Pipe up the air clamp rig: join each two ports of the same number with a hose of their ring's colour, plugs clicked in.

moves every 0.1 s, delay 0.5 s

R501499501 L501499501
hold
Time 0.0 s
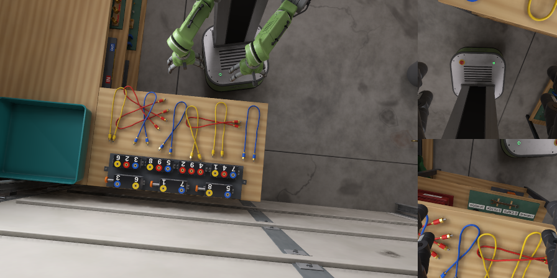C586 R475815354500600500599500513126t518426647i518574647m482574647r482426647e505775421 L544814345500600500401500487126t518574647i518426647m482426647r482574647e586768407

Re499507498 Le500499500
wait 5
B500499500
B502494498
B504485495
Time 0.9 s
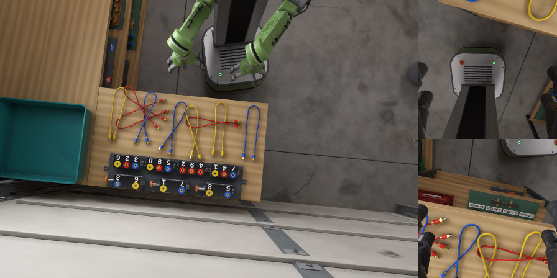C586 R475814353500600500599500513126t518426647i518574647m482574647r482426647e504776420 L544814345500600500401500487126t518574647i518426647m482426647r482574647e586767407

B507476491
B509467489
B511460486
B513453484
B514447481
L500500501 B515442480
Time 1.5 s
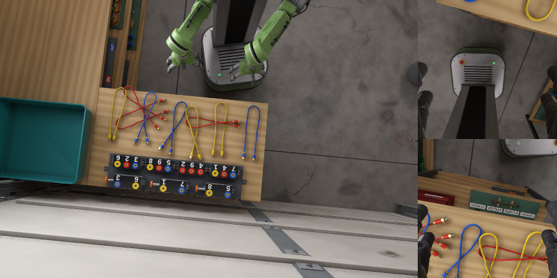C586 R473814353500600500599500513126t518426647i518574647m482574647r482426647e502776420 L542814344500600500401500487126t518574647i518426647m482426647r482574647e583767406

B516439479
R499500502 B517437478
B517436478
B516437478
B516440479
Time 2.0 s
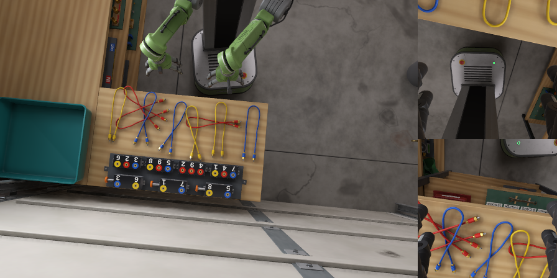C586 R447814349500600500600500507126t518426647i518574647m482574647r482426647e480776414 L516814336500600500400500493126t518574647i518426647m482426647r482574647e561767396

B515443480
B514447482
B512453484
B511460486
B509467488
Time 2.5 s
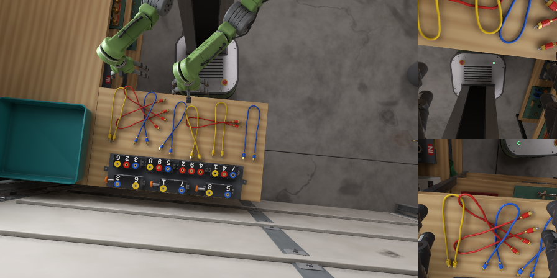C586 R409815345500600500600500500126t518426647i518574647m482574647r482426647e447776407 L476815327500600500400500500126t518574647i518426647m482426647r482574647e526767383

B507476491
B505485494
B502493498
hold
hold
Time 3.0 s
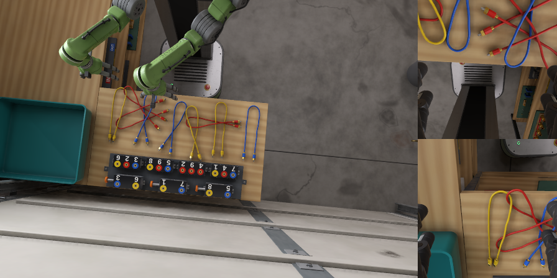C586 R378815344500600500600500493126t518426647i518574647m482574647r482426647e420776404 L443815322500600500400500507126t518574647i518426647m482426647r482574647e498767375

hold
hold
hold
hold
hold
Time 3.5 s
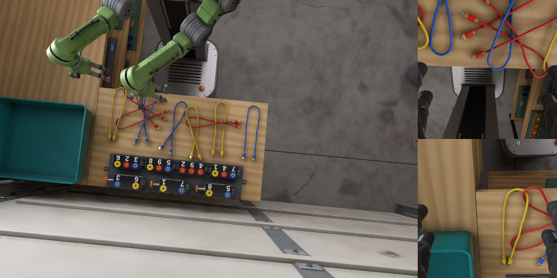C586 R369815344500600500600500492126t518426647i518574647m482574647r482426647e413776404 L435815321500600500400500508126t518574647i518426647m482426647r482574647e490767373

hold
hold
R498499496500501500500t500503500i500498500m500498500r500502500 L508498489493497499500t500497500i500503500m500503500r500497500
R492499489501503499500t500508500i500492500m500492500r500508500e491494488 L514496476486493497500t500492500i500509500m500509500r500491500e502504502
R487499482501504499500t500512500i500488500m500488500r500512500 L522493463479489495500t500488500i500512500m500512500r500488500
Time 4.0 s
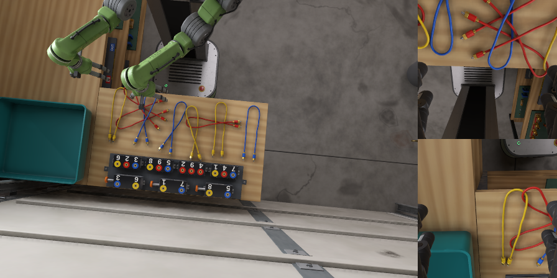C586 R369815344500600500600500492126t518426647i518574647m482574647r482426647e413776403 L435814321500600500400500508126t518574647i518426647m482426647r482574647e489767373

R484499478501505499500t500511500i500489500m500489500r500511500 L527489454474487495500t500489500i500511500m500511500r500489500
R483500476501505499500t500508500i500489500m500489500r500511500 L530485451470487496500t500492500i500511500m500511500r500489500
R485498475501505500500t500506500i500489500m500489500r500511500 L532479452469488497500t500494500i500511500m500511500r500489500
R489498474501504500500t500504500i500489500m500489500r500511500 L533475455468488498500t500495500i500511500m500511500r500489500
R494497472501503500500t500505500i500489500m500489500r500511500 L533472457468489499500t500495500i500511500m500511500r500489500
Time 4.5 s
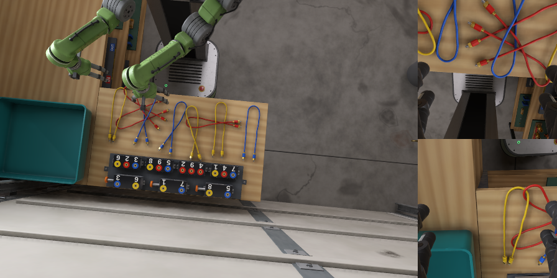C586 R368815342501600501599499490125t518430647i518571647m482571647r482429647e411775401 L438814316502600491400503504125t518571647i518430647m482430647r482570647e490768374

R502497471t500507500i500489500m500489500r500511500 L532468460467490500500t500493500i500511500m500511500r500489500
R510496470500499499500t500508500i500489500m500489500r500511500 L531464462467491501500t500492500i500504500m500504500r500496500
R518496472501498499500t500509500i500489500m500489500r500511500 L531460465466493501500t500491500i500505500m500505500r500495500
R523495473501497500500t500509500i500488500m500488500r500512500 L529457468465495501500t500491500
R528496475501497500500t500509500i500488500m500488500r500512500 L527454471464497502500t500499500i500508499m500508499r500492499
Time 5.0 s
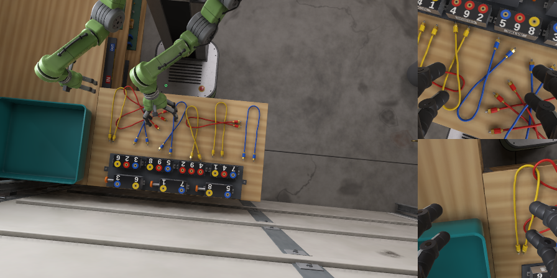C586 R360815329503600504598498481093t518443647i518553647m482553647r482447647e402772388 L453805291516583447402505479093t518556647i518448647m482448647r482552647e495773377

R532495476500496499500t500508500i500489500m500489500r500511500 L524450474463500502500t500486499i500528495m500528495r500472495
R536495475501496499500t500511500i500494500m500494500r500506500 L521447477463503500500t500499500i500500499m500500499r500500499
R540495474501496500500t500512499i500496499m500496499r500504499e508486482 L516445480463507499500t500499500i500494501m500494501r500506501
R546494471501496500500t500502499i500497499m500497499r500503499e510484480 L509445483464512496500t500504500e503509501
R551494469501496500500t500509497i500483495m500483495r500517495 L503450487467517493500i500493501m500493501r500507501
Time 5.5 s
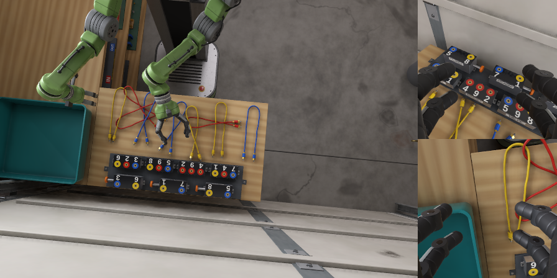C586 R366813314504600506598497483066t518455647i518537647m482537647r482463647e398769377 L469785270526542413406488467071t518545647i518457647m482457647r482543647e501779382

R554493468501496500500t500502500i500499500m500499500r500501500 L496462490476522489500
R555493469501497500500t500504501i500503501m500503501r500497501 L492477491486524486500
R556493470500498500500t500501501 L492496491498523483500
R555493471500498500500 L495511490508521482500
R551494473t500501500 L502522492517517483500
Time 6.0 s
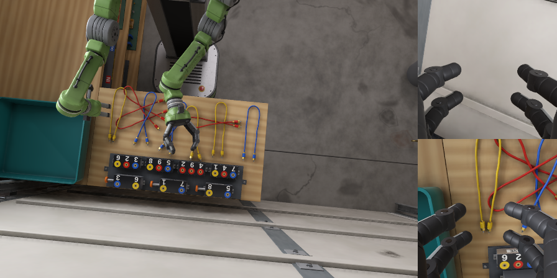C586 R385811301503600509599498489041t518470646i518526646m482526646r482474646e402763369 L478757258518483403404474487063t518541647i518462647m482462647r482538647e504784385

R546494476e511494483 L509529494522512485500e503473499
R543494478499500500500 L517536495527507487500
R543494477 L526542495532502487500
R542494477500501501500 L535545497535496488500
R539496479 L542543501535491489500
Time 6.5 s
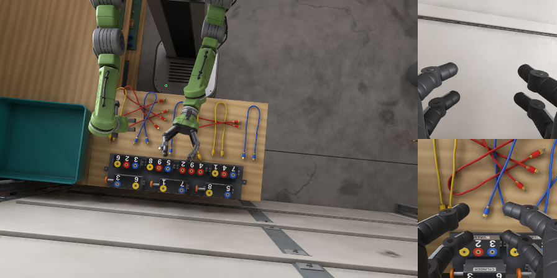C586 R414808285502599512600499495036t518473646i518525647m482525647r482475647e411756355 L474748252474468409404497528066t518541647i518459647m482459647r482541647e506786383

R535496481499502500500 L544538506532489491500
R530496485 L542530509527488492500
R523496489498501500500 L535522510521488494500
R516497493 L525514508515491495500
R508498496 L515508506509494497500
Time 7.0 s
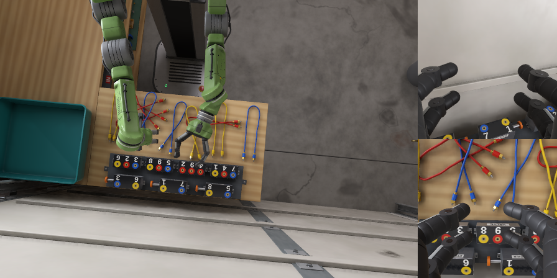C586 R437806273501599512600500495036t518474646i518526647m482526647r482474647e421749341 L484769249463521409407501538066t518541647i518459647m482459647r482541647e508773382

R503499499499501499500 L505503503504497498500
R499499501
hold
hold
hold
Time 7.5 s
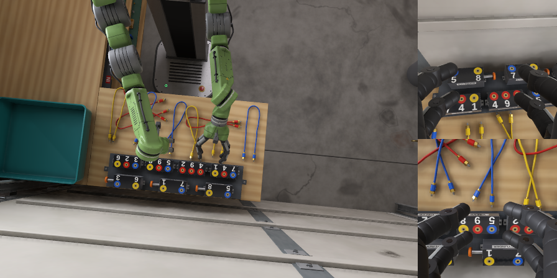C586 R452804265500599511600501493036t518474646i518526647m482526647r482474647e429742333 L504785253484561422402499519066t518541647i518459647m482459647r482541647e509766377

hold
R499499502 L499498502
R499498503
hold
R499499502
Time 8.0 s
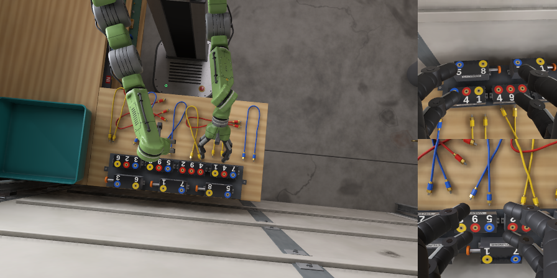C586 R453804264501599510600500492036t518474646i518526647m482526647r482474647e430742332 L506786254487564424401500517066t518541647i518459647m482459647r482541647e509765376

hold
hold
R499501501e500503498 L499502501e500504497
R499507501e500508498 L499507502e500509497
R499514502e500514498 L499514502e500515498
R499519501e500518498 L499519501e500518498
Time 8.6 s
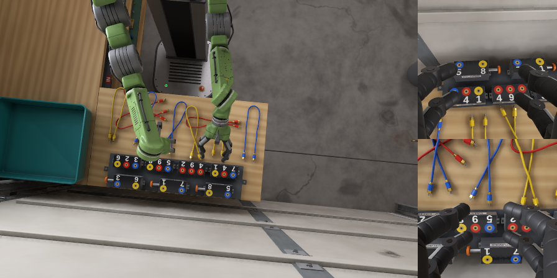C586 R452804265501599510600500492036t518474646i518526647m482526647r482474647e429742333 L505786254487564424401500517066t518541647i518459647m482459647r482541647e509765376

R499524501e500522498 L499524501e500521498
R500525501e500523498 L499525501e500523499
R500523502e500523499 L500523502e500523498
R499521502e500522499 L500521502e500523498
R499522502e500522498 L500522502e500522498
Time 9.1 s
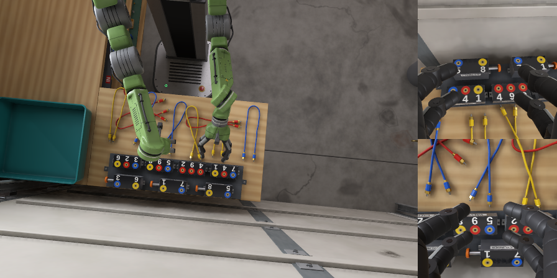C586 R452808265501599510600500492036t518474646i518526647m482526647r482474647e429745333 L505790254487564424401500517066t518541647i518459647m482459647r482541647e509769376

R499521502e500521498 L499521501e500522497
R499520501e501521498 L499520501e500521497
R499520501e500521498 L499520501e500521497
R499521501e500521498 L499521501e500522498
R500520501e501521498 L499520501e500522498
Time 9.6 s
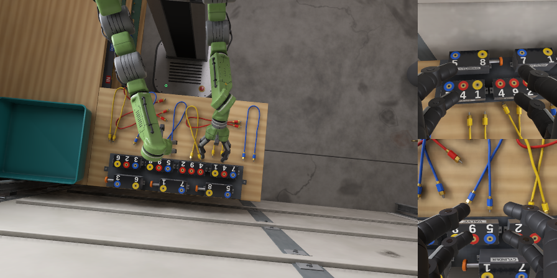C586 R452821265501599510600500492036t518474646i518526647m482526647r482474647e429757333 L505802254487564424401500517066t518541647i518459647m482459647r482541647e509780377

R500521502e501522498 L500521501e500522498
R500521502e500521499 L500521502e500522498
R499521502e500521498 L500520502e500521498
R499520501e500520498 L499520501e500521498
R499519501e500520498 L499519501e500521497
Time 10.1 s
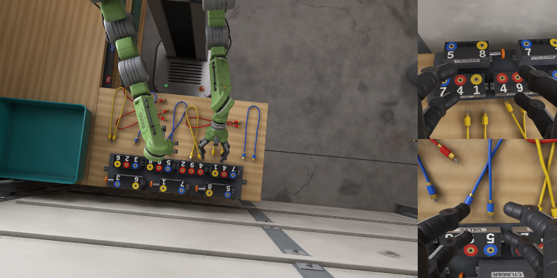C586 R452832265501599510600500492036t518474646i518526647m482526647r482474647e429768333 L505814254487564424401500517066t518541647i518459647m482459647r482541647e509792376

R499515501e500518498 L499516501e500520497
R499510501e500514498 L499510501e500515497
hold
hold
hold
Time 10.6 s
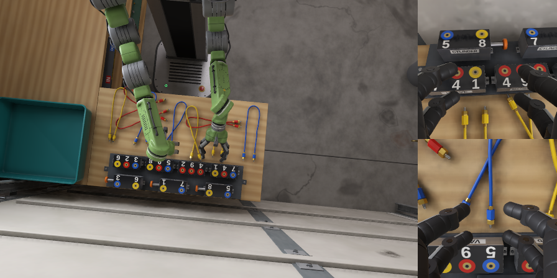C586 R452843265501599510600500492036t518474646i518526647m482526647r482474647e429780333 L505825254487564424401500517066t518541647i518459647m482459647r482541647e509803376

hold
hold
R501506502t500503500i500497500m500497500r500503500
R502513504500501500500t500505500i500495500m500495500r500505500
R503520505r500505500
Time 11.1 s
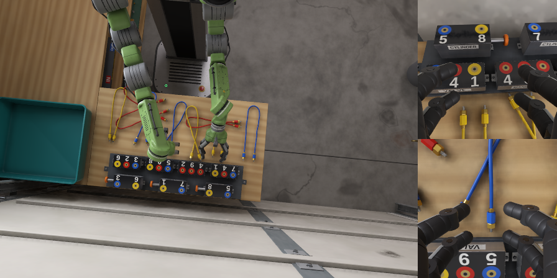C586 R452847265501599510600500492036t518474646i518526647m482526647r482474647e429785333 L505828254487564424401500517066t518541647i518459647m482459647r482541647e509809376

R503523504500502500500t500504499i500493498m500493498r500507498
R502523503t500515495i500478492m500478492r500522492
R501521502500501500500t500504499i500493498m500493498r500507498
R500516502t500497501i500505502m500505502r500495502
R499511502t500492503
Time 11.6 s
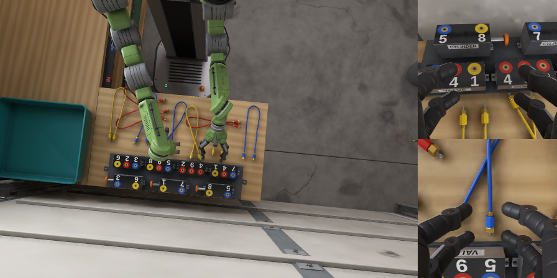C586 R453850265501599510600500491030t518477646i518523647m482523647r482477647e430786333 L505829254487564424401500517066t518541647i518459647m482459647r482541647e509809376

R499507502m500511504r500489504
Rm500507502r500494502
Rm500507502r500493502
Rm500508502r500493502
Rt500503500i500497500m500502502r500498502
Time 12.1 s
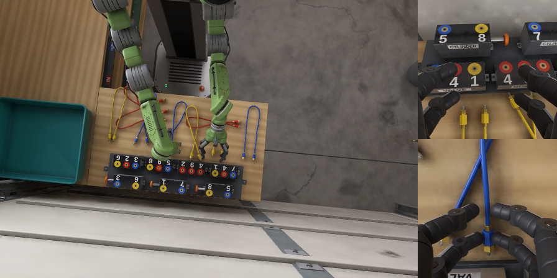C586 R454861266501599511599500490017t518482645i518515645m482515645r482485645e430790333 L505829254487564424401500517066t518541647i518459647m482459647r482541647e509809376

Rt500505500i500495500m500498501r500502501
hold
Rt500505500i500495500m500497501r500503501
Rt500505500i500495500m500496500r500504500
Rt500505500i500495500
Rt500505500i500495500m500495500r500505500
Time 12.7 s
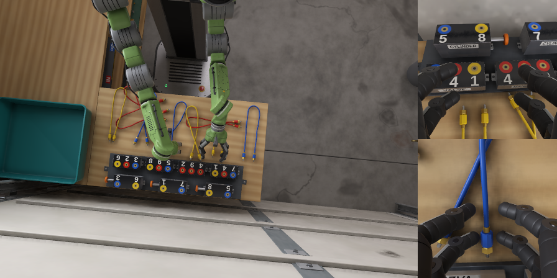C586 R454861266501600510599500490022t518481647i518519647m482518646r482483646e430791333 L505829254487564424401500517066t518541647i518459647m482459647r482541647e509809376

Rt500505500i500495500
Rt500505500i500495500
R499505503t500505500i500495500m500501500r500499500
Rt500506499i500494499
Rt500507499i500493499
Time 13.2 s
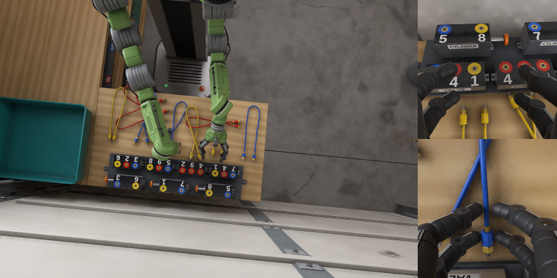C586 R454861266501600510599500489007t518489647i518512647m482515646r482485646e430791333 L505829254487564424401500517066t518541647i518459647m482459647r482541647e509809376

Rt500503498i500496498
Rt500517491i500476487m500480492r500520492
Rt500531480i500458470m500462477r500538477
Rt500540470i500449454m500452463r500548463
hold
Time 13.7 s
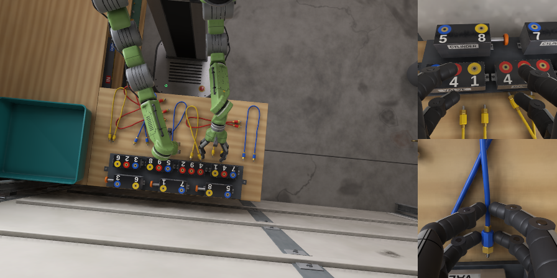C586 R454861266501600510599500489002t518492648i518509648m482514646r482485646e430791333 L505829254487564424401500517066t518541647i518459647m482459647r482541647e509809376

hold
hold
hold
hold
hold
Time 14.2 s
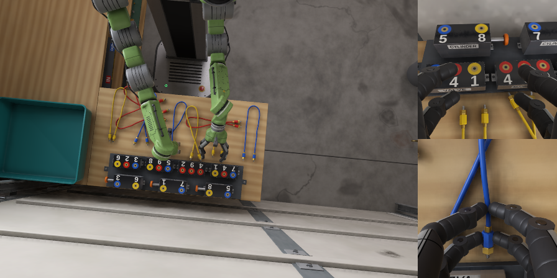C586 R454861266501600510599500489000t518493647i518509648m482512645r482488645e430791333 L505829254487564424401500517066t518541647i518459647m482459647r482541647e509809376

hold
R499501503
R499499503
R499495503
R499491502
R499486501
R499484501
R499484502
R500486502
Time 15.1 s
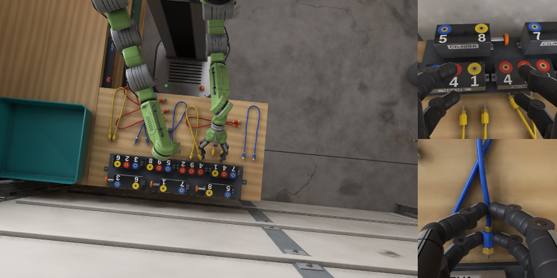C586 R454861266501599510599500490000t518493647i518509648m482512645r482489645e430791333 L505829254487564424401500517066t518541647i518459647m482459647r482541647e509809376

R500491501
hold
R499499501t500538471
hold
R499497502500501500500 L499499502500501500500
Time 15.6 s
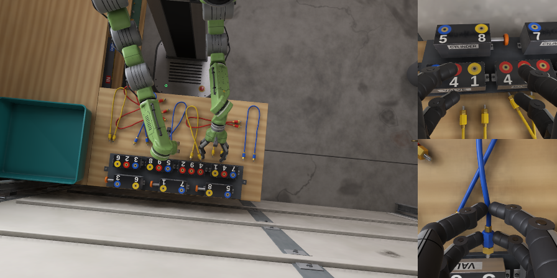C586 R454854266501599511599500489000t518494647i518509648m482512645r482489645e430789333 L505829254487564424401500517066t518541647i518459647m482459647r482541647e509809376

R498486502501504500500 L495501503501503500500
R497474503503508499500 L491502505501505501500
R493468507507518498500 L488504506502507501500
R488469513511528496500e486481493 L488504507502508501500
R484472516513533494500 L488504507501509501500
R481476517514534492500e476494502 L488504507501509502500
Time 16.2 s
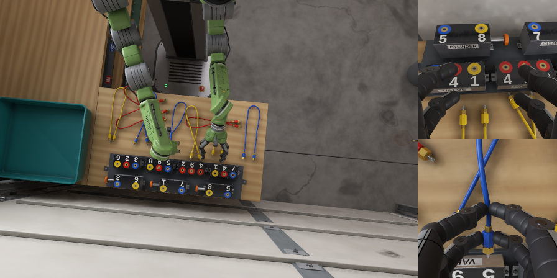C586 R454853266501599511599500489000t519494647i518509648m482512645r482489645e430788333 L505829254487564424402500517066t518541647i518459647m482459647r482541647e509809376

R481478518513534491500e474500507 L489503506501508502500e501503498
R481480519512534489500 L489502505501508502500
R481480520511533487500e472504520 L490503505500508502500
R481482521511533485500e472511526 L490505506500508502500
R481482521509532484500e473516532 L490504506500508502500
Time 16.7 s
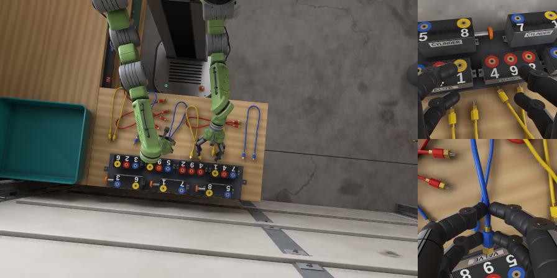C586 R450839270512597522589499455000t519494647i518509648m482512645r482489645e425779332 L500831256477566428404498529066t518541647i518459647m482459647r482541647e509809376

R480481521507532482500e476516538 L490503505499509503500
R481482521506530482500 L490505506499509503500
R482480520504528481500e485517543 L490504506499509503500
R483478519501526480500 L489503506498509504500e501501499
R482476520499524478500 L489504506497509504500
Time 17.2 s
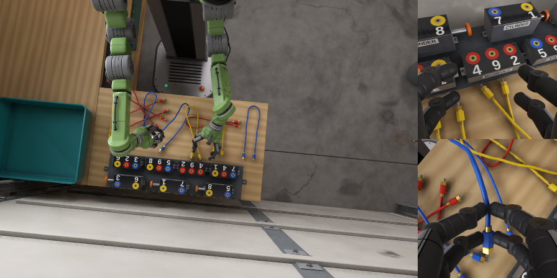C586 R442828279544586524549499413000t518494647i518509648m482512645r482489645e411781342 L494833259464565433410494542066t518541647i518459647m482459647r482541647e509810376

R480467521497520474500 L487506507496511505500
R477461523496515470500 L484509509495513507500
R476453521494508469500 L481508509492515508500
R477448518492503469500 L480509510491515509500
R480444513492500473500 L479510510490514509500
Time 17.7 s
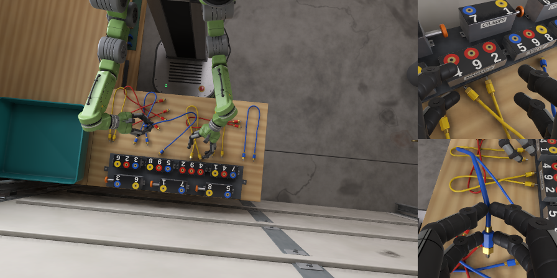C586 R433818288575566498498499400000t518494647i518509648m482512645r482489645e402790364 L488835261451562439418490556066t518541647i518459647m482459647r482541647e510811375

R482443508494499478500 L479510510489513510500
R482444499496499487500 L479510511489513510500
R482452489499499494500 L480509510489511509500
R485477475 L481509509490509508500
R490504467 L484508508491507507500
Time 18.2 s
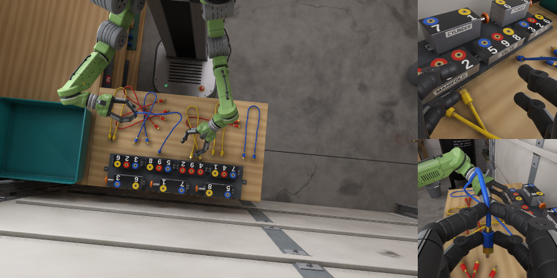C586 R422795297594522475474500403000t518494647i518509648m482512645r482489645e399795380 L479839266431548446434489575066t518541647i518459647m482459647r482541647e510814375

R495517470r500545464 L488505506494506505500
R498515480 L492503505496504504500
R500508491 L496501504
hold
hold
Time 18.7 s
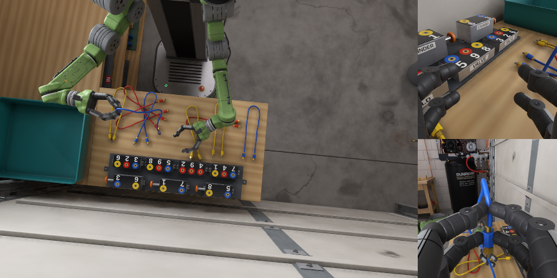C586 R413771294597501475475500403000t519494647i518509648m482512645r482489645e392791372 L468843270415527455452496588066t518541647i518459647m482459647r482541647e510819375

hold
hold
hold
R501500500 L501500500
hold
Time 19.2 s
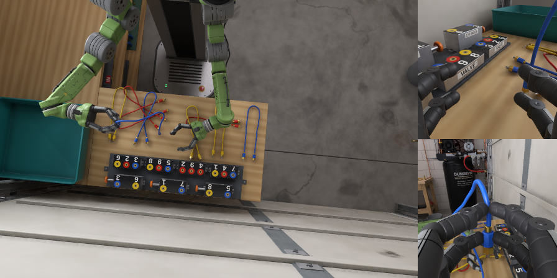C586 R411776284597500475475501403000t519494646i518509648m482512645r482489645e389791365 L463845272411519458458500591066t518541647i518459647m482459647r482541647e510820374

R502499501499500500500
R501499501 L501499501
hold
Ri500448453
hold
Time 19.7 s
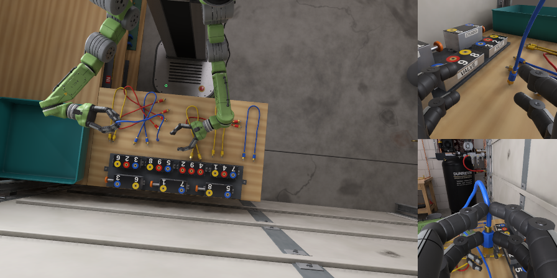C586 R411777284597500475475501403000t519495646i518509648m482512645r482489645e389791365 L463845272411519458458500591066t518541647i518459647m482459647r482541647e510820374

hold
R495502501 L493502503499503500500t500497500i500503500m500503500r500497500
R488505501 L484505506498508501500t500492500i500508500m500508500r500492500
R480509500 L475507508497513503500t500488500i500512500m500512500r500488500
R475511499 L469509508496517504500t500488500i500512500m500512500r500488500
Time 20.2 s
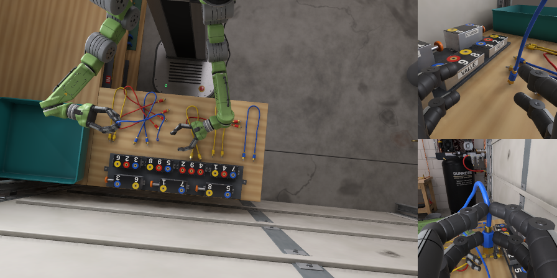C586 R412777284597500475475500403000t519495646i518509648m482512645r482489645e389791365 L464845272411519458458500591066t518541647i518459647m482459647r482541647e510820374

R474512499 L466511505496519504500
R478510499 L465510502496518504500t500489497i500516496m500516496r500484496
R487505500 L467508500497513503500t500498500i500502500m500502500r500498500
L471505500499507501500t500496499i500506499m500506499r500494499
L479503500500503500500t500484495i500522492m500522492r500478492
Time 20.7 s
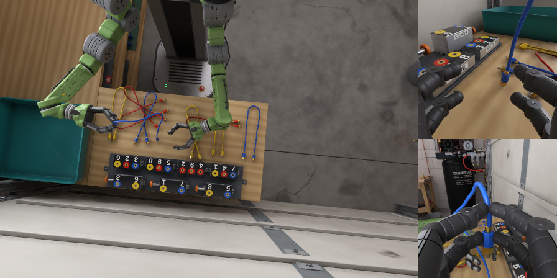C586 R407779284597500475475500403000t519495646i518509648m482512645r482489645e387791364 L458847274407517467467501594053t518534647i518465647m482465647r482535647e510821370

L487501501t500500501i500499501m500499501r500500501
L494499500
L498500501i500487504r500513504
hold
R501500501 Lm500498500r500502500
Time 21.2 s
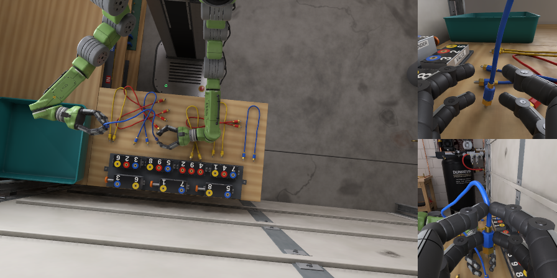C586 R398783282597500475475500403000t519495646i518510648m482512645r482489645e382790361 L440852275401510491492505600030t518523646i518478646m482478646r482523646e506819353

hold
hold
L501498501
R502499502
hold
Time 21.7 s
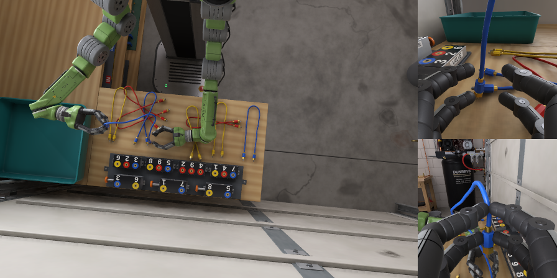C586 R398783283597500475475500403000t519495646i518510648m482512645r482489645e382790361 L436852275401510492492505600029t518523647i518478646m482477647r482522647e505818352

L501499502
hold
L501499501
hold
hold
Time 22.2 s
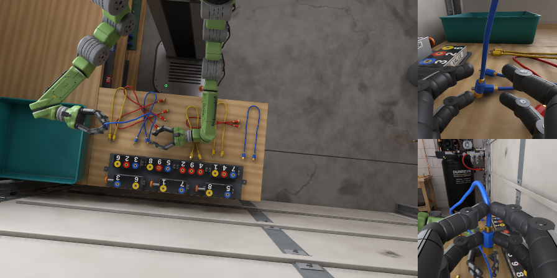C586 R398783283597500475475500403000t519495646i518510648m482512645r482489645e382790361 L436852275401510492492505600030t518523647i518477646m482477647r482523646e505818352

L496500499498500501500
L492500497496500502500
L488500496494500503500
L487500495493500504500
L488500496495500503500
L492500498497500502500
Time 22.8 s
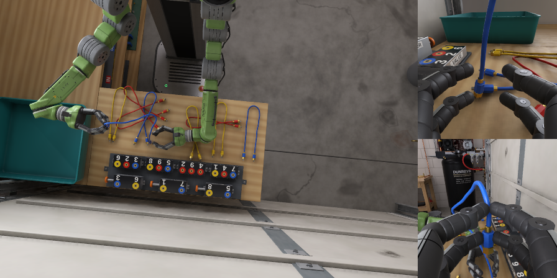C586 R398783283597500475475500403000t519495646i518510648m482512645r482489645e382790361 L437852275401510492492505600030t518523647i518477646m482477647r482523646e505818352

hold
R501498502 L500499501
hold
Rt499536473
hold
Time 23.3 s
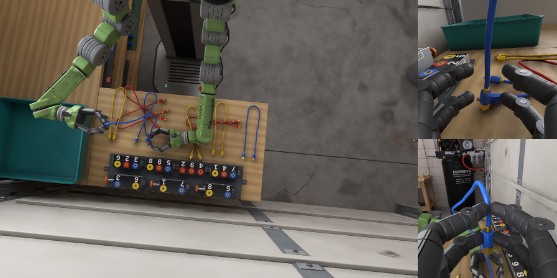C586 R398783283597500475475500403000t519495646i518510648m482512645r482489645e382790361 L431852272400504491492514599030t518523647i518477646m482477647r482523646e502818348

Lt500496500i500502500m500503500r500498500
Lt500494500i500504500m500505500r500495500
Lt500494500i500504500
Lt500494500i500504500m500505500r500495500
Lt500494500i500504500m500505500r500495500
Lt500494500i500504500m500505500r500495500
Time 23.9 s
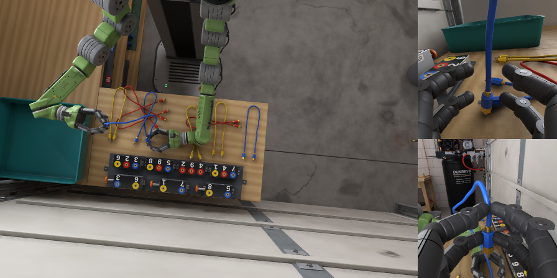C586 R398783283597500475475500403000t519496646i518510649m482512645r482489645e382790361 L430852272400503491492515599030t518523647i518477646m482477647r482523646e502818347

Lt500494500i500504500m500505500r500495500
Lt500494500i500504500m500505500r500495500
Lt500494500i500504500m500501500r500499500
Lt500494499i500504500m500500499r500500499
Ri500447451 Lt500494499i500505500m500500499
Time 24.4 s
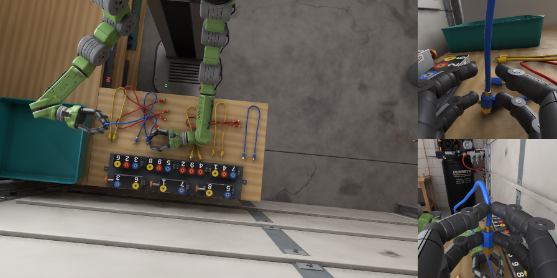C586 R398783283597500475475500403000t519496646i518511649m482512645r482489645e382790361 L430852272400503491492515599017t518515647i518482646m482483647r482517646e502818347

Lt500494499i500505500
Li500506500
Lt500498499i500502499
Lt500483491i500523488m500522490r500479491
Lt500470480i500541472m500540475r500461476
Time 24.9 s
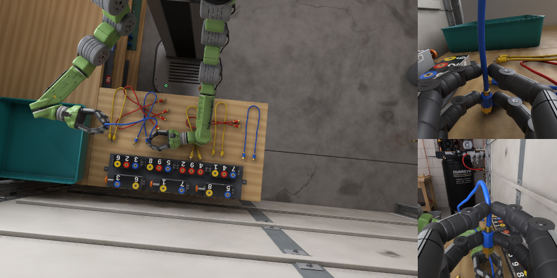C586 R398783283597500475475500403000t519496645i518511649m482512645r482489645e382790361 L430852272400503491492515599003t518506647i518487647m482485647r482514647e502818347

Lt500462470i500551457m500549461r500452462
hold
Ri500447452 Lt500468474i500547460
hold
hold
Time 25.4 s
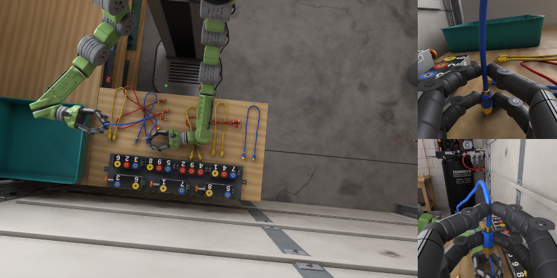C586 R398783283597500475475500403000t519497645i518511649m482512645r482489645e382790361 L430852272400503491492515599000t518504647i518488647m482486646r482513646e502818347

hold
hold
hold
hold
R494505497500505500500 L501486501499499499500
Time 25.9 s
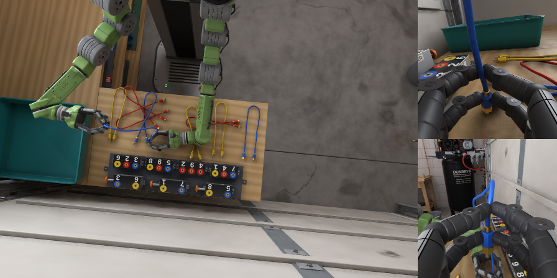C586 R398783283597500475475500403000t519498645i518511649m482512645r482489645e382790361 L430852272400503491492515599000t519499645i518491646m482488645r482511645e502818347

R488511494500510500500 L500474500500497497500
R485513493500513501500 L497468498504490490500
R485513494500514501500 L495469496507482484500
R486511495500514501500 L494472493508475484500
R488511495500514500500 L492477489507472487500
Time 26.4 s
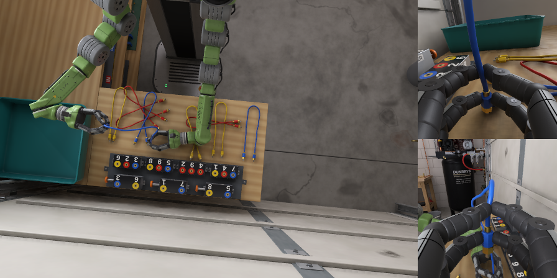C586 R398783283597500475475500403000t519498645i518511649m482512645r482489645e382790361 L430852272400503491492515599000t519499645i518491646m482488645r482511645e502818347

R489510494500514500500 L491484485505471493500
R489512493501514501500 L489489482502471497500
R488511493501514501500 L487497481500472501500
R488511493500515501500 L485503481497474504500
R487512493500516500500 L484510481496478506500
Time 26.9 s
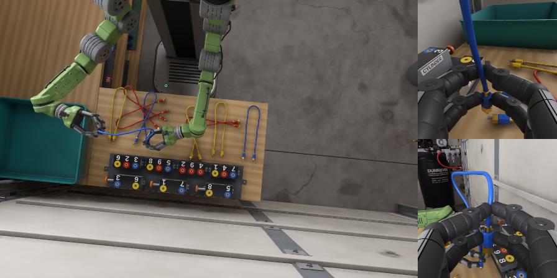C586 R391789279590501456456500410000t519498645i518511649m482512645r482489645e383795366 L428839269407524470472510596000t519499645i518491646m482488645r482511645e502817363

R486514492500517500500 L483513479496482506500
R483515491500519500500 L479514475498489503500
R482517490501519501500 L477513471
R485515491501515501500 L481510474
R490510494500510500500 L488507481
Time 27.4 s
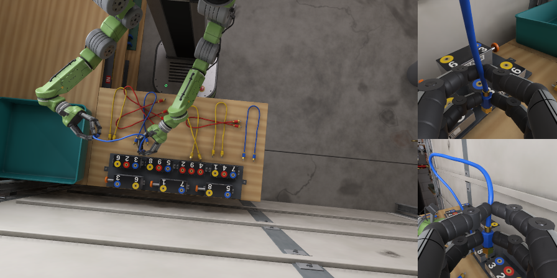C586 R384795274576502435435500424000t519498645i518511649m482512645r482489645e387800373 L423835259433529432431508572000t519499645i518491646m482488645r482511645e498814371

R495504498500505500500 L495504491
L499501497
hold
hold
hold
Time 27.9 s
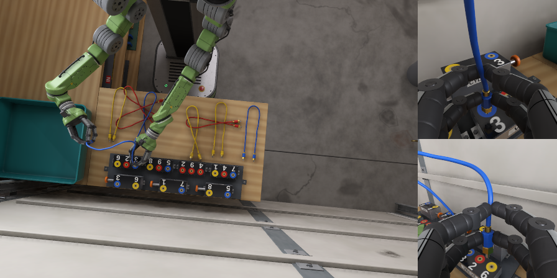C586 R374804268553504415415500447000t519498645i518511649m482512645r482489645e392805379 L413840245444522420419506559000t519499645i518491646m482488645r482511645e488810359

hold
R501499499
R502498499 L501500500
hold
hold
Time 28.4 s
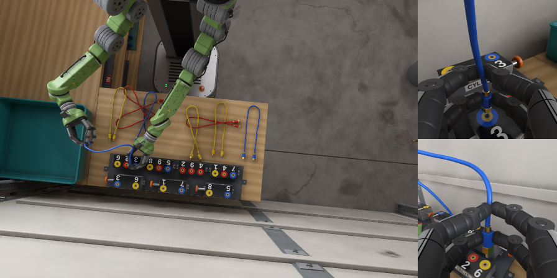C586 R373805267550504413413500450000t519498645i518511649m482512645r482489645e393805380 L411841243444523420419506559000t519499645i518491646m482488645r482511645e486809356

hold
L501501502
L501503503
L501505502
R501499501 L502506502
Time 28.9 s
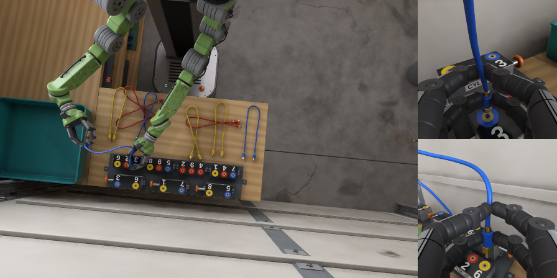C586 R373805267550504413413500450000t519498645i518511649m482512645r482489645e393805380 L411841242444523420419506559000t519499645i518491646m482488645r482511645e486809356

L502509501
L502514502
L501518502
L501522501
L501526501
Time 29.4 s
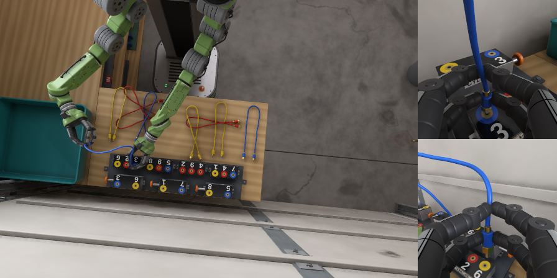C586 R373805267550504413413500450000t519498645i518511649m482512645r482489645e393805380 L411843243444523420419506559000t519499645i518491646m482488645r482511645e486810356

L502529502
L502529504503500498500
L502526504m500547463r500454464
hold
L502524503
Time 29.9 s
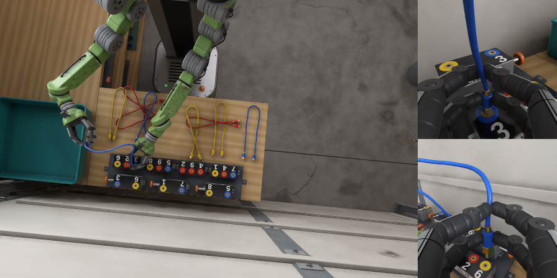C586 R373804267550504413413500450000t519498645i518511649m482512645r482489645e392805379 L411845242444520420419506558000t519499645i518491646m482488645r482511645e486814356

L502516503
L501507502
L501502502r500454463
L501498502
L501497502
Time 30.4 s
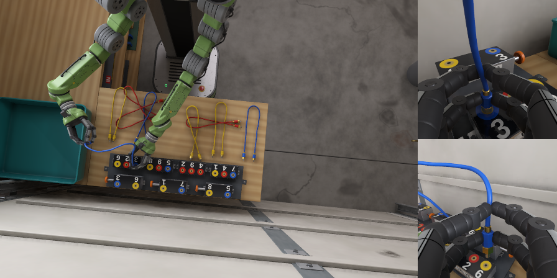C586 R373804268550504413413500450000t519498645i518511649m482512645r482489645e392805379 L411846243444520420419506558000t519499645i518491646m482488645r482511645e486816356

hold
L501499502
L501501502
hold
hold
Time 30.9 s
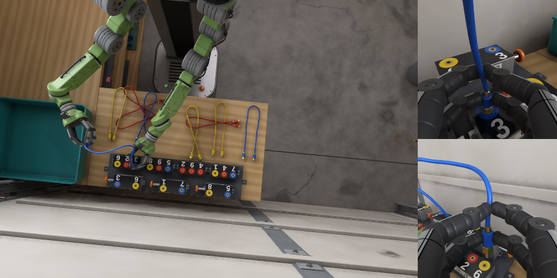C586 R373805266550504413413500450000t519498645i518511649m482512645r482489645e392805379 L411845243444523420419506558000t519499645i518491646m482488645r482511645e486812356

L501501501
hold
hold
L501500502
L501499502t499475481i500541469m500541471r500461472
Lt499498495i500517490m500519490r500483491
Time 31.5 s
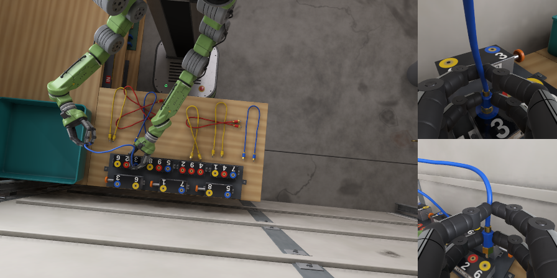C586 R373805267550504413413500450000t519498645i518511649m482512645r482489645e393805380 L411845243444523420419506558000t519499645i518491646m482488645r482511645e486812356

R502501501499501500500 L503499503t499521501i500490500m500492500r500509500
R509510501499503500500 L509497513t500527502i500481501m500485501r500516501
R517522501498506500500 L518494524t500524502i500476502m500483501r500518501
R527534499496511499500 L529486535501500500500t500512501i500481501m500488501r500513501
R532542495494515499500e529517525 L537478537502500500500t500503501i500494501m500496501r500504501e517499523
R531544484494518500500 L547477528507501498500t500499500i500501500
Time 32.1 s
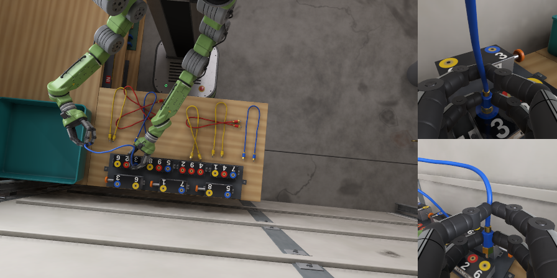C586 R373805267550504413413500450000t519498645i518511649m482512645r482489645e393805380 L411845243444523420419506558000t519503644i518492645m482487646r482512645e486811356

R525541472494519500500 L554480515511502497500t500499500m500501500
R517534458495517500500 L559485504513505498500i500503500
R511525449497514500500 L561487498511508500500
R507515443498508500500 L562488497505511503500
R507510443 L562489497499512505500
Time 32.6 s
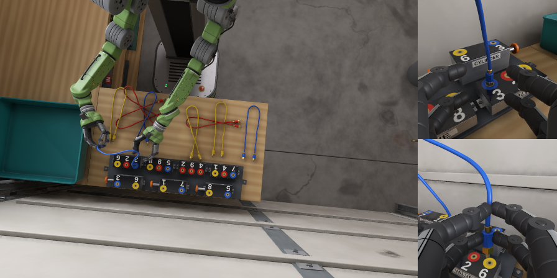C586 R383820265534498406406498466000t519498645i518511649m482512645r482489645e402811387 L424840257444526421419505559043t518528647i518469647m482472647r482528646e495810370

R506504448500501500500 L557489498494511506500
R505501455 L551490498491508505500
R504499466 L539493499491505503500
R502498477 L526495499494503502500
R501499489 L513497500497502501500
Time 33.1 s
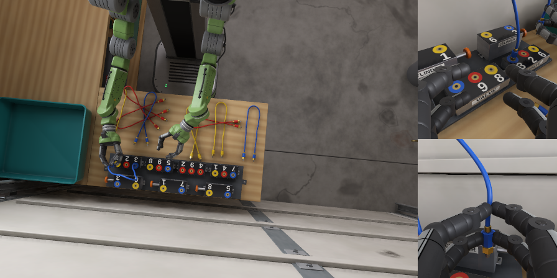C586 R390833241513491401401497488000t519498645i518511649m482512645r482489645e403820378 L454833259435538434427495568038t518527646i518473647m482473647r482527647e505809377

R500498496
hold
hold
hold
hold
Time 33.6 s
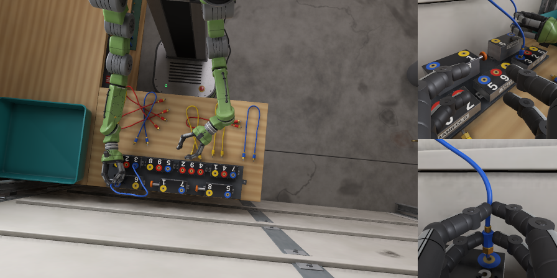C586 R393835222512491401401497488000t519498645i518511649m482512645r482489645e400817358 L474830259426526438435499576038t518527646i518473647m482473647r482527647e510812375

R499499501
R499499502 L499499501
hold
hold
R500499501
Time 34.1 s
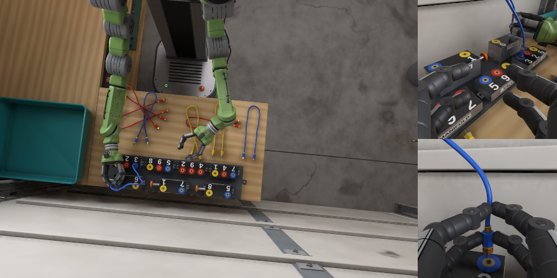C586 R393834222512491401401497488000t519498645i518511649m482512645r482489645e400817356 L474830259426526438436500577038t518527646i518473647m482473647r482527647e510812374

hold
R500500501
R500502500
R500504500
R500505501
R500508502
R500511503
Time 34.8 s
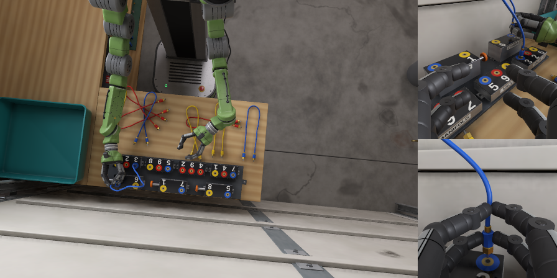C586 R392835222512491401401497488000t519498645i518510649m482512645r482489645e400817356 L474830259426526438436500577038t518527646i518473647m482473647r482527647e510812374

R500515503
R500520502
R500523501
R499527502
R499525502
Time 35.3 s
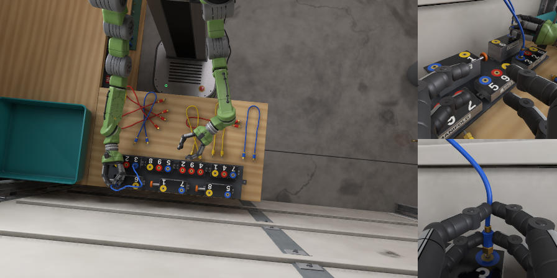C586 R392837222512491401401497488000t519498645i518511649m482512645r482488645e400817355 L474830259426526438436500577038t518527646i518473647m482473647r482527647e510812374

R499525503
hold
R499525504
R500520504
R500511503
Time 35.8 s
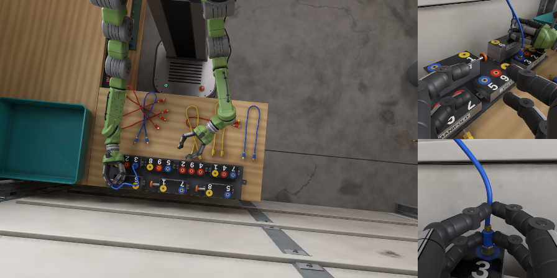C586 R392839222512488401401496488000t519498645i518511649m482512645r482488645e399817352 L474829259426526438436500577038t518527646i518473647m482473647r482527647e510812374

R500504502
R500499502
R500496502
hold
R500498502
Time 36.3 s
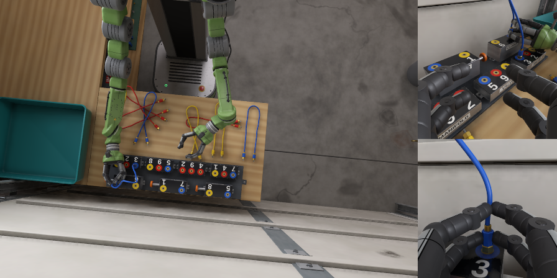C586 R392839222512488402401496488000t519498645i518511649m482512645r482488645e399817353 L474829259426526438436500577038t518527646i518473647m482473647r482527647e510812374

R500500502
R500501502
hold
hold
hold
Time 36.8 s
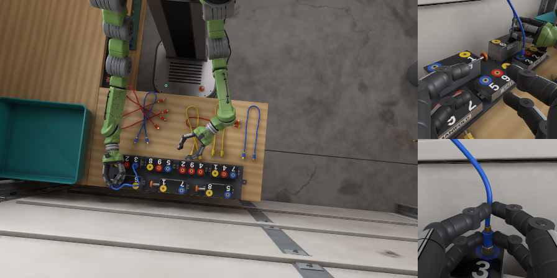C586 R392839222512491401401497488000t519498645i518510649m482512645r482488645e400818356 L474830258426526438436500577038t518527646i518473647m482473647r482527647e510812374

hold
R500500501t500530478i500450457m500457468r500543468
R500499501t500512490i500469478m500474485r500525485
Rt500486500i500501495m500502499r500498499
R500499503t500475502i500516498m500515502r500485502 L500498501
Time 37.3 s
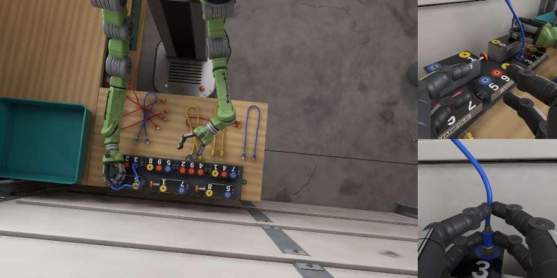C586 R392839222512491401401497488000t519498645i518510649m482512645r482488645e400818355 L474830259426526438436500577038t518527646i518473647m482473647r482527647e510812374

R499498514t499473503i500520499m500518502r500484502 L500491501
R498496528i500518502m500516502r500485502 L502484502
R496492543t500495500i500507500m500506500r500494500 L510478507
R494490553t500502500i500501500r500499500 L518477512
R494488559m500498500 L525482515
R494487557r500501500 L528490516
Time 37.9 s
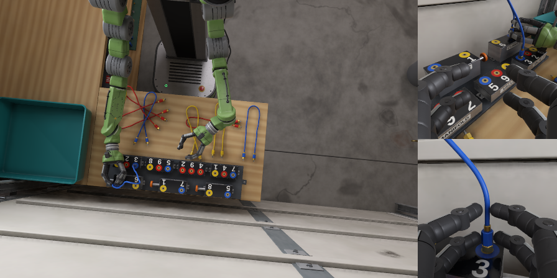C586 R392839223512491401401497488018t519482646i518516645m482518646r482481646e400818356 L474829259426526438436500577038t518527646i518473647m482473647r482527647e510812374

R494486549503497501500 L527495514
R492486540507493501500 L523497512
R488485534512490502500 L521497511
R484486533515488502500 L521498512
R480485532517487503500 L521498512
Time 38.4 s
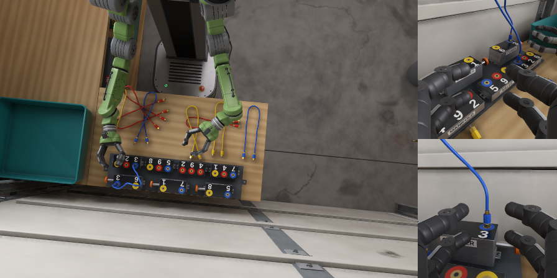C586 R389835247512492401401497488039t518473646i518527646m482528646r482472647e403823378 L482820263426526438436500576038t518527646i518473647m482473647r482527647e511810377

R478485532519486505500 L521498512
R477485531519485506500 L521498512
R476485530520485507500 L522498512
R475484530520485508500 L523499513
R473483531519485509500e470484478 L523499513
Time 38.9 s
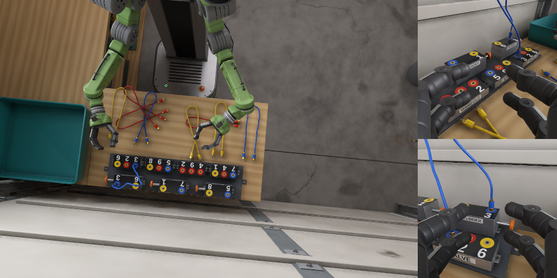C586 R383829266526510404403497474038t518473646i518527646m482527647r482472647e406816393 L494819270426526438436500577038t518527646i518473647m482473647r482527647e512809380

R473484531518486509500e470487479 L523498513
R474485529516487509500e472486481 L521498512
R479487524511490508500e478486486 L517497510
R486491517507493505500e489495493 L512499508e502494500
R493495510504496503500 L507499505
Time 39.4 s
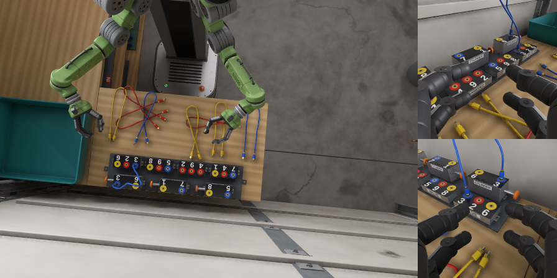C586 R372822282544544422413499450038t518473646i518527646m482527647r482472647e399805387 L505818276426526438436500576038t518527646i518473647m482473647r482527647e513809382

L503500502
hold
hold
hold
hold
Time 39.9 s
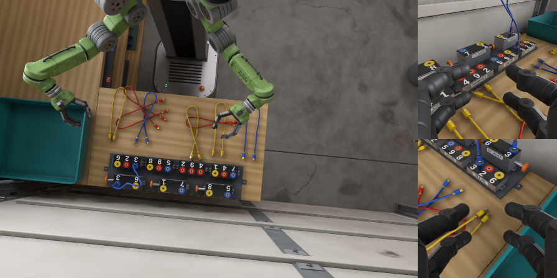C586 R361817294549564440423500437038t518473646i518527646m482527647r482472647e387800380 L513817281426526438436500577038t518527646i518473647m482473647r482527647e514808382

B500496500
B499484500
B499471500
B498463501
B499467501
R497501501 B499480500
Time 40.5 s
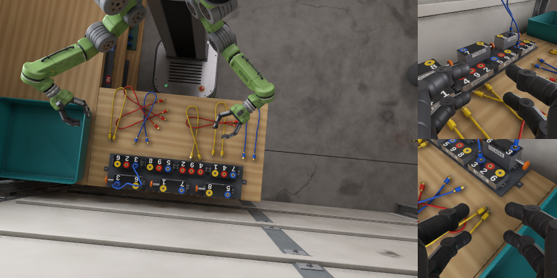C586 R361817295549565441423500436038t518473646i518527646m482527647r482472647e386799379 L514817281426526438436500577038t518527646i518473647m482473647r482527647e514807382

hold
hold
hold
hold
hold
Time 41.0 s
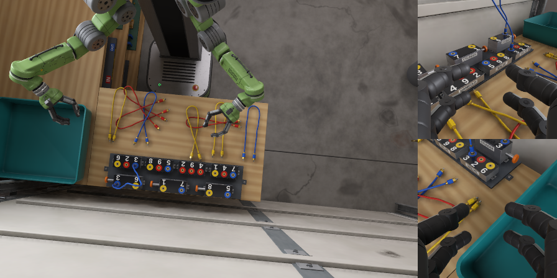C586 R347817296549565441423500436038t518473646i518527646m482527647r482472647e373799381 L500817283426526438436500577038t518527646i518473647m482473647r482527647e501807384

hold
hold
hold
hold
hold
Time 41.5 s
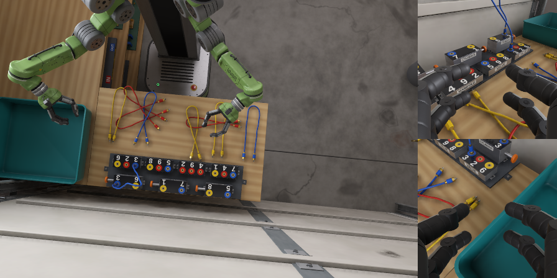C586 R349816296548565442423499436038t518473646i518527646m482527647r482472647e372799381 L501818283426526438436499576038t518527646i518473647m482473647r482527647e500807384

R508501497502493502500m500499500r500501500 L499503502500501500500t500504500i500496500m500496500r500504500
R514505494504484504500t500505499i500493499m500492498r500508498 L496506503500502500500t500510500i500490500m500491500r500510500
R520507490505475506500t500501500i500499500m500499500r500501500 L494509504499503501500t500513500i500486500m500487500r500513500
R523508488506469508500t500505499i500493498m500493498r500508498 L494510504499503501500i500489500
R524506487506467510500t500498501i500502501m500503501r500497501 L495511505499503501500
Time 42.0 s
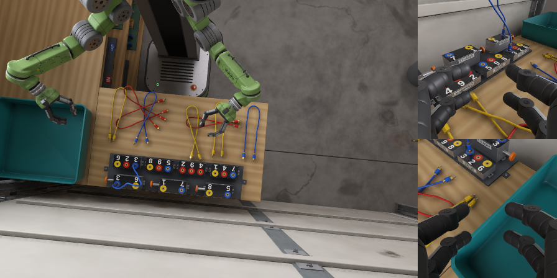C586 R346817296549565441423500436038t518473646i518527646m482527647r482472647e372799381 L499817283426526438436500577038t518527646i518473647m482473647r482527647e500807384

R524506488505467511500m500503501 L496510505500503501500
R523506489503466511500r500496501 L496509505500504501500
R523506490502466512500 L496508505499504501500r500501500
R522506490501466512500 L496509504499504501500
R522506491499467512500 L496508504499504501500
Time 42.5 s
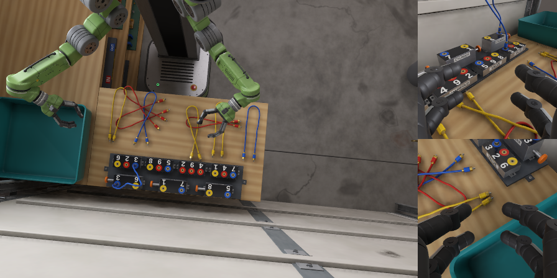C586 R354820293559572463447500415032t518476646i518524646m482523646r482476646e368793371 L497821284424525440438500579062t518539647i518461647m482462647r482538647e500808384

R521506491498467511500 L496508504499504501500
R522507492496467511500 L496509504500504501500
R522508492495466511500 L495508504500504501500
R521510492494466510500 L495508504499503500500
R520512493493467509500 L495509505499503500500
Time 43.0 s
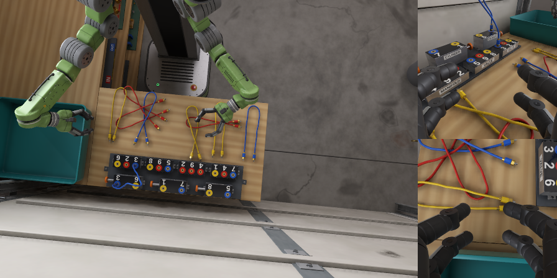C586 R366824288553585503505500400036t518474647i518526647m482525647r482474647e370781354 L495826286420523445443500582065t518541646i518459647m482459647r482541647e500809383

R520515494491467508500e522520499 L495509505499504501500e501501499
R517519496490466507500e513512502 L495509505500504501500e503502495
R513523497490466506500 L495510504500504501500
R508525498490469505500 L494510504499504501500
R504526501491474504500 L494510505499503501500
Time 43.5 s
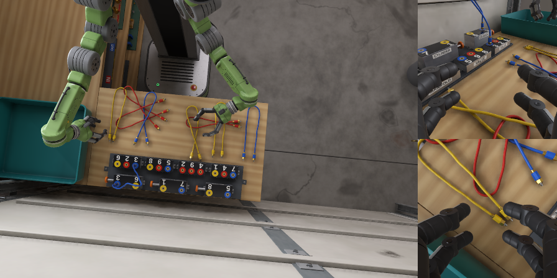C586 R376829284528594521561500421036t518474647i518526647m482526647r482474647e380778345 L492830288416521450449500586065t518541646i518459647m482459647r482541647e501810382

R501523501494484502500 L495508504500503500500
R500519501 L496506504500502500500
R500511501 L497503502
R500504501500500500500
hold
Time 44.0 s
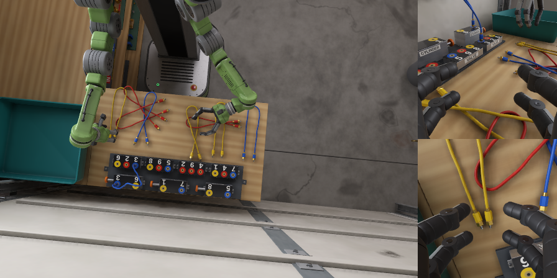C586 R384840281505599515595500468036t518474647i518526647m482526647r482474647e389789348 L489836290412519456455500589065t518541646i518459647m482459647r482541647e501812381

hold
hold
hold
L499500502
hold
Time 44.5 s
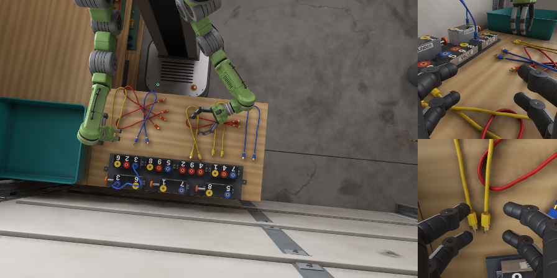C586 R384848281501599510598500482036t518474647i518526647m482526647r482474647e390797351 L487839291411519458457500591065t518541646i518459647m482459647r482541647e501812380

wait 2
R502506502502503499500t500505500i500495500m500495500r500505500
R503513502503506498500
R503519502503506499500t500501500i500498500m500498500r500501500
R502519501502504499500t500510497i500486496m500486496r500514496
R501517501t500501500i500499500m500499500r500501500
R500511501
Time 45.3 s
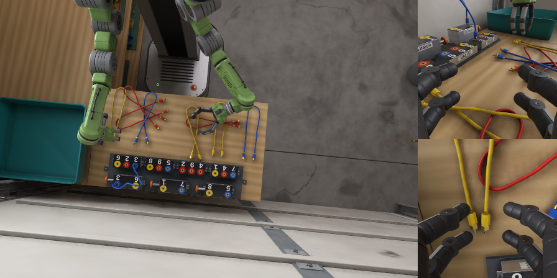C586 R384848281501599510598500482036t518474647i518526647m482526647r482474647e390797351 L487839291411519458457500590065t518541646i518459647m482459647r482541647e501812381

R498505502
R495501503r500498501
R492500503 L500499501
R491500503r500498501
hold
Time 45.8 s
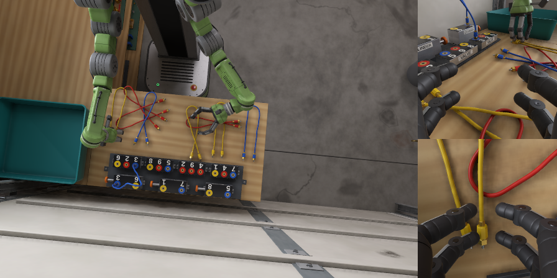C586 R385856281504599515597500475017t518483645i518515645m482515645r482484645e390799349 L487839291411519458457500590065t518541646i518459647m482459647r482541647e501812381

R499499502r500496501
R503500501r500495502
R506501500r500495502
R505504499r500496501
R503508500
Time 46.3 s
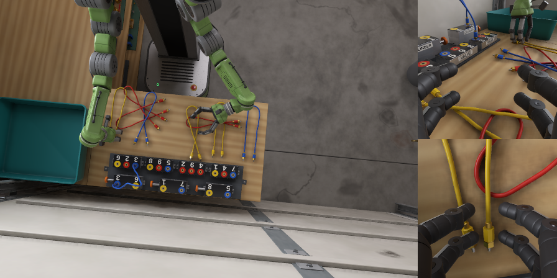C586 R383858282504599514597499475025t518479647i518520647m482520647r482483646e389800350 L487839291411519458457500590065t518541646i518459647m482459647r482541647e501812381

R500510501
R500507501r500499500
R500504501r500499500
hold
hold
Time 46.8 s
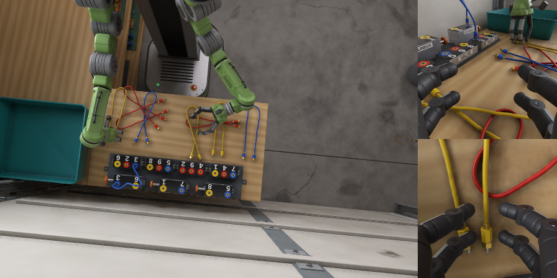C586 R384858282504599514597500475025t518479647i518520647m482520647r482480647e389800350 L487839291411519458457500590065t518541646i518459647m482459647r482541647e501812381

R498504502498501500500t500503500i500497500m500498500r500502500
R497504503496501501500t500505500i500495500m500496500r500504500
R497504503497500501500t500505500i500495500
Rt500505500i500495500r500504501
Rt500505500i500495500m500496501r500504501
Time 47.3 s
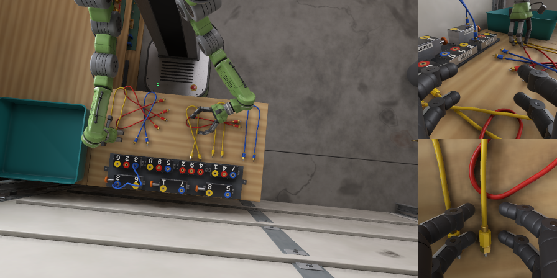C586 R384860282504599514597500475025t518479647i518520647m482520646r482479646e390801350 L487839291411519458457500590065t518541646i518459647m482459647r482541647e501812380

Rt500505500i500495500m500496501
Rt500505500i500495500m500495500r500505500
Rt500505500i500494500m500494500r500506500
Rt500505500i500494500m500494500
Rt500506500i500494500m500499500r500501500
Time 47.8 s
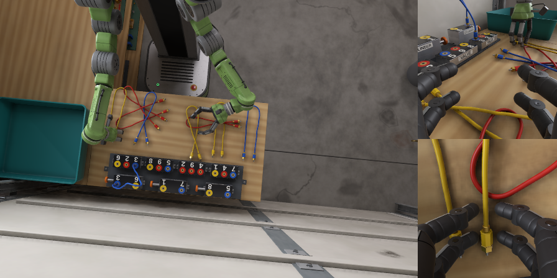C586 R384861282503600509597499475015t518485647i518516647m482518646r482482646e390804352 L488839291411519458457500590065t518541646i518459647m482459647r482541647e501812380

Rt500507499i500493499
Rt500503498i500494498r500500499
Rt500518491i500475487m500476490r500522490
Rt500531480i500458470m500459475r500540475
Rt500541469i500448452m500449459r500550459
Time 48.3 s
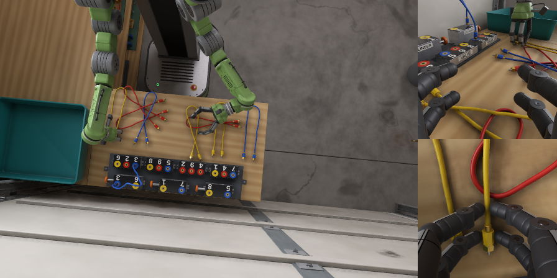C586 R384860282503600509597499475004t518491648i518510648m482515647r482486647e390804352 L488839291411519458457500590065t518541646i518459647m482459647r482541647e501812380

Ri500448453r500548460
Rt500540470m500450460
Rr500547461
hold
hold
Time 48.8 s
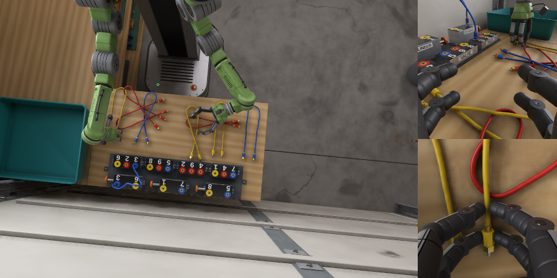C586 R384861282503600509597499475002t518491648i518509648m482513646r482489646e390804352 L487839291411519458457500590065t518541646i518459647m482459647r482541647e501812380

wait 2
R498501503
R498498503
R499495502
R500491501
R500487501
R500484501
R500484501
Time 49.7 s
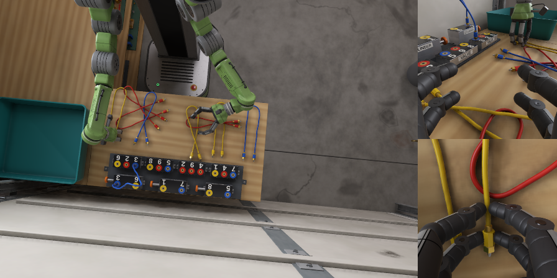C586 R384861282503599510597499475002t518492648i518509648m482513646r482490645e390804352 L487839291411519458457500590065t518541646i518459647m482459647r482541647e501812380

R500486501
R500492501
R500497501
hold
hold
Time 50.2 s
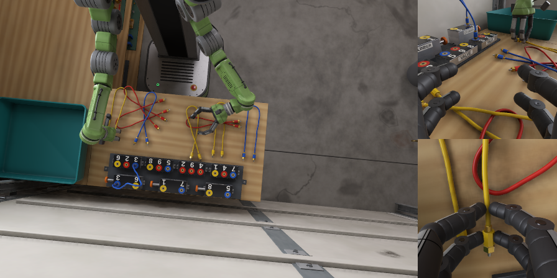C586 R383856282503599510597500475002t518492648i518509648m482513646r482490645e390801352 L487839291411519458457500591065t518541646i518459647m482459647r482541647e501812381

R501485501501503500500
R503470500502507499500
R510458497506517497500
R518456495511527495500
R524456494513533492500e497447476 Le500501499
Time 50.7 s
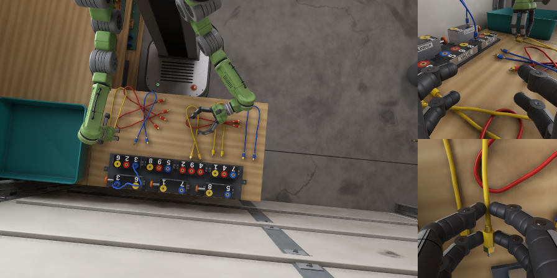C586 R383853282503599510597500475002t518492648i518509648m482513646r482490645e390799352 L487839291411519458457500590065t518541646i518459647m482459647r482541647e501812381

R526460494512533491500
R525463494511532489500e494470485
R524465495510531488500e493484490
R522463496509531485500e491491496
R521459496508532483500e490491503 Le501499499
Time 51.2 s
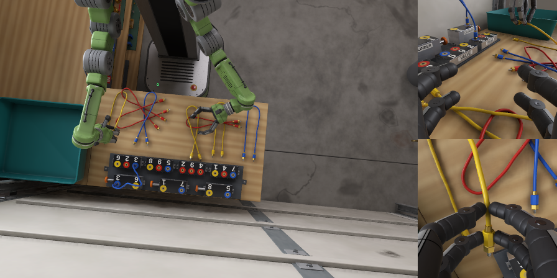C586 R389836281512598519586500448002t518492648i518509648m482513646r482490645e389785347 L487839291411519458457500590065t518541646i518459647m482459647r482541647e501812381

R520454497507532481500e489496508
R518450498506530479500e490502513
R516444498505525476500e489507513 Le501499498
R514440499503519475500e489506510
R511437499501511475500e490502502 Le500499499
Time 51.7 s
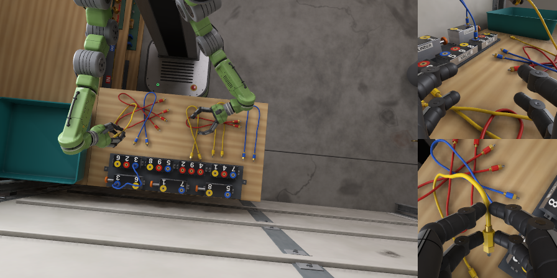C586 R403816278543588520545499410002t518492648i518509648m482513646r482490645e387770341 L487839291411519458457500591065t518541646i518459647m482459647r482541647e501813381

R509437499500505476500e489498495 Le500500499
R507436499500501478500e490490491
R506437499500500481500e492487490
R505435500500499486500e493482489
R505435501500500492500e495478485
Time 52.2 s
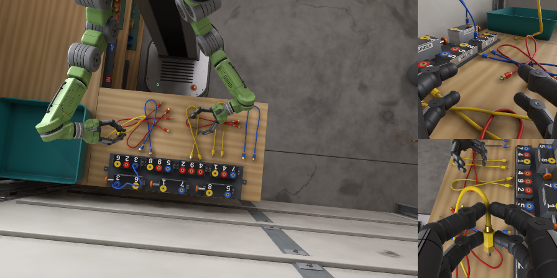C586 R412788276578563501501499400002t518492648i518509648m482513646r482490645e382771347 L487839291411519458457500591065t518541646i518459647m482459647r482541647e501813381

R506434500e497473483
R508436500499500499500 L500500501
R511439499499500499500 L500502501
R514448498 L500503501
R517467497e506482489 L500503501
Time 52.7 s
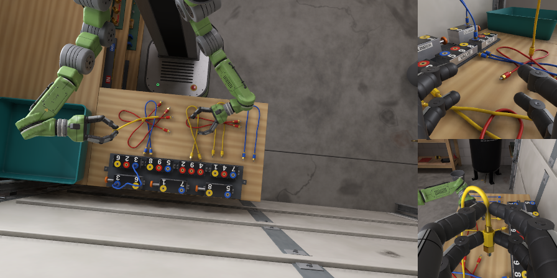C586 R416754275593536500500500400002t518492648i518509648m482513646r482490645e378765343 L487839291411519458457500590065t518541646i518459647m482459647r482541647e501812381

R518486497 L500502501
R518502496 L499502501
R517511496 L499502501
R517523496 L499504501500501500500
R517533497 L500504501
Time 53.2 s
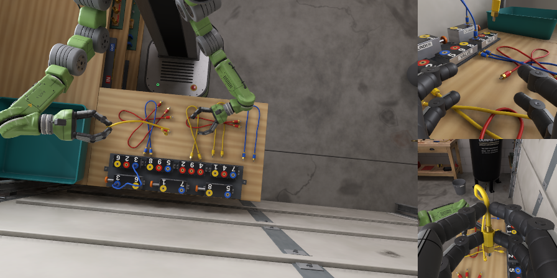C586 R421725274594534500500500400002t518492648i518509648m482513646r482490645e378748336 L487840291411519458457500590065t518541646i518459647m482459647r482541647e501812380

R515547497 L500505501
R513557498 L500506501
R508563499 L499507501
R503562501 L499506501
R500558501 L499505501
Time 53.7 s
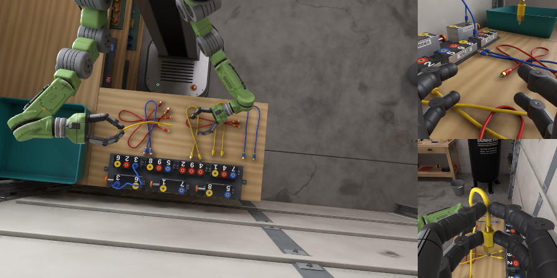C586 R431730271594534500500500400002t518492647i518509648m482513646r482490645e382751334 L487841291411519459458500591065t518541646i518459647m482459647r482541647e502813380

R500551501 L499503501
R500538501 L499502501
R500526502 L500501501
R500512502
L500500501
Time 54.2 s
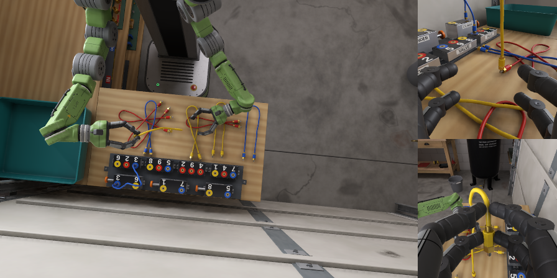C586 R435760270594534499499500400002t518492647i518510648m482513646r482490645e386772338 L487845291411519459458500591065t518541646i518459647m482459647r482541647e502814379

R500499501
hold
hold
hold
hold
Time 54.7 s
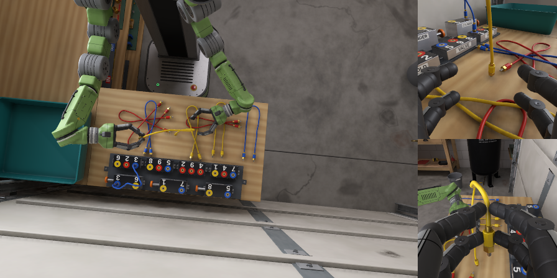C586 R436775270594534499500500400002t518492647i518510648m482513646r482490645e386782341 L487846291411519459458500591065t518541646i518459647m482459647r482541647e502814379

hold
R498499501 L499499501t500499500i500501500m500501500r500499500
R493502500 L491501498500501501500t500494500i500506500m500506500r500494500
R486505498 L482503494499503502500t500488500i500512500m500512500r500488500
R478509496 L472505490499506503500t500488500i500512500m500512500r500488500
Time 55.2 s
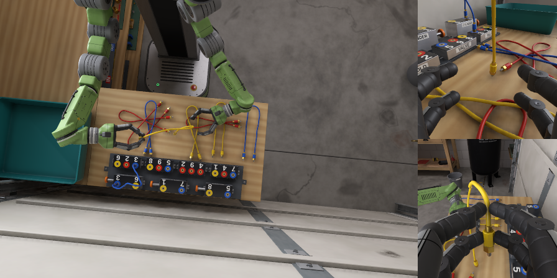C586 R436775270594534499500500400002t518492647i518510648m482513646r482490645e387782341 L487846291411519459458500591065t518541646i518459647m482459647r482541647e502814379

R472511494 L466507488499508504500t500488500i500512500m500512500r500488500
R471511494 L463508487499509505500t500495499i500507499m500507499r500493499
R475510495 L463509489499508505500t500483495i500525492m500525492r500475492
R486505498 L465508491500506503500t500498500i500503500m500503500r500497500
R495501501 L470506494500503501500t500489497i500515495m500515495r500485495
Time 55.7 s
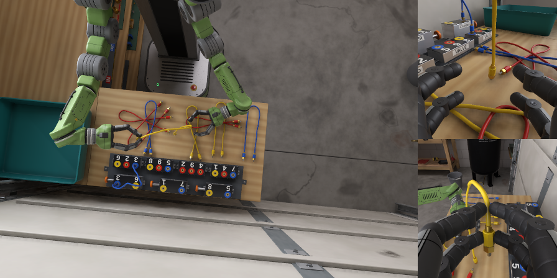C586 R432776269594534500500500400002t518492647i518510648m482513646r482490645e385782341 L482847289409517462461500592050t518533647i518466647m482466647r482534647e502815378

L477503496t500506503i500491504m500491504r500509504
L485501498r500507502
L492500499
hold
Lt500501500
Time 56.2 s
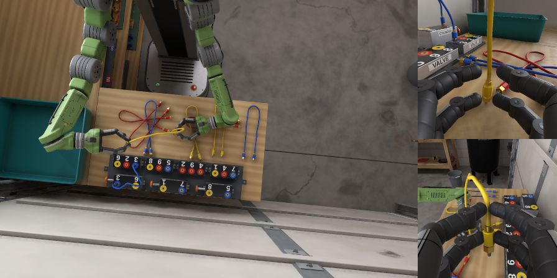C586 R421781266594534500500500400002t518492647i518510648m482513646r482490645e380780339 L463851283404510474474498597018t518518645i518484644m482485644r482516644e502816368

Li500499500m500499500
hold
hold
hold
hold
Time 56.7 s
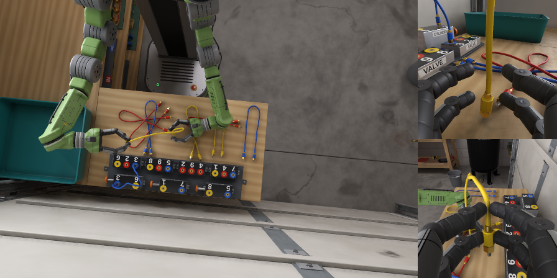C586 R421781266594534499500500400002t519493647i518510648m482513646r482490645e380780339 L458852281404510474474498597029t518522647i518478647m482478647r482522646e500817367

hold
R500499502 L503500502497500504500t500495500i500506500m500506500r500496501
L505500503494501506500
L504500502495501505500t500495500i500506500r500495500
Lt500495500i500506500m500506500r500494500
Lt500495500i500506500m500506500r500494500
L500499502t500495500i500506500m500506500r500494500
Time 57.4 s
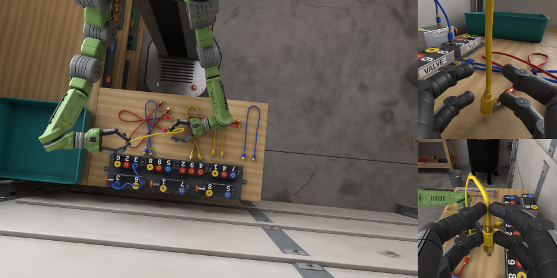C586 R421781266594534499500500400002t519493647i518510648m482513646r482490645e380780339 L458852281404510474474498597030t518523647i518477647m482477647r482523646e500817367

Lt500495500i500506500m500506500r500494500
Lt500495500i500506499m500501499r500499499
Lt500495500i500506500
Lt500495500i500506500
Lt500494499i500507499
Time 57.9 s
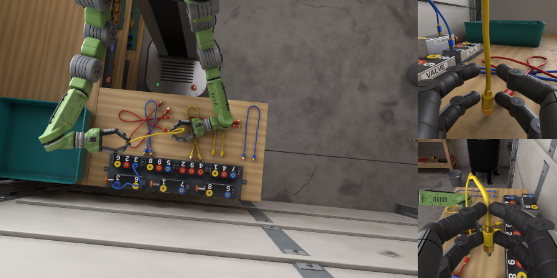C586 R421781266594534499500500400002t519493647i518510648m482513646r482490645e380780339 L459852282403503475475502597014t518515647i518485647m482485647r482516647e501818365

Lt500492499i500509499
Lt500489495i500516493m500512496r500488496
Lt500474485i500536477m500532482r500467482
Lt500462472i500550457m500547465r500452465
Lt500459469i500553451m500549460r500450460
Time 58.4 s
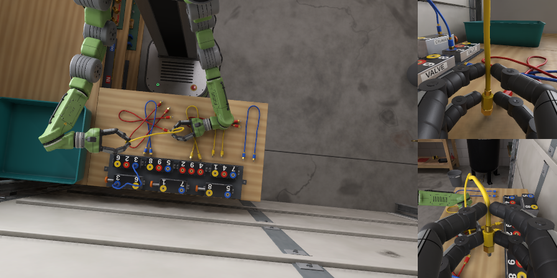C586 R421781266594534499500500400001t519493647i518510648m482513646r482490645e380780339 L459852282403503475475502597004t518510648i518490648m482486647r482515647e501818365

hold
hold
Li500552452
Rt500538471i500447452 Lm500547461
hold
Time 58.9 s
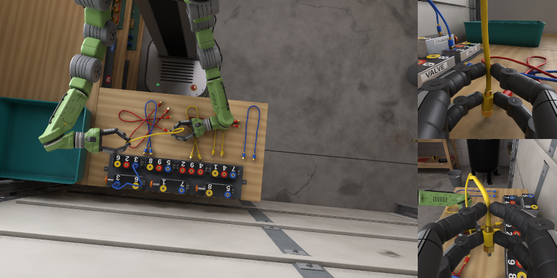C586 R421781266594534499500500400001t519493647i518510648m482513646r482490645e380780339 L459852282403503475475502597002t518509648i518491648m482489646r482513646e501818365

R498502501500501500500 L500496500500499500500
R493511502500506498500 L499484500501498500500
R486522503500512497500 L495471498502496499500
R479532505499518495500 L485463492506490498500
R475537506498523494500e499550542 L474461486510483497500
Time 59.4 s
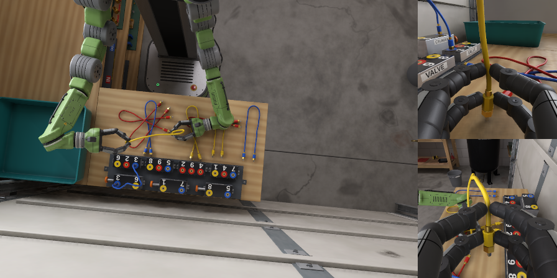C586 R421781266594534499500500400001t519493647i518510649m482513646r482490645e380780339 L459852282403503475475502597001t518508648i518491648m482490645r482513646e501818365

R475539505498526494500e504550547 L469465482509478496500
R477536504497526494500e508544547 L468470480506477496500
R480534503497525495500 L469476478503478496500
R482534502497525495500 L471481476500478497500
R483532502496525495500 L472484474497478499500
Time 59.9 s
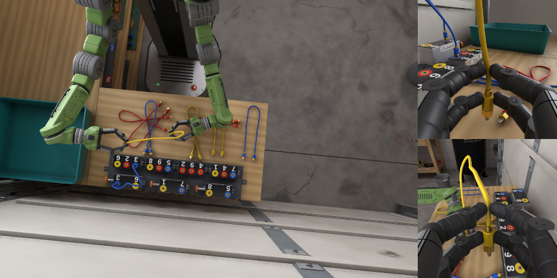C586 R416789266594531485485500401001t519493647i518510648m482513646r482490645e378790347 L457843280405506468468499595001t518508648i518491648m482490645r482513646e499816372

R483531502495525496500 L473488474494479500500
R483531502495525496500 L473491471491480502500
R484532501495525496500 L475496469490480504500
R486529500495522497500 L479500470490482505500
R488525499496519498500 L482503473491485504500
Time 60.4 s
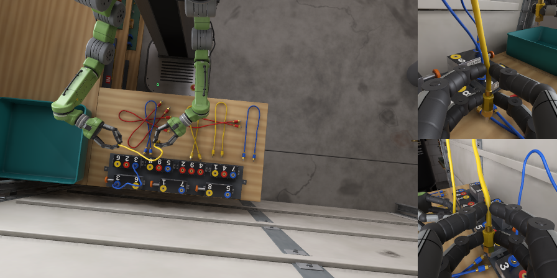C586 R404807266580520444443499418001t519493647i518510648m482513646r482490645e382811371 L441829268424516437435493576001t518508648i518491648m482490645r482513646e493812384

R489523497496517498500 L485504474493489504500
R490522496496516499500 L487505475495492503500
R492523492496516499500 L487505473497495502500
R494523488496516499500 L486506471499498501500
R497519486497513499500 L488505473
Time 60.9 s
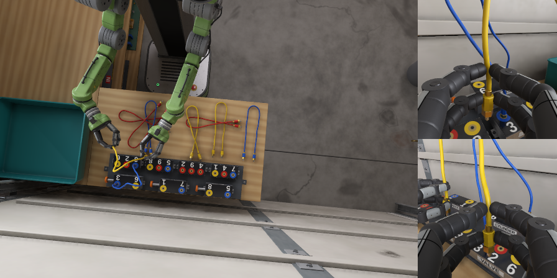C586 R394823266551510414414498449001t519493647i518510648m482513646r482490645e391821391 L429824252450502414414498550001t518508648i518491648m482490645r482513646e488816378

R500512487498510500500 L492507480
R502507488498507500500 L494506485
R503505489499505500500 L495505487
R502505489499503500500e499502488 L495505487e493491484
R502504489e498498488 L496508488
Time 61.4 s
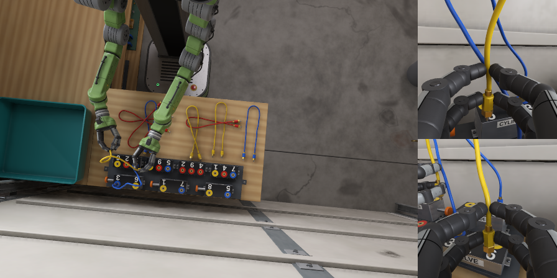C586 R388835261524503403403498476001t519493647i518510649m482513646r482490645e394826396 L422826237461492408408497539001t518508648i518491648m482490645r482513646e480827364

R502501489e498497488 L494505489e492483484
R502504489 L492513488
R502500486 L493506487
R502503486 L494508487
R502502488 L495506488
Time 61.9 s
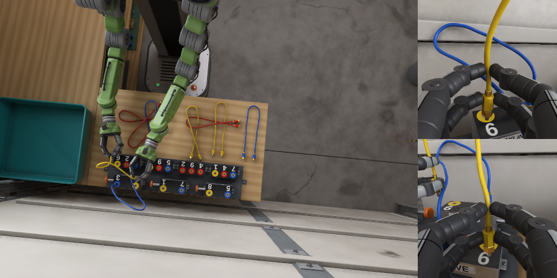C586 R389841255513500401401498487001t519493647i518510649m482513646r482490645e394829392 L419829228461494408408497539001t518508648i518491648m482490645r482513646e476827356

R502500492 L497504493
R501499497
hold
hold
hold
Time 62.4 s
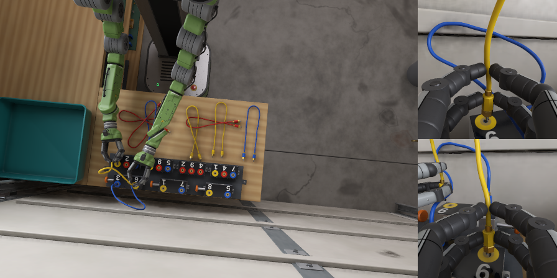C586 R389842248512500401401498488001t519493647i518510649m482513646r482490645e393829385 L416832222461493408408497540001t518508648i518491648m482490645r482513646e472819348

L501499500
R500498501e500502500 Le500504500
Re500505500 Le501511501
R501499501e500508500 Le501517502
Re500509500 Le501518502
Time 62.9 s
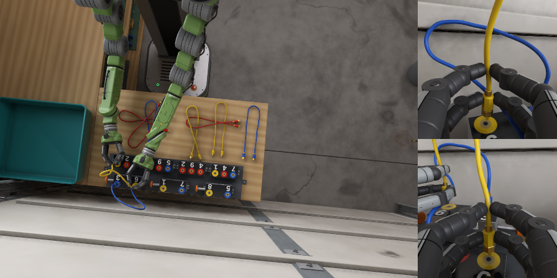C586 R390842245512500401401498488001t519493647i518510649m482513646r482490645e393829383 L415834220461494408408497540001t518508648i518491648m482490645r482513646e471817345

Re500508500 Le501516501
R500499500
Re500502499 Le499504499
L500499501
hold
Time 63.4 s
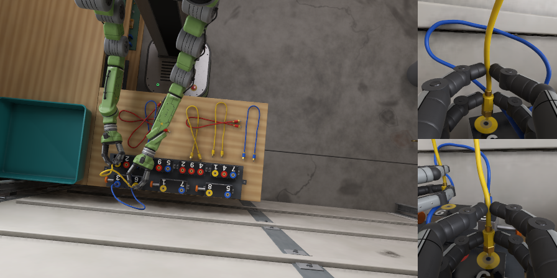C586 R390842245512500401401498488001t519493647i518510649m482513646r482490645e393831383 L415834220461494408408497540001t518508648i518491648m482490645r482513646e472821346

R501499501
hold
hold
hold
R501501500 L500502500
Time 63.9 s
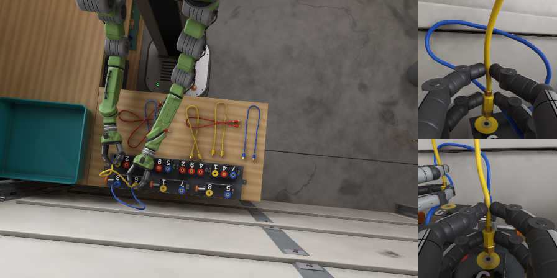C586 R390842245512500401401498488001t519493646i518510649m482513646r482490645e393833384 L415834220461494408408497540001t518508648i518491648m482490645r482513646e472826347

R501502500 L500504500
R501504500 L500506500
R501507501 L500508501
R501510502 L500512501
R500513503 L500516502
R500517503 L500522502
R500521502 L500528502
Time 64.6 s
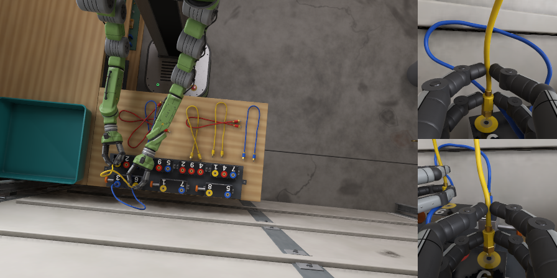C586 R390843245512500401401498488001t519493646i518510649m482513646r482490645e393833383 L415834219461494408408497540001t518508648i518491648m482490645r482513646e472826346

R500526501 L500532501
R499529500 L500536501
R499526501 L500534502
L501533503
R500526502 L501533503
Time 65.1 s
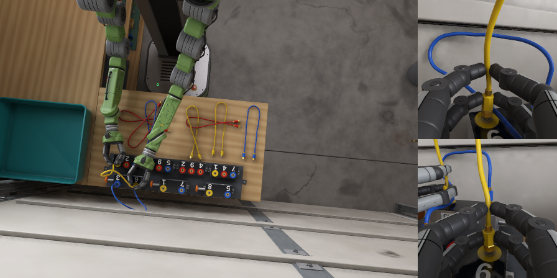C586 R390845246512498401401497488001t519494646i518510649m482513646r482490645e393836383 L415837219461492408408496539001t518508648i518491648m482489645r482513646e471824344

R500524503 L501531504
R500515502 L501521503
R500506501 L500510502
R500500501 L500503502
R500496501 L500498502
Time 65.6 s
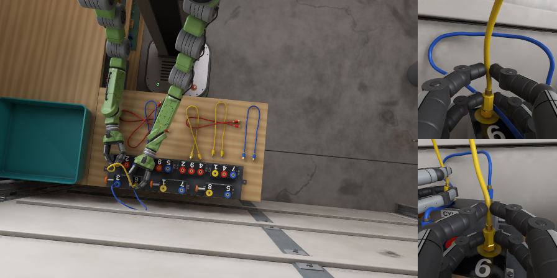C586 R390847246513496401401496488001t519494646i518510649m482513646r482490645e392837382 L415838219461490408408495539001t518508648i518491648m482489645r482513646e470821341

R500495502 L500498503
hold
R500498503 L500500503
R500499502 L500502503
R500500502
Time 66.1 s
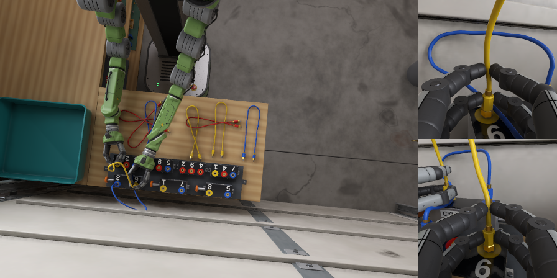C586 R390847246512499401401497488001t519494646i518510649m482513646r482490645e393836383 L415838219461493408408496539001t518508648i518491648m482490645r482513646e471825344

hold
hold
hold
hold
hold
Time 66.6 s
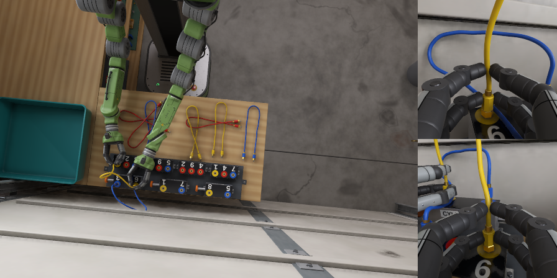C586 R390846246512500401401498488001t519494646i518510649m482513646r482490646e393836384 L415838219461494408408497540001t518508648i518491648m482489645r482513646e472825345

hold
hold
hold
Le500496499
hold
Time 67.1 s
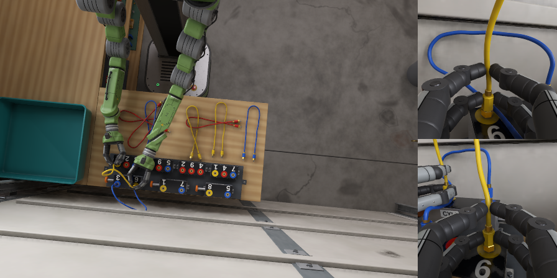C586 R390846246512500401401498488001t519494646i518511649m482513646r482490646e393836384 L415838219461494408408497539001t518508648i518491648m482489645r482513646e471825345

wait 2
Rt500531478i500453461m500456468r500541469 L500501502t500466475i500547460m500542468r500456467
R501499501t500505494i500481486m500483490r500515491 L500500501500500500500t500486490i500524484m500521488r500477487
Rt500475501i500518498m500517501r500481501 Lt500510498i500493497m500494500r500504499
R501499502t500466501i500531499m500528501r500470501 L500498502t500517500i500483499m500485501r500513501
R500499508t500462501i500537499m500532500r500466500 L502492506t500519501i500479500m500483502r500515501
R499498514t500482500i500523500m500520500r500479500 L505486511t500512501i500484501m500486501r500515501
R499496517t500496500i500508500m500507500r500493500 L507485516t500503500i500494500m500495500r500511500
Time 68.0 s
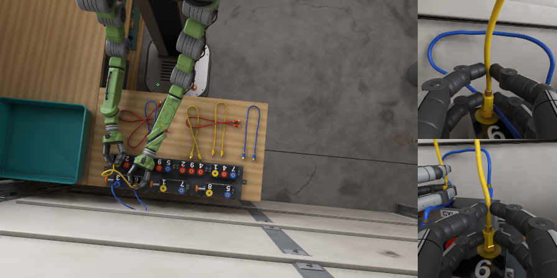C586 R390846246512500401401498488001t519493646i518511649m482513646r482489646e393835384 L415838219461494408408496539001t518509647i518491648m482489645r482513646e471824345

R499495517i500499500m500499500 L507485519r500508500
R499494517i500498500 L507486520i500501500r500501500
R499493516t500501500 L508488522t500499500m500501500r500496500
R501489520 L512489530r500495500
R506488525500498500500 L517491540r500496500
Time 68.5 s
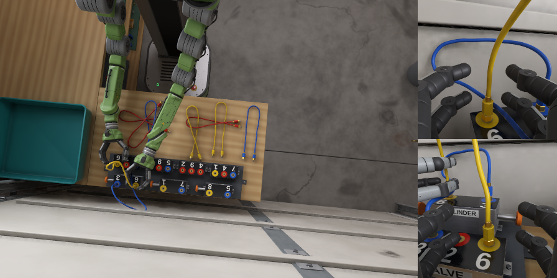C586 R389846249512500401401498488071t519456646i518543646m482543646r482458646e393835386 L416835221461495408408496540039t518528647i518473646m482473647r482527647e473826347

R518485528499493500500e505502525 L525485550498499500500
R529489527499489500500 L530485553496498499500
R531494521500489500500 L531490543492497498500e522509543
R527496514501490500500 L530493530488497498500e517522533
R520499509501491500500 L525496518488497498500e512528522
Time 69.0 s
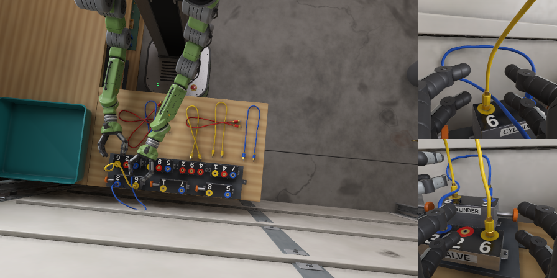C586 R389843258513500401401498487067t519459647i518541646m482541647r482459647e394833395 L421831232460495408408497540037t518526647i518474646m482473646r482528646e477827358

R515500507500493500500e500496503 L520497512490498496500
R515498508500493500500 L523496510496496487500
R518498510501492500500 L526497510502495478500
R518499510501492500500 L526499509508495471500
R517498508501493501500 L524497506511496468500
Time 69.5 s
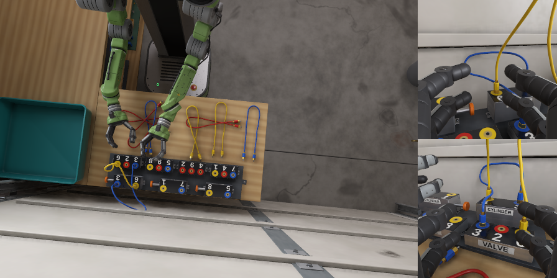C586 R402839269529501404404498471067t519459647i518541646m482541647r482459647e396833405 L435826254464486408407504536037t518526647i518474646m482474646r482526646e488827381

R515499507501493501500 L524498504514498467500
R514500506501493501500 L523499502516500468500
R514500506501493500500 L522499501517503468500
R514499506502493500500 L522499501517505468500
R514499507502494501500 L522500500517509468500
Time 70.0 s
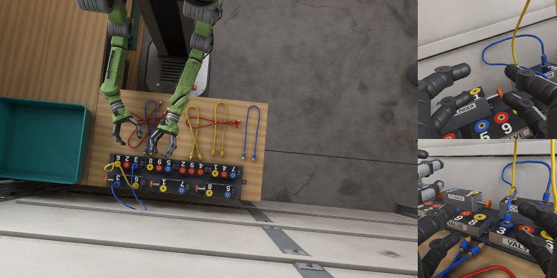C586 R411838274541502409409498459067t519459647i518541646m482541647r482459647e396832407 L447826258467500406412535531037t518526647i518474646m482474646r482526646e492831390

R515498507502494501500 L522500499518512469500
R515499507501493501500 L522501499519515470500
R515499507501493501500 L523501499520518472500
R515499507502493501500 L523502499520521474500
R515499507502493501500 L523502499519523476500
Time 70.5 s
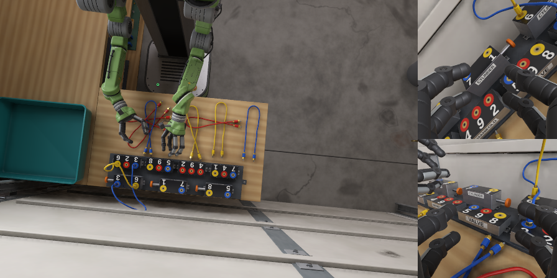C586 R418839277551505414414498449067t519459647i518541646m482541647r482459647e396831407 L459827259475543413443566549037t518526647i518474646m482474646r482526646e492824386

R515499507502493501500 L523503499519526479500
R515500507502493501500 L524504499519528481500
R516499507502493501500 L523505499518529484500
R516499507502493502500e500500497 L522507499517530486500e504468466
R516499507502493502500 L522509499516532488500
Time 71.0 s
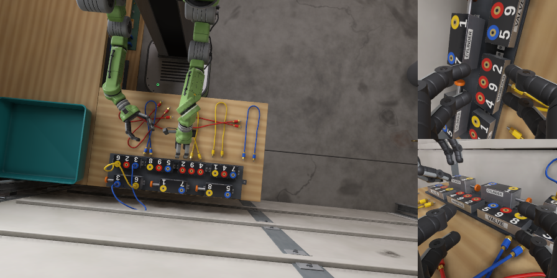C586 R426838280560509421421498439067t519459647i518541646m482541647r482459647e396831407 L470829259483579441497560580036t518526647i518474646m482474646r482526646e490812368

R516499507502492501500 L520512499515533490500
R516500507502492501500 L516518499514534492500
R516499507502493501500 L511520499513534493500
R515499507502494502500 L507521500511532494500
R514499507502494502500 L503520500509527496500
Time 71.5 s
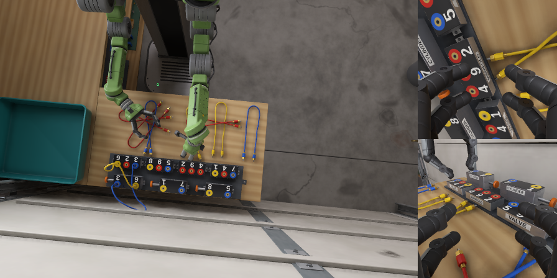C586 R434838284569513429428499430067t519459647i518541646m482541647r482459647e395830406 L482832259487596477554526580036t518526647i518474646m482474646r482526646e492798348

R513498507501494501500 L501520501505517498500
R512498506501495501500 L499518501502507499500
R508499504 L499511501
R503499502500498500500
L500499501499500500500
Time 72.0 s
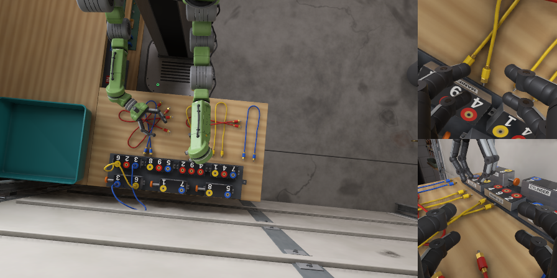C586 R443839287577518438437500422067t519459647i518541646m482541647r482459647e395830403 L489842259495600506592502539036t518526647i518474646m482474646r482526646e493790333

hold
hold
R500500501
hold
R500500501
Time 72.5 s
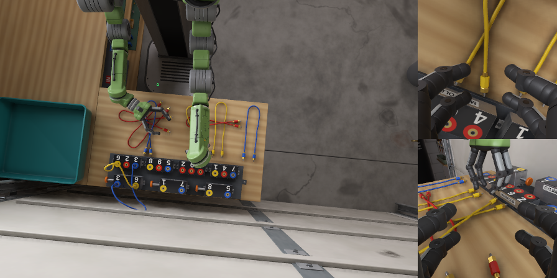C586 R447838289580519444442500418067t519459647i518541646m482541647r482459647e395829402 L489848259497599510596500529036t518526647i518474646m482474646r482526646e492792330

R500500500
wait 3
L500505501t500495500i500504500m500504500r500495500
L500511501500501500500
L500517501t500495500i500504500m500504500
L500520501500502500500t500499500i500501500m500501500r500499500
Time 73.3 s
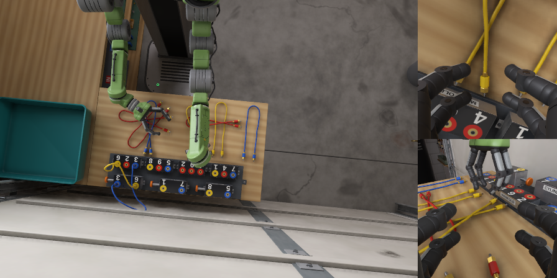C586 R447839289580519444443500418067t519459647i518541646m482541647r482459647e395829402 L489848259497599510596500529036t518526647i518474646m482474646r482526646e492792330

L500521502t500492498i500512497m500512497r500488497
L500519501t500499500i500501500m500501500r500499500e500513501
Re500498500 L500514501t500494498i500508498m500508498r500492498e500512500
L500510501t500504501i500496502m500496502r500504502e500509498
L500503501t500503501r500503501e500502498
hold
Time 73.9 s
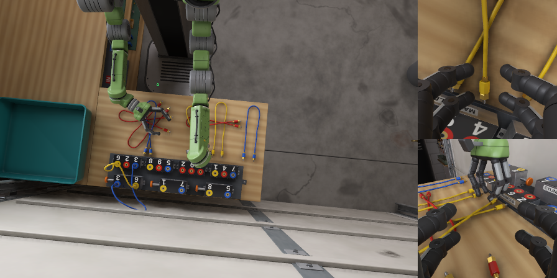C586 R447839289580519444443500418067t519459647i518541646m482541647r482459647e395829402 L489855259497599510596500528027t518521647i518478646m482478646r482522646e492795330

Lr500505501
Lm500495501r500505501
Lt500497500i500503500m500500501r500501501
Lt500495500i500505500m500502501r500498501
Lt500495500i500505500
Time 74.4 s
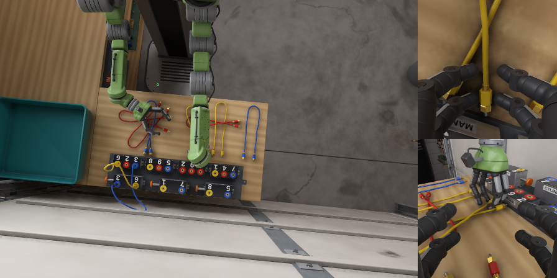C586 R447839289580519444443500418067t519459647i518541646m482541647r482459647e395829402 L489861259497599510596500527022t518519646i518481646m482483645r482516645e492800330

Lt500495500i500505500m500503501r500497501
Lt500495500i500505500m500504500r500496500
Lt500495500i500505500m500505500r500495500
Lt500495500i500505500m500505500r500495500
Lt500495500i500506500m500505500r500495500
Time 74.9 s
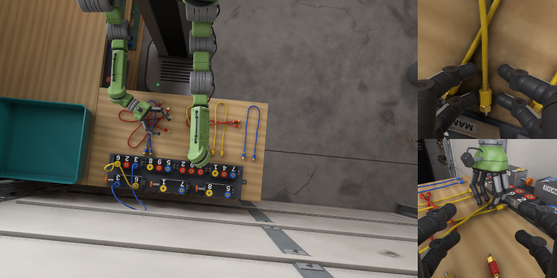C586 R447839289580519444443500418067t519459647i518541646m482541647r482459647e395829401 L489861259497600510596500527020t518518647i518482647m482483646r482518646e492800330

Lt500495500i500506500m500499500r500501500
Lt500495500i500506500m500499500
Lt500493499i500507499r500501500
Lt500492499i500509498
Lt500489495i500515493m500511496r500489496
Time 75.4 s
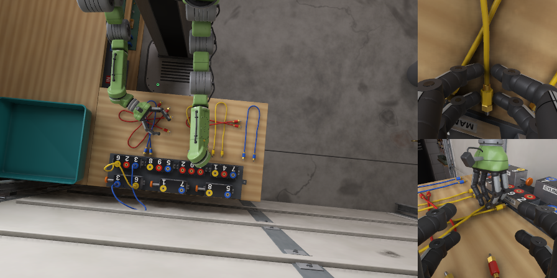C586 R447839289580519444443500418067t519459647i518541646m482541647r482459647e395829401 L489861259497600509596500527005t518510647i518489647m482486647r482514647e492800330

Lt500475484i500536477m500532483r500469483
Lt500463472i500551457m500547466r500454466
Lt500460469i500553451m500549461r500452461
hold
Lm500547462r500452462
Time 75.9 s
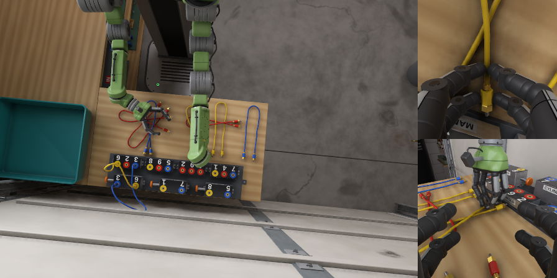C586 R447839289580519444443500418067t519459647i518541646m482541647r482459647e395829401 L489861259497600509596500527001t518507649i518491649m482486646r482514646e492800330

hold
hold
L500500502
L500498502
L500495502
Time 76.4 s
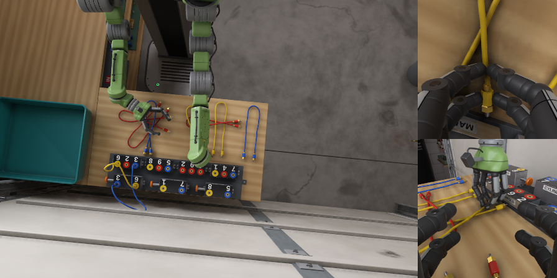C586 R447839289580519444443500418067t519459647i518541646m482541647r482459647e395829402 L489861259497599510596500527000t518506648i518491648m482489645r482512645e492800330

L500490502
L500486501
L500484501
L500484501
L500486501
L500491501
hold
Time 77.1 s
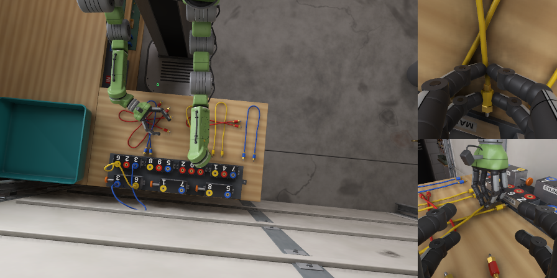C586 R447839289580519444443500418067t519459647i518541646m482541647r482459647e395829402 L489859259497599510596500527000t518506648i518491648m482489645r482512645e492799330

hold
hold
L501486502501497500500
L502472503502492501500
L506462507505481502500
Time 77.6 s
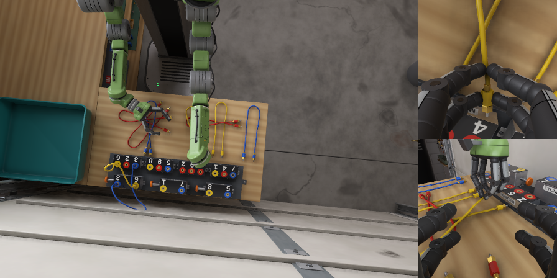C586 R447839289580519444443500418067t519459647i518541646m482541647r482459647e395829402 L489853259497599510596500527000t518506648i518491648m482489645r482512645e492795330

Re500501499 L510463513508471504500e512469497
Re500502499 L514465516510466506500e517474500
Re500503499 L516468517510464507500e519478504
L517470517509464509500
L517471519508465510500e521487514
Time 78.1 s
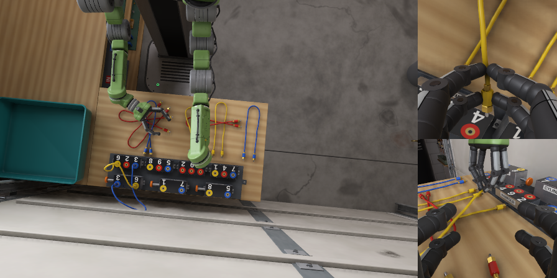C586 R447839289580519444443500418067t519459647i518541646m482541647r482459647e395829402 L490845260495599512594500535000t518506648i518491648m482489645r482512645e493792330

L516472520507465511500e521497518
L516472520507465512500e520501522
Re500499499 L515469519505465514500e518499526
L515468518503465515500e516503530
Re500502499 L513465517501466517500e513510532
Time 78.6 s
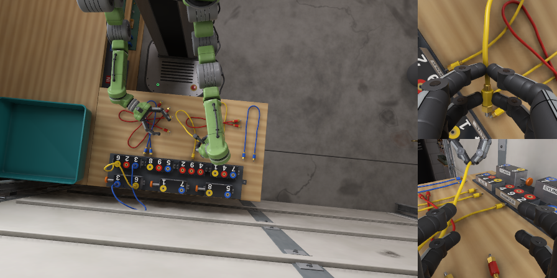C586 R447839289580519444443500418067t519459647i518541646m482541647r482459647e395830402 L496829267474595517557501582000t518506648i518491648m482489645r482512645e501778332

Re500493500 L512462516499467518500e512521530
Re500491500 L512455516497469520500e511529528
L511448517495472522500
L510442516493482523500
L508438513492492522500
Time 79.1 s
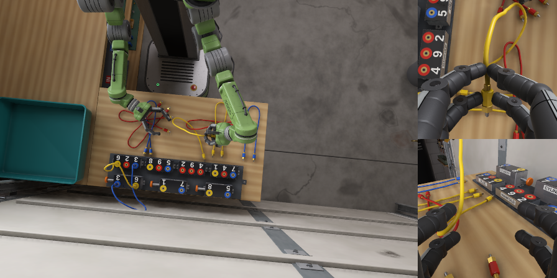C586 R447839289580519444443500418067t519459647i518541646m482541647r482459647e395830401 L503813276447585498499501600000t518506648i518491648m482489645r482512645e510778346

L507438510491498520500
L506438508492500519500
L504436506493500515500
L503435505494500511500
L501434504
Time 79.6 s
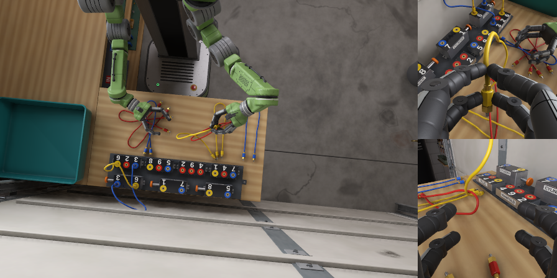C586 R447838289580519444443500418067t519459647i518541646m482541647r482459647e395828401 L508787283429560464455501589000t518506648i518491648m482489645r482512645e515789360

L499434503
R499501501 L497434501
R499502501 L495439499
R499503501 L491451496
R499503501 L487467493
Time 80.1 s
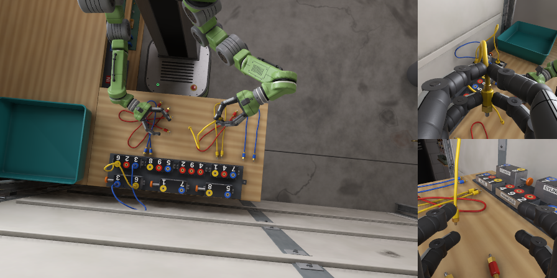C586 R447839289580519444443500418067t519459647i518541646m482541647r482459647e395828401 L511754285417535457454500589000t518506647i518491648m482489645r482512645e522781359

L485485491
R499501502 L485498491
R499502502 L486509491
R499503502 L487517490
R499503501 L487524490
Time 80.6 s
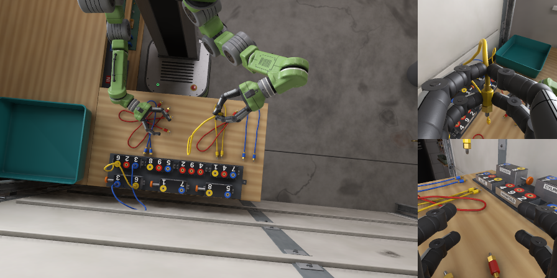C586 R447840289580519444443500418067t519459647i518541646m482541647r482459647e395829401 L509725284416535458455500589000t518506647i518491648m482489645r482512645e528761352

R499504501 L486531490
R499505501 L487543492
R499506501 L489554494
R499506502 L494561496
R499506502 L496562499
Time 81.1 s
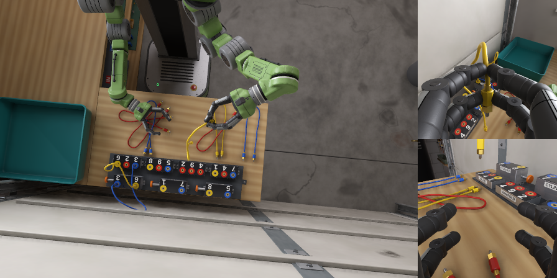C586 R447841289580519444443500418067t519459647i518541646m482541647r482459647e395829402 L502728278417535457454500589000t518506647i518491648m482489645r482512645e525762348

R499505501 L498557501
R499504501 L499550501
R499502501 L499537501
R499501501 L499525501
L499512501
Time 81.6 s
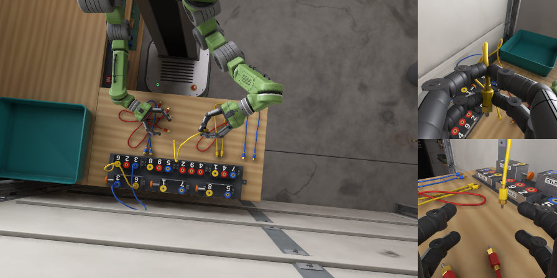C586 R447844289580519444443500418067t519459647i518541646m482541647r482459647e395829402 L497754274417534457454500589000t518506647i518491648m482489645r482512645e519779351

hold
hold
hold
hold
hold
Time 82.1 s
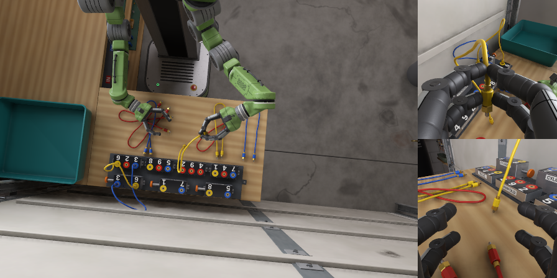C586 R446846289580519444443500418067t519459647i518541646m482541647r482459647e395830402 L497774274417534457454500589000t518506647i518491648m482489645r482512645e515793357

R499499501
hold
hold
hold
hold
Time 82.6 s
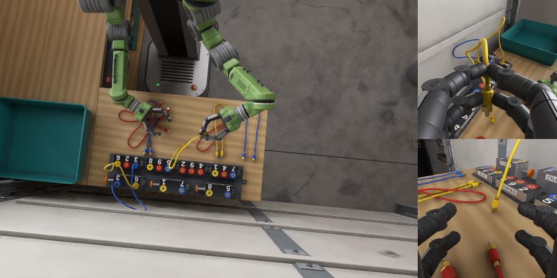C586 R446846289580519444443500418067t519459647i518541646m482541647r482459647e395830402 L497775274417535457454500589000t518506647i518491648m482489645r482512645e515793357

hold
hold
hold
hold
R508501495501503498500t500503500i500497500m500497500r500503500
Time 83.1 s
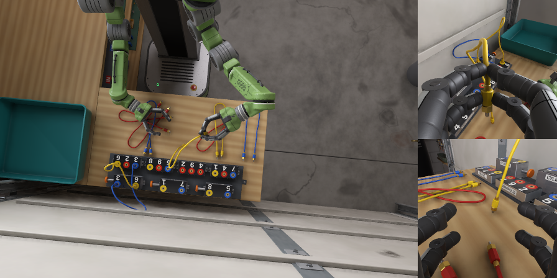C586 R446846289580519444443500418067t519459647i518541646m482541647r482459647e395830402 L497775274417535457454500589000t518506647i518491648m482489645r482512645e515793357

R518502489503507496500t500509500i500491500m500491500r500509500
R526504483505512494500t500512500i500488500m500488500r500512500
R529506480505516493500t500512500i500488500m500488500r500512500
R529508477504519492500t500513500i500488500m500488500r500512500
R527510476502519492500t500504499i500495499m500495499r500506499
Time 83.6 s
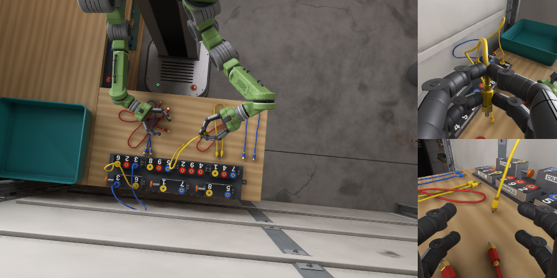C586 R446846289580519443442500418067t519459647i518541646m482541647r482459647e395830402 L497775274417535457454500589000t518506647i518491648m482489645r482512645e515793357

R524509474501515494500t500517494i500477492m500476492r500524492
R520508474500511496500t500503500i500497500m500497500r500504500 L499499502
R515505478t500507499i500491498m500490498r500510498
R510504485t500517494i500478491m500478490r500523490
R504501493500501500500t500497501i500504502m500505502r500495502
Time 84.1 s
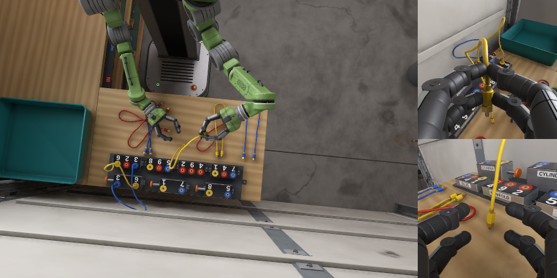C586 R460849278566515427425514435035t519476647i518526646m482526647r482474647e396830399 L497775274417535457454500589000t518506647i518492648m482489645r482512645e515793357

Rt500492503r500489504
R499499501
hold
hold
hold
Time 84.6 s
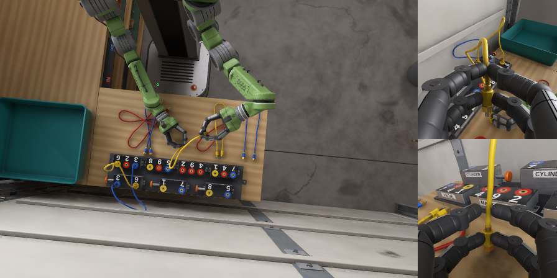C586 R469852267557512419418518445000t519492642i518506641m482506641r482494641e401831388 L497775274417535457454500589000t518506647i518492648m482489645r482512645e515793357

hold
hold
hold
hold
hold
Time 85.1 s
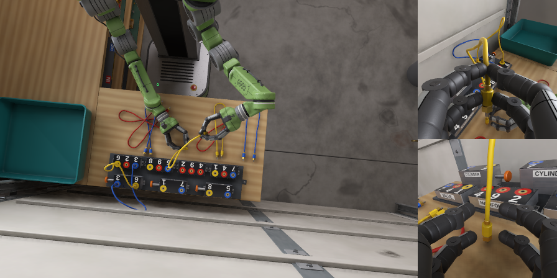C586 R469852267557513418418518446025t519479647i518521646m482521646r482479647e401831387 L497775274417535457454500589000t518506647i518492648m482489645r482512645e515793357

hold
hold
hold
R501499499499500499500
R502499497497500499500
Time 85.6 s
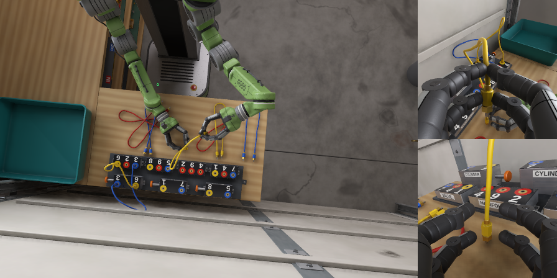C586 R469852267557513418418518446026t519479647i518521646m482521646r482479647e401831387 L497775274417535457454500589000t518506647i518492648m482489645r482512645e515793357

R503499496496499499500
R503500496496499498500
R503500496496500498500
R503499496496500498500
R502499498497500499500
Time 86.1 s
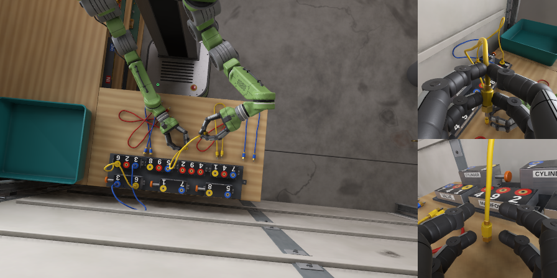C586 R469852267557511418418518446026t519479647i518521646m482521646r482479647e401831387 L497775274417535457454500589000t518506647i518492648m482489645r482512645e515793357

R501499499
R500499500
hold
hold
hold
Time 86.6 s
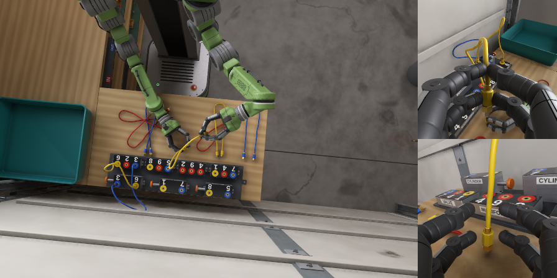C586 R471852264558504418419517444026t519479647i518521646m482521646r482479647e402838385 L497775274417535457454500589000t518506647i518492648m482489645r482512645e515793357

hold
Rt500506500i500496500m500495500r500506500
hold
Rt500506500i500496500m500495500
Rt500506500i500496500m500495500r500506500
Rt500506500i500496500m500495500r500506500
Rt500506500i500496500m500495500r500506500
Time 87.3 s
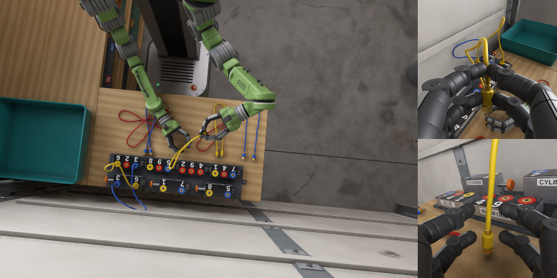C586 R471852264557504418419516444026t519479647i518521646m482521646r482479647e403839384 L497775274417535457454500589000t518506647i518492648m482489645r482512645e515793357

Rt500506499i500496500m500500499r500501499
Rt500506500i500496500m500500499
Rt500505500i500495500
Rt500506500i500495500
Rt500506499i500493499
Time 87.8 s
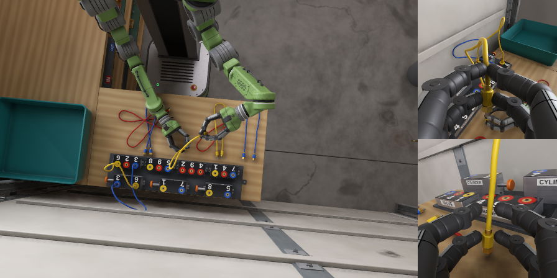C586 R471852264557504418419516444011t519489647i518515646m482515647r482486647e403839384 L497775274417535457454500589000t518506647i518492648m482489645r482512645e515793357

Rt500504498i500496498
Rt500519490i500475488m500478491r500522490
Rt500532478i500457471m500460475r500540474
Rt500540469i500448456m500451461r500549460
hold
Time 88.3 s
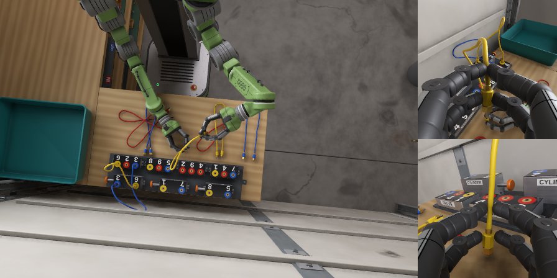C586 R471852264557504418419516444004t519494648i518513648m482516647r482486647e403839384 L497775274417535457454500589000t518506647i518492648m482489645r482512645e515793357

Rr500547461
Rr500546462
hold
hold
R499490501 L502510497499497502500e500514501
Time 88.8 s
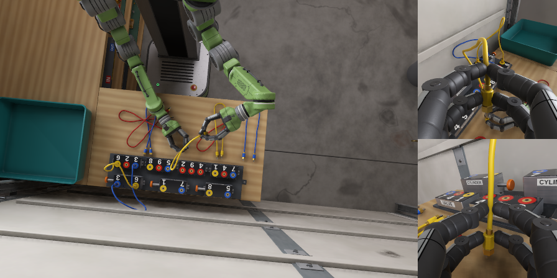C586 R471852264557504418419516444002t518495648i518513647m482514646r482490645e403839384 L497775274417535457454500589000t518506647i518492648m482489645r482512645e515793357

R497480501499500500500 L505524493498493504500
R485472501498502501500 L509542488497486506500
R472471502498504502500 L512554484495481508500
R460474502497506503500 L513559482493476509500
R455481501497508504500 L512559481492474509500
R454487500497508505500 L511558479491474508500e476541534
R455490500497508505500 L510556477490474507500e478535529
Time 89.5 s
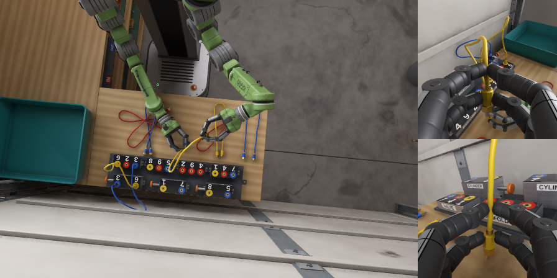C586 R471848264557503418419516444002t518496647i518513647m482514646r482490645e403836385 L498779272418532453451500587000t518506647i518492648m482489645r482512645e515798358

R455492500497508505500 L508553473490475506500
R455492498496509505500 L505549469490475505500
R455494495497509505500 L498541460490477504500
R458499489497509504500 L492533451492479503500
R472506478498506504500 L488523442495486502500
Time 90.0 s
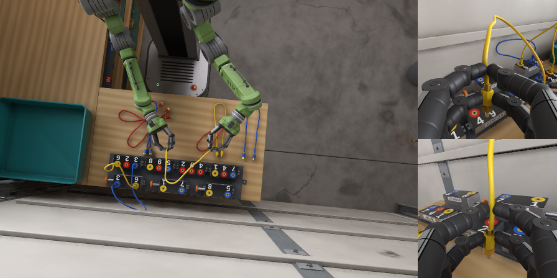C586 R452838263548503412413509452002t518496647i518513647m482514646r482490645e398831392 L505807261439514422421499561000t518506647i518492648m482489645r482512645e505819374

R490514467498503504500 L486516439498493501500
R503515463 L487507441499497501500
R509512466 L488503449
R508505475 L491499462
R506501484 L493497475
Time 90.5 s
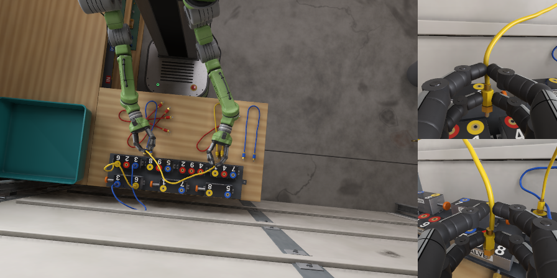C586 R429835261535502406406499465001t518496647i518513647m482514646r482490645e396831395 L507830242474495404403500526000t518506647i518492648m482489645r482512645e499830376

R503500493 L496496488
hold
L499499500
hold
hold
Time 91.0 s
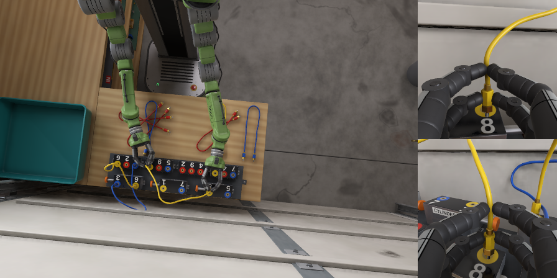C586 R429841243532502405406495468001t518496647i518513647m482514646r482490645e398834380 L503836215481493402402499519000t518506647i518492648m482489645r482512645e501828352

hold
hold
hold
R500501501 L501500501
R500503501 L502502501
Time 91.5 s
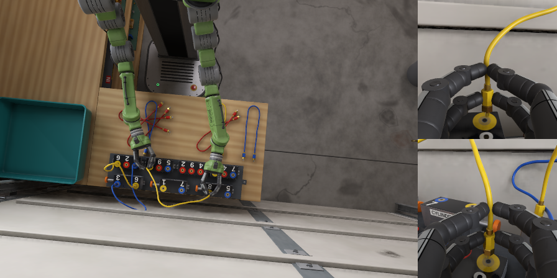C586 R430841241532502405406495468001t518496647i518513647m482514646r482490645e398834377 L502835212481493402402499519000t518506647i518492648m482489645r482512645e501827348

R500505501 L502504501
R499506501 L500506501
R499509501 L499509502
R499514503 L499514503
R499519502 L499519503
R500524501 L499525502
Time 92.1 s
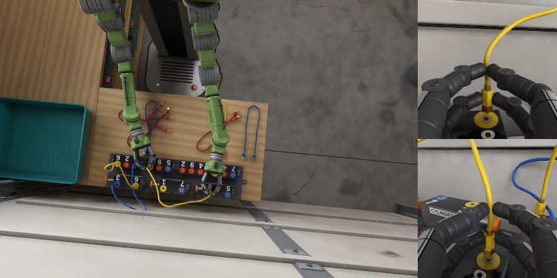C586 R430843241532502405406495468001t518496647i518513647m482514646r482490645e398835377 L502836212481493402402499519000t518506647i518491648m482489645r482512645e501827348

R500528501 L499529501
R500528500 L499533501
R500529501 L500529501
R499529501 L500529502
R499528501 Lm500548461
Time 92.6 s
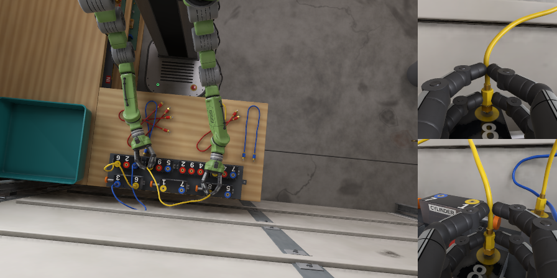C586 R430845241532500405406494468001t518496647i518513647m482514646r482490645e399837376 L502839212481490402402500519000t518506647i518491648m482489645r482512645e501827347

R499527502 L500527502
R499518501 L500518502506500500500
R500508500 L500508501
R500502500 L500501501
R500498501 L500496501
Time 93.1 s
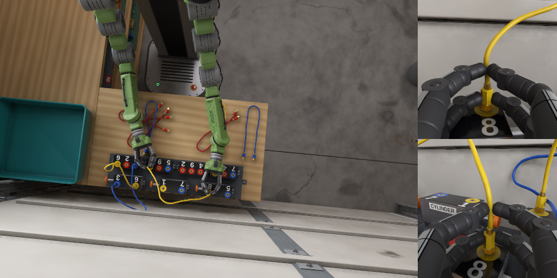C586 R430846242532497405406494468001t518496647i518513647m482514646r482490645e399839375 L502840212480488403402500520000t518506647i518491648m482488646r482511646e502827344

R499497501 L500495502
L500496502
R500500502 L500498502
R500501502 L500500502
hold
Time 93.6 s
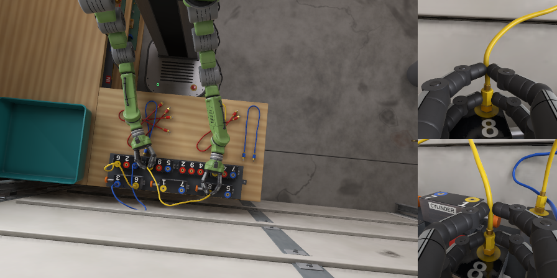C586 R430845242532501405406494468001t518496647i518513647m482514646r482490645e398838377 L502840212480492402402500520000t518506647i518491648m482488646r482511646e501828347

hold
Rt500538471i500449458m500452463r500545463 L499499502t501462471i500552453m500547463r500453463
R499499501t500526481i500459472m500462475r500535476 L499498501t500476483i500538471m500534478r500466478
Rt500500495i500487492m500488494r500508494 Lt500508497i500502494m500501497r500500497
R499499502t500481499i500510499m500509500r500487501 L500498504t500532499i500471498m500474501r500526501
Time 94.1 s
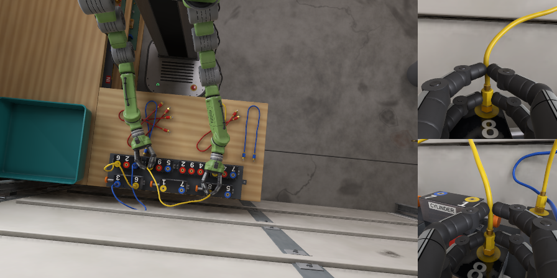C586 R430845241532502405406495468001t518496647i518513647m482514646r482490645e398837377 L502839212480493402402499520000t518506647i518491648m482488646r482512646e501828348

R498498507t500479500i500515500m500513501r500483501 L503497515t500535500i500465500m500469501r500531501
R496497514t500479501i500519502m500515502r500483502 L506495529t500530500i500465501m500469501r500531501
R493494522t500492500i500510501m500509501r500490501 L509494546t500511500i500484500m500486500r500514500
R492492526t500499500i500503500m500503500r500498500 L512490556t500501500i500496500m500497500r500503500
R492489527t500502500m500499500 L512489561499501500500i500501500
R492487525500499502500i500499500e498500514 L512487559e494503551
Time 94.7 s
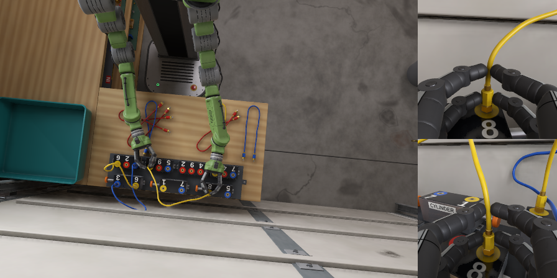C586 R429845241532502405406495468005t518490645i518511645m482514645r482487645e398837377 L502839212480493402402499520009t518515645i518490645m482485645r482516645e501828348

R493486520500495512500t500501500m500499500 L508490551499504501500m500501500r500499500
R494487515501489523500 L504493542498507501500
R495490512503485529500 L500497534498509501500
R496489509504483531500 L498499529499510501500
R497490508505482531500 L497500526500510501500
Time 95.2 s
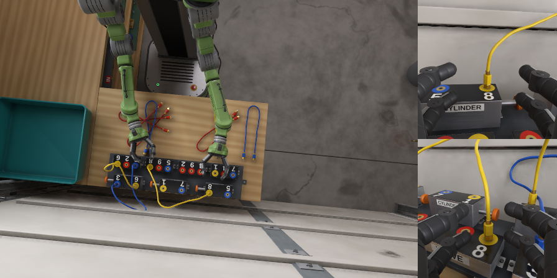C586 R426843252532502405406495468038t518473646i518527646m482527647r482473646e397837388 L507836235480493402402499520068t518542646i518458647m482458647r482542647e499834371

R497490508506480530500 L496500524500509500500
R497490507506479529500 L496501523500509500500
R497490506506478528500 L496501522500509500500
R498492506507476527500 L496502521501509499500
R499494506508475526500 L496501520501509498500
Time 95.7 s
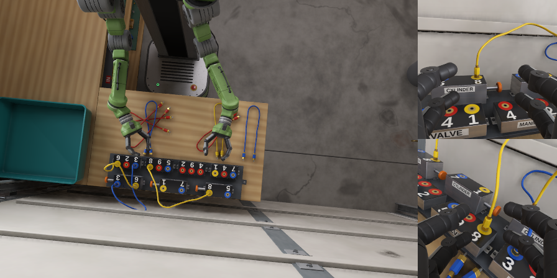C586 R424837259546519413422462450036t518474646i518526647m482526647r482473646e395834390 L508833256470492405405498531067t518541646i518459646m482459647r482541647e496834386

R500498505508474525500 L495501519502509498500
R500502504508473524500 L495502519502508499500
R500506502507473524500 L495502519502508498500
R501507501507472523500 L496501519502508498500
R501507500508472522500 L496501519502508497500
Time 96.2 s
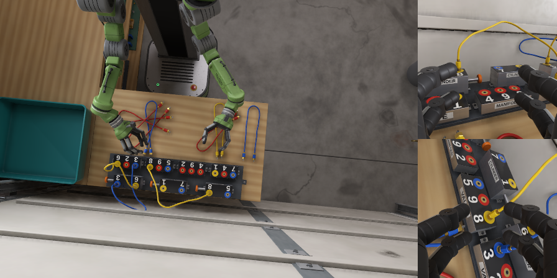C586 R422834263556553436472439426036t518474646i518526647m482526647r482474646e393827376 L505834267455494411411498545067t518541646i518459646m482459647r482541647e495834390

R501507500508472521500 L495501519503508497500
R501508500507471521500 L495501519503508497500
R502508500507471521500 L494502520503508497500
R502508500507471520500 L494502521504508496500
R502509500507472519500 L494502523504508495500
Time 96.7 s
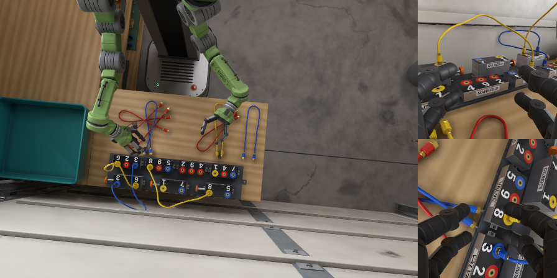C586 R422836265549582469534450421036t518474646i518526647m482526647r482474646e394814356 L503835277443498418418499557067t518541646i518459646m482459647r482541647e494833392

R501512500506476517500e518481482 L493502527504509495500e499500501
R501514501504482513500 L491503530505509494500
R500512501502490507500 L492502527504507495500
R500509501 L493501521503505496500
R499505501 L495500512502503498500
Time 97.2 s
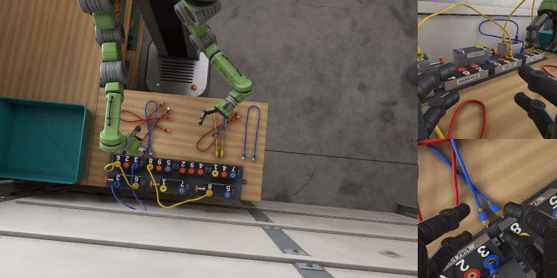C586 R422841266523597500583481447036t518474646i518526647m482526647r482474646e401800340 L499836287433507426426500567067t518541646i518459646m482459647r482541647e493833393

L498500505501502499500
hold
hold
hold
L499499501
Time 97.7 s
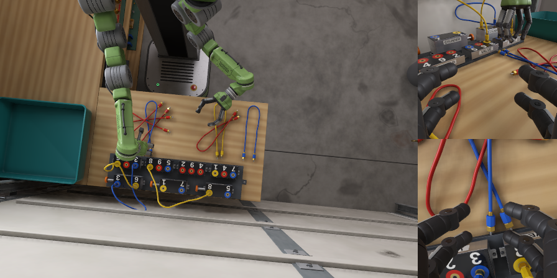C586 R422847265503599510596500472036t518474646i518526647m482526647r482474646e407796334 L496838300426518436435500576067t518541646i518459646m482459647r482541647e489832397

R499503502t500504500i500495500m500495500r500505500
R499509502
R499516501t500504500i500495500m500495500
R499520501t500504499i500494498m500494498r500506498
R500519501t500514495i500479492m500479492r500520493
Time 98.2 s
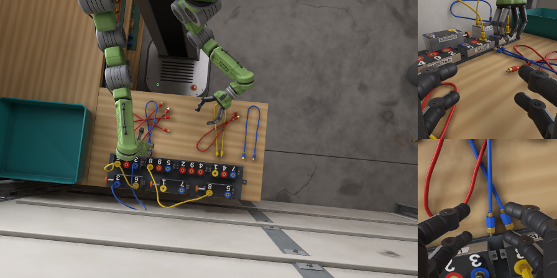C586 R422848266503599510596500471036t518474646i518526647m482526647r482474646e407797335 L495838301425519437436500577067t518541646i518459646m482459647r482541647e490831397

R500515501t500503500i500495499m500494499r500505499
R501509501t500509497i500486495m500486495r500514495
R502503501t500493503i500511504m500511504r500490504
R504501500m500513504
R506500499m500517506
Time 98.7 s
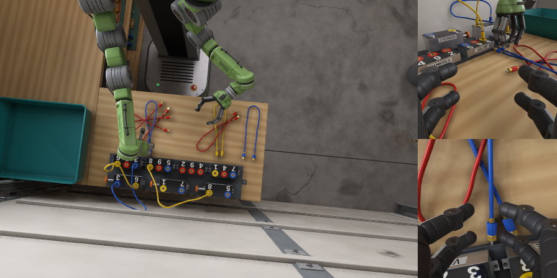C586 R422855266503599510596500471024t518480646i518519646m482519646r482480645e407799335 L495838301425519437436500577067t518541646i518459646m482459647r482541647e490831397

R505499499i500506502
Rm500505501
R499499502
R495499503m500502500
R494502503
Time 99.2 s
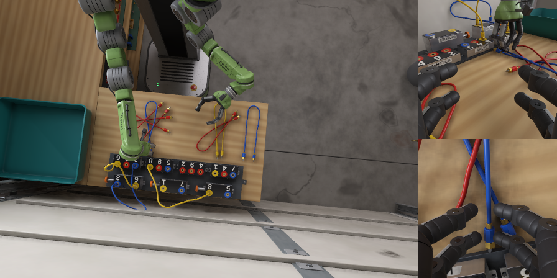C586 R423858265503599510596500471020t518481646i518517645m482517646r482483646e407801335 L495838301425519437436500577067t518541646i518459646m482459647r482541647e489831397

R495506502
R497508502m500500501
R499508502
R500505501m500499500
hold
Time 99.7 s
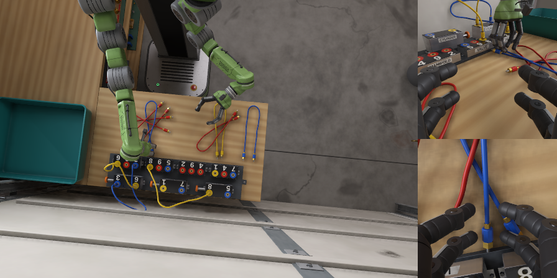C586 R423858265503599510596500471025t518480647i518520647m482522647r482480646e407801335 L495838301425519437436500577067t518541646i518459646m482459647r482541647e490831397

hold
hold
R501504501t500505500i500497501m500495500r500505500
R502504501
Rt500505500i500497501m500495500
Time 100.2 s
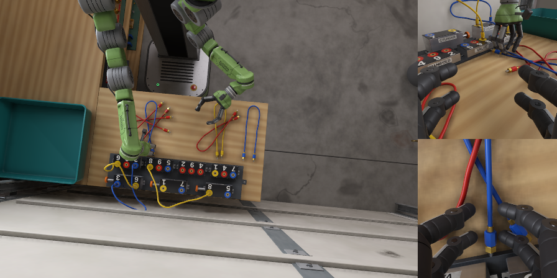C586 R423860265503599510596499471024t518480647i518519646m482520647r482480646e407802335 L495838301425519437436500577067t518541646i518459646m482459647r482541647e490831397

Rt500505500i500497501m500495500r500505500
Rt500505500i500497501m500496500r500505500
Rt500505500i500496501m500495500r500505500
Rt500505500i500499500m500501500r500499500
R498504502t500505500i500501500r500499500
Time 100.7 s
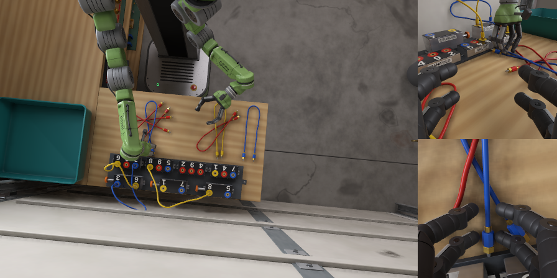C586 R424860265504599510596499471017t518484647i518516646m482516646r482483646e407802335 L495838301425519437436500577067t518541646i518459646m482459647r482541647e490831397

Rt500505500
Rt500505500
Rt500505500
Rt500505500i500501501
Rt500514492i500480492m500478490r500521490
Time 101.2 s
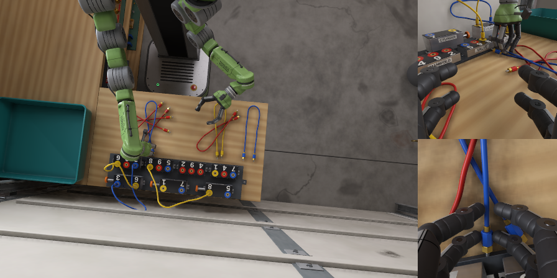C586 R424860265504599510596499471008t518491647i518515646m482513647r482485647e407802335 L495838301425519437436500577067t518541646i518459646m482459647r482541647e490831397

Rt500526481i500461477m500460475r500540475
Rt500534471i500450461m500450459r500550459
Ri500452463m500451460r500548461
Rt500533473i500452463
Rr500547462
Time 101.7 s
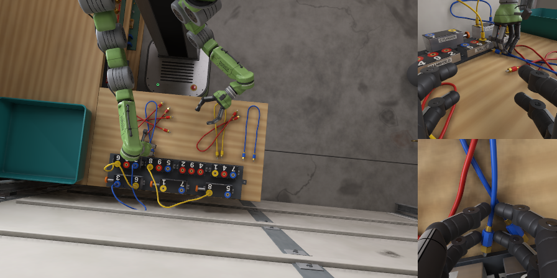C586 R424860265504599510596499471002t518498647i518516646m482514647r482485647e407802335 L495838301425519437436500577067t518541646i518459646m482459647r482541647e490832397

hold
hold
hold
hold
R498501502
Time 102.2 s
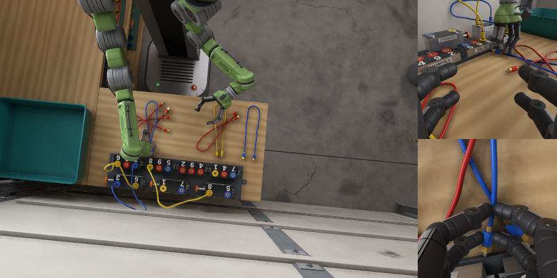C586 R424861265504599510596499471000t518499645i518514645m482512646r482489645e407802335 L495838301425519437436500577067t518541646i518459646m482459647r482541647e490831397

R499499502
R499495502
R499491502
R499486501
R500485501
R500484501
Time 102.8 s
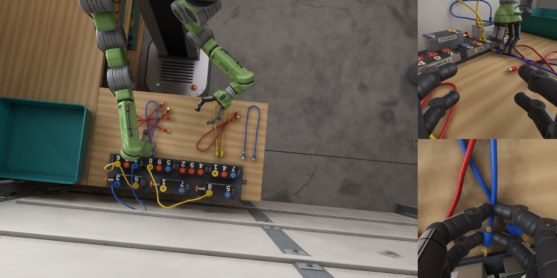C586 R424861265503599510596500471000t518499645i518514645m482512646r482489645e407802335 L495838301425519437436500577067t518541646i518459646m482459647r482541647e490831397

R500486501
R499491501
hold
hold
hold
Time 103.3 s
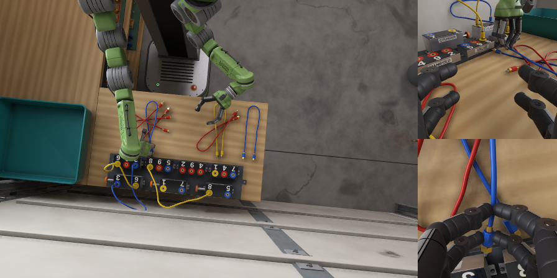C586 R423855265503599510596500471000t518500645i518514646m482512646r482489645e407800335 L495838301425519437436500577067t518541646i518459646m482459647r482541647e489831397

R499485502501503499500
R497470503503508499500
R492460506507519497500i500452462
R486460510510529494500
R482461513512534492500
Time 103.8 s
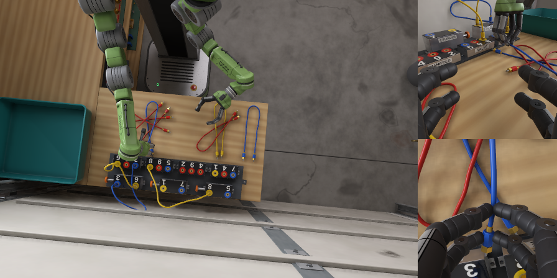C586 R423853265503599510596500471000t518500645i518514646m482512646r482489645e407798335 L495838301425519437436500577067t518541646i518459646m482459647r482541647e490831397

R480464515512535490500
R479466516511536488500e472483509
R478468516510535486500e471495515 Le499495501
R479467516509534484500e472498520
R480464516508534483500e473499524
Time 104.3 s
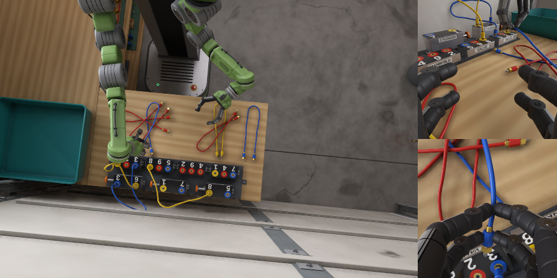C586 R420837268513598518583499444000t518500645i518514646m482512646r482489645e404787333 L495838301425519437436500577067t518541646i518459646m482459647r482541647e490831397

R481462516506533481500e475505528
R482458515504531478500e477508532
R483449514502526475500t500530476e479510528 Le500498500
R484443514500519473500e480509522
R486438512499511473500e480505511 Le500499500
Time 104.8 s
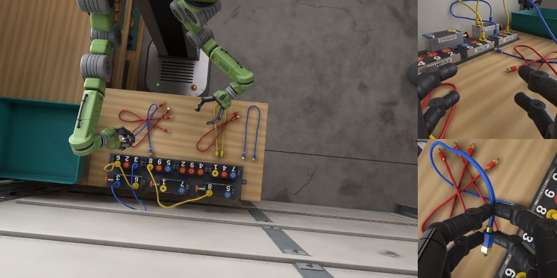C586 R411819275546587516535499406000t518500645i518514646m482512646r482489645e390778340 L495838301425519437436500577067t518541646i518459646m482459647r482541647e489831397

R489438509498504474500e481498502
R491436506498500478500e483490495
R493435506498499482500e485486493
R496434505499500489500e488480490
R498433505499500495500e490473488 Le500499500
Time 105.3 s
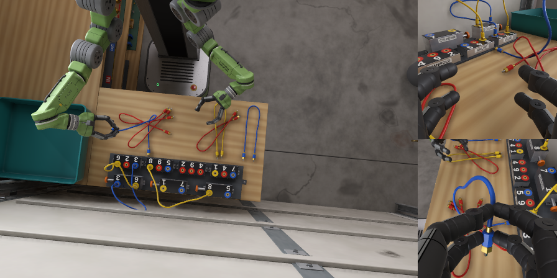C586 R403794281579561491490499401000t518502644i518512646m482512646r482489645e379781354 L495838301425519437436500577067t518541646i518459646m482459647r482541647e490830397

R501432504e492467486 Le500501500
R504434503e494465485 Le500503500
R511435501500500499500e496467482 Le500503500
R518439499e501469483 Le501503499
R529450497 L500501501
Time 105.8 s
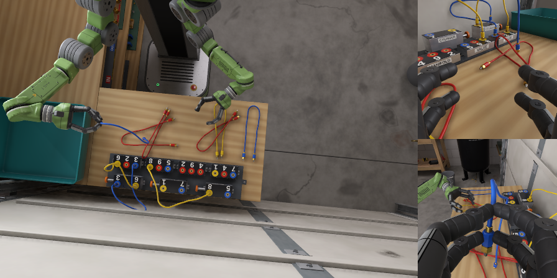C586 R399761284593535489488500401000t518502644i518512646m482512646r482489645e371776352 L495838301425519437436500577067t518541646i518459646m482459647r482541647e489830397

R538464495 L500502501
R542484494 L501503501
R543499493 L501503501
R543512493 L501504501
R543518493 L500504501
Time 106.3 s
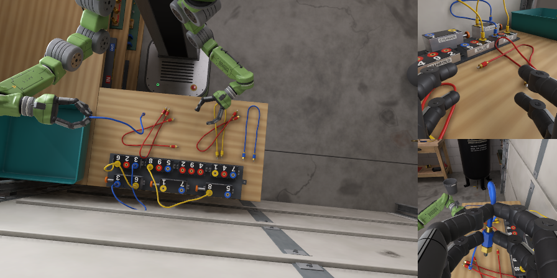C586 R404728284593535490489501401000t518502644i518512646m482512646r482489645e369758344 L495838301425519437436500577067t518541646i518459646m482459647r482541647e489831397

R542526492 L500505501
R541532493 L500506501
R536544494 L500506501
R530553495 L500506501
R519560497 L499506501
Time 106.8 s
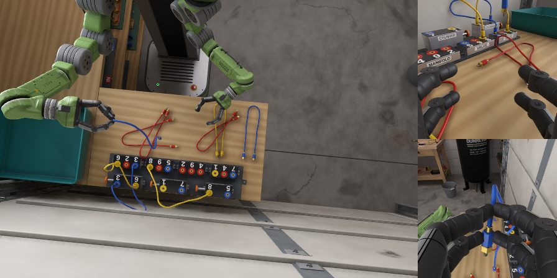C586 R426725280593535490489500401000t518502644i518512646m482512646r482489645e379757339 L495840301425519437436500577067t518541646i518459646m482459647r482541647e489831397

R510562500 L499506501
R502559501 L499505501
R500551501 L500504501
R499538501 L500503501
R500526501 L500501501500499500500
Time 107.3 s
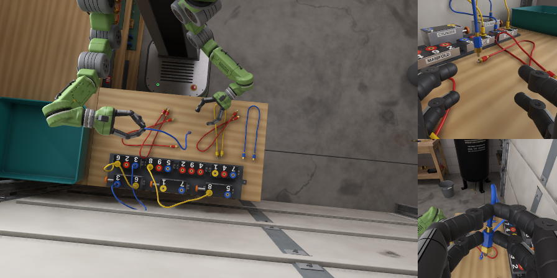C586 R445747276593534489488500401000t518502644i518512645m482512646r482489645e390774340 L495844301425519437436500577067t518541646i518459646m482459647r482541647e489832397

R500513501 L500500501
hold
hold
hold
hold
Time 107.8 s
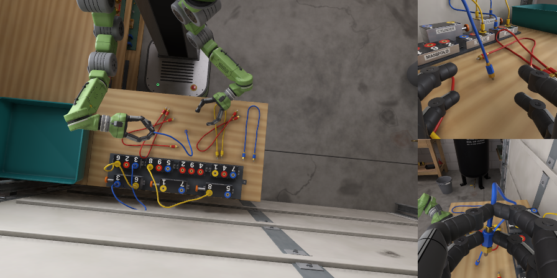C586 R446772276593534489488500401000t518502644i518512645m482512646r482489645e392792347 L495846301425519437436500577067t518541646i518459646m482459647r482541647e489832397

hold
hold
L500500501
hold
hold
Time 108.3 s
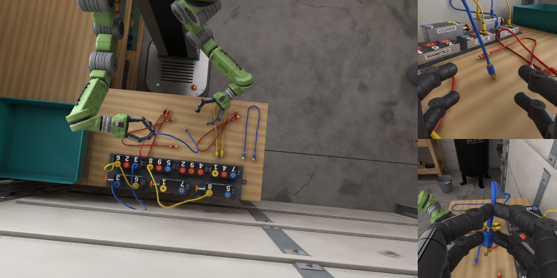C586 R446775276593534489489500401000t518502644i518512645m482512646r482489645e392794348 L495846301425519437435500576067t518541646i518459646m482459647r482541647e489832397

hold
R496502502 L493501496500501502500t500497500i500503500m500503500r500497500
R491505503 L486503491501502503500t500491500i500509500m500509500r500491500
R486509504 L479506485502503506500t500488500i500512500m500512500r500488500
R483511505 L474507482502503508500t500488500i500512500m500512500r500488500
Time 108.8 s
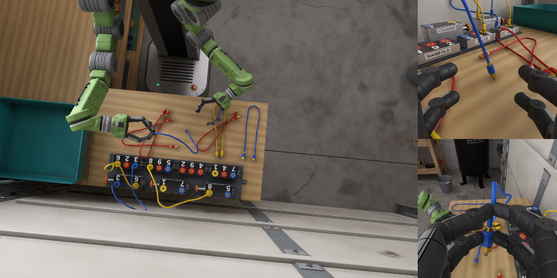C586 R446775276593534489489500401000t518502644i518512645m482512646r482489645e392794348 L495846301425519437435500576067t518541646i518459646m482459647r482541647e489832397

R483512505 L471509481503503509500t500489500i500511500m500511500r500488500
R485509504 L471509481503503508500t500490497i500515496m500515496r500485496
R492506503 L473508483502502505500t500499500i500501500m500502500r500498500
R497502502 L476506485501501503500t500498500i500503500m500504500r500496500
L482503489t500486496i500519494m500519493r500481493
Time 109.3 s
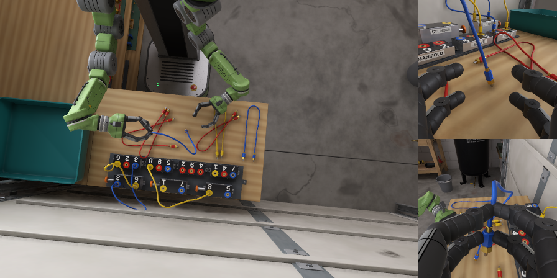C586 R442777277593534489488500401000t518502644i518512645m482512646r482489645e390795349 L489848296422516439438495578048t518532647i518467647m482467647r482533647e491833396

L489501493500500500500t500500501i500500501m500500501r500501501
L494500497t500503501
hold
Ri500454463 Lm500494501
R500499501
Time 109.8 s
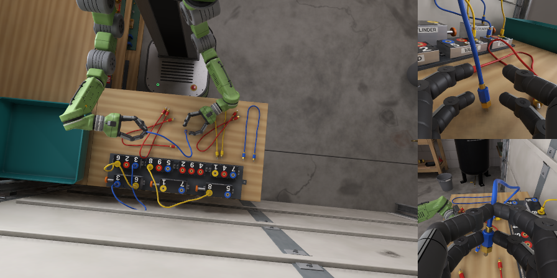C586 R437781278593534489489500401000t518502644i518512645m482512646r482489645e388797351 L475852287418509443442486581029t518523646i518478646m482478646r482522646e494835392

hold
hold
L500500502t500498500i500503500m500503500r500497500
L499500504t500496500i500505500m500505500r500494500
Li500505500
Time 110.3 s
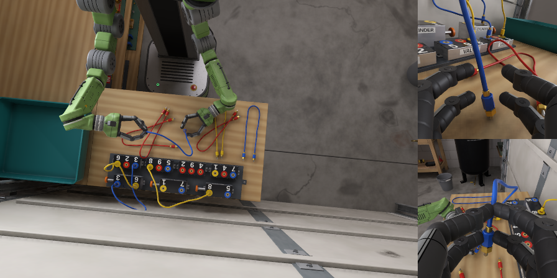C586 R437781278593534489489500401000t518502644i518512645m482512646r482489645e388797351 L473852285418510443442486581029t518523646i518478647m482478647r482523647e494835391

Lt500496500i500505500m500505500r500494500
Lt500496500i500505500m500505500r500494500
Lt500496500i500505500m500505500r500494500
Lt500496500i500505500m500505500r500494500
Lt500496500i500505500m500505500r500499499
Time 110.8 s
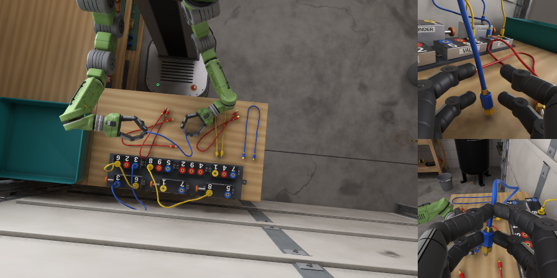C586 R438781278593534489489500401000t518502644i518512645m482512646r482489645e388797351 L473852286418510443442486580024t518520646i518480647m482480647r482520647e494835392

L500499501t500496500i500506500m500501500
Lt500496501i500506500
Lt500496500i500506499m500499499
Lt500495500i500507499
Lt500494500i500507499r500499500
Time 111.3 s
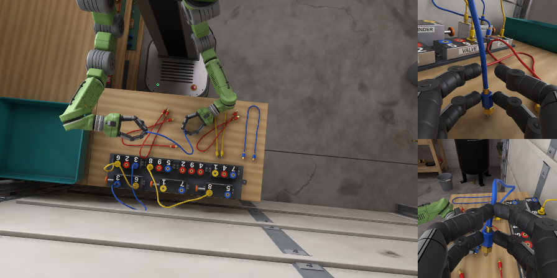C586 R437781278593534489489500401000t518501644i518512645m482512646r482489645e388797351 L473852286418510443442486580012t518514646i518486647m482486647r482514648e494835392

hold
Li500503499
Lt501483491i500525486m500521491r500478490
Lt501469480i500543469m500539476r500460475
Lt501461469i500553451m500548461r500451459
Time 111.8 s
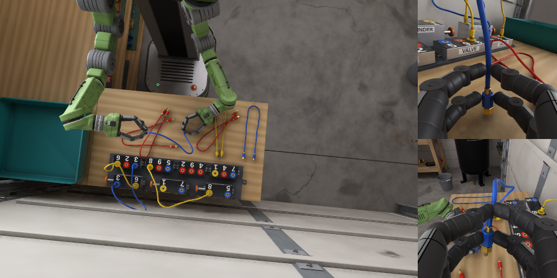C586 R437781278593534489489500401000t518501644i518512645m482512646r482489645e388797351 L473852286418510443442486580002t518510647i518491648m482486646r482515647e494835392

Lm500546462r500452460
Lt501462470r500452461
Lm500545463
Lt501462471i500553452
hold
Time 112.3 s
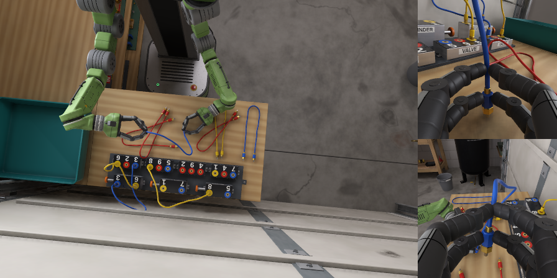C586 R437781278593534489489500401000t518501644i518512645m482512646r482489645e388797351 L473852286418510443442486580001t518508648i518491648m482490645r482512646e494835392

hold
R500509498499502499500 L501486500500499500500
R499519495498505498500 L506472497500497500500
R498531492497509496500 L519465488499489500500t501464474i500551457m500543467r500455466
R498537490496513495500 L533468480499480500500t501467477i500547463m500539472r500459471
R498542488496515494500 L543472474498475500500t501471481i500543469m500535478r500464477
R499541488495516494500 L547477471497473499500t501474485i500538475m500530483r500469482
R500541488494517494500 L548481469497472498500t501478488i500533480m500525487r500474486
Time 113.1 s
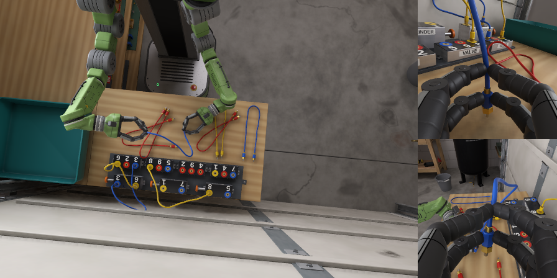C586 R438783277593534487487500401000t518501644i518512645m482512646r482489645e388798352 L473849286419510442442486580000t518507647i518491648m482490645r482511645e494834392

R500541487493518494500 L548483468496472497500t501482491i500527485m500519491r500480490
R500541486493518495500 L547485466495473496500t501487494i500521490m500513495r500486494
R502541486493518495500 L545487464495474496500t501491496i500515494m500507497r500492497
R504540484493518495500 L542490459494476495500i500514494m500507497r500492497e509497478
R506538481492518496500 L538495455494478495500
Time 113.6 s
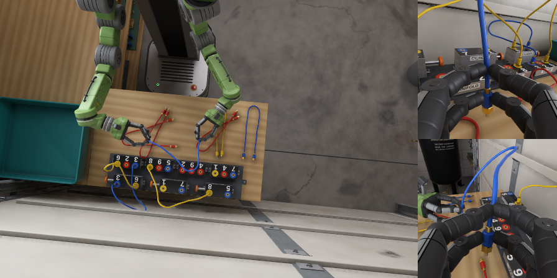C586 R437803270590523464464495407000t518501644i518512645m482512646r482489645e390813363 L493835273445508417417488554000t518508648i518491648m482489645r482511646e493833394

R510533477492517497500 L526503449494482495500
R515530474493515498500 L513511444495487496500
R520522470495512498500 L504514440497492498500
R523517469497509498500 L501512440
R522514472498505499500 L499508444
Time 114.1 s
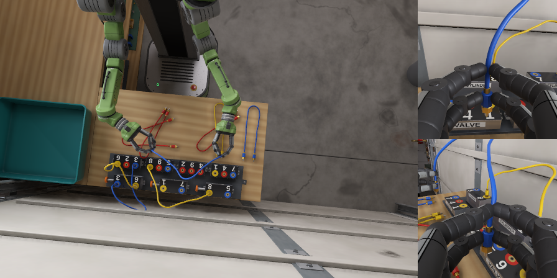C586 R438823261576509436436490424000t518501644i518512645m482512646r482489645e393826377 L517828254486503401401498514001t518509648i518491648m482488646r482512646e495832388

R519515477 L499505451
R513513485 L498502464
R507510491 L498501476
L498500489
R501500500
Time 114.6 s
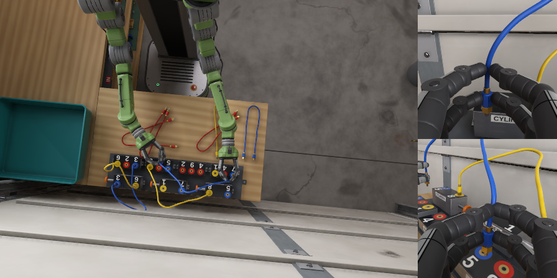C586 R446836246561501420421486440000t518501644i518512645m482512646r482489645e398830374 L524833225501497400400502499002t518509648i518491648m482488646r482512646e501832365

hold
L499500501
hold
R499499501
hold
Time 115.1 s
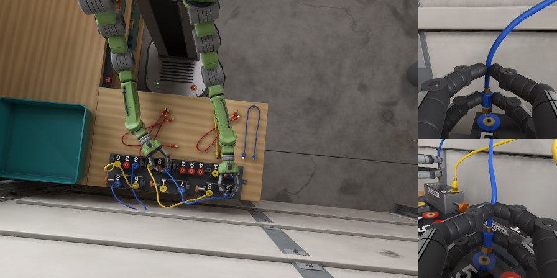C586 R451842240560500420421485441000t518501644i518512645m482512646r482489645e401830366 L524834210502497400400502498002t518509648i518491648m482488646r482512646e504828348

hold
L499497502
hold
hold
hold
R500501501
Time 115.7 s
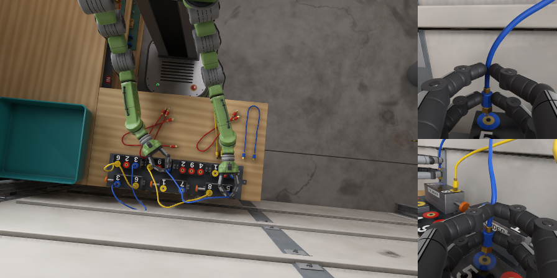C586 R451842240560500420421485441000t518501644i518512645m482512646r482489645e401830366 L524834210502497400400502498002t518509648i518491648m482488646r482512646e504828348

R500503501
R500505501
R499506502
R498510502
R498513502
R498518502
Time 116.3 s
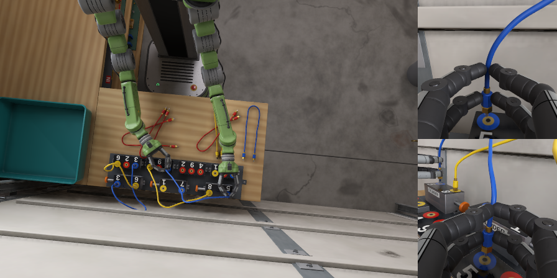C586 R451842240560500420421485441000t518501644i518512645m482512646r482489645e401830365 L524834210502497400400502498002t518509648i518491648m482488646r482512646e504828348

R498522502
R498525502 L499500499
R498529502
R498529503
R497528504
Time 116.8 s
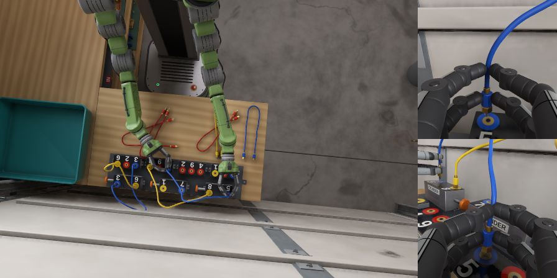C586 R451845240560499420421485441000t518501644i518512645m482512646r482489645e401831365 L524834211502497400400502498002t518509648i518491648m482488646r482512646e504828348

R497528504
R497523503
R498515502
R498507502
R499501502
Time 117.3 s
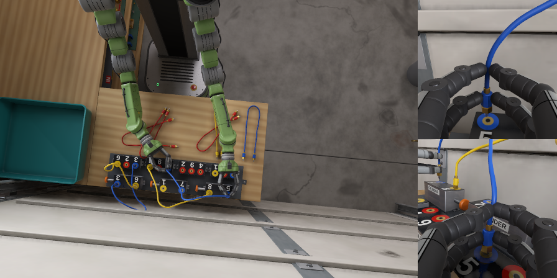C586 R451846240560496420421484441000t518501644i518512645m482512646r482489645e401831363 L524833212502497400400502498002t518509648i518491648m482488646r482512646e504827348

R499497502
R499497502
hold
R499499502
R499501502
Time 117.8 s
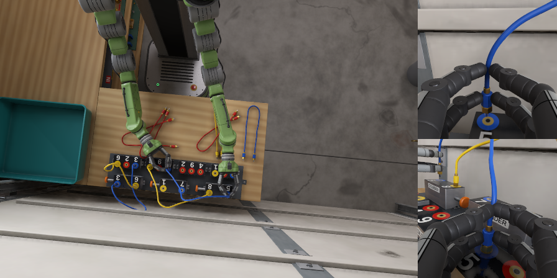C586 R451846240560498420421485441000t518501644i518512645m482512646r482489645e401831364 L524833211502497400400502498002t518509648i518491648m482488646r482512646e504828348

L499498502
hold
hold
L498501502
L498503502
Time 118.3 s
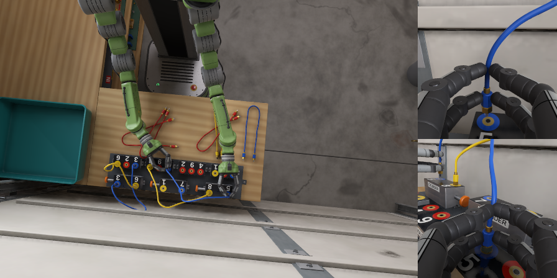C586 R451846240560500420421485441000t518501644i518512645m482512646r482489645e401831365 L524834210502497400400502498002t518509648i518491648m482488646r482512646e504828348

L498505502
L499505501
L499504501
L499504502
R499501501
hold
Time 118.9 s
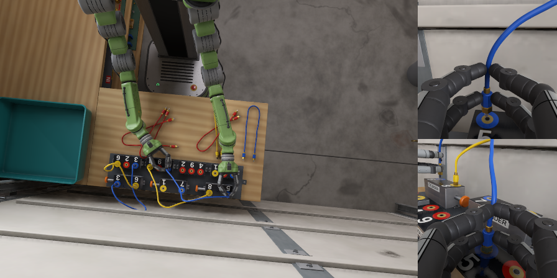C586 R451846240560500420421485441000t518501644i518512645m482512646r482489645e401831365 L524835211502497400400502498001t518509648i518491648m482488646r482512646e504828348

hold
hold
hold
L499501499500500500500t500492497i500512495m500507498r500494498
L499499496t500500498i500503497m500501499r500499499
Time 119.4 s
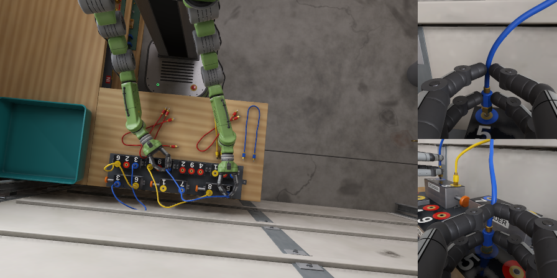C586 R451846240560500420421485441000t518501644i518512645m482512646r482489645e401831365 L523836211502497400400502498001t518509648i518491648m482488646r482512646e504829348

Lt500507498i500493498m500496500r500505500
Lt500510498i500490498m500494500r500507500
Li500489500m500494501r500507501
Lt500505500m500496500r500505500
Lr500502500
Li500499500r500499500
L499498501r500499500
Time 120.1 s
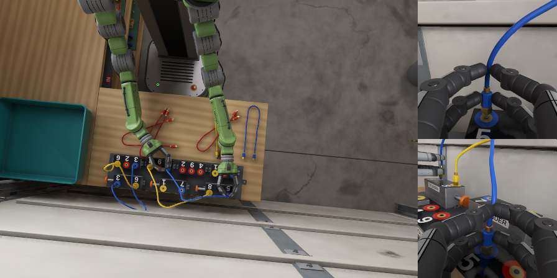C586 R451846240560500420421485441000t518501644i518512645m482512646r482489645e401831365 L523836210502497400400502498003t518510647i518492647m482487646r482513646e504828347

hold
Ri500454464m500452462
R499500501500500500500t500519485i500464476m500462474r500537475
R499499501t500496498i500488494m500487493r500512494
Rt500479502i500508501m500507500r500492501
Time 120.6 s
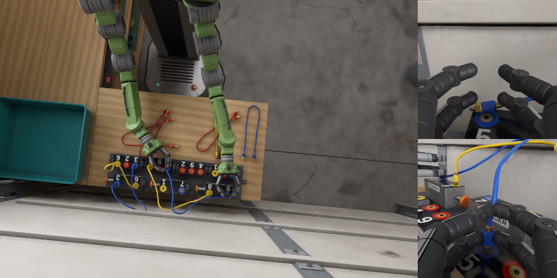C586 R451846240560500420421485441000t518501644i518512645m482512646r482489645e401831365 L523836209502497400400502498022t518519646i518481647m482481646r482520646e504828347

R500499501t500477503i500512502m500511501r500489501
Rt500477503i500515503m500512501r500489501
R500497501t500492501m500508501r500493501
R501493498t500499500i500503500m500502500r500498500
R503490495t500503500i500499500
R505487490r500501500
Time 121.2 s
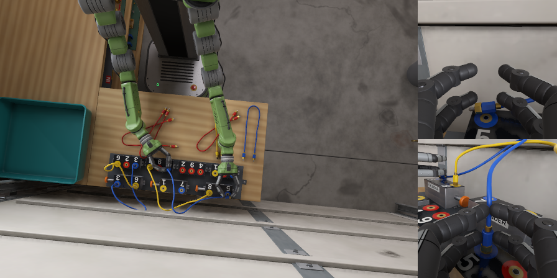C586 R451846240560500420421485441006t518490645i518512644m482514645r482485646e401831365 L523836209502497400400502498022t518519646i518481647m482481646r482519646e504828347

R507488486
R508490484
R508494485
R506496489
R504498493
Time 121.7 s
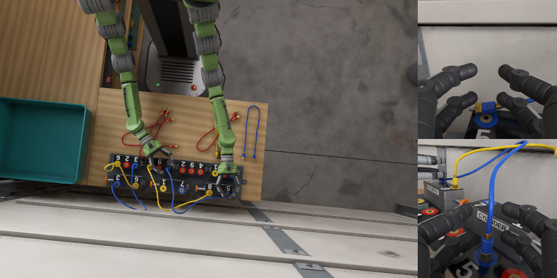C586 R452844239560500420421485441030t518477646i518523647m482523646r482477647e401830364 L523836209502497400400502498022t518519646i518481647m482481646r482519646e504828347

R502499497
hold
hold
hold
Rt500505500i500494500m500495500r500505500 L499497512t500506500i500493500m500494500r500506500
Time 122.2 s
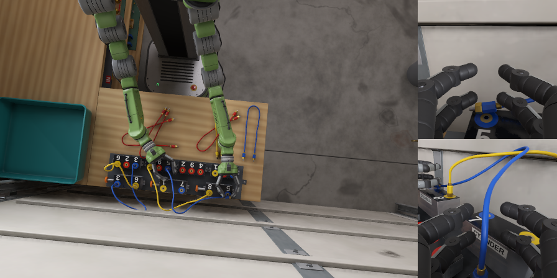C586 R456841231560500420421485440029t518478646i518522647m482523646r482478647e404826357 L523836209502497400400502498022t518519646i518481647m482481646r482519646e504828347

L499495526t500512500i500488500m500488500r500512500
Rt500505500i500494500r500505500 L500492543t500516500i500483500m500483500r500517500
Rt500505500i500494500m500495500r500505500 L500488554t500517500i500483500m500483500r500517500
Rt500505500i500494500m500495500r500505500 L499486560m500488500
Rt500505500i500494500r500505500 L499486560499501499500
Rt500505500i500494500m500495500r500505500 L499487559500506500500
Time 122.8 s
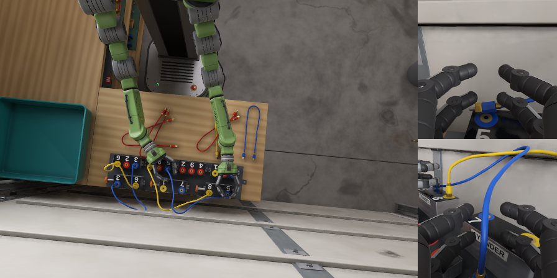C586 R457841230560500420421485441027t518479646i518521647m482522646r482479647e404826355 L523836210502497400400502498024t518520646i518480647m482480646r482520646e504829348

R499498500t500505500i500494500m500495500r500505500 L498491558502513500500
R499491500t500505500i500494499m500495500r500505500 L497496555503518500500
R499482499t500505500i500495499m500495500r500506500 L496501552503520499500
R499471498t500504500m500495500r500506500 L495504549504521499500
R499464499501499500500t500505500i500495500m500495500r500506500 L495505547504521499500
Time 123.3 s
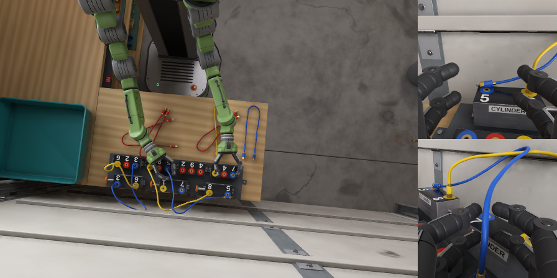C586 R456840231560500420421485440009t518487646i518512647m482514646r482486647e404826355 L523831237501497400400503499065t518541646i518460647m482460646r482540646e499834373

R500459500503497501500t500506500i500494500m500495500r500506500 L495505545504522499500
R500459502507495502500t500506499m500494499r500506499 L495506544504522498500
R499458505509494503500m500493499 L495507545504523498500
R498459507510493504500t500517490i500475486m500477487r500524486 L494508546504523497500
R499459508510493504500t501531480i500457468m500459470r500542469 L493509547503523497500
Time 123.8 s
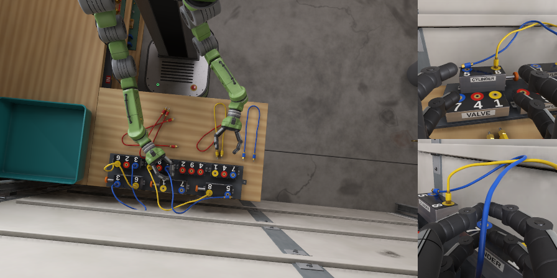C586 R456835230560500420421485440000t518493647i518506647m482508647r482493647e404824355 L520831264474504404404502527066t518541646i518459647m482459646r482541646e495835389

R500458508511493505500t501539469i500447449m500450452r500551450 L493509547503521497500
R500459509511493505500m500451453 L494508544503519497500
R499460509511492506500m500451454r500550451 L494507539502516498500
R499460510510493506500r500550452 L495505529501512498500
R499460510509494506500 L497503520500508499500
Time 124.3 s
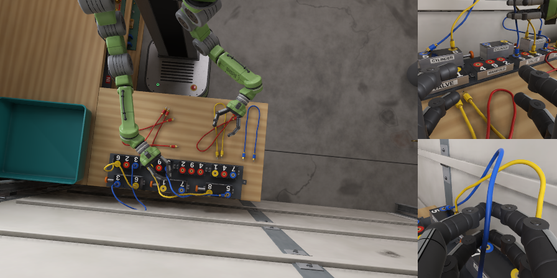C586 R456815231566512426427489433000t518496648i518506649m482506648r482495648e402813354 L516835287441513420420501560066t518541646i518459647m482459646r482541646e497834389

R500462510508495505500 L498501511
R500460509506495503500
R500469509504496503500
R499488506t500536471
R499494502502499501500 L500499500
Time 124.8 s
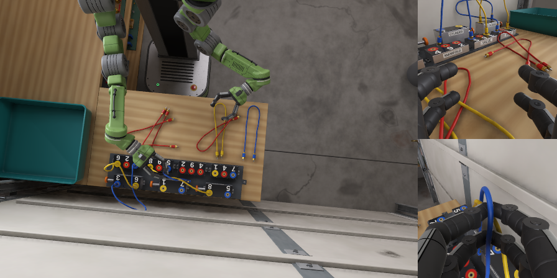C586 R457796236573531439437496423000t518498646i518506649m482505647r482496647e402798348 L513840308422519441440500580066t518541646i518459647m482459646r482541646e498833389

hold
hold
hold
hold
hold
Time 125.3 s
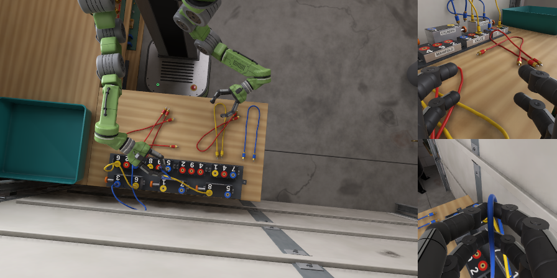C586 R457781240574541447442499418000t519498646i518506649m482505647r482496647e402786343 L512840311420519444443501582066t518541646i518459647m482459646r482541646e498832389

hold
hold
hold
hold
hold
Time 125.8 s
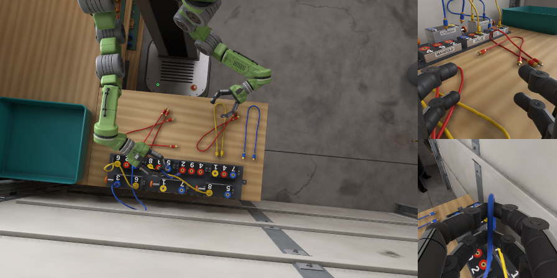C586 R457781239574542448443500418000t518498646i518506649m482505647r482496647e402785342 L512840310420519444443501582066t518541646i518459647m482459646r482541646e499832389

hold
hold
hold
hold
hold
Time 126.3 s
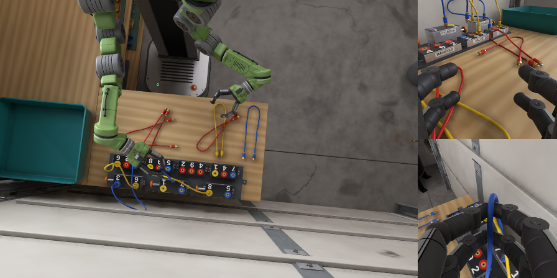C586 R457781239574542448443500418000t518498646i518506649m482505647r482496647e402785342 L512840310420519444443501582066t518541646i518459647m482459646r482541646e499832389

hold
hold
hold
hold
hold
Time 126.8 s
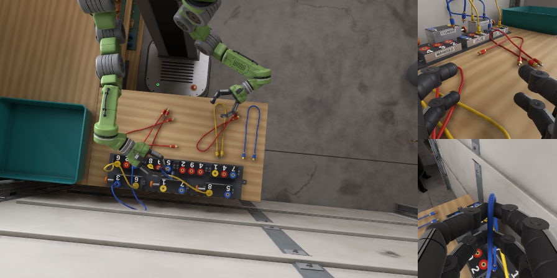C586 R457781239574542448443500418000t518498646i518506649m482505647r482496647e402785342 L512840310420519444443501582066t518541646i518459647m482459646r482541646e499832389

hold
hold
hold
hold
hold
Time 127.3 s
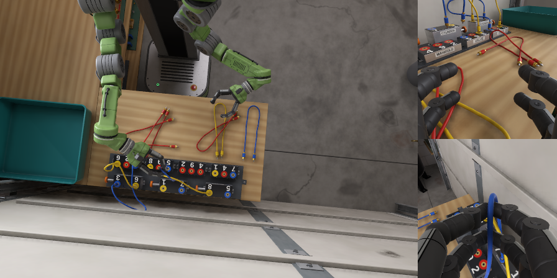C586 R457781239574542448443500418000t518498646i518506649m482505647r482496647e402785342 L512840310420519444443501582066t518541646i518459647m482459646r482541646e499832389

hold
hold
hold
hold
hold
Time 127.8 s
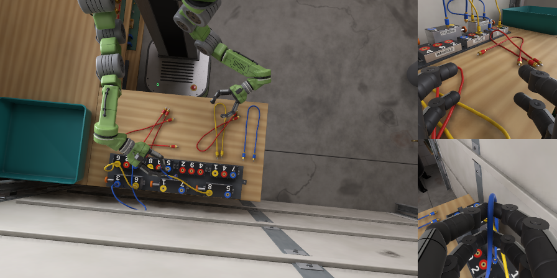C586 R457781239574542448443500418000t518498646i518506649m482505647r482496647e402785342 L512840310420519444443501582066t518541646i518459647m482459646r482541646e499832389

hold
hold
hold
hold
hold
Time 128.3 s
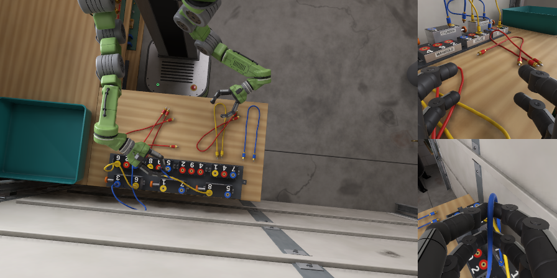C586 R457781239574542448443500418000t518498646i518506649m482505647r482496647e402785342 L512840310420519444443501582066t518541646i518459647m482459646r482541646e499832389

hold
hold
hold
hold
hold
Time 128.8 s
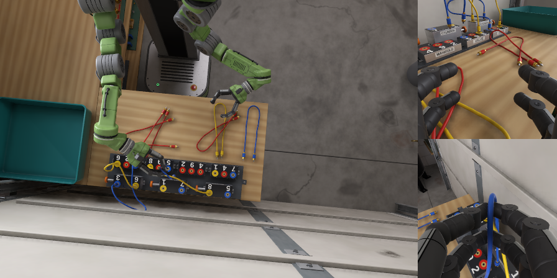C586 R457781239574542448443500418000t518498646i518506649m482505647r482496647e402785342 L512840310420519444443501582066t518541646i518459647m482459646r482541646e499832389

hold
hold
hold
hold
hold
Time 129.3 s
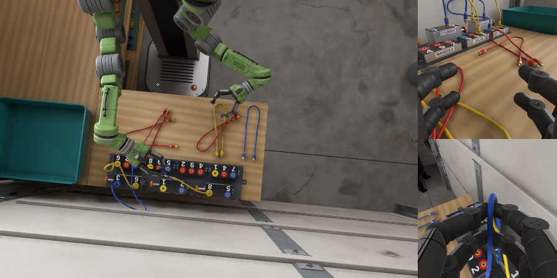C586 R457781239574542448443500418000t518498646i518506649m482505647r482496647e402785342 L512840310420519444443501582066t518541646i518459647m482459646r482541646e499832389

hold
hold
hold
hold
hold
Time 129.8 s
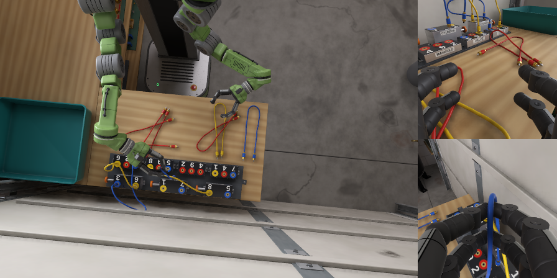C586 R457781239574542448443500418000t518498646i518506649m482505647r482496647e402785342 L512840310420519444443501582066t518541646i518459647m482459646r482541646e499832389

hold
hold
hold
hold
hold
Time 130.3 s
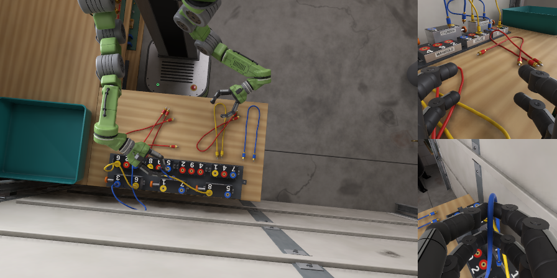C586 R457781239574542448443500418000t518498646i518506649m482505647r482496647e402785342 L512840310420519444443501582066t518541646i518459647m482459646r482541646e499832389

hold
hold
hold
hold
hold
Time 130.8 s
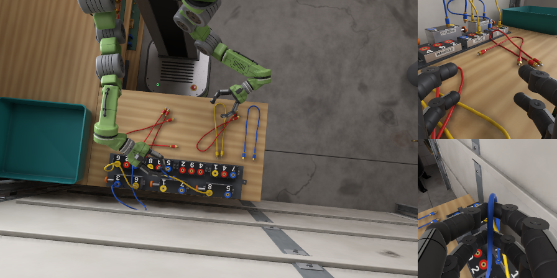C586 R457781239574542448443500418000t518498646i518506649m482505647r482496647e402785342 L512840310420519444443501582066t518541646i518459647m482459646r482541646e499832389

hold
hold
hold
hold
hold
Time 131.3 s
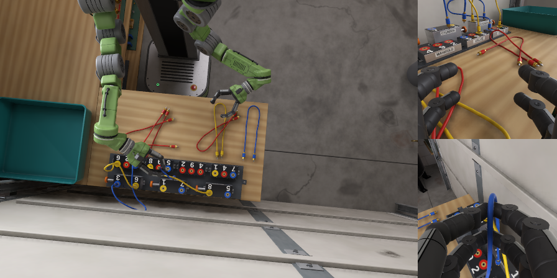C586 R457781239574542448443500418000t518498646i518506649m482505647r482496647e402785342 L512840310420519444443501582066t518541646i518459647m482459646r482541646e499832389

hold
hold
hold
hold
hold
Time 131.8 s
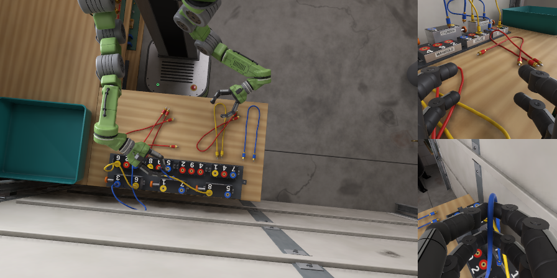C586 R457781239574542448443500418000t518498646i518506649m482505647r482496647e402785342 L512840310420519444443501582066t518541646i518459647m482459646r482541646e499832389

hold
hold
hold
hold
hold
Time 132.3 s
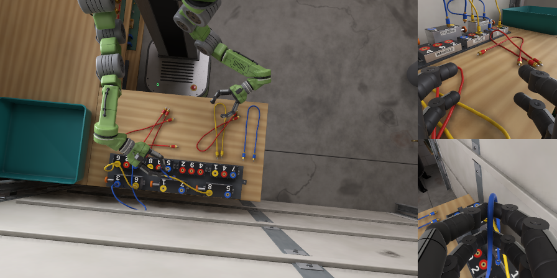C586 R457781239574542448443500418000t518498646i518506649m482505647r482496647e402785342 L512840310420519444443501582066t518541646i518459647m482459646r482541646e499832389

hold
R500488499 L501499501
R500475496 L502498501
R500461493499500500500 L504497501
R500454491 L505497500
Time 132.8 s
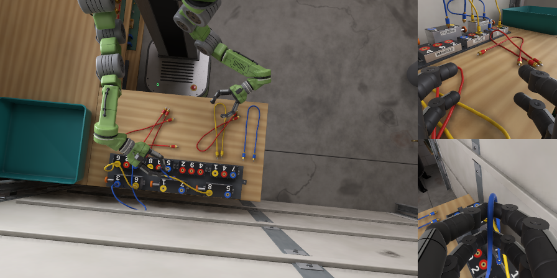C586 R457781239574542448443500418000t518498646i518506649m482505647r482496647e402785342 L512840310420519444443501582066t518541646i518459647m482459646r482541646e499832389

R500449490 L506498500
R499448491 L506498501
R499447493 L506497501
R500448495 L506497501
R500447497 L506497500
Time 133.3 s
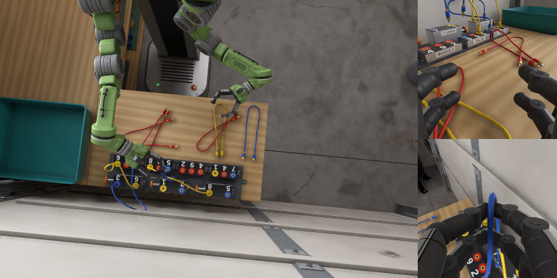C586 R457772237574542448443500418000t518498646i518506649m482505647r482496647e402779339 L513840310420519444443501582066t518541646i518459647m482459646r482541646e499832388

R501448500500501500500 L506498500
R502448507501503501500 L506497501
R504452515502506503500e509480495 L506497501
R509463529502507504500 L506497501
R514478540502508504500 L506497500
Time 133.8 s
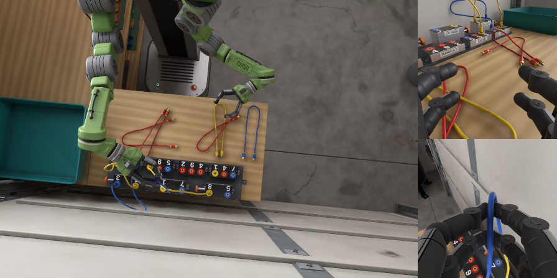C586 R458746232574542448443500418000t518498646i518506649m482505647r482496647e403758332 L517839310420519444443501582066t518541646i518459647m482459646r482541646e502832387

R516493547503508504500 L506497501
R516504549504508504500 L506497501
R516514548505509504500 L506497501
R516520546505509504500 L506497500
R517525544505509505500 L506498500
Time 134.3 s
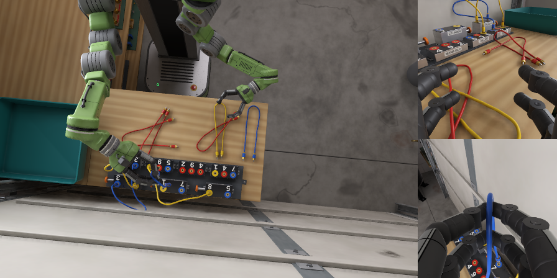C586 R460723237569546445438500422000t518498646i518506649m482505647r482496647e407744330 L520838310420519444443501582066t518541646i518459647m482459646r482541646e505831386

R517527542506509505500 L506498500
R517530540506509504500e522529516 L506497500e506495497
R516533538506509504500e524533512 L506497501e505493497
R516536537506508504500e523533514 L505498501e503495499
R516535536506508504500e512515510 L505497500e506498497
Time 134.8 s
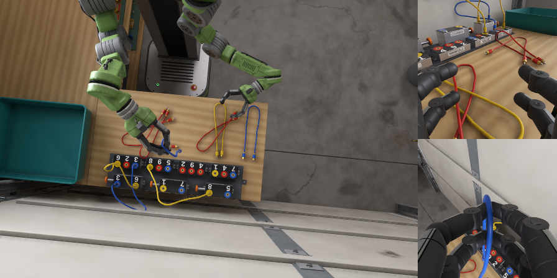C586 R468726260557553438426500433000t518498646i518506649m482505647r482496647e415753345 L524837310420519444443501582066t518541646i518459647m482459646r482541646e508830384

R516536536505508503500 L505497500
R516536535505508503500 L506497500
R515534532504506503500 L506497501
R512528527504505502500 L505497501
R509522520503504501500
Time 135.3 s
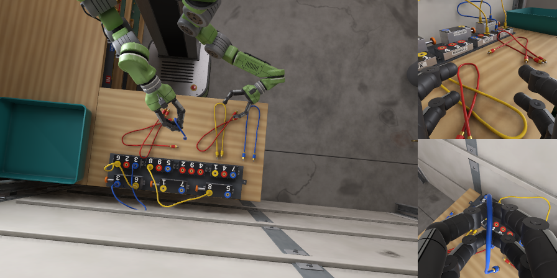C586 R476741280543562434416500445000t518498646i518506649m482505647r482496647e426767355 L527836309420519444443501582066t518541646i518459647m482459646r482541646e510828383

R505514514 L501499500
R502507508
L500499501
R499500501501500501500
R499499501
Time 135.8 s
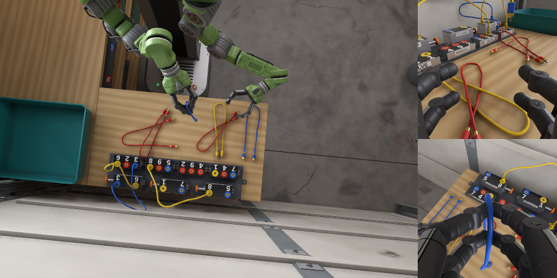C586 R483759296532569435410500456000t518498646i518506649m482505647r482496647e431778368 L530835309420519444443501582066t518541646i518459647m482459646r482541646e513827382

Re507506494
hold
hold
hold
hold
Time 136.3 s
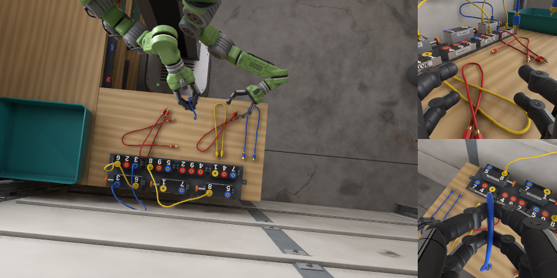C586 R485763300530570435409500458000t518498646i518506649m482505647r482496647e431780370 L531835309420519444443501582066t518541646i518459647m482459646r482541646e514827381

hold
hold
Re503504497 L499500501e501499500
hold
hold
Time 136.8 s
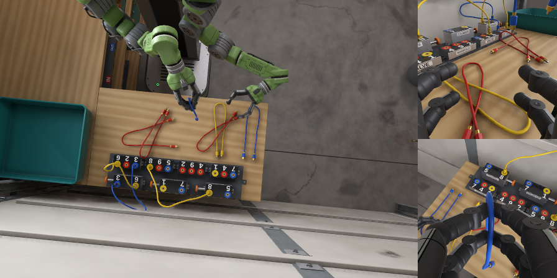C586 R485763300529571436409499458000t518498646i518506649m482505647r482496647e432781369 L531835309420519444443501582066t518541646i518459647m482459646r482541646e514827381

hold
hold
hold
hold
hold
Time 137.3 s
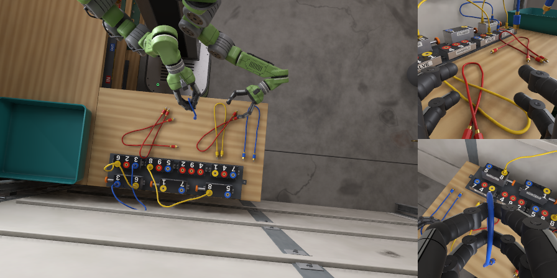C586 R485763300529571436409499458000t518498646i518506649m482505647r482496647e433782369 L531835309420519444443501582066t518541646i518459647m482459646r482541646e514826381

hold
hold
hold
hold
hold
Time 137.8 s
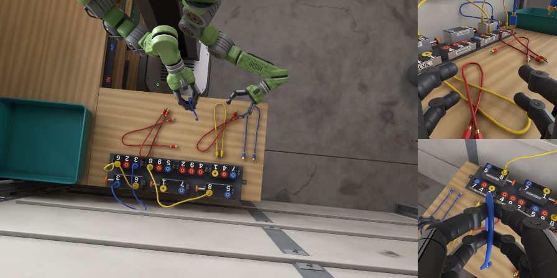C586 R485763300529571436409499458000t518498646i518506649m482505647r482496647e433782369 L531835309420519444443501582066t518541646i518459647m482459646r482541646e514826381

hold
hold
hold
hold
hold
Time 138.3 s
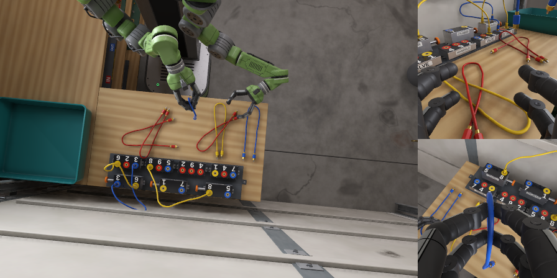C586 R485763300529571436409499458000t518498646i518506649m482505647r482496647e433782369 L531835309420519444443501582066t518541646i518459647m482459646r482541646e514826381

hold
hold
hold
hold
hold
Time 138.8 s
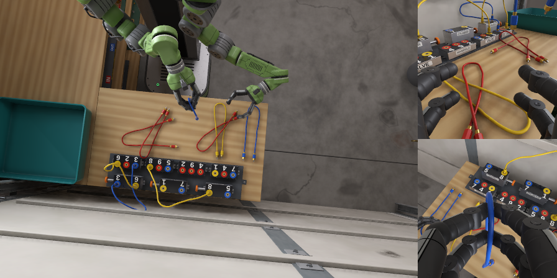C586 R485763300529571436409499458000t518498646i518506649m482505647r482496647e433782369 L531835309420519444443501582066t518541646i518459647m482459646r482541646e514826381

hold
hold
hold
hold
hold
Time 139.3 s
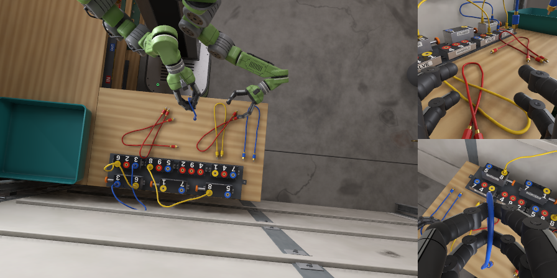C586 R485763300529571436409499458000t518498646i518506649m482505647r482496647e433782369 L531835309420519444443501582066t518541646i518459647m482459646r482541646e514826381

hold
hold
hold
hold
hold
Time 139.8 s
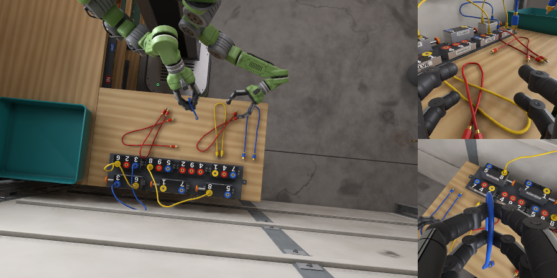C586 R485763300529571436409499458000t518498646i518506649m482505647r482496647e433782369 L531835309420519444443501582066t518541646i518459647m482459646r482541646e514826381

hold
hold
hold
hold
hold
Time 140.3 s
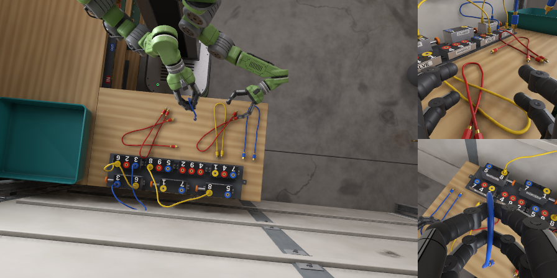C586 R485763300529571436409499458000t518498646i518506649m482505647r482496647e433782369 L531835309420519444443501582066t518541646i518459647m482459646r482541646e514826381

hold
hold
hold
hold
hold
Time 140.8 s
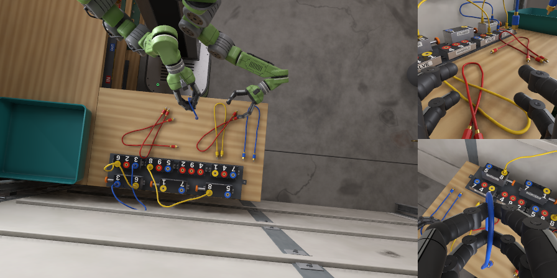C586 R485763300529571436409499458000t518498646i518506649m482505647r482496647e433782369 L531835309420519444443501582066t518541646i518459647m482459646r482541646e514826381

hold
hold
hold
hold
hold
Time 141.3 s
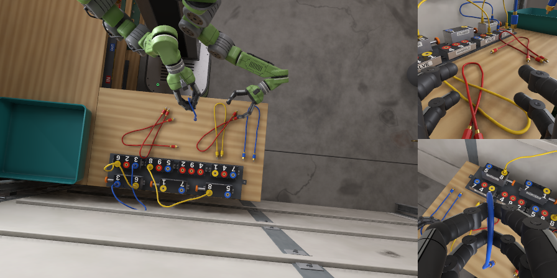C586 R485763300529571436409499458000t518498646i518506649m482505647r482496647e433782369 L531835309420519444443501582066t518541646i518459647m482459646r482541646e514826381

hold
hold
hold
R499508500
R499519498501501500500
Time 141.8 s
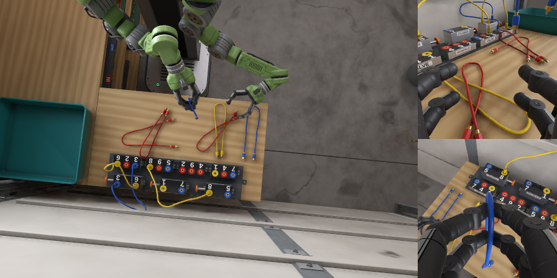C586 R485763300529571436409499458000t518498646i518506649m482505647r482496647e433782369 L531835309420519444443501582066t518541646i518459647m482459646r482541646e514826381

R499531496503501501500
R499537495504501501500
R498541494504501502500
R497542493505502502500
R495541493505502502500
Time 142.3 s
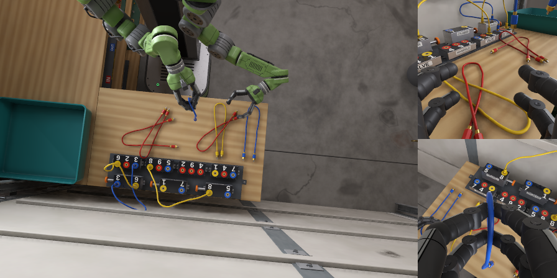C586 R485764300530571436409499458000t518498646i518506649m482505647r482496647e432782369 L531835309420519444443501582066t518541646i518459647m482459646r482541646e514826381

R492540494505502502500
R486538494505502502500
R480536493506502502500
R474531493506502502500
R469527494506502502500
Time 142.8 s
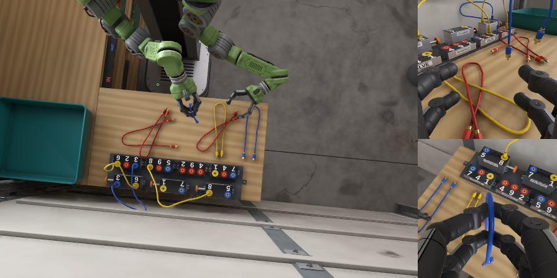C586 R484783296526575440408500460000t518498646i518506649m482505647r482496647e429792370 L531835309420519444443501582066t518541646i518459647m482459646r482541646e514826381

R467526494506502502500
R466526494506502502500
R466525494506502502500
R466525495506502502500
R466525495506502503500
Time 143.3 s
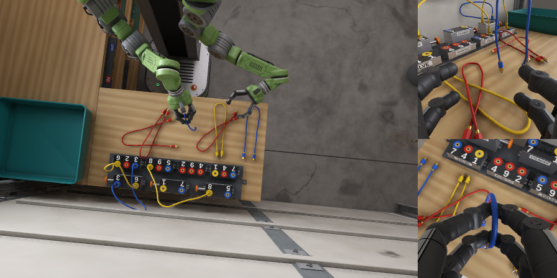C586 R477802292521582447407500463000t518498646i518506649m482505647r482496647e423799370 L531835309420519444443501582066t518541646i518459647m482459646r482541646e514826381

R467526495506502503500
R467526494506502502500
R467527494506503502500
R468528495506503502500
R470530496506502502500
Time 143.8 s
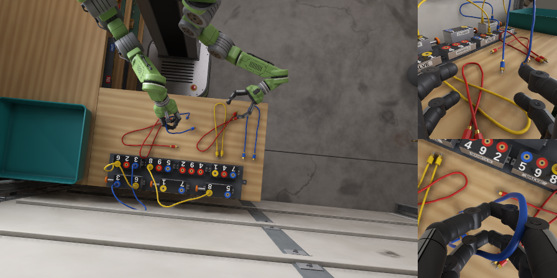C586 R460816289517588455406501466000t518498646i518506649m482505647r482496647e414804371 L531835309420519444443501582066t518541646i518459647m482459646r482541646e514826381

R472531495505502501500
R473532495505502501500
R474533496504502502500
R474533496504501502500
R477530497504501501500
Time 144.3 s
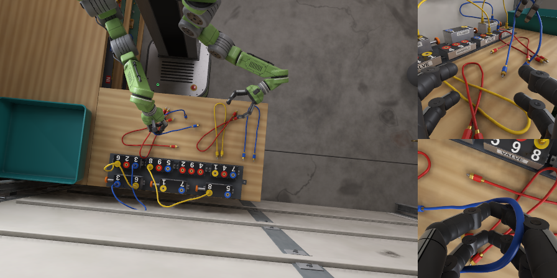C586 R443830285511593465405500470000t518498646i518506649m482505647r482496647e408807370 L531835309420519444443501582066t518541646i518459647m482459646r482541646e514826381

R480526497503501501500
R485520498502501501500
R490513499
R495505500
hold
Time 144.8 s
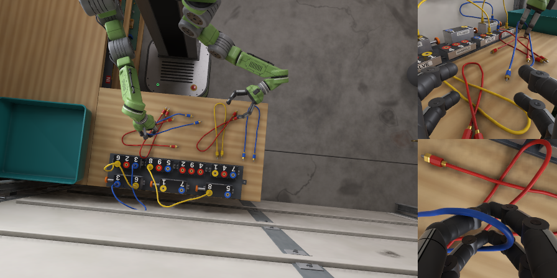C586 R430847282508596473404500473000t518498646i518506649m482505647r482496647e404812370 L531835309420519444443501582066t518541646i518459647m482459646r482541646e514826381

R499499501500500500500
hold
Ri500447450
Rt500529478i500454460m500458465r500543463
Rt500505493i500481485m500484488r500516487
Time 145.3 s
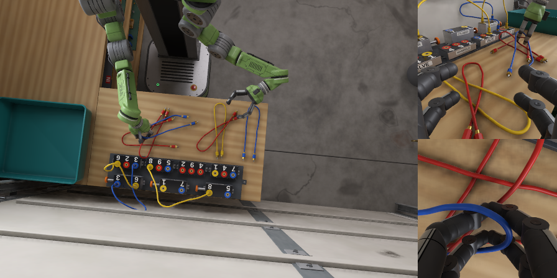C586 R423857281507597476403501474000t518498646i518506649m482505647r482496647e402814369 L531835309420519444443501582066t518541646i518459647m482459646r482541646e514826381

Rt500480500i500513497m500515499r500484498
Rt500475501i500522499m500523500r500476500
hold
Rr500485501
Ri500508500r500493500
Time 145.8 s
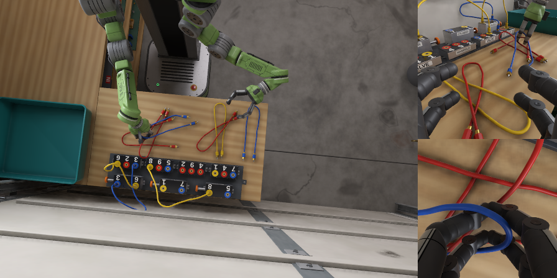C586 R423857281507597477403500474000t518498646i518506649m482505647r482496647e402814369 L531835309420519444443501582066t518541646i518459647m482459646r482541646e514826381

Ri500503500r500496500
Ri500501500r500497500
hold
Rr500498500
hold
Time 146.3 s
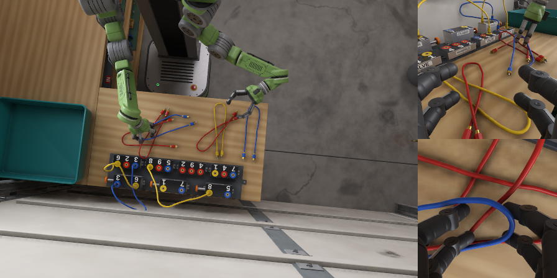C586 R423857281507597477403500474037t518473647i518526647m482526647r482475647e402814369 L531835309420519444443501582066t518541646i518459647m482459646r482541646e514826381

hold
hold
R499495501
R499487501r500500501
R499477501
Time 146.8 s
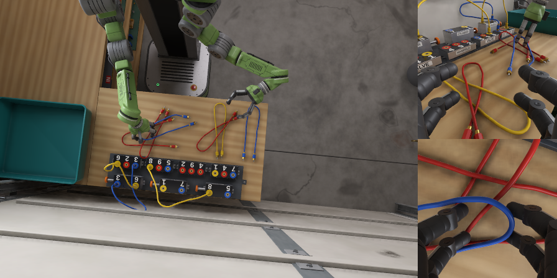C586 R423857281507597477403500474041t518472647i518528647m482528647r482471646e402814369 L531835309420519444443501582066t518541646i518459647m482459646r482541646e514826381

R499468501r500501500
R499466501
R499467500
R500474501r500501500
R500482501
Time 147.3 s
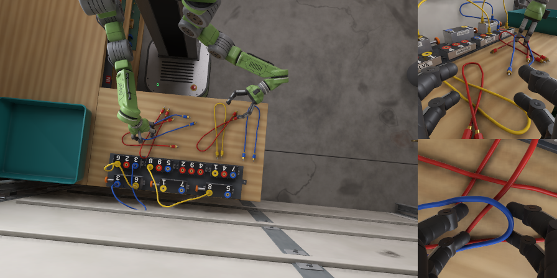C586 R423855281507597477403501474041t518472647i518528647m482528647r482470647e402813369 L531835309420519444443501582066t518541646i518459647m482459646r482541646e514826381

R499490501
hold
hold
hold
R493498499498499499500t500496500i500503500m500503500r500496500 L487498498503501495500t500496500i500504500m500504500r500496500
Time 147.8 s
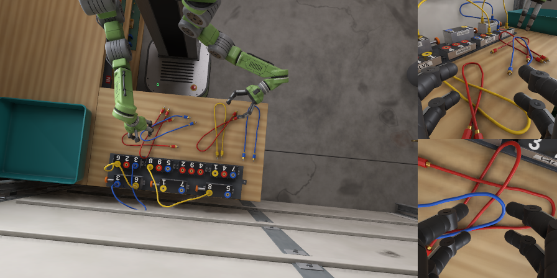C586 R423839281507597476403500474041t518472647i518528647m482528647r482472647e403806366 L531835309420519444443501582066t518541646i518459647m482459646r482541646e514826381

R486497496495497499500t500491500i500509500m500509500r500491500 L474496494507503490500t500490500i500510500m500510500r500490500
R478496493491494497500t500488500i500512500m500512500r500487500 L459493491511504483500t500488500i500512500m500512500r500488500
R473495492489492496500i500510500m500510500 L451492489514505477500t500488500i500512500m500511500r500489500
R472495491487491496500 L448492488515506474500t500491498i500514497m500514497r500486497
R473495492487490496500 L450493487515507473500t500499500i500501500m500501500r500499500
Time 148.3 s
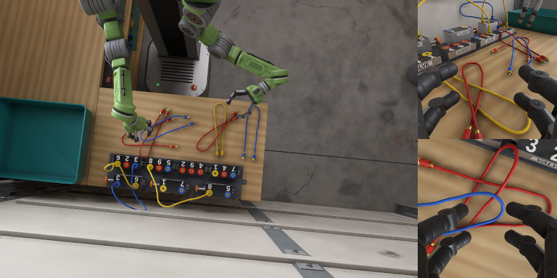C586 R423837281507597477403500474041t518472647i518528647m482528647r482472647e403804366 L531835309420519444443501582066t518541646i518459647m482459646r482541646e514826381

R475496492487490495500e487516508 L453494488515506473500t500495499i500508498m500507498r500493498e488483489
R476495492487491494500e487515506 L454495488514506472500t500483495i500523492m500522492r500478492
R476496492487491494500 L453496488513506472500t500497500i500505500m500505500r500495500
R474495491487490493500 L452498488513507471500t500505502i500492503m500493503r500507503
R473495491488490493500 L450505488512507471500
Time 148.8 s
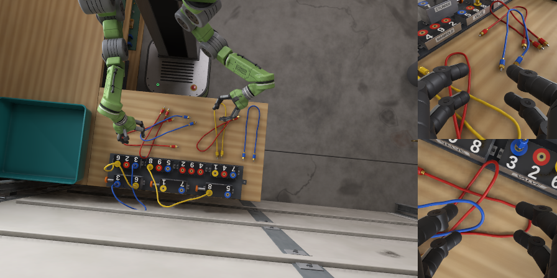C586 R413835277515592463407501464064t518460647i518540647m482540647r482460647e398809369 L511834304428554457449500586037t518527646i518474646m482473646r482527646e505825382

R472495491488491493500 L452513489511506472500i500490502
R474496491489492493500 L465524492508505476500
R477496492491493494500 L480531496506504482500e484504488
R484496494494495496500 L493530500503502490500e492508497
R489496497496497498500 L499522501501501496500e497507502
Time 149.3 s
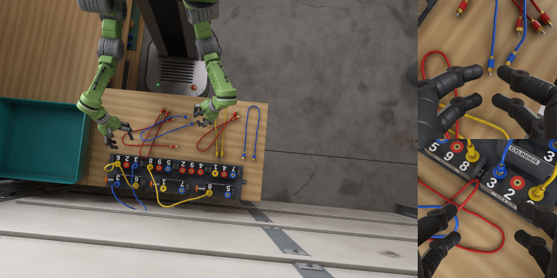C586 R401832271532579448415500448065t518459647i518541647m482540647r482459647e391816373 L488833297461590483459500591021t518520645i518484645m482483644r482517644e498814373

R495498499498499499500 L501511502e500505503
Le500503501
R501499501
hold
hold
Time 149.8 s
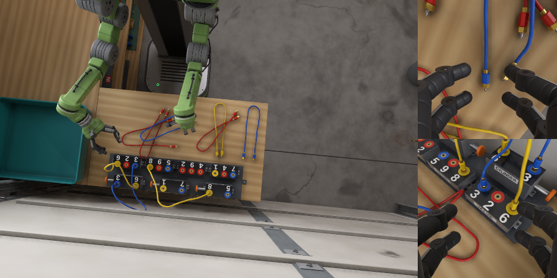C586 R389830266548566442423500437065t518459647i518541647m482540647r482459647e384817370 L474845293496600499466499594036t518526647i518474647m482474647r482526647e489810365

hold
R501500501 L501500501
R502500501 L502500500
hold
hold
hold
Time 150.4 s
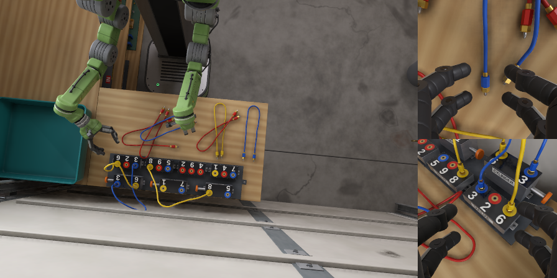C586 R387830265549564441423500436065t518459647i518541647m482540647r482459647e383817369 L474848294497600499467500594036t518526647i518474647m482474647r482526647e489811366

L500505501t500495500i500505500m500505500r500495500
L501511501500499500500
L501517501499498500500i500505500
L501520500499497500500t500491497i500513496m500514496r500486496e501510504
L501521500t500499500i500501500m500501500r500499500
L501520500
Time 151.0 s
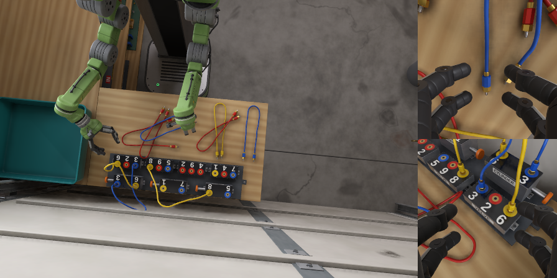C586 R388830265549564441423500436065t518459647i518541647m482540647r482459647e383818370 L474848293497600499467500594036t518526647i518474647m482474647r482526647e489812366

L500515501i500495502
L500510501
hold
hold
hold
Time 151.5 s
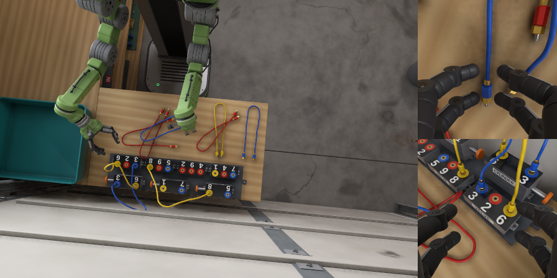C586 R388830265549564441423500436065t518459647i518541647m482540647r482459647e383817370 L475857293497600499464500593016t518517645i518484645m482485645r482515645e489816367

Lr500502501
Lt500497500i500503500m500502501r500499501
Lt500495500i500505500m500504500r500496500
Li500505500
Lt500495500i500505500m500505500r500495500
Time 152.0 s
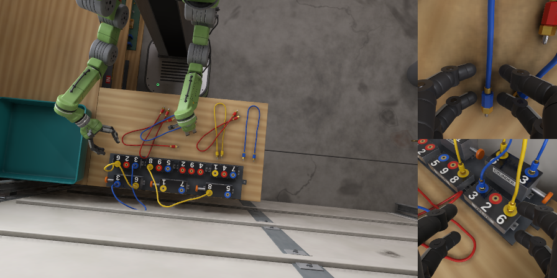C586 R388830266549564441423500436065t518459647i518541647m482540647r482459647e383817370 L475861293497600498464501593024t518520647i518480647m482480646r482519646e489818367

Lt500495500i500505500m500505500r500496500
Lt500495500i500505500r500496500
Lt500495500i500505500m500505500r500496500
Lt500495500i500505500m500505500r500496500
Lt500495500i500506500m500505500r500496500
Lt500494500i500506499m500501500r500501500
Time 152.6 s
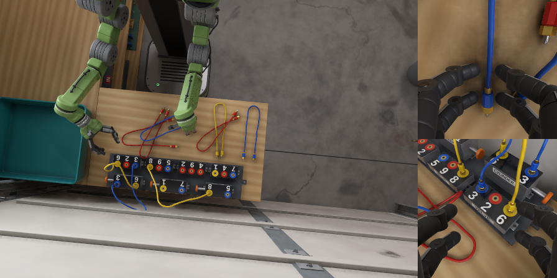C586 R388830266549564441423500436065t518459647i518541647m482540647r482459647e383817370 L475861293498600498464501593014t518515647i518485647m482483646r482517646e489818367

Lt500493499i500507499
Lt500491496i500513494m500511496r500490496
Lt501476486i500534480m500532483r500468484
Lt501465474i500549461m500546466r500454467
Lt501461470i500553453m500549459r500451460
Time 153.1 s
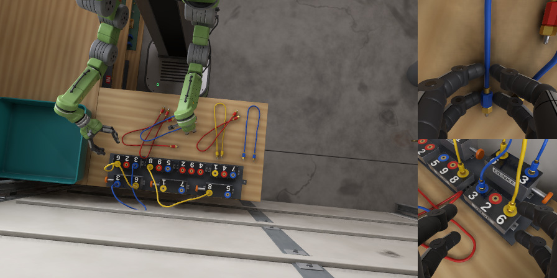C586 R388830266549564441423500436065t518459647i518541647m482540647r482459647e383817370 L475861293498600498464501593004t518509647i518489648m482485647r482514647e489818367

Li500553454m500548460r500452461
hold
Lm500548461
hold
hold
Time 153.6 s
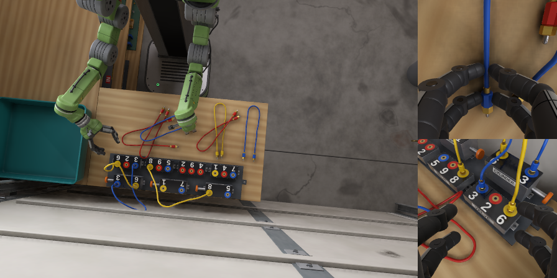C586 R388830265549564441423500436065t518459647i518541647m482540647r482459647e383817370 L475861293497600498464501593002t518507647i518489648m482488646r482512646e489819368

L500501502
L500499502
L500496502
L501491501
L501487501
L500485501
L500485501
L500486501
L500491501
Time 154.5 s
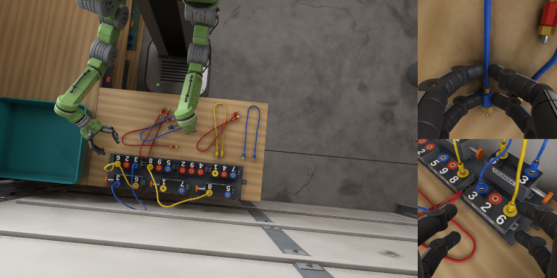C586 R388830265549564441423500436065t518459647i518541647m482540647r482459647e383817370 L475861293497600498464500593002t518507647i518489648m482488646r482511645e489818368

hold
hold
R508500505502502500500 L501486501500499502500
R516502509504505500500 L503470502500498505500
R525503514505508500500 L509456505498494513500
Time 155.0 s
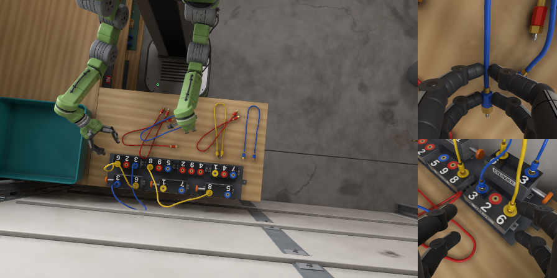C586 R388830265549564441423500436065t518459647i518541647m482540647r482459647e383817370 L475854293497600498464500593002t518507647i518489648m482488646r482511645e489814367

R529504516506510500500 L515451509497491521500e515483510
R530504517506511500500 L520450512495489526500e517493513
R529505515506511501500 L522453512494488527500e517502514
R529505515505511502500 L522454512491487529500e515507517
R529505516503511502500 L521451512488487530500
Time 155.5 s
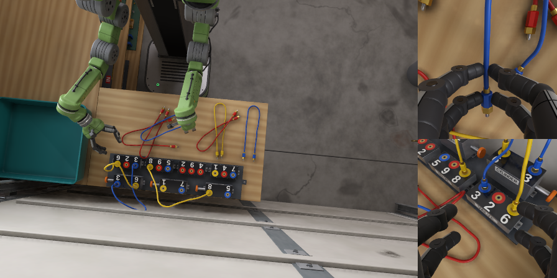C586 R390830267547566441421502439065t518459647i518541647m482540647r482459647e385818372 L475847293494600498463499593002t518507647i518489648m482488646r482511645e490810367

R530506517501510502500 L519449513485489531500i500553454
R531506518500510502500 L516447512482492531500
R532507518498509503500 L514445510480496530500
R533507518495509503500 L512443508479500529500
R534507518492507502500 L509442505478506527500
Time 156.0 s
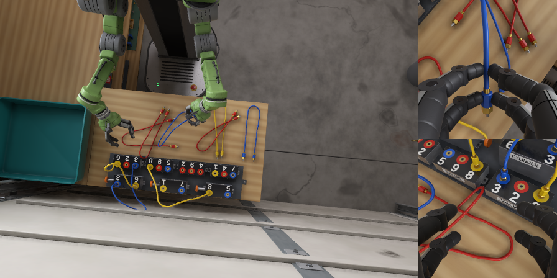C586 R405833275535572440411506455065t518459647i518541647m482540647r482459647e392820382 L483823298455587482448490585002t518507647i518489648m482488646r482511645e497806374

R534507519490505501500 L507441503478510525500
R533508519488503500500 L505439502481514521500
R532508519487502499500 L504438501484515518500
R532508519485500498500 L503437500489511512500
R531507519485498497500 L502439499495506506500
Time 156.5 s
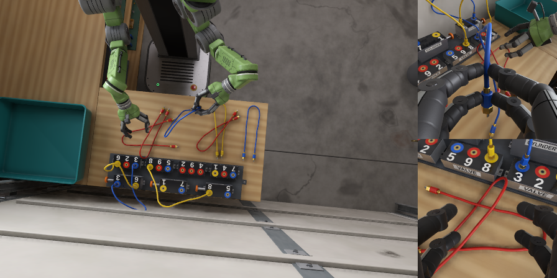C586 R420837284520572434404501472065t518459647i518541647m482540647r482459647e396823394 L490794303423544454444488582002t518507647i518489648m482488646r482511645e501810383

R526507517487496497500 L501447497
R520505513490496497500 L500461495
R514504509492497497500 L500479494
R511503507494497498500 L500493493
R511503508495497498500 L500508493
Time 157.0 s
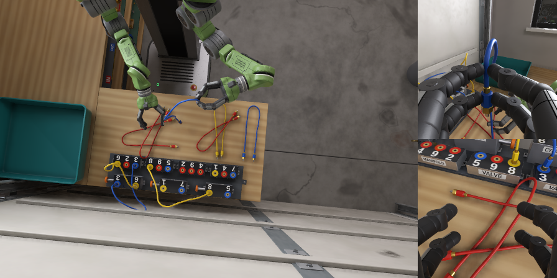C586 R437840293516556419403496478065t518459647i518541647m482540647r482459647e391828408 L493762303406502465465499594002t518507647i518489648m482488646r482511645e510805373

R514503509494496497500 L499521493
R521505512491495496500 L499540495
R527507516489493495500 L499553498
R528507517490492495500 L499555500
R525506515492492495500 L499549501
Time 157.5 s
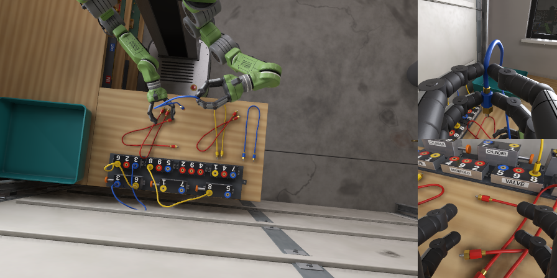C586 R448842299523541412404497473065t518459647i518541647m482540647r482459647e385831413 L493745300405501467467500595002t518507647i518489648m482488646r482511645e516797365

R519504512494493497500 L499537501500500500500
R513503509496495498500 L500525501
L500512501
R502500502
L499499501
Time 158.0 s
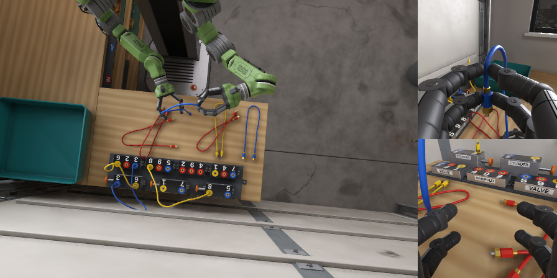C586 R459845305534526410407499464065t518459647i518541647m482540647r482459647e381834414 L493765298406500467467500594002t518507647i518489648m482488646r482511645e512806370

hold
hold
hold
R498499500 L499499501
R497499500 L498499501
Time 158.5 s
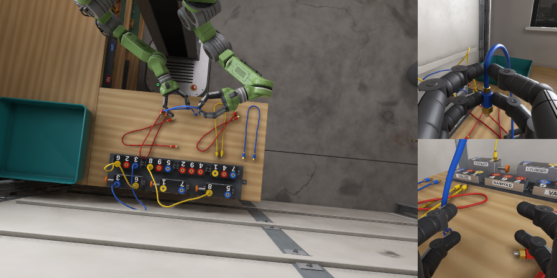C586 R466846309541519411409500458065t518459647i518541647m482540647r482459647e380835413 L493777298406500467467500594002t518507647i518489648m482488646r482511645e509811373

hold
hold
hold
R498498504 L500485502e505500495
R497497508e497501502 L500470501e509497489
R495495512e490495505 L500453501e514489482
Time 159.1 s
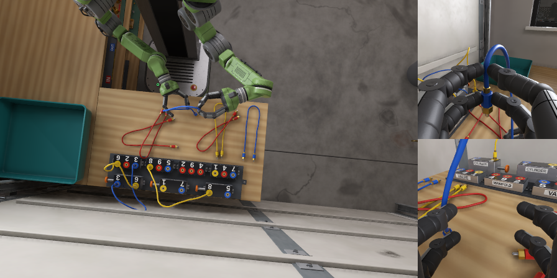C586 R465846308541519411409500458065t518459647i518541647m482540647r482459647e380835413 L493777298406500467467500594002t518507647i518489648m482488646r482511645e509811373

R494493514e489492506 L500445500t500463472e517483478
R494494513e489494506 L503449499e517480478
R495496510e491498504 L506462496
R497497507 L508475495
R498497505 L508485494
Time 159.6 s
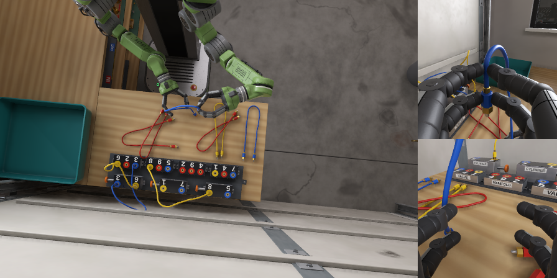C586 R464845310541519411409500458065t518459647i518541647m482540647r482459647e379836414 L493772298406500467467500594002t518506647i518489648m482488646r482511645e511810371

R498498504 L508493495
R498498504 L508497495
R499499504 L508501495
R499499504 L508503494
R499499504 L508508494
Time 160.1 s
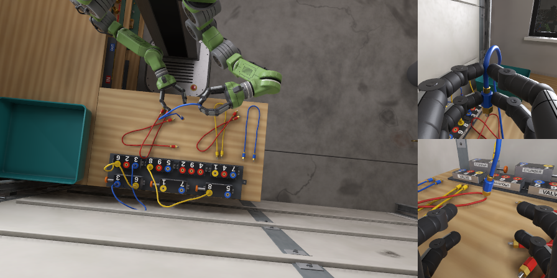C586 R462843315541519411409500458065t518459647i518541647m482540647r482459647e374833416 L495750296406501467467500594002t518506647i518489648m482488646r482511645e519801361

R500500504 L508514495
R504503500 L507529496
R507505496 L505543497
R508506493 L503550498
R507506493 L501546500
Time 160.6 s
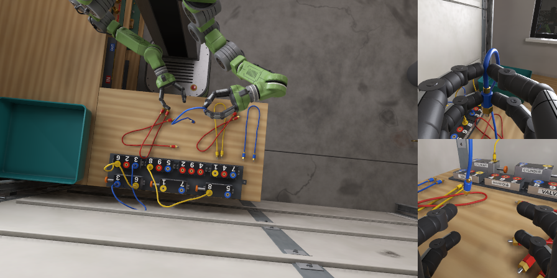C586 R461842317541519411409500458065t518459647i518541647m482540647r482459647e372833417 L500749292406500467467500594002t518506647i518489648m482488646r482511645e522799358

R506505494 L499535501
R503503497 L499524501
R501501499 L499512502i500553453
hold
hold
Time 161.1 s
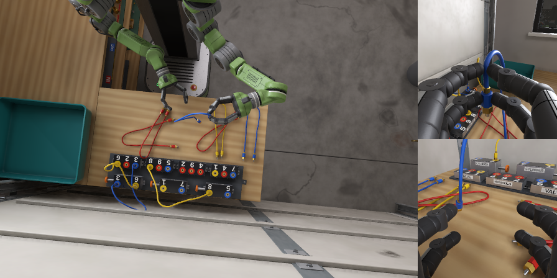C586 R464844315541519411409500458065t518459647i518541647m482540647r482459647e374834415 L503766290406500467467500594002t518506647i518489648m482488646r482511645e520806361

L499498501
hold
hold
hold
hold
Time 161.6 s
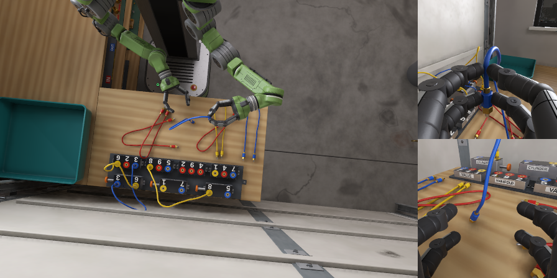C586 R466846313541519411409500458065t518459647i518541647m482540647r482459647e377835413 L503778290406500467467500594002t518506647i518488648m482488646r482511645e518811364

hold
hold
R501501498503499501500t500503500i500497500m500497500r500503500 L504499497
R504502494506497502500t500508500i500492500m500492500r500508500 L509499492
R507502490508494503500t500512500i500488500m500488500r500512500 L514499488
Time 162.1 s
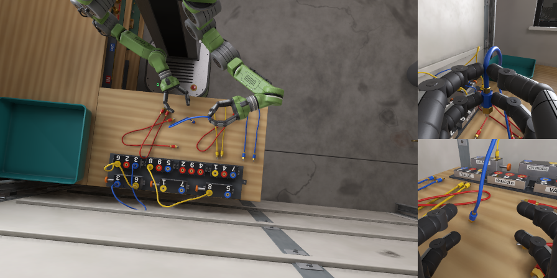C586 R466846313541519411409500458065t518459647i518541647m482540647r482459647e377835414 L503777290406500467467500594002t518506646i518488648m482488646r482511645e518811364

R509503488509491502500t500512500i500488500m500488500r500512500 L517500486
R510503487508489500500t500511500i500489500m500489500r500512500 L519499485
R509503488506489497500t500511497i500485496m500485496r500515496 L518499485
R509503489502489494500t500502500i500498500m500498500r500502500 L517499485
R508504490499490492500t500504499i500494499m500494499r500506499 L517499486
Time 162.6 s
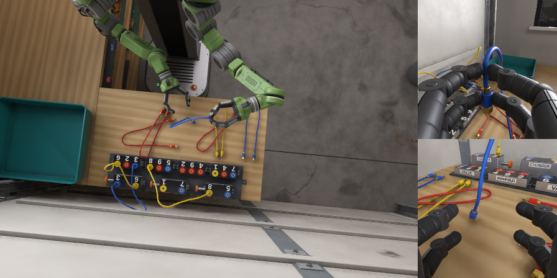C586 R467847312543523413410500456060t518462647i518538647m482538647r482461647e378834413 L505777288406500467467500594002t518506646i518488648m482488646r482511645e519810362

R508505490496492491500t500498502i500503502m500503502r500498502 L516498486
R508504490494493491500t500499501r500499501 L515498487
R509504491493495491500 L512499490
R509504491493496492500i500501500 L509499493
R511504489495498494500 L504499497
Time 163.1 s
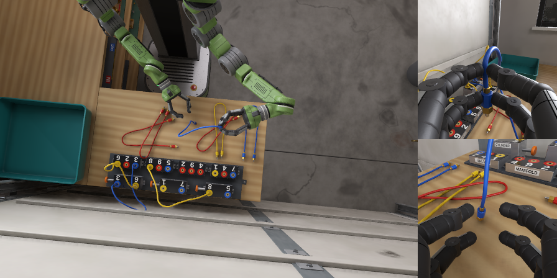C586 R472849306557531424419507442026t518479645i518520645m482520645r482480645e386832412 L515777280405500467467500595002t518506646i518488648m482488646r482511645e527805355

R512502486496499495500
R513502488
R511501490
R506500495
hold
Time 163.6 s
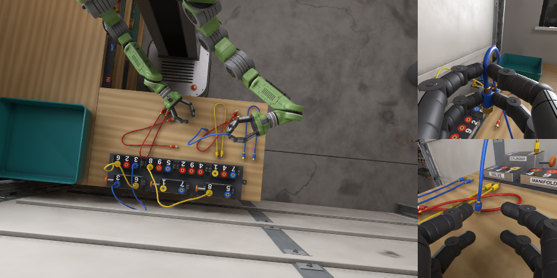C586 R477851300569515429428514432030t518477647i518523647m482523647r482477647e390838408 L522777274406500467467500594002t518506646i518488648m482488646r482511645e532800349

hold
hold
hold
hold
hold
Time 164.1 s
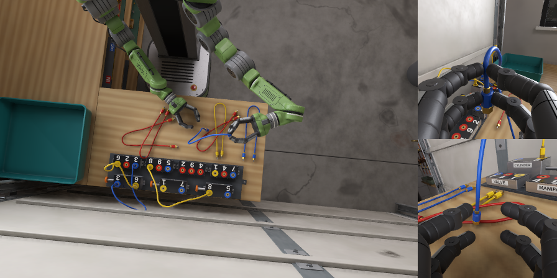C586 R483852294570510429429514431030t518477647i518523647m482523647r482477647e394841402 L523777273406500467467500594001t518506646i518488648m482488646r482511645e532799349

hold
R499494501499499500500 L499492501
R498489502497498499500 L499484501
R497482502495497499500 L499476502
R496479503494496499500 L499472502
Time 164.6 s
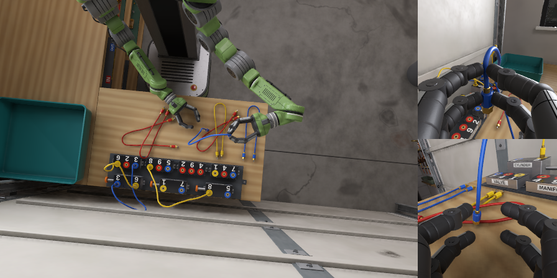C586 R483852295570510429429514431030t518477647i518523647m482523647r482477647e394841402 L523777273406500467467500594001t518506646i518488648m482488646r482511645e532799349

R496477502493495498500 L499469502
R496477502493495498500 L499469502
R496476502492495497500 L499468501
R496476503492495497500 L499468501
R496477503493495497500 L498469502
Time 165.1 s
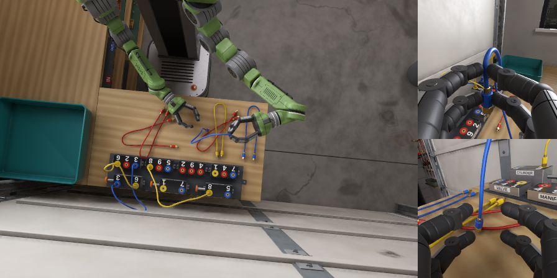C586 R483847295572506431431512429030t518477647i518523647m482523647r482477647e394841402 L523771273406500467467500594001t518505646i518488648m482488646r482511645e533797348

R496476502493495497500 L498469502e503480497
R497478502494496498500 L499472502e503480497
R497481502495497498500 L499475501e503484497
R498486502497498499500 L499481501e503490497
R498491502498499499500 L499487501
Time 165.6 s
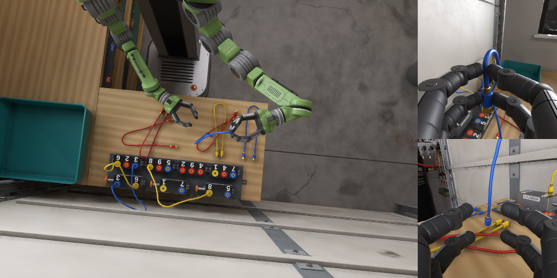C586 R481835296578494438438505422030t518477647i518523647m482523647r482477647e394843402 L523755273406500467467500594001t518505646i518488648m482488646r482511645e536790346

L499493502
L499498502
R499499501
hold
hold
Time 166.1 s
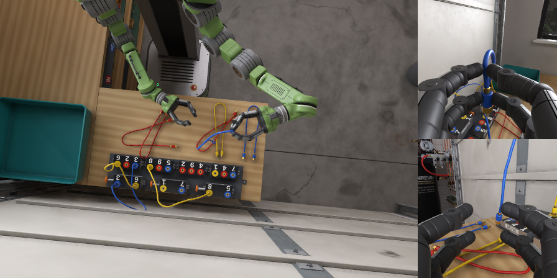C586 R480826297581487443443500418030t518477647i518523647m482523647r482477647e395844401 L523743273406500467467500594001t518505646i518488648m482488646r482511645e537781344

hold
hold
hold
hold
hold
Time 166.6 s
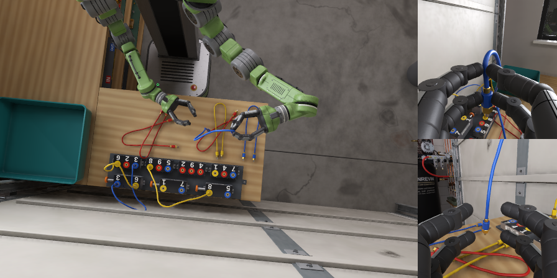C586 R480825297581486443443500418030t518477647i518523647m482523647r482477647e395843401 L523742273406500467467500594001t518505646i518488648m482488646r482511645e537781344

hold
hold
hold
hold
hold
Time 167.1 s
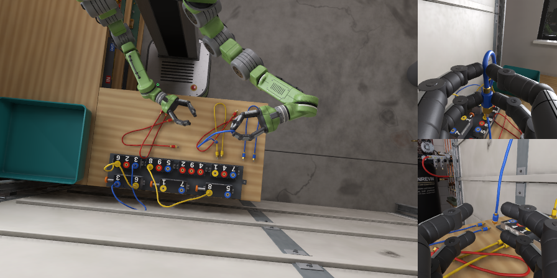C586 R480825297581486443443500418030t518477647i518523647m482523647r482477647e395843401 L523742273406500467467500594001t518505646i518488649m482488646r482511645e537781344

hold
hold
hold
hold
hold
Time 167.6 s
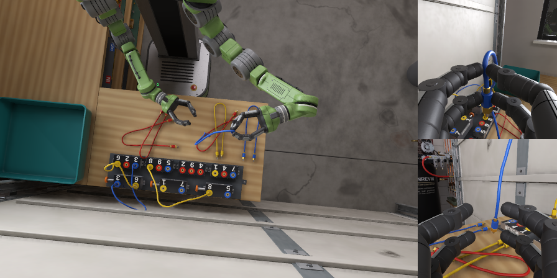C586 R480825297581486443443500418030t518477647i518523647m482523647r482477647e395843401 L523742273406500467467500594001t519505646i518488649m482488646r482511645e537781344

hold
hold
hold
hold
hold
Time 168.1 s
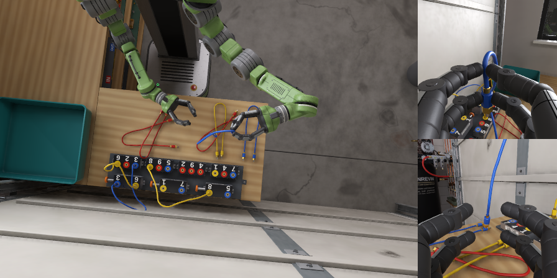C586 R480825297581486443443500418030t518477647i518523647m482523647r482477647e395843401 L523742273406500467467500594001t519505646i518488649m482488646r482511645e537781344

hold
hold
hold
hold
hold
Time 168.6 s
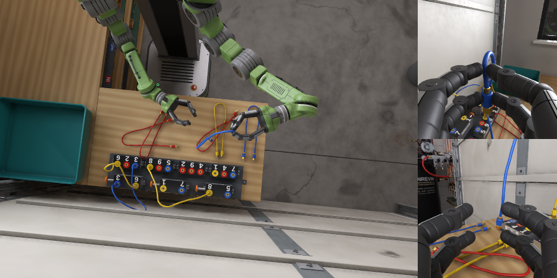C586 R480825297581486443443500418030t518477647i518523647m482523647r482477647e395843401 L523742273406500467467500594001t519505646i518488649m482488646r482511645e537781344

hold
hold
hold
hold
hold
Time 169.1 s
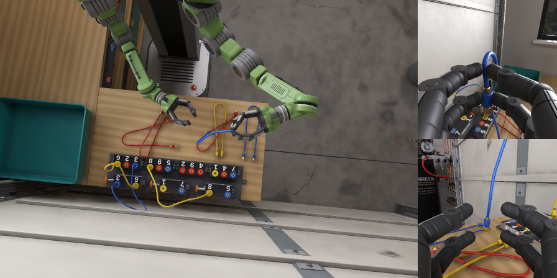C586 R480825297581486443443500418030t518477647i518523647m482523647r482477647e395843401 L523742273406500467467500594001t519505646i518488649m482488646r482511645e537781344

hold
hold
hold
hold
hold
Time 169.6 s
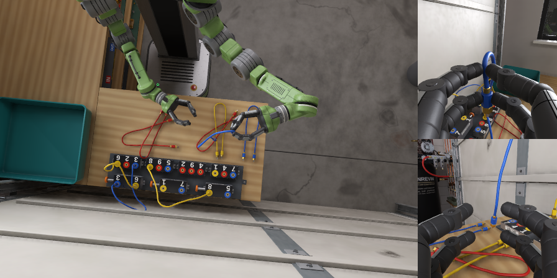C586 R480825297581486443443500418030t518477647i518523647m482523647r482477647e395843401 L523742273406500467467500594001t519505646i518488649m482488646r482511645e537781344

hold
hold
hold
hold
hold
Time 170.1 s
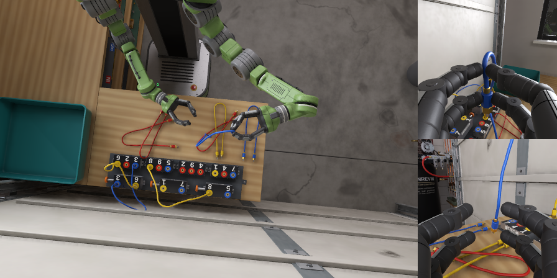C586 R480825297581486443443500418030t518477647i518523647m482523647r482477647e395843401 L523742273406500467467500594001t519505646i518488649m482488646r482511645e537781344

hold
hold
hold
Li500554452
hold
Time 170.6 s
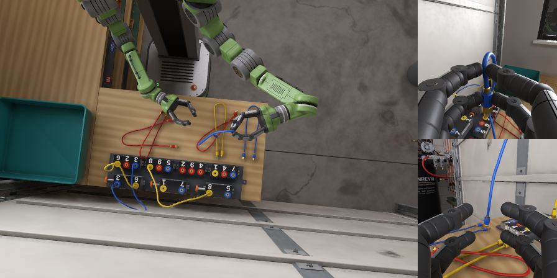C586 R480825297581486443443500418030t518477647i518523647m482523647r482477647e395843401 L523742273406500467467500594001t519505646i518488649m482488646r482511645e537781344

hold
hold
hold
hold
hold
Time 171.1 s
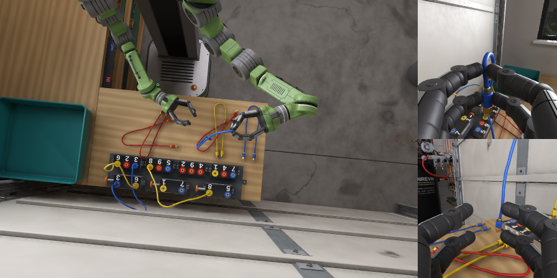C586 R480825297581486443443500418030t518477647i518523647m482523647r482477647e395843401 L523742273406500467467500594001t519505646i518488649m482488646r482511645e537781344

hold
hold
hold
hold
hold
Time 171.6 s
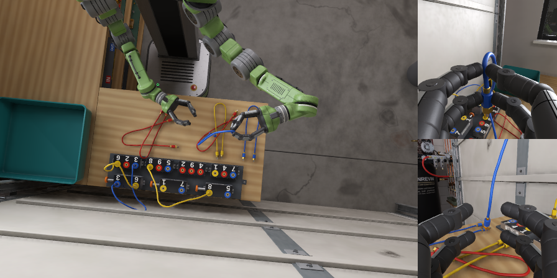C586 R480825297581486443443500418030t518477647i518523647m482523647r482477647e395843401 L523742273406500467467500594001t519505646i518488649m482488646r482511645e537781344

hold
hold
hold
hold
hold
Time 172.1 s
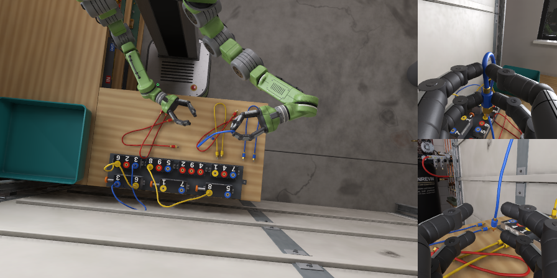C586 R480825297581486443443500418030t518477647i518523647m482523647r482477647e395843401 L523742273406500467467500594001t519505646i518488649m482488646r482511645e537781344

hold
hold
hold
hold
hold
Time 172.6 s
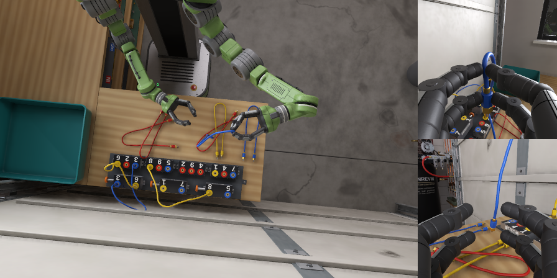C586 R480825297581486443443500418030t518477647i518523647m482523647r482477647e395843401 L523742273406500467467500594001t519505646i518488649m482488646r482511645e537781344

hold
hold
hold
hold
hold
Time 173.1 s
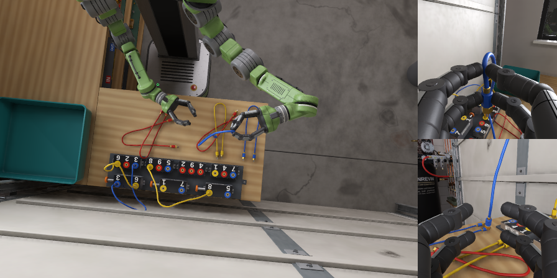C586 R480825297581486443443500418030t518477647i518523647m482523647r482477647e395843401 L523742273406500467467500594001t519505646i518488649m482488646r482511645e537781344

hold
hold
hold
hold
hold
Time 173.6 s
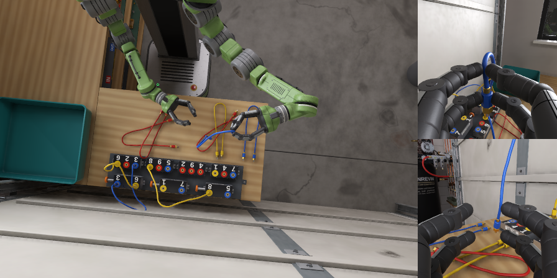C586 R480825297581486443443500418030t518477647i518523647m482523647r482477647e395843401 L523742273406500467467500594001t519505646i518488649m482488646r482511645e537781344

hold
hold
hold
hold
hold
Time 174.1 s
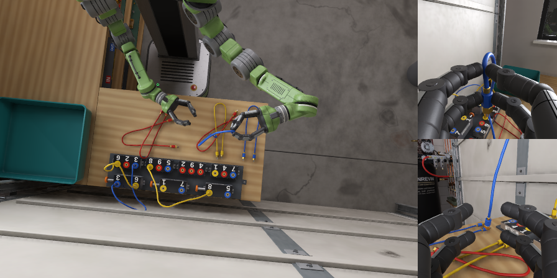C586 R480825297581486443443500418030t518477647i518523647m482523647r482477647e395843401 L523742273406500467467500594001t519505645i518488649m482488646r482511645e537781344

hold
hold
hold
hold
hold
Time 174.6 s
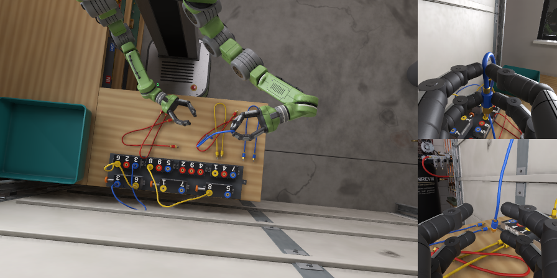C586 R480825297581486443443500418030t518477647i518523647m482523647r482477647e395843401 L523742273406500467467500594001t519505645i518488649m482488646r482511645e537781344

hold
hold
hold
hold
hold
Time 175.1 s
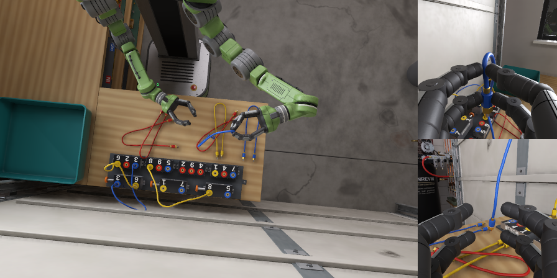C586 R480825297581486443443500418030t518477647i518523647m482523647r482477647e395843401 L523742273406500467467500594001t519505645i518488649m482488646r482511645e537781344

hold
hold
hold
hold
hold
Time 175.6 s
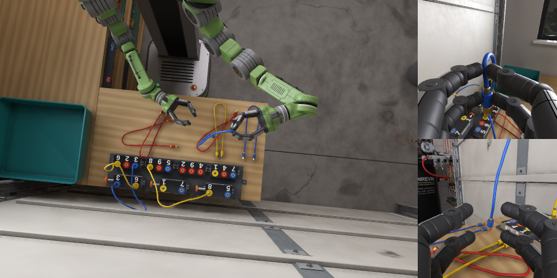C586 R480825297581486443443500418030t518477647i518523647m482523647r482477647e395843401 L523742273406500467467500594001t519505645i518488649m482488646r482511645e537781344

hold
hold
hold
hold
hold
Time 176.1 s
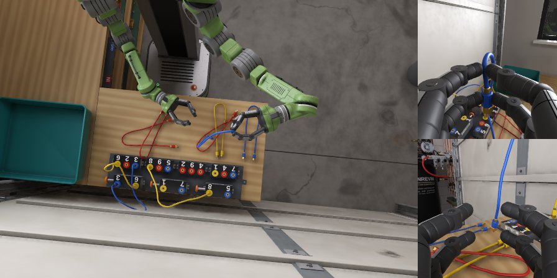C586 R480825297581486443443500418030t518477647i518523647m482523647r482477647e395843401 L523742273406500467467500594001t519505645i518488649m482488646r482511645e537781344

hold
hold
hold
hold
hold
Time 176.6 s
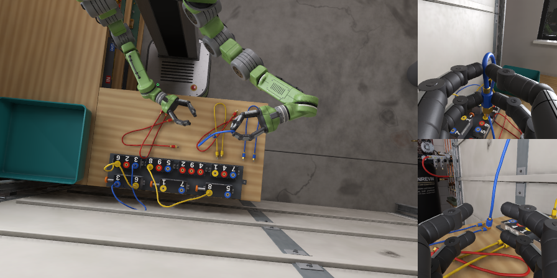C586 R480825297581486443443500418030t518477647i518523647m482523647r482477647e395843401 L523742273406500467467500594001t519505645i518488649m482488646r482511645e537781344

hold
hold
hold
hold
hold
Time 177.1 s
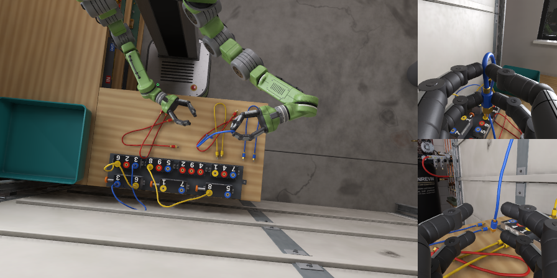C586 R480825297581486443443500418030t518477647i518523647m482523647r482477647e395843401 L523742273406500467467500594001t519505645i518488649m482488646r482511645e537781344

hold
hold
hold
hold
hold
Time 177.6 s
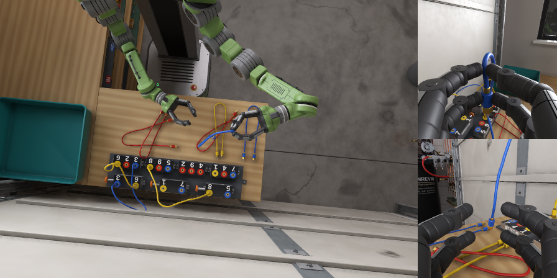C586 R480825297581486443443500418030t518477647i518523647m482523647r482477647e395843401 L523742273406500467467500594001t519505645i518488649m482488646r482511645e537781344

hold
hold
hold
hold
hold
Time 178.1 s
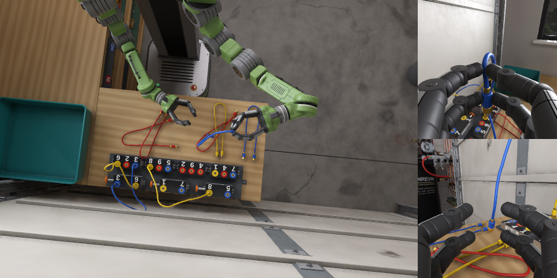C586 R480825297581486443443500418030t518477647i518523647m482523647r482477647e395843401 L523742273406500467467500594001t519505645i518488649m482488646r482511645e537781344

hold
hold
hold
hold
hold
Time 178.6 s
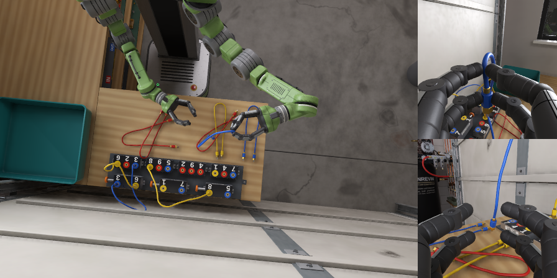C586 R480825297581486443443500418030t518477647i518523647m482523647r482477647e395843401 L523742273406500467467500594001t519505645i518488649m482488646r482511645e537781344

hold
hold
hold
hold
hold
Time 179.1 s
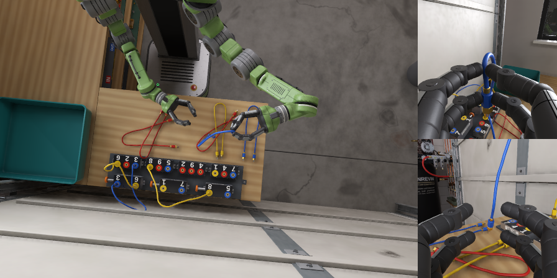C586 R480825297581486443443500418030t518477647i518523647m482523647r482477647e395843401 L523742273406500467467500594001t519505645i518488649m482488646r482511645e537781344

hold
hold
R505501498499500499500t500503499i500498499m500497499r500502499 L499497502
R511503494498499497500t500507497i500491497m500490497r500509497 L499496502
R517506490497499495500t500503499i500497499m500496499r500503499 L499494501
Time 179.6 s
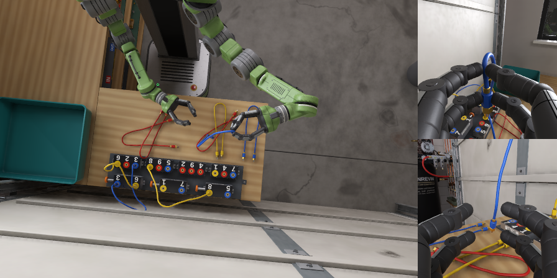C586 R480825297581486443443500418030t518477647i518523647m482523647r482477647e395843401 L523742273406500467467500594001t519505645i518488649m482488646r482511645e537781344

R521508487497500493500t500507498i500490497m500490497r500510497 L499493501
R523508486497500492500t500497502i500503502m500504502r500497502 L498492501
R523505486497500492500i500504502r500496502 L498492502
R522499485497500493500 L499492502
R522495485497500494500 L499492502
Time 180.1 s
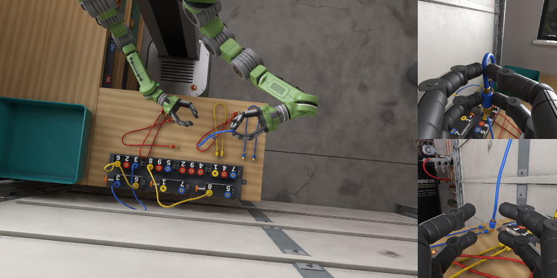C586 R483826295581483444443500418021t518481645i518519645m482518645r482481645e396844399 L523741273406500467467500594001t519504645i518488649m482488646r482511645e537780344

R520492486498500496500 L499493502
R517492488 L498494502
R512493491 L498495502
R508495495 L498496502
R504497499 L499497501
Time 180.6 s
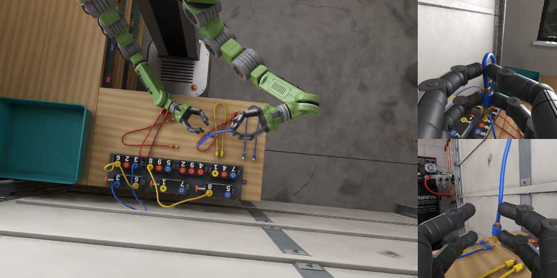C586 R495828287578470445444504417025t518479647i518520647m482520647r482480647e403844388 L523738273406500467467500594001t519504645i518488649m482488646r482511645e538778343

hold
hold
hold
hold
hold
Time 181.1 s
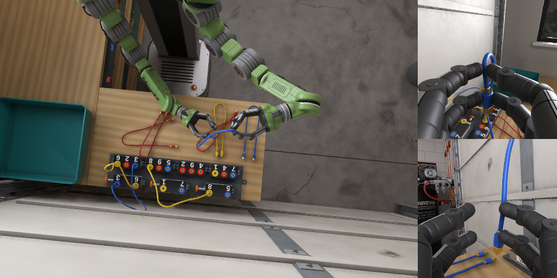C586 R503825282577467446444504417026t518479647i518521647m482520647r482479647e410841380 L523736273406500467467500594001t519504645i518488649m482488646r482511645e538777343

hold
R497500501
R495501501
R494502499
R495503496
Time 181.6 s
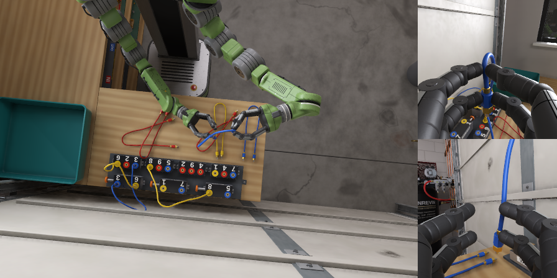C586 R503825282577467446444504417026t518479647i518521647m482520647r482479647e410841379 L523736273406500467467500594001t519504645i518488649m482488646r482511645e538777343

R497504493
R498504492
R501502493 L499499502
R504500495
R506498496
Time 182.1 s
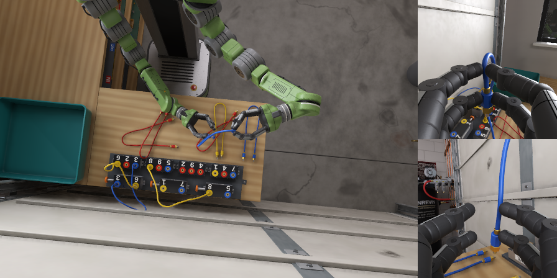C586 R501826281577467446444504417026t518479647i518521647m482520647r482479647e409841380 L523736273406500467467500594001t519504645i518488649m482488646r482511645e538777343

R505497497
R503498499
hold
hold
hold
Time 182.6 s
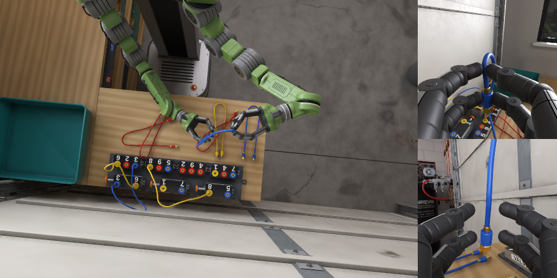C586 R502828278577467446444504417026t518479647i518521647m482520647r482479647e411840376 L523736273406500467467500594001t519504645i518488649m482488646r482511645e538777343

hold
hold
hold
hold
hold
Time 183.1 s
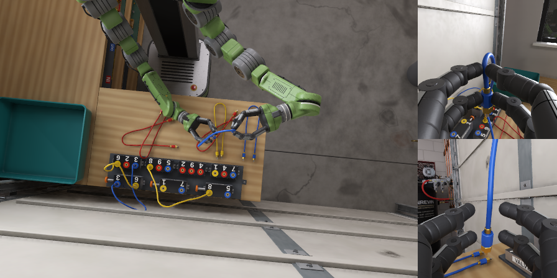C586 R504828277577467446444504417026t518479647i518521647m482520647r482479647e412840375 L523736273406500467467500594001t519504645i518488649m482488646r482511645e538777343

hold
hold
hold
hold
hold
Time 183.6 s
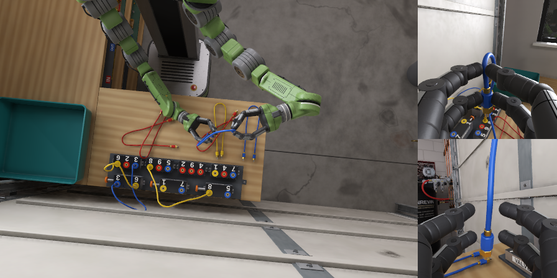C586 R504828277577467446444504417026t518479647i518521647m482520647r482479647e412840375 L523736273406500467467500594001t519504645i518488649m482488646r482511645e538777343

hold
Rt500501500i500499500m500499500r500501500
R500499501t500506500i500495500m500494500r500505500
hold
R500499501t500506500i500495500m500494500r500505500
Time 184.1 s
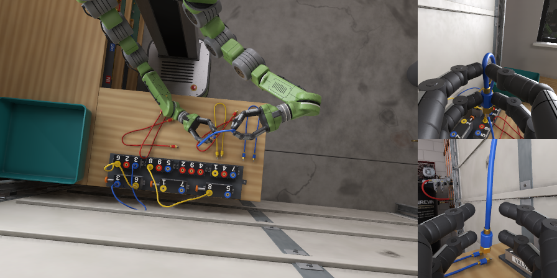C586 R504828277577467446444504417026t518479647i518521647m482520647r482479647e412840375 L523736273406500467467500594001t519504645i518488649m482488646r482511645e538777343

Rt500506500i500495500m500494500r500505500
Rt500506500i500495500m500494500r500505500
Rt500506500i500495500m500494500r500505500
Rt500506500i500495500m500494500r500506500
Rt500505500i500495500m500494500r500506500
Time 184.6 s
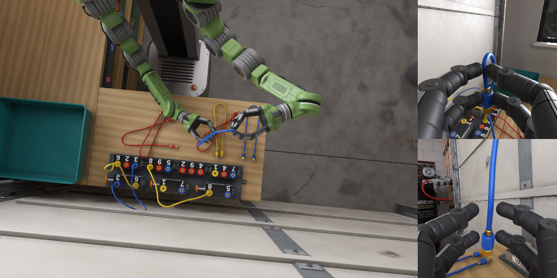C586 R504828277577467446444504417017t518484647i518517647m482516647r482483647e412839375 L523736273406500467467500594001t519504645i518488649m482488646r482511645e538777343

Ri500495500r500506500
Ri500495500r500505500
Rt500510495i500486493m500485492r500514493
Rt500518490i500476486m500475485r500524486
Rt500513493i500483491m500481490r500517491
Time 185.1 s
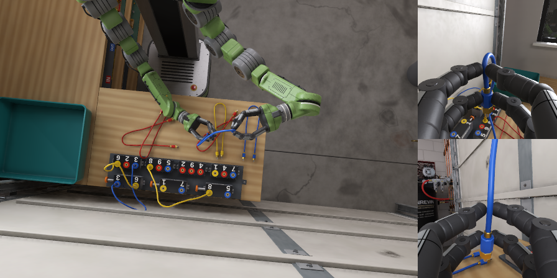C586 R504828277577467446444504417001t518493647i518510647m482508647r482490647e412839375 L523736273406500467467500594001t519504645i518488649m482488646r482511645e538777343

Rt500510495i500486493m500486493r500513493
Rt500502498i500497498m500496498r500503498
Rm500497498r500502498
hold
Rm500497498
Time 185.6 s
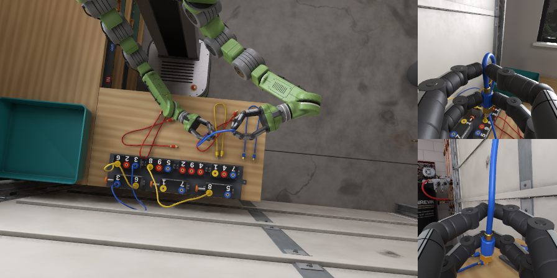C586 R504828277577467446444504417000t518496646i518506646m482504646r482495646e412839375 L523736273406500467467500594001t519504645i518488649m482488646r482511645e538777343

hold
Rt500502499r500503498
Ri500497499
hold
Rr500503499
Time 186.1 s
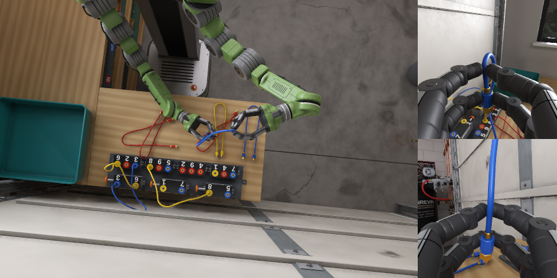C586 R504828277577467446444504417000t518495646i518508646m482505646r482493646e412839375 L523736273406500467467500594001t519504645i518488649m482488646r482511645e538777343

R500499501
R500498500
R501498500
R501498500
hold
R500498500
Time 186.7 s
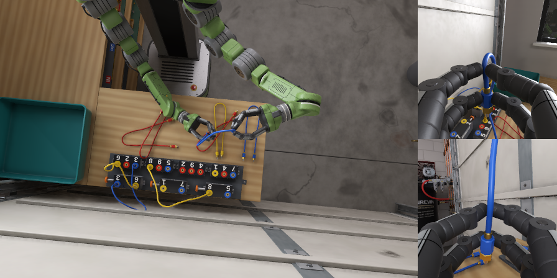C586 R504828277577467446444504417000t518495646i518508646m482505646r482492645e412839375 L523736273406500467467500594001t519504645i518488649m482488646r482511645e538777343

R500498500m500497499
R501498500
R501499500
hold
R500499501
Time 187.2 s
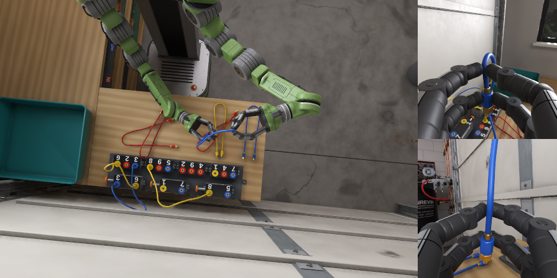C586 R505827276577467446444504417000t518495646i518508646m482505646r482492646e413839374 L523736273406500467467500594001t519504645i518488649m482488646r482511645e538777343

hold
hold
hold
hold
Rm500498499
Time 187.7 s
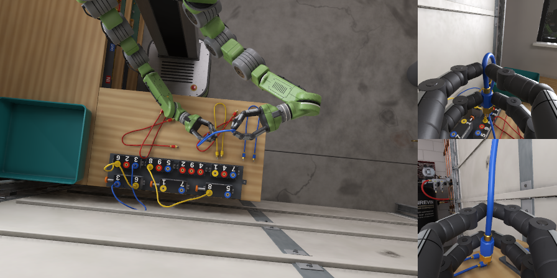C586 R505827276577467446444504417000t518495646i518508646m482505646r482492646e414839373 L523736273406500467467500594001t519504645i518488649m482488646r482511645e538777343

Rt500498499i500501499m500502499r500498499
Rt500490500i500508500m500511500r500490500
Rt500485501i500513501m500517501r500485501
Rt500487501i500512501m500515501
Rm500508501r500493501
Rt500498500i500503500r500498500
hold
Rt500501500m500499500r500501500
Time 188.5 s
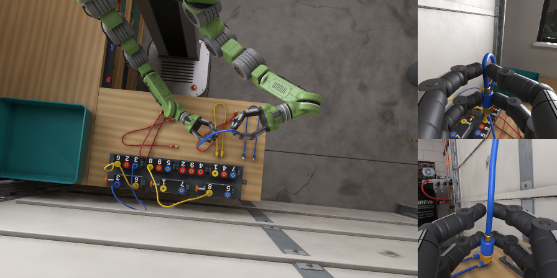C586 R506827276577467446444504417006t518489646i518511646m482510646r482488645e414839373 L523736273406500467467500594001t519504645i518488649m482488646r482511645e538777343

Ri500499500
R498498502
R496499503r500501500
R494500504m500499500r500501500
R494500504r500501500
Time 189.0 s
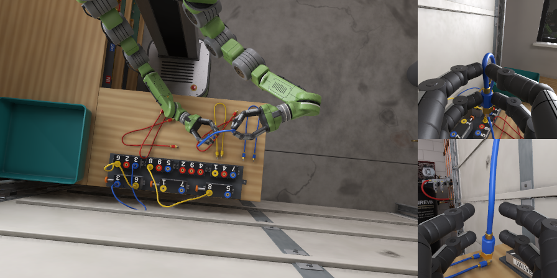C586 R506827276577467446444504417026t518479647i518521647m482522647r482478646e414839373 L523736273406500467467500594001t519504645i518488649m482488646r482511645e538777343

R495500504
R496500504
R497500503
hold
hold
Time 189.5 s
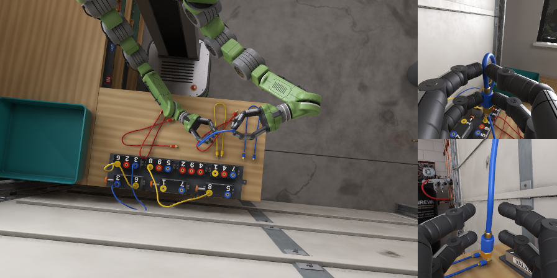C586 R504827277578468446444504417024t518480647i518520647m482520647r482480646e413839374 L523736273406500467467500594001t519504645i518488649m482488646r482511645e538777343

hold
hold
hold
hold
hold
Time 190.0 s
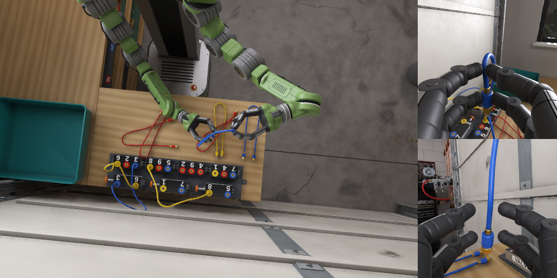C586 R503827277577467446444504417024t518480647i518520647m482520647r482480646e412840376 L523736273406500467467500594001t519504645i518488649m482488646r482511645e538777343

hold
hold
hold
hold
hold
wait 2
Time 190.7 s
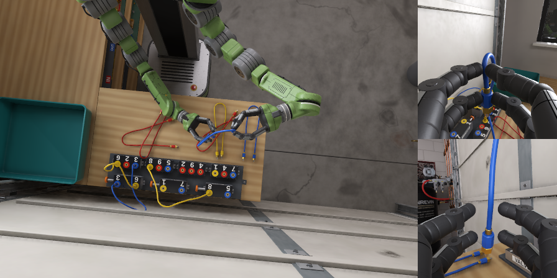C586 R503827277577467446444504417024t518480647i518520647m482520647r482480646e412840376 L523736273406500467467500594001t519504645i518488649m482488646r482511645e538777343

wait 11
Rt500502500i500498500m500498500r500501500
Rt500505500i500495500m500494500r500505500
hold
Rt500505500i500495500m500494500r500505500
Rt500505500i500495500m500494500r500505500
Rt500505500i500495500m500494500r500505500
Rt500505500i500495500m500499499r500500499
Rt500505500i500495500r500500499
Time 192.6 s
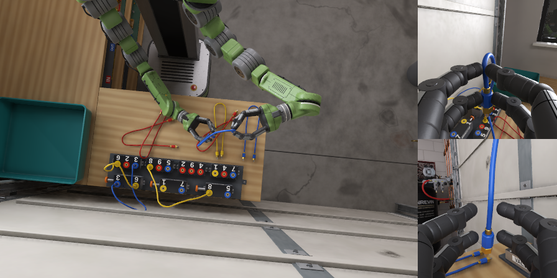C586 R503827277577467446444504417018t518483647i518517647m482517647r482482646e412840376 L523736273406500467467500594001t519504645i518488649m482488646r482511645e538777343

Rt500505500i500495500m500500499
Rt500505500i500494500
Rt500506499i500493499
Rt500503499i500496499
Rt500515492i500478489m500481491r500518492
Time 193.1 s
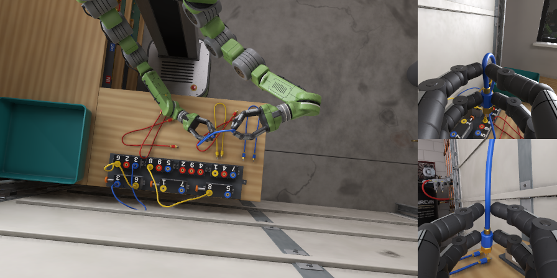C586 R503827277577467446444504417005t518490647i518511647m482513647r482485647e412840376 L523736273406500467467500594001t519504645i518488649m482488646r482511645e538777343

Rt500529482i500460473m500462477r500537479
Rt500540470i500448453m500451459r500549461
Ri500449454r500547463
Rm500452460
hold
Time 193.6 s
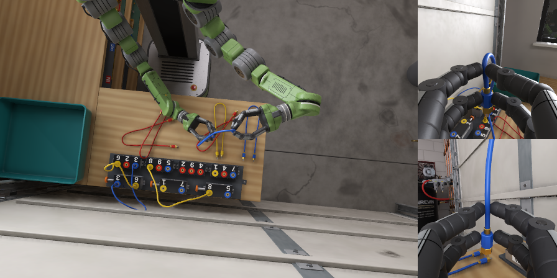C586 R503827277577467446444504417003t518491648i518510648m482514647r482485646e412840376 L523736273406500467467500594001t519504645i518488649m482488646r482511645e538777343

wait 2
R490499499500501500500 L498512499499497500500
R481500497500503501500 L498527496499493500500
R472501495501505503500 L498544493500488500500
R466501493502506504500 L498553492499484500500
R462502492502508505500 L498559491499481500500
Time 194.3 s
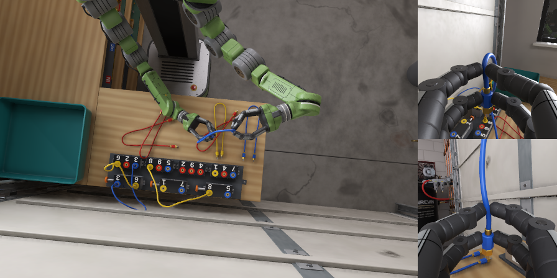C586 R503827277577467446444504417000t518493647i518509647m482512646r482488645e412840376 L523736273406500467467500594001t519504645i518488649m482488646r482511645e538777343

R462502492502509505500 L498559490499480500500
R463501492503509505500 L497559490499479500500
R463501492503509505500 L497559490499478500500
R463501491503510505500 L497559489499477500500
R463502491503510506500 L497559489499476500500
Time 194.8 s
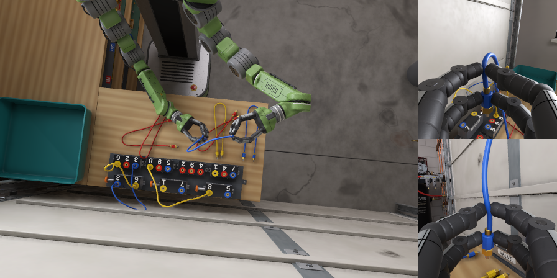C586 R493828275575471441439503421000t518493647i518509647m482512646r482488645e407841379 L523752270412500453453501588001t519504645i518488649m482488646r482511645e533791349

R463501491504510506500 L497559488499476500500
R463503491504510505500 L497558487499476500500
R463503490504510505500 L497558484499477500500
R464504489504510505500 L497557482499477500500
R466505487504509505500 L498555477499478500500
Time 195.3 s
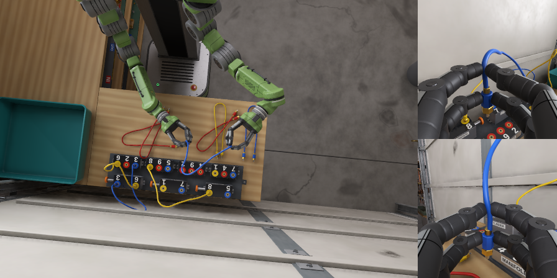C586 R474830269567481428427500432000t518493647i518509647m482512646r482488645e402843385 L523782263436498423423502564001t519504645i518488649m482488646r482511645e517815365

R469507485504509504500 L497551472499480500500
R477510480504508504500 L498541461499482500500
R487513475503508503500 L498531451500484500500
R499514470503506502500 L498519443500490500500
R509514469502504502500 L499512441
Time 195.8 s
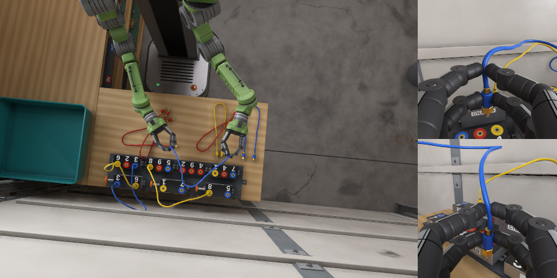C586 R455832263555493417417497445000t518493647i518509647m482512646r482488645e398841389 L523813254472497404404503528001t519504645i518488649m482488646r482511645e501828380

R513509471 L500505444500499501500
R512506475 L500502451
R509503482 L499499463
R505501489 L499497476
R502500495 L499496488
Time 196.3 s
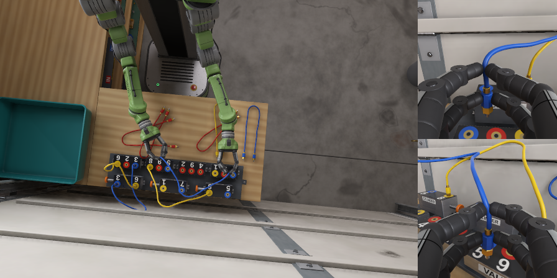C586 R445838251544501410410494456000t518493647i518509647m482512646r482488645e400839382 L523833233500496400400505500001t519504645i518488649m482488646r482511645e500833370

R500498499 L499497496
hold
hold
hold
hold
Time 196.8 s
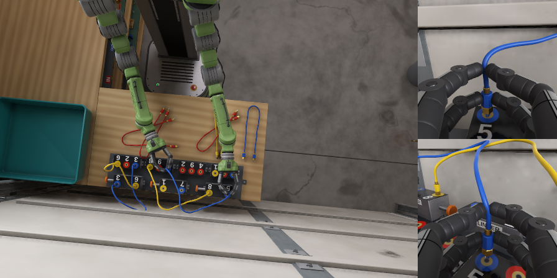C586 R451842239543502410410494457000t518493647i518509647m482512646r482488645e404836371 L523835211501496400400504499001t519504645i518488649m482488646r482511645e504830349

hold
Ri500449455 L499497501
hold
L499498501
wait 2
L499498501
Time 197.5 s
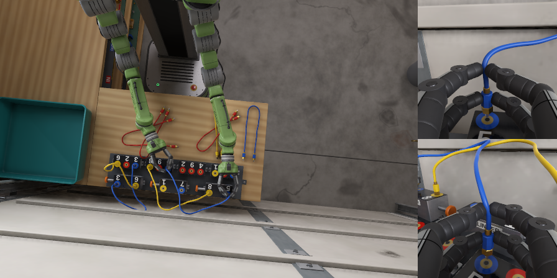C586 R451842238543502410410494457000t518493647i518509647m482512646r482488645e404836370 L523835210501496400400504499001t519504645i518488649m482488646r482511645e504829348

R499499502 L499499501
R499500503 L499500501
R499503503 L499502501
R500505502 L500505501
R500507502 L500508501500499500500
R499510503 L499510502
R498515503 L499516502
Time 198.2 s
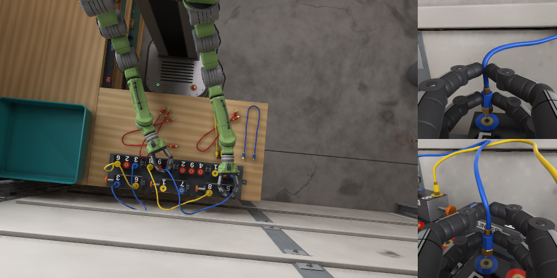C586 R451841238543502410410494457000t518493647i518509647m482512646r482488645e404836370 L523835210501496400400504499000t519504645i518488649m482488646r482511645e504829347

R498520503 L499522501
R499526502 L499527500
R500530500 L499532499
R500533500 L500535499
R499532501 L500534500
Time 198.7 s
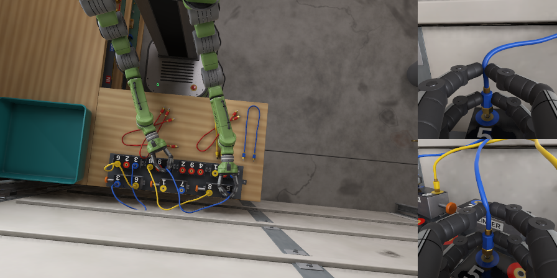C586 R451844239542501409410494458000t518493647i518509647m482512646r482489645e404838370 L523837210502496400400504498000t519504645i518488649m482488646r482511645e504830347

R498528502 L500530501r500453462
Rm500451460 L500530501505500501500
R499525503 L500527501
R499515502 L500517501
R499506501 L500507500
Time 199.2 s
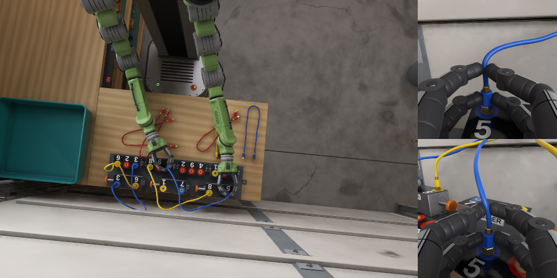C586 R451846240543498410410493458000t518493647i518509647m482512646r482489645e404838368 L523839210502492400400505498001t519504645i518488649m482488646r482511645e505829344

R499499501 L500500500
R499496502 L500496501
R499495502 L499496501
R499496502 L499497501
R499498502 L499499501
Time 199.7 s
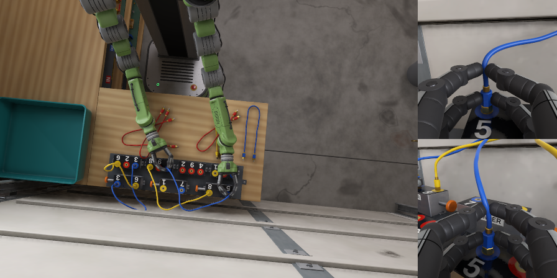C586 R451846240543499410410493458000t518493647i518509647m482512646r482489645e404839369 L523839210501493400400505498001t519504645i518488649m482488646r482511645e505830345

R498500502 L499500501
hold
hold
R499499502t500538472 L499499501
Rt500531478i500456465m500457469r500539472 L499498501t499472480i500548462m500542469r500459470
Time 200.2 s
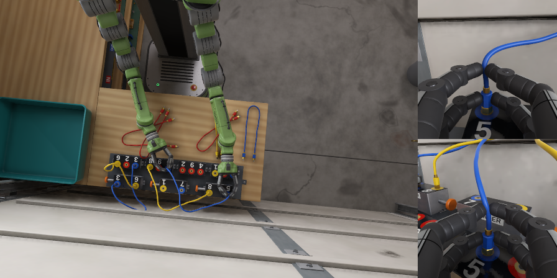C586 R451846239543502410410494457000t518493647i518509647m482512646r482489645e404839371 L523839210502496400400504498000t519504645i518488649m482488646r482511645e504831347

R499499501t500509492i500481487m500480489r500517491 Lt499494494i500523485m500519489r500482490
R498498503t500486499i500510498m500507499r500491500 L499498503t499517501i500493497m500492500r500509500
R494497514t500480500i500519500m500515500r500484501 L499497512t499522502i500485498m500485501r500516501
R488494526t500478502i500523502m500517501r500483502e492509525 L499496525t499525503i500482498m500483501r500518501
R481486539t500488501i500515501m500513501r500488501e489512537 L499494540t500513501i500487500m500488501r500513501
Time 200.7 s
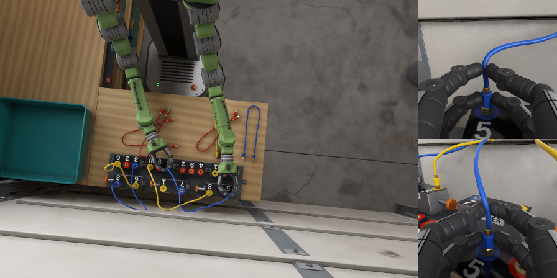C586 R451846240543502410410494457000t518493647i518509647m482512646r482489645e404839371 L523839210502496400400504498000t519504645i518488649m482488646r482511645e504831347

R475476543500500500500t500498501i500505501m500505501r500496501 L499491550t500503500i500495500m500496500r500505500
R466472539502498500500t500502500m500500501 L499489553i500500501r500500501
R458471531503497500500i500498500m500499500r500501500 L500489552t500498500
R452471524504496500500r500501500 L503486549499501500500m500501500r500499500
R450473521504495501500r500501500 L509483546499502501500
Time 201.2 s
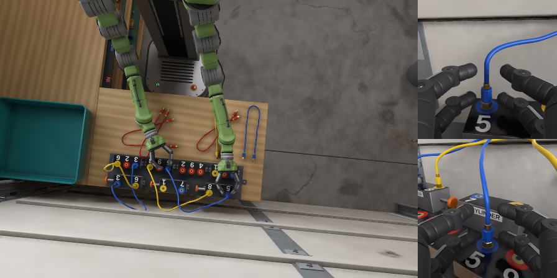C586 R449845244543503410410494457032t518475646i518523646m482523646r482476646e402840376 L523839214502497400400504498031t518525646i518477646m482476646r482523646e503832352

R449473520505494501500 L518477540499504502500
R449473521505494501500 L528474533500505502500
R449473520505494501500 L536471526502506501500
R449473519505494502500 L540471521504507501500
R448472518505494502500 L542471517507507500500
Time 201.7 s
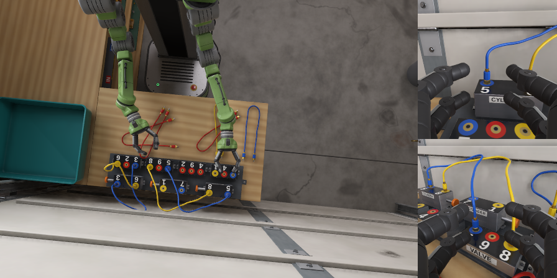C586 R430832262545506411411495454039t518473647i518527647m482527647r482472647e396843393 L523834240501497400400504499039t518528647i518473647m482472647r482528647e499836376

R447473518505494502500 L542471516509506500500
R447473519504494502500 L542470515511505499500
R448473519504495502500 L542470515512504498500
R453474518504496502500 L538472513512503498500
R459477515503496502500 L533477512510502498500
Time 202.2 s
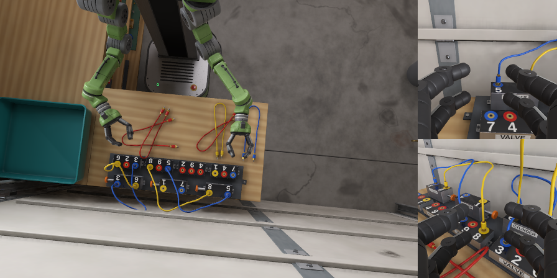C586 R405819272554515417416498445038t518473647i518527647m482527646r482473647e392841391 L537821256492499400400501508038t518527646i518473647m482473647r482527646e500833382

R469483511 L524483508508501498500
R478488508501498500500 L517488506505500499500
R489494505 L508493503
L503498502
R500499501
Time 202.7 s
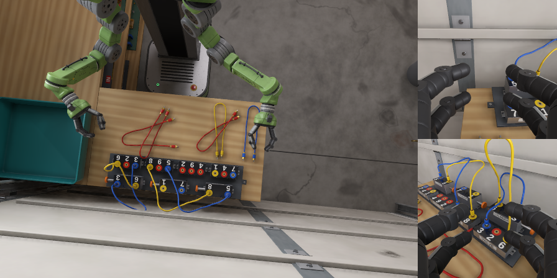C586 R379807280560524423421500439038t518473647i518527646m482527646r482473647e379835380 L558807263484518403401500516038t518527646i518473647m482473647r482527646e515823373

hold
hold
hold
hold
R501499501 L500500501
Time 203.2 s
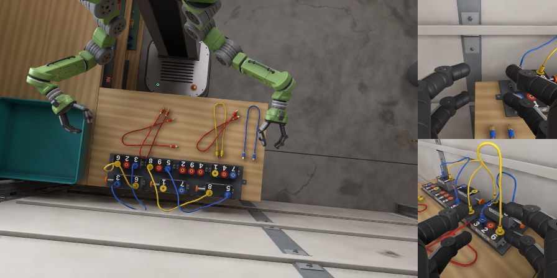C586 R369802284562526426423501436038t518473647i518527647m482527646r482473647e372831376 L566802266483525405402500517038t518527646i518473647m482473647r482527646e522818370

hold
L500500501
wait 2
B500502500
B499508500
B497518500
B496529500
R505498502 B495540501
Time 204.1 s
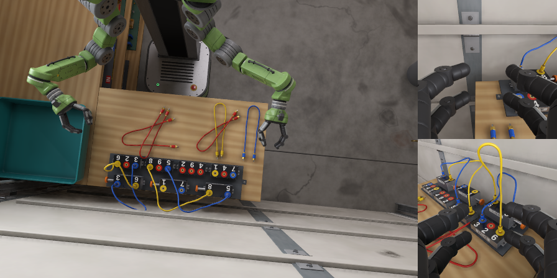C586 R369802284562526426423501436038t518473647i518527646m482527646r482473647e372831376 L566802266483525405401500517038t518527646i518473647m482473647r482527646e521818370

B494548501
R504499501500500501500 B493554501
R501499501 B492560501
B492564501
B491567501
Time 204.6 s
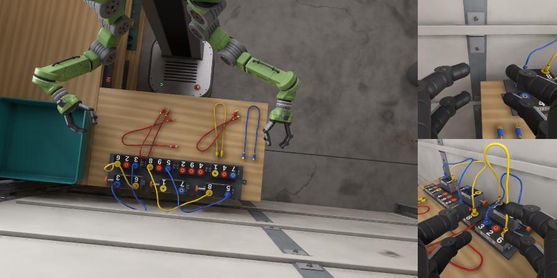C586 R377802284562526426423501436038t518473647i518527646m482527646r482473647e379831377 L573802266484525405401500517038t518527646i518473647m482473647r482527646e528818370

B491567501
B491567502
B492565501
B492561501
L498499501 B493556501
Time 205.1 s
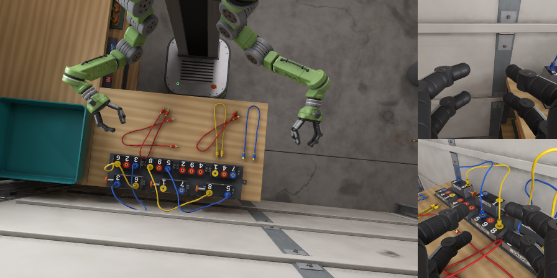C586 R408802285562526426423500436038t518473647i518527646m482527646r482473647e408831378 L604802268484525405401500517038t518527646i518473647m482473647r482527646e557818372

B494548501
B495540501
B496531501
B497522501
B498511500
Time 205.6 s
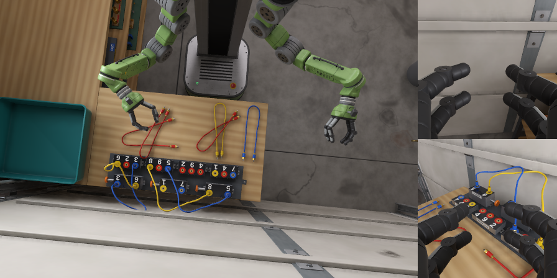C586 R443802287562526426423500436038t518473647i518527647m482527646r482473647e442831379 L639803270484525405401500516038t518527646i518473647m482473647r482527646e591818374

hold
R497500501
hold
hold
hold
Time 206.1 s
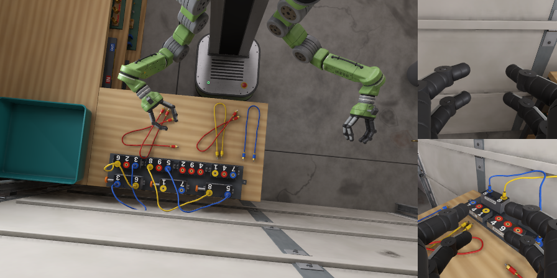C586 R461802287562526426424500435038t518473647i518527646m482527646r482473647e461831380 L657803272484525405401500516038t518527646i518473647m482473647r482527646e610818375

hold
hold
hold
R500500501t500499500i500501500r500499500 L497499501500501499500i500501500
R506503500t500494500i500506500m500506500r500494500 L487502500501504493500t500497499i500504499m500504499r500497499
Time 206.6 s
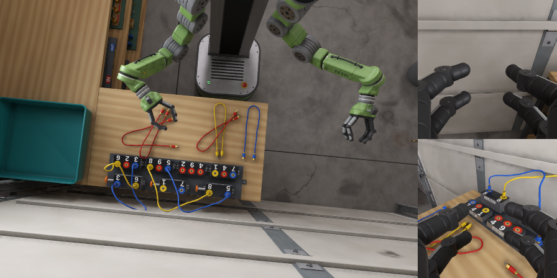C586 R459802287562526426424500435038t518473647i518527646m482527646r482473647e462831380 L656802272484525405401500516038t518527646i518473647m482473647r482527646e611818375

R514507499500501500500t500488500i500512500m500512500r500488500 L474506498502508486500t500491498i500513497m500512497r500488497
R521511497499502500500t500488500i500513500m500513500r500487500 L462510496503513479500t500497499i500505499m500505499r500496499
R525512496499503499500 L455511495503517473500t500502501i500497501m500498501r500502501
R525513497499503499500 L453512495504520470500m500494502
R524512497499503499500 L454511495504521470500
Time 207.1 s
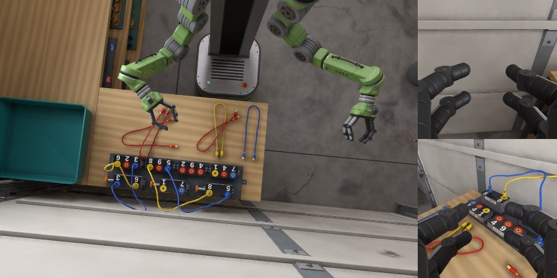C586 R460802287562526426424500435039t518472647i518527647m482527646r482473647e462831380 L656803272484526405401501517038t518527646i518473647m482473647r482527646e611818375

R523511497499503500500 L457510495503522472500
R523510497499503500500 L459510495503522472500
R521511498499503499500 L461510496503523473500
R521511498499503499500 L462509496503524473500
R520510498499503499500 L462508496503525474500
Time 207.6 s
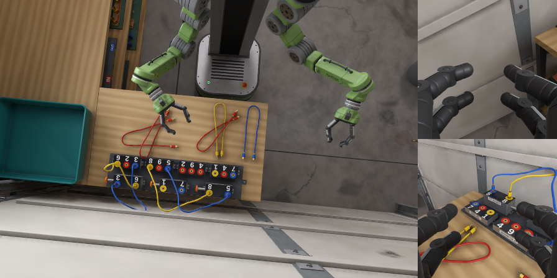C586 R472808285560525424421500439065t518460647i518540647m482541646r482459647e470835385 L635809269474541413418539543034t518526646i518476647m482476646r482525646e606820374

R520510497499503500500 L462509495503526475500
R520510498499503499500 L463509495504526476500
R520509498499503499500 L463509495504527477500
R519509498499503500500 L464509496504528478500
R519509497499503500500 L464509496504528479500
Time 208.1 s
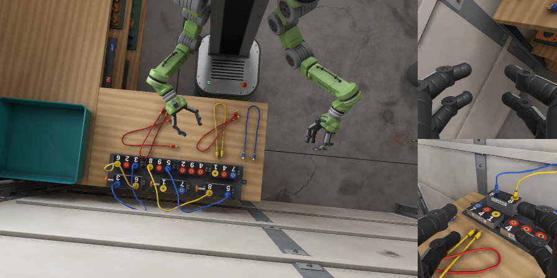C586 R483814283555524420418500443065t518460647i518541647m482541646r482459647e478839392 L614815266467561428469565570036t518526647i518474647m482475647r482526646e602818368

R519510498499503499500 L463509496505529480500
R519509498499503499500 L463510496505529481500
R519510498 L463511496506530481500
R520510498499502500500 L463512495506530482500
R520510497499503499500 L463513495506531483500
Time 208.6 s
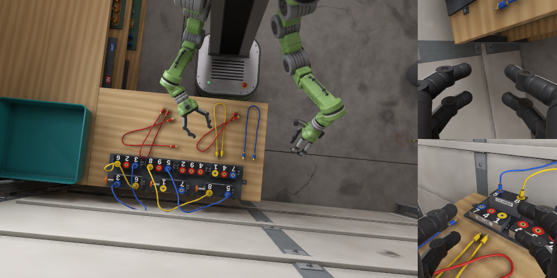C586 R493819282551522417415500448065t518460647i518541647m482541646r482459647e482840398 L595821264467580450532559574036t518526647i518474647m482475647r482526646e597813358

R521509497499503499500e501500504 L463515496506531483500e475491476
R522510498499503500500e500501506 L463519496507531484500
R523511498499503500500e500502505 L464524496508530485500
R522511497 L472530497508527486500e475491483
R521510497500502499500e500497500 L481533498508523488500e479495486
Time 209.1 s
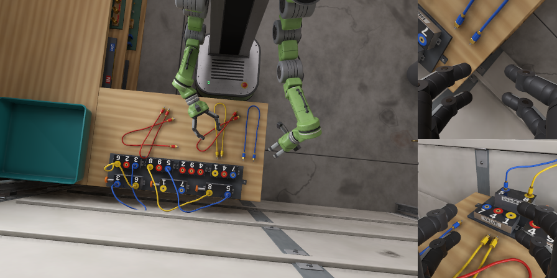C586 R503824280547521414412500452065t518460647i518541647m482541646r482459647e484841404 L577827261476594475582533547036t518526647i518474647m482475647r482526646e588806345

R518508498e500502499 L492529500506514492500e490498492
R514506499499501500500e500503498 L498523501504505496500e495505494
R507502500 L501512501
R503500501
hold
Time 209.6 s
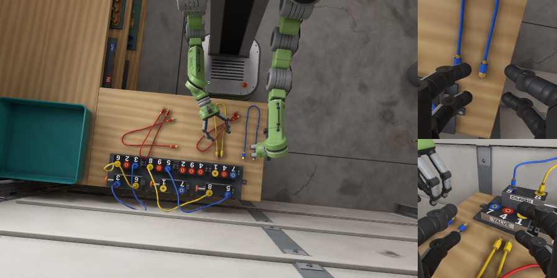C586 R514830278543520412410500456065t518460647i518541647m482541646r482459647e484842407 L560840259495600498600505500036t518526647i518474647m482475647r482526646e575801334

hold
hold
hold
hold
L502499502
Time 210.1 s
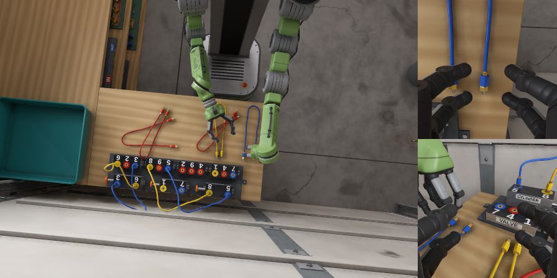C586 R519832277542519411410500457065t518460647i518541647m482541646r482459647e484842407 L559848259501600503600499492036t518526647i518474647m482475647r482526646e572802331

hold
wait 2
L499505500500501500500t500497500i500503500m500503500r500498500
L498512500500502500500t500495500i500505500m500505500r500496500
L497518501500502501500r500496500
L497520501500503501500t500499500i500502500m500502500r500499500
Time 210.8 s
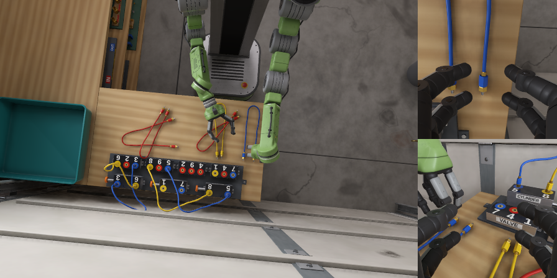C586 R519832277542519411410500457065t518460647i518541647m482541646r482459647e484842407 L560848259501600503600500492036t518526647i518474647m482475647r482526646e572802332

L498521501t500492497i500513496m500512496r500488497
L499519501t500499500i500501500m500501500r500499500
L500514501t500495499i500508498m500508498r500493498
L500509501t500503502i500495502m500495502r500504502
L500504501t500502501i500496501
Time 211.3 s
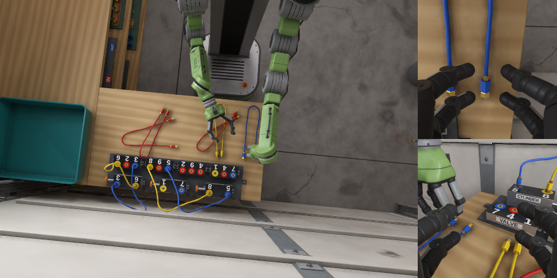C586 R519832277542519411410500457065t518460647i518541647m482541646r482459647e484842407 L559854259500600504599500490027t518521647i518479647m482479647r482522646e572804332

hold
Lm500494501
Lm500494502r500505502
Lt500497500i500503500m500499501r500501501
Lt500495500i500505500m500503501r500498501
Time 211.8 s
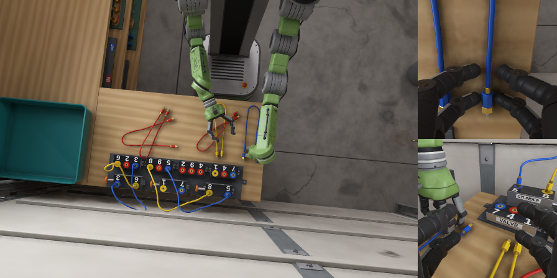C586 R519832277542519411410500457065t518460647i518541647m482541646r482459647e484842407 L558861259500600503599500489019t518518646i518484646m482485645r482517645e572808332

Lt500495500r500497501
Lt500495500i500505500m500504501
Lt500495500i500505500m500505500r500496500
Lt500495500i500505500m500505500r500495500
Lt500495500i500505500m500506500r500495500
Lt500495500i500505500r500501500
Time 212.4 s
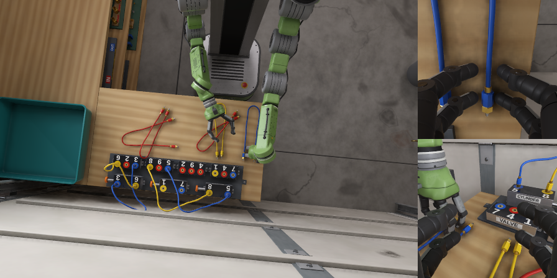C586 R519832277542519411410500457065t518460647i518541647m482541646r482459647e484842407 L558861259500600503599501488017t518516647i518483647m482482646r482517646e572808332

Lt500495500i500505500m500500499r500501500
L501504502t500494500i500506500
Lt500493499i500507499
Lt500491496i500512495m500510497r500491497
Lt500476486i500533480m500531484r500469484
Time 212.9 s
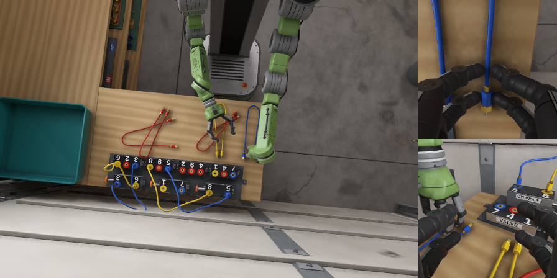C586 R519832277542519411410500457065t518460647i518541647m482541646r482459647e484842407 L558861258500600503599501488004t518510647i518489647m482486647r482514647e572808332

Lt500464474i500548461m500546468r500454467
Lt500461470i500552454m500548461r500451460
Lr500452461
Lm500547462
hold
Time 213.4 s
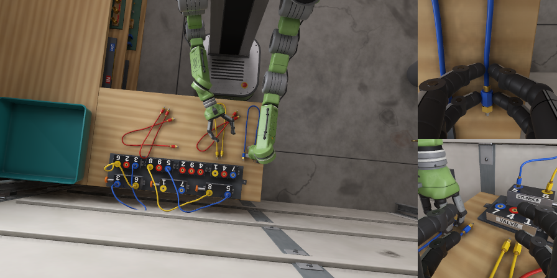C586 R519832277542519411410500457065t518460647i518541647m482541646r482459647e484842407 L558861258500600503599501488002t518508648i518490648m482487646r482514646e572807332

hold
L501501502
L501499502
L501496502
L501491502
L500486502
L500484501
L500485501
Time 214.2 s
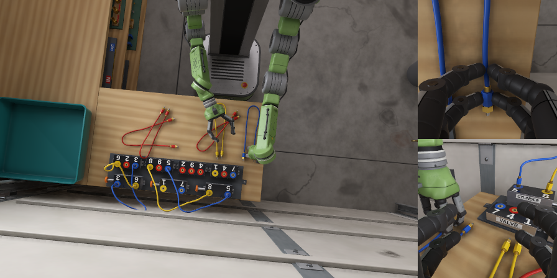C586 R519832277542519411410500457065t518460647i518541647m482541646r482459647e484842407 L558861258500600503599501489001t518507647i518490648m482489645r482512646e572807332

L500486501
L500491501
hold
hold
R502501501 L501487501501497500500
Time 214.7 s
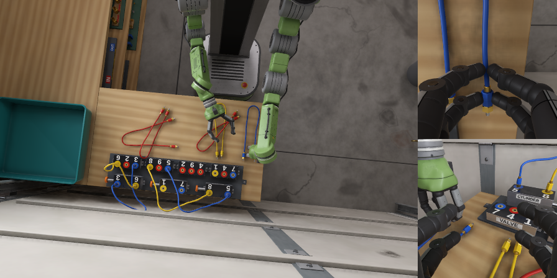C586 R519832277542519411410500457065t518460647i518541647m482541646r482459647e484842407 L558856259500600503599500489001t518507647i518490648m482489645r482512646e572806332

R504503501 L501475502503491500500
R504504501 L502470503505480500500
R504504500 L503473505508470500500
R504504500 L505476506510465501500
R504504500 L505478507511464503500
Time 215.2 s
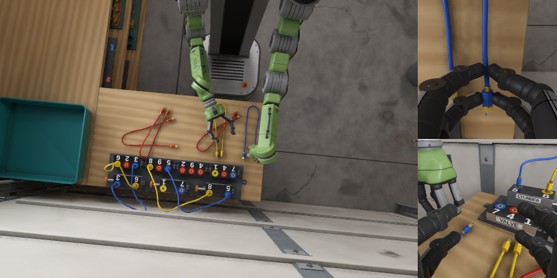C586 R519832277542519411410500457065t518460647i518541647m482541646r482459647e484842407 L558853259500600504599500489001t518507647i518490648m482489645r482512646e571804331

R504503501 L506480509510463505500
R504502501 L507480510509463506500e516479500
R504502501 L508480511509463507500e518490504
R504503501 L508481511509464508500e519497507
R503503501e500504497 L507482511508464510500e519502513
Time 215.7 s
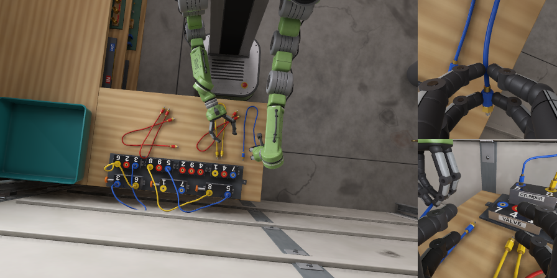C586 R521835277542519411410500457065t518460647i518541647m482541646r482459647e484842407 L560840261495599515595500533001t518507647i518490648m482489645r482512646e573790328

R503504500e500507497 L507482511506464511500e519506519
R504503500e500505497 L508481512505465512500e519513525
R504501500e500500498 L508479512504465513500e517514529
R504503501e500499499 L508480514503465515500e515517535
R504503501 L508478514501466516500
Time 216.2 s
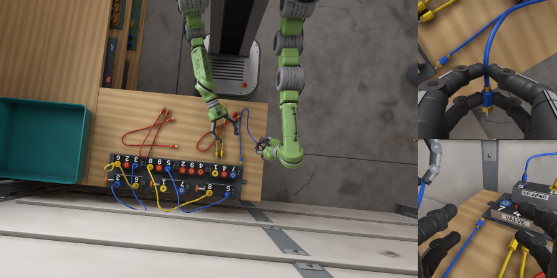C586 R523836277542519411410500457065t518460647i518541647m482541646r482459647e484841407 L562830265471594519555500583001t518507647i518490648m482489645r482512646e581781329

R504503501e500498499 L507477513499469516500e509522539
R504504501e500498499 L507475513497473517500e507528536
R505506500e500498499 L508468515495479521500e509532532
R507508500501501500500e500498499 L510458517491486526500e511531527
R509510500e500497499 L510448517489493528500e513527517
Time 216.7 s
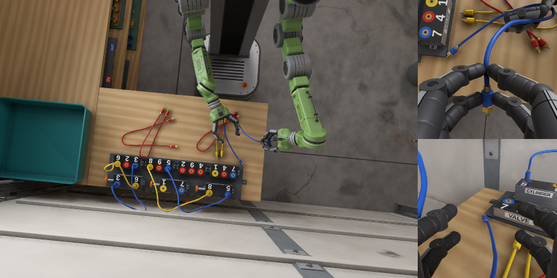C586 R525838277542519411410500457065t518460647i518541647m482541646r482459647e484842407 L566820271444583497495501600001t518507647i518490648m482489645r482512646e590787344

R511510500e500497499 L510443516489498526500e513516509
R510510500 L508444514492500518500e511501501
R508508500e500499499 L506450511496501510500e510493493
R505505500 L504461508e509491490
R503503501 L503474506
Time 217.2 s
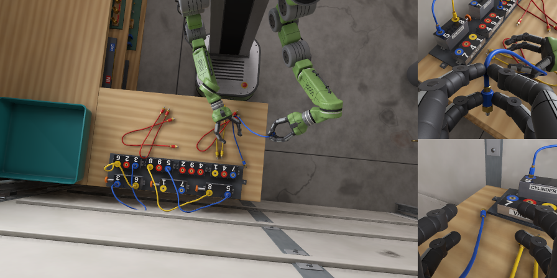C586 R528841276541519411409500458065t518460647i518541647m482541646r482459647e484841406 L569802277425556464457500590001t518507647i518490648m482489645r482512646e594801363

R502501501 L501486504
R501500501
hold
hold
hold
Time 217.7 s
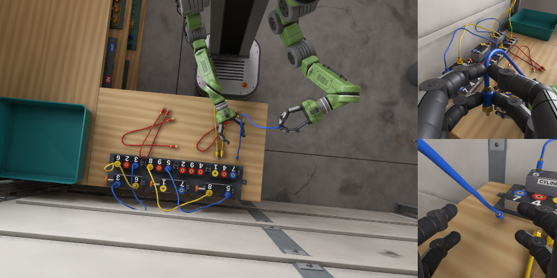C586 R533846276541520411409500458065t518460647i518541647m482541646r482459647e484840405 L573777282415534459457499590000t518506647i518490648m482489645r482512646e599803363

hold
L498499501
hold
hold
hold
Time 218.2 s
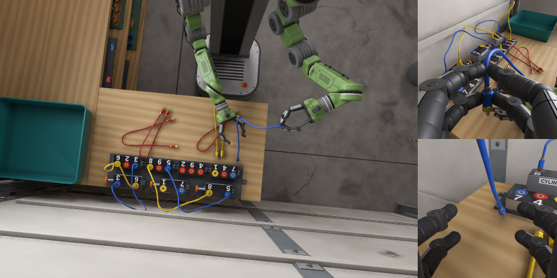C586 R533846276541520411409500458065t518460647i518541647m482541646r482459647e484840405 L573775283415534460457499590000t518506647i518490648m482489645r482512646e600801363

hold
hold
hold
R499500495499500500500t500503500i500497500m500497500r500503500 L501499492
R498501488498500501500t500509500i500491500m500491500r500509500 L503499481
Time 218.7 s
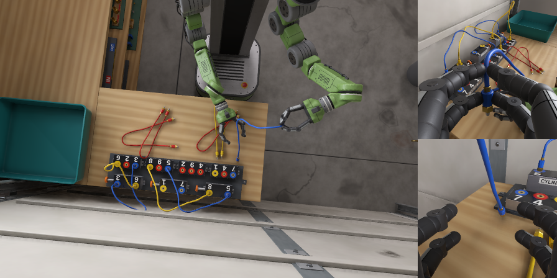C586 R533846276541520411409500458065t518460647i518541647m482541646r482459647e484840405 L572775283415534460457499590000t518506647i518490648m482489645r482512646e600801363

R497503480496499502500t500512500i500488500m500488500r500512500 L505500470
R497505476495499503500t500512500i500488500m500488500r500512500 L506500463
R498505474495499503500 L507499460
R501505475495499503500t500510497i500485496m500485496r500515496 L507498461499499500500
R504505475494499503500t500502500i500498500m500498500r500502500 L507498463
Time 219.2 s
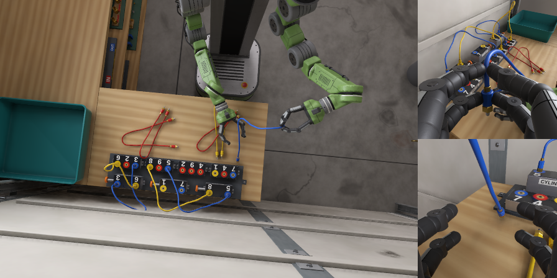C586 R533846275541519411409500458063t518461647i518540647m482540646r482460647e485840405 L573775281415534460457499590000t518506647i518490648m482489645r482512646e600801362

R507506474494499504500t500504499i500495499m500495499r500506499 L506499466
R509506473495500503500t500516495i500478492m500479492r500522492 L503499479
R510506474t500500501i500500501m500500501r500500501
R509503480499500501500 L500499501
R506501487
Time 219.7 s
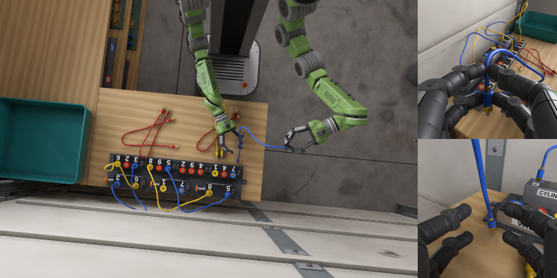C586 R533849262542513410410492457029t518477645i518522645m482522645r482478645e487841394 L577775261415534460458499591000t518506647i518490648m482489645r482512646e604794348

R503500495
hold
R499499501
hold
hold
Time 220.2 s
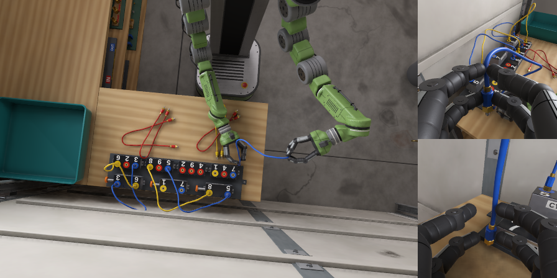C586 R538851249542509410411486457024t518479646i518519646m482519646r482481646e491840381 L578775253415534460457500590000t518506647i518490648m482489645r482512646e606790342

hold
hold
hold
hold
hold
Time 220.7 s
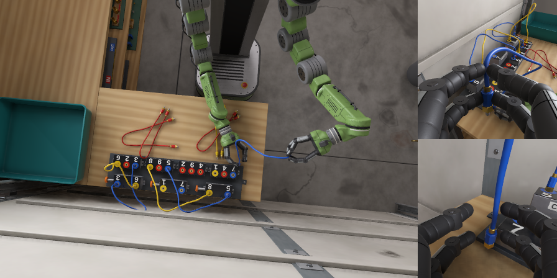C586 R539852248542510410411486457029t518477647i518522646m482522646r482478647e492840379 L578775254415534459457500590000t518506647i518490648m482489645r482512646e606790342

hold
hold
hold
hold
hold
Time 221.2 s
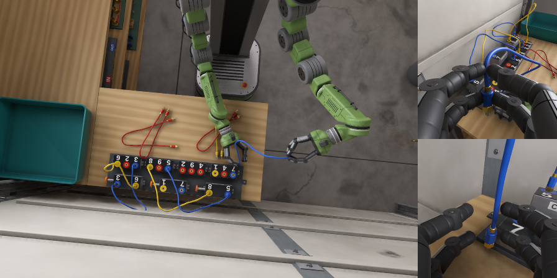C586 R539852248542510410411486457029t518477647i518522646m482522646r482478647e492840379 L578775254415534459457500590000t518506647i518490648m482489645r482512646e606790342

R495496510t500498500i500502500m500502500r500498500 L499484501500501500500
R489493520t500493500i500507500m500507500r500493500 L498468501500502500500
R480492530500500499500t500488500i500513500m500513500r500487500 L495450504499504500500
R473491534501500499500t500484500i500517500m500517500r500483500 L490441507499505500500
R467493535501500499500m500513500r500487500 L477443514500506500500
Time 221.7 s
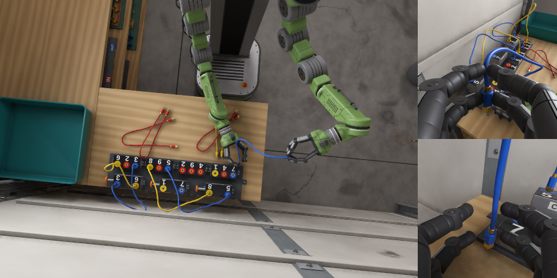C586 R539852248542510410411486457029t518477647i518522646m482522646r482478647e492840379 L578775254415534459457500590000t518506647i518490648m482489645r482512646e606790342

R464494533501500499500 L462455521500506500500
R463497531502500498500 L450470527500507500500
R462497531502500498500 L445481531500507500500
R462497530502500498500 L443490532500507500500
R462497530502501498500 L443494532499507500500
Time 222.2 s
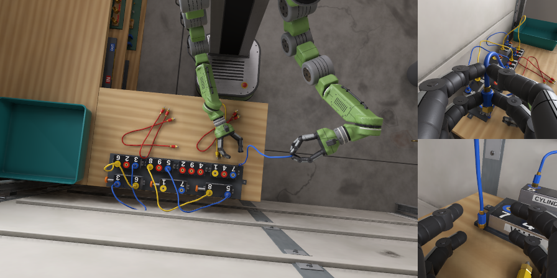C586 R530849260542511410411487457057t518463647i518536647m482536647r482464647e488842390 L576754255413534465462500593000t518506647i518490648m482489645r482512646e607778338

R462498530502501498500 L442497533499508500500
R462498530502500498500e504498514 L442500533500508500500e472513506
R462498529502500498500 L443503533500507500500
R462498529502501499500 L443507532500507501500
R462498530503501499500 L445513531500507501500
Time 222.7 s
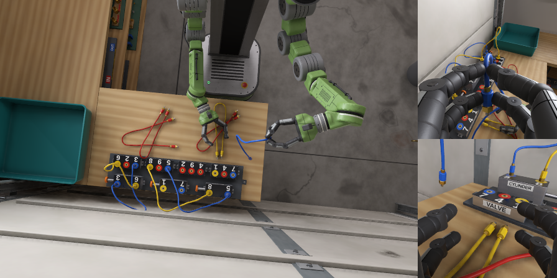C586 R510847275542513410411491456066t518459647i518541647m482541647r482459647e484843407 L550743269410534475473500596000t518506647i518490648m482489645r482512646e596773339

R461498530503500498500 L448521530500506500500
R461498529502500498500 L459534525500504500500
R462499529502501499500 L471547518
R466498527502501499500 L484553509
R470498523 L494549504
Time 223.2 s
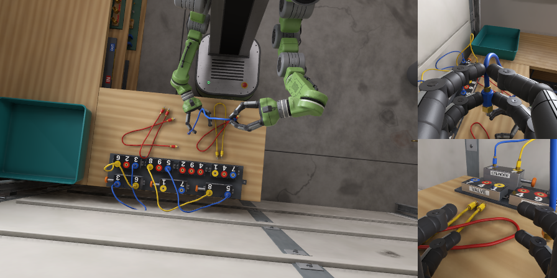C586 R491847290542516411410495457066t518459647i518541647m482541647r482459647e489842418 L519744285407534486485500599000t518506647i518490648m482489645r482512646e582780344

R478499517 L500538501
R485500511 L501526501
R492499506 L501513501
hold
R499499501501500500500
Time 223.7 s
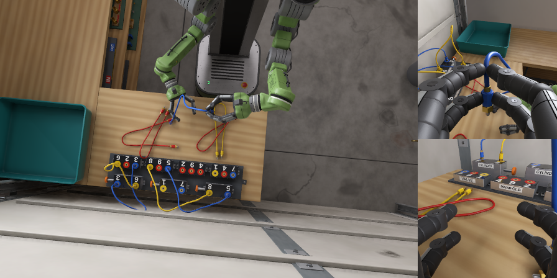C586 R472846304542519411409500458066t518459647i518541647m482541647r482459647e496841418 L503765294407534490490500599000t518506647i518490648m482489645r482512646e573795353

hold
R500499501500500500500
hold
hold
hold
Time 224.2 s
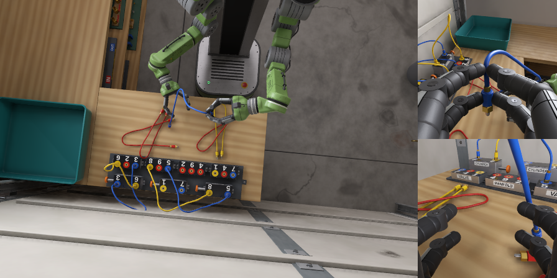C586 R466846308542519411409500457066t518459647i518541647m482541647r482459647e497841416 L503775294406534491490500599000t518506647i518490648m482489645r482512646e574802358

R501500500
R502499500 L502499502
hold
hold
hold
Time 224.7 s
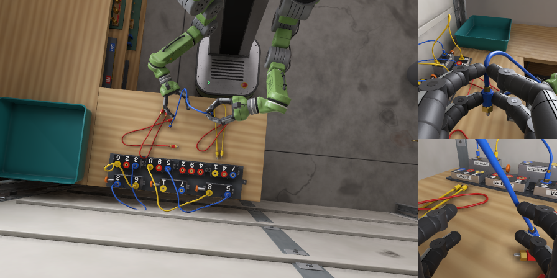C586 R466846308542519411409500457066t518459647i518541647m482541647r482459647e496841416 L503775294407534491490500600000t518506647i518490648m482489645r482512646e574802357

R500500501
R499500501t500503500i500497500m500497500r500503500 L500499499
R492501499499501501500t500508500i500492500m500492500r500508500 L497499490
R483502497497503501500t500512500i500488500m500488500r500512500 L493499479
R474504495495505503500t500512500i500488500m500488500r500512500 L488500466
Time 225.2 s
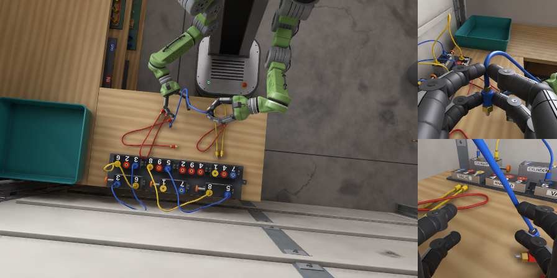C586 R466846308542519411409500457066t518459647i518541647m482541647r482459647e496841416 L503775294407534491490500599000t518506647i518490648m482489645r482512646e574802358

R469505492494506504500t500511500i500488500m500488500r500512500 L485500458500500500500
R472507485494507505500t500511497i500485496m500485496r500515496 L483500454
R480508477494508505500t500502500i500499500m500499500r500502500 L485499457
R494509471495507504500t500504499i500495499m500495499r500506499 L491499472
R504508469496505503500t500515495i500480493m500480493r500520493 L497499489
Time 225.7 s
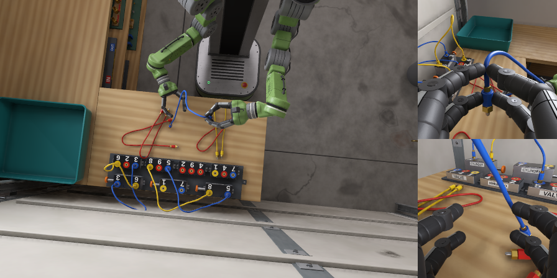C586 R462847307539517410408498460049t518468647i518533647m482533647r482467647e495841414 L501774288406534491490500600000t518506647i518490648m482489645r482512646e573801354

R508505474t500499501i500500501m500501501r500499501 L501499499
R507501482
R505500491
hold
hold
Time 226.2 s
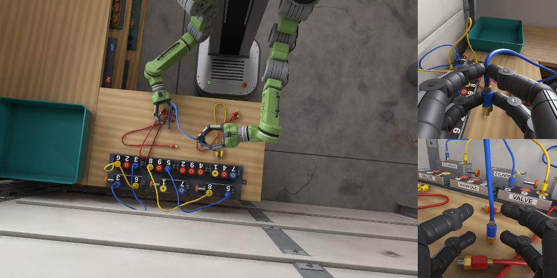C586 R452851295528510405405488471027t518479646i518521645m482521645r482479646e490843410 L494775268406534492491499600000t518506647i518490648m482489645r482512646e569791339

hold
Ri500501500
hold
hold
hold
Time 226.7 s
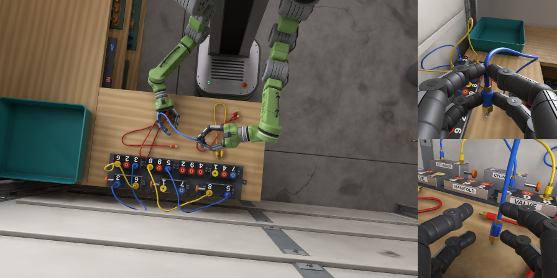C586 R454852288526509404405486473029t518477647i518522646m482523646r482478647e487844408 L494775268406534491490500600000t518506647i518490648m482489645r482512646e569791339

R498498507500500499500
R496498512500501497500
R493498507499501494500
R492499495498501491500
R495500484499501491500
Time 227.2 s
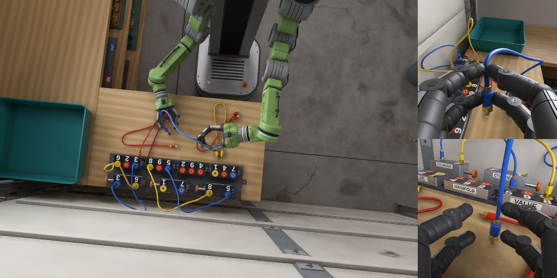C586 R454852288526509404405486473030t518477647i518523647m482523647r482477647e487844408 L494775268406534491490500600000t518506647i518490648m482489645r482512646e569791339

R501501480500501493500
R504500483499500495500
R503500489499500497500
R502499495
hold
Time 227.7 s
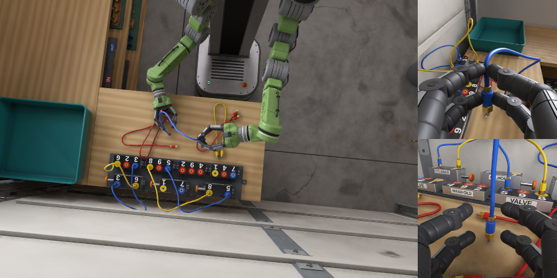C586 R451852289526506404404496474030t518477647i518523647m482523647r482477647e487844407 L495775268406534491490500600000t518506647i518490648m482489645r482512646e569791339

hold
hold
R500499499504501499500t500504500i500497500m500497500r500503500
R500498498508501499500t500506500i500495500m500495500r500505500
R500498498507500499500t500506500r500506500
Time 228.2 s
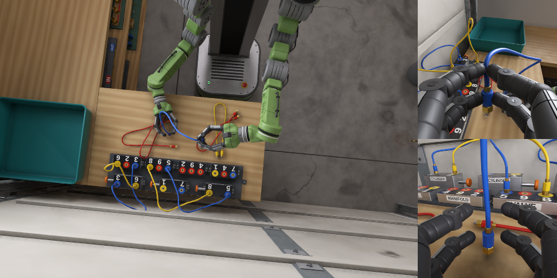C586 R452852282526504403403502474030t518477647i518523647m482523647r482477647e483844403 L494775268406534491490500600000t518506647i518490648m482489645r482512646e569791339

Rt500506500i500495500m500495500r500506500
Rt500506500i500495500m500495500r500506500
R501499501t500506500i500495500m500495500r500506500
Rt500506500i500495500m500495500r500506500
Rt500506500i500495500m500495500r500506500
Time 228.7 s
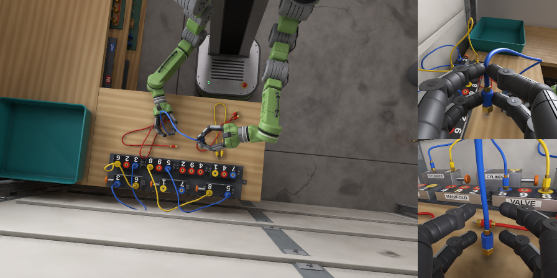C586 R452852282525510404403504475023t518481647i518520647m482520647r482480647e483844403 L494775268406534491490500600000t518506647i518490648m482489645r482512646e569791339

Rt500506500i500495500m500500499r500501499
Rt500506500i500495500m500500499r500500499
Rt500507499i500494500
Rt500507499
Rt500510496i500488495m500490497r500511496
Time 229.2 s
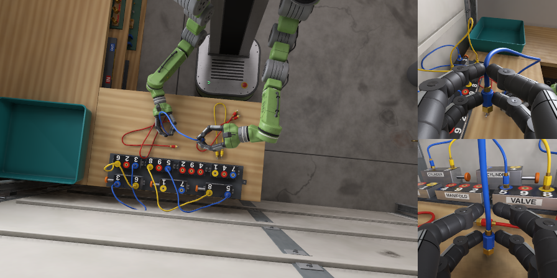C586 R452852281526511404403505475007t518490647i518513647m482515647r482487648e483843403 L494775268406534491490500600000t518506647i518490648m482489645r482512646e569791339

Rt500525485i500467480m500469484r500532483
Rt500537473i500452462m500454467r500546466
Rt500540468i500448454m500450460r500549459
Rt500539469i500448455r500547460
Rm500450461
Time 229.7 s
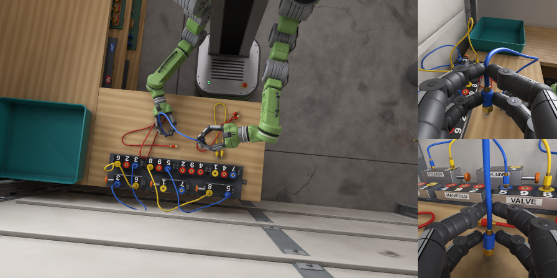C586 R452852281526511404403505475003t518494649i518512648m482516647r482487647e483843403 L494775268406534491490500600000t518506647i518490648m482489645r482512646e569791339

Rt501533473i500452459m500452462
Rr500546461
Ri500452459
hold
hold
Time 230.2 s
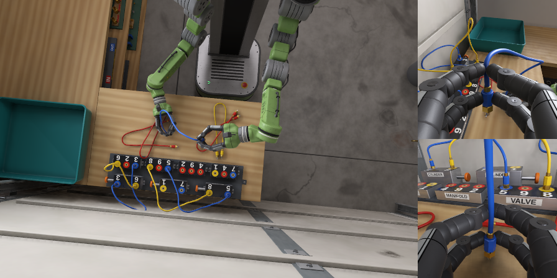C586 R452852281526511404403505475000t518500645i518508646m482513645r482492645e483843403 L494775268406534491490500600000t518506647i518490648m482489645r482512646e569791339

hold
Lt500463472
hold
R501490501499500501500 L507507499500498501500
R502478500497500501500 L515517497499494502500
R509468492492502500500 L525531494499488504500
R520463482487505498500e501499500 L533540492498484506500e517546528
R528466474487509496500e503502502 L536545490497481507500e511530518
R532472470491512497500e502501501 L535544490496479507500e515544539
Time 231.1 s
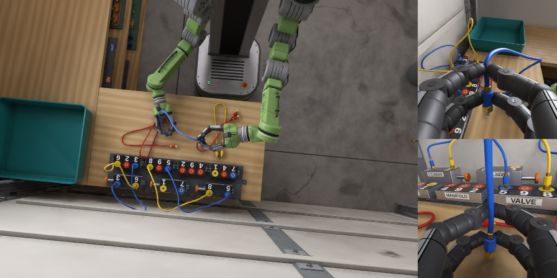C586 R452852281526511404403505475000t518499645i518508646m482513645r482492645e483843403 L494775268406534491490500600000t518506647i518490648m482489645r482512646e569791339

R532478468494513500500e499500495 L533543491495478507500e507529525
R531481466495514503500t501534473 L532543492495477507500e510539542
R526484467497513504500e498496489 L528537492495479506500e507533537
R520489470499510504500 L524534494496482505500
R513493472501507503500 L520527494496485504500
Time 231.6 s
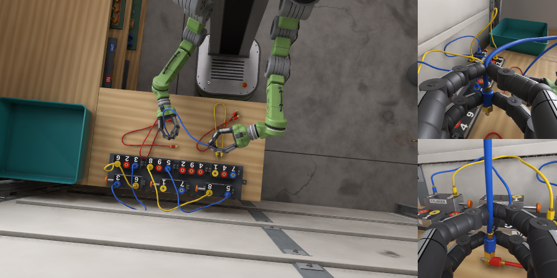C586 R458837275519497402402504481000t518499645i518508646m482513645r482492645e484843404 L507790264408527471470501595000t518506647i518490648m482489645r482512646e576807351

R509498472503505502500 L518526494496486503500
R505503467504504502500 L520530492495484503500
R500508459504503502500e498467456 L524538489494481504500e501510513
R496512451504502502500 L525546483493479504500
R494512447 L521548476493479503500
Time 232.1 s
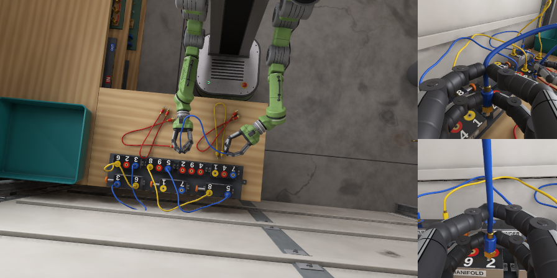C586 R472829258498490401400500502000t518499645i518508646m482513645r482492645e483841397 L523810258423515438438503578000t518506647i518489648m482489645r482512646e580824370

R493510448 L509542470495483502500
R493506453 L494529465497488502500
R494503463 L487516468498493501500
R495501473 L487508475
R496500484e498499480 L491502483e495498485
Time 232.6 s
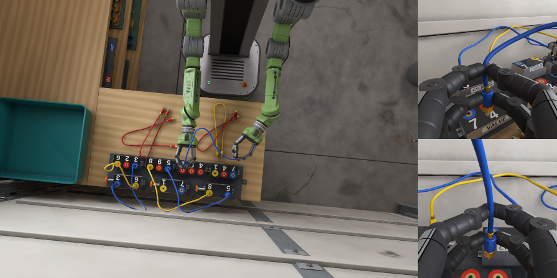C586 R474831239492494401400496509000t518499645i518508646m482513645r482492645e483825378 L535828252444504417417505556000t518506647i518489648m482489645r482512646e580831380

R497498491 L494500489
R499499496 L497499495
hold
hold
R500500501
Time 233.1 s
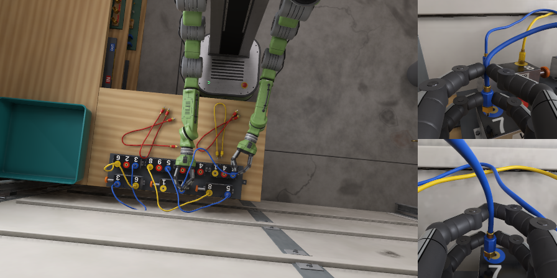C586 R472834217491495400400496509000t518499645i518508646m482513645r482492645e482826356 L535842236461498408408506539000t518506647i518489648m482489645r482512646e576837369

hold
hold
hold
hold
hold
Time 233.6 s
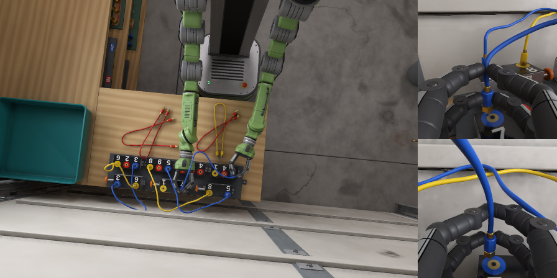C586 R471834214491496400400496509000t518499645i518508646m482513645r482492645e481826353 L533842233461498408408506539000t518506647i518489648m482489645r482512646e575837365

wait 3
R499498501501500500500 L499498501
R498498501503500500500 L497498501
R498498502504500500500 L497499501
R499497502504500500500 L497499501
R499497502503500500500
R499497501502500500500 L498499502
hold
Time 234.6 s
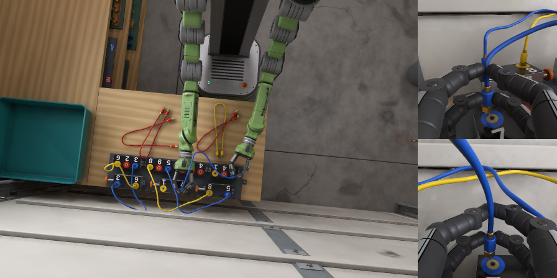C586 R471834213491497400400495509000t518499645i518508646m482513645r482492645e481825353 L533842233461498408408506539000t518506647i518489648m482489645r482512646e575837365

hold
hold
R501498502
hold
hold
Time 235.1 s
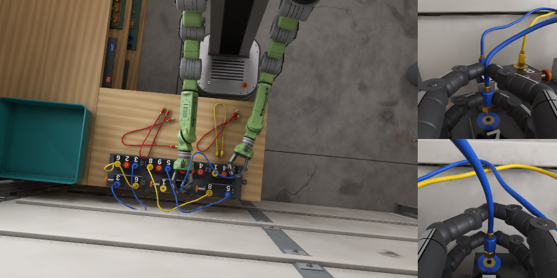C586 R470834214491502400400495508000t518499645i518508646m482513645r482492645e481820352 L531842233461498408408506539000t518506647i518489648m482489645r482512646e575837365

hold
R500500501 L501500500
R500502501 L501502500
R500504501 L501505501
R501505501 L501507501
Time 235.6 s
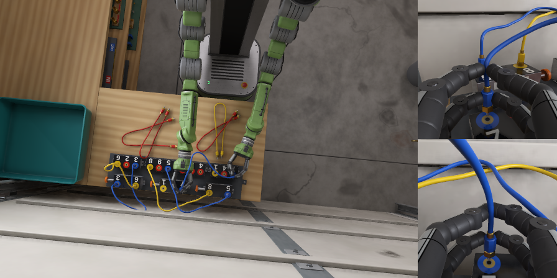C586 R470833214491502400400495508000t518499645i518508646m482513645r482492645e481819352 L531842233461498408408506539000t518506647i518489648m482489645r482512646e575837365

R501509502 L501510501
R501514502 L501514502
R500519501 L501520502
R500525500 L500525501
R500530499 L500529499
R500534500 L500533499
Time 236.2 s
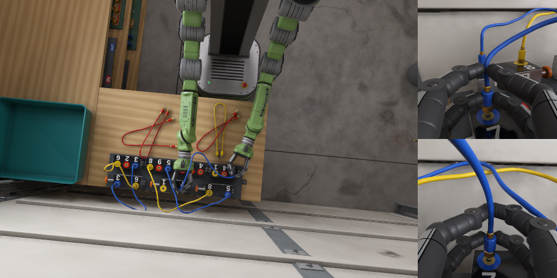C586 R470835214491502400400495508000t518499645i518508646m482513645r482492645e481821352 L531844232461498408408506539001t518506647i518489648m482489645r482512646e575838365

R500533501 L501529500
R500530502 L501529501
R500530503 L501529501
R500528503 L501527502
R500518502 L501518501
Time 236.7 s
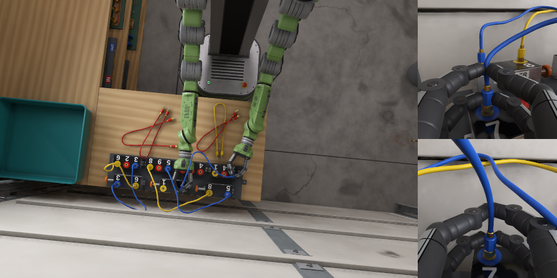C586 R470837214491499400401495509000t518499645i518508646m482514645r482492645e481825350 L531847233460495408408506539001t518506647i518489648m482489645r482512646e574838363

R500507502e501497508 L500508501e501504506
R500500502e501490506 L500501500e501504507
R500495502e501486504 L501497501e501502503
R500494503e501491502 L501496501e500502502
Re501496501
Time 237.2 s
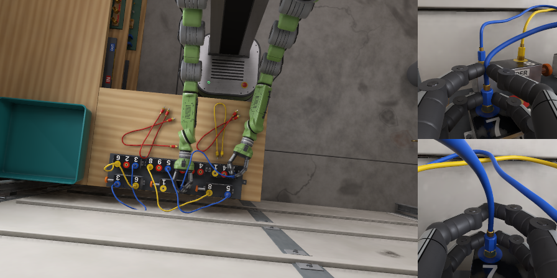C586 R470838214491498400401495509000t518499645i518508646m482514646r482492645e481826350 L531847233460493408408506539001t518506647i518489648m482489645r482512646e574839363

R500497503e501500500 L501498502
R500498503e500500499 L501500502
R501499503e500500499
Re500500499
Re500499500
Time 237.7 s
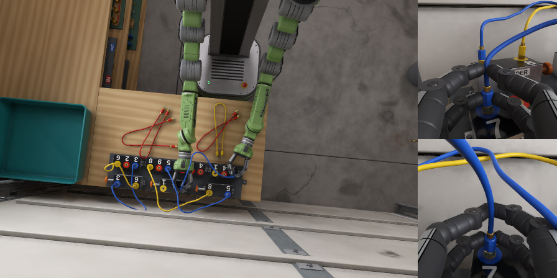C586 R470838213492503400400495508000t518499645i518508646m482513646r482492645e481822352 L531847233460498408408506539001t518506647i518489648m482489645r482512646e575840365

Re500499499
Re500499499
hold
hold
R500498502t500533474i500453460m500452463r500545462 L500499501t500464472i500552454m500546463r500453462
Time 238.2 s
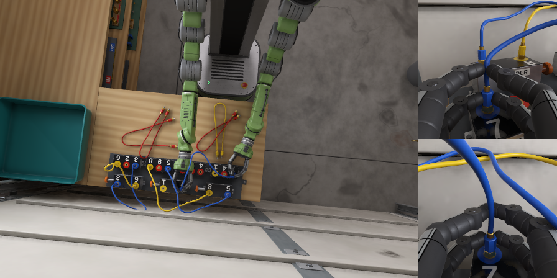C586 R470838213491502400400495508000t518500645i518508646m482514646r482492645e481823352 L531847233461498408408506539001t518506647i518489648m482489645r482512646e575840365

Rt500519486i500466477m500465478r500532478 L500498501t500475482i500541469m500536476r500464475
Rt500486499i500501497m500498497r500498497 Lt500499496i500512491m500509495r500490494
R501499503t501468502i500529501m500524501r500471502 L501498502t500518500i500488498m500488501r500511500
R502498511t501462501i500537501m500529500r500466501 L504497510t500520501i500483499m500484501r500515501
R503497522i500536502m500530501r500467501 L508495519t500521501i500480500m500483501r500516501
R504495534t500487500i500516500m500514500r500485500 L513491528t500508501i500489501m500491501r500509501
R505493539i500504500m500503500r500497500 L514485532t500501500i500497500m500498500r500502500
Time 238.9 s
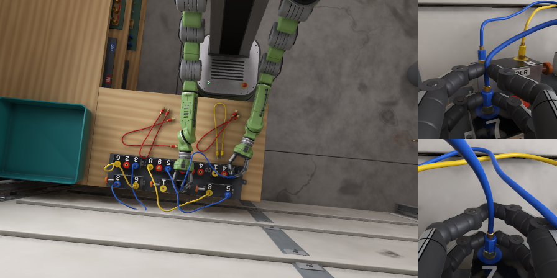C586 R470838213492502400400495508000t518498645i518508646m482514646r482491645e481823352 L531847233461498408408506539001t518506646i518490648m482489645r482512646e575840365

R505494536 L511484530501500500500
R504493528 L506486524504501499500
R503494524 L502488522508502497500t500499500
R503494526 L501490524511503495500
R504492532 L499490530515503493500
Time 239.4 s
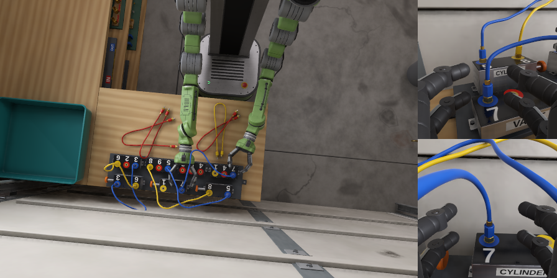C586 R471837223492503400400495508067t519459647i518542646m482543646r482457646e481822360 L535845241461498408408506539040t518528647i518472646m482473646r482528646e577842372

R504491536 L499489534518503492500
R503492533500497500500 L499490531518503492500
R501495528501495500500e500519519 L499493526517503493500e499495499
R500497527502492499500 L497495524517503492500
R500498530502490499500 L495494526519504491500
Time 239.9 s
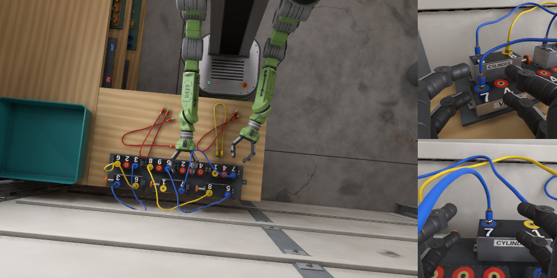C586 R472834238492503400400495508066t519459647i518541647m482542646r482459647e482819375 L537839254458512410410506543037t518526647i518473646m482473646r482527646e580842384

R500499534502487499500 L494493530521504490500
R499500536502486499500 L494492532522505489500
R499501537503485499500 L493493534523505487500
R498503537503484500500 L493494534523505486500
R497505538504482500500 L492495536524505485500
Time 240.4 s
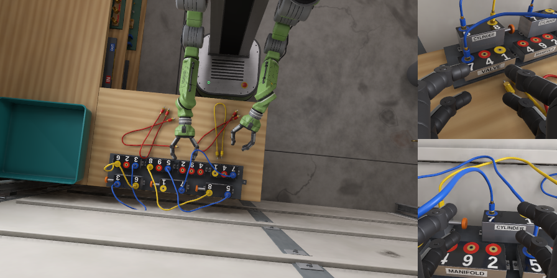C586 R473832254500505400400496500066t519459647i518541647m482542646r482459647e483823391 L536836269458544421413504548037t518526647i518473646m482474646r482527646e580838388

R496506541504480500500 L492497538525505485500
R496507544504479500500 L491503540525505484500
R496508547505479500500 L491510539524505483500
R496508546505481500500 L493522529522505485500
R496508541504484501500 L495531517518504488500
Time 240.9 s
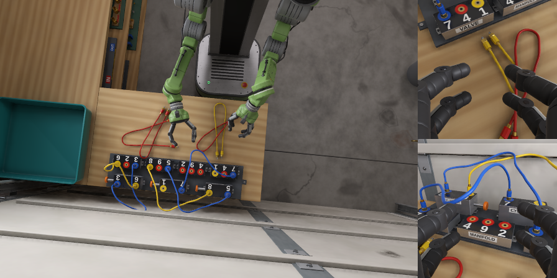C586 R473833272525510404403497474066t519459647i518541647m482542646r482459647e484830404 L533834286467578447416502555037t518526647i518473646m482474646r482527646e577829380

R498507532503488501500e498500497 L498531507511503492500e495492494
R499505523503492500500 L499522502e499497500
R500503513 L500511501
R500502506501498500500 L501504502
L501500502500500500500
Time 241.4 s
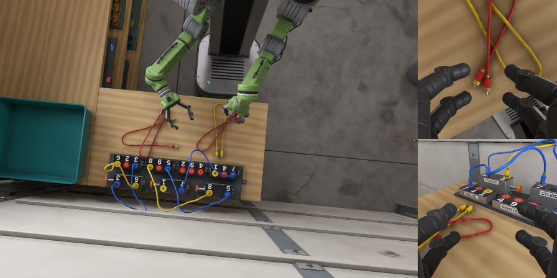C586 R471836295555516418417499444066t519459647i518541647m482542646r482459647e485830406 L530840304489598485421501561037t518526647i518473646m482474646r482527646e571814374

hold
hold
R500499500
hold
L500503501500499501500t500495500i500504500m500504500r500496500
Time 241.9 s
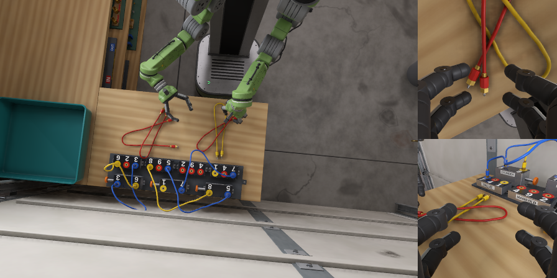C586 R471838304563519425423500436066t519459647i518541647m482542646r482459647e486829406 L530848305494599491422500563037t518526647i518473646m482474646r482527646e569812373

L498509501500498501500
L498515501i500504500m500504500r500496500
L499519501500498500500t501500500i500501500m500501500r500499500
L500519501t500492498i500512497m500512497r500488497
L500515501t500499500i500501500m500501500r500499500
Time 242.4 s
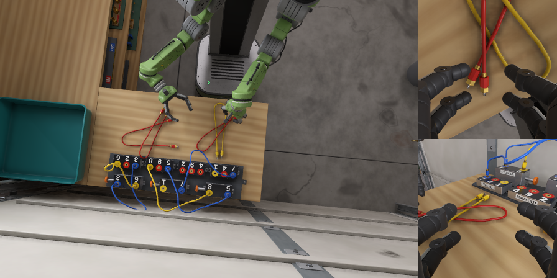C586 R471838303563519425423500436066t519459647i518541647m482542646r482459647e485829405 L530848305494599491422500563037t518526647i518473646m482474646r482527646e569812373

L501508500t500493498i500508498m500509498r500491498
L504503498t500503501i500497502m500496502r500503502
L506500496
L508499495
L507499497
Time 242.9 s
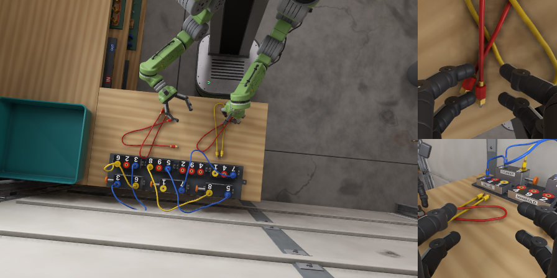C586 R471838303563519425423500436066t519459647i518541647m482542646r482459647e485829405 L529856305493599492420500560021t519518646i518481645m482482645r482518645e570816374

L504499499r500501500
L499498502
L496499504
L496503504
L497507503
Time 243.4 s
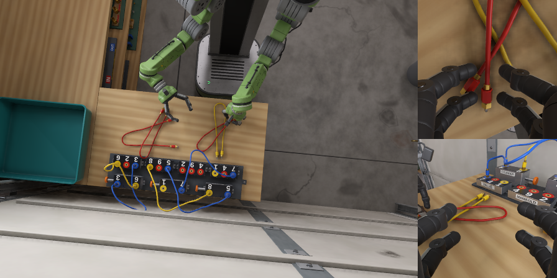C586 R471838303563519425423500436066t519459647i518541647m482542646r482459647e485829405 L531858303493599492420500560024t519520646i518480647m482481646r482520647e570817374

L499509502
L500510501
L501508500
L501504501
Li500499500
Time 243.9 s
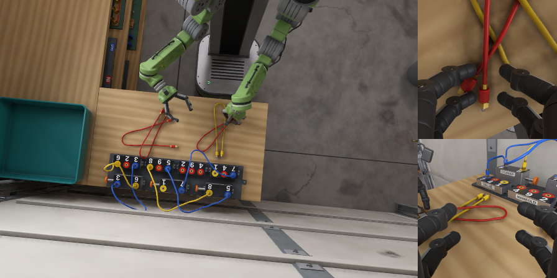C586 R471838303563519425423500436066t519459647i518541647m482542646r482459647e485829405 L530858304493599492420500560024t519520646i518480647m482480646r482520647e570817374

Lm500498500
hold
L502504500t500495500i500504500m500504500r500495500
L503504499
L504504499
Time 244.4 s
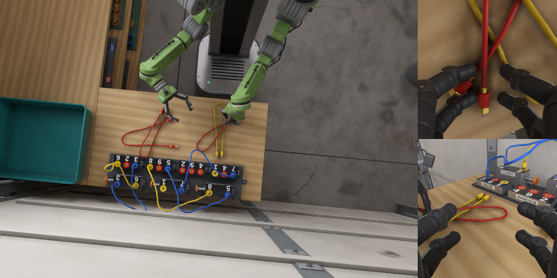C586 R471838303563519425423500436066t519459647i518541647m482542646r482459647e485829405 L530860304493599491420500560024t518520646i518480646m482481646r482520646e570818375

Lt500499499i500504500m500504500r500495500
Li500504500m500504500r500495500
Lt500499499i500504500m500504500r500495500
Lt500499500i500505500m500499500r500499500
Li500505500r500499500
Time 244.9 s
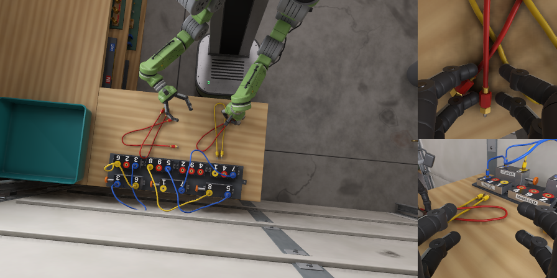C586 R471838303563519425423500436066t519459647i518541647m482542646r482459647e485829405 L530860304493599491420499560022t518520647i518482646m482483646r482517647e570818374

Li500505500
L501504501i500506500r500499500
Li500506500
Li500507500
Li500508499r500499500
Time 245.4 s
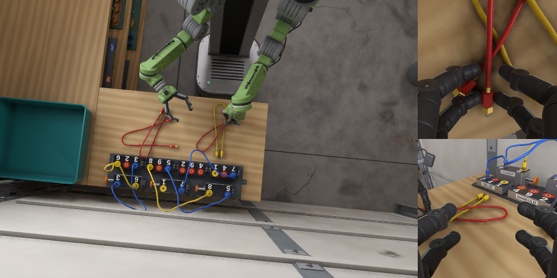C586 R471838303563519425423500436066t519459647i518541647m482542646r482459647e485829405 L531860303493599491420500560019t518520647i518485647m482486646r482515647e570818374

Lt500499500i500504499
Lt500489496i500516492m500513495r500485494
Lt500476489i500533479m500531483r500467482
Lt500466480i500545463m500544468r500454466
Lt500467478i500545459m500546463r500451461
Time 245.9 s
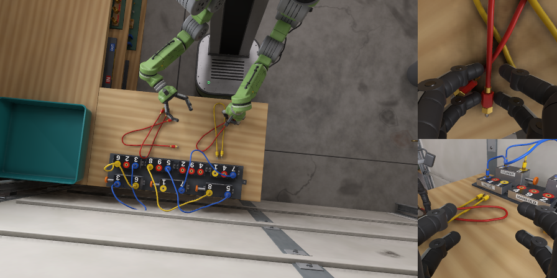C586 R471838303563519425423500436066t519459647i518541647m482542646r482459647e485829405 L531860303493599491420500560015t518520647i518488648m482486646r482515647e570818374

Lt500468479m500545464r500452462
Li500545460
hold
hold
hold
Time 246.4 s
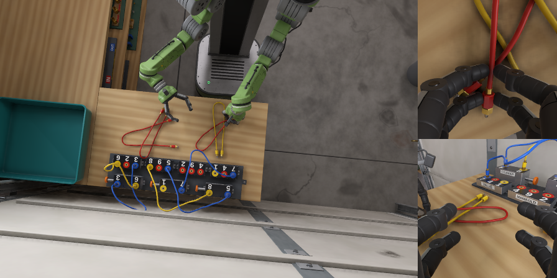C586 R471838303563519425423500436066t519459647i518541647m482542646r482459647e485829405 L531861303493599491420500560003t519513645i518494645m482489645r482513645e570818374

L501500501
L501498501
L501495501
L501491501
L501487501
L501485501
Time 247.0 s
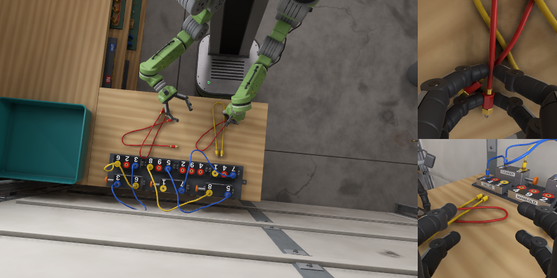C586 R471838303563519425423500436066t519459647i518541647m482542646r482459647e485829405 L531861303493599491420500560002t519513644i518494645m482490644r482513645e570818374

L501484501
L500486501
L501491501
hold
hold
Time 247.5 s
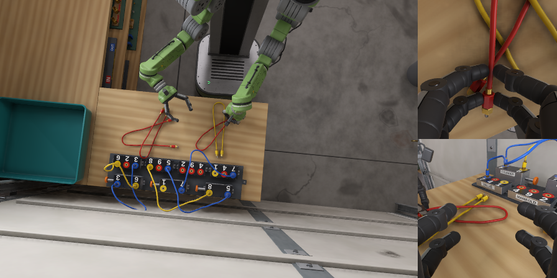C586 R471838303563519425423500436066t519459647i518541647m482542646r482459647e485829405 L531857303493599491420500560002t519513644i518494645m482490644r482513645e570817374

hold
L500485500499501501500e499497497
L501469497498502502500e499492495
L503453490493506506500e502488494
L505446482489510510500
L507443476486513514500
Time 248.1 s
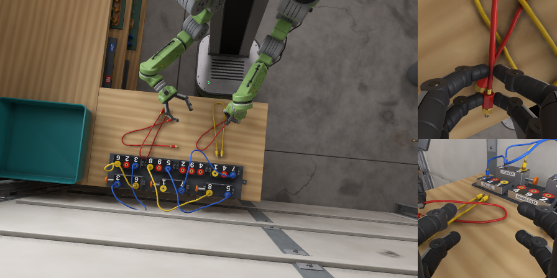C586 R471838303563519425423500436066t519459647i518541647m482542646r482459647e485829405 L531853304493599492420500560002t519513644i518495645m482490644r482513645e570814374

L508443472485514516500
L508443473484515518500
L507441476484516520500e513494483
L507440481485516522500e515492481
L506439485487516523500e517490479
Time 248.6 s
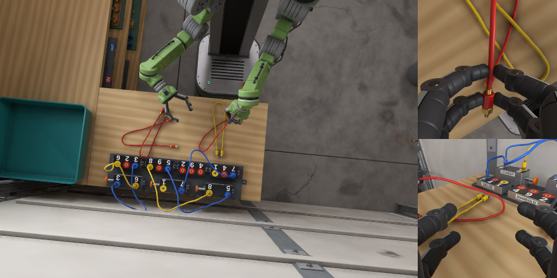C586 R471838303563519425423500436066t519459647i518541647m482542646r482459647e485829405 L531836299485597484425499567002t519513644i518495645m482490644r482513645e571810372

L506438488488516523500e517487477
L505439490489516523500
L504437492491515522500
L503437494493514521500
L502436495495512519500
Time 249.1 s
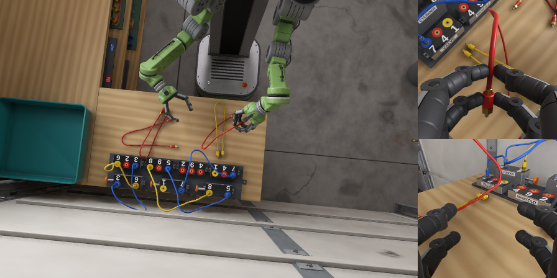C586 R471838303563519425423500436066t519459647i518541647m482542646r482459647e485829405 L534806286449580468446499584002t519513644i518495645m482490644r482513645e577806364

L501437496497509515500
L500436498498506509500
L499435499499502504500
R500500501 L497435498
R500501501 L494436498
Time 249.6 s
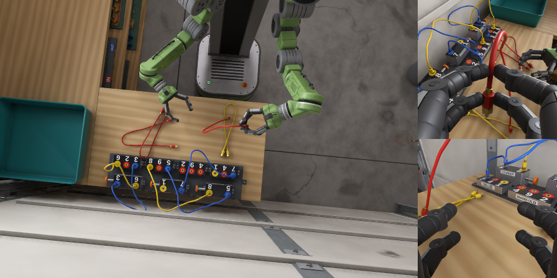C586 R471838303563519425423500436066t519459647i518541647m482542646r482459647e485829405 L535773281416548475472500596002t519513644i518495645m482490644r482513645e585796352

R500502501 L489446497
R500503501 L486458497
R500503501 L484479497
R500503501 L483497498
R500503501 L483510498
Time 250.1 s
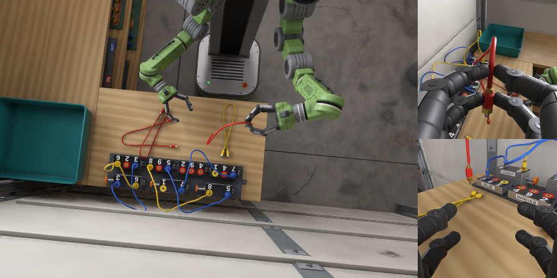C586 R471838303563519425423500436066t519459647i518541647m482542646r482459647e485829405 L535740278408535483481499598002t519513644i518495645m482490644r482513645e588775341

R501503501e499500499 L483516499e490518497
R501503501e500500500 L483525498
R501504501 L483533498
R500505501 L485545499
R500507501 L488554500
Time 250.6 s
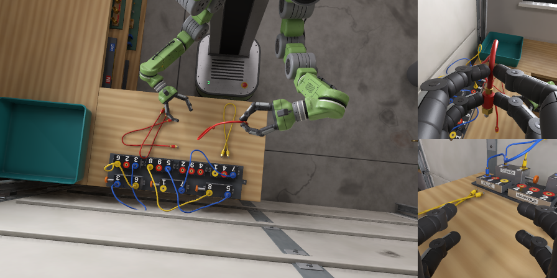C586 R471840303563519425423500436066t519459647i518541647m482542646r482459647e485829405 L528723276408535482481499598002t519513644i518495645m482490644r482513645e585761336

R500507501 L493561500
R500506501 L496562501
R500505501 L499559501
R500504501 L500551501
R501503501 L501537501
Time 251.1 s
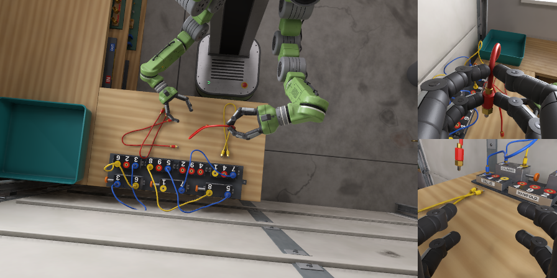C586 R471842303563519425423500436066t519459647i518541647m482542646r482459647e485830406 L519738275408534482480500598002t519513644i518495645m482490644r482513645e580774337

L501525501
L501512502
R500500501 Li500544461
hold
hold
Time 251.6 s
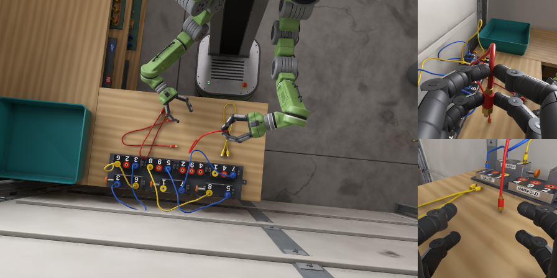C586 R471845303563519425423500436066t519459647i518541647m482542646r482459647e485830405 L517768274408534482480500598002t519513644i518495644m482490644r482513645e579796345

hold
hold
hold
hold
R505501494499501499500t500501500i500499500m500499500r500501500
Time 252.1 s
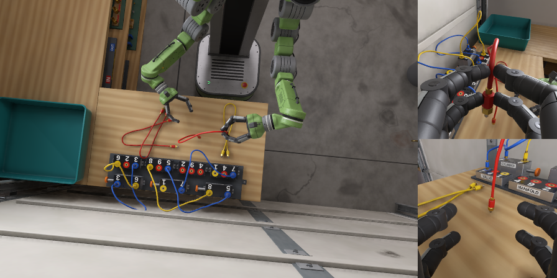C586 R471846303563519425423500436066t519459647i518541647m482542646r482459647e485831405 L517775275408534482480500598002t519513644i518495644m482490644r482513645e579800347

R511504485499502497500t500507500i500493500m500493500r500507500
R518508476498503494500t500512500i500488500m500488500r500512500 Li500544462
R521509471497505492500t500512500i500488500m500488500r500512500
R523510469496506491500t500513500i500488500m500488500r500512500
R523509469496505491500t500506500i500489500m500489500r500511500
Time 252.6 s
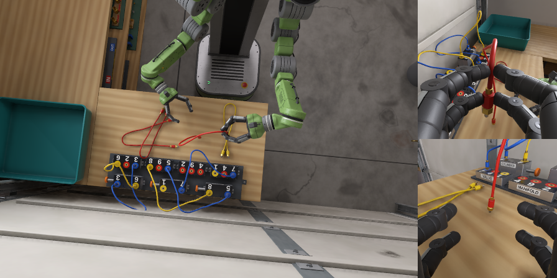C586 R471846303563519425423500436066t519459647i518541647m482542646r482459647e485831405 L517775275408534482481499598002t519513644i518495644m482490644r482513645e579800347

R521508471497504493500t500506500i500495500m500495500r500505500
R519505474i500495500m500495500r500505500
R514502481t500509497i500490497m500490497r500510497
R510500487t500501500i500498500m500498500r500502500
R505499494
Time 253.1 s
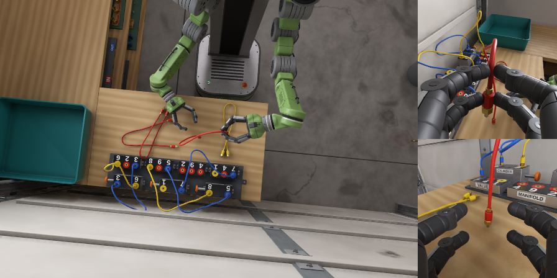C586 R479850291560510420420506440041t519473647i518529647m482529647r482471647e484833404 L517775274408534482480499598002t519513644i518495644m482490644r482513645e579800347

Rt500497501
hold
hold
hold
Rt500503500i500497500m500498500r500503500
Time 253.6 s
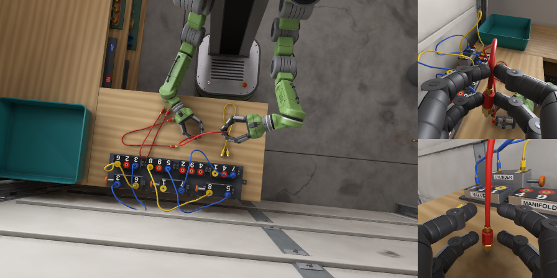C586 R488852279558504418418510443020t519482646i518518645m482518645r482482645e482835399 L517775274408534482480499598001t519513644i518496644m482490644r482513645e579800347

R500500501500500499500t500505500i500495500m500495500r500505500
Rt500505500r500505500
Rt500505500i500495500m500495500r500505500
Rt500505500i500495500m500495500r500505500
Rt500505500i500495500m500495500r500505500
Rt500505500i500495500m500495500r500506500
Rt500505500i500495500m500500499r500501500
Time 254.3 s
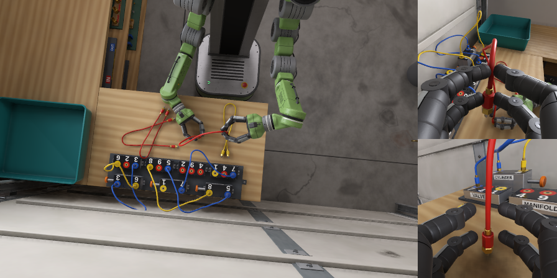C586 R488852278558504418418510443021t519482647i518519647m482520646r482481647e482835399 L517775274408534482481499598001t519513645i518496644m482490644r482513645e579800347

Rt500505500i500495500m500501499r500500499
Rt500505500i500494500
Rt500506499i500493499
Ri500497499
Rt500518491i500476487m500479491r500522490
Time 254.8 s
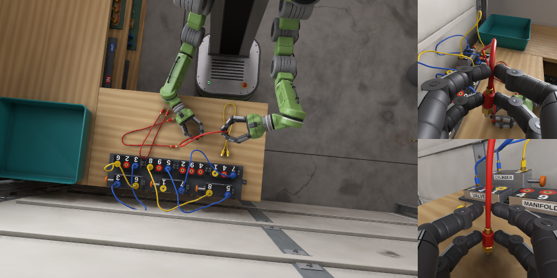C586 R488852278558504418418511443007t519489647i518512647m482514647r482486648e482835399 L517775275408534482481499598001t519513645i518496644m482490644r482513645e579800347

Rt500531481i500458471m500461477r500540475
Rt500539470i500448454m500452462r500549460
hold
hold
hold
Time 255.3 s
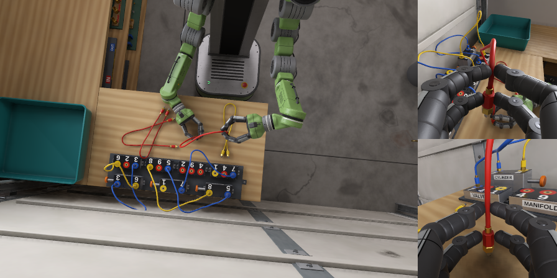C586 R488852278558504418418511443004t519491648i518511648m482516646r482486647e482835399 L517775275408534482481499598001t519513645i518496643m482490644r482513645e579800347

Li500542464
hold
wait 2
R500491500 L501512497501497506500
R500482500 L501525493502492513500
R500475498500502501500 L502537490503487520500
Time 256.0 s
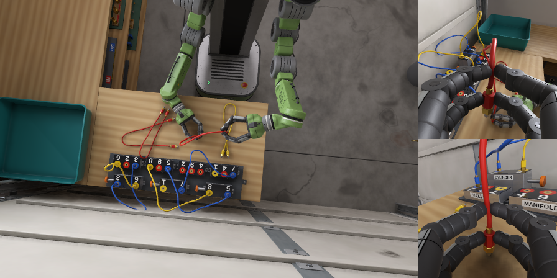C586 R488852278558504418419511443001t519493647i518510647m482513645r482490645e482835399 L517775275408534482481499598001t519513645i518497643m482490644r482513645e579800347

R500474494499503501500 L502540489502484523500
R498476488499504502500 L502543489502481523500
R497481484499505502500 L502541489501479521500
R496485481499506502500 L501539490501477518500
R495488480499506502500 L501537490501477515500
R496490479499506502500 L500536490501476511500
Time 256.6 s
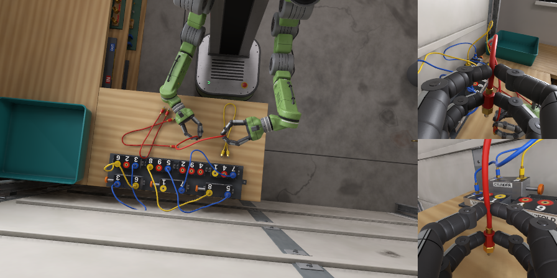C586 R488845277556504417417510444002t519493647i518510647m482513645r482490645e482834400 L517785271406516471469492595000t519513645i518497643m482490644r482513645e580810354

R496492479500506502500 L500536490501475507500
R497493478500506502500 L500535490501475503500
R498494478500506502500 L500534489502475500500
R500498478499506502500 L500532489502476497500
R502501479499505502500 L499529489502477495500
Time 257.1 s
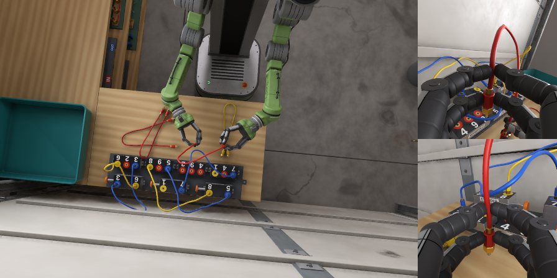C586 R486837268548504413413507452001t519493647i518510647m482513645r482490645e481832396 L518804264422489438441476577000t519514645i518497643m482490644r482513645e580828375

R504505481500505502500 L499528488502478493500
R505507481500505502500 L498529485502478491500e481467480
R507510478500504502500 L498531478502476489500e472477469
R508511475500503501500e500498487 L498531471503474487500e463483459
R509510474 L498526466503480490500
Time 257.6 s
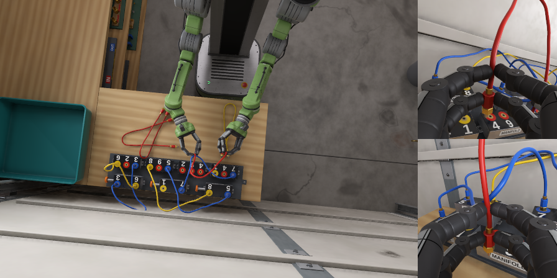C586 R485835256539505408408503461001t519493647i518510647m482513645r482490645e480831389 L519822257455490411415474546000t519514645i518498643m482490644r482513645e578831384

R509507475500501500500 L498517464502487494500
R508502480 L500508469501494497500
R506501488 L500502478501498499500
R504499495 L501499489
hold
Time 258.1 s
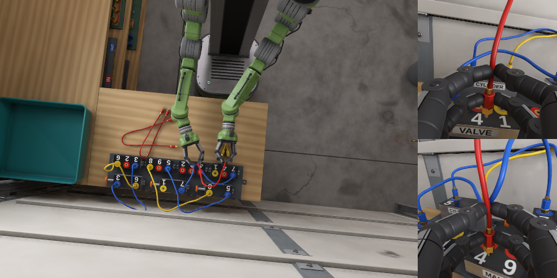C586 R488840244533506406406501467001t519493647i518510647m482513645r482490645e480830380 L520838246494498400401490506000t519514645i518498643m482490644r482513645e567818372

hold
hold
hold
hold
hold
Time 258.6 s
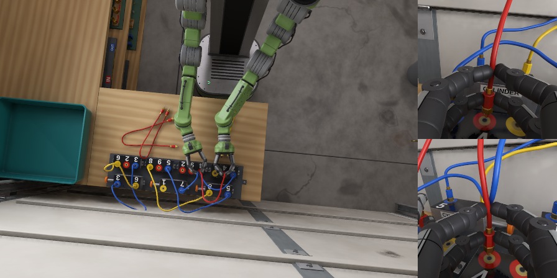C586 R491842236532506406405501468001t519493647i518510647m482513645r482490645e480829372 L520842233502499400400494498000t519514645i518498642m482490644r482513645e558815358

hold
hold
Li500539466
hold
R500501500 L502501500
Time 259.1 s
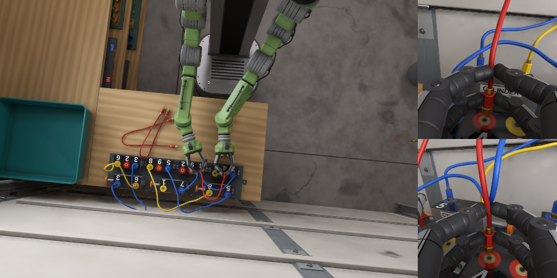C586 R491842236532506406405501468001t519493647i518510647m482513645r482490645e480829372 L520842233501500400400494499000t519512644i518499642m482490644r482513645e558815358

R500503499 L502503500
R500505499 L502505500
R501507500 L501506501
R501510502 L501510502
R501514503 L501514503
R501520502 L501520501
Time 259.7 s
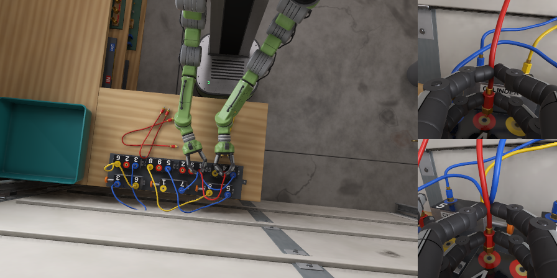C586 R491842236532506406405501468001t519493647i518510647m482513645r482490645e480829372 L520842233501500400400494499000t519512644i518500642m482490644r482513645e558815358

R501525500 L500525500
R501529499 L501529499
R501533499e500504500 L501532500e499511499
R501531500 L501529500
R500529500r500546462 L501529501
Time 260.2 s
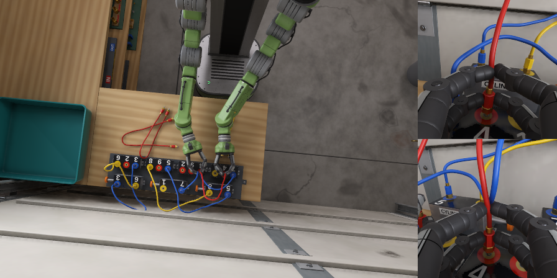C586 R491844236532504405405500468001t519493647i518510647m482513645r482490645e480831371 L520845234502498400400493499000t519512644i518500642m482490644r482513645e557817357

R500529500 L501529502
R500527501 L500527502
R500518500 L500518502
R500508499 L501507501
R500502499 L501501501
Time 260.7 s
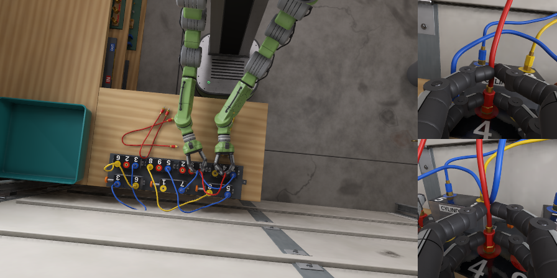C586 R491846236532502405405499468001t519493647i518510647m482513645r482490645e480832369 L520847234502495400400492498000t519512644i518500642m482490644r482513645e556819354

R500497500 L500496501
R500496500m500453463 L500496501r500451462
R500497501
R500499501 L500498502
R501501501 L500500502
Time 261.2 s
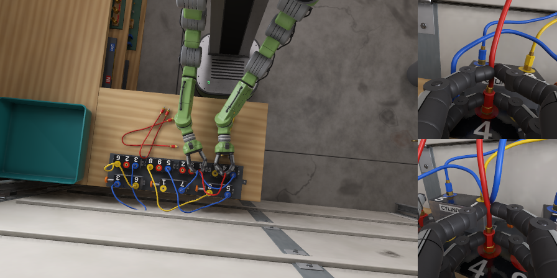C586 R491846236532503405405500468001t519493647i518510647m482513645r482490645e480831370 L520847234502497400400493498000t519512644i518500642m482490644r482513645e557819356

hold
hold
hold
hold
R500500501t500535474i500450459m500455466r500544465 L500500501t499471481i500536470m500542468r500454465
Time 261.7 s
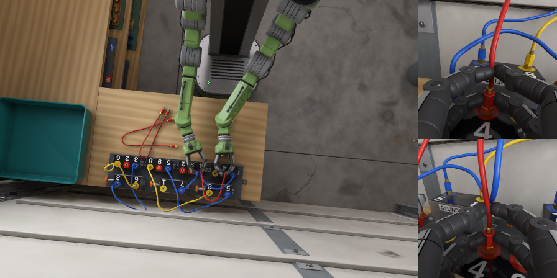C586 R491846236532506406405501468001t519493647i518510647m482513645r482490645e480830371 L520846233501500400400494499000t519512644i518500642m482490644r482513646e558818357

R500499501t500519486i500467478m500470482r500528482 L500499500t499488493i500515490m500522487r500473485
Rt500494497i500498495m500497497r500500497 Lt499514502i500479504m500488501r500508500
R499499503t500482500i500515499m500512501r500484501 L500499503t499528502i500460505m500470502r500527501
R497497512t500481500i500519500m500515501r500483501 L501497514t499530502i500454505m500466502r500531501
R494495522t500484502i500520502m500515502r500483502 L503494527500500501500t500519501i500457501m500474501r500524501
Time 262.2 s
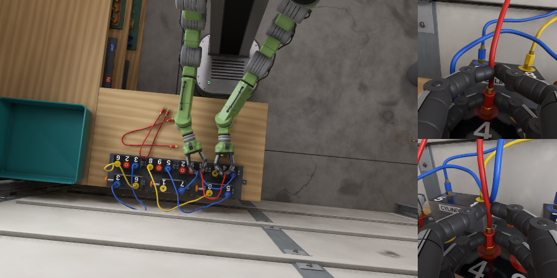C586 R491846236532505406405501468001t519493647i518510647m482513645r482490645e480830371 L520846234502499400400494499000t519512644i518500642m482490644r482513646e558818357

R492489532t500495501i500508501m500507501r500493501 L506485537496502504500t500505500i500478499m500490500r500509500
R492483535500500502500m500501501r500499501 L510476538491505506500i500497500m500499500
R496483530500497508500t500502500i500498500r500502500 L515476527486508508500i500506501r500499500
R503485522500492514500 L520479513485510510500i500507501
R510488513501488520500m500499500 L522484504487512510500
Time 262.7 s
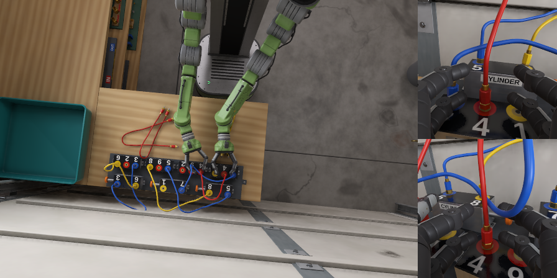C586 R489845239532506406405501468031t519475646i518522646m482523646r482477646e480831373 L520846237501500400400494499059t518540647i518465647m482463647r482537647e558818359

R514490509502485523500 L522485501490513508500
R516491508502484523500 L521486501493512506500
R516492508502483523500 L520486502496510504500
R515493506503482522500 L518486502499509503500
R514493505503482522500 L518487501502507502500
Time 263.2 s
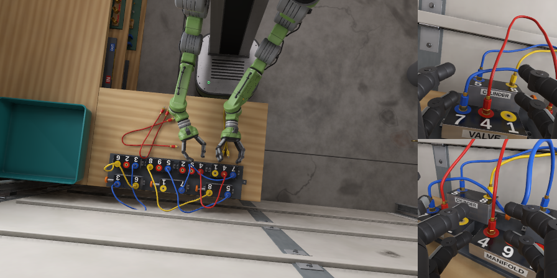C586 R488838253537511408408488461037t519474647i518527646m482527647r482473647e481830386 L526835250490482402402482513068t518541647i518457647m482458647r482541647e569826375

R516494504504480523500 L518487500505503500500
R518494504504477525500 L519486500508500498500
R518493503504474525500 L519484500509498497500
R518494503505474525500 L519485500509497496500
R517494503505473524500 L518486500510497496500
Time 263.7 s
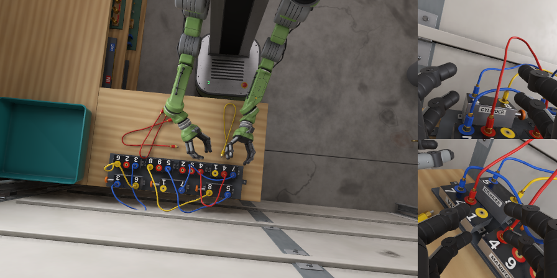C586 R496835257554532422435457437037t519474647i518526646m482526647r482474647e479825382 L535828250474473407408476532067t518541647i518458647m482459647r482541647e577834380

R518495503505473524500 L518485500510497496500
R518496503505472523500 L518485500510497496500
R518498504505472522500 L519486499510497495500
R518499504504471522500 L518486499509500494500
R518501503504471521500 L518487500509503494500
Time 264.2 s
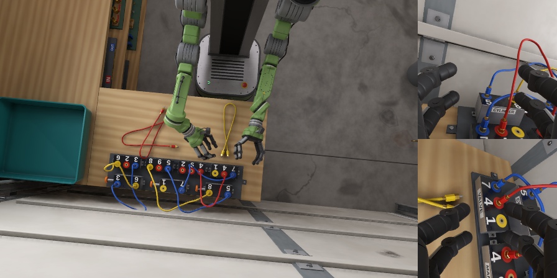C586 R505834259560562450489444418036t519474647i518526646m482526647r482474647e478815367 L545821250475488404407476527067t518541647i518458647m482459647r482541647e580833385

R518504503505471521500 L519485500508506493500
R517509503505472521500 L520484499507508492500
R513514502504472521500 L521484499506510491500
R509518502504472521500 L523483499505512491500
R506520502504476519500 L523483499503514491500
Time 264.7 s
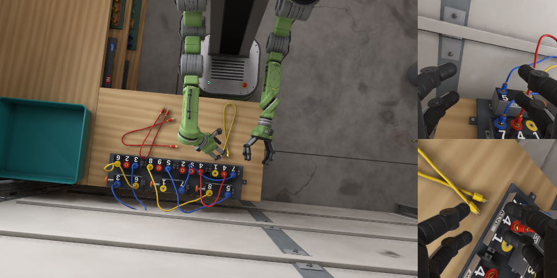C586 R513833262547586483550457425036t519474647i518526646m482526647r482474647e483800349 L554815249477507403404480521067t518541647i518458647m482459647r482541647e581828385

R504520501503481515500 L523483499501515491500
R501518501502489509500 L519485500500513493500
R499514501 L514488500499509495500
R498508502 L507493501499505497500
R499502502
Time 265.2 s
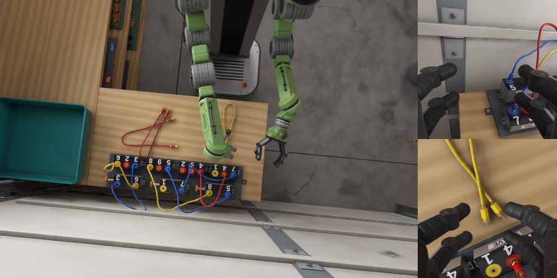C586 R519841263515599507591489460036t519474647i518526646m482526647r482474647e495788335 L565808249464522409407491535067t518541647i518458647m482459647r482541647e583823379

hold
hold
hold
hold
L498500501
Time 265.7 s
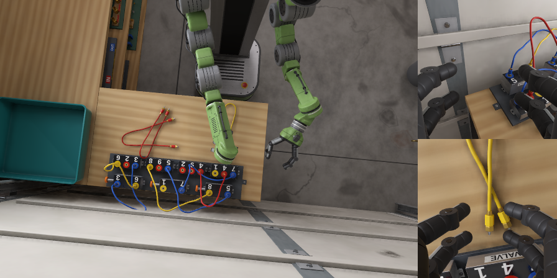C586 R519848263503599511596500472036t519474647i518526646m482526647r482474647e501789332 L572802249451526416414500550067t518541647i518458647m482459647r482541647e588819370

R498499502
hold
L499499501
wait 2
R499506503500501500500t500505500i500495500m500494500r500505500
R499513504499502500500
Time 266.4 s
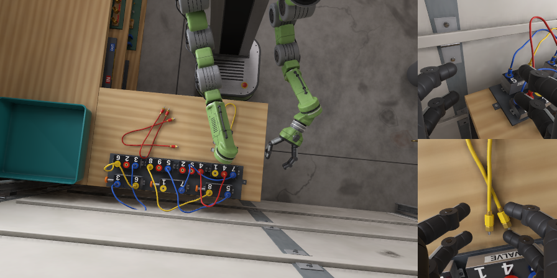C586 R519848263503599510596500472036t519474647i518526646m482526647r482474647e501789332 L572803249452526416413500550067t518541647i518458647m482459647r482541647e588819370

R498519504r500505500
R499520503499501500500t500504499i500494499m500493498r500506499
R499517502500501500500t500512496i500483494m500483493r500517494
R500512502t500501500i500499500m500501500r500501500
R502505500t500497501r500496501
R504502500
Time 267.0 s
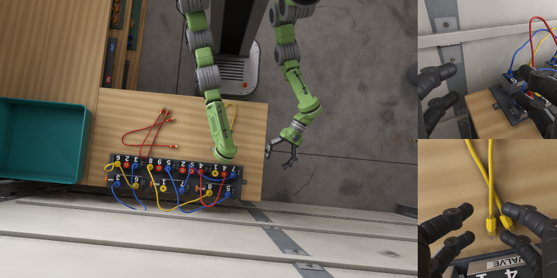C586 R519852264503599510595500470028t519478647i518522646m482522647r482477647e500791333 L572803249452526416413500550067t518541647i518458647m482459647r482541647e588819370

R506501500m500506502
R507499499i500502501
R505498500
R501498501m500504501
R496499503m500504501
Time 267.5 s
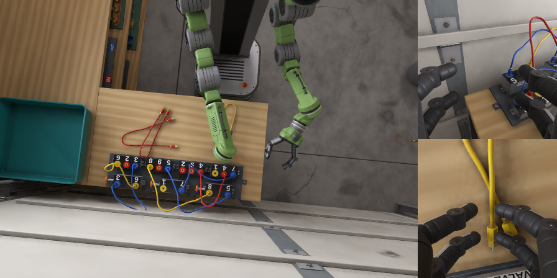C586 R520858264503599510595500469021t519481646i518518646m482518646r482482646e501794333 L572803249452526416413500550067t518541647i518458647m482459647r482541647e588819370

R493500504
R494504504
R496507503m500502501
R498509502m500501501
R499508501
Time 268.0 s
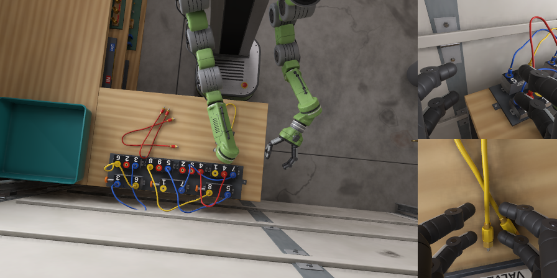C586 R522858263503599510595500469025t519480646i518520647m482520646r482479646e502793332 L572803249452526416413500550067t518541647i518458647m482459647r482541647e588819370

hold
Rm500501500
Rm500501500
Ri500502501
hold
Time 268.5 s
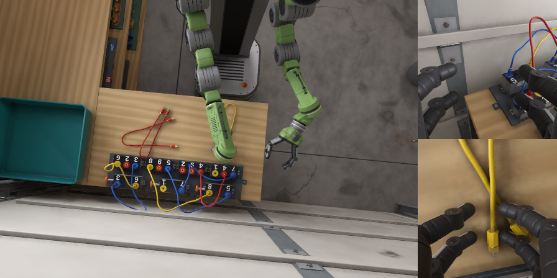C586 R520860264503599510595500469024t519480646i518520646m482522647r482479646e501795333 L572803249452526416413500550067t518541647i518458647m482459647r482541647e588819370

Ri500503501
Rm500500501
Rr500500501
Ri500504502
hold
R499504502t500503500i500499501m500496500r500503500
R501504501t500505500i500496501m500494500r500505500
R503504501
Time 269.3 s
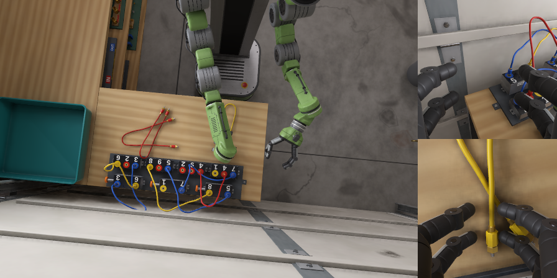C586 R520861263504599509595499469024t519480646i518519646m482521646r482480646e501795333 L572803249452526416413500550067t518541647i518458647m482459647r482541647e588819370

Rt500505500i500496501m500494500r500505500
Rt500505500i500496501m500494500r500505500
Ri500496500m500495500r500505500
Rt500505500i500495500m500497500r500502500
Rt500504500i500495500m500499499r500500499
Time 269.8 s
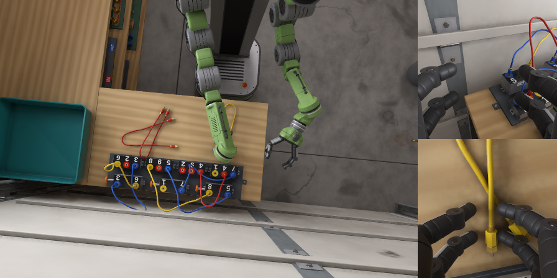C586 R520860263504600509595499469020t519482646i518518646m482519647r482481647e501795333 L572803249452526416413500550067t518541647i518458647m482459647r482541647e588819370

Rt500505500i500499500
Rt500505500
Rt500505500
Rt500505500
Rt500505500i500500501
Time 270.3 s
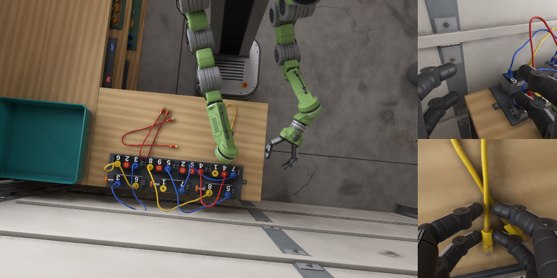C586 R521860263504600509595499469008t519489646i518513647m482514647r482486647e501794332 L572803249452526416413500550067t518541647i518458647m482459647r482541647e588819370

Rt500509495i500486494m500485494r500514494
Rt500523485i500465480m500465480r500534481
Rt500533473i500451462m500452462r500547464
Rt500534473i500450460m500451460r500548463
hold
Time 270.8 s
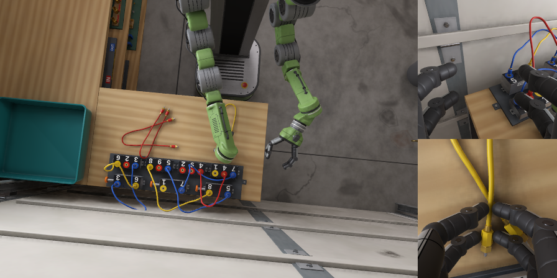C586 R521860263504599509595499469002t519496647i518513646m482514647r482485646e501794332 L572803249452526416413500550067t518541647i518458647m482459647r482541647e588819370

hold
hold
hold
hold
hold
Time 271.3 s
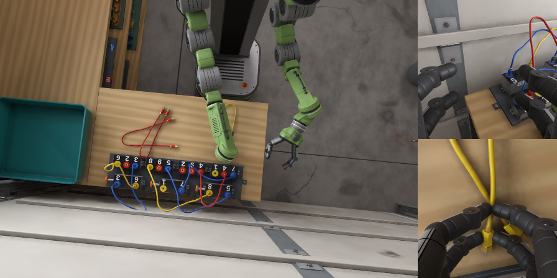C586 R521861263504599509595499469000t519498646i518513646m482512646r482489645e501794332 L572803249452526416413500550067t518541647i518458647m482459647r482541647e588819370

R497502503
R497499503
R498496502
R499492502
R500487501t500529478i500455467m500456468r500541471
R500484502t500524484i500462476m500462476r500534479
R500483501t500518489i500470483m500470484r500527486
R499486502t500516491i500473486m500473487r500523489
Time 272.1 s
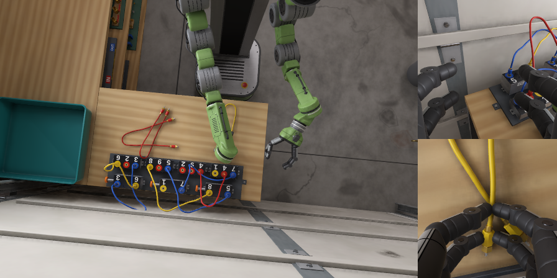C586 R521860263503599510595500469000t519499645i518513646m482512646r482489645e501794333 L572803249452526416413500550067t518541647i518458647m482459647r482541647e588819370

R499491502m500473486r500524488
hold
hold
R499499501
hold
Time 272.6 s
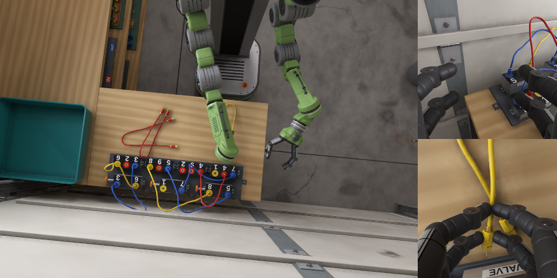C586 R521854263503599510595500469000t519498646i518513647m482512646r482489645e501792333 L572803249452526416413500550067t518541647i518458647m482459647r482541647e588819370

R498499502
R492499504499500500500
R484499506498499501500
R477502509497498501500
R475507509496497501500
R482515507496498501500
R491521504497499501500
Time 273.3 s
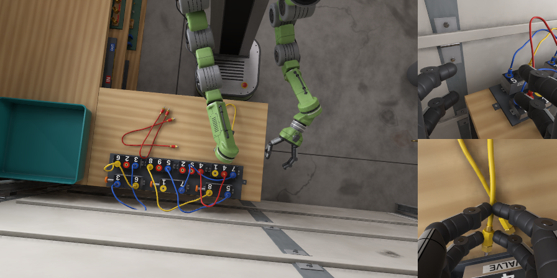C586 R521853263503599510595500469000t519499646i518513647m482513647r482488645e501791333 L572803249452526416413500550067t518541647i518458647m482459647r482541647e588819370

R497520503
R499514501
R500506501
Rt500518489i500470483m500470484r500527486
Rt500521486i500465479m500465479r500531482
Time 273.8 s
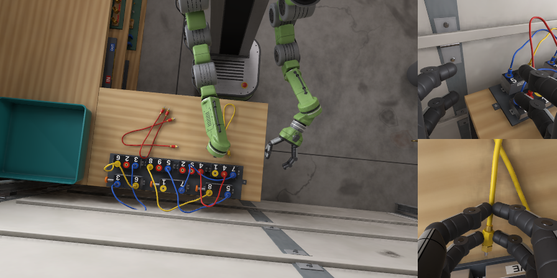C586 R511856266501600504596500472000t519499646i518513647m482513647r482488645e496799339 L571803249451526416413500550067t518541647i518458647m482459647r482541647e588819370

Rt500525483i500461474m500461474r500536477
R500500501500500500500t500528480i500457469m500457470r500540473
hold
hold
R499500501r500539473
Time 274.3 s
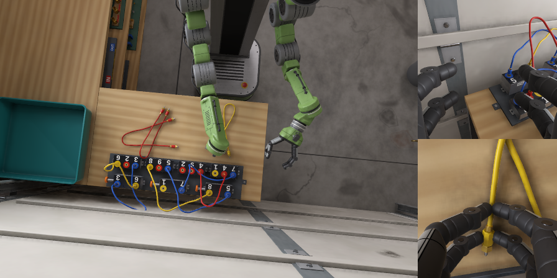C586 R511861266501600503596500473000t519499646i518513647m482513647r482488645e496803340 L572802249452525416413500550067t518541647i518458647m482459647r482541647e588819370

hold
R500499501
hold
hold
hold
Rt500526482i500458471m500459472r500538475
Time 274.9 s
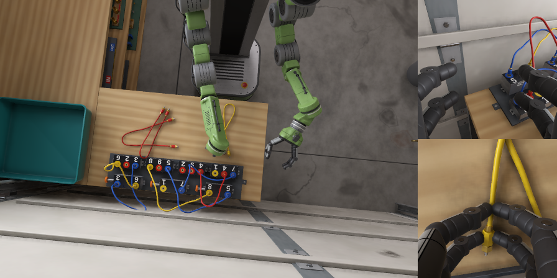C586 R510861266501600502596500473000t519499645i518513647m482512646r482489645e496803340 L572803249452526416413500550067t518541647i518458647m482459647r482541647e588819370

Rt500514490i500471483m500471484r500526486
Rt500493498i500493495m500494496r500504497
Rt500482501i500507500m500507500r500491501
Rt500481502i500510501m500509500r500490501
Rt500484502i500513502m500510501r500491502
Rt500495501i500506501m500505501r500495501
Rm500501500r500499500
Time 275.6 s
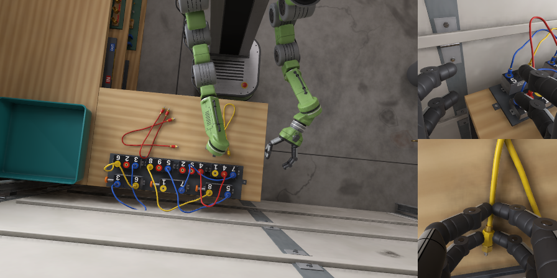C586 R511861266501600503596500473000t519499645i518513647m482512646r482489645e496803340 L572803249452526416413500550067t518541647i518458647m482459647r482541647e588819370

Ri500499500m500499500r500501500
hold
Rt500501500
hold
hold
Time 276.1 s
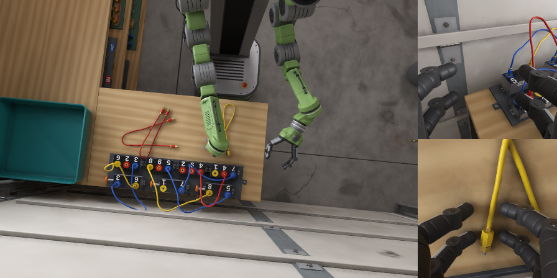C586 R511861266501600503596500473028t519478646i518522647m482522647r482478647e496803340 L572803249452526416413500550067t518541647i518458647m482459647r482541647e588819370

R500503503t500504500i500496500m500496500r500504500
R500505504t500505500i500495500m500495500r500505500
R500505504501500500500t500505500i500495500m500495500r500505500
Rt500505500i500495500m500495500r500505500
Rt500505500i500495500m500495500r500505500
Rt500505500i500495500r500505500
Rt500505500i500494500m500495500r500505500
Rt500505500i500494500m500495500r500502500
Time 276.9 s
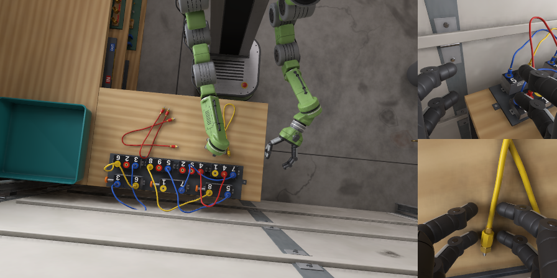C586 R511861266501600502596500472018t519484647i518517647m482518646r482482646e496803341 L572802249452526416413500550067t518541647i518458647m482459647r482541647e588819370

Rt500505500i500494500m500500501r500500499
Rt500506500i500493499m500501500r500500499
Rt500503499i500497499m500499500r500501500
Rt500517492i500476488m500478490r500522491
Rt500530481i500458471m500459474r500540476
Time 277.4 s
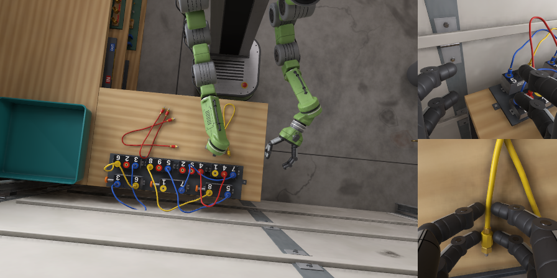C586 R511861266500600502596500472005t519491647i518511647m482514647r482485647e496803341 L572803249452526416413500550067t518541647i518458647m482459647r482541647e588819370

Rt500539470i500448454m500450458r500550460
Rt500538471m500452459r500548461
Rm500452460
Ri500449455r500548462
R499501503 L498500502501500500500
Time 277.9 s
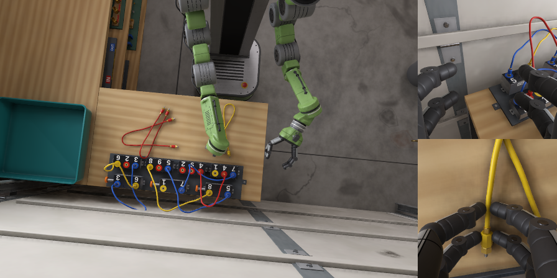C586 R511861266501600503596500473003t519492648i518511648m482511646r482486646e496803340 L572803249452526416413500550067t518541647i518458647m482459647r482541647e588819370

R499488503502502500500 L493503507502499500500
R497470503505507498500 L487507512503497500500
R494450504510517495500 L481511518504496500500
R491442507515525492500e487444478 L478512522505495499500e495504512
R489443509517529489500e490465485 L477513522505495499500e492504522
R488448509517530487500 L479513519504495500500
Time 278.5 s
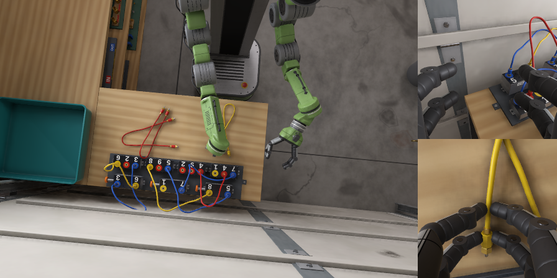C586 R511861266501600503596500472002t519493647i518510647m482511646r482488645e496803341 L571803249452526416413499550067t518541647i518458647m482459647r482541647e588819370

R487454508516529486500 L481512517503496501500
R488455508514529485500 L483509516503496500500
R490457509512529484500 L484510517503496500500
R491457508510530482500 L483510517503495500500
R491456508509530480500 L482510517502495500500
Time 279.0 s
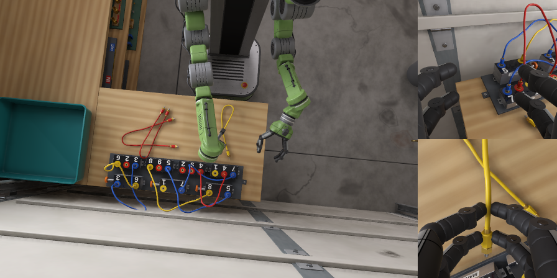C586 R508839269514597519583499444002t519493647i518510647m482511646r482488645e492785334 L563808257458533415410496544067t518541647i518458647m482459647r482541647e584822379

R491455509507531479500e476514524 L482510517502495501500e499500508
R492454509505531478500 L482512517502496501500e501502514
R494453508502531477500 L482512518501496501500
R496450507499530478500 L481511519500495500500
R497447508497530478500 L480513520500495500500
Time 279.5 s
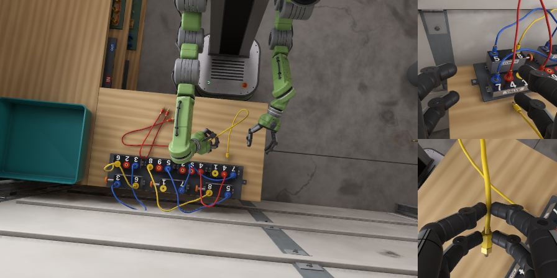C586 R504816272551583523543499410002t519493647i518510647m482511646r482488645e479772335 L554815265465537414407494536067t518541647i518458647m482459647r482541647e582822389

R498442507495529479500 L479514521499496501500
R498438506494526482500 L478516523499496501500
R497435506496515489500 L477516523498497500500
R495436508 L476517523497498500500
R490439511 L477516521496499500500
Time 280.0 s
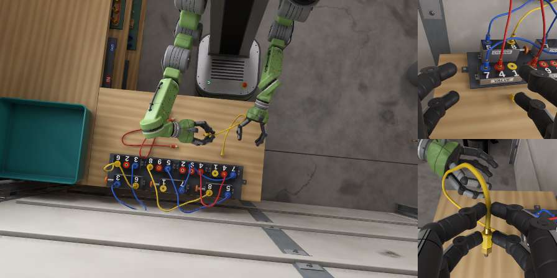C586 R501792275582557491489499401002t519493647i518510647m482511646r482488645e469782351 L544820273472539412404492527067t518541647i518458647m482459647r482541647e583823397

R486447516 L478515520496499500500
R482460520 L482512518496500500500
R481473522 L485509516497501500500
R481485523 L488507513497501500500
R482494522 L489507511497501500500
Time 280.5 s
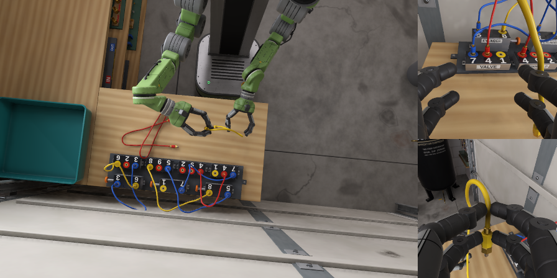C586 R499760277584535459456500410002t519493647i518510647m482511646r482488645e468783362 L532828284477536410403492521067t518541647i518458647m482459647r482541647e587826403

R482501521500500500500 L490508511497501500500
R481506521 L490508511498502499500
R481514521500500500500 L489509513497502499500
R483525520 L486509515496503499500
R487542516 L482513519496504500500
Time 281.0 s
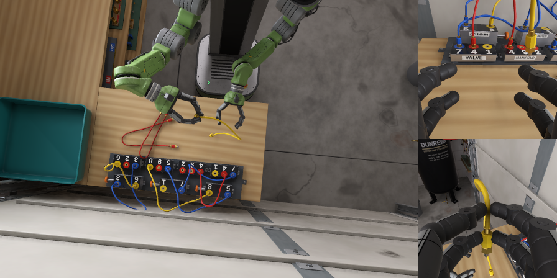C586 R490741287584534459456500410002t519493647i518511647m482511646r482488645e462773362 L523834292477531408403494522067t518541647i518458647m482459647r482541647e590829405

R491555511 L480514520495505499500
R496557506 L480515520495505499500
R500549502 L483512517496505499500
R502536501 L488509513498504500500
R501523501 L493505509499503500500
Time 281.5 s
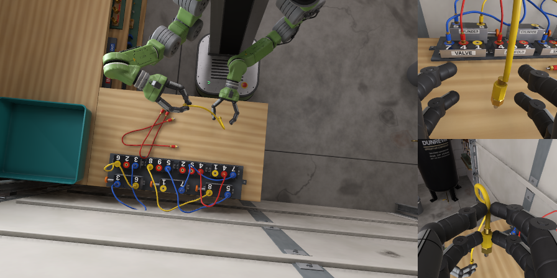C586 R480747297584534458456500410001t519493647i518511647m482511646r482488645e458781367 L516839298475526407403496525067t518541647i518458647m482459647r482541647e592832405

R501510501 L497502505
R501503501
hold
R501499501
hold
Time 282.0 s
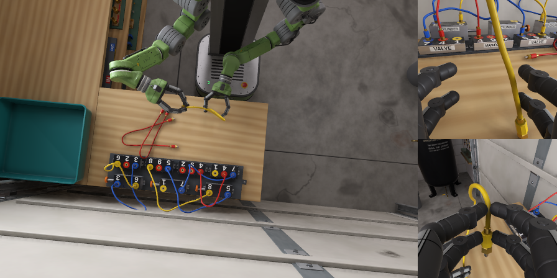C586 R477772299584534458456500410001t519493647i518511647m482511646r482488645e462796375 L507845307468520407405500533067t518541647i518458647m482459647r482541647e594835404

hold
R502499501i500448455
L502499501
R502499501
hold
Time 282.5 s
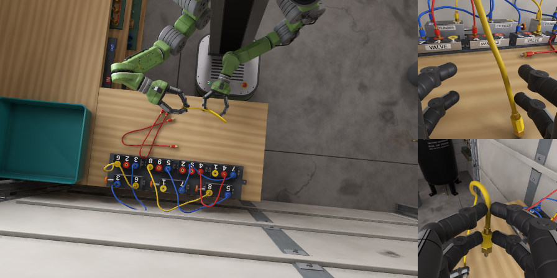C586 R477775299584534459456500410001t519493646i518511647m482511646r482488645e462798375 L506846308467520408406500534067t518541647i518458647m482459647r482541647e594835404

hold
L499500504500502502500t500499500i500501500m500501500r500499500
L498502508500504504500t500493500i500507500m500507500r500493500
L497505511501508507500t500488500i500512500m500512500r500488500
L496507513502511509500t500488500i500512500m500512500r500488500
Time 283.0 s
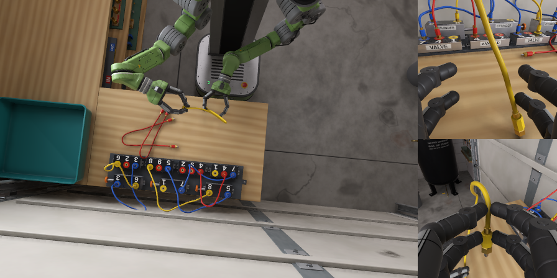C586 R477775299584534459456500410001t519494646i518511648m482511646r482488645e462798375 L506846308467520408406500534067t518541647i518458647m482459647r482541647e594835404

L493508510502513511500t500489500i500512500m500512500r500488500
L491510507503513511500t500495498i500508498m500508498r500492498
L490510503503512510500t500482494i500526491m500526491r500474491
L491509501502510508500t500498500i500502500m500502500r500498500
L494506500501507506500t500489497i500515495m500515495r500484495
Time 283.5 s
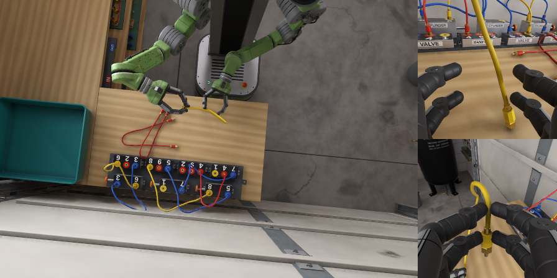C586 R477775299584534459456500410002t519494646i518511648m482511646r482488645e462798375 L505847311458518411409493541051t518533647i518466647m482466647r482534647e596835405

L496503501501504503500t500507503i500490504m500490504r500510504
L498501501501502501500
L500501501i500489504m500489504r500512504
Li500495501m500495501r500506501
Lr500502500
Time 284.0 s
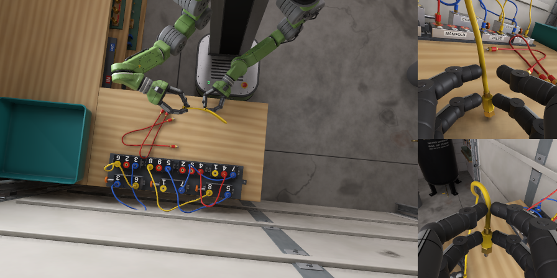C586 R477775299584534459456500410002t519494646i518511648m482511646r482488645e462798375 L499852313439513422422477558018t518518644i518484644m482484644r482516644e598836409

hold
hold
hold
L502501500500500505500t500498500i500502500m500502500r500497500
L502501500501500510500t500496500i500504500m500504500r500495500
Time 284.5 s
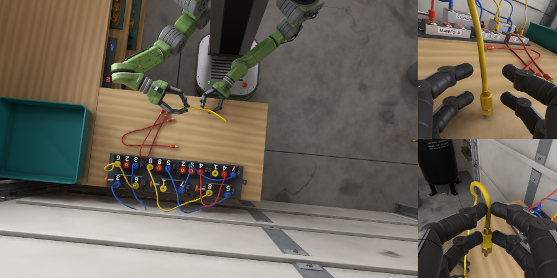C586 R477775299584534459456500410002t519494646i518511648m482511646r482488645e462798375 L498853313437513424424475559031t518524646i518476646m482476647r482524647e597835409

R501499501 L502501500501500508500t500496500
L501499500t500496500i500504500m500504500r500495500
Lt500496500i500504500m500504500r500495500
Lt500496500i500504500m500504500r500495500
Lt500496500i500504500m500504500r500495500
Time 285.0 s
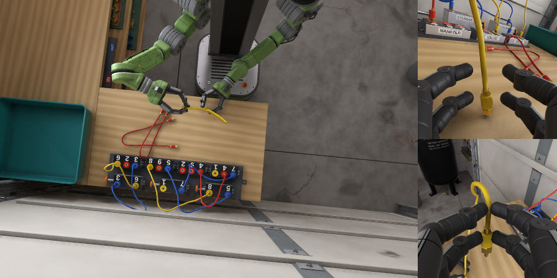C586 R477775299584534459456500410002t519494646i518511648m482511646r482488645e462798375 L499853313436510424425471559030t518523646i518477646m482477646r482523646e598837409

Lt500496500i500504500m500504500r500495500
Lt500496500i500504500m500504500r500495500
Lt500496500i500504500m500504500r500495500
Lt500496500i500504500m500499500r500500499
Lt500496500i500504500m500499500r500500499
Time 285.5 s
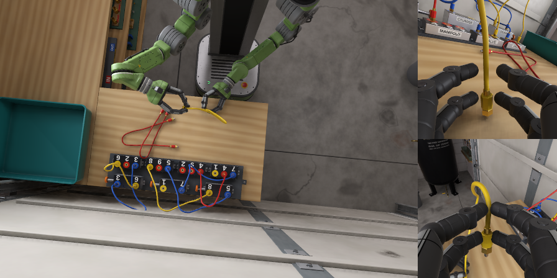C586 R477775299584534459456500410002t519494646i518511648m482511646r482488645e462798375 L499853313436507424426467559018t518516646i518483646m482482646r482516647e598841410

Ri500448454 Lt500496500i500505500
Lt500496500i500505500
Lt500495500i500505500
Lt500494500i500507500
Lt500493499
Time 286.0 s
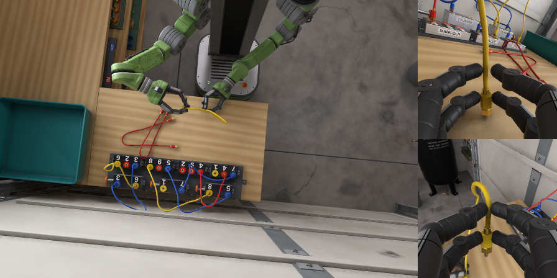C586 R477775299584534459456500410002t519494646i518511648m482511646r482488645e462798375 L499853313436508424426467559007t518510646i518488647m482484647r482514647e598841410

Lt500490495i500514494m500511496r500490496
Lt500475485i500535478m500532483r500468483
Rt500536473 Lt500463473i500549459m500546467r500454466
Lt500459469i500552453m500549461r500451460
Lm500548462r500452461
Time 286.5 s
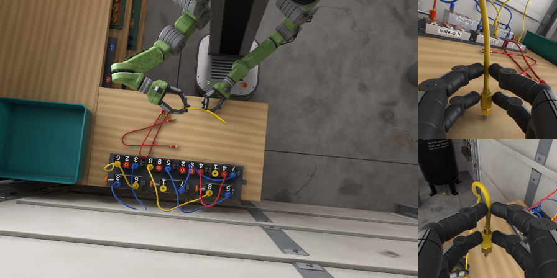C586 R477775299584534459456500410002t519494646i518511648m482511646r482488645e462798375 L499853313436508424426467559003t518508649i518489649m482484647r482514647e598841410

hold
hold
hold
R493509494499503499500 L501488500
R486520486498507498500 L501477497
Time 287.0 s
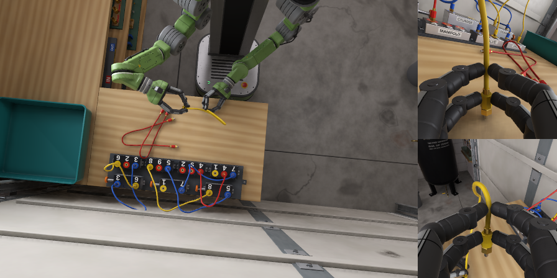C586 R477775299584534459456500410002t519494646i518511648m482511646r482488645e462798375 L499853313436508424426467559001t518507648i518490648m482488645r482511645e598841410

R479530479497512496500 L502472486499500499500
R475535475496515496500 L504475475497500498500
R476534476495516496500 L505480470495499499500
R479530479495515496500 L505486470494499501500
R481528480495515497500 L505490470493499501500
R481528480495516497500 L506491469492498502500
R480529479495517497500 L506493469490496502500
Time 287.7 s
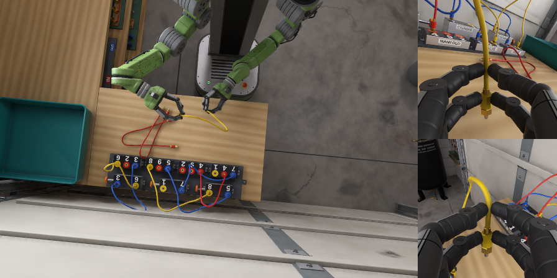C586 R471784292580530448446500416002t519494646i518511648m482511646r482488645e462803376 L499845309436508424426468559001t518507648i518490648m482488645r482511645e597836410

R481528479495517497500 L505494470490495503500
R484523481495514498500 L504495473491495502500
R488518485495512499500 L504496479493495502500
R491514488496510499500 L504497484494494501500
R493512490497508499500 L503497487495494501500
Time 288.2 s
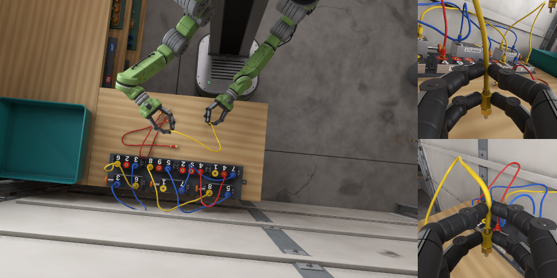C586 R460799280565520427426497433002t519494646i518511648m482511646r482488645e464815380 L502839293438498422425475561001t518507648i518490648m482488645r482511645e588828404

R494511490498507499500 L502498487496494501500e493510490
R492511486497509499500e504508500 L502496483496491501500e490492487
R489517479495512500500 L504496476495486501500e486485482
R488527472495515499500 L505501468495482498500
R488526465494516499500 L505499463497480496500
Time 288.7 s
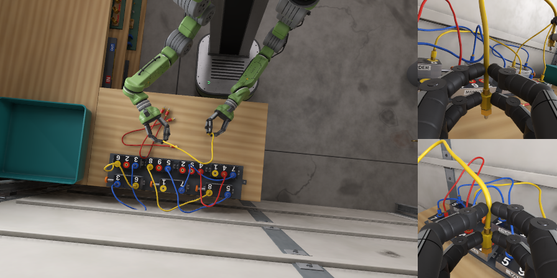C586 R452810270549513413413496451002t519494646i518511648m482511646r482488645e467822383 L504837281444485418421481558001t518507648i518490648m482487645r482511645e582843397

R492524460494516500500 L504498463500480495500
R497518455495515500500 L504498462503478493500
R501515450496512500500 L504502461507477490500
R505513444497507500500 L502509459512477488500
R507513442 L500513458512481489500
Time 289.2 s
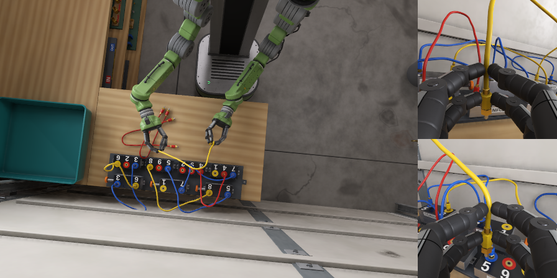C586 R446819259531506405405495469002t519494646i518511648m482511646r482488645e469828382 L505835269460478411411486543001t518507648i518490648m482487645r482511645e576844388

R507515447 L499512460508488493500
R506515458501501500500 L500509467504495497500
R505512472e495484470 L502504477502499499500
R504507484 L502501488
hold
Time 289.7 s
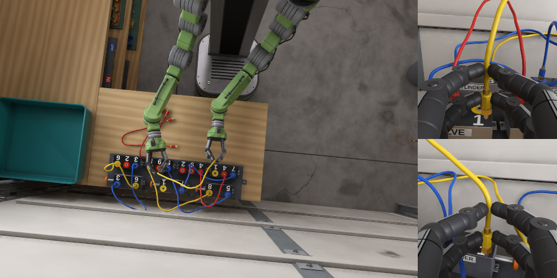C586 R445828233513498401401493487002t519494646i518511648m482511646r482488645e468829369 L508838248494491401400498506001t518507648i518490648m482487645r482511645e562833371

L501499499
R501501500 L501500500
hold
hold
hold
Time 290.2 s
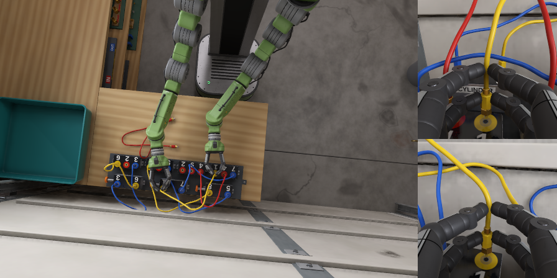C586 R447834216512499401401493488002t519494646i518511648m482511646r482488645e465823351 L508841235501497400400503499001t518507648i518490648m482487645r482511645e553825358

hold
hold
hold
hold
hold
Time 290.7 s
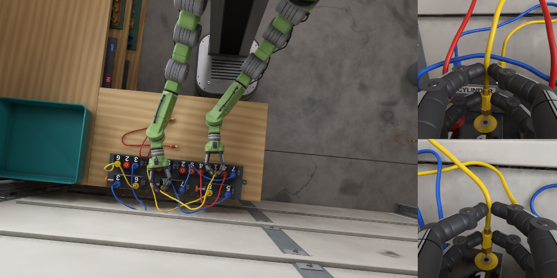C586 R447835216512499401401494488002t519494646i518511648m482511646r482488645e465822350 L508841234501497400400503499001t518507648i518490648m482487645r482511645e553825357

R501501501 L501502500
R501503500 L501505500
R501505500 L502507500
R501508501 L501507500
R501512502 L501510501
R501518502 L501515501
R501525501 L501521500
R501530500 L501527499
R501536500 L501531499
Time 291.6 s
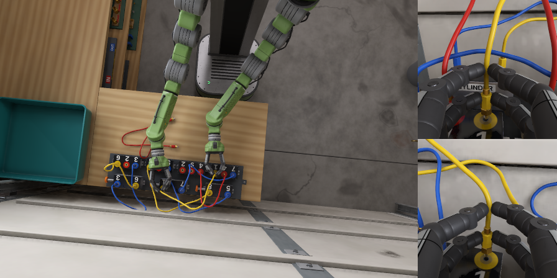C586 R447836216512499401401494488001t519494646i518512648m482511646r482488645e465822350 L508843234501497400400503499001t518507648i518490648m482487645r482511645e552825357

R501540500 L501534499
R501540502 L501532498
R500540503 L501532499
R500540503 L501531500
R501538503 L501529500
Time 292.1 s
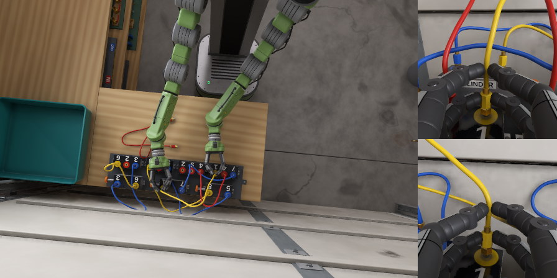C586 R447837216512497401401493488001t519494646i518512648m482511646r482488645e464821347 L508845235501494400400502499001t518507648i518490648m482487645r482510645e551825355

R501528503 L501520500
R501517503 L500510499
R501510503 L500503499
R501505503 L501498499
R501504503 L501498500
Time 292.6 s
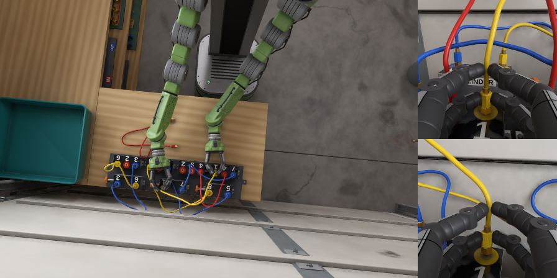C586 R447838216512497401401493488001t519494646i518512648m482511646r482488645e463820345 L508846235501492400400501499001t518507648i518490648m482487646r482510645e550825353

hold
R501506503 L500500500
R501508503 L500502500
hold
L501502500
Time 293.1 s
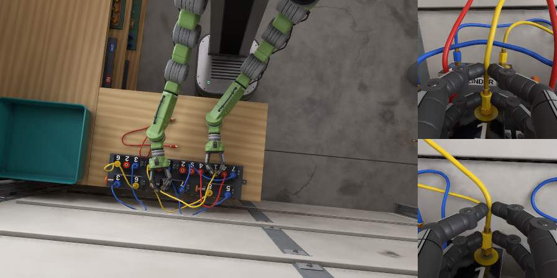C586 R447837216512500401401494488001t519494646i518512648m482511646r482488645e465822349 L508846235501497400400502499001t518507648i518490648m482488645r482511645e552826356

hold
hold
R502505504500500501500
R502503505
R501508505
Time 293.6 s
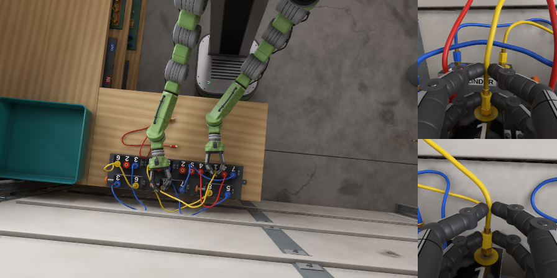C586 R447837216512500401401494488001t519494646i518512648m482511646r482488645e465822349 L508846235501497400400502499001t518507648i518490648m482487646r482510645e552826356

R501513505499499500500 L501502500
R501520504
R501527503
R501532503
R501537504
R501537505
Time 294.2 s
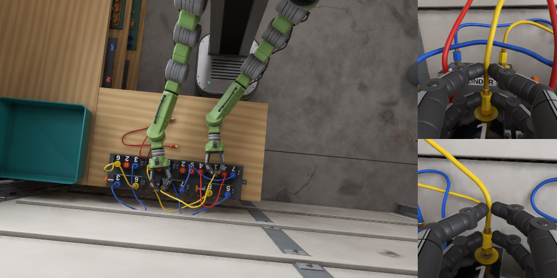C586 R447837216512501401401493488001t519494646i518512648m482511646r482488645e465823350 L508846235501497400400502499001t518507648i518490648m482487645r482511645e552826357

R501537506
R501537507 Lr500452460
R501535507
R501526507
R501514505
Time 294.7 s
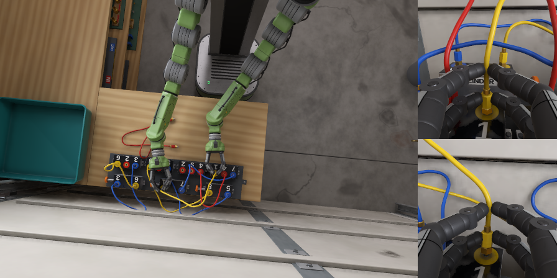C586 R447838216512498401401493488001t519494646i518512648m482511646r482488645e464822347 L509846235501497400400502499001t518507648i518490648m482488645r482511646e552826356

R501507504
R501501504
R502500504499500501500
R502501504
R502503504
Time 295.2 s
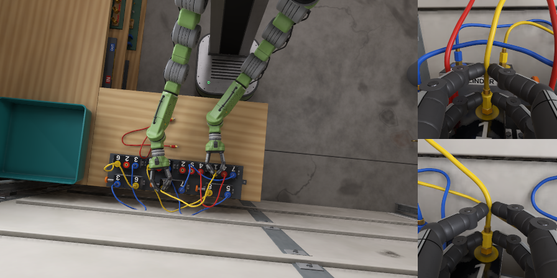C586 R447838216512499401401493488001t519494646i518512648m482511646r482488645e464822348 L509846235501496400400502499001t518507648i518490648m482488645r482511646e552826356

R501505504
hold
hold
R501502502t500535474i500448454m500452460r500547463 L500501501t500461471i500552455m500546463r500453462
R501500500t500524483i500459469m500463474r500536476 L500500501t500475483i500538472m500534478r500466477
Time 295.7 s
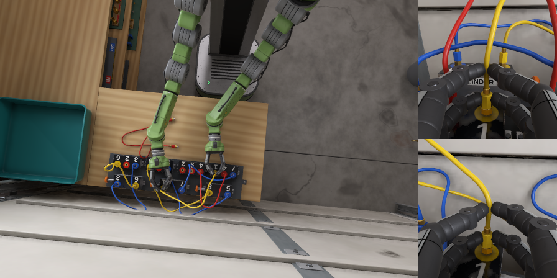C586 R447838216512502401401494488001t519494646i518512648m482511646r482488645e465823350 L509846235501497400400503499001t518507648i518490648m482488645r482511646e552826357

R501500500499500500500t500500496i500487491m500490493r500510494 Lt500507497i500502494m500501497r500500497
R501498502t500482501i500511498m500512500r500489501 L500500502t500531499i500473499m500474501r500527501
R501490509t500479502i500516499m500516501r500486502 L501499509t500535500i500466500m500470501r500532501
R500480520498500501500t500479502i500520500m500518501r500485502 L501496519t500530500i500466501m500470501r500531501
R498477539t500492500i500516500m500510501r500488501 L501489530t500511500i500485500m500486500r500514500
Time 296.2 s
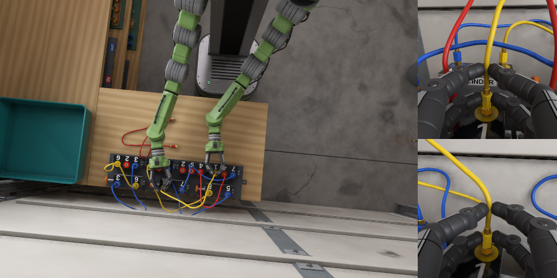C586 R447838216512502401401494488001t519494646i518512648m482511646r482488645e465823350 L508846235501497400400503499001t518507648i518490648m482488646r482511646e552826357

R496476555t500499500i500511500m500503500r500492500 L502483537498501501500t500501500m500497500r500503500
R496481558t500503500i500501500m500499500r500498500 L506482536492505505500i500501500
R496484553i500497501r500503500 L509486531486511508500
R496489546501498499500t500501500i500494501m500500501r500505500e508503535 L512490525486516509500t500499500
R496491543503497498500i500495501 L513492523488519509500
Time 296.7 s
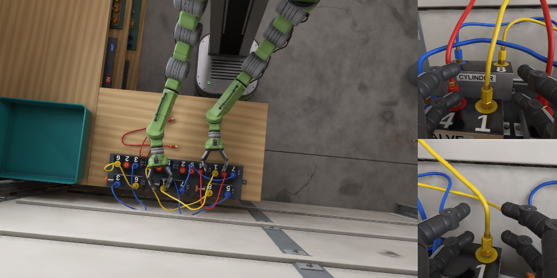C586 R447834220512503401401494488038t519472646i518526646m482526646r482474647e466824353 L508845239501498400400503499067t518543646i518459647m482459647r482541647e554827360

R497495540507496496500i500496500 L513492523493519508500
R497498537510496495500i500497500 L513495521497518506500
R497498531511496494500i500499500 L512495518500516504500
R497500527512496494500 L510496515502513503500
R498500522511497495500i500501500 L507496512503511502500
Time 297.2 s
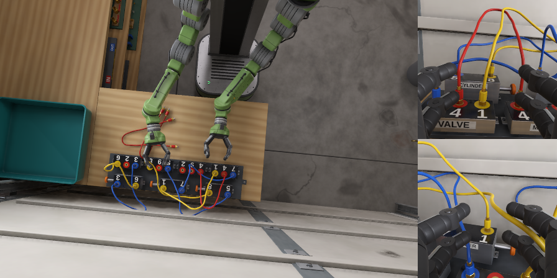C586 R444826246513503401401495486038t519474646i518528647m482525647r482473647e470830375 L511837255485481403402494516067t518541647i518458647m482459647r482541647e565836375

R499500519511498496500 L507496510503507502500
R500500520513499496500 L509497511505504500500
R500499523516499495500 L509497514507502498500e509494516
R499499526518500494500 L509495516507501497500
R499499526519501494500 L508494517507500496500
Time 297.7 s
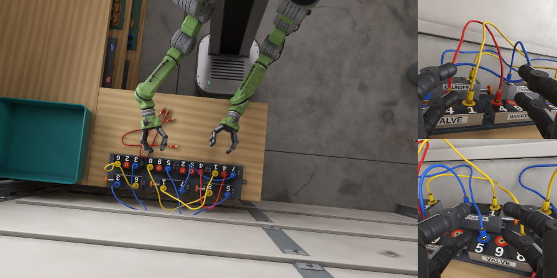C586 R442826263521518404402507480035t519474646i518525647m482526647r482474647e472827386 L515835265461477411411486543067t518541647i518458647m482459647r482541647e577843387

R499503525521502495500 L508496516508500496500
R499501524521503495500e495492494 L509494514508499496500
R499501524523504495500 L509494515509500495500
R499503529527507496500e493494489 L510492518510502494500
R500504534531509498500 L513491520511505492500
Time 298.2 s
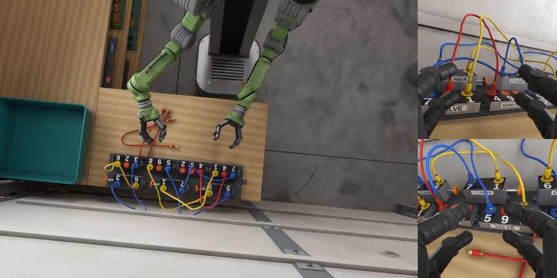C586 R441826274524541412404520483036t519474646i518526647m482526647r482474647e472820388 L519833271455488411413483546067t518541647i518458647m482459647r482541647e582843395

R500507537533511501500e496494486 L516493521509508491500
R500510535532512503500e497494485 L515493522506513492500e504443522
R499517531532512505500 L514494522503516492500
R499522525531512506500 L517491523501519492500
R501531517529509507500 L516492524497519494500e492499508
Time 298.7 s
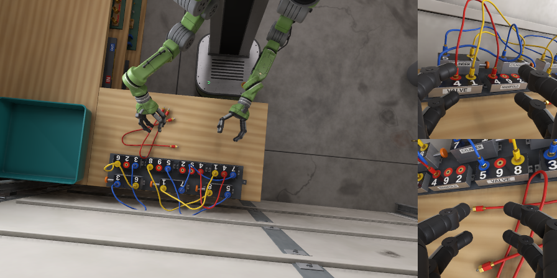C586 R440829288521572434405531503036t519474646i518526647m482526647r482474647e470814386 L524831279454506412412484545067t518541647i518458647m482459647r482541647e586840403

R502532507524506507500 L513491520495517496500
R502528501515503505500 L510495515495513497500
R501519500 L507494510495509499500
R501510501 L504497506
L502498504
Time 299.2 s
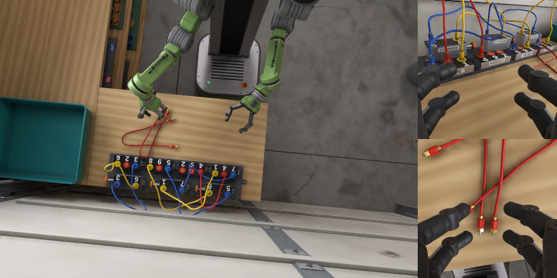C586 R438838305505598478408513536036t519474646i518526647m482526647r482474647e470809380 L531828291436521426424492564067t518541647i518458647m482459647r482541647e586826412

hold
R501499501500500500500
hold
hold
R501505502496502502500t500503501i500496500m500495500r500504500
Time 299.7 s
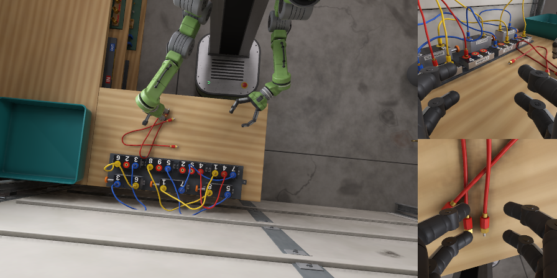C586 R438849306498600496409500541036t519474646i518526647m482526647r482474647e471810375 L534826297425519436435500576067t518541647i518458647m482459647r482541647e583829413

R501512503492504504500t500504501i500495500r500505500
R502518504491504504500t500505500r500505500
R502519502493503504500t500510497i500486496m500486496r500513496
R501516501t500502500i500498500m500499500r500501500
R501511500i500501500m500501500
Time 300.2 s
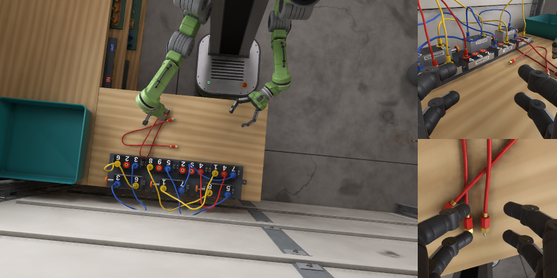C586 R438849306498600496409500541036t519474646i518526647m482526647r482474647e471810375 L534826297425519437435499576067t518541647i518458647m482459647r482541647e583829413

R502506499t500497501
R503502499
R505499499
R506499499
R504498499
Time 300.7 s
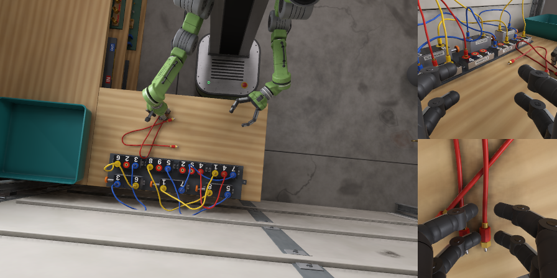C586 R439857307492599485411500546018t519482646i518516646m482516646r482483645e474819383 L534826297425519436435499576067t518541647i518458647m482459647r482541647e583829413

R500498500
R497498502
R495500504
R496504504
R498507503
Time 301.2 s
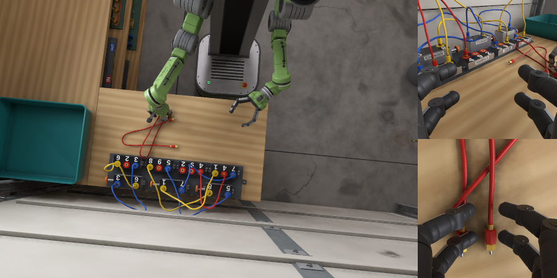C586 R441859306492599485411500546025t519480647i518520646m482520647r482480646e475819383 L534826297425519436435499576067t518541647i518458647m482459647r482541647e583829413

R500507501
R500505501
R500505501
hold
hold
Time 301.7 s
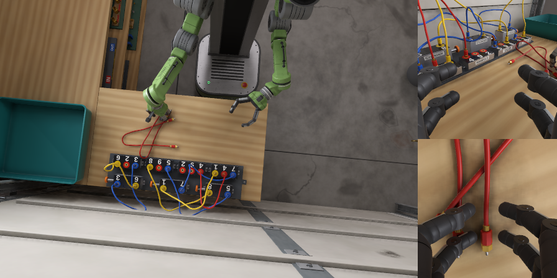C586 R439859307492599486411500546025t519480647i518520646m482520647r482479647e474819383 L534826297425519436435499576067t518541647i518458647m482459647r482541647e583829413

R502502500t500503500i500498500m500498500r500502500
R503499500t500505500i500495500m500496500r500504500
hold
Rt500505500i500495500m500496500r500504500
Rt500505500i500495500m500496500r500504500
Rt500505500i500495500m500496500
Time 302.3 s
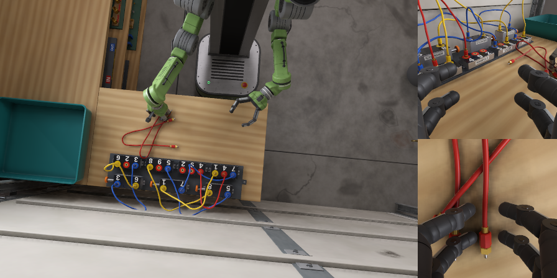C586 R439860307492599485411500546025t519480647i518520646m482520646r482480646e474820383 L534826297425519436435499576067t518541647i518458647m482459647r482541647e583829413

Rt500505500i500495500m500496500r500504500
Rt500505500i500495500m500499500r500504500
Rt500505500i500495500m500501500r500499500
Rt500505500i500495500
Rt500505500i500495500
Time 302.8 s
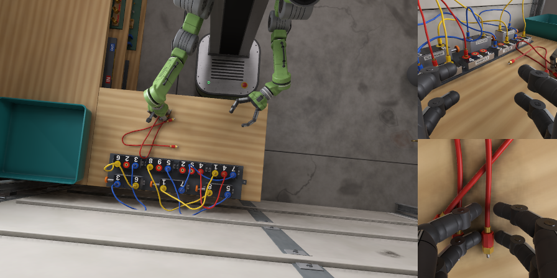C586 R439860306492599486411500546010t519488647i518514647m482515646r482485646e475820383 L534826297425519436435499576067t518541647i518458647m482459647r482541647e583829413

Rt500506499i500494499
Rt500506499i500493499
Ri500492499
Rt500516491i500476487m500480491r500520491
Rt500530480i500458469m500461476r500539476
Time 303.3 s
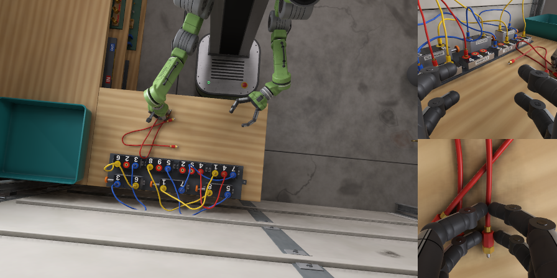C586 R439860306492599486411500546000t519494647i518509647m482515646r482485646e475820383 L534826297425519436435499576067t518541647i518458647m482459647r482541647e583829413

Rt500538469i500449451m500452461r500548462
Rt500536471
Rm500454463
Rt499535472r500546463
Ri500449452
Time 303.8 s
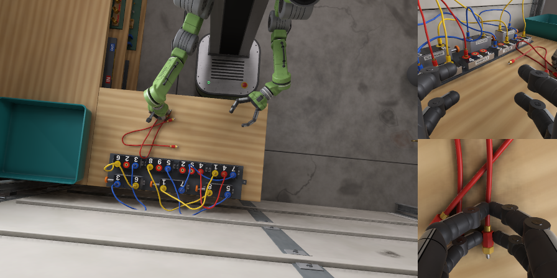C586 R439860306492599485411500546000t519497647i518507648m482512645r482487645e475820383 L534826297425519436435499576067t518541647i518458647m482459647r482541647e583829413

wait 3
R501497500
R501495501
R500492501
R500490501t500535472
R500487501
R501485501
R501484501
R500486500
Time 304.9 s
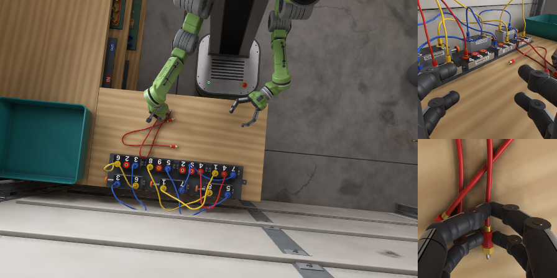C586 R440859306492599485411500546000t518499646i518507648m482511645r482489645e475820383 L534826297425519436435499576067t518541647i518458647m482459647r482541647e583829413

R500491501
hold
hold
hold
hold
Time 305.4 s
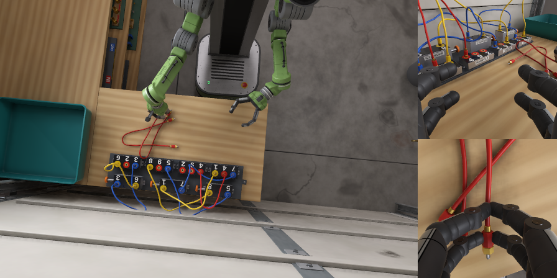C586 R440853306492599485411500546000t519499646i518507648m482511645r482489645e474816382 L534826297425519436435499576067t518541647i518458647m482459647r482541647e583829413

R501485500498500500500e499498498
R501469500496501502500
R501452498491503506500
R503442497485505509500
R504436495480507512500 L501499501
R504436495477508514500t500533474i500451456m500456466r500544467
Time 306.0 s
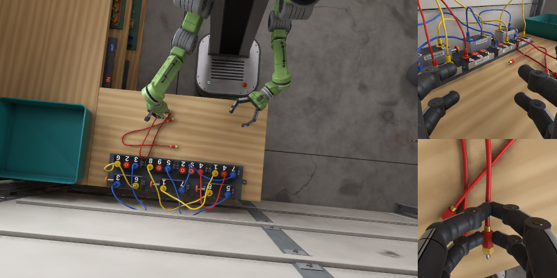C586 R440851307492599485411500546000t519499646i518507648m482511645r482489645e474815382 L534826297425519436435499576067t518541647i518458647m482459647r482541647e583829413

R504438495476508516500t500527480i500457466m500462475r500538475
R503438496476508517500t500521485i500465474m500469482r500531482
R503438497477508518500t500514490i500473483m500477489r500523489
R503437498478508518500t500508494i500483490m500486494r500514494
R503438498479507518500t500501499i500494497m500496499r500504499
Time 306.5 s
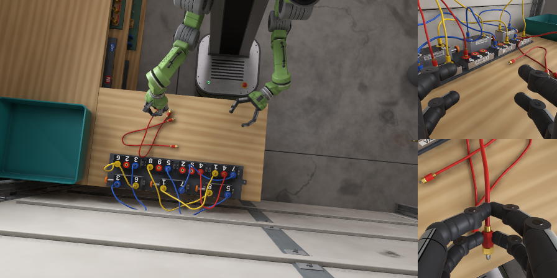C586 R440824304477590463415500553000t519499646i518507648m482511645r482489645e477812385 L534826297425519436435499576067t518541647i518458647m482459647r482541647e583829413

R502438499481507517500t500500499i500496498m500497499r500503499
R501437500486505514500m500496499
R501436499490504510500t500499499i500496498
R501436499
R502436500
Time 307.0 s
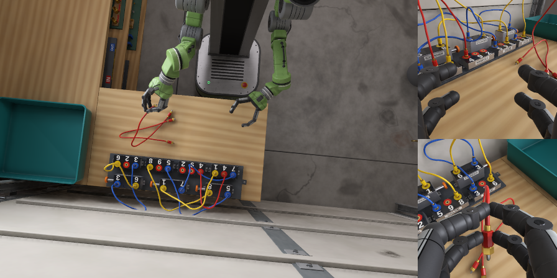C586 R441791301447557437423500564000t519497645i518507647m482512646r482488646e481816387 L534826297425519436435499576067t518541647i518458647m482459647r482541647e583829413

R505435501t500497501i500502501m500499502r500501502
R509436502t500496501
R517438502m500498501
R526442503t500499500i500500499m500496500r500504500
R536455504i500499499m500496500r500505500 L498501502
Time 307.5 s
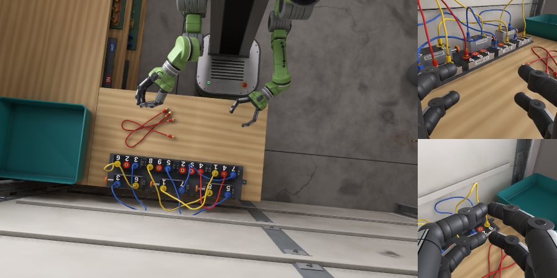C586 R441758300435535433428500570000t519494645i518507647m482509645r482491645e483809375 L534826297425519436435499576067t518541647i518458647m482459647r482541647e583829413

R544471505t500499500i500498499 L495503502
R547489505t499511494i500480489m500480489r500520489 L491506503
R548502505t499525484i500462473m500462472r500537472 L488509503
R547513505t500533475i500455458m500453455r500546456 L484512503500501499500
R547520505t500526481i500463468m500459465r500540466 L481513503
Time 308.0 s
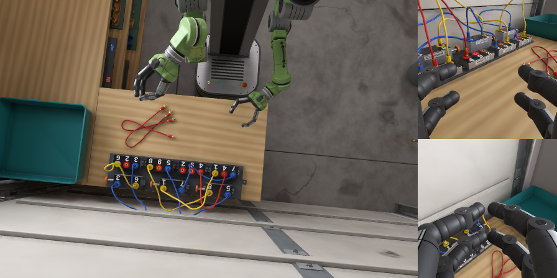C586 R449727301435535433428500570002t519490646i518508647m482507647r482492647e488782359 L534826297425519436435499576067t518541647i518458647m482459647r482541647e583829413

R546527504t500520487i500470478m500467475r500532476 L478515503
R544535504t500513492i500478485m500475483r500524484 L476517504
R538545504t500506496i500487492m500484490r500515490 L475518504
R530554503500500500500t500499499i500497498m500494496r500505496 L474518504
R519560502t500496501i500504501m500501499r500499499 L474518504
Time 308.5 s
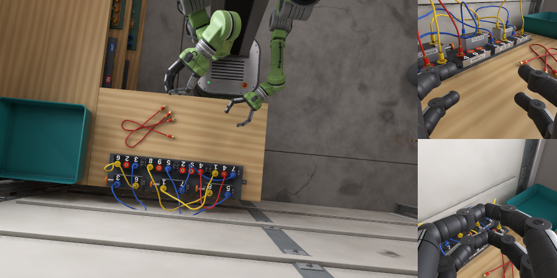C586 R474726303435534432428500569000t518493644i518502644m482504646r482496645e505778360 L528831298425519437436500577067t518541647i518458647m482459647r482541647e585830413

R509562502t500496501r500499500 L476517504499500500500
R502558502 L480514504
R500551502t500513494i500482490m500481489r500519489 L485510503
R500537501t500527484i500464473m500465473r500535473 L490506502
R500525501t500532477i500459462m500458461r500542461 L494504502
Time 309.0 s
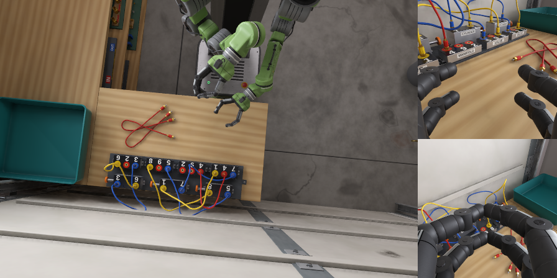C586 R493747305435534432428500569000t518490643i518503644m482505645r482494645e514794370 L516840299425520437436500577067t518541647i518458647m482459647r482541647e588832412

R500512501t500525483i500466472m500465471r500535471
Rt500519488i500474480m500473480r500527480
Rt500512493i500481488m500481488r500519488
Rt500505497i500490495m500489494r500510494
Rt500498500i500499500m500499499r500501499
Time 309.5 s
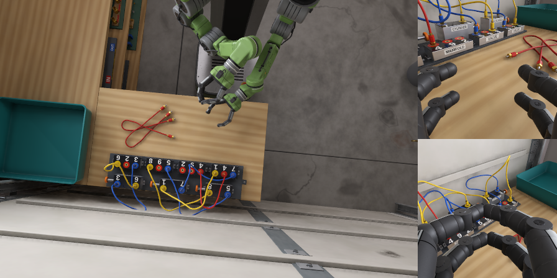C586 R495773305435534432428500569000t518492643i518501643m482504643r482495643e506813381 L507846300425519437436500577067t518541647i518458647m482459647r482541647e588833409

Rt500494502i500506503m500505502r500495502
R499500501r500496502 L499500501
Rt500497501
R499500501t500514494i500483490m500482490r500519490
Rt500528484i500464472m500463473r500537473
Rt500533478i500458461m500458463r500542463
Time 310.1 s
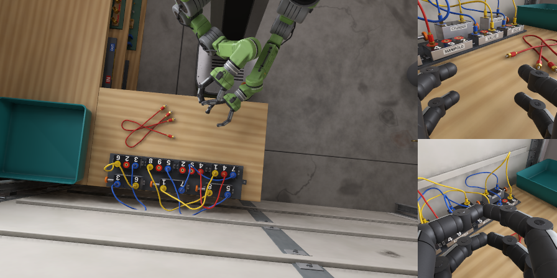C586 R495775305435534432428500569000t518489643i518502643m482506643r482493643e505815382 L507846300425519437436500577067t518541647i518458647m482459647r482541647e588833409

Rt500525484i500467472m500466472r500534472
Rt500518489i500474481m500473481r500527481
Rt500511493i500482488m500482488r500519488
Rt500505497i500490495m500490495r500510495
Rt500498500i500500501m500499500r500501500
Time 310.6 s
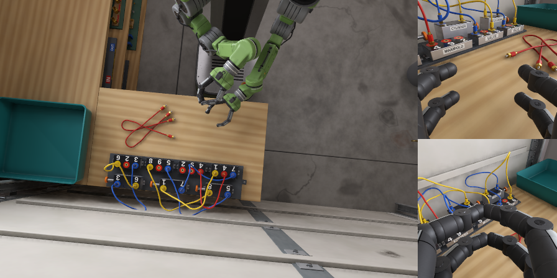C586 R495775305435534432428500569000t518492642i518501642m482504642r482495642e505815382 L507846300425519437436500577067t518541647i518458647m482459647r482541647e588833408

Rt500494502i500506503m500505502r500495502
Ri500506503m500504502r500496502
hold
Rt500515493i500481488m500480489r500520489
Rt500529483i500462470m500462472r500538472
Rt500533478i500459461m500459463r500541463
Rt500524486i500467474m500467474r500534474
Rt500517490i500475482m500474482r500526482
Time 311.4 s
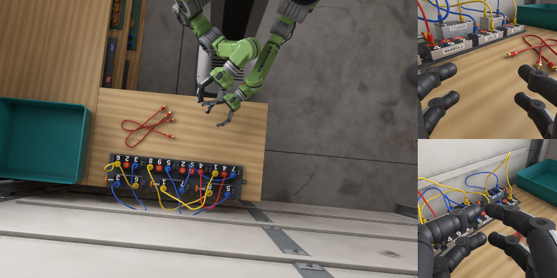C586 R495775305435534432428500569005t518486644i518507645m482508644r482491644e505815382 L507846300425519437436500577067t518541647i518458647m482459647r482541647e588833408

Rt500510494i500482489m500483489r500518489
Rt500503498i500491496m500491496r500509496
Rt500497501i500501501m500500501r500500501
Rt500494503i500506504m500505503r500495503
Rt500495502i500506503m500504502r500496502
Rt500500501i500501501m500501500r500499500
Rt500517492i500477486m500478487r500522487
Rt500530482i500460468m500461470r500539470
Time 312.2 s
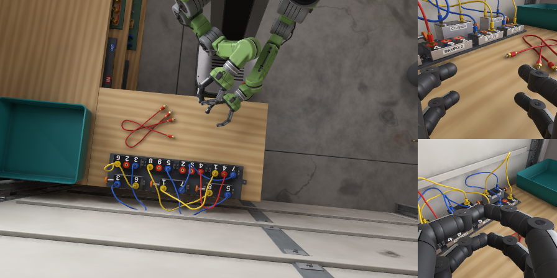C586 R495775305435534432428500569000t518491642i518502643m482505642r482494642e505815382 L507846300425519437436500577067t518541647i518458647m482459647r482541647e588833408

Rt500530479i500461463m500460465r500540465
Rt500523485i500468474m500468475r500533475
Rt500517490i500476482m500475483r500525483
Rt500510494i500484490m500483490r500517490
Rt500503498i500493496m500492496r500508496
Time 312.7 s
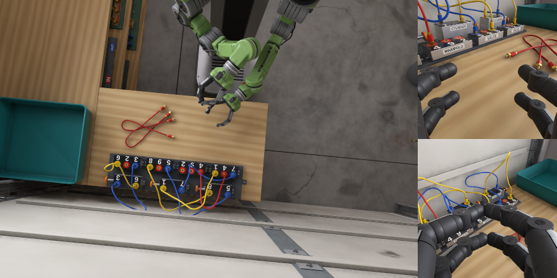C586 R495775305435534432428500569000t518491643i518502643m482505642r482494642e505815382 L507846300425519437436500577067t518541647i518458647m482459647r482541647e588833408

Rt500496501i500502501m500501501r500499501
Rt500494502i500506503m500505503r500496503
Rm500504502r500496502
Rt500507497i500490495m500490494r500510494
Rt500523488i500469478m500470479r500530479
Rt500534477i500458460m500459462r500541462
Rt500527483i500465470m500465471r500535471
Rt500520488i500472479m500473480r500527481
Rt500513493i500480487m500481488r500519489
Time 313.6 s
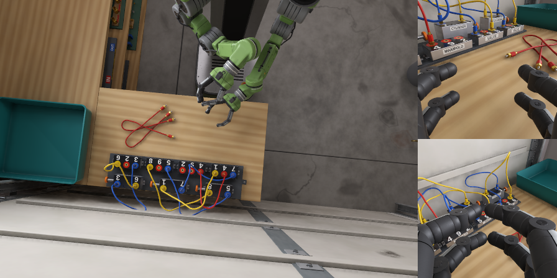C586 R495775305435534432428500569004t518486644i518506645m482508644r482491644e505815382 L507846300425519437436500577067t518541647i518458647m482459647r482541647e588833408

Rt500506496i500488493m500488494r500512494
Rt500500499i500498499m500497500r500503500
Rt500494502i500507503m500505503r500495503
Rr500496503
Rt500496502i500505503m500503502
Rt500511495i500484492m500484492r500516492
Rt500526485i500465474m500465475r500535475
Rt500533478i500457461m500458462r500542463
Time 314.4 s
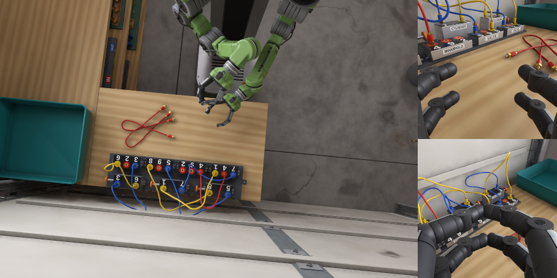C586 R495775305435534432428500569000t518490642i518502642m482505642r482494641e505815382 L507846300425519437436500577067t518541647i518458647m482459647r482541647e588833408

Rt500525484i500467471m500465471r500535472
Rt500518489i500474480m500472480r500527481
Rt500512493i500481488m500480488r500519488
Rt500505497i500490494m500489494r500510494
Rt500498501i500499500m500498500r500501500
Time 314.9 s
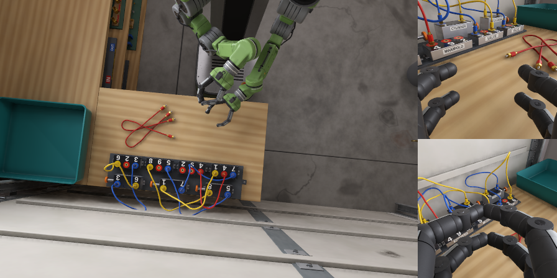C586 R495775305435534432428500569000t518491642i518501642m482505642r482495642e505815382 L507846300425519437436500577067t518541647i518458647m482459647r482541647e588833408

Rt500494503i500506504m500505503r500495503
Ri500506503
Rt500501499i500499499m500497498r500504498
Rt500518490i500475483m500475484r500526484
Rt500531479i500460465m500460466r500541466
Rt500528481m500462467
Rt500521487i500471477m500469476r500531477
Rt500514492i500479485m500477485r500523485
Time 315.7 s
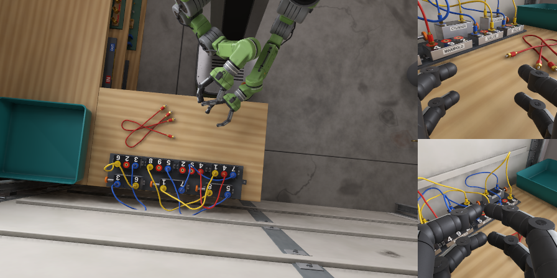C586 R495775305435534432428500569003t518487644i518506645m482508644r482491644e505815382 L507846300425519437436500577067t518541647i518458647m482459647r482541647e588833408

Rt500508496i500487493m500485492r500514492
Rt500501499i500496498m500494497r500506497
Rt500495502i500505503m500503502r500497502
Rt500494503i500506504m500505503r500495503
hold
Rt500506498i500491496m500490496r500510496
Rt500523488i500470479m500469480r500531480
Rt500534477i500457461m500457463r500543463
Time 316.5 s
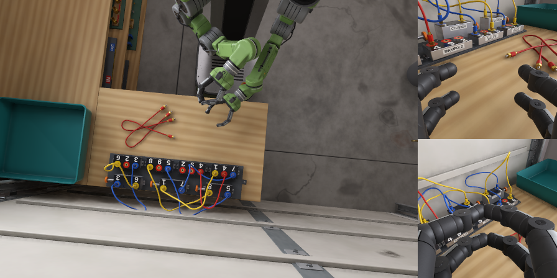C586 R495775305435534432428500569000t518491642i518502642m482505642r482494642e505815382 L507846300425519437436500577067t518541647i518458647m482459647r482541647e588833408

Rt500527482i500465469m500462468r500538469
Rt500520487i500472478m500469477r500530478
Rt500514492i500479486m500477485r500523486
Rt500507496i500488493m500486492r500514492
Rt500500499i500497499m500495498r500505498
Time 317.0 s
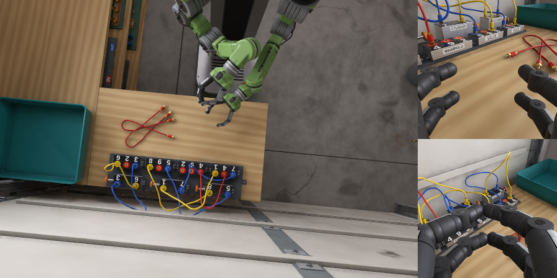C586 R495775305435534432428500569000t518490642i518501643m482505643r482494643e505815382 L507846300425519437436500577067t518541647i518458647m482459647r482541647e588833408

Rt500494502i500507503m500505502r500495502
hold
Rt500496502
Rt500514494i500481489m500480489r500520489
Rt500529483i500462471m500462472r500537472
Rt500533478i500458462m500459463r500541464
Rt500526482i500465470m500464469r500536470
Rt500520488i500472479m500471478r500529479
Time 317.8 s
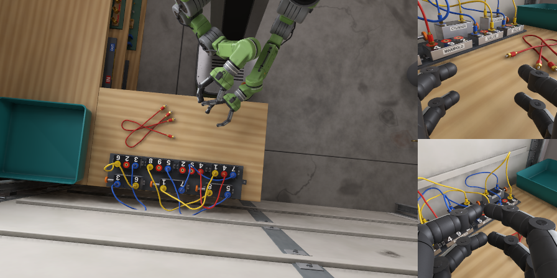C586 R495775305435534432428500569003t518487643i518506644m482508644r482492644e505815382 L507846300425519437436500577067t518541647i518458647m482459647r482541647e588833408

Rt500513492i500479486m500479486r500521486
Rt500507496i500488493m500487493r500513493
Rt500500499i500497499m500496498r500504498
Rt500494502i500507504m500505503r500495503
L500495501501501500500
Rt500498501i500503502m500501501r500499501 L502483499502502500500
Rt500515493i500479487m500478487r500522488 L507470495503502499500
Rt500529482i500461468m500461469r500539470 L518461485505502498500
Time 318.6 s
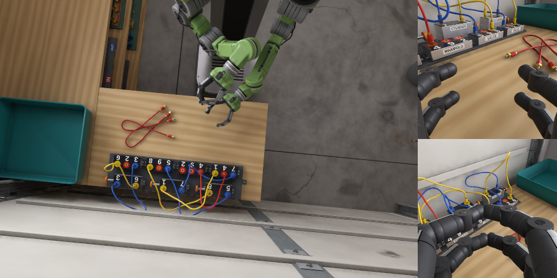C586 R495775305435534432428500569000t518491642i518501642m482505642r482495642e505815382 L507846300425519437436500577067t518541647i518458647m482459647r482541647e588833408

Rt500530479i500461463m500460464r500540464 L529459477507501496500
Rt500522486i500469475m500467474r500532475 L536459471508501494500
Rt500516491i500477483m500475483r500525483 L539462469509501492500
Rt500509495i500485490m500483490r500516490 L540463467509501489500
Rt500502499i500494497m500492496r500507496 L540464468509501487500
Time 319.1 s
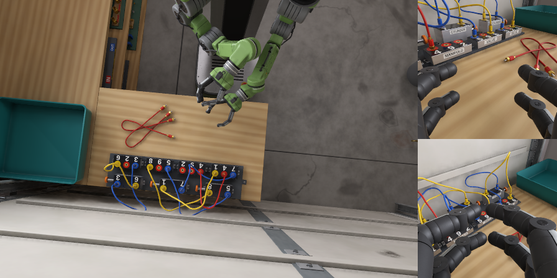C586 R495775305435534432428500569000t518489642i518503643m482506643r482494643e505815382 L508840299424521439437499578067t518541647i518458647m482459647r482541647e588832408

Rt500496502i500503502m500501501r500499501 L539465468509500485500e499473443
Rt500494503i500506504m500505503r500495503 L538466470508499485500e501475441
L535468472506499486500e503475447
Rt500507497i500490495m500490495r500510495 L530474477505498488500
Rt500524487i500469477m500469478r500531479 L522480483503498491500
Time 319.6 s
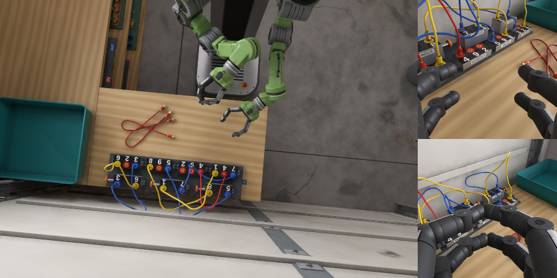C586 R495775305435534432428500569000t518492641i518502642m482505642r482495642e505815382 L526821285425537445439494579067t518541647i518458647m482459647r482541647e582823391

Rt500534477i500457460m500457461r500543462 L514487490502498494500
Rt500526483i500465470m500464470r500536471
Rt500519488i500472479m500471479r500529480 L501498500
Rt500513493i500480487m500479487r500521487
Rt500506496i500488493m500488493r500512493
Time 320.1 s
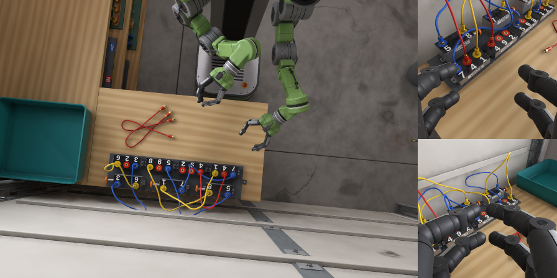C586 R495775305435534432428500569002t518487643i518505645m482507644r482492644e505815382 L545805270437560451437498578067t518541647i518458647m482459647r482541647e584810365

Rt500499500i500497499m500497499r500503499
Rt500493502i500506503m500505503r500495503
hold
Rt500498501i500503502m500501501r500499501
Rt500516493i500479487m500478487r500522487 L499499501
Rt500530483i500462469m500461470r500539470
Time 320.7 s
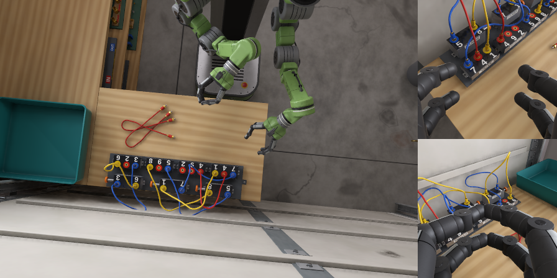C586 R495775305435534432428500569000t518491642i518502642m482505642r482494642e505815382 L550802267441564451436500577067t518541647i518458647m482459647r482541647e584806361

Rt500530479i500461464m500460464r500540465
Rt500522485i500469474m500468474r500532475
Rt500516490i500477483m500475482r500525483 B499498500
Rt500509495i500484490m500483490r500517490 B498489500
Rt500502499i500493497m500492496r500508496 B495476500
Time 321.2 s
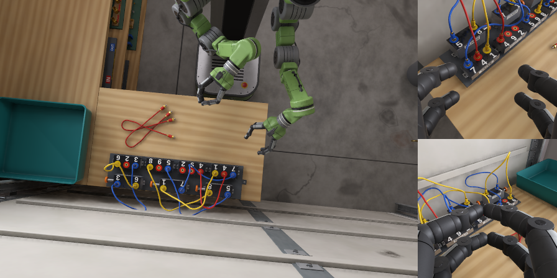C586 R495775305435534432428500569000t518491642i518501642m482505642r482494642e505815382 L549802267441564451436500577067t518541647i518458647m482459647r482541647e584806361

Rt500496502i500503502m500501501r500499501 B492462500
Rt500494503i500507504m500505503r500495503 L492498503 B488451500
Rt500495502i500506503m500504502 B487443499
Rt500503499i500496498m500496498r500504498 B486437499
Rt500520490i500473482m500474483r500526483 B486435500
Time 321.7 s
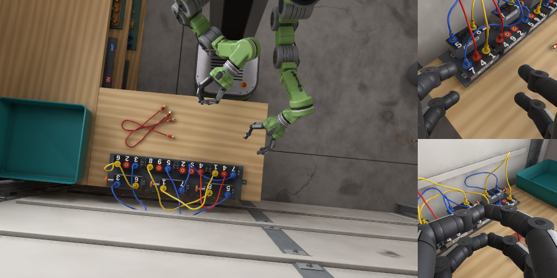C586 R494775306435534432428499569000t518492641i518502642m482505642r482495642e503815383 L548803267441564451436499577067t518541647i518458647m482459647r482541647e583806361

Rt500532480i500459465m500459467r500541467 B485437500
Rt500528481i500463467m500462467r500538468 B486442500
Rt500521486i500470476m500469476r500531477 B488449500
Rt500515491i500477485m500477485r500523485 B491459500
Rt500508496i500486492m500485492r500515492 B494471500
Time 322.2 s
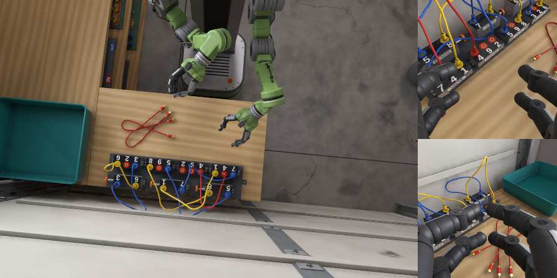C586 R465775314435534432428500569000t518488643i518504644m482506643r482493643e478815390 L519802276441564451436500577067t518541647i518458647m482459647r482541647e558806369

Rt500501499i500495497m500494497r500506497 B497485500
Rt500495502i500504503m500503502r500497502
Rt500494502i500506503m500505503r500495503
Rr500496502
Rt500506498i500492496m500490496r500510496
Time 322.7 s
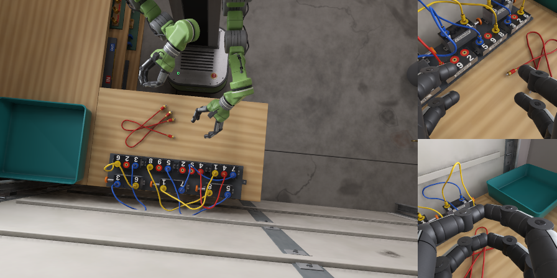C586 R438775323435534432428500569000t518492642i518502642m482504642r482495641e451815399 L492802284441564451436500577067t518541647i518458647m482459647r482541647e530806377

Rt500523489i500471480m500469480r500531481
Rt500534478i500458462m500457463r500543464
Rt500527482i500465469m500462468r500538469
Rt500520487i500471478m500469477r500530478
Rt500514492i500479486m500477485r500522486
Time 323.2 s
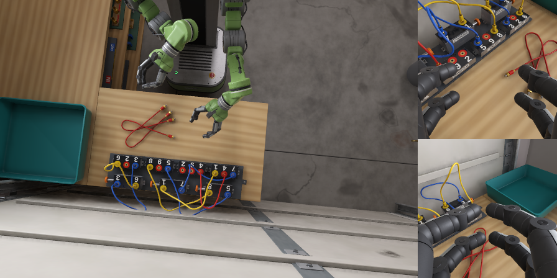C586 R438775322435534432428500569005t518486644i518507645m482509644r482490644e447815400 L493803284441564451436499577067t518541647i518458647m482459647r482541647e527806378

Rt500507496i500487493m500485491r500514492
Rt500500499i500497498m500495497r500505497
R498500501t500496501i500503502m500501500r500499501 L498500502t500498500i500502500m500502500r500498500
R490503495501498499500t500490502i500512504m500509502r500491502 L490504506502500498500t500492500i500508500m500508500r500492500
R481508487502495498500t500475504i500530506m500527505r500473505 L479510511504500495500t500488500i500512500m500512500r500488500
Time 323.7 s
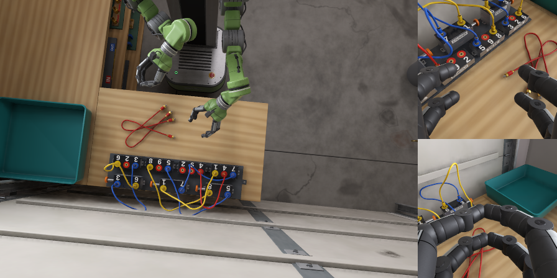C586 R437775323435534432428500569000t518492642i518502642m482504643r482495642e447815400 L491802284441564451436500577067t518541647i518458647m482459647r482541647e526806378

R468513479503490497500t500468503i500540504m500538504r500463504 L465516518507500491500t500488500i500512500m500512500r500488500
R459517473504487496500t500474501i500533501m500532501r500468501 L455520522509499488500t500496499i500505499m500505499r500495499
R455518470505484496500t500487500i500519499m500518499r500482499 L451523525511499486500t500484495i500523493m500523493r500477493
R455519469506482496500t500497500i500507499m500506499r500494499 L450523525512499485500t500497500i500504500m500503500r500497500
R456518469507481496500t500501500i500501499m500501500 L452524524513500484500t500488497i500517495m500517495r500483495
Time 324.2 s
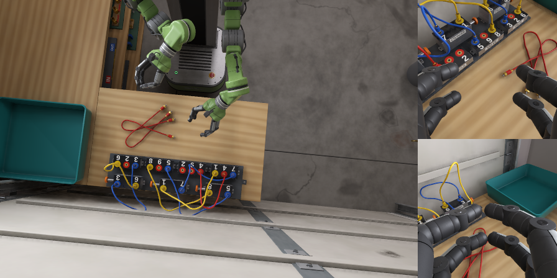C586 R435776321436535432427500568008t518484644i518508645m482510644r482490644e446815400 L489804286442566452436499577058t518537647i518462647m482463647r482537647e526806379

R455518469507481496500t500502500i500499499m500499500r500501500 L452524524514500483500t500505502i500493503m500492503r500507503
R455518469507481496500i500498500r500502500 L453526523514499483500m500494502r500506502e464488487
R455519469507481497500t500502500m500498500 L453527523513499484500
R455518468507481498500i500499500 L456532522513499485500t500503501
R456518468507482498500i500499500r500501500 L461536520512500486500
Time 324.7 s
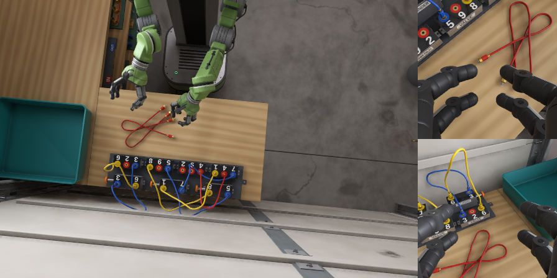C586 R415786305458546422412499547073t518455646i518544647m482544647r482456647e433818400 L467816297460585465435500576025t518522645i518480644m482480644r482520644e515804381

R459516471506485499500m500499500r500501500 L473540514510500489500
R465513475505488500500 L485540508507500492500
R475510482503492500500t500501501i500499500m500499500r500502500 L495533504504499496500
R484506488502495500500 L500523502
R492503494m500499500r500501500 L502511501500500500500
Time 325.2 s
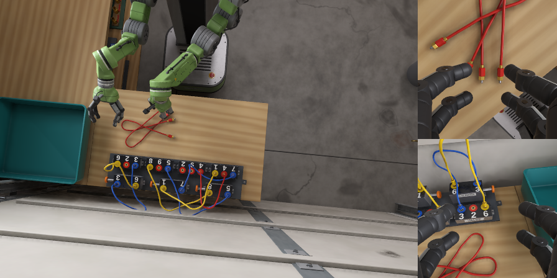C586 R393796288487559420401500516069t518458646i518542647m482543647r482457647e419814392 L443831308487598488434500575035t518526646i518475646m482475646r482525647e497796375

L502503501
hold
hold
hold
R502499501500499500500
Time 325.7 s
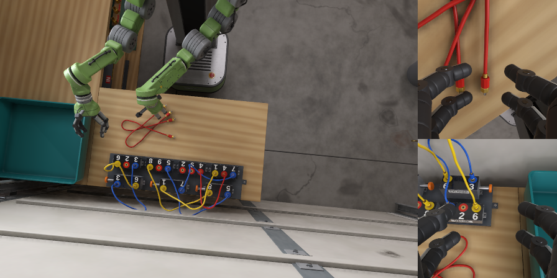C586 R379802277500565424400501500067t518459647i518542647m482542647r482459647e407808382 L437848311498600498433500575035t518526646i518475646m482475646r482525647e488796371

L502499501
R501498501 L503499501
hold
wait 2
L502505501t500495500i500504500m500505500r500495500
L502511501
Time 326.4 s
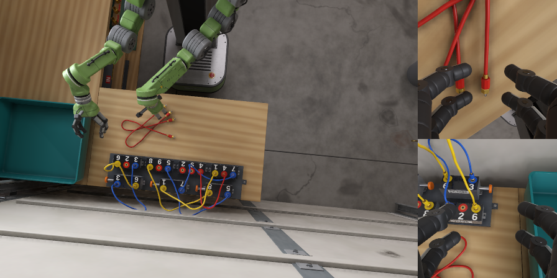C586 R379803277501564424400500499067t518459647i518542647m482542647r482459647e407807381 L437848311498600498434500575035t518526646i518475646m482475646r482525647e488797371

L503518501i500504500
L503521501t500492497i500513496m500513496r500487496
L503521502500500501500t500499500i500501500m500501500r500499500
L502519502t500493498i500510497m500511497r500489497
L501515501t500503502i500495502m500495502r500505502
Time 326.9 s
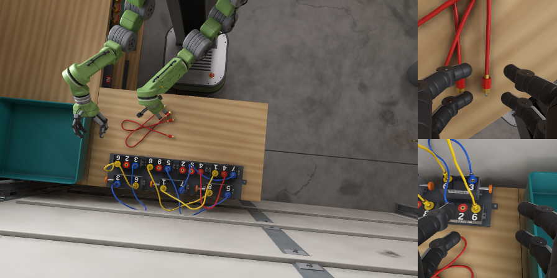C586 R379802277501564424400500499067t518459647i518542647m482542647r482459647e406807381 L438850311498600498434500575032t518524646i518476646m482476647r482524647e489797371

L501510501
L501504501m500492502r500507502
Lr500506502e499505498
Lm500493502r500507502
Lm500493502r500508502
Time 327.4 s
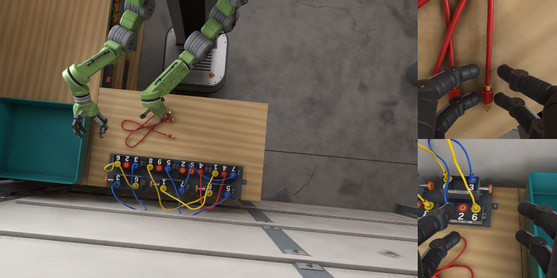C586 R379802277501564424400500499067t518459647i518542647m482542647r482459647e407807381 L439860311497600498434500575015t518516645i518485645m482486645r482514645e490803372

Lt500497500i500502500m500498502r500502502
Lt500494500i500505500m500502501r500498501
hold
L501503501t500494500i500505500m500504501r500496501
Lt500495500i500505500r500495500
Lt500495500i500505500m500505500r500495500
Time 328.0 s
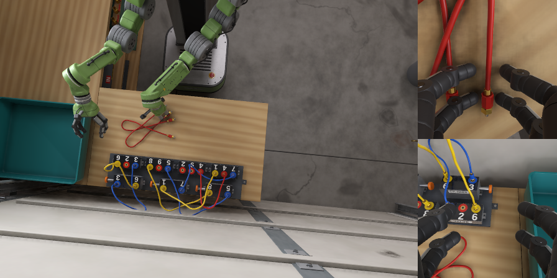C586 R379802277501564424400500499067t518459647i518542647m482542647r482459647e406807381 L439861311497600498434500575024t518520647i518480646m482482645r482518646e490804372

Lt500495500i500505500m500505500r500495500
Lt500495500i500505500m500505500r500499500
Lt500494500i500505500m500501500
Lt500493499i500506499
Lt500492499i500507499
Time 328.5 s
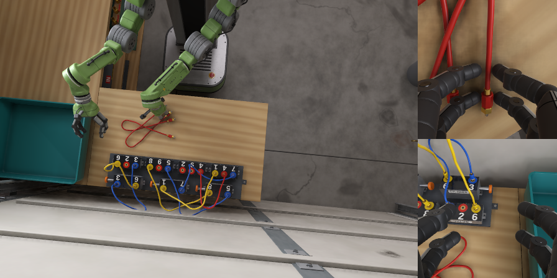C586 R379802277501564424400500499067t518459647i518542647m482542647r482459647e406807381 L439861311497600498434500575009t518511647i518486647m482484647r482515647e490804372

Lt500490495i500513494m500512496r500489496
Lt500475485i500534480m500532483r500469483
Lt500463473i500549461m500547466r500454466
Lt500460470i500552455m500549460r500451460
hold
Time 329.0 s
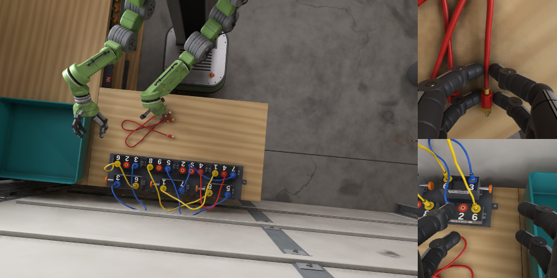C586 R379802277501564424400500499067t518459647i518542647m482542647r482459647e406807381 L439861311497600498434500575004t518508648i518488648m482485647r482514647e490804372

Lt500462470m500548461
hold
hold
L502501502i500552456
L502498502
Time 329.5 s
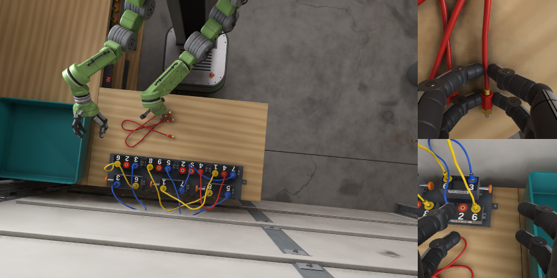C586 R379802277501564424400500499067t518459647i518542647m482542647r482459647e406807381 L438861311497600498434500575001t518506647i518489647m482488646r482512646e490804372

L502495501
L501491501
L501487501
L501484501
L501484501
L501486501
L501491501
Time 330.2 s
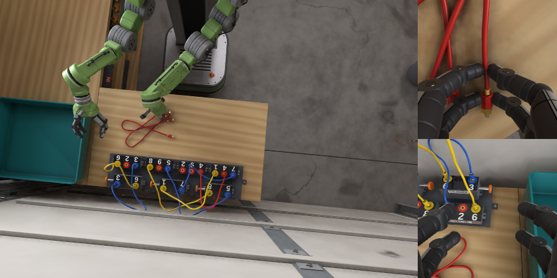C586 R379802277501565424400500499067t518459647i518542647m482542647r482459647e406807381 L439860311497600498434500575001t518506647i518489647m482488646r482512646e490804372

hold
hold
hold
L501485501499501501500
L502468500497501503500
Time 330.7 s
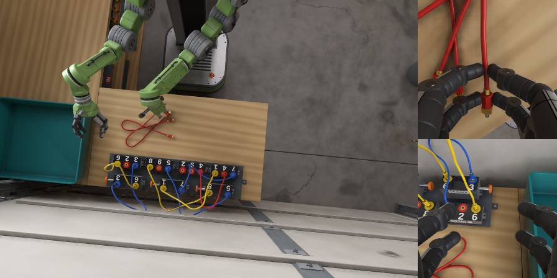C586 R379802277501564424400500499067t518459647i518542647m482542647r482459647e406807381 L439853311497600498434500575001t518506647i518489647m482488646r482512646e490800372

L505451497492503510500
L510442493488506516500
L513436490484508521500
L514436489483509524500
L513437490483509527500
L511437491483510528500
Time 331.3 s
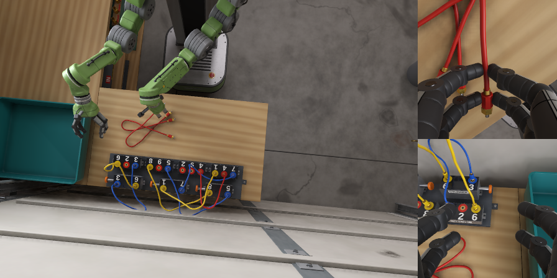C586 R379802277501565424400500499067t518459647i518542647m482542647r482459647e406807381 L439847311495600496434500575001t518506647i518489647m482488646r482512646e490798373

L509437493483510529500
L508437495485510529500
L507437497487509528500
L506436497489508526500
L504435497491506521500
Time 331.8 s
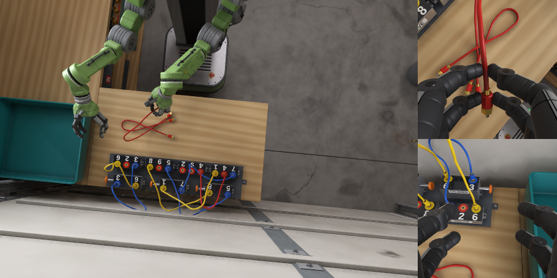C586 R379802277501564424400500499067t518459647i518542647m482542647r482459647e406807381 L443816306458587473445499584001t518506647i518489647m482488646r482512646e504800380

L503435498494504515500
L502434499497503508500
L503434500
L506433500
L511435500
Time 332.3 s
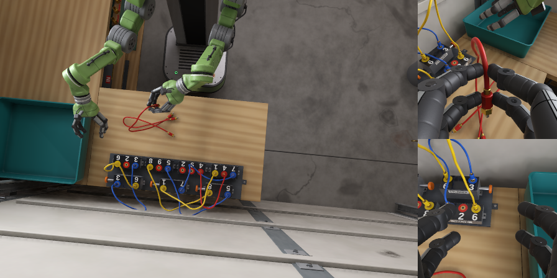C586 R379802277501564424400500499067t518459647i518542647m482542647r482459647e406807381 L446782302419547465460500592001t518506647i518489647m482488646r482512646e514802381

L520437499
R503500502 L530442499
R511503505499500500500 L541456498
R523508508497499500500 L549471498
R538516512495499501500 L553489498
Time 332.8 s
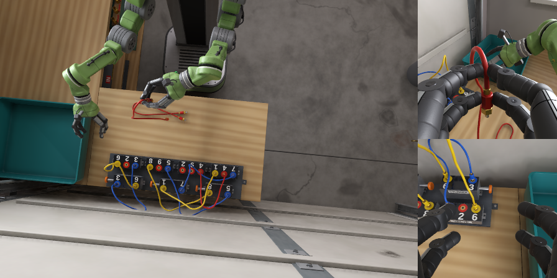C586 R379802277501564424400500499067t518459647i518542647m482542647r482459647e406807381 L447748301412534467464499593001t518506647i518489647m482488646r482512646e514785370

R550521516494498501500 L553500498
R556524519493497500500 L548511498
R557525519492497499500 L543515498
R558527519491497499500 L538519499
R558527519491496500500 L534520499
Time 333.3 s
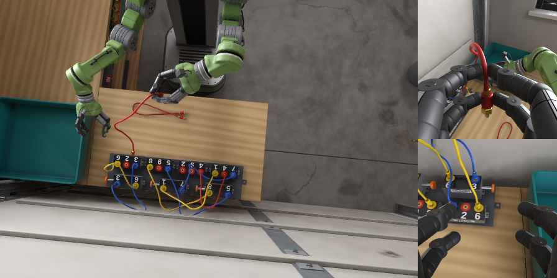C586 R383804278501563422400501499067t518459647i518542647m482542647r482459647e409810384 L463723300412535467464499593001t518506647i518489647m482488646r482512646e522765364

R557527519490496500500 L531523499
R557527519490496499500 L528525499
R557527520490496499500 L524529499
R557526520490496499500 L520531500
R557526519490496499500 L515535500
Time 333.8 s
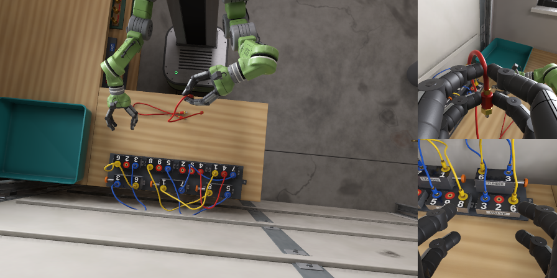C586 R411816287504552415400500495067t518459647i518542647m482542647r482459647e423825404 L487728299412534466464500593001t518506647i518489647m482488646r482512646e534768367

R557526518490496498500 L511538500
R557527519491496498500 L506542500
R556525518492497499500 L503544501
R551522517493497499500 L501545501
R543519514494498499500 L500543501
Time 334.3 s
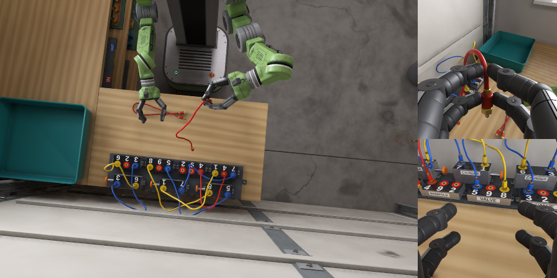C586 R440830297509537408401499489067t518459647i518542647m482542647r482459647e426833427 L501742299412534466464500593001t518506647i518489647m482488646r482512646e540777370

R531514511496498500500 L499535501
R520509507497499500500 L499525502
R509504504 L499512501
L500504501
Le505522485
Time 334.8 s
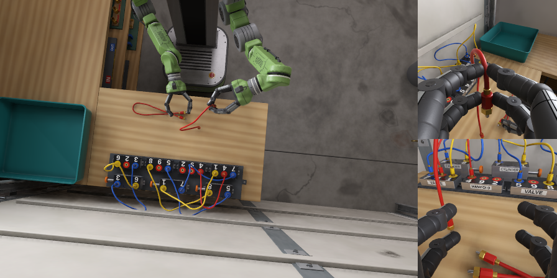C586 R469842307515523404401500484067t518459647i518542647m482542647r482459647e421838433 L504764298412534466464500593001t518506647i518489647m482488646r482512646e539791376

Le504521486
hold
Le504522486
L498499502
hold
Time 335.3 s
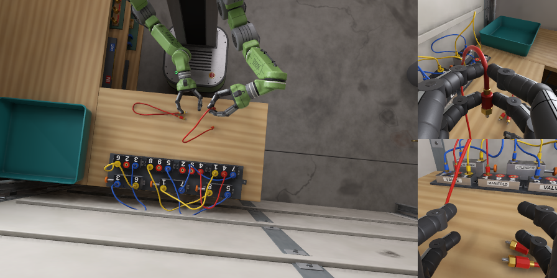C586 R479847310517519403401499483067t518459647i518542647m482542647r482459647e420840431 L504775298412534466464500593001t518506647i518489647m482488646r482512646e538797379

L498499502
hold
L499499501
hold
hold
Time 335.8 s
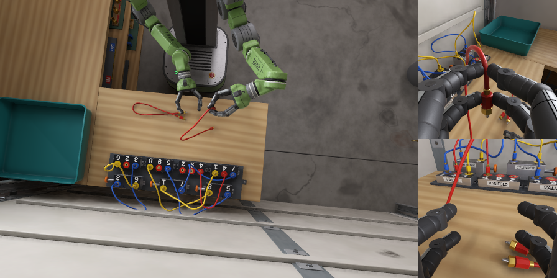C586 R479846310517519403401499483067t518459647i518542647m482542647r482459647e420840431 L504775298412534466464500593001t518506647i518489647m482488646r482512646e538797379

hold
hold
hold
hold
hold
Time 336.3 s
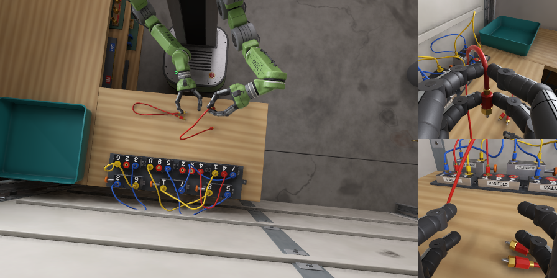C586 R479846310517519403401499483067t518459647i518542647m482542647r482459647e420840431 L504775298412534466464499593001t518506647i518489647m482488646r482512646e538797379

R506500497503496499500t500504500i500496500m500496500r500504500 L506499502
R513501493505492499500t500509500i500491500m500491500r500510500 L512499502e506502498
R517502489506488499500t500512500i500488500m500488500r500512500e505496495 L516499502e508504495
R518503489506485498500t500512500i500488500m500488500r500512500e506499495 L517499502e509505494
R516501489504484498500t500505500e505502494 L516500502e508504495
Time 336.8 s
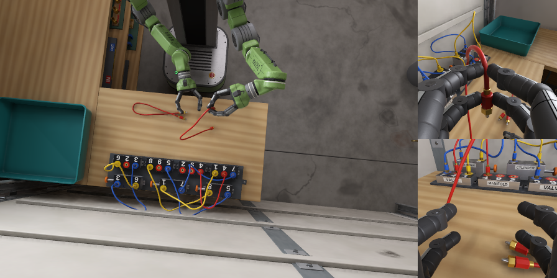C586 R479846310517519403401499483067t518459647i518542647m482542647r482459647e420840431 L504775298412534466464499593001t518506647i518489647m482488646r482512646e538797379

R514500491502485498500t500511497i500484496m500484496r500516496e508493490 L514499502e508502496
R513501491500485497500t500503500i500497500m500498500r500502500 L513499502e507503496
R512501491499486496500t500505499i500494499m500494499r500505499 L512499502
R512504492498486496500t500516494i500478491m500478492r500521492 L512500502
R514502490497487495500t500500501i500501501m500500501r500499501e504505491 L513498501e507500497
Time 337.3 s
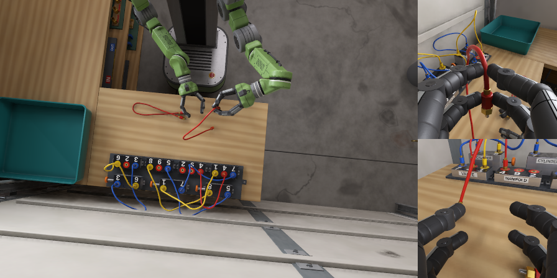C586 R485848306532526409405503468045t518470647i518531647m482531647r482470647e423839428 L510775299412534466464499593001t518506647i518489647m482488646r482512646e541798378

R515505488496487493500t500496502i500506502e507507480 L513499502
R516505485496488492500 L510499502
R517505482496491492500 L506499501
R519504481496494493500t500499500
R517504484498497496500
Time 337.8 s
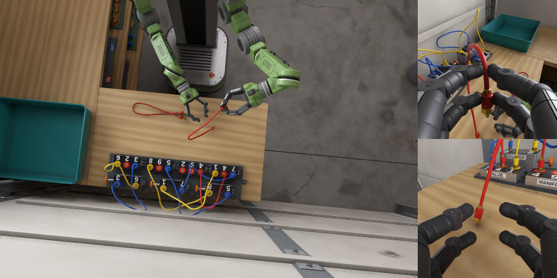C586 R493849301555524420416508446021t518481645i518517645m482518645r482482644e427839422 L517775299412534466464500593001t518506647i518489647m482488646r482512646e545799376

R513501488m500501500
R507500494
hold
hold
hold
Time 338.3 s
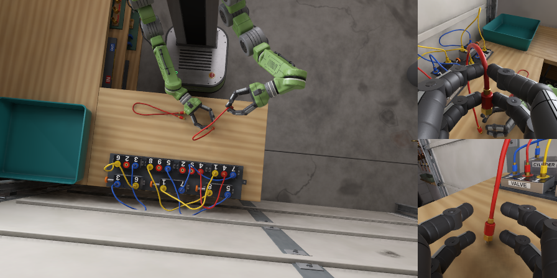C586 R502852293570511429429513431030t518477647i518523647m482522647r482477646e432843410 L522775299412534466464500593001t518506647i518489647m482488646r482512646e547799375

hold
hold
R499499501
R498499501 L499499502
hold
hold
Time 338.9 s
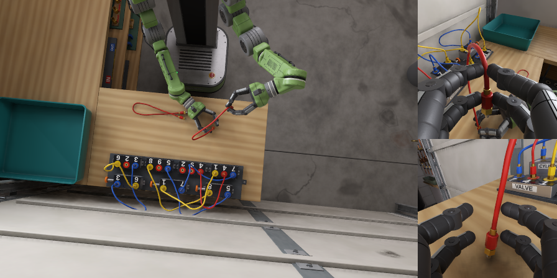C586 R506852289571510430429514431030t518477647i518523647m482523647r482477647e434842405 L522775300412534466464500593001t518506647i518489647m482488646r482512646e547799375

hold
R499500500503500497500t500505500i500495500m500495500r500505500
R497500498505501495500
R496500498507501494500t500505500i500495500m500495500r500505500
R497500498507501494500t500505500i500495500m500494500r500505500
R498500499t500505500i500495500m500495500r500505500
Rt500505500i500495500m500494500r500505500
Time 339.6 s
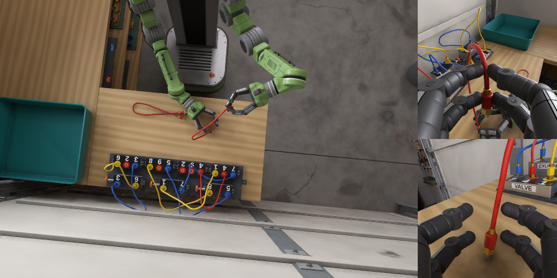C586 R506852289571510430429514431030t518477647i518523647m482523647r482477647e434842405 L522775300412534466464499593001t518506647i518489647m482488646r482512646e547799376

Rt500505500i500495500m500494500r500505500
Rt500505500i500495500m500499500r500501500
Rt500505500i500495500
Rt500505500i500495500m500500499r500500499
Rt500506499i500494499
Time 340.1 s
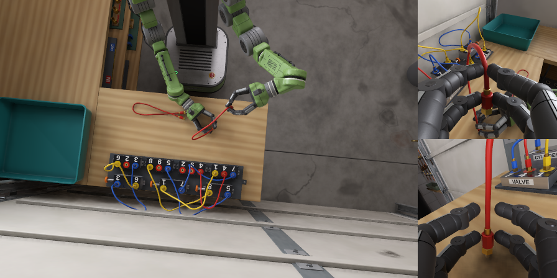C586 R505853288571511430430527434014t518486647i518515647m482515647r482485647e434842404 L522775300412534466464499593001t518506647i518489647m482488646r482512646e547799376

Rt500507499i500493499
Rt500503499i500497499m500498500r500501500
Rt500517491i500476488m500477490r500522491
Rt500531480i500458471m500459474r500540475
Rt500540469i500448454m500450458r500549460
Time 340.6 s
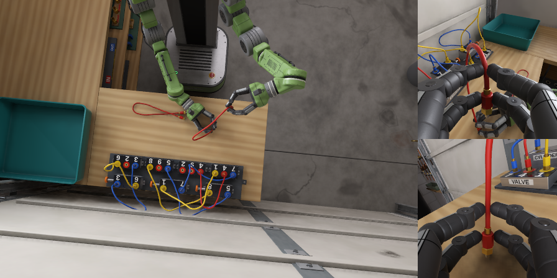C586 R505853288571511430430527434004t518491648i518511648m482514647r482485647e434842404 L522775300412534466464499593001t518506647i518489647m482488646r482512646e547799376

Rt500539470m500451459
hold
Ri500449455r500547462
hold
R499498501
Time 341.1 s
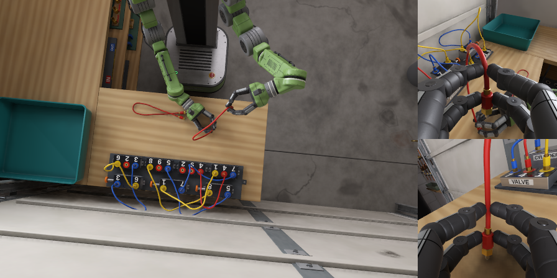C586 R505853288571511430430527434002t518492648i518511648m482512646r482488646e434842404 L522775300412534466464499593001t518506647i518489647m482488646r482512646e547799376

R499491501t500538471 L499504501
R499479501 L499512501
R499464501 L499522501
R499452501 L499530502
R499448501 L499533502
R499451501 L499530501
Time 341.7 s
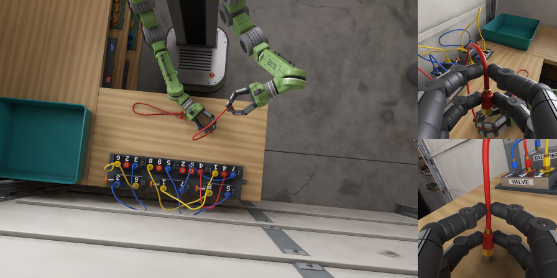C586 R505852288571511430430527434002t518493647i518511647m482512646r482488645e434842404 L522775300412534466464500593001t518506647i518489647m482488646r482512646e547799376

R500462501 L499524501
R500472501 L499517501
R499484501 L499509501
hold
R499497501
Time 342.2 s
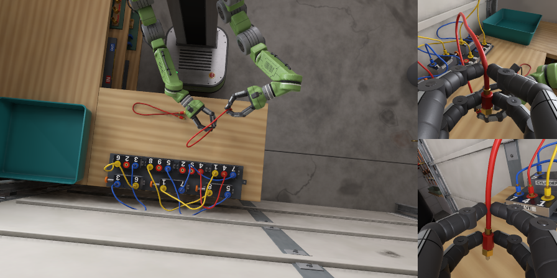C586 R505832288571511430430527434002t518493647i518511647m482512646r482488645e434837404 L522788300412534466464500593001t518506647i518489647m482488646r482512646e545805379

hold
hold
hold
B501497500
B505488500
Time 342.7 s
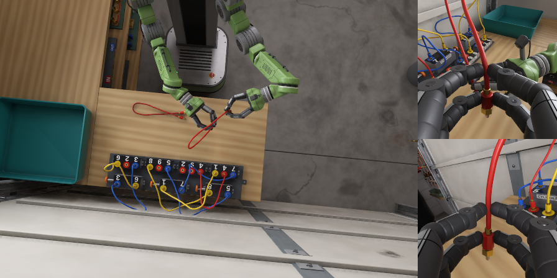C586 R505822288571511430430527434002t518493647i518511647m482512646r482488645e434834402 L522795300412534466464500593001t518506647i518489647m482488646r482512646e544809381

B510474500
B516459500
B520450500
B521447500
B519451500
B515460500
B510475500
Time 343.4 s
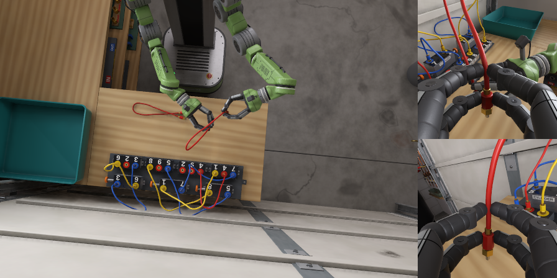C586 R499822286571511430430526434002t518493647i518511647m482512646r482488645e430834401 L517795298412533466464499593001t518506647i518489647m482488646r482512646e539809379

hold
hold
L505500502
hold
hold
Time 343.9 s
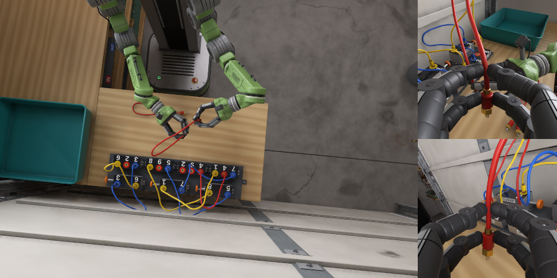C586 R471822278571510430430527434002t518493647i518511647m482512646r482488645e404834393 L488795289412535466464500593001t518506647i518489647m482488646r482512646e514809372

hold
hold
hold
hold
hold
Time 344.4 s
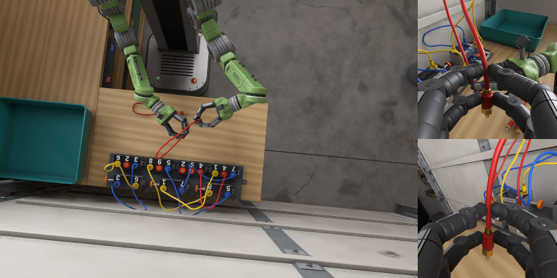C586 R473822278571511430430526434002t518493647i518511647m482512646r482488645e402834392 L490795290412534466464499593001t518506647i518489647m482488646r482512646e512809371

hold
hold
hold
R490503497497504499500 L497509493499495501500
R481506492494508498500 L496521485498490503500
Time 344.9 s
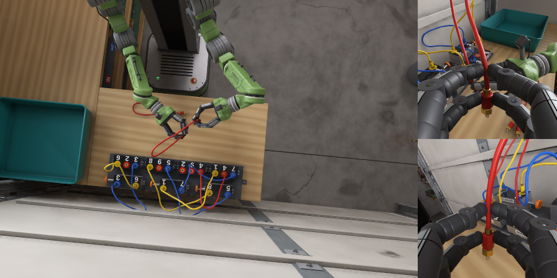C586 R472822278571511430430527434002t518493647i518511647m482512646r482488645e402834392 L489795290412534466464500593001t518506647i518489647m482488646r482512646e512809371

R472510487492513497500 L494531477497484505500
R468511484490517497500 L492535473495479507500
R468513484490520499500 L492537472494477507500
R471511485492520501500 L493535475494477506500
R478508488494517502500 L495526481495481504500
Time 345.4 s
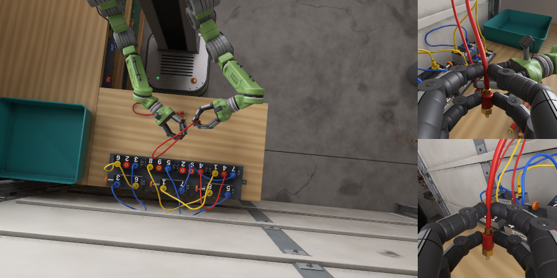C586 R470823277568509427428526435002t518493647i518511647m482512646r482488645e402835393 L489797287413533462460500592001t518506647i518489647m482488646r482512646e511810371

R484505492496513502500 L497519487496485503500
R489504494498510502500 L497514489496488502500
R489503494499509503500 L497514490496489502500
R486504492499512504500 L496516488496488502500
R484507489500515505500 L494520484495485503500
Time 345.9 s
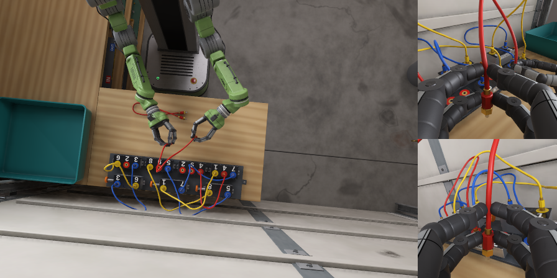C586 R455829268544496410412519456001t518493647i518511647m482512646r482488645e400837396 L486815273429520433431500573001t518506647i518489647m482488646r482512646e503825382

R483511484502517507500e513473478 L493524480494482503500
R483513480503519509500 L493527477493480503500
R487515475504519511500 L492529473493480502500
R493516472506518511500 L492529469493480502500
R496515468505513508500 L491526465494484501500
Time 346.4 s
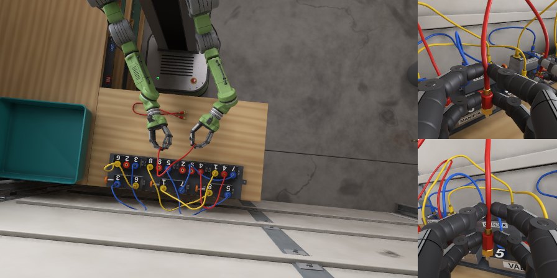C586 R448831263526494404404513474001t518494647i518511647m482512646r482488645e402818393 L485823266444513418417502556001t518506647i518489647m482488646r482512646e498830389

R497512466503507504500 L490521461496489501500
R497507470 L491512465498494501500
R498503479 L493506474
R498500489 L496501486
L498499496
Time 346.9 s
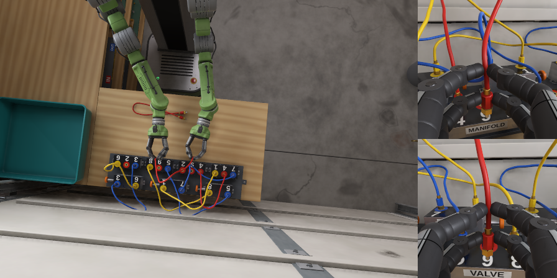C586 R441838250495501400400497505001t518494647i518511647m482512646r482488645e411809379 L482837251474500403404503526001t518506647i518489647m482488646r482512646e494836390

hold
hold
R500500501
hold
hold
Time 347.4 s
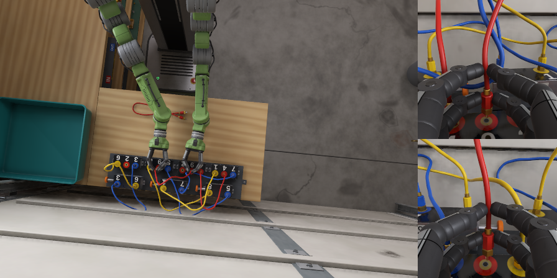C586 R440841238491502400400495509001t518494647i518511647m482512646r482488645e416810366 L480842237481498402402503519001t518506647i518489647m482488646r482512646e493839377

L499499500
hold
hold
R500501501 L501500501
R501503502 L502501502
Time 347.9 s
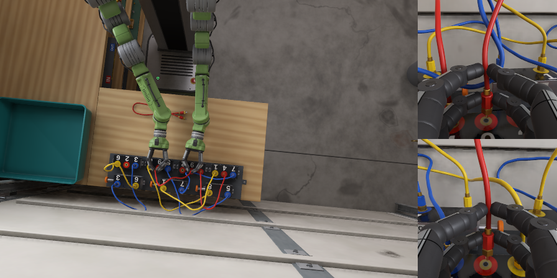C586 R440842239492503400400495508001t518494647i518511647m482512646r482488645e416810366 L480842237481498402402503519001t518506647i518489647m482488646r482512646e493839376

R501505503 L501503502
R500505503 L500505501
R500505506 L499506501
R500506509 L499505501
R500509508 L500509502
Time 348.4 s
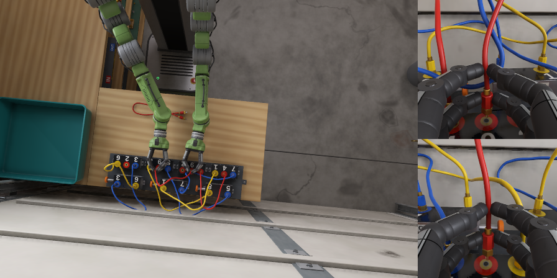C586 R440842239492503400400495508001t518494647i518511647m482512646r482488645e416810366 L480842237481498402402503519001t518506647i518489647m482488646r482512646e493839376

R500514506 L500513502
R500520504 L500518501
R499526503 L500524500t500462471
R499530502 L500528500
R499530501 L500531500
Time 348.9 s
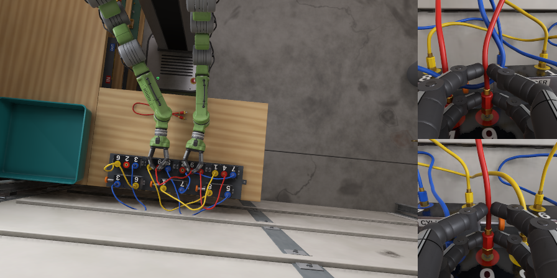C586 R441844241492502400400495508001t518494646i518511647m482512646r482488645e416811367 L480844237481497402402503519001t518506647i518489647m482488646r482512646e493840376

R499530503 L500528500
R499530504 L501528502
hold
R499528503e495524513 L501526502
R499519503 L501517502
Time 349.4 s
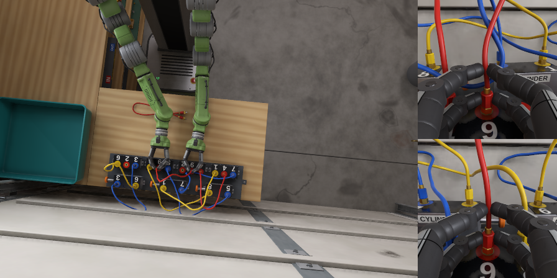C586 R441846241491498400400496509001t518494647i518511647m482512646r482489645e417814365 L480846237481494402402503519001t518505647i518489647m482488646r482512646e493842375

R499508502 L500507501
R499502501 L500501501
R499497502 L500496502
R499496502 L500496502
hold
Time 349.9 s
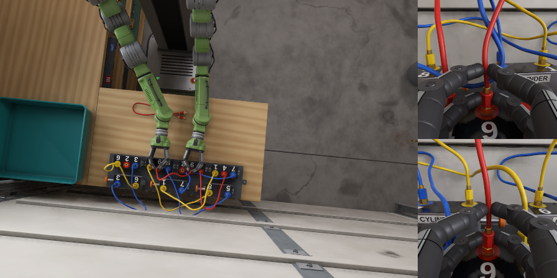C586 R441846241491498400400496509001t518494647i518511647m482512646r482489645e416817365 L480846238481494402402504519001t518505647i518489647m482488646r482512646e493843374

R499499503 L500498503
R499501503 L500500502
hold
hold
L500500502
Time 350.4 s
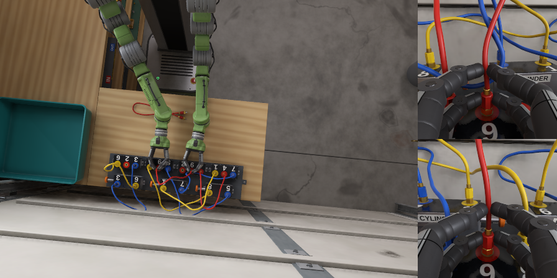C586 R441846240492502400400495508001t518494647i518511647m482512646r482489645e415818369 L480846237481498402402503519001t518506647i518489647m482488646r482512646e493842376

hold
Rt500536473i500449456m500452461r500546463 Lt500463471i500551457m500547462r500452461
R499500502t500523484i500463473m500465476r500533478 L500499501t500474482i500540472m500537476r500463475
R499499501500500500500t500492498i500498495m500498496r500500497 Lt500499495i500512492m500510494r500490494
Rt500469500i500527499m500525500r500474501 Lt500518499i500488499m500489500r500511500
R500499503t500465501i500533500m500531500r500469501 L500498503t500520500i500483500m500485501r500515501
R501498511t500470501i500533501m500531501r500470501 L502496514t500520501i500480501m500483501r500516501
R502495521t500489500i500515500m500524500r500476500 L505492528500500499500t500508501i500489501m500486501r500509501
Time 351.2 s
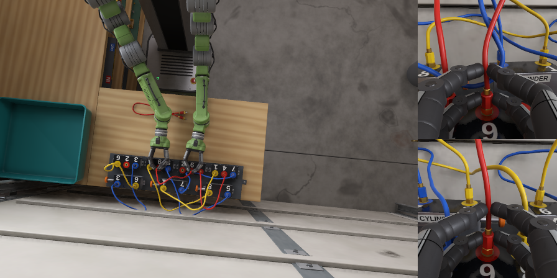C586 R441846240492502400400495508001t518494647i518511647m482512646r482489645e415818369 L480846237481497402402503519001t518506647i518489647m482488646r482512646e493842376

R502489530t500499500i500504500m500520500r500479500 L505485542501503497500t500501500i500497500m500495500r500502500
R502484535498500499500m500509500r500492500 L503477548502507495500t500498500m500501500
R498483530492496495500i500499500m500497500r500503500 L499478544504511493500t500498500i500502500m500504500
R493485521485492491500i500499500m500493500r500508500 L494485535506514491500
R488490513484490490500m500493500 L491491527507515490500
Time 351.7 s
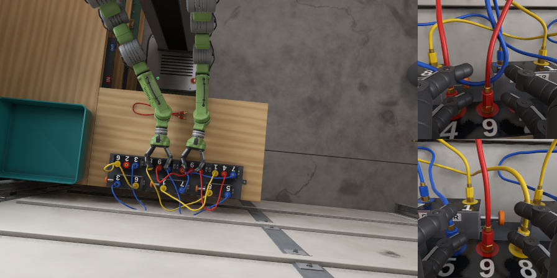C586 R441845243492502400400495508067t518458647i518540646m482535646r482465646e415818370 L481845241481498402402503519038t518528646i518474646m482474646r482526647e493842378

R486491508486489491500 L491494523507514490500
R485491506490488492500 L492494521508514490500
R485491507493488492500 L492493521508514490500
R487492506497489493500 L492493519508513490500
R488492505500490495500 L492494518508512490500
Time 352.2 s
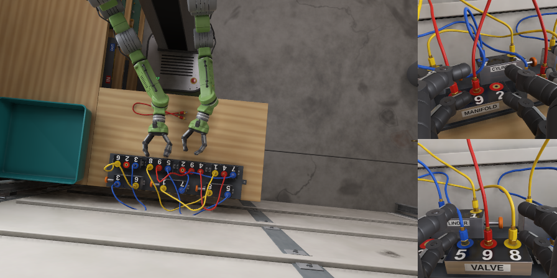C586 R440838257499490401400504501067t518459647i518542646m482544646r482456646e409823385 L480837261466508406407512535036t518526646i518474646m482474646r482527647e494839396

R489492503502491496500 L493495516509512490500
R488493503505494497500 L493496516509512490500
R486491503510498500500 L491495519512515487500e504492480
R483489505514501503500e495485511 L489494523514519484500
R481486505516503504500 L488493525516522481500
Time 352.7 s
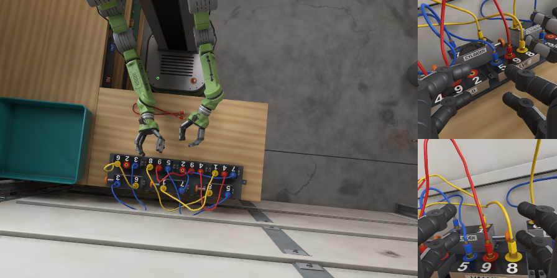C586 R433833259516477404403517480067t518459647i518541646m482542646r482459646e401835392 L475835272449528419420520557036t518526646i518474646m482474646r482527647e494835397

R481487505517504505500 L487494526516523479500
R481489504519504505500 L487496526515524478500
R481486503519503506500 L487496525514525477500
R481487504520503506500 L486498525513526476500
R481487504520503507500 L485501526511526475500
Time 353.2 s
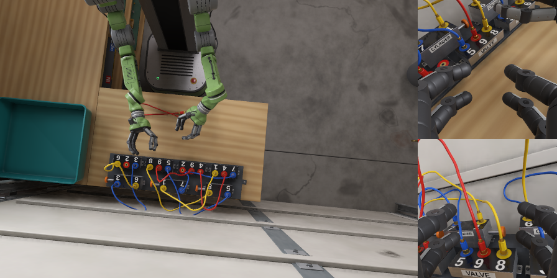C586 R426829260521493402404520478067t518459647i518541646m482542646r482459646e398836397 L471834282440555442443522579036t518526646i518474646m482474646r482527647e496830390

R480487504521503507500 L486508525508526475500
R480486503521503508500 L487516522506525475500
R480487503521503508500 L491523515504522477500
R481488503520503508500 L494527507502518481500
R484490503516503506500 L498524503501511488500
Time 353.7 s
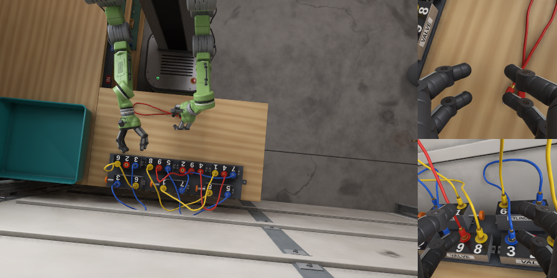C586 R416824262514526405402515490067t518459647i518541646m482542646r482459646e397828397 L465833296454587483489513599036t518526646i518474646m482474646r482527646e494815377

R488492503511502505500 L499519502
R494495503506501503500 L501510502
hold
L500499501500500500500
hold
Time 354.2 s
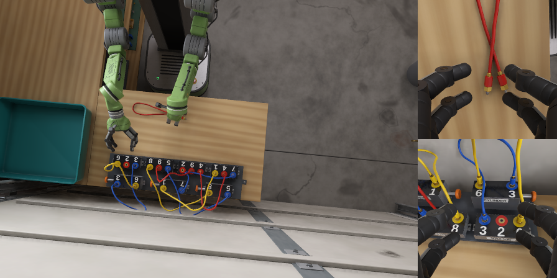C586 R406819263503558419400503499067t518459647i518541646m482542646r482459646e397816385 L461844304488599503530501596036t518526646i518474646m482474646r482527646e486808373

hold
hold
hold
L501499501
R501499501 L501499502
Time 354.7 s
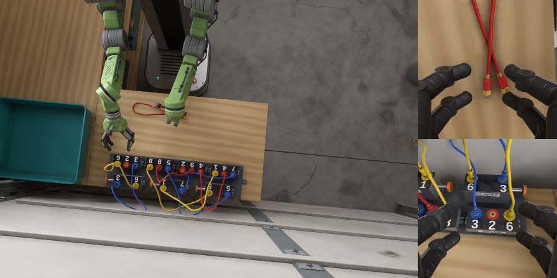C586 R404817264500564423400500500067t518459647i518541646m482542646r482459646e397812381 L461848304491599504531500595036t518526646i518474646m482474646r482527646e485811373

hold
hold
hold
L501506499500501500500t500495500i500504500m500504500r500495500
L501513497499502500500e500506498
L501519497499503500500m500504500r500495500e501507501
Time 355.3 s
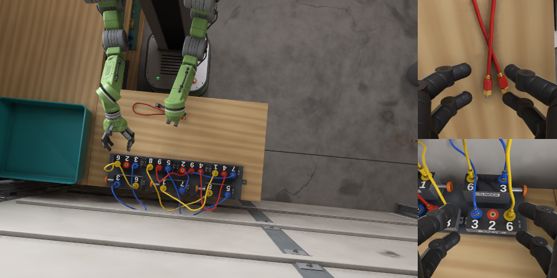C586 R404817264500564423400500500067t518459647i518541646m482542646r482459646e397812381 L461848304490599504531499595036t518526646i518474646m482474646r482527646e485811372

L501520498t500496499i500505499m500506499r500494499
L501518500t500486495i500520493m500520493r500480493
L501511501t500498499i500503499m500503499r500496499
L501506503t500503502i500497502m500496502r500504502
L502501506t500508503r500510504
L503501508r500509503
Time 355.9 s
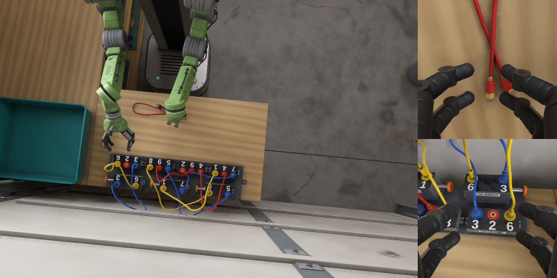C586 R404817264500564423400500500067t518459647i518541646m482542646r482459646e398812380 L461852303491600503533500594028t518521646i518478646m482478646r482522646e485813373

L503499508500500501500r500504501
L502499506i500499500
L501498502
L499499497
L498500494r500502500
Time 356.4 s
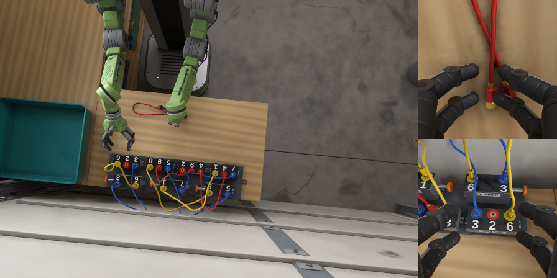C586 R404817264500564423400500500067t518459647i518541646m482542646r482459646e398812380 L462858304491600503534500594021t518519646i518482646m482482646r482517646e485816374

L498505496
L499508498r500501500
L499509501
L500507501
Lr500501500
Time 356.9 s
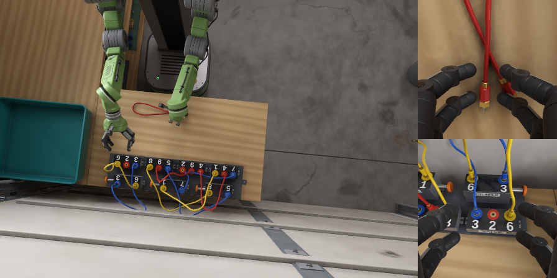C586 R404817264500564423400500500067t518459647i518541646m482542646r482459646e398812380 L462858305490599503534500594025t518520647i518480647m482480647r482520647e486816375

Lr500501501
L500504501
hold
L500504502t500498500i500503500m500502500r500498500
L501504504t500496500i500505500m500505500r500496500
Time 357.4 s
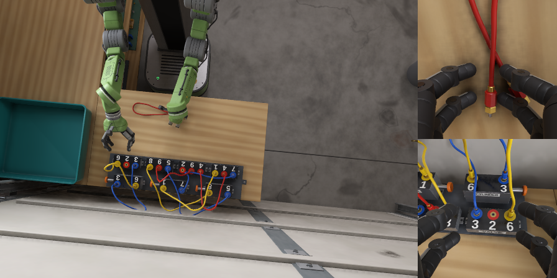C586 R404817264500564423400500500067t518459647i518541646m482542646r482459646e398812380 L462861303490599503534500594025t518520646i518480647m482480646r482520646e486818374

L502504505t500496500
L501504505t500496500i500505500r500496500
Lt500496500i500505500m500504500r500496500
Lt500496500i500505500m500504500
Lt500496500i500505500m500504500r500497501
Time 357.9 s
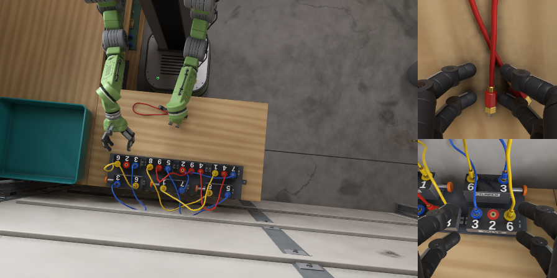C586 R404817264500564423400500500067t518459647i518541646m482542646r482459646e398812380 L462861303490599503534500594024t518520646i518480647m482480646r482520646e485818374

Lt500495500i500505500m500504500r500501501
Lt500495500i500505500m500499500
Lt500495500i500505500m500499500
Lt500499500i500506500
Li500506499
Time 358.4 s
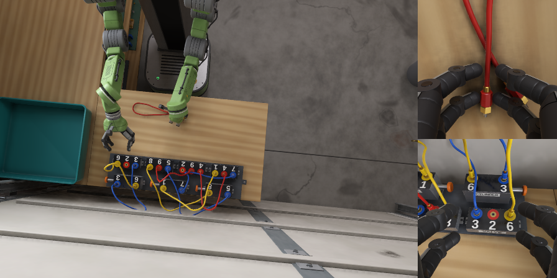C586 R404817264500564423400500500067t518459647i518541646m482542646r482459646e398812380 L462861304490599503534501594012t518515646i518487647m482484646r482514646e486818375

L500504501i500506499
Lt500491496i500511494m500510496r500490496
Lt500476488i500530480m500530484r500470483
Lt500464477i500544462m500545468r500455467
Lt500462473i500547455m500547463r500453461
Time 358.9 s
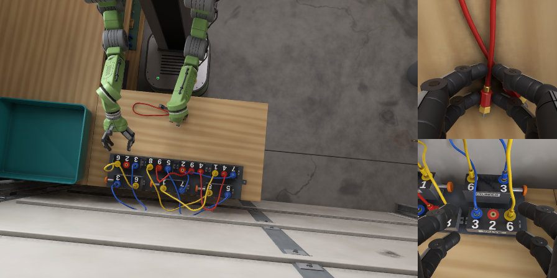C586 R404817264500564423400500500067t518459647i518541646m482542646r482459646e398812380 L462861305490599503534500594003t518512647i518493647m482484646r482513646e486818375

Lm500546464r500453462
Li500545457r500454463
Lt500463474
hold
hold
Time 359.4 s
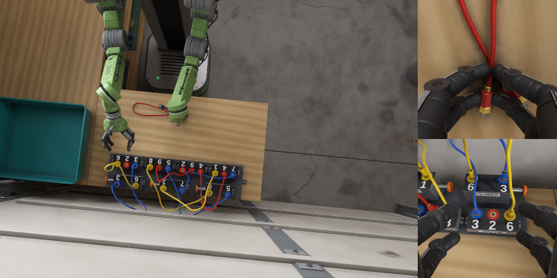C586 R404817264500564423400500500067t518459647i518541646m482542646r482459646e398812380 L462861305490599504534500594000t518512647i518496647m482488645r482511645e486818375

hold
L500501501
L500499501
L500495501
L499491501
L500487501
L500485502
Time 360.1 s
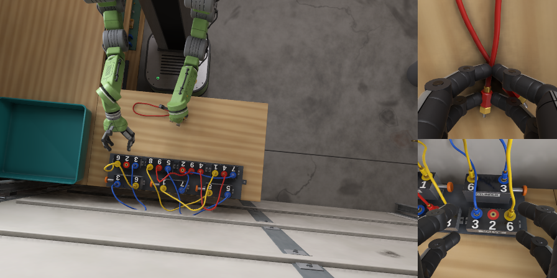C586 R404817264500564423400500500067t518459647i518541646m482542646r482459646e398812380 L462861305490599504534500594000t518511646i518497646m482488645r482511645e486818375

L500484501
L500486501
L500492501
hold
hold
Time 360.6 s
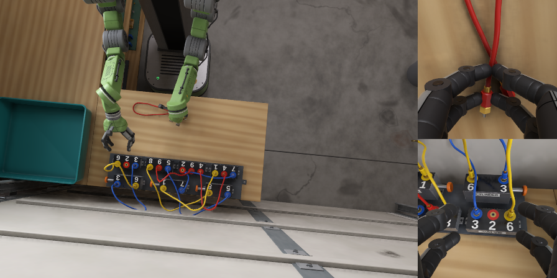C586 R404817264500564423400500500067t518459647i518541646m482542646r482459646e397812380 L462858305490599504534500594000t518511646i518497646m482488645r482511645e486816375

R503502506500497500500 L501484501499499502500
R506505511500494500500 L504468502498496506500
R509508516500491499500 L511453503497490516500
R512509519499490499500e498503508 L518446505497484525500e520487512
R513511520499489498500 L524444505496481530500
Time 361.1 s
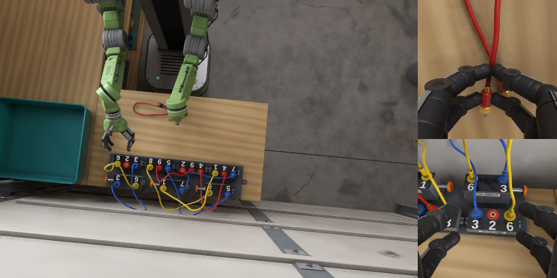C586 R404817264500564423400500500067t518459647i518541646m482542646r482459646e398812380 L462853305490599503534500594000t518511646i518497646m482488645r482511645e486813375

R512511519498488498500 L526447505496481532500
R511511519498488498500 L525448505497483534500
R510511518497488498500 L523447505499485535500
R511512518496489497500 L519447504502490536500
R511513519496489497500 L516445503503494538500
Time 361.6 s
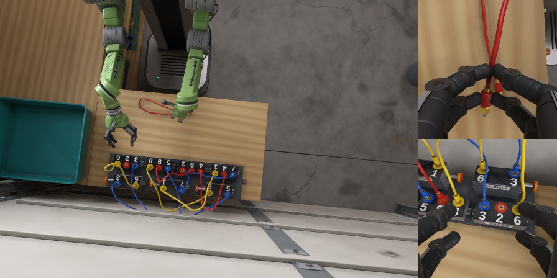C586 R407820269509564424401501489067t518459647i518541646m482542646r482459646e397814386 L465836305470595497520510597000t518511646i518497646m482488645r482511645e491806378

R512512519495489497500 L514444502505500538500
R512512520494489496500 L512442502506505537500
R512512520493490495500 L508439501505511535500
R512513521492491495500 L505438500503513531500
R513514521491491496500 L503436499500511521500
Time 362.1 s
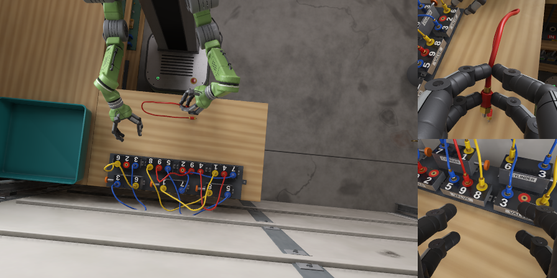C586 R414826279527560425405504469067t518459647i518541646m482542646r482459646e395819397 L476808307426563478484515598000t518511646i518497646m482488645r482511645e500806384

R512513521491492496500 L501435499497507511500
R512512520492494496500 L497436497497504504500
R511511519492495496500 L493444495
R508508514494496497500 L491460493
R505506510496497497500 L490475493
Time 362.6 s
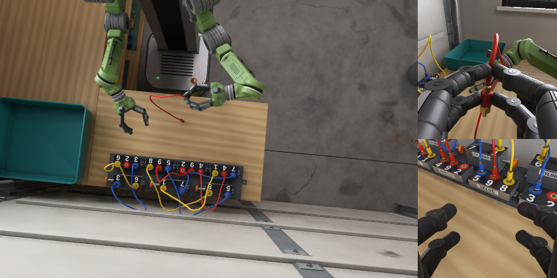C586 R420832289544549425413505452067t518459647i518541646m482542646r482459646e394824409 L481776308401510490490498599000t518511646i518497646m482488645r482511645e509800376

R504503507497498498500 L489488492
R503504506498499499500 L489495492
R503503506498499499500 L489501493
R503503506498499499500 L489505493
R504503508497499499500 L490512493
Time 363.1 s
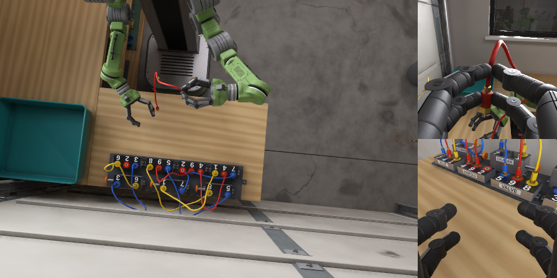C586 R426838298555536424418503443067t518459647i518541646m482542646r482459646e395828422 L479747306400501498498500600000t518511646i518497646m482488645r482511645e513789365

R505505509496498499500 L490521493
R508508513495497498500 L492537495
R511510517494497497500 L493551497
R511511519495497497500 L496555499
R510509517496498497500 L498550500
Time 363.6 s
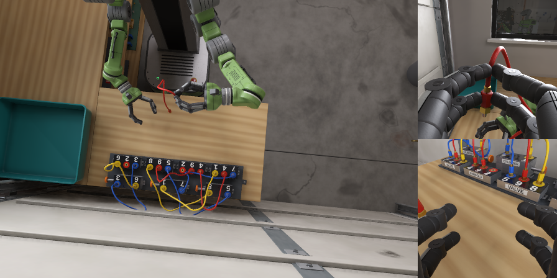C586 R428840301557531424420503441067t518459647i518541646m482542646r482459646e395829425 L474745301400500498498500600000t518511646i518497646m482488645r482511645e511787362

R508507513497498498500 L500539501500500500500
R505505509498499499500 L500526501
R502502504498499500500 L500513501
R501500502
hold
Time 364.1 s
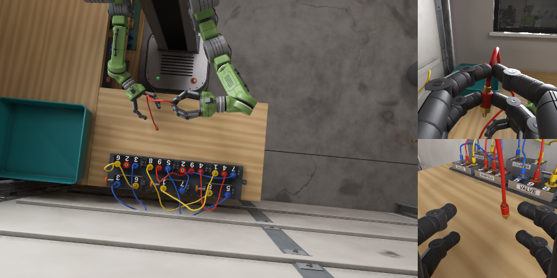C586 R433844308561523424422501437067t518459647i518541646m482542646r482459646e395831432 L470765298400500497497500600000t518511646i518497646m482488645r482511645e508797366

hold
hold
hold
R499500498504501501500t500503500i500497500m500497500r500503500 L500500497
R499501495509503503500t500508500i500492500m500491500r500509500 L500501493
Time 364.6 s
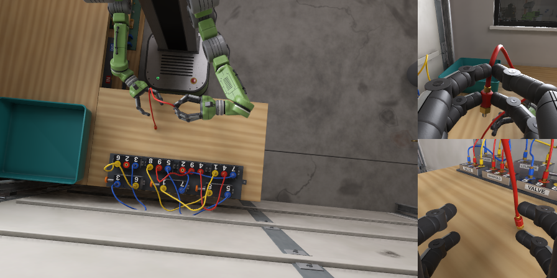C586 R435846311563519425423500436067t518459647i518541646m482542646r482459646e394832436 L470778298400500497497500600000t518511646i518497646m482488645r482511645e507802368

R499501492513506505500t500512500i500488500m500488500r500512500 L500502490
R499501491515509507500t500512500i500488500m500488500r500512500 L501503488
R499501490514511509500t500511500i500488500m500488500r500512500 L501504487
R498502490512513509500t500505499i500493499m500493499r500507499e493493486 L501504487
R498502490508515508500t500518494i500475492m500475492r500525492e494499487 L500504487
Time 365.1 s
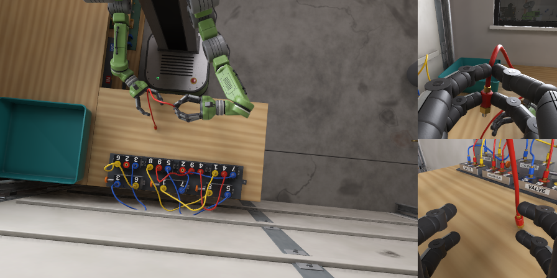C586 R435846311563521425423500436066t518459647i518541646m482541646r482459646e394831435 L470778298400500497497500600000t518511646i518497646m482488645r482511645e507802368

R498502490503517507500t500502500i500498500m500498500r500502500 L500504487
R499502490498516505500t500509498i500487497m500488497r500512497 L500503487
R500503491493515503500t500493503i500509504m500509504r500490504 L501503488
R500504492490514501500i500507502 L501503488
R500504492487512499500 L501503488
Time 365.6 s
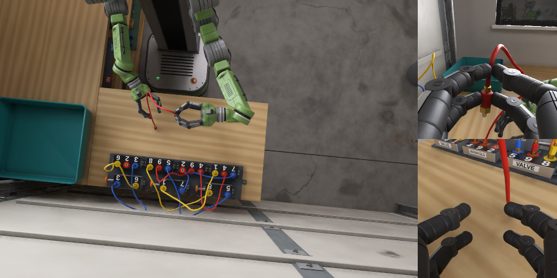C586 R434848306547545424414504449034t518475647i518525646m482525646r482475646e392826429 L471780291400500497497500600000t518511646i518497646m482488645r482511645e508801362

R500503491485510498500 L500503489
R500504492484508497500 L500503490
R501503492484507496500 L500502492
R501503491485505496500 L500501494
R501502487488503496500
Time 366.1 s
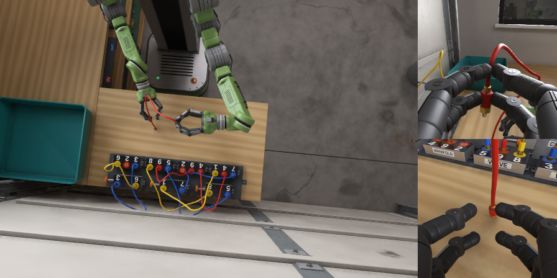C586 R434850300522544413404496474023t518480646i518519646m482519646r482481646e389828425 L471782284400500498498500600000t518511646i518497646m482488645r482511645e510799357

R501503483491502497500
R500503482494502498500
R500502485
R499500492
hold
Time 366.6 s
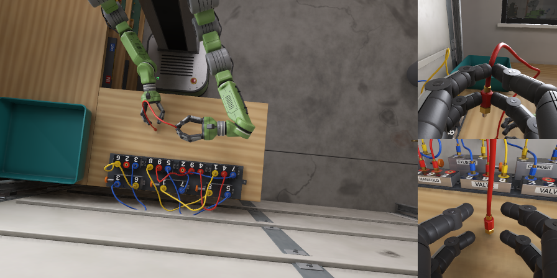C586 R434851295511519402401497488030t518478647i518523646m482522646r482477646e388837423 L472783278400500497497500600000t518511646i518497646m482488645r482511645e511797352

R499499501
hold
hold
hold
hold
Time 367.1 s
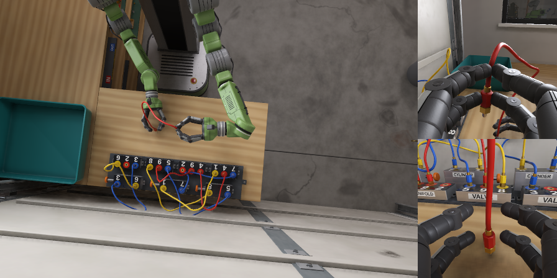C586 R435852287509509401400499491030t518477647i518523646m482522646r482477646e392841417 L472784278400500497497500600000t518511646i518497646m482488645r482511645e511797352

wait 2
R499502502497500501500t500505500i500496500m500495500r500505500
R498501504495500501500
R499499504495500501500t500505500i500496500m500495500 L499500501
Rt500505500i500496500m500495500r500505500
Rt500505500i500496500m500495500r500505500
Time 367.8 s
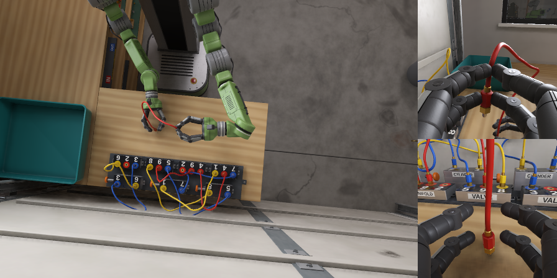C586 R435852287509510401400499491030t518477647i518523646m482522646r482477646e392840417 L472784278400500497497500600000t518511646i518497646m482488645r482511645e511797352

Rt500505500i500496500m500495500r500505500
Rt500505500i500496500m500495500r500505500
Rt500505500i500496500m500499500r500501500
Rt500505500i500496500
Rt500505500i500496500m500500499r500500499
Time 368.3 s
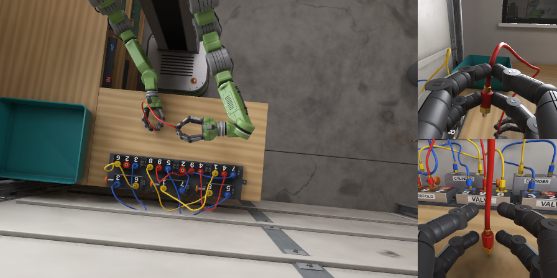C586 R435852288509504400400498491018t518484647i518518646m482516647r482483647e391845418 L472784278400500497497500600000t518511646i518497646m482488645r482511645e511798352

Rt500505500i500496500
R499499501t500506500i500495500
Rt500507499i500494500
Rt500505499i500493499
Rt500512494i500484493m500487495r500512495
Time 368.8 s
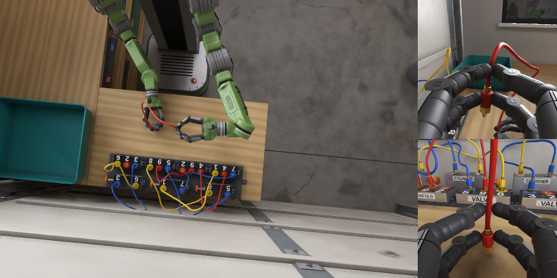C586 R435852288509504400400498491005t518492647i518512646m482515647r482485647e391845418 L472784278400500497497500600000t518510646i518497646m482488645r482511645e511798352

Rt500527484i500464478m500467482r500533483
Rt500538471i500451459m500453465r500546466
Rt500540469i500448455m500451461r500547463
hold
hold
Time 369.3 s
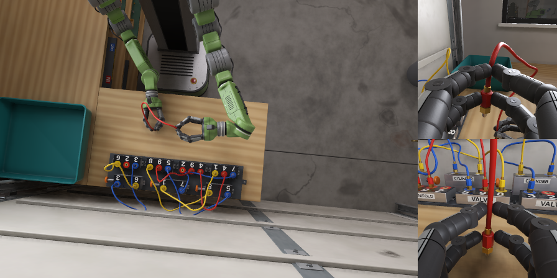C586 R434852288509504400400498491003t518493649i518512648m482515647r482485646e391845418 L472784278400500497497500600000t518510646i518497646m482488645r482511645e511798352

hold
hold
hold
hold
Ri500449456
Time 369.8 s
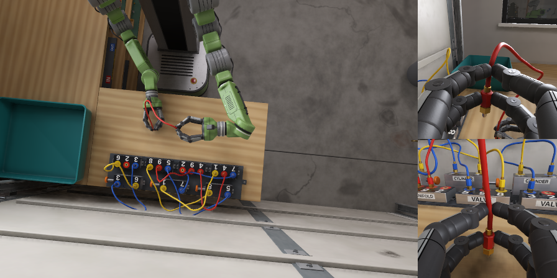C586 R434852288509504400400498491001t518495647i518512647m482513646r482489645e391845418 L472784278400500497497500600000t518510646i518497646m482488645r482511645e511798352

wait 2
R499487500499500499500e500502500 L500512497500494500500
R496474498497500499500e501501499 L500526492501486500500
R484468491496502499500e503500497 L500540488501477501500
R472470483497503499500e505498493 L500545486501471501500
R465477478498503500500e507498490 L499549485502468502500
R464484477498503501500e506498488 L498545485502467502500
R465490478499503501500 L498542486501468501500
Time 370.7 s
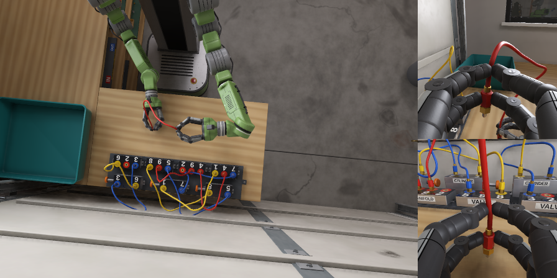C586 R434849288509503400400498491001t518495647i518512647m482513646r482489645e391845418 L472787277400500492492500600000t518510646i518497646m482488645r482511645e510799353

R467491479499503502500 L499539487501470501500
R469493479 L499537487500471502500
R471494479499502502500 L498536486500472502500
R473496477499502502500 L497535485500473502500
R475500475500502502500 L496534482501474502500
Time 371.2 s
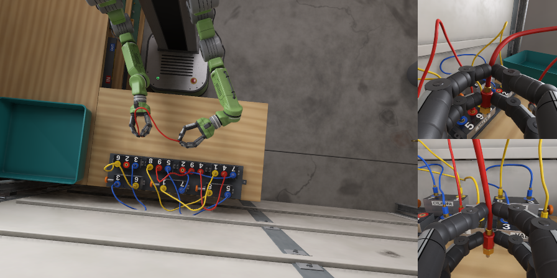C586 R420838278505499400400498495001t518495647i518512647m482513646r482489645e394844415 L472810267417499444444496583000t518510646i518497646m482488645r482511645e503816374

R481506470502500502500 L495533477501475502500
R488511466504499502500 L493530471500476502500
R495513464504499501500 L491525466500483501500
R499513466504500501500 L490517465501490500500
R501508472 L492508470
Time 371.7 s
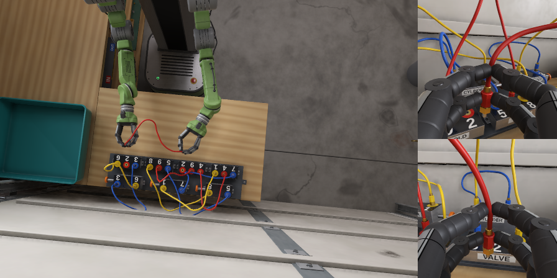C586 R405835265501497400400495499000t518495647i518512647m482513646r482489645e395842406 L473829259453498412412494547000t518510646i518497646m482488645r482511645e495825390

R501504480 L494504478
R501501491 L497500489
hold
hold
hold
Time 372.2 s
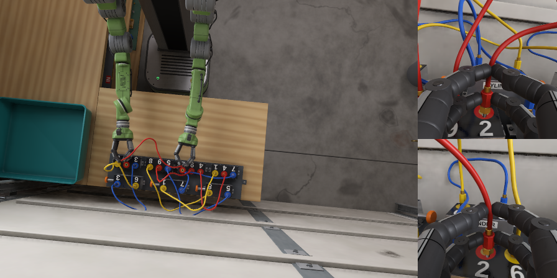C586 R400841248502503400400492498000t518495647i518512647m482513646r482489645e396836389 L470841242481498402402492519000t518510646i518497646m482488645r482511645e491834382

hold
R500499500 L500500500
hold
hold
hold
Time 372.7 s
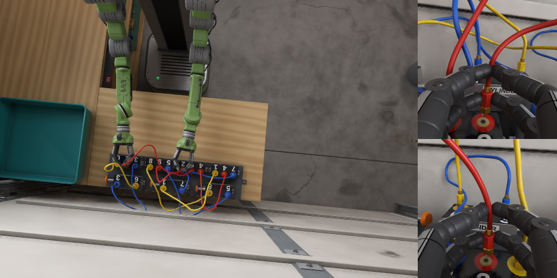C586 R401842244502503400400492498000t518495647i518512647m482513646r482489645e396835384 L469842238481498402402492519000t518510646i518497646m482488645r482511645e490835376

hold
R501499501499499500500
R500499501499498499500
R498500501498498499500
R499499502498497499500
R500499502498496499500
R500498503498494499500
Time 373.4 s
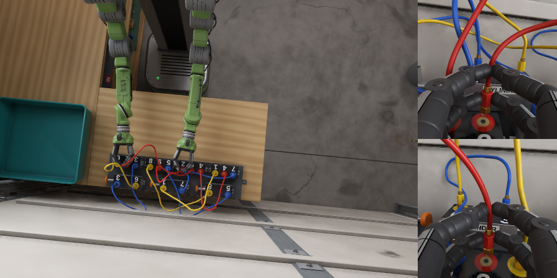C586 R401842244502503400400492498000t518495647i518512647m482513646r482489645e396835384 L469842238481498402402492519000t518510646i518497646m482488645r482511645e490835376

R501499503498493499500e496473492
R501500502498495499500
hold
R500500501499499500500
hold
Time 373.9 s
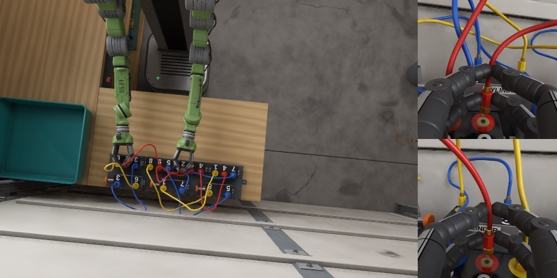C586 R401841244505500400400493495000t518495647i518512647m482513646r482489645e395826382 L469842238481498402402492519000t518510646i518497646m482488645r482511645e490835376

hold
hold
hold
R500498502
hold
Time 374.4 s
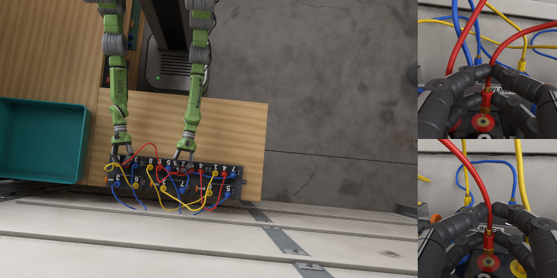C586 R401842244512497401401494488000t518495647i518512647m482513646r482489645e394819380 L469842238481498402402492519000t518510646i518497646m482488645r482511645e490835376

R500499502
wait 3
R500500500502500501500 L500501501
R499502500503500501500 L501504502
R499505500 L501506502
R500508501 L501507502
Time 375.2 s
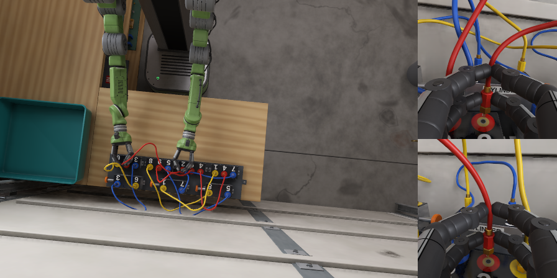C586 R401841245513497401401494488000t518495647i518512647m482513646r482489645e394819381 L469842238481498402402492519000t518510646i518497646m482488645r482511645e490835376

R500510501 L500509502
R500514501 L500515503
R500519500 L500521502
R500525500 L500526501
R500528499 L499530501
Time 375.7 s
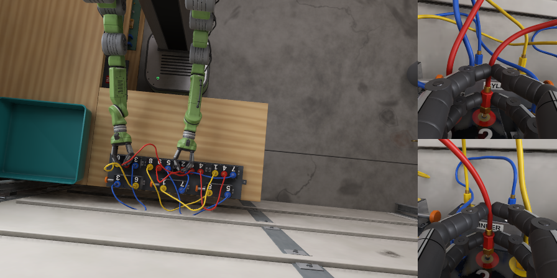C586 R401843244513500401401494487000t518495647i518512647m482513646r482489645e394818380 L469844238481498402402492519000t518510646i518497646m482488645r482511645e490836376

R499531499 L499533501
R500528500 L500529500
R499528501m500451461 L500529501
R499528501 L500529502505499500500
R499527502 L500527502
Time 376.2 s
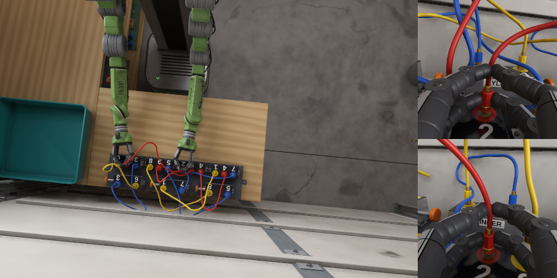C586 R401846245513497401401493488000t518495647i518512647m482513646r482490645e394821378 L469846238481495402402492520000t518510646i518497646m482488645r482511645e490840375

R500518501 L500519501
R500509501 L500510501
R500502501 L500503501
R500497501e500497504 L500498501e501495505
R500496501e500493502 L500496501e500496502
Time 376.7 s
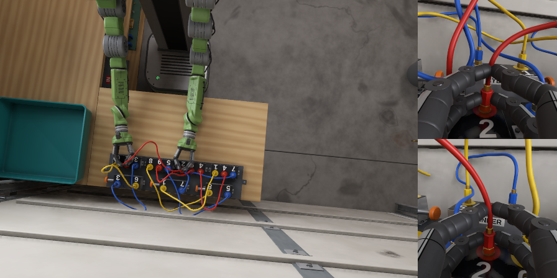C586 R401846245513495401401493488000t518495647i518512647m482513646r482490645e394822377 L469847239481492402402492520000t518510646i518497646m482488645r482510645e490841374

Rt500538470
R500498501 L500498502
R500500501 L500500502
L500501502
R499500501500500500500
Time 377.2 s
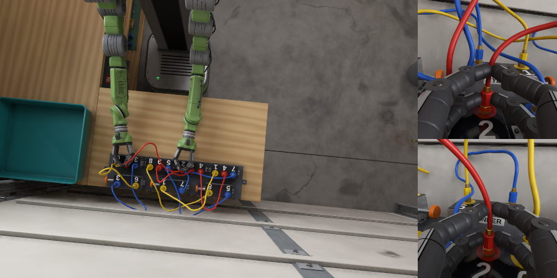C586 R401846244512500401401493488000t518495647i518512647m482513646r482490645e394821380 L469847238481497402402492519000t518510646i518497646m482487645r482510645e490841376

hold
hold
R500499501t500535472i500451460m500454464r500543467 L500500501t500467477i500543461m500544467r500457466
Rt500516488i500471481m500472484r500524486 L500499501500500500500t500485490i500522483m500525485r500476485
Rt500484499i500506498m500506499r500491500 Lt500513500i500485499m500493500r500509500
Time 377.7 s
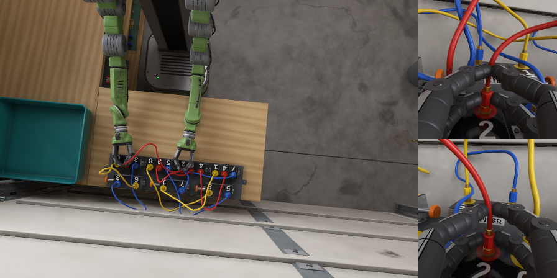C586 R401846244512500401401493488000t518495647i518512647m482513646r482490645e394820380 L470846238481497402402492519000t518510646i518497646m482487645r482510645e490841377

R500499503t500468500i500526500m500524501r500473502 L500499503t500528501i500466501m500475501r500527501
R499497511t500465500i500532500m500528500r500470501 L502498511t500531502i500462501m500472501r500531501
R497495522t500477500i500526501m500531500r500476501 L504497521t500520501i500471501m500475501r500524501
R495490530t500493499i500511500m500528499r500491500 L506491529t500506500i500488500m500482500r500509500
R496486533499500499500t500501500i500502500m500519498 L507485533t500499500i500498500m500492500
R498482530494502494500i500499500m500501500r500501500 L508481530499503501500m500501500
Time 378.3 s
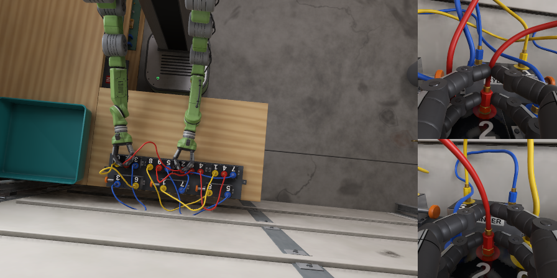C586 R401846244512500401401494488006t518489645i518511645m482514645r482486644e394819380 L469846238481497402402492519004t518514644i518494644m482485645r482513645e490841377

R500481525489504488500m500492501r500501500 L509480525498507502500i500502500m500505500
R502482519488505483500m500489502 L509482520498510503500
R502481515491504483500 L510485517498511503500
R502479513503503488500 L511485517498511502500
R502477514515501493500 L511486518499512501500
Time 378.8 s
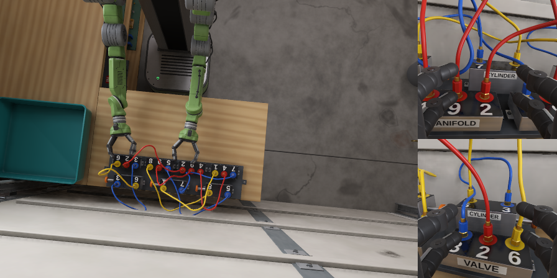C586 R399841257512499401401495488063t518461646i518539646m482549645r482461646e394817390 L472843251481498402402492519062t518539646i518461646m482457646r482539646e491839387

R503475514522499497500e500481518 L511485518500513500500
R503476512524499498500e500484511 L512486516500512499500e504501498
R502478510523497499500e500488501 L511488514501512497500
R501481509522495500500e499492493 L510490512502511497500
R501480508520491501500e499493485 L509488512502511496500
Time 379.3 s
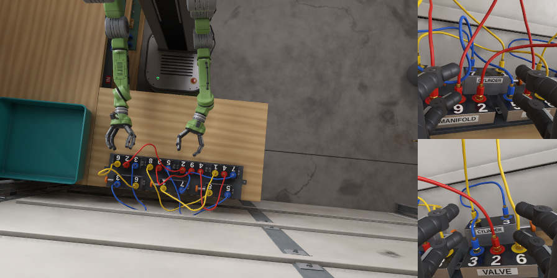C586 R400831265504491400402518495061t518462646i518539646m482538647r482461646e395824402 L476835261464494407407488536060t518538646i518462646m482461646r482539646e494839396

R502481509519487502500e497492479 L509489514502511495500e503498495
R502480510518483504500e495491474 L511486515503511493500e507498489
R502479511516479506500e493492467 L511486515504511492500
R501476511513474509500e489492461 L512484516505512491500
R501475511509470511500e486489458 L513484517506512490500
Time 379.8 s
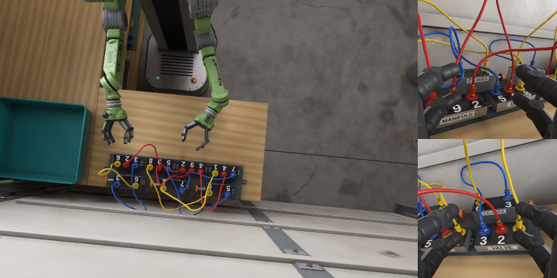C586 R401821271509530405402521497061t518462646i518539646m482538647r482461646e395816407 L481829268446498416417490554060t518538646i518462646m482461646r482539646e495838396

R501476511505471513500e486488461 L513484517505510489500
R501479510502474513500e488485469 L511486516505508490500e506494492
R500485508501480510500e494491483 L508489512504505493500e507493490
R500489506500486506500e494489484 L505492508502504495500e504496494
R500494503501493503500e496494490 L503496505
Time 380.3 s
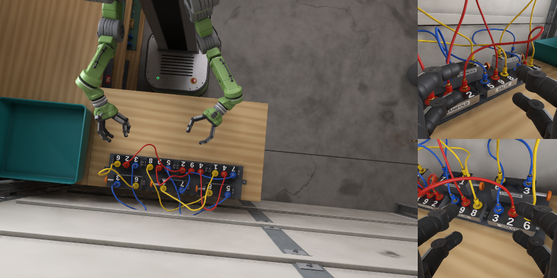C586 R403810276535555424406514468061t518462646i518539646m482538647r482461646e392813393 L487822277431511428428496569060t518538646i518462646m482461646r482539646e499836391

hold
hold
R500500501500500500500
hold
hold
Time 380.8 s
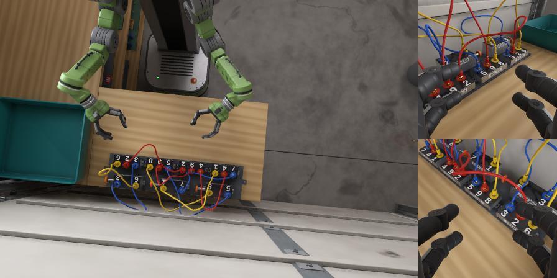C586 R404802280549564441423500436061t518462646i518539646m482538647r482461646e387807380 L491818283426525437435500576060t518538646i518462646m482461646r482539646e503831386

hold
hold
hold
hold
hold
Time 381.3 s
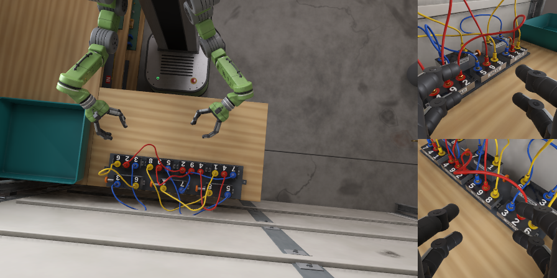C586 R404802280549564441423500436061t518462646i518539646m482538647r482461646e387806379 L491818283426525437435500576060t518538646i518462646m482461646r482539646e504831385

hold
hold
hold
hold
hold
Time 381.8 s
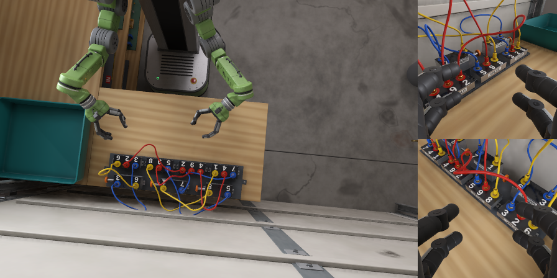C586 R404802280549564441423500436061t518462646i518539646m482538647r482461646e387806379 L491818283426525437435500576060t518538646i518462646m482461646r482539646e504831385

done
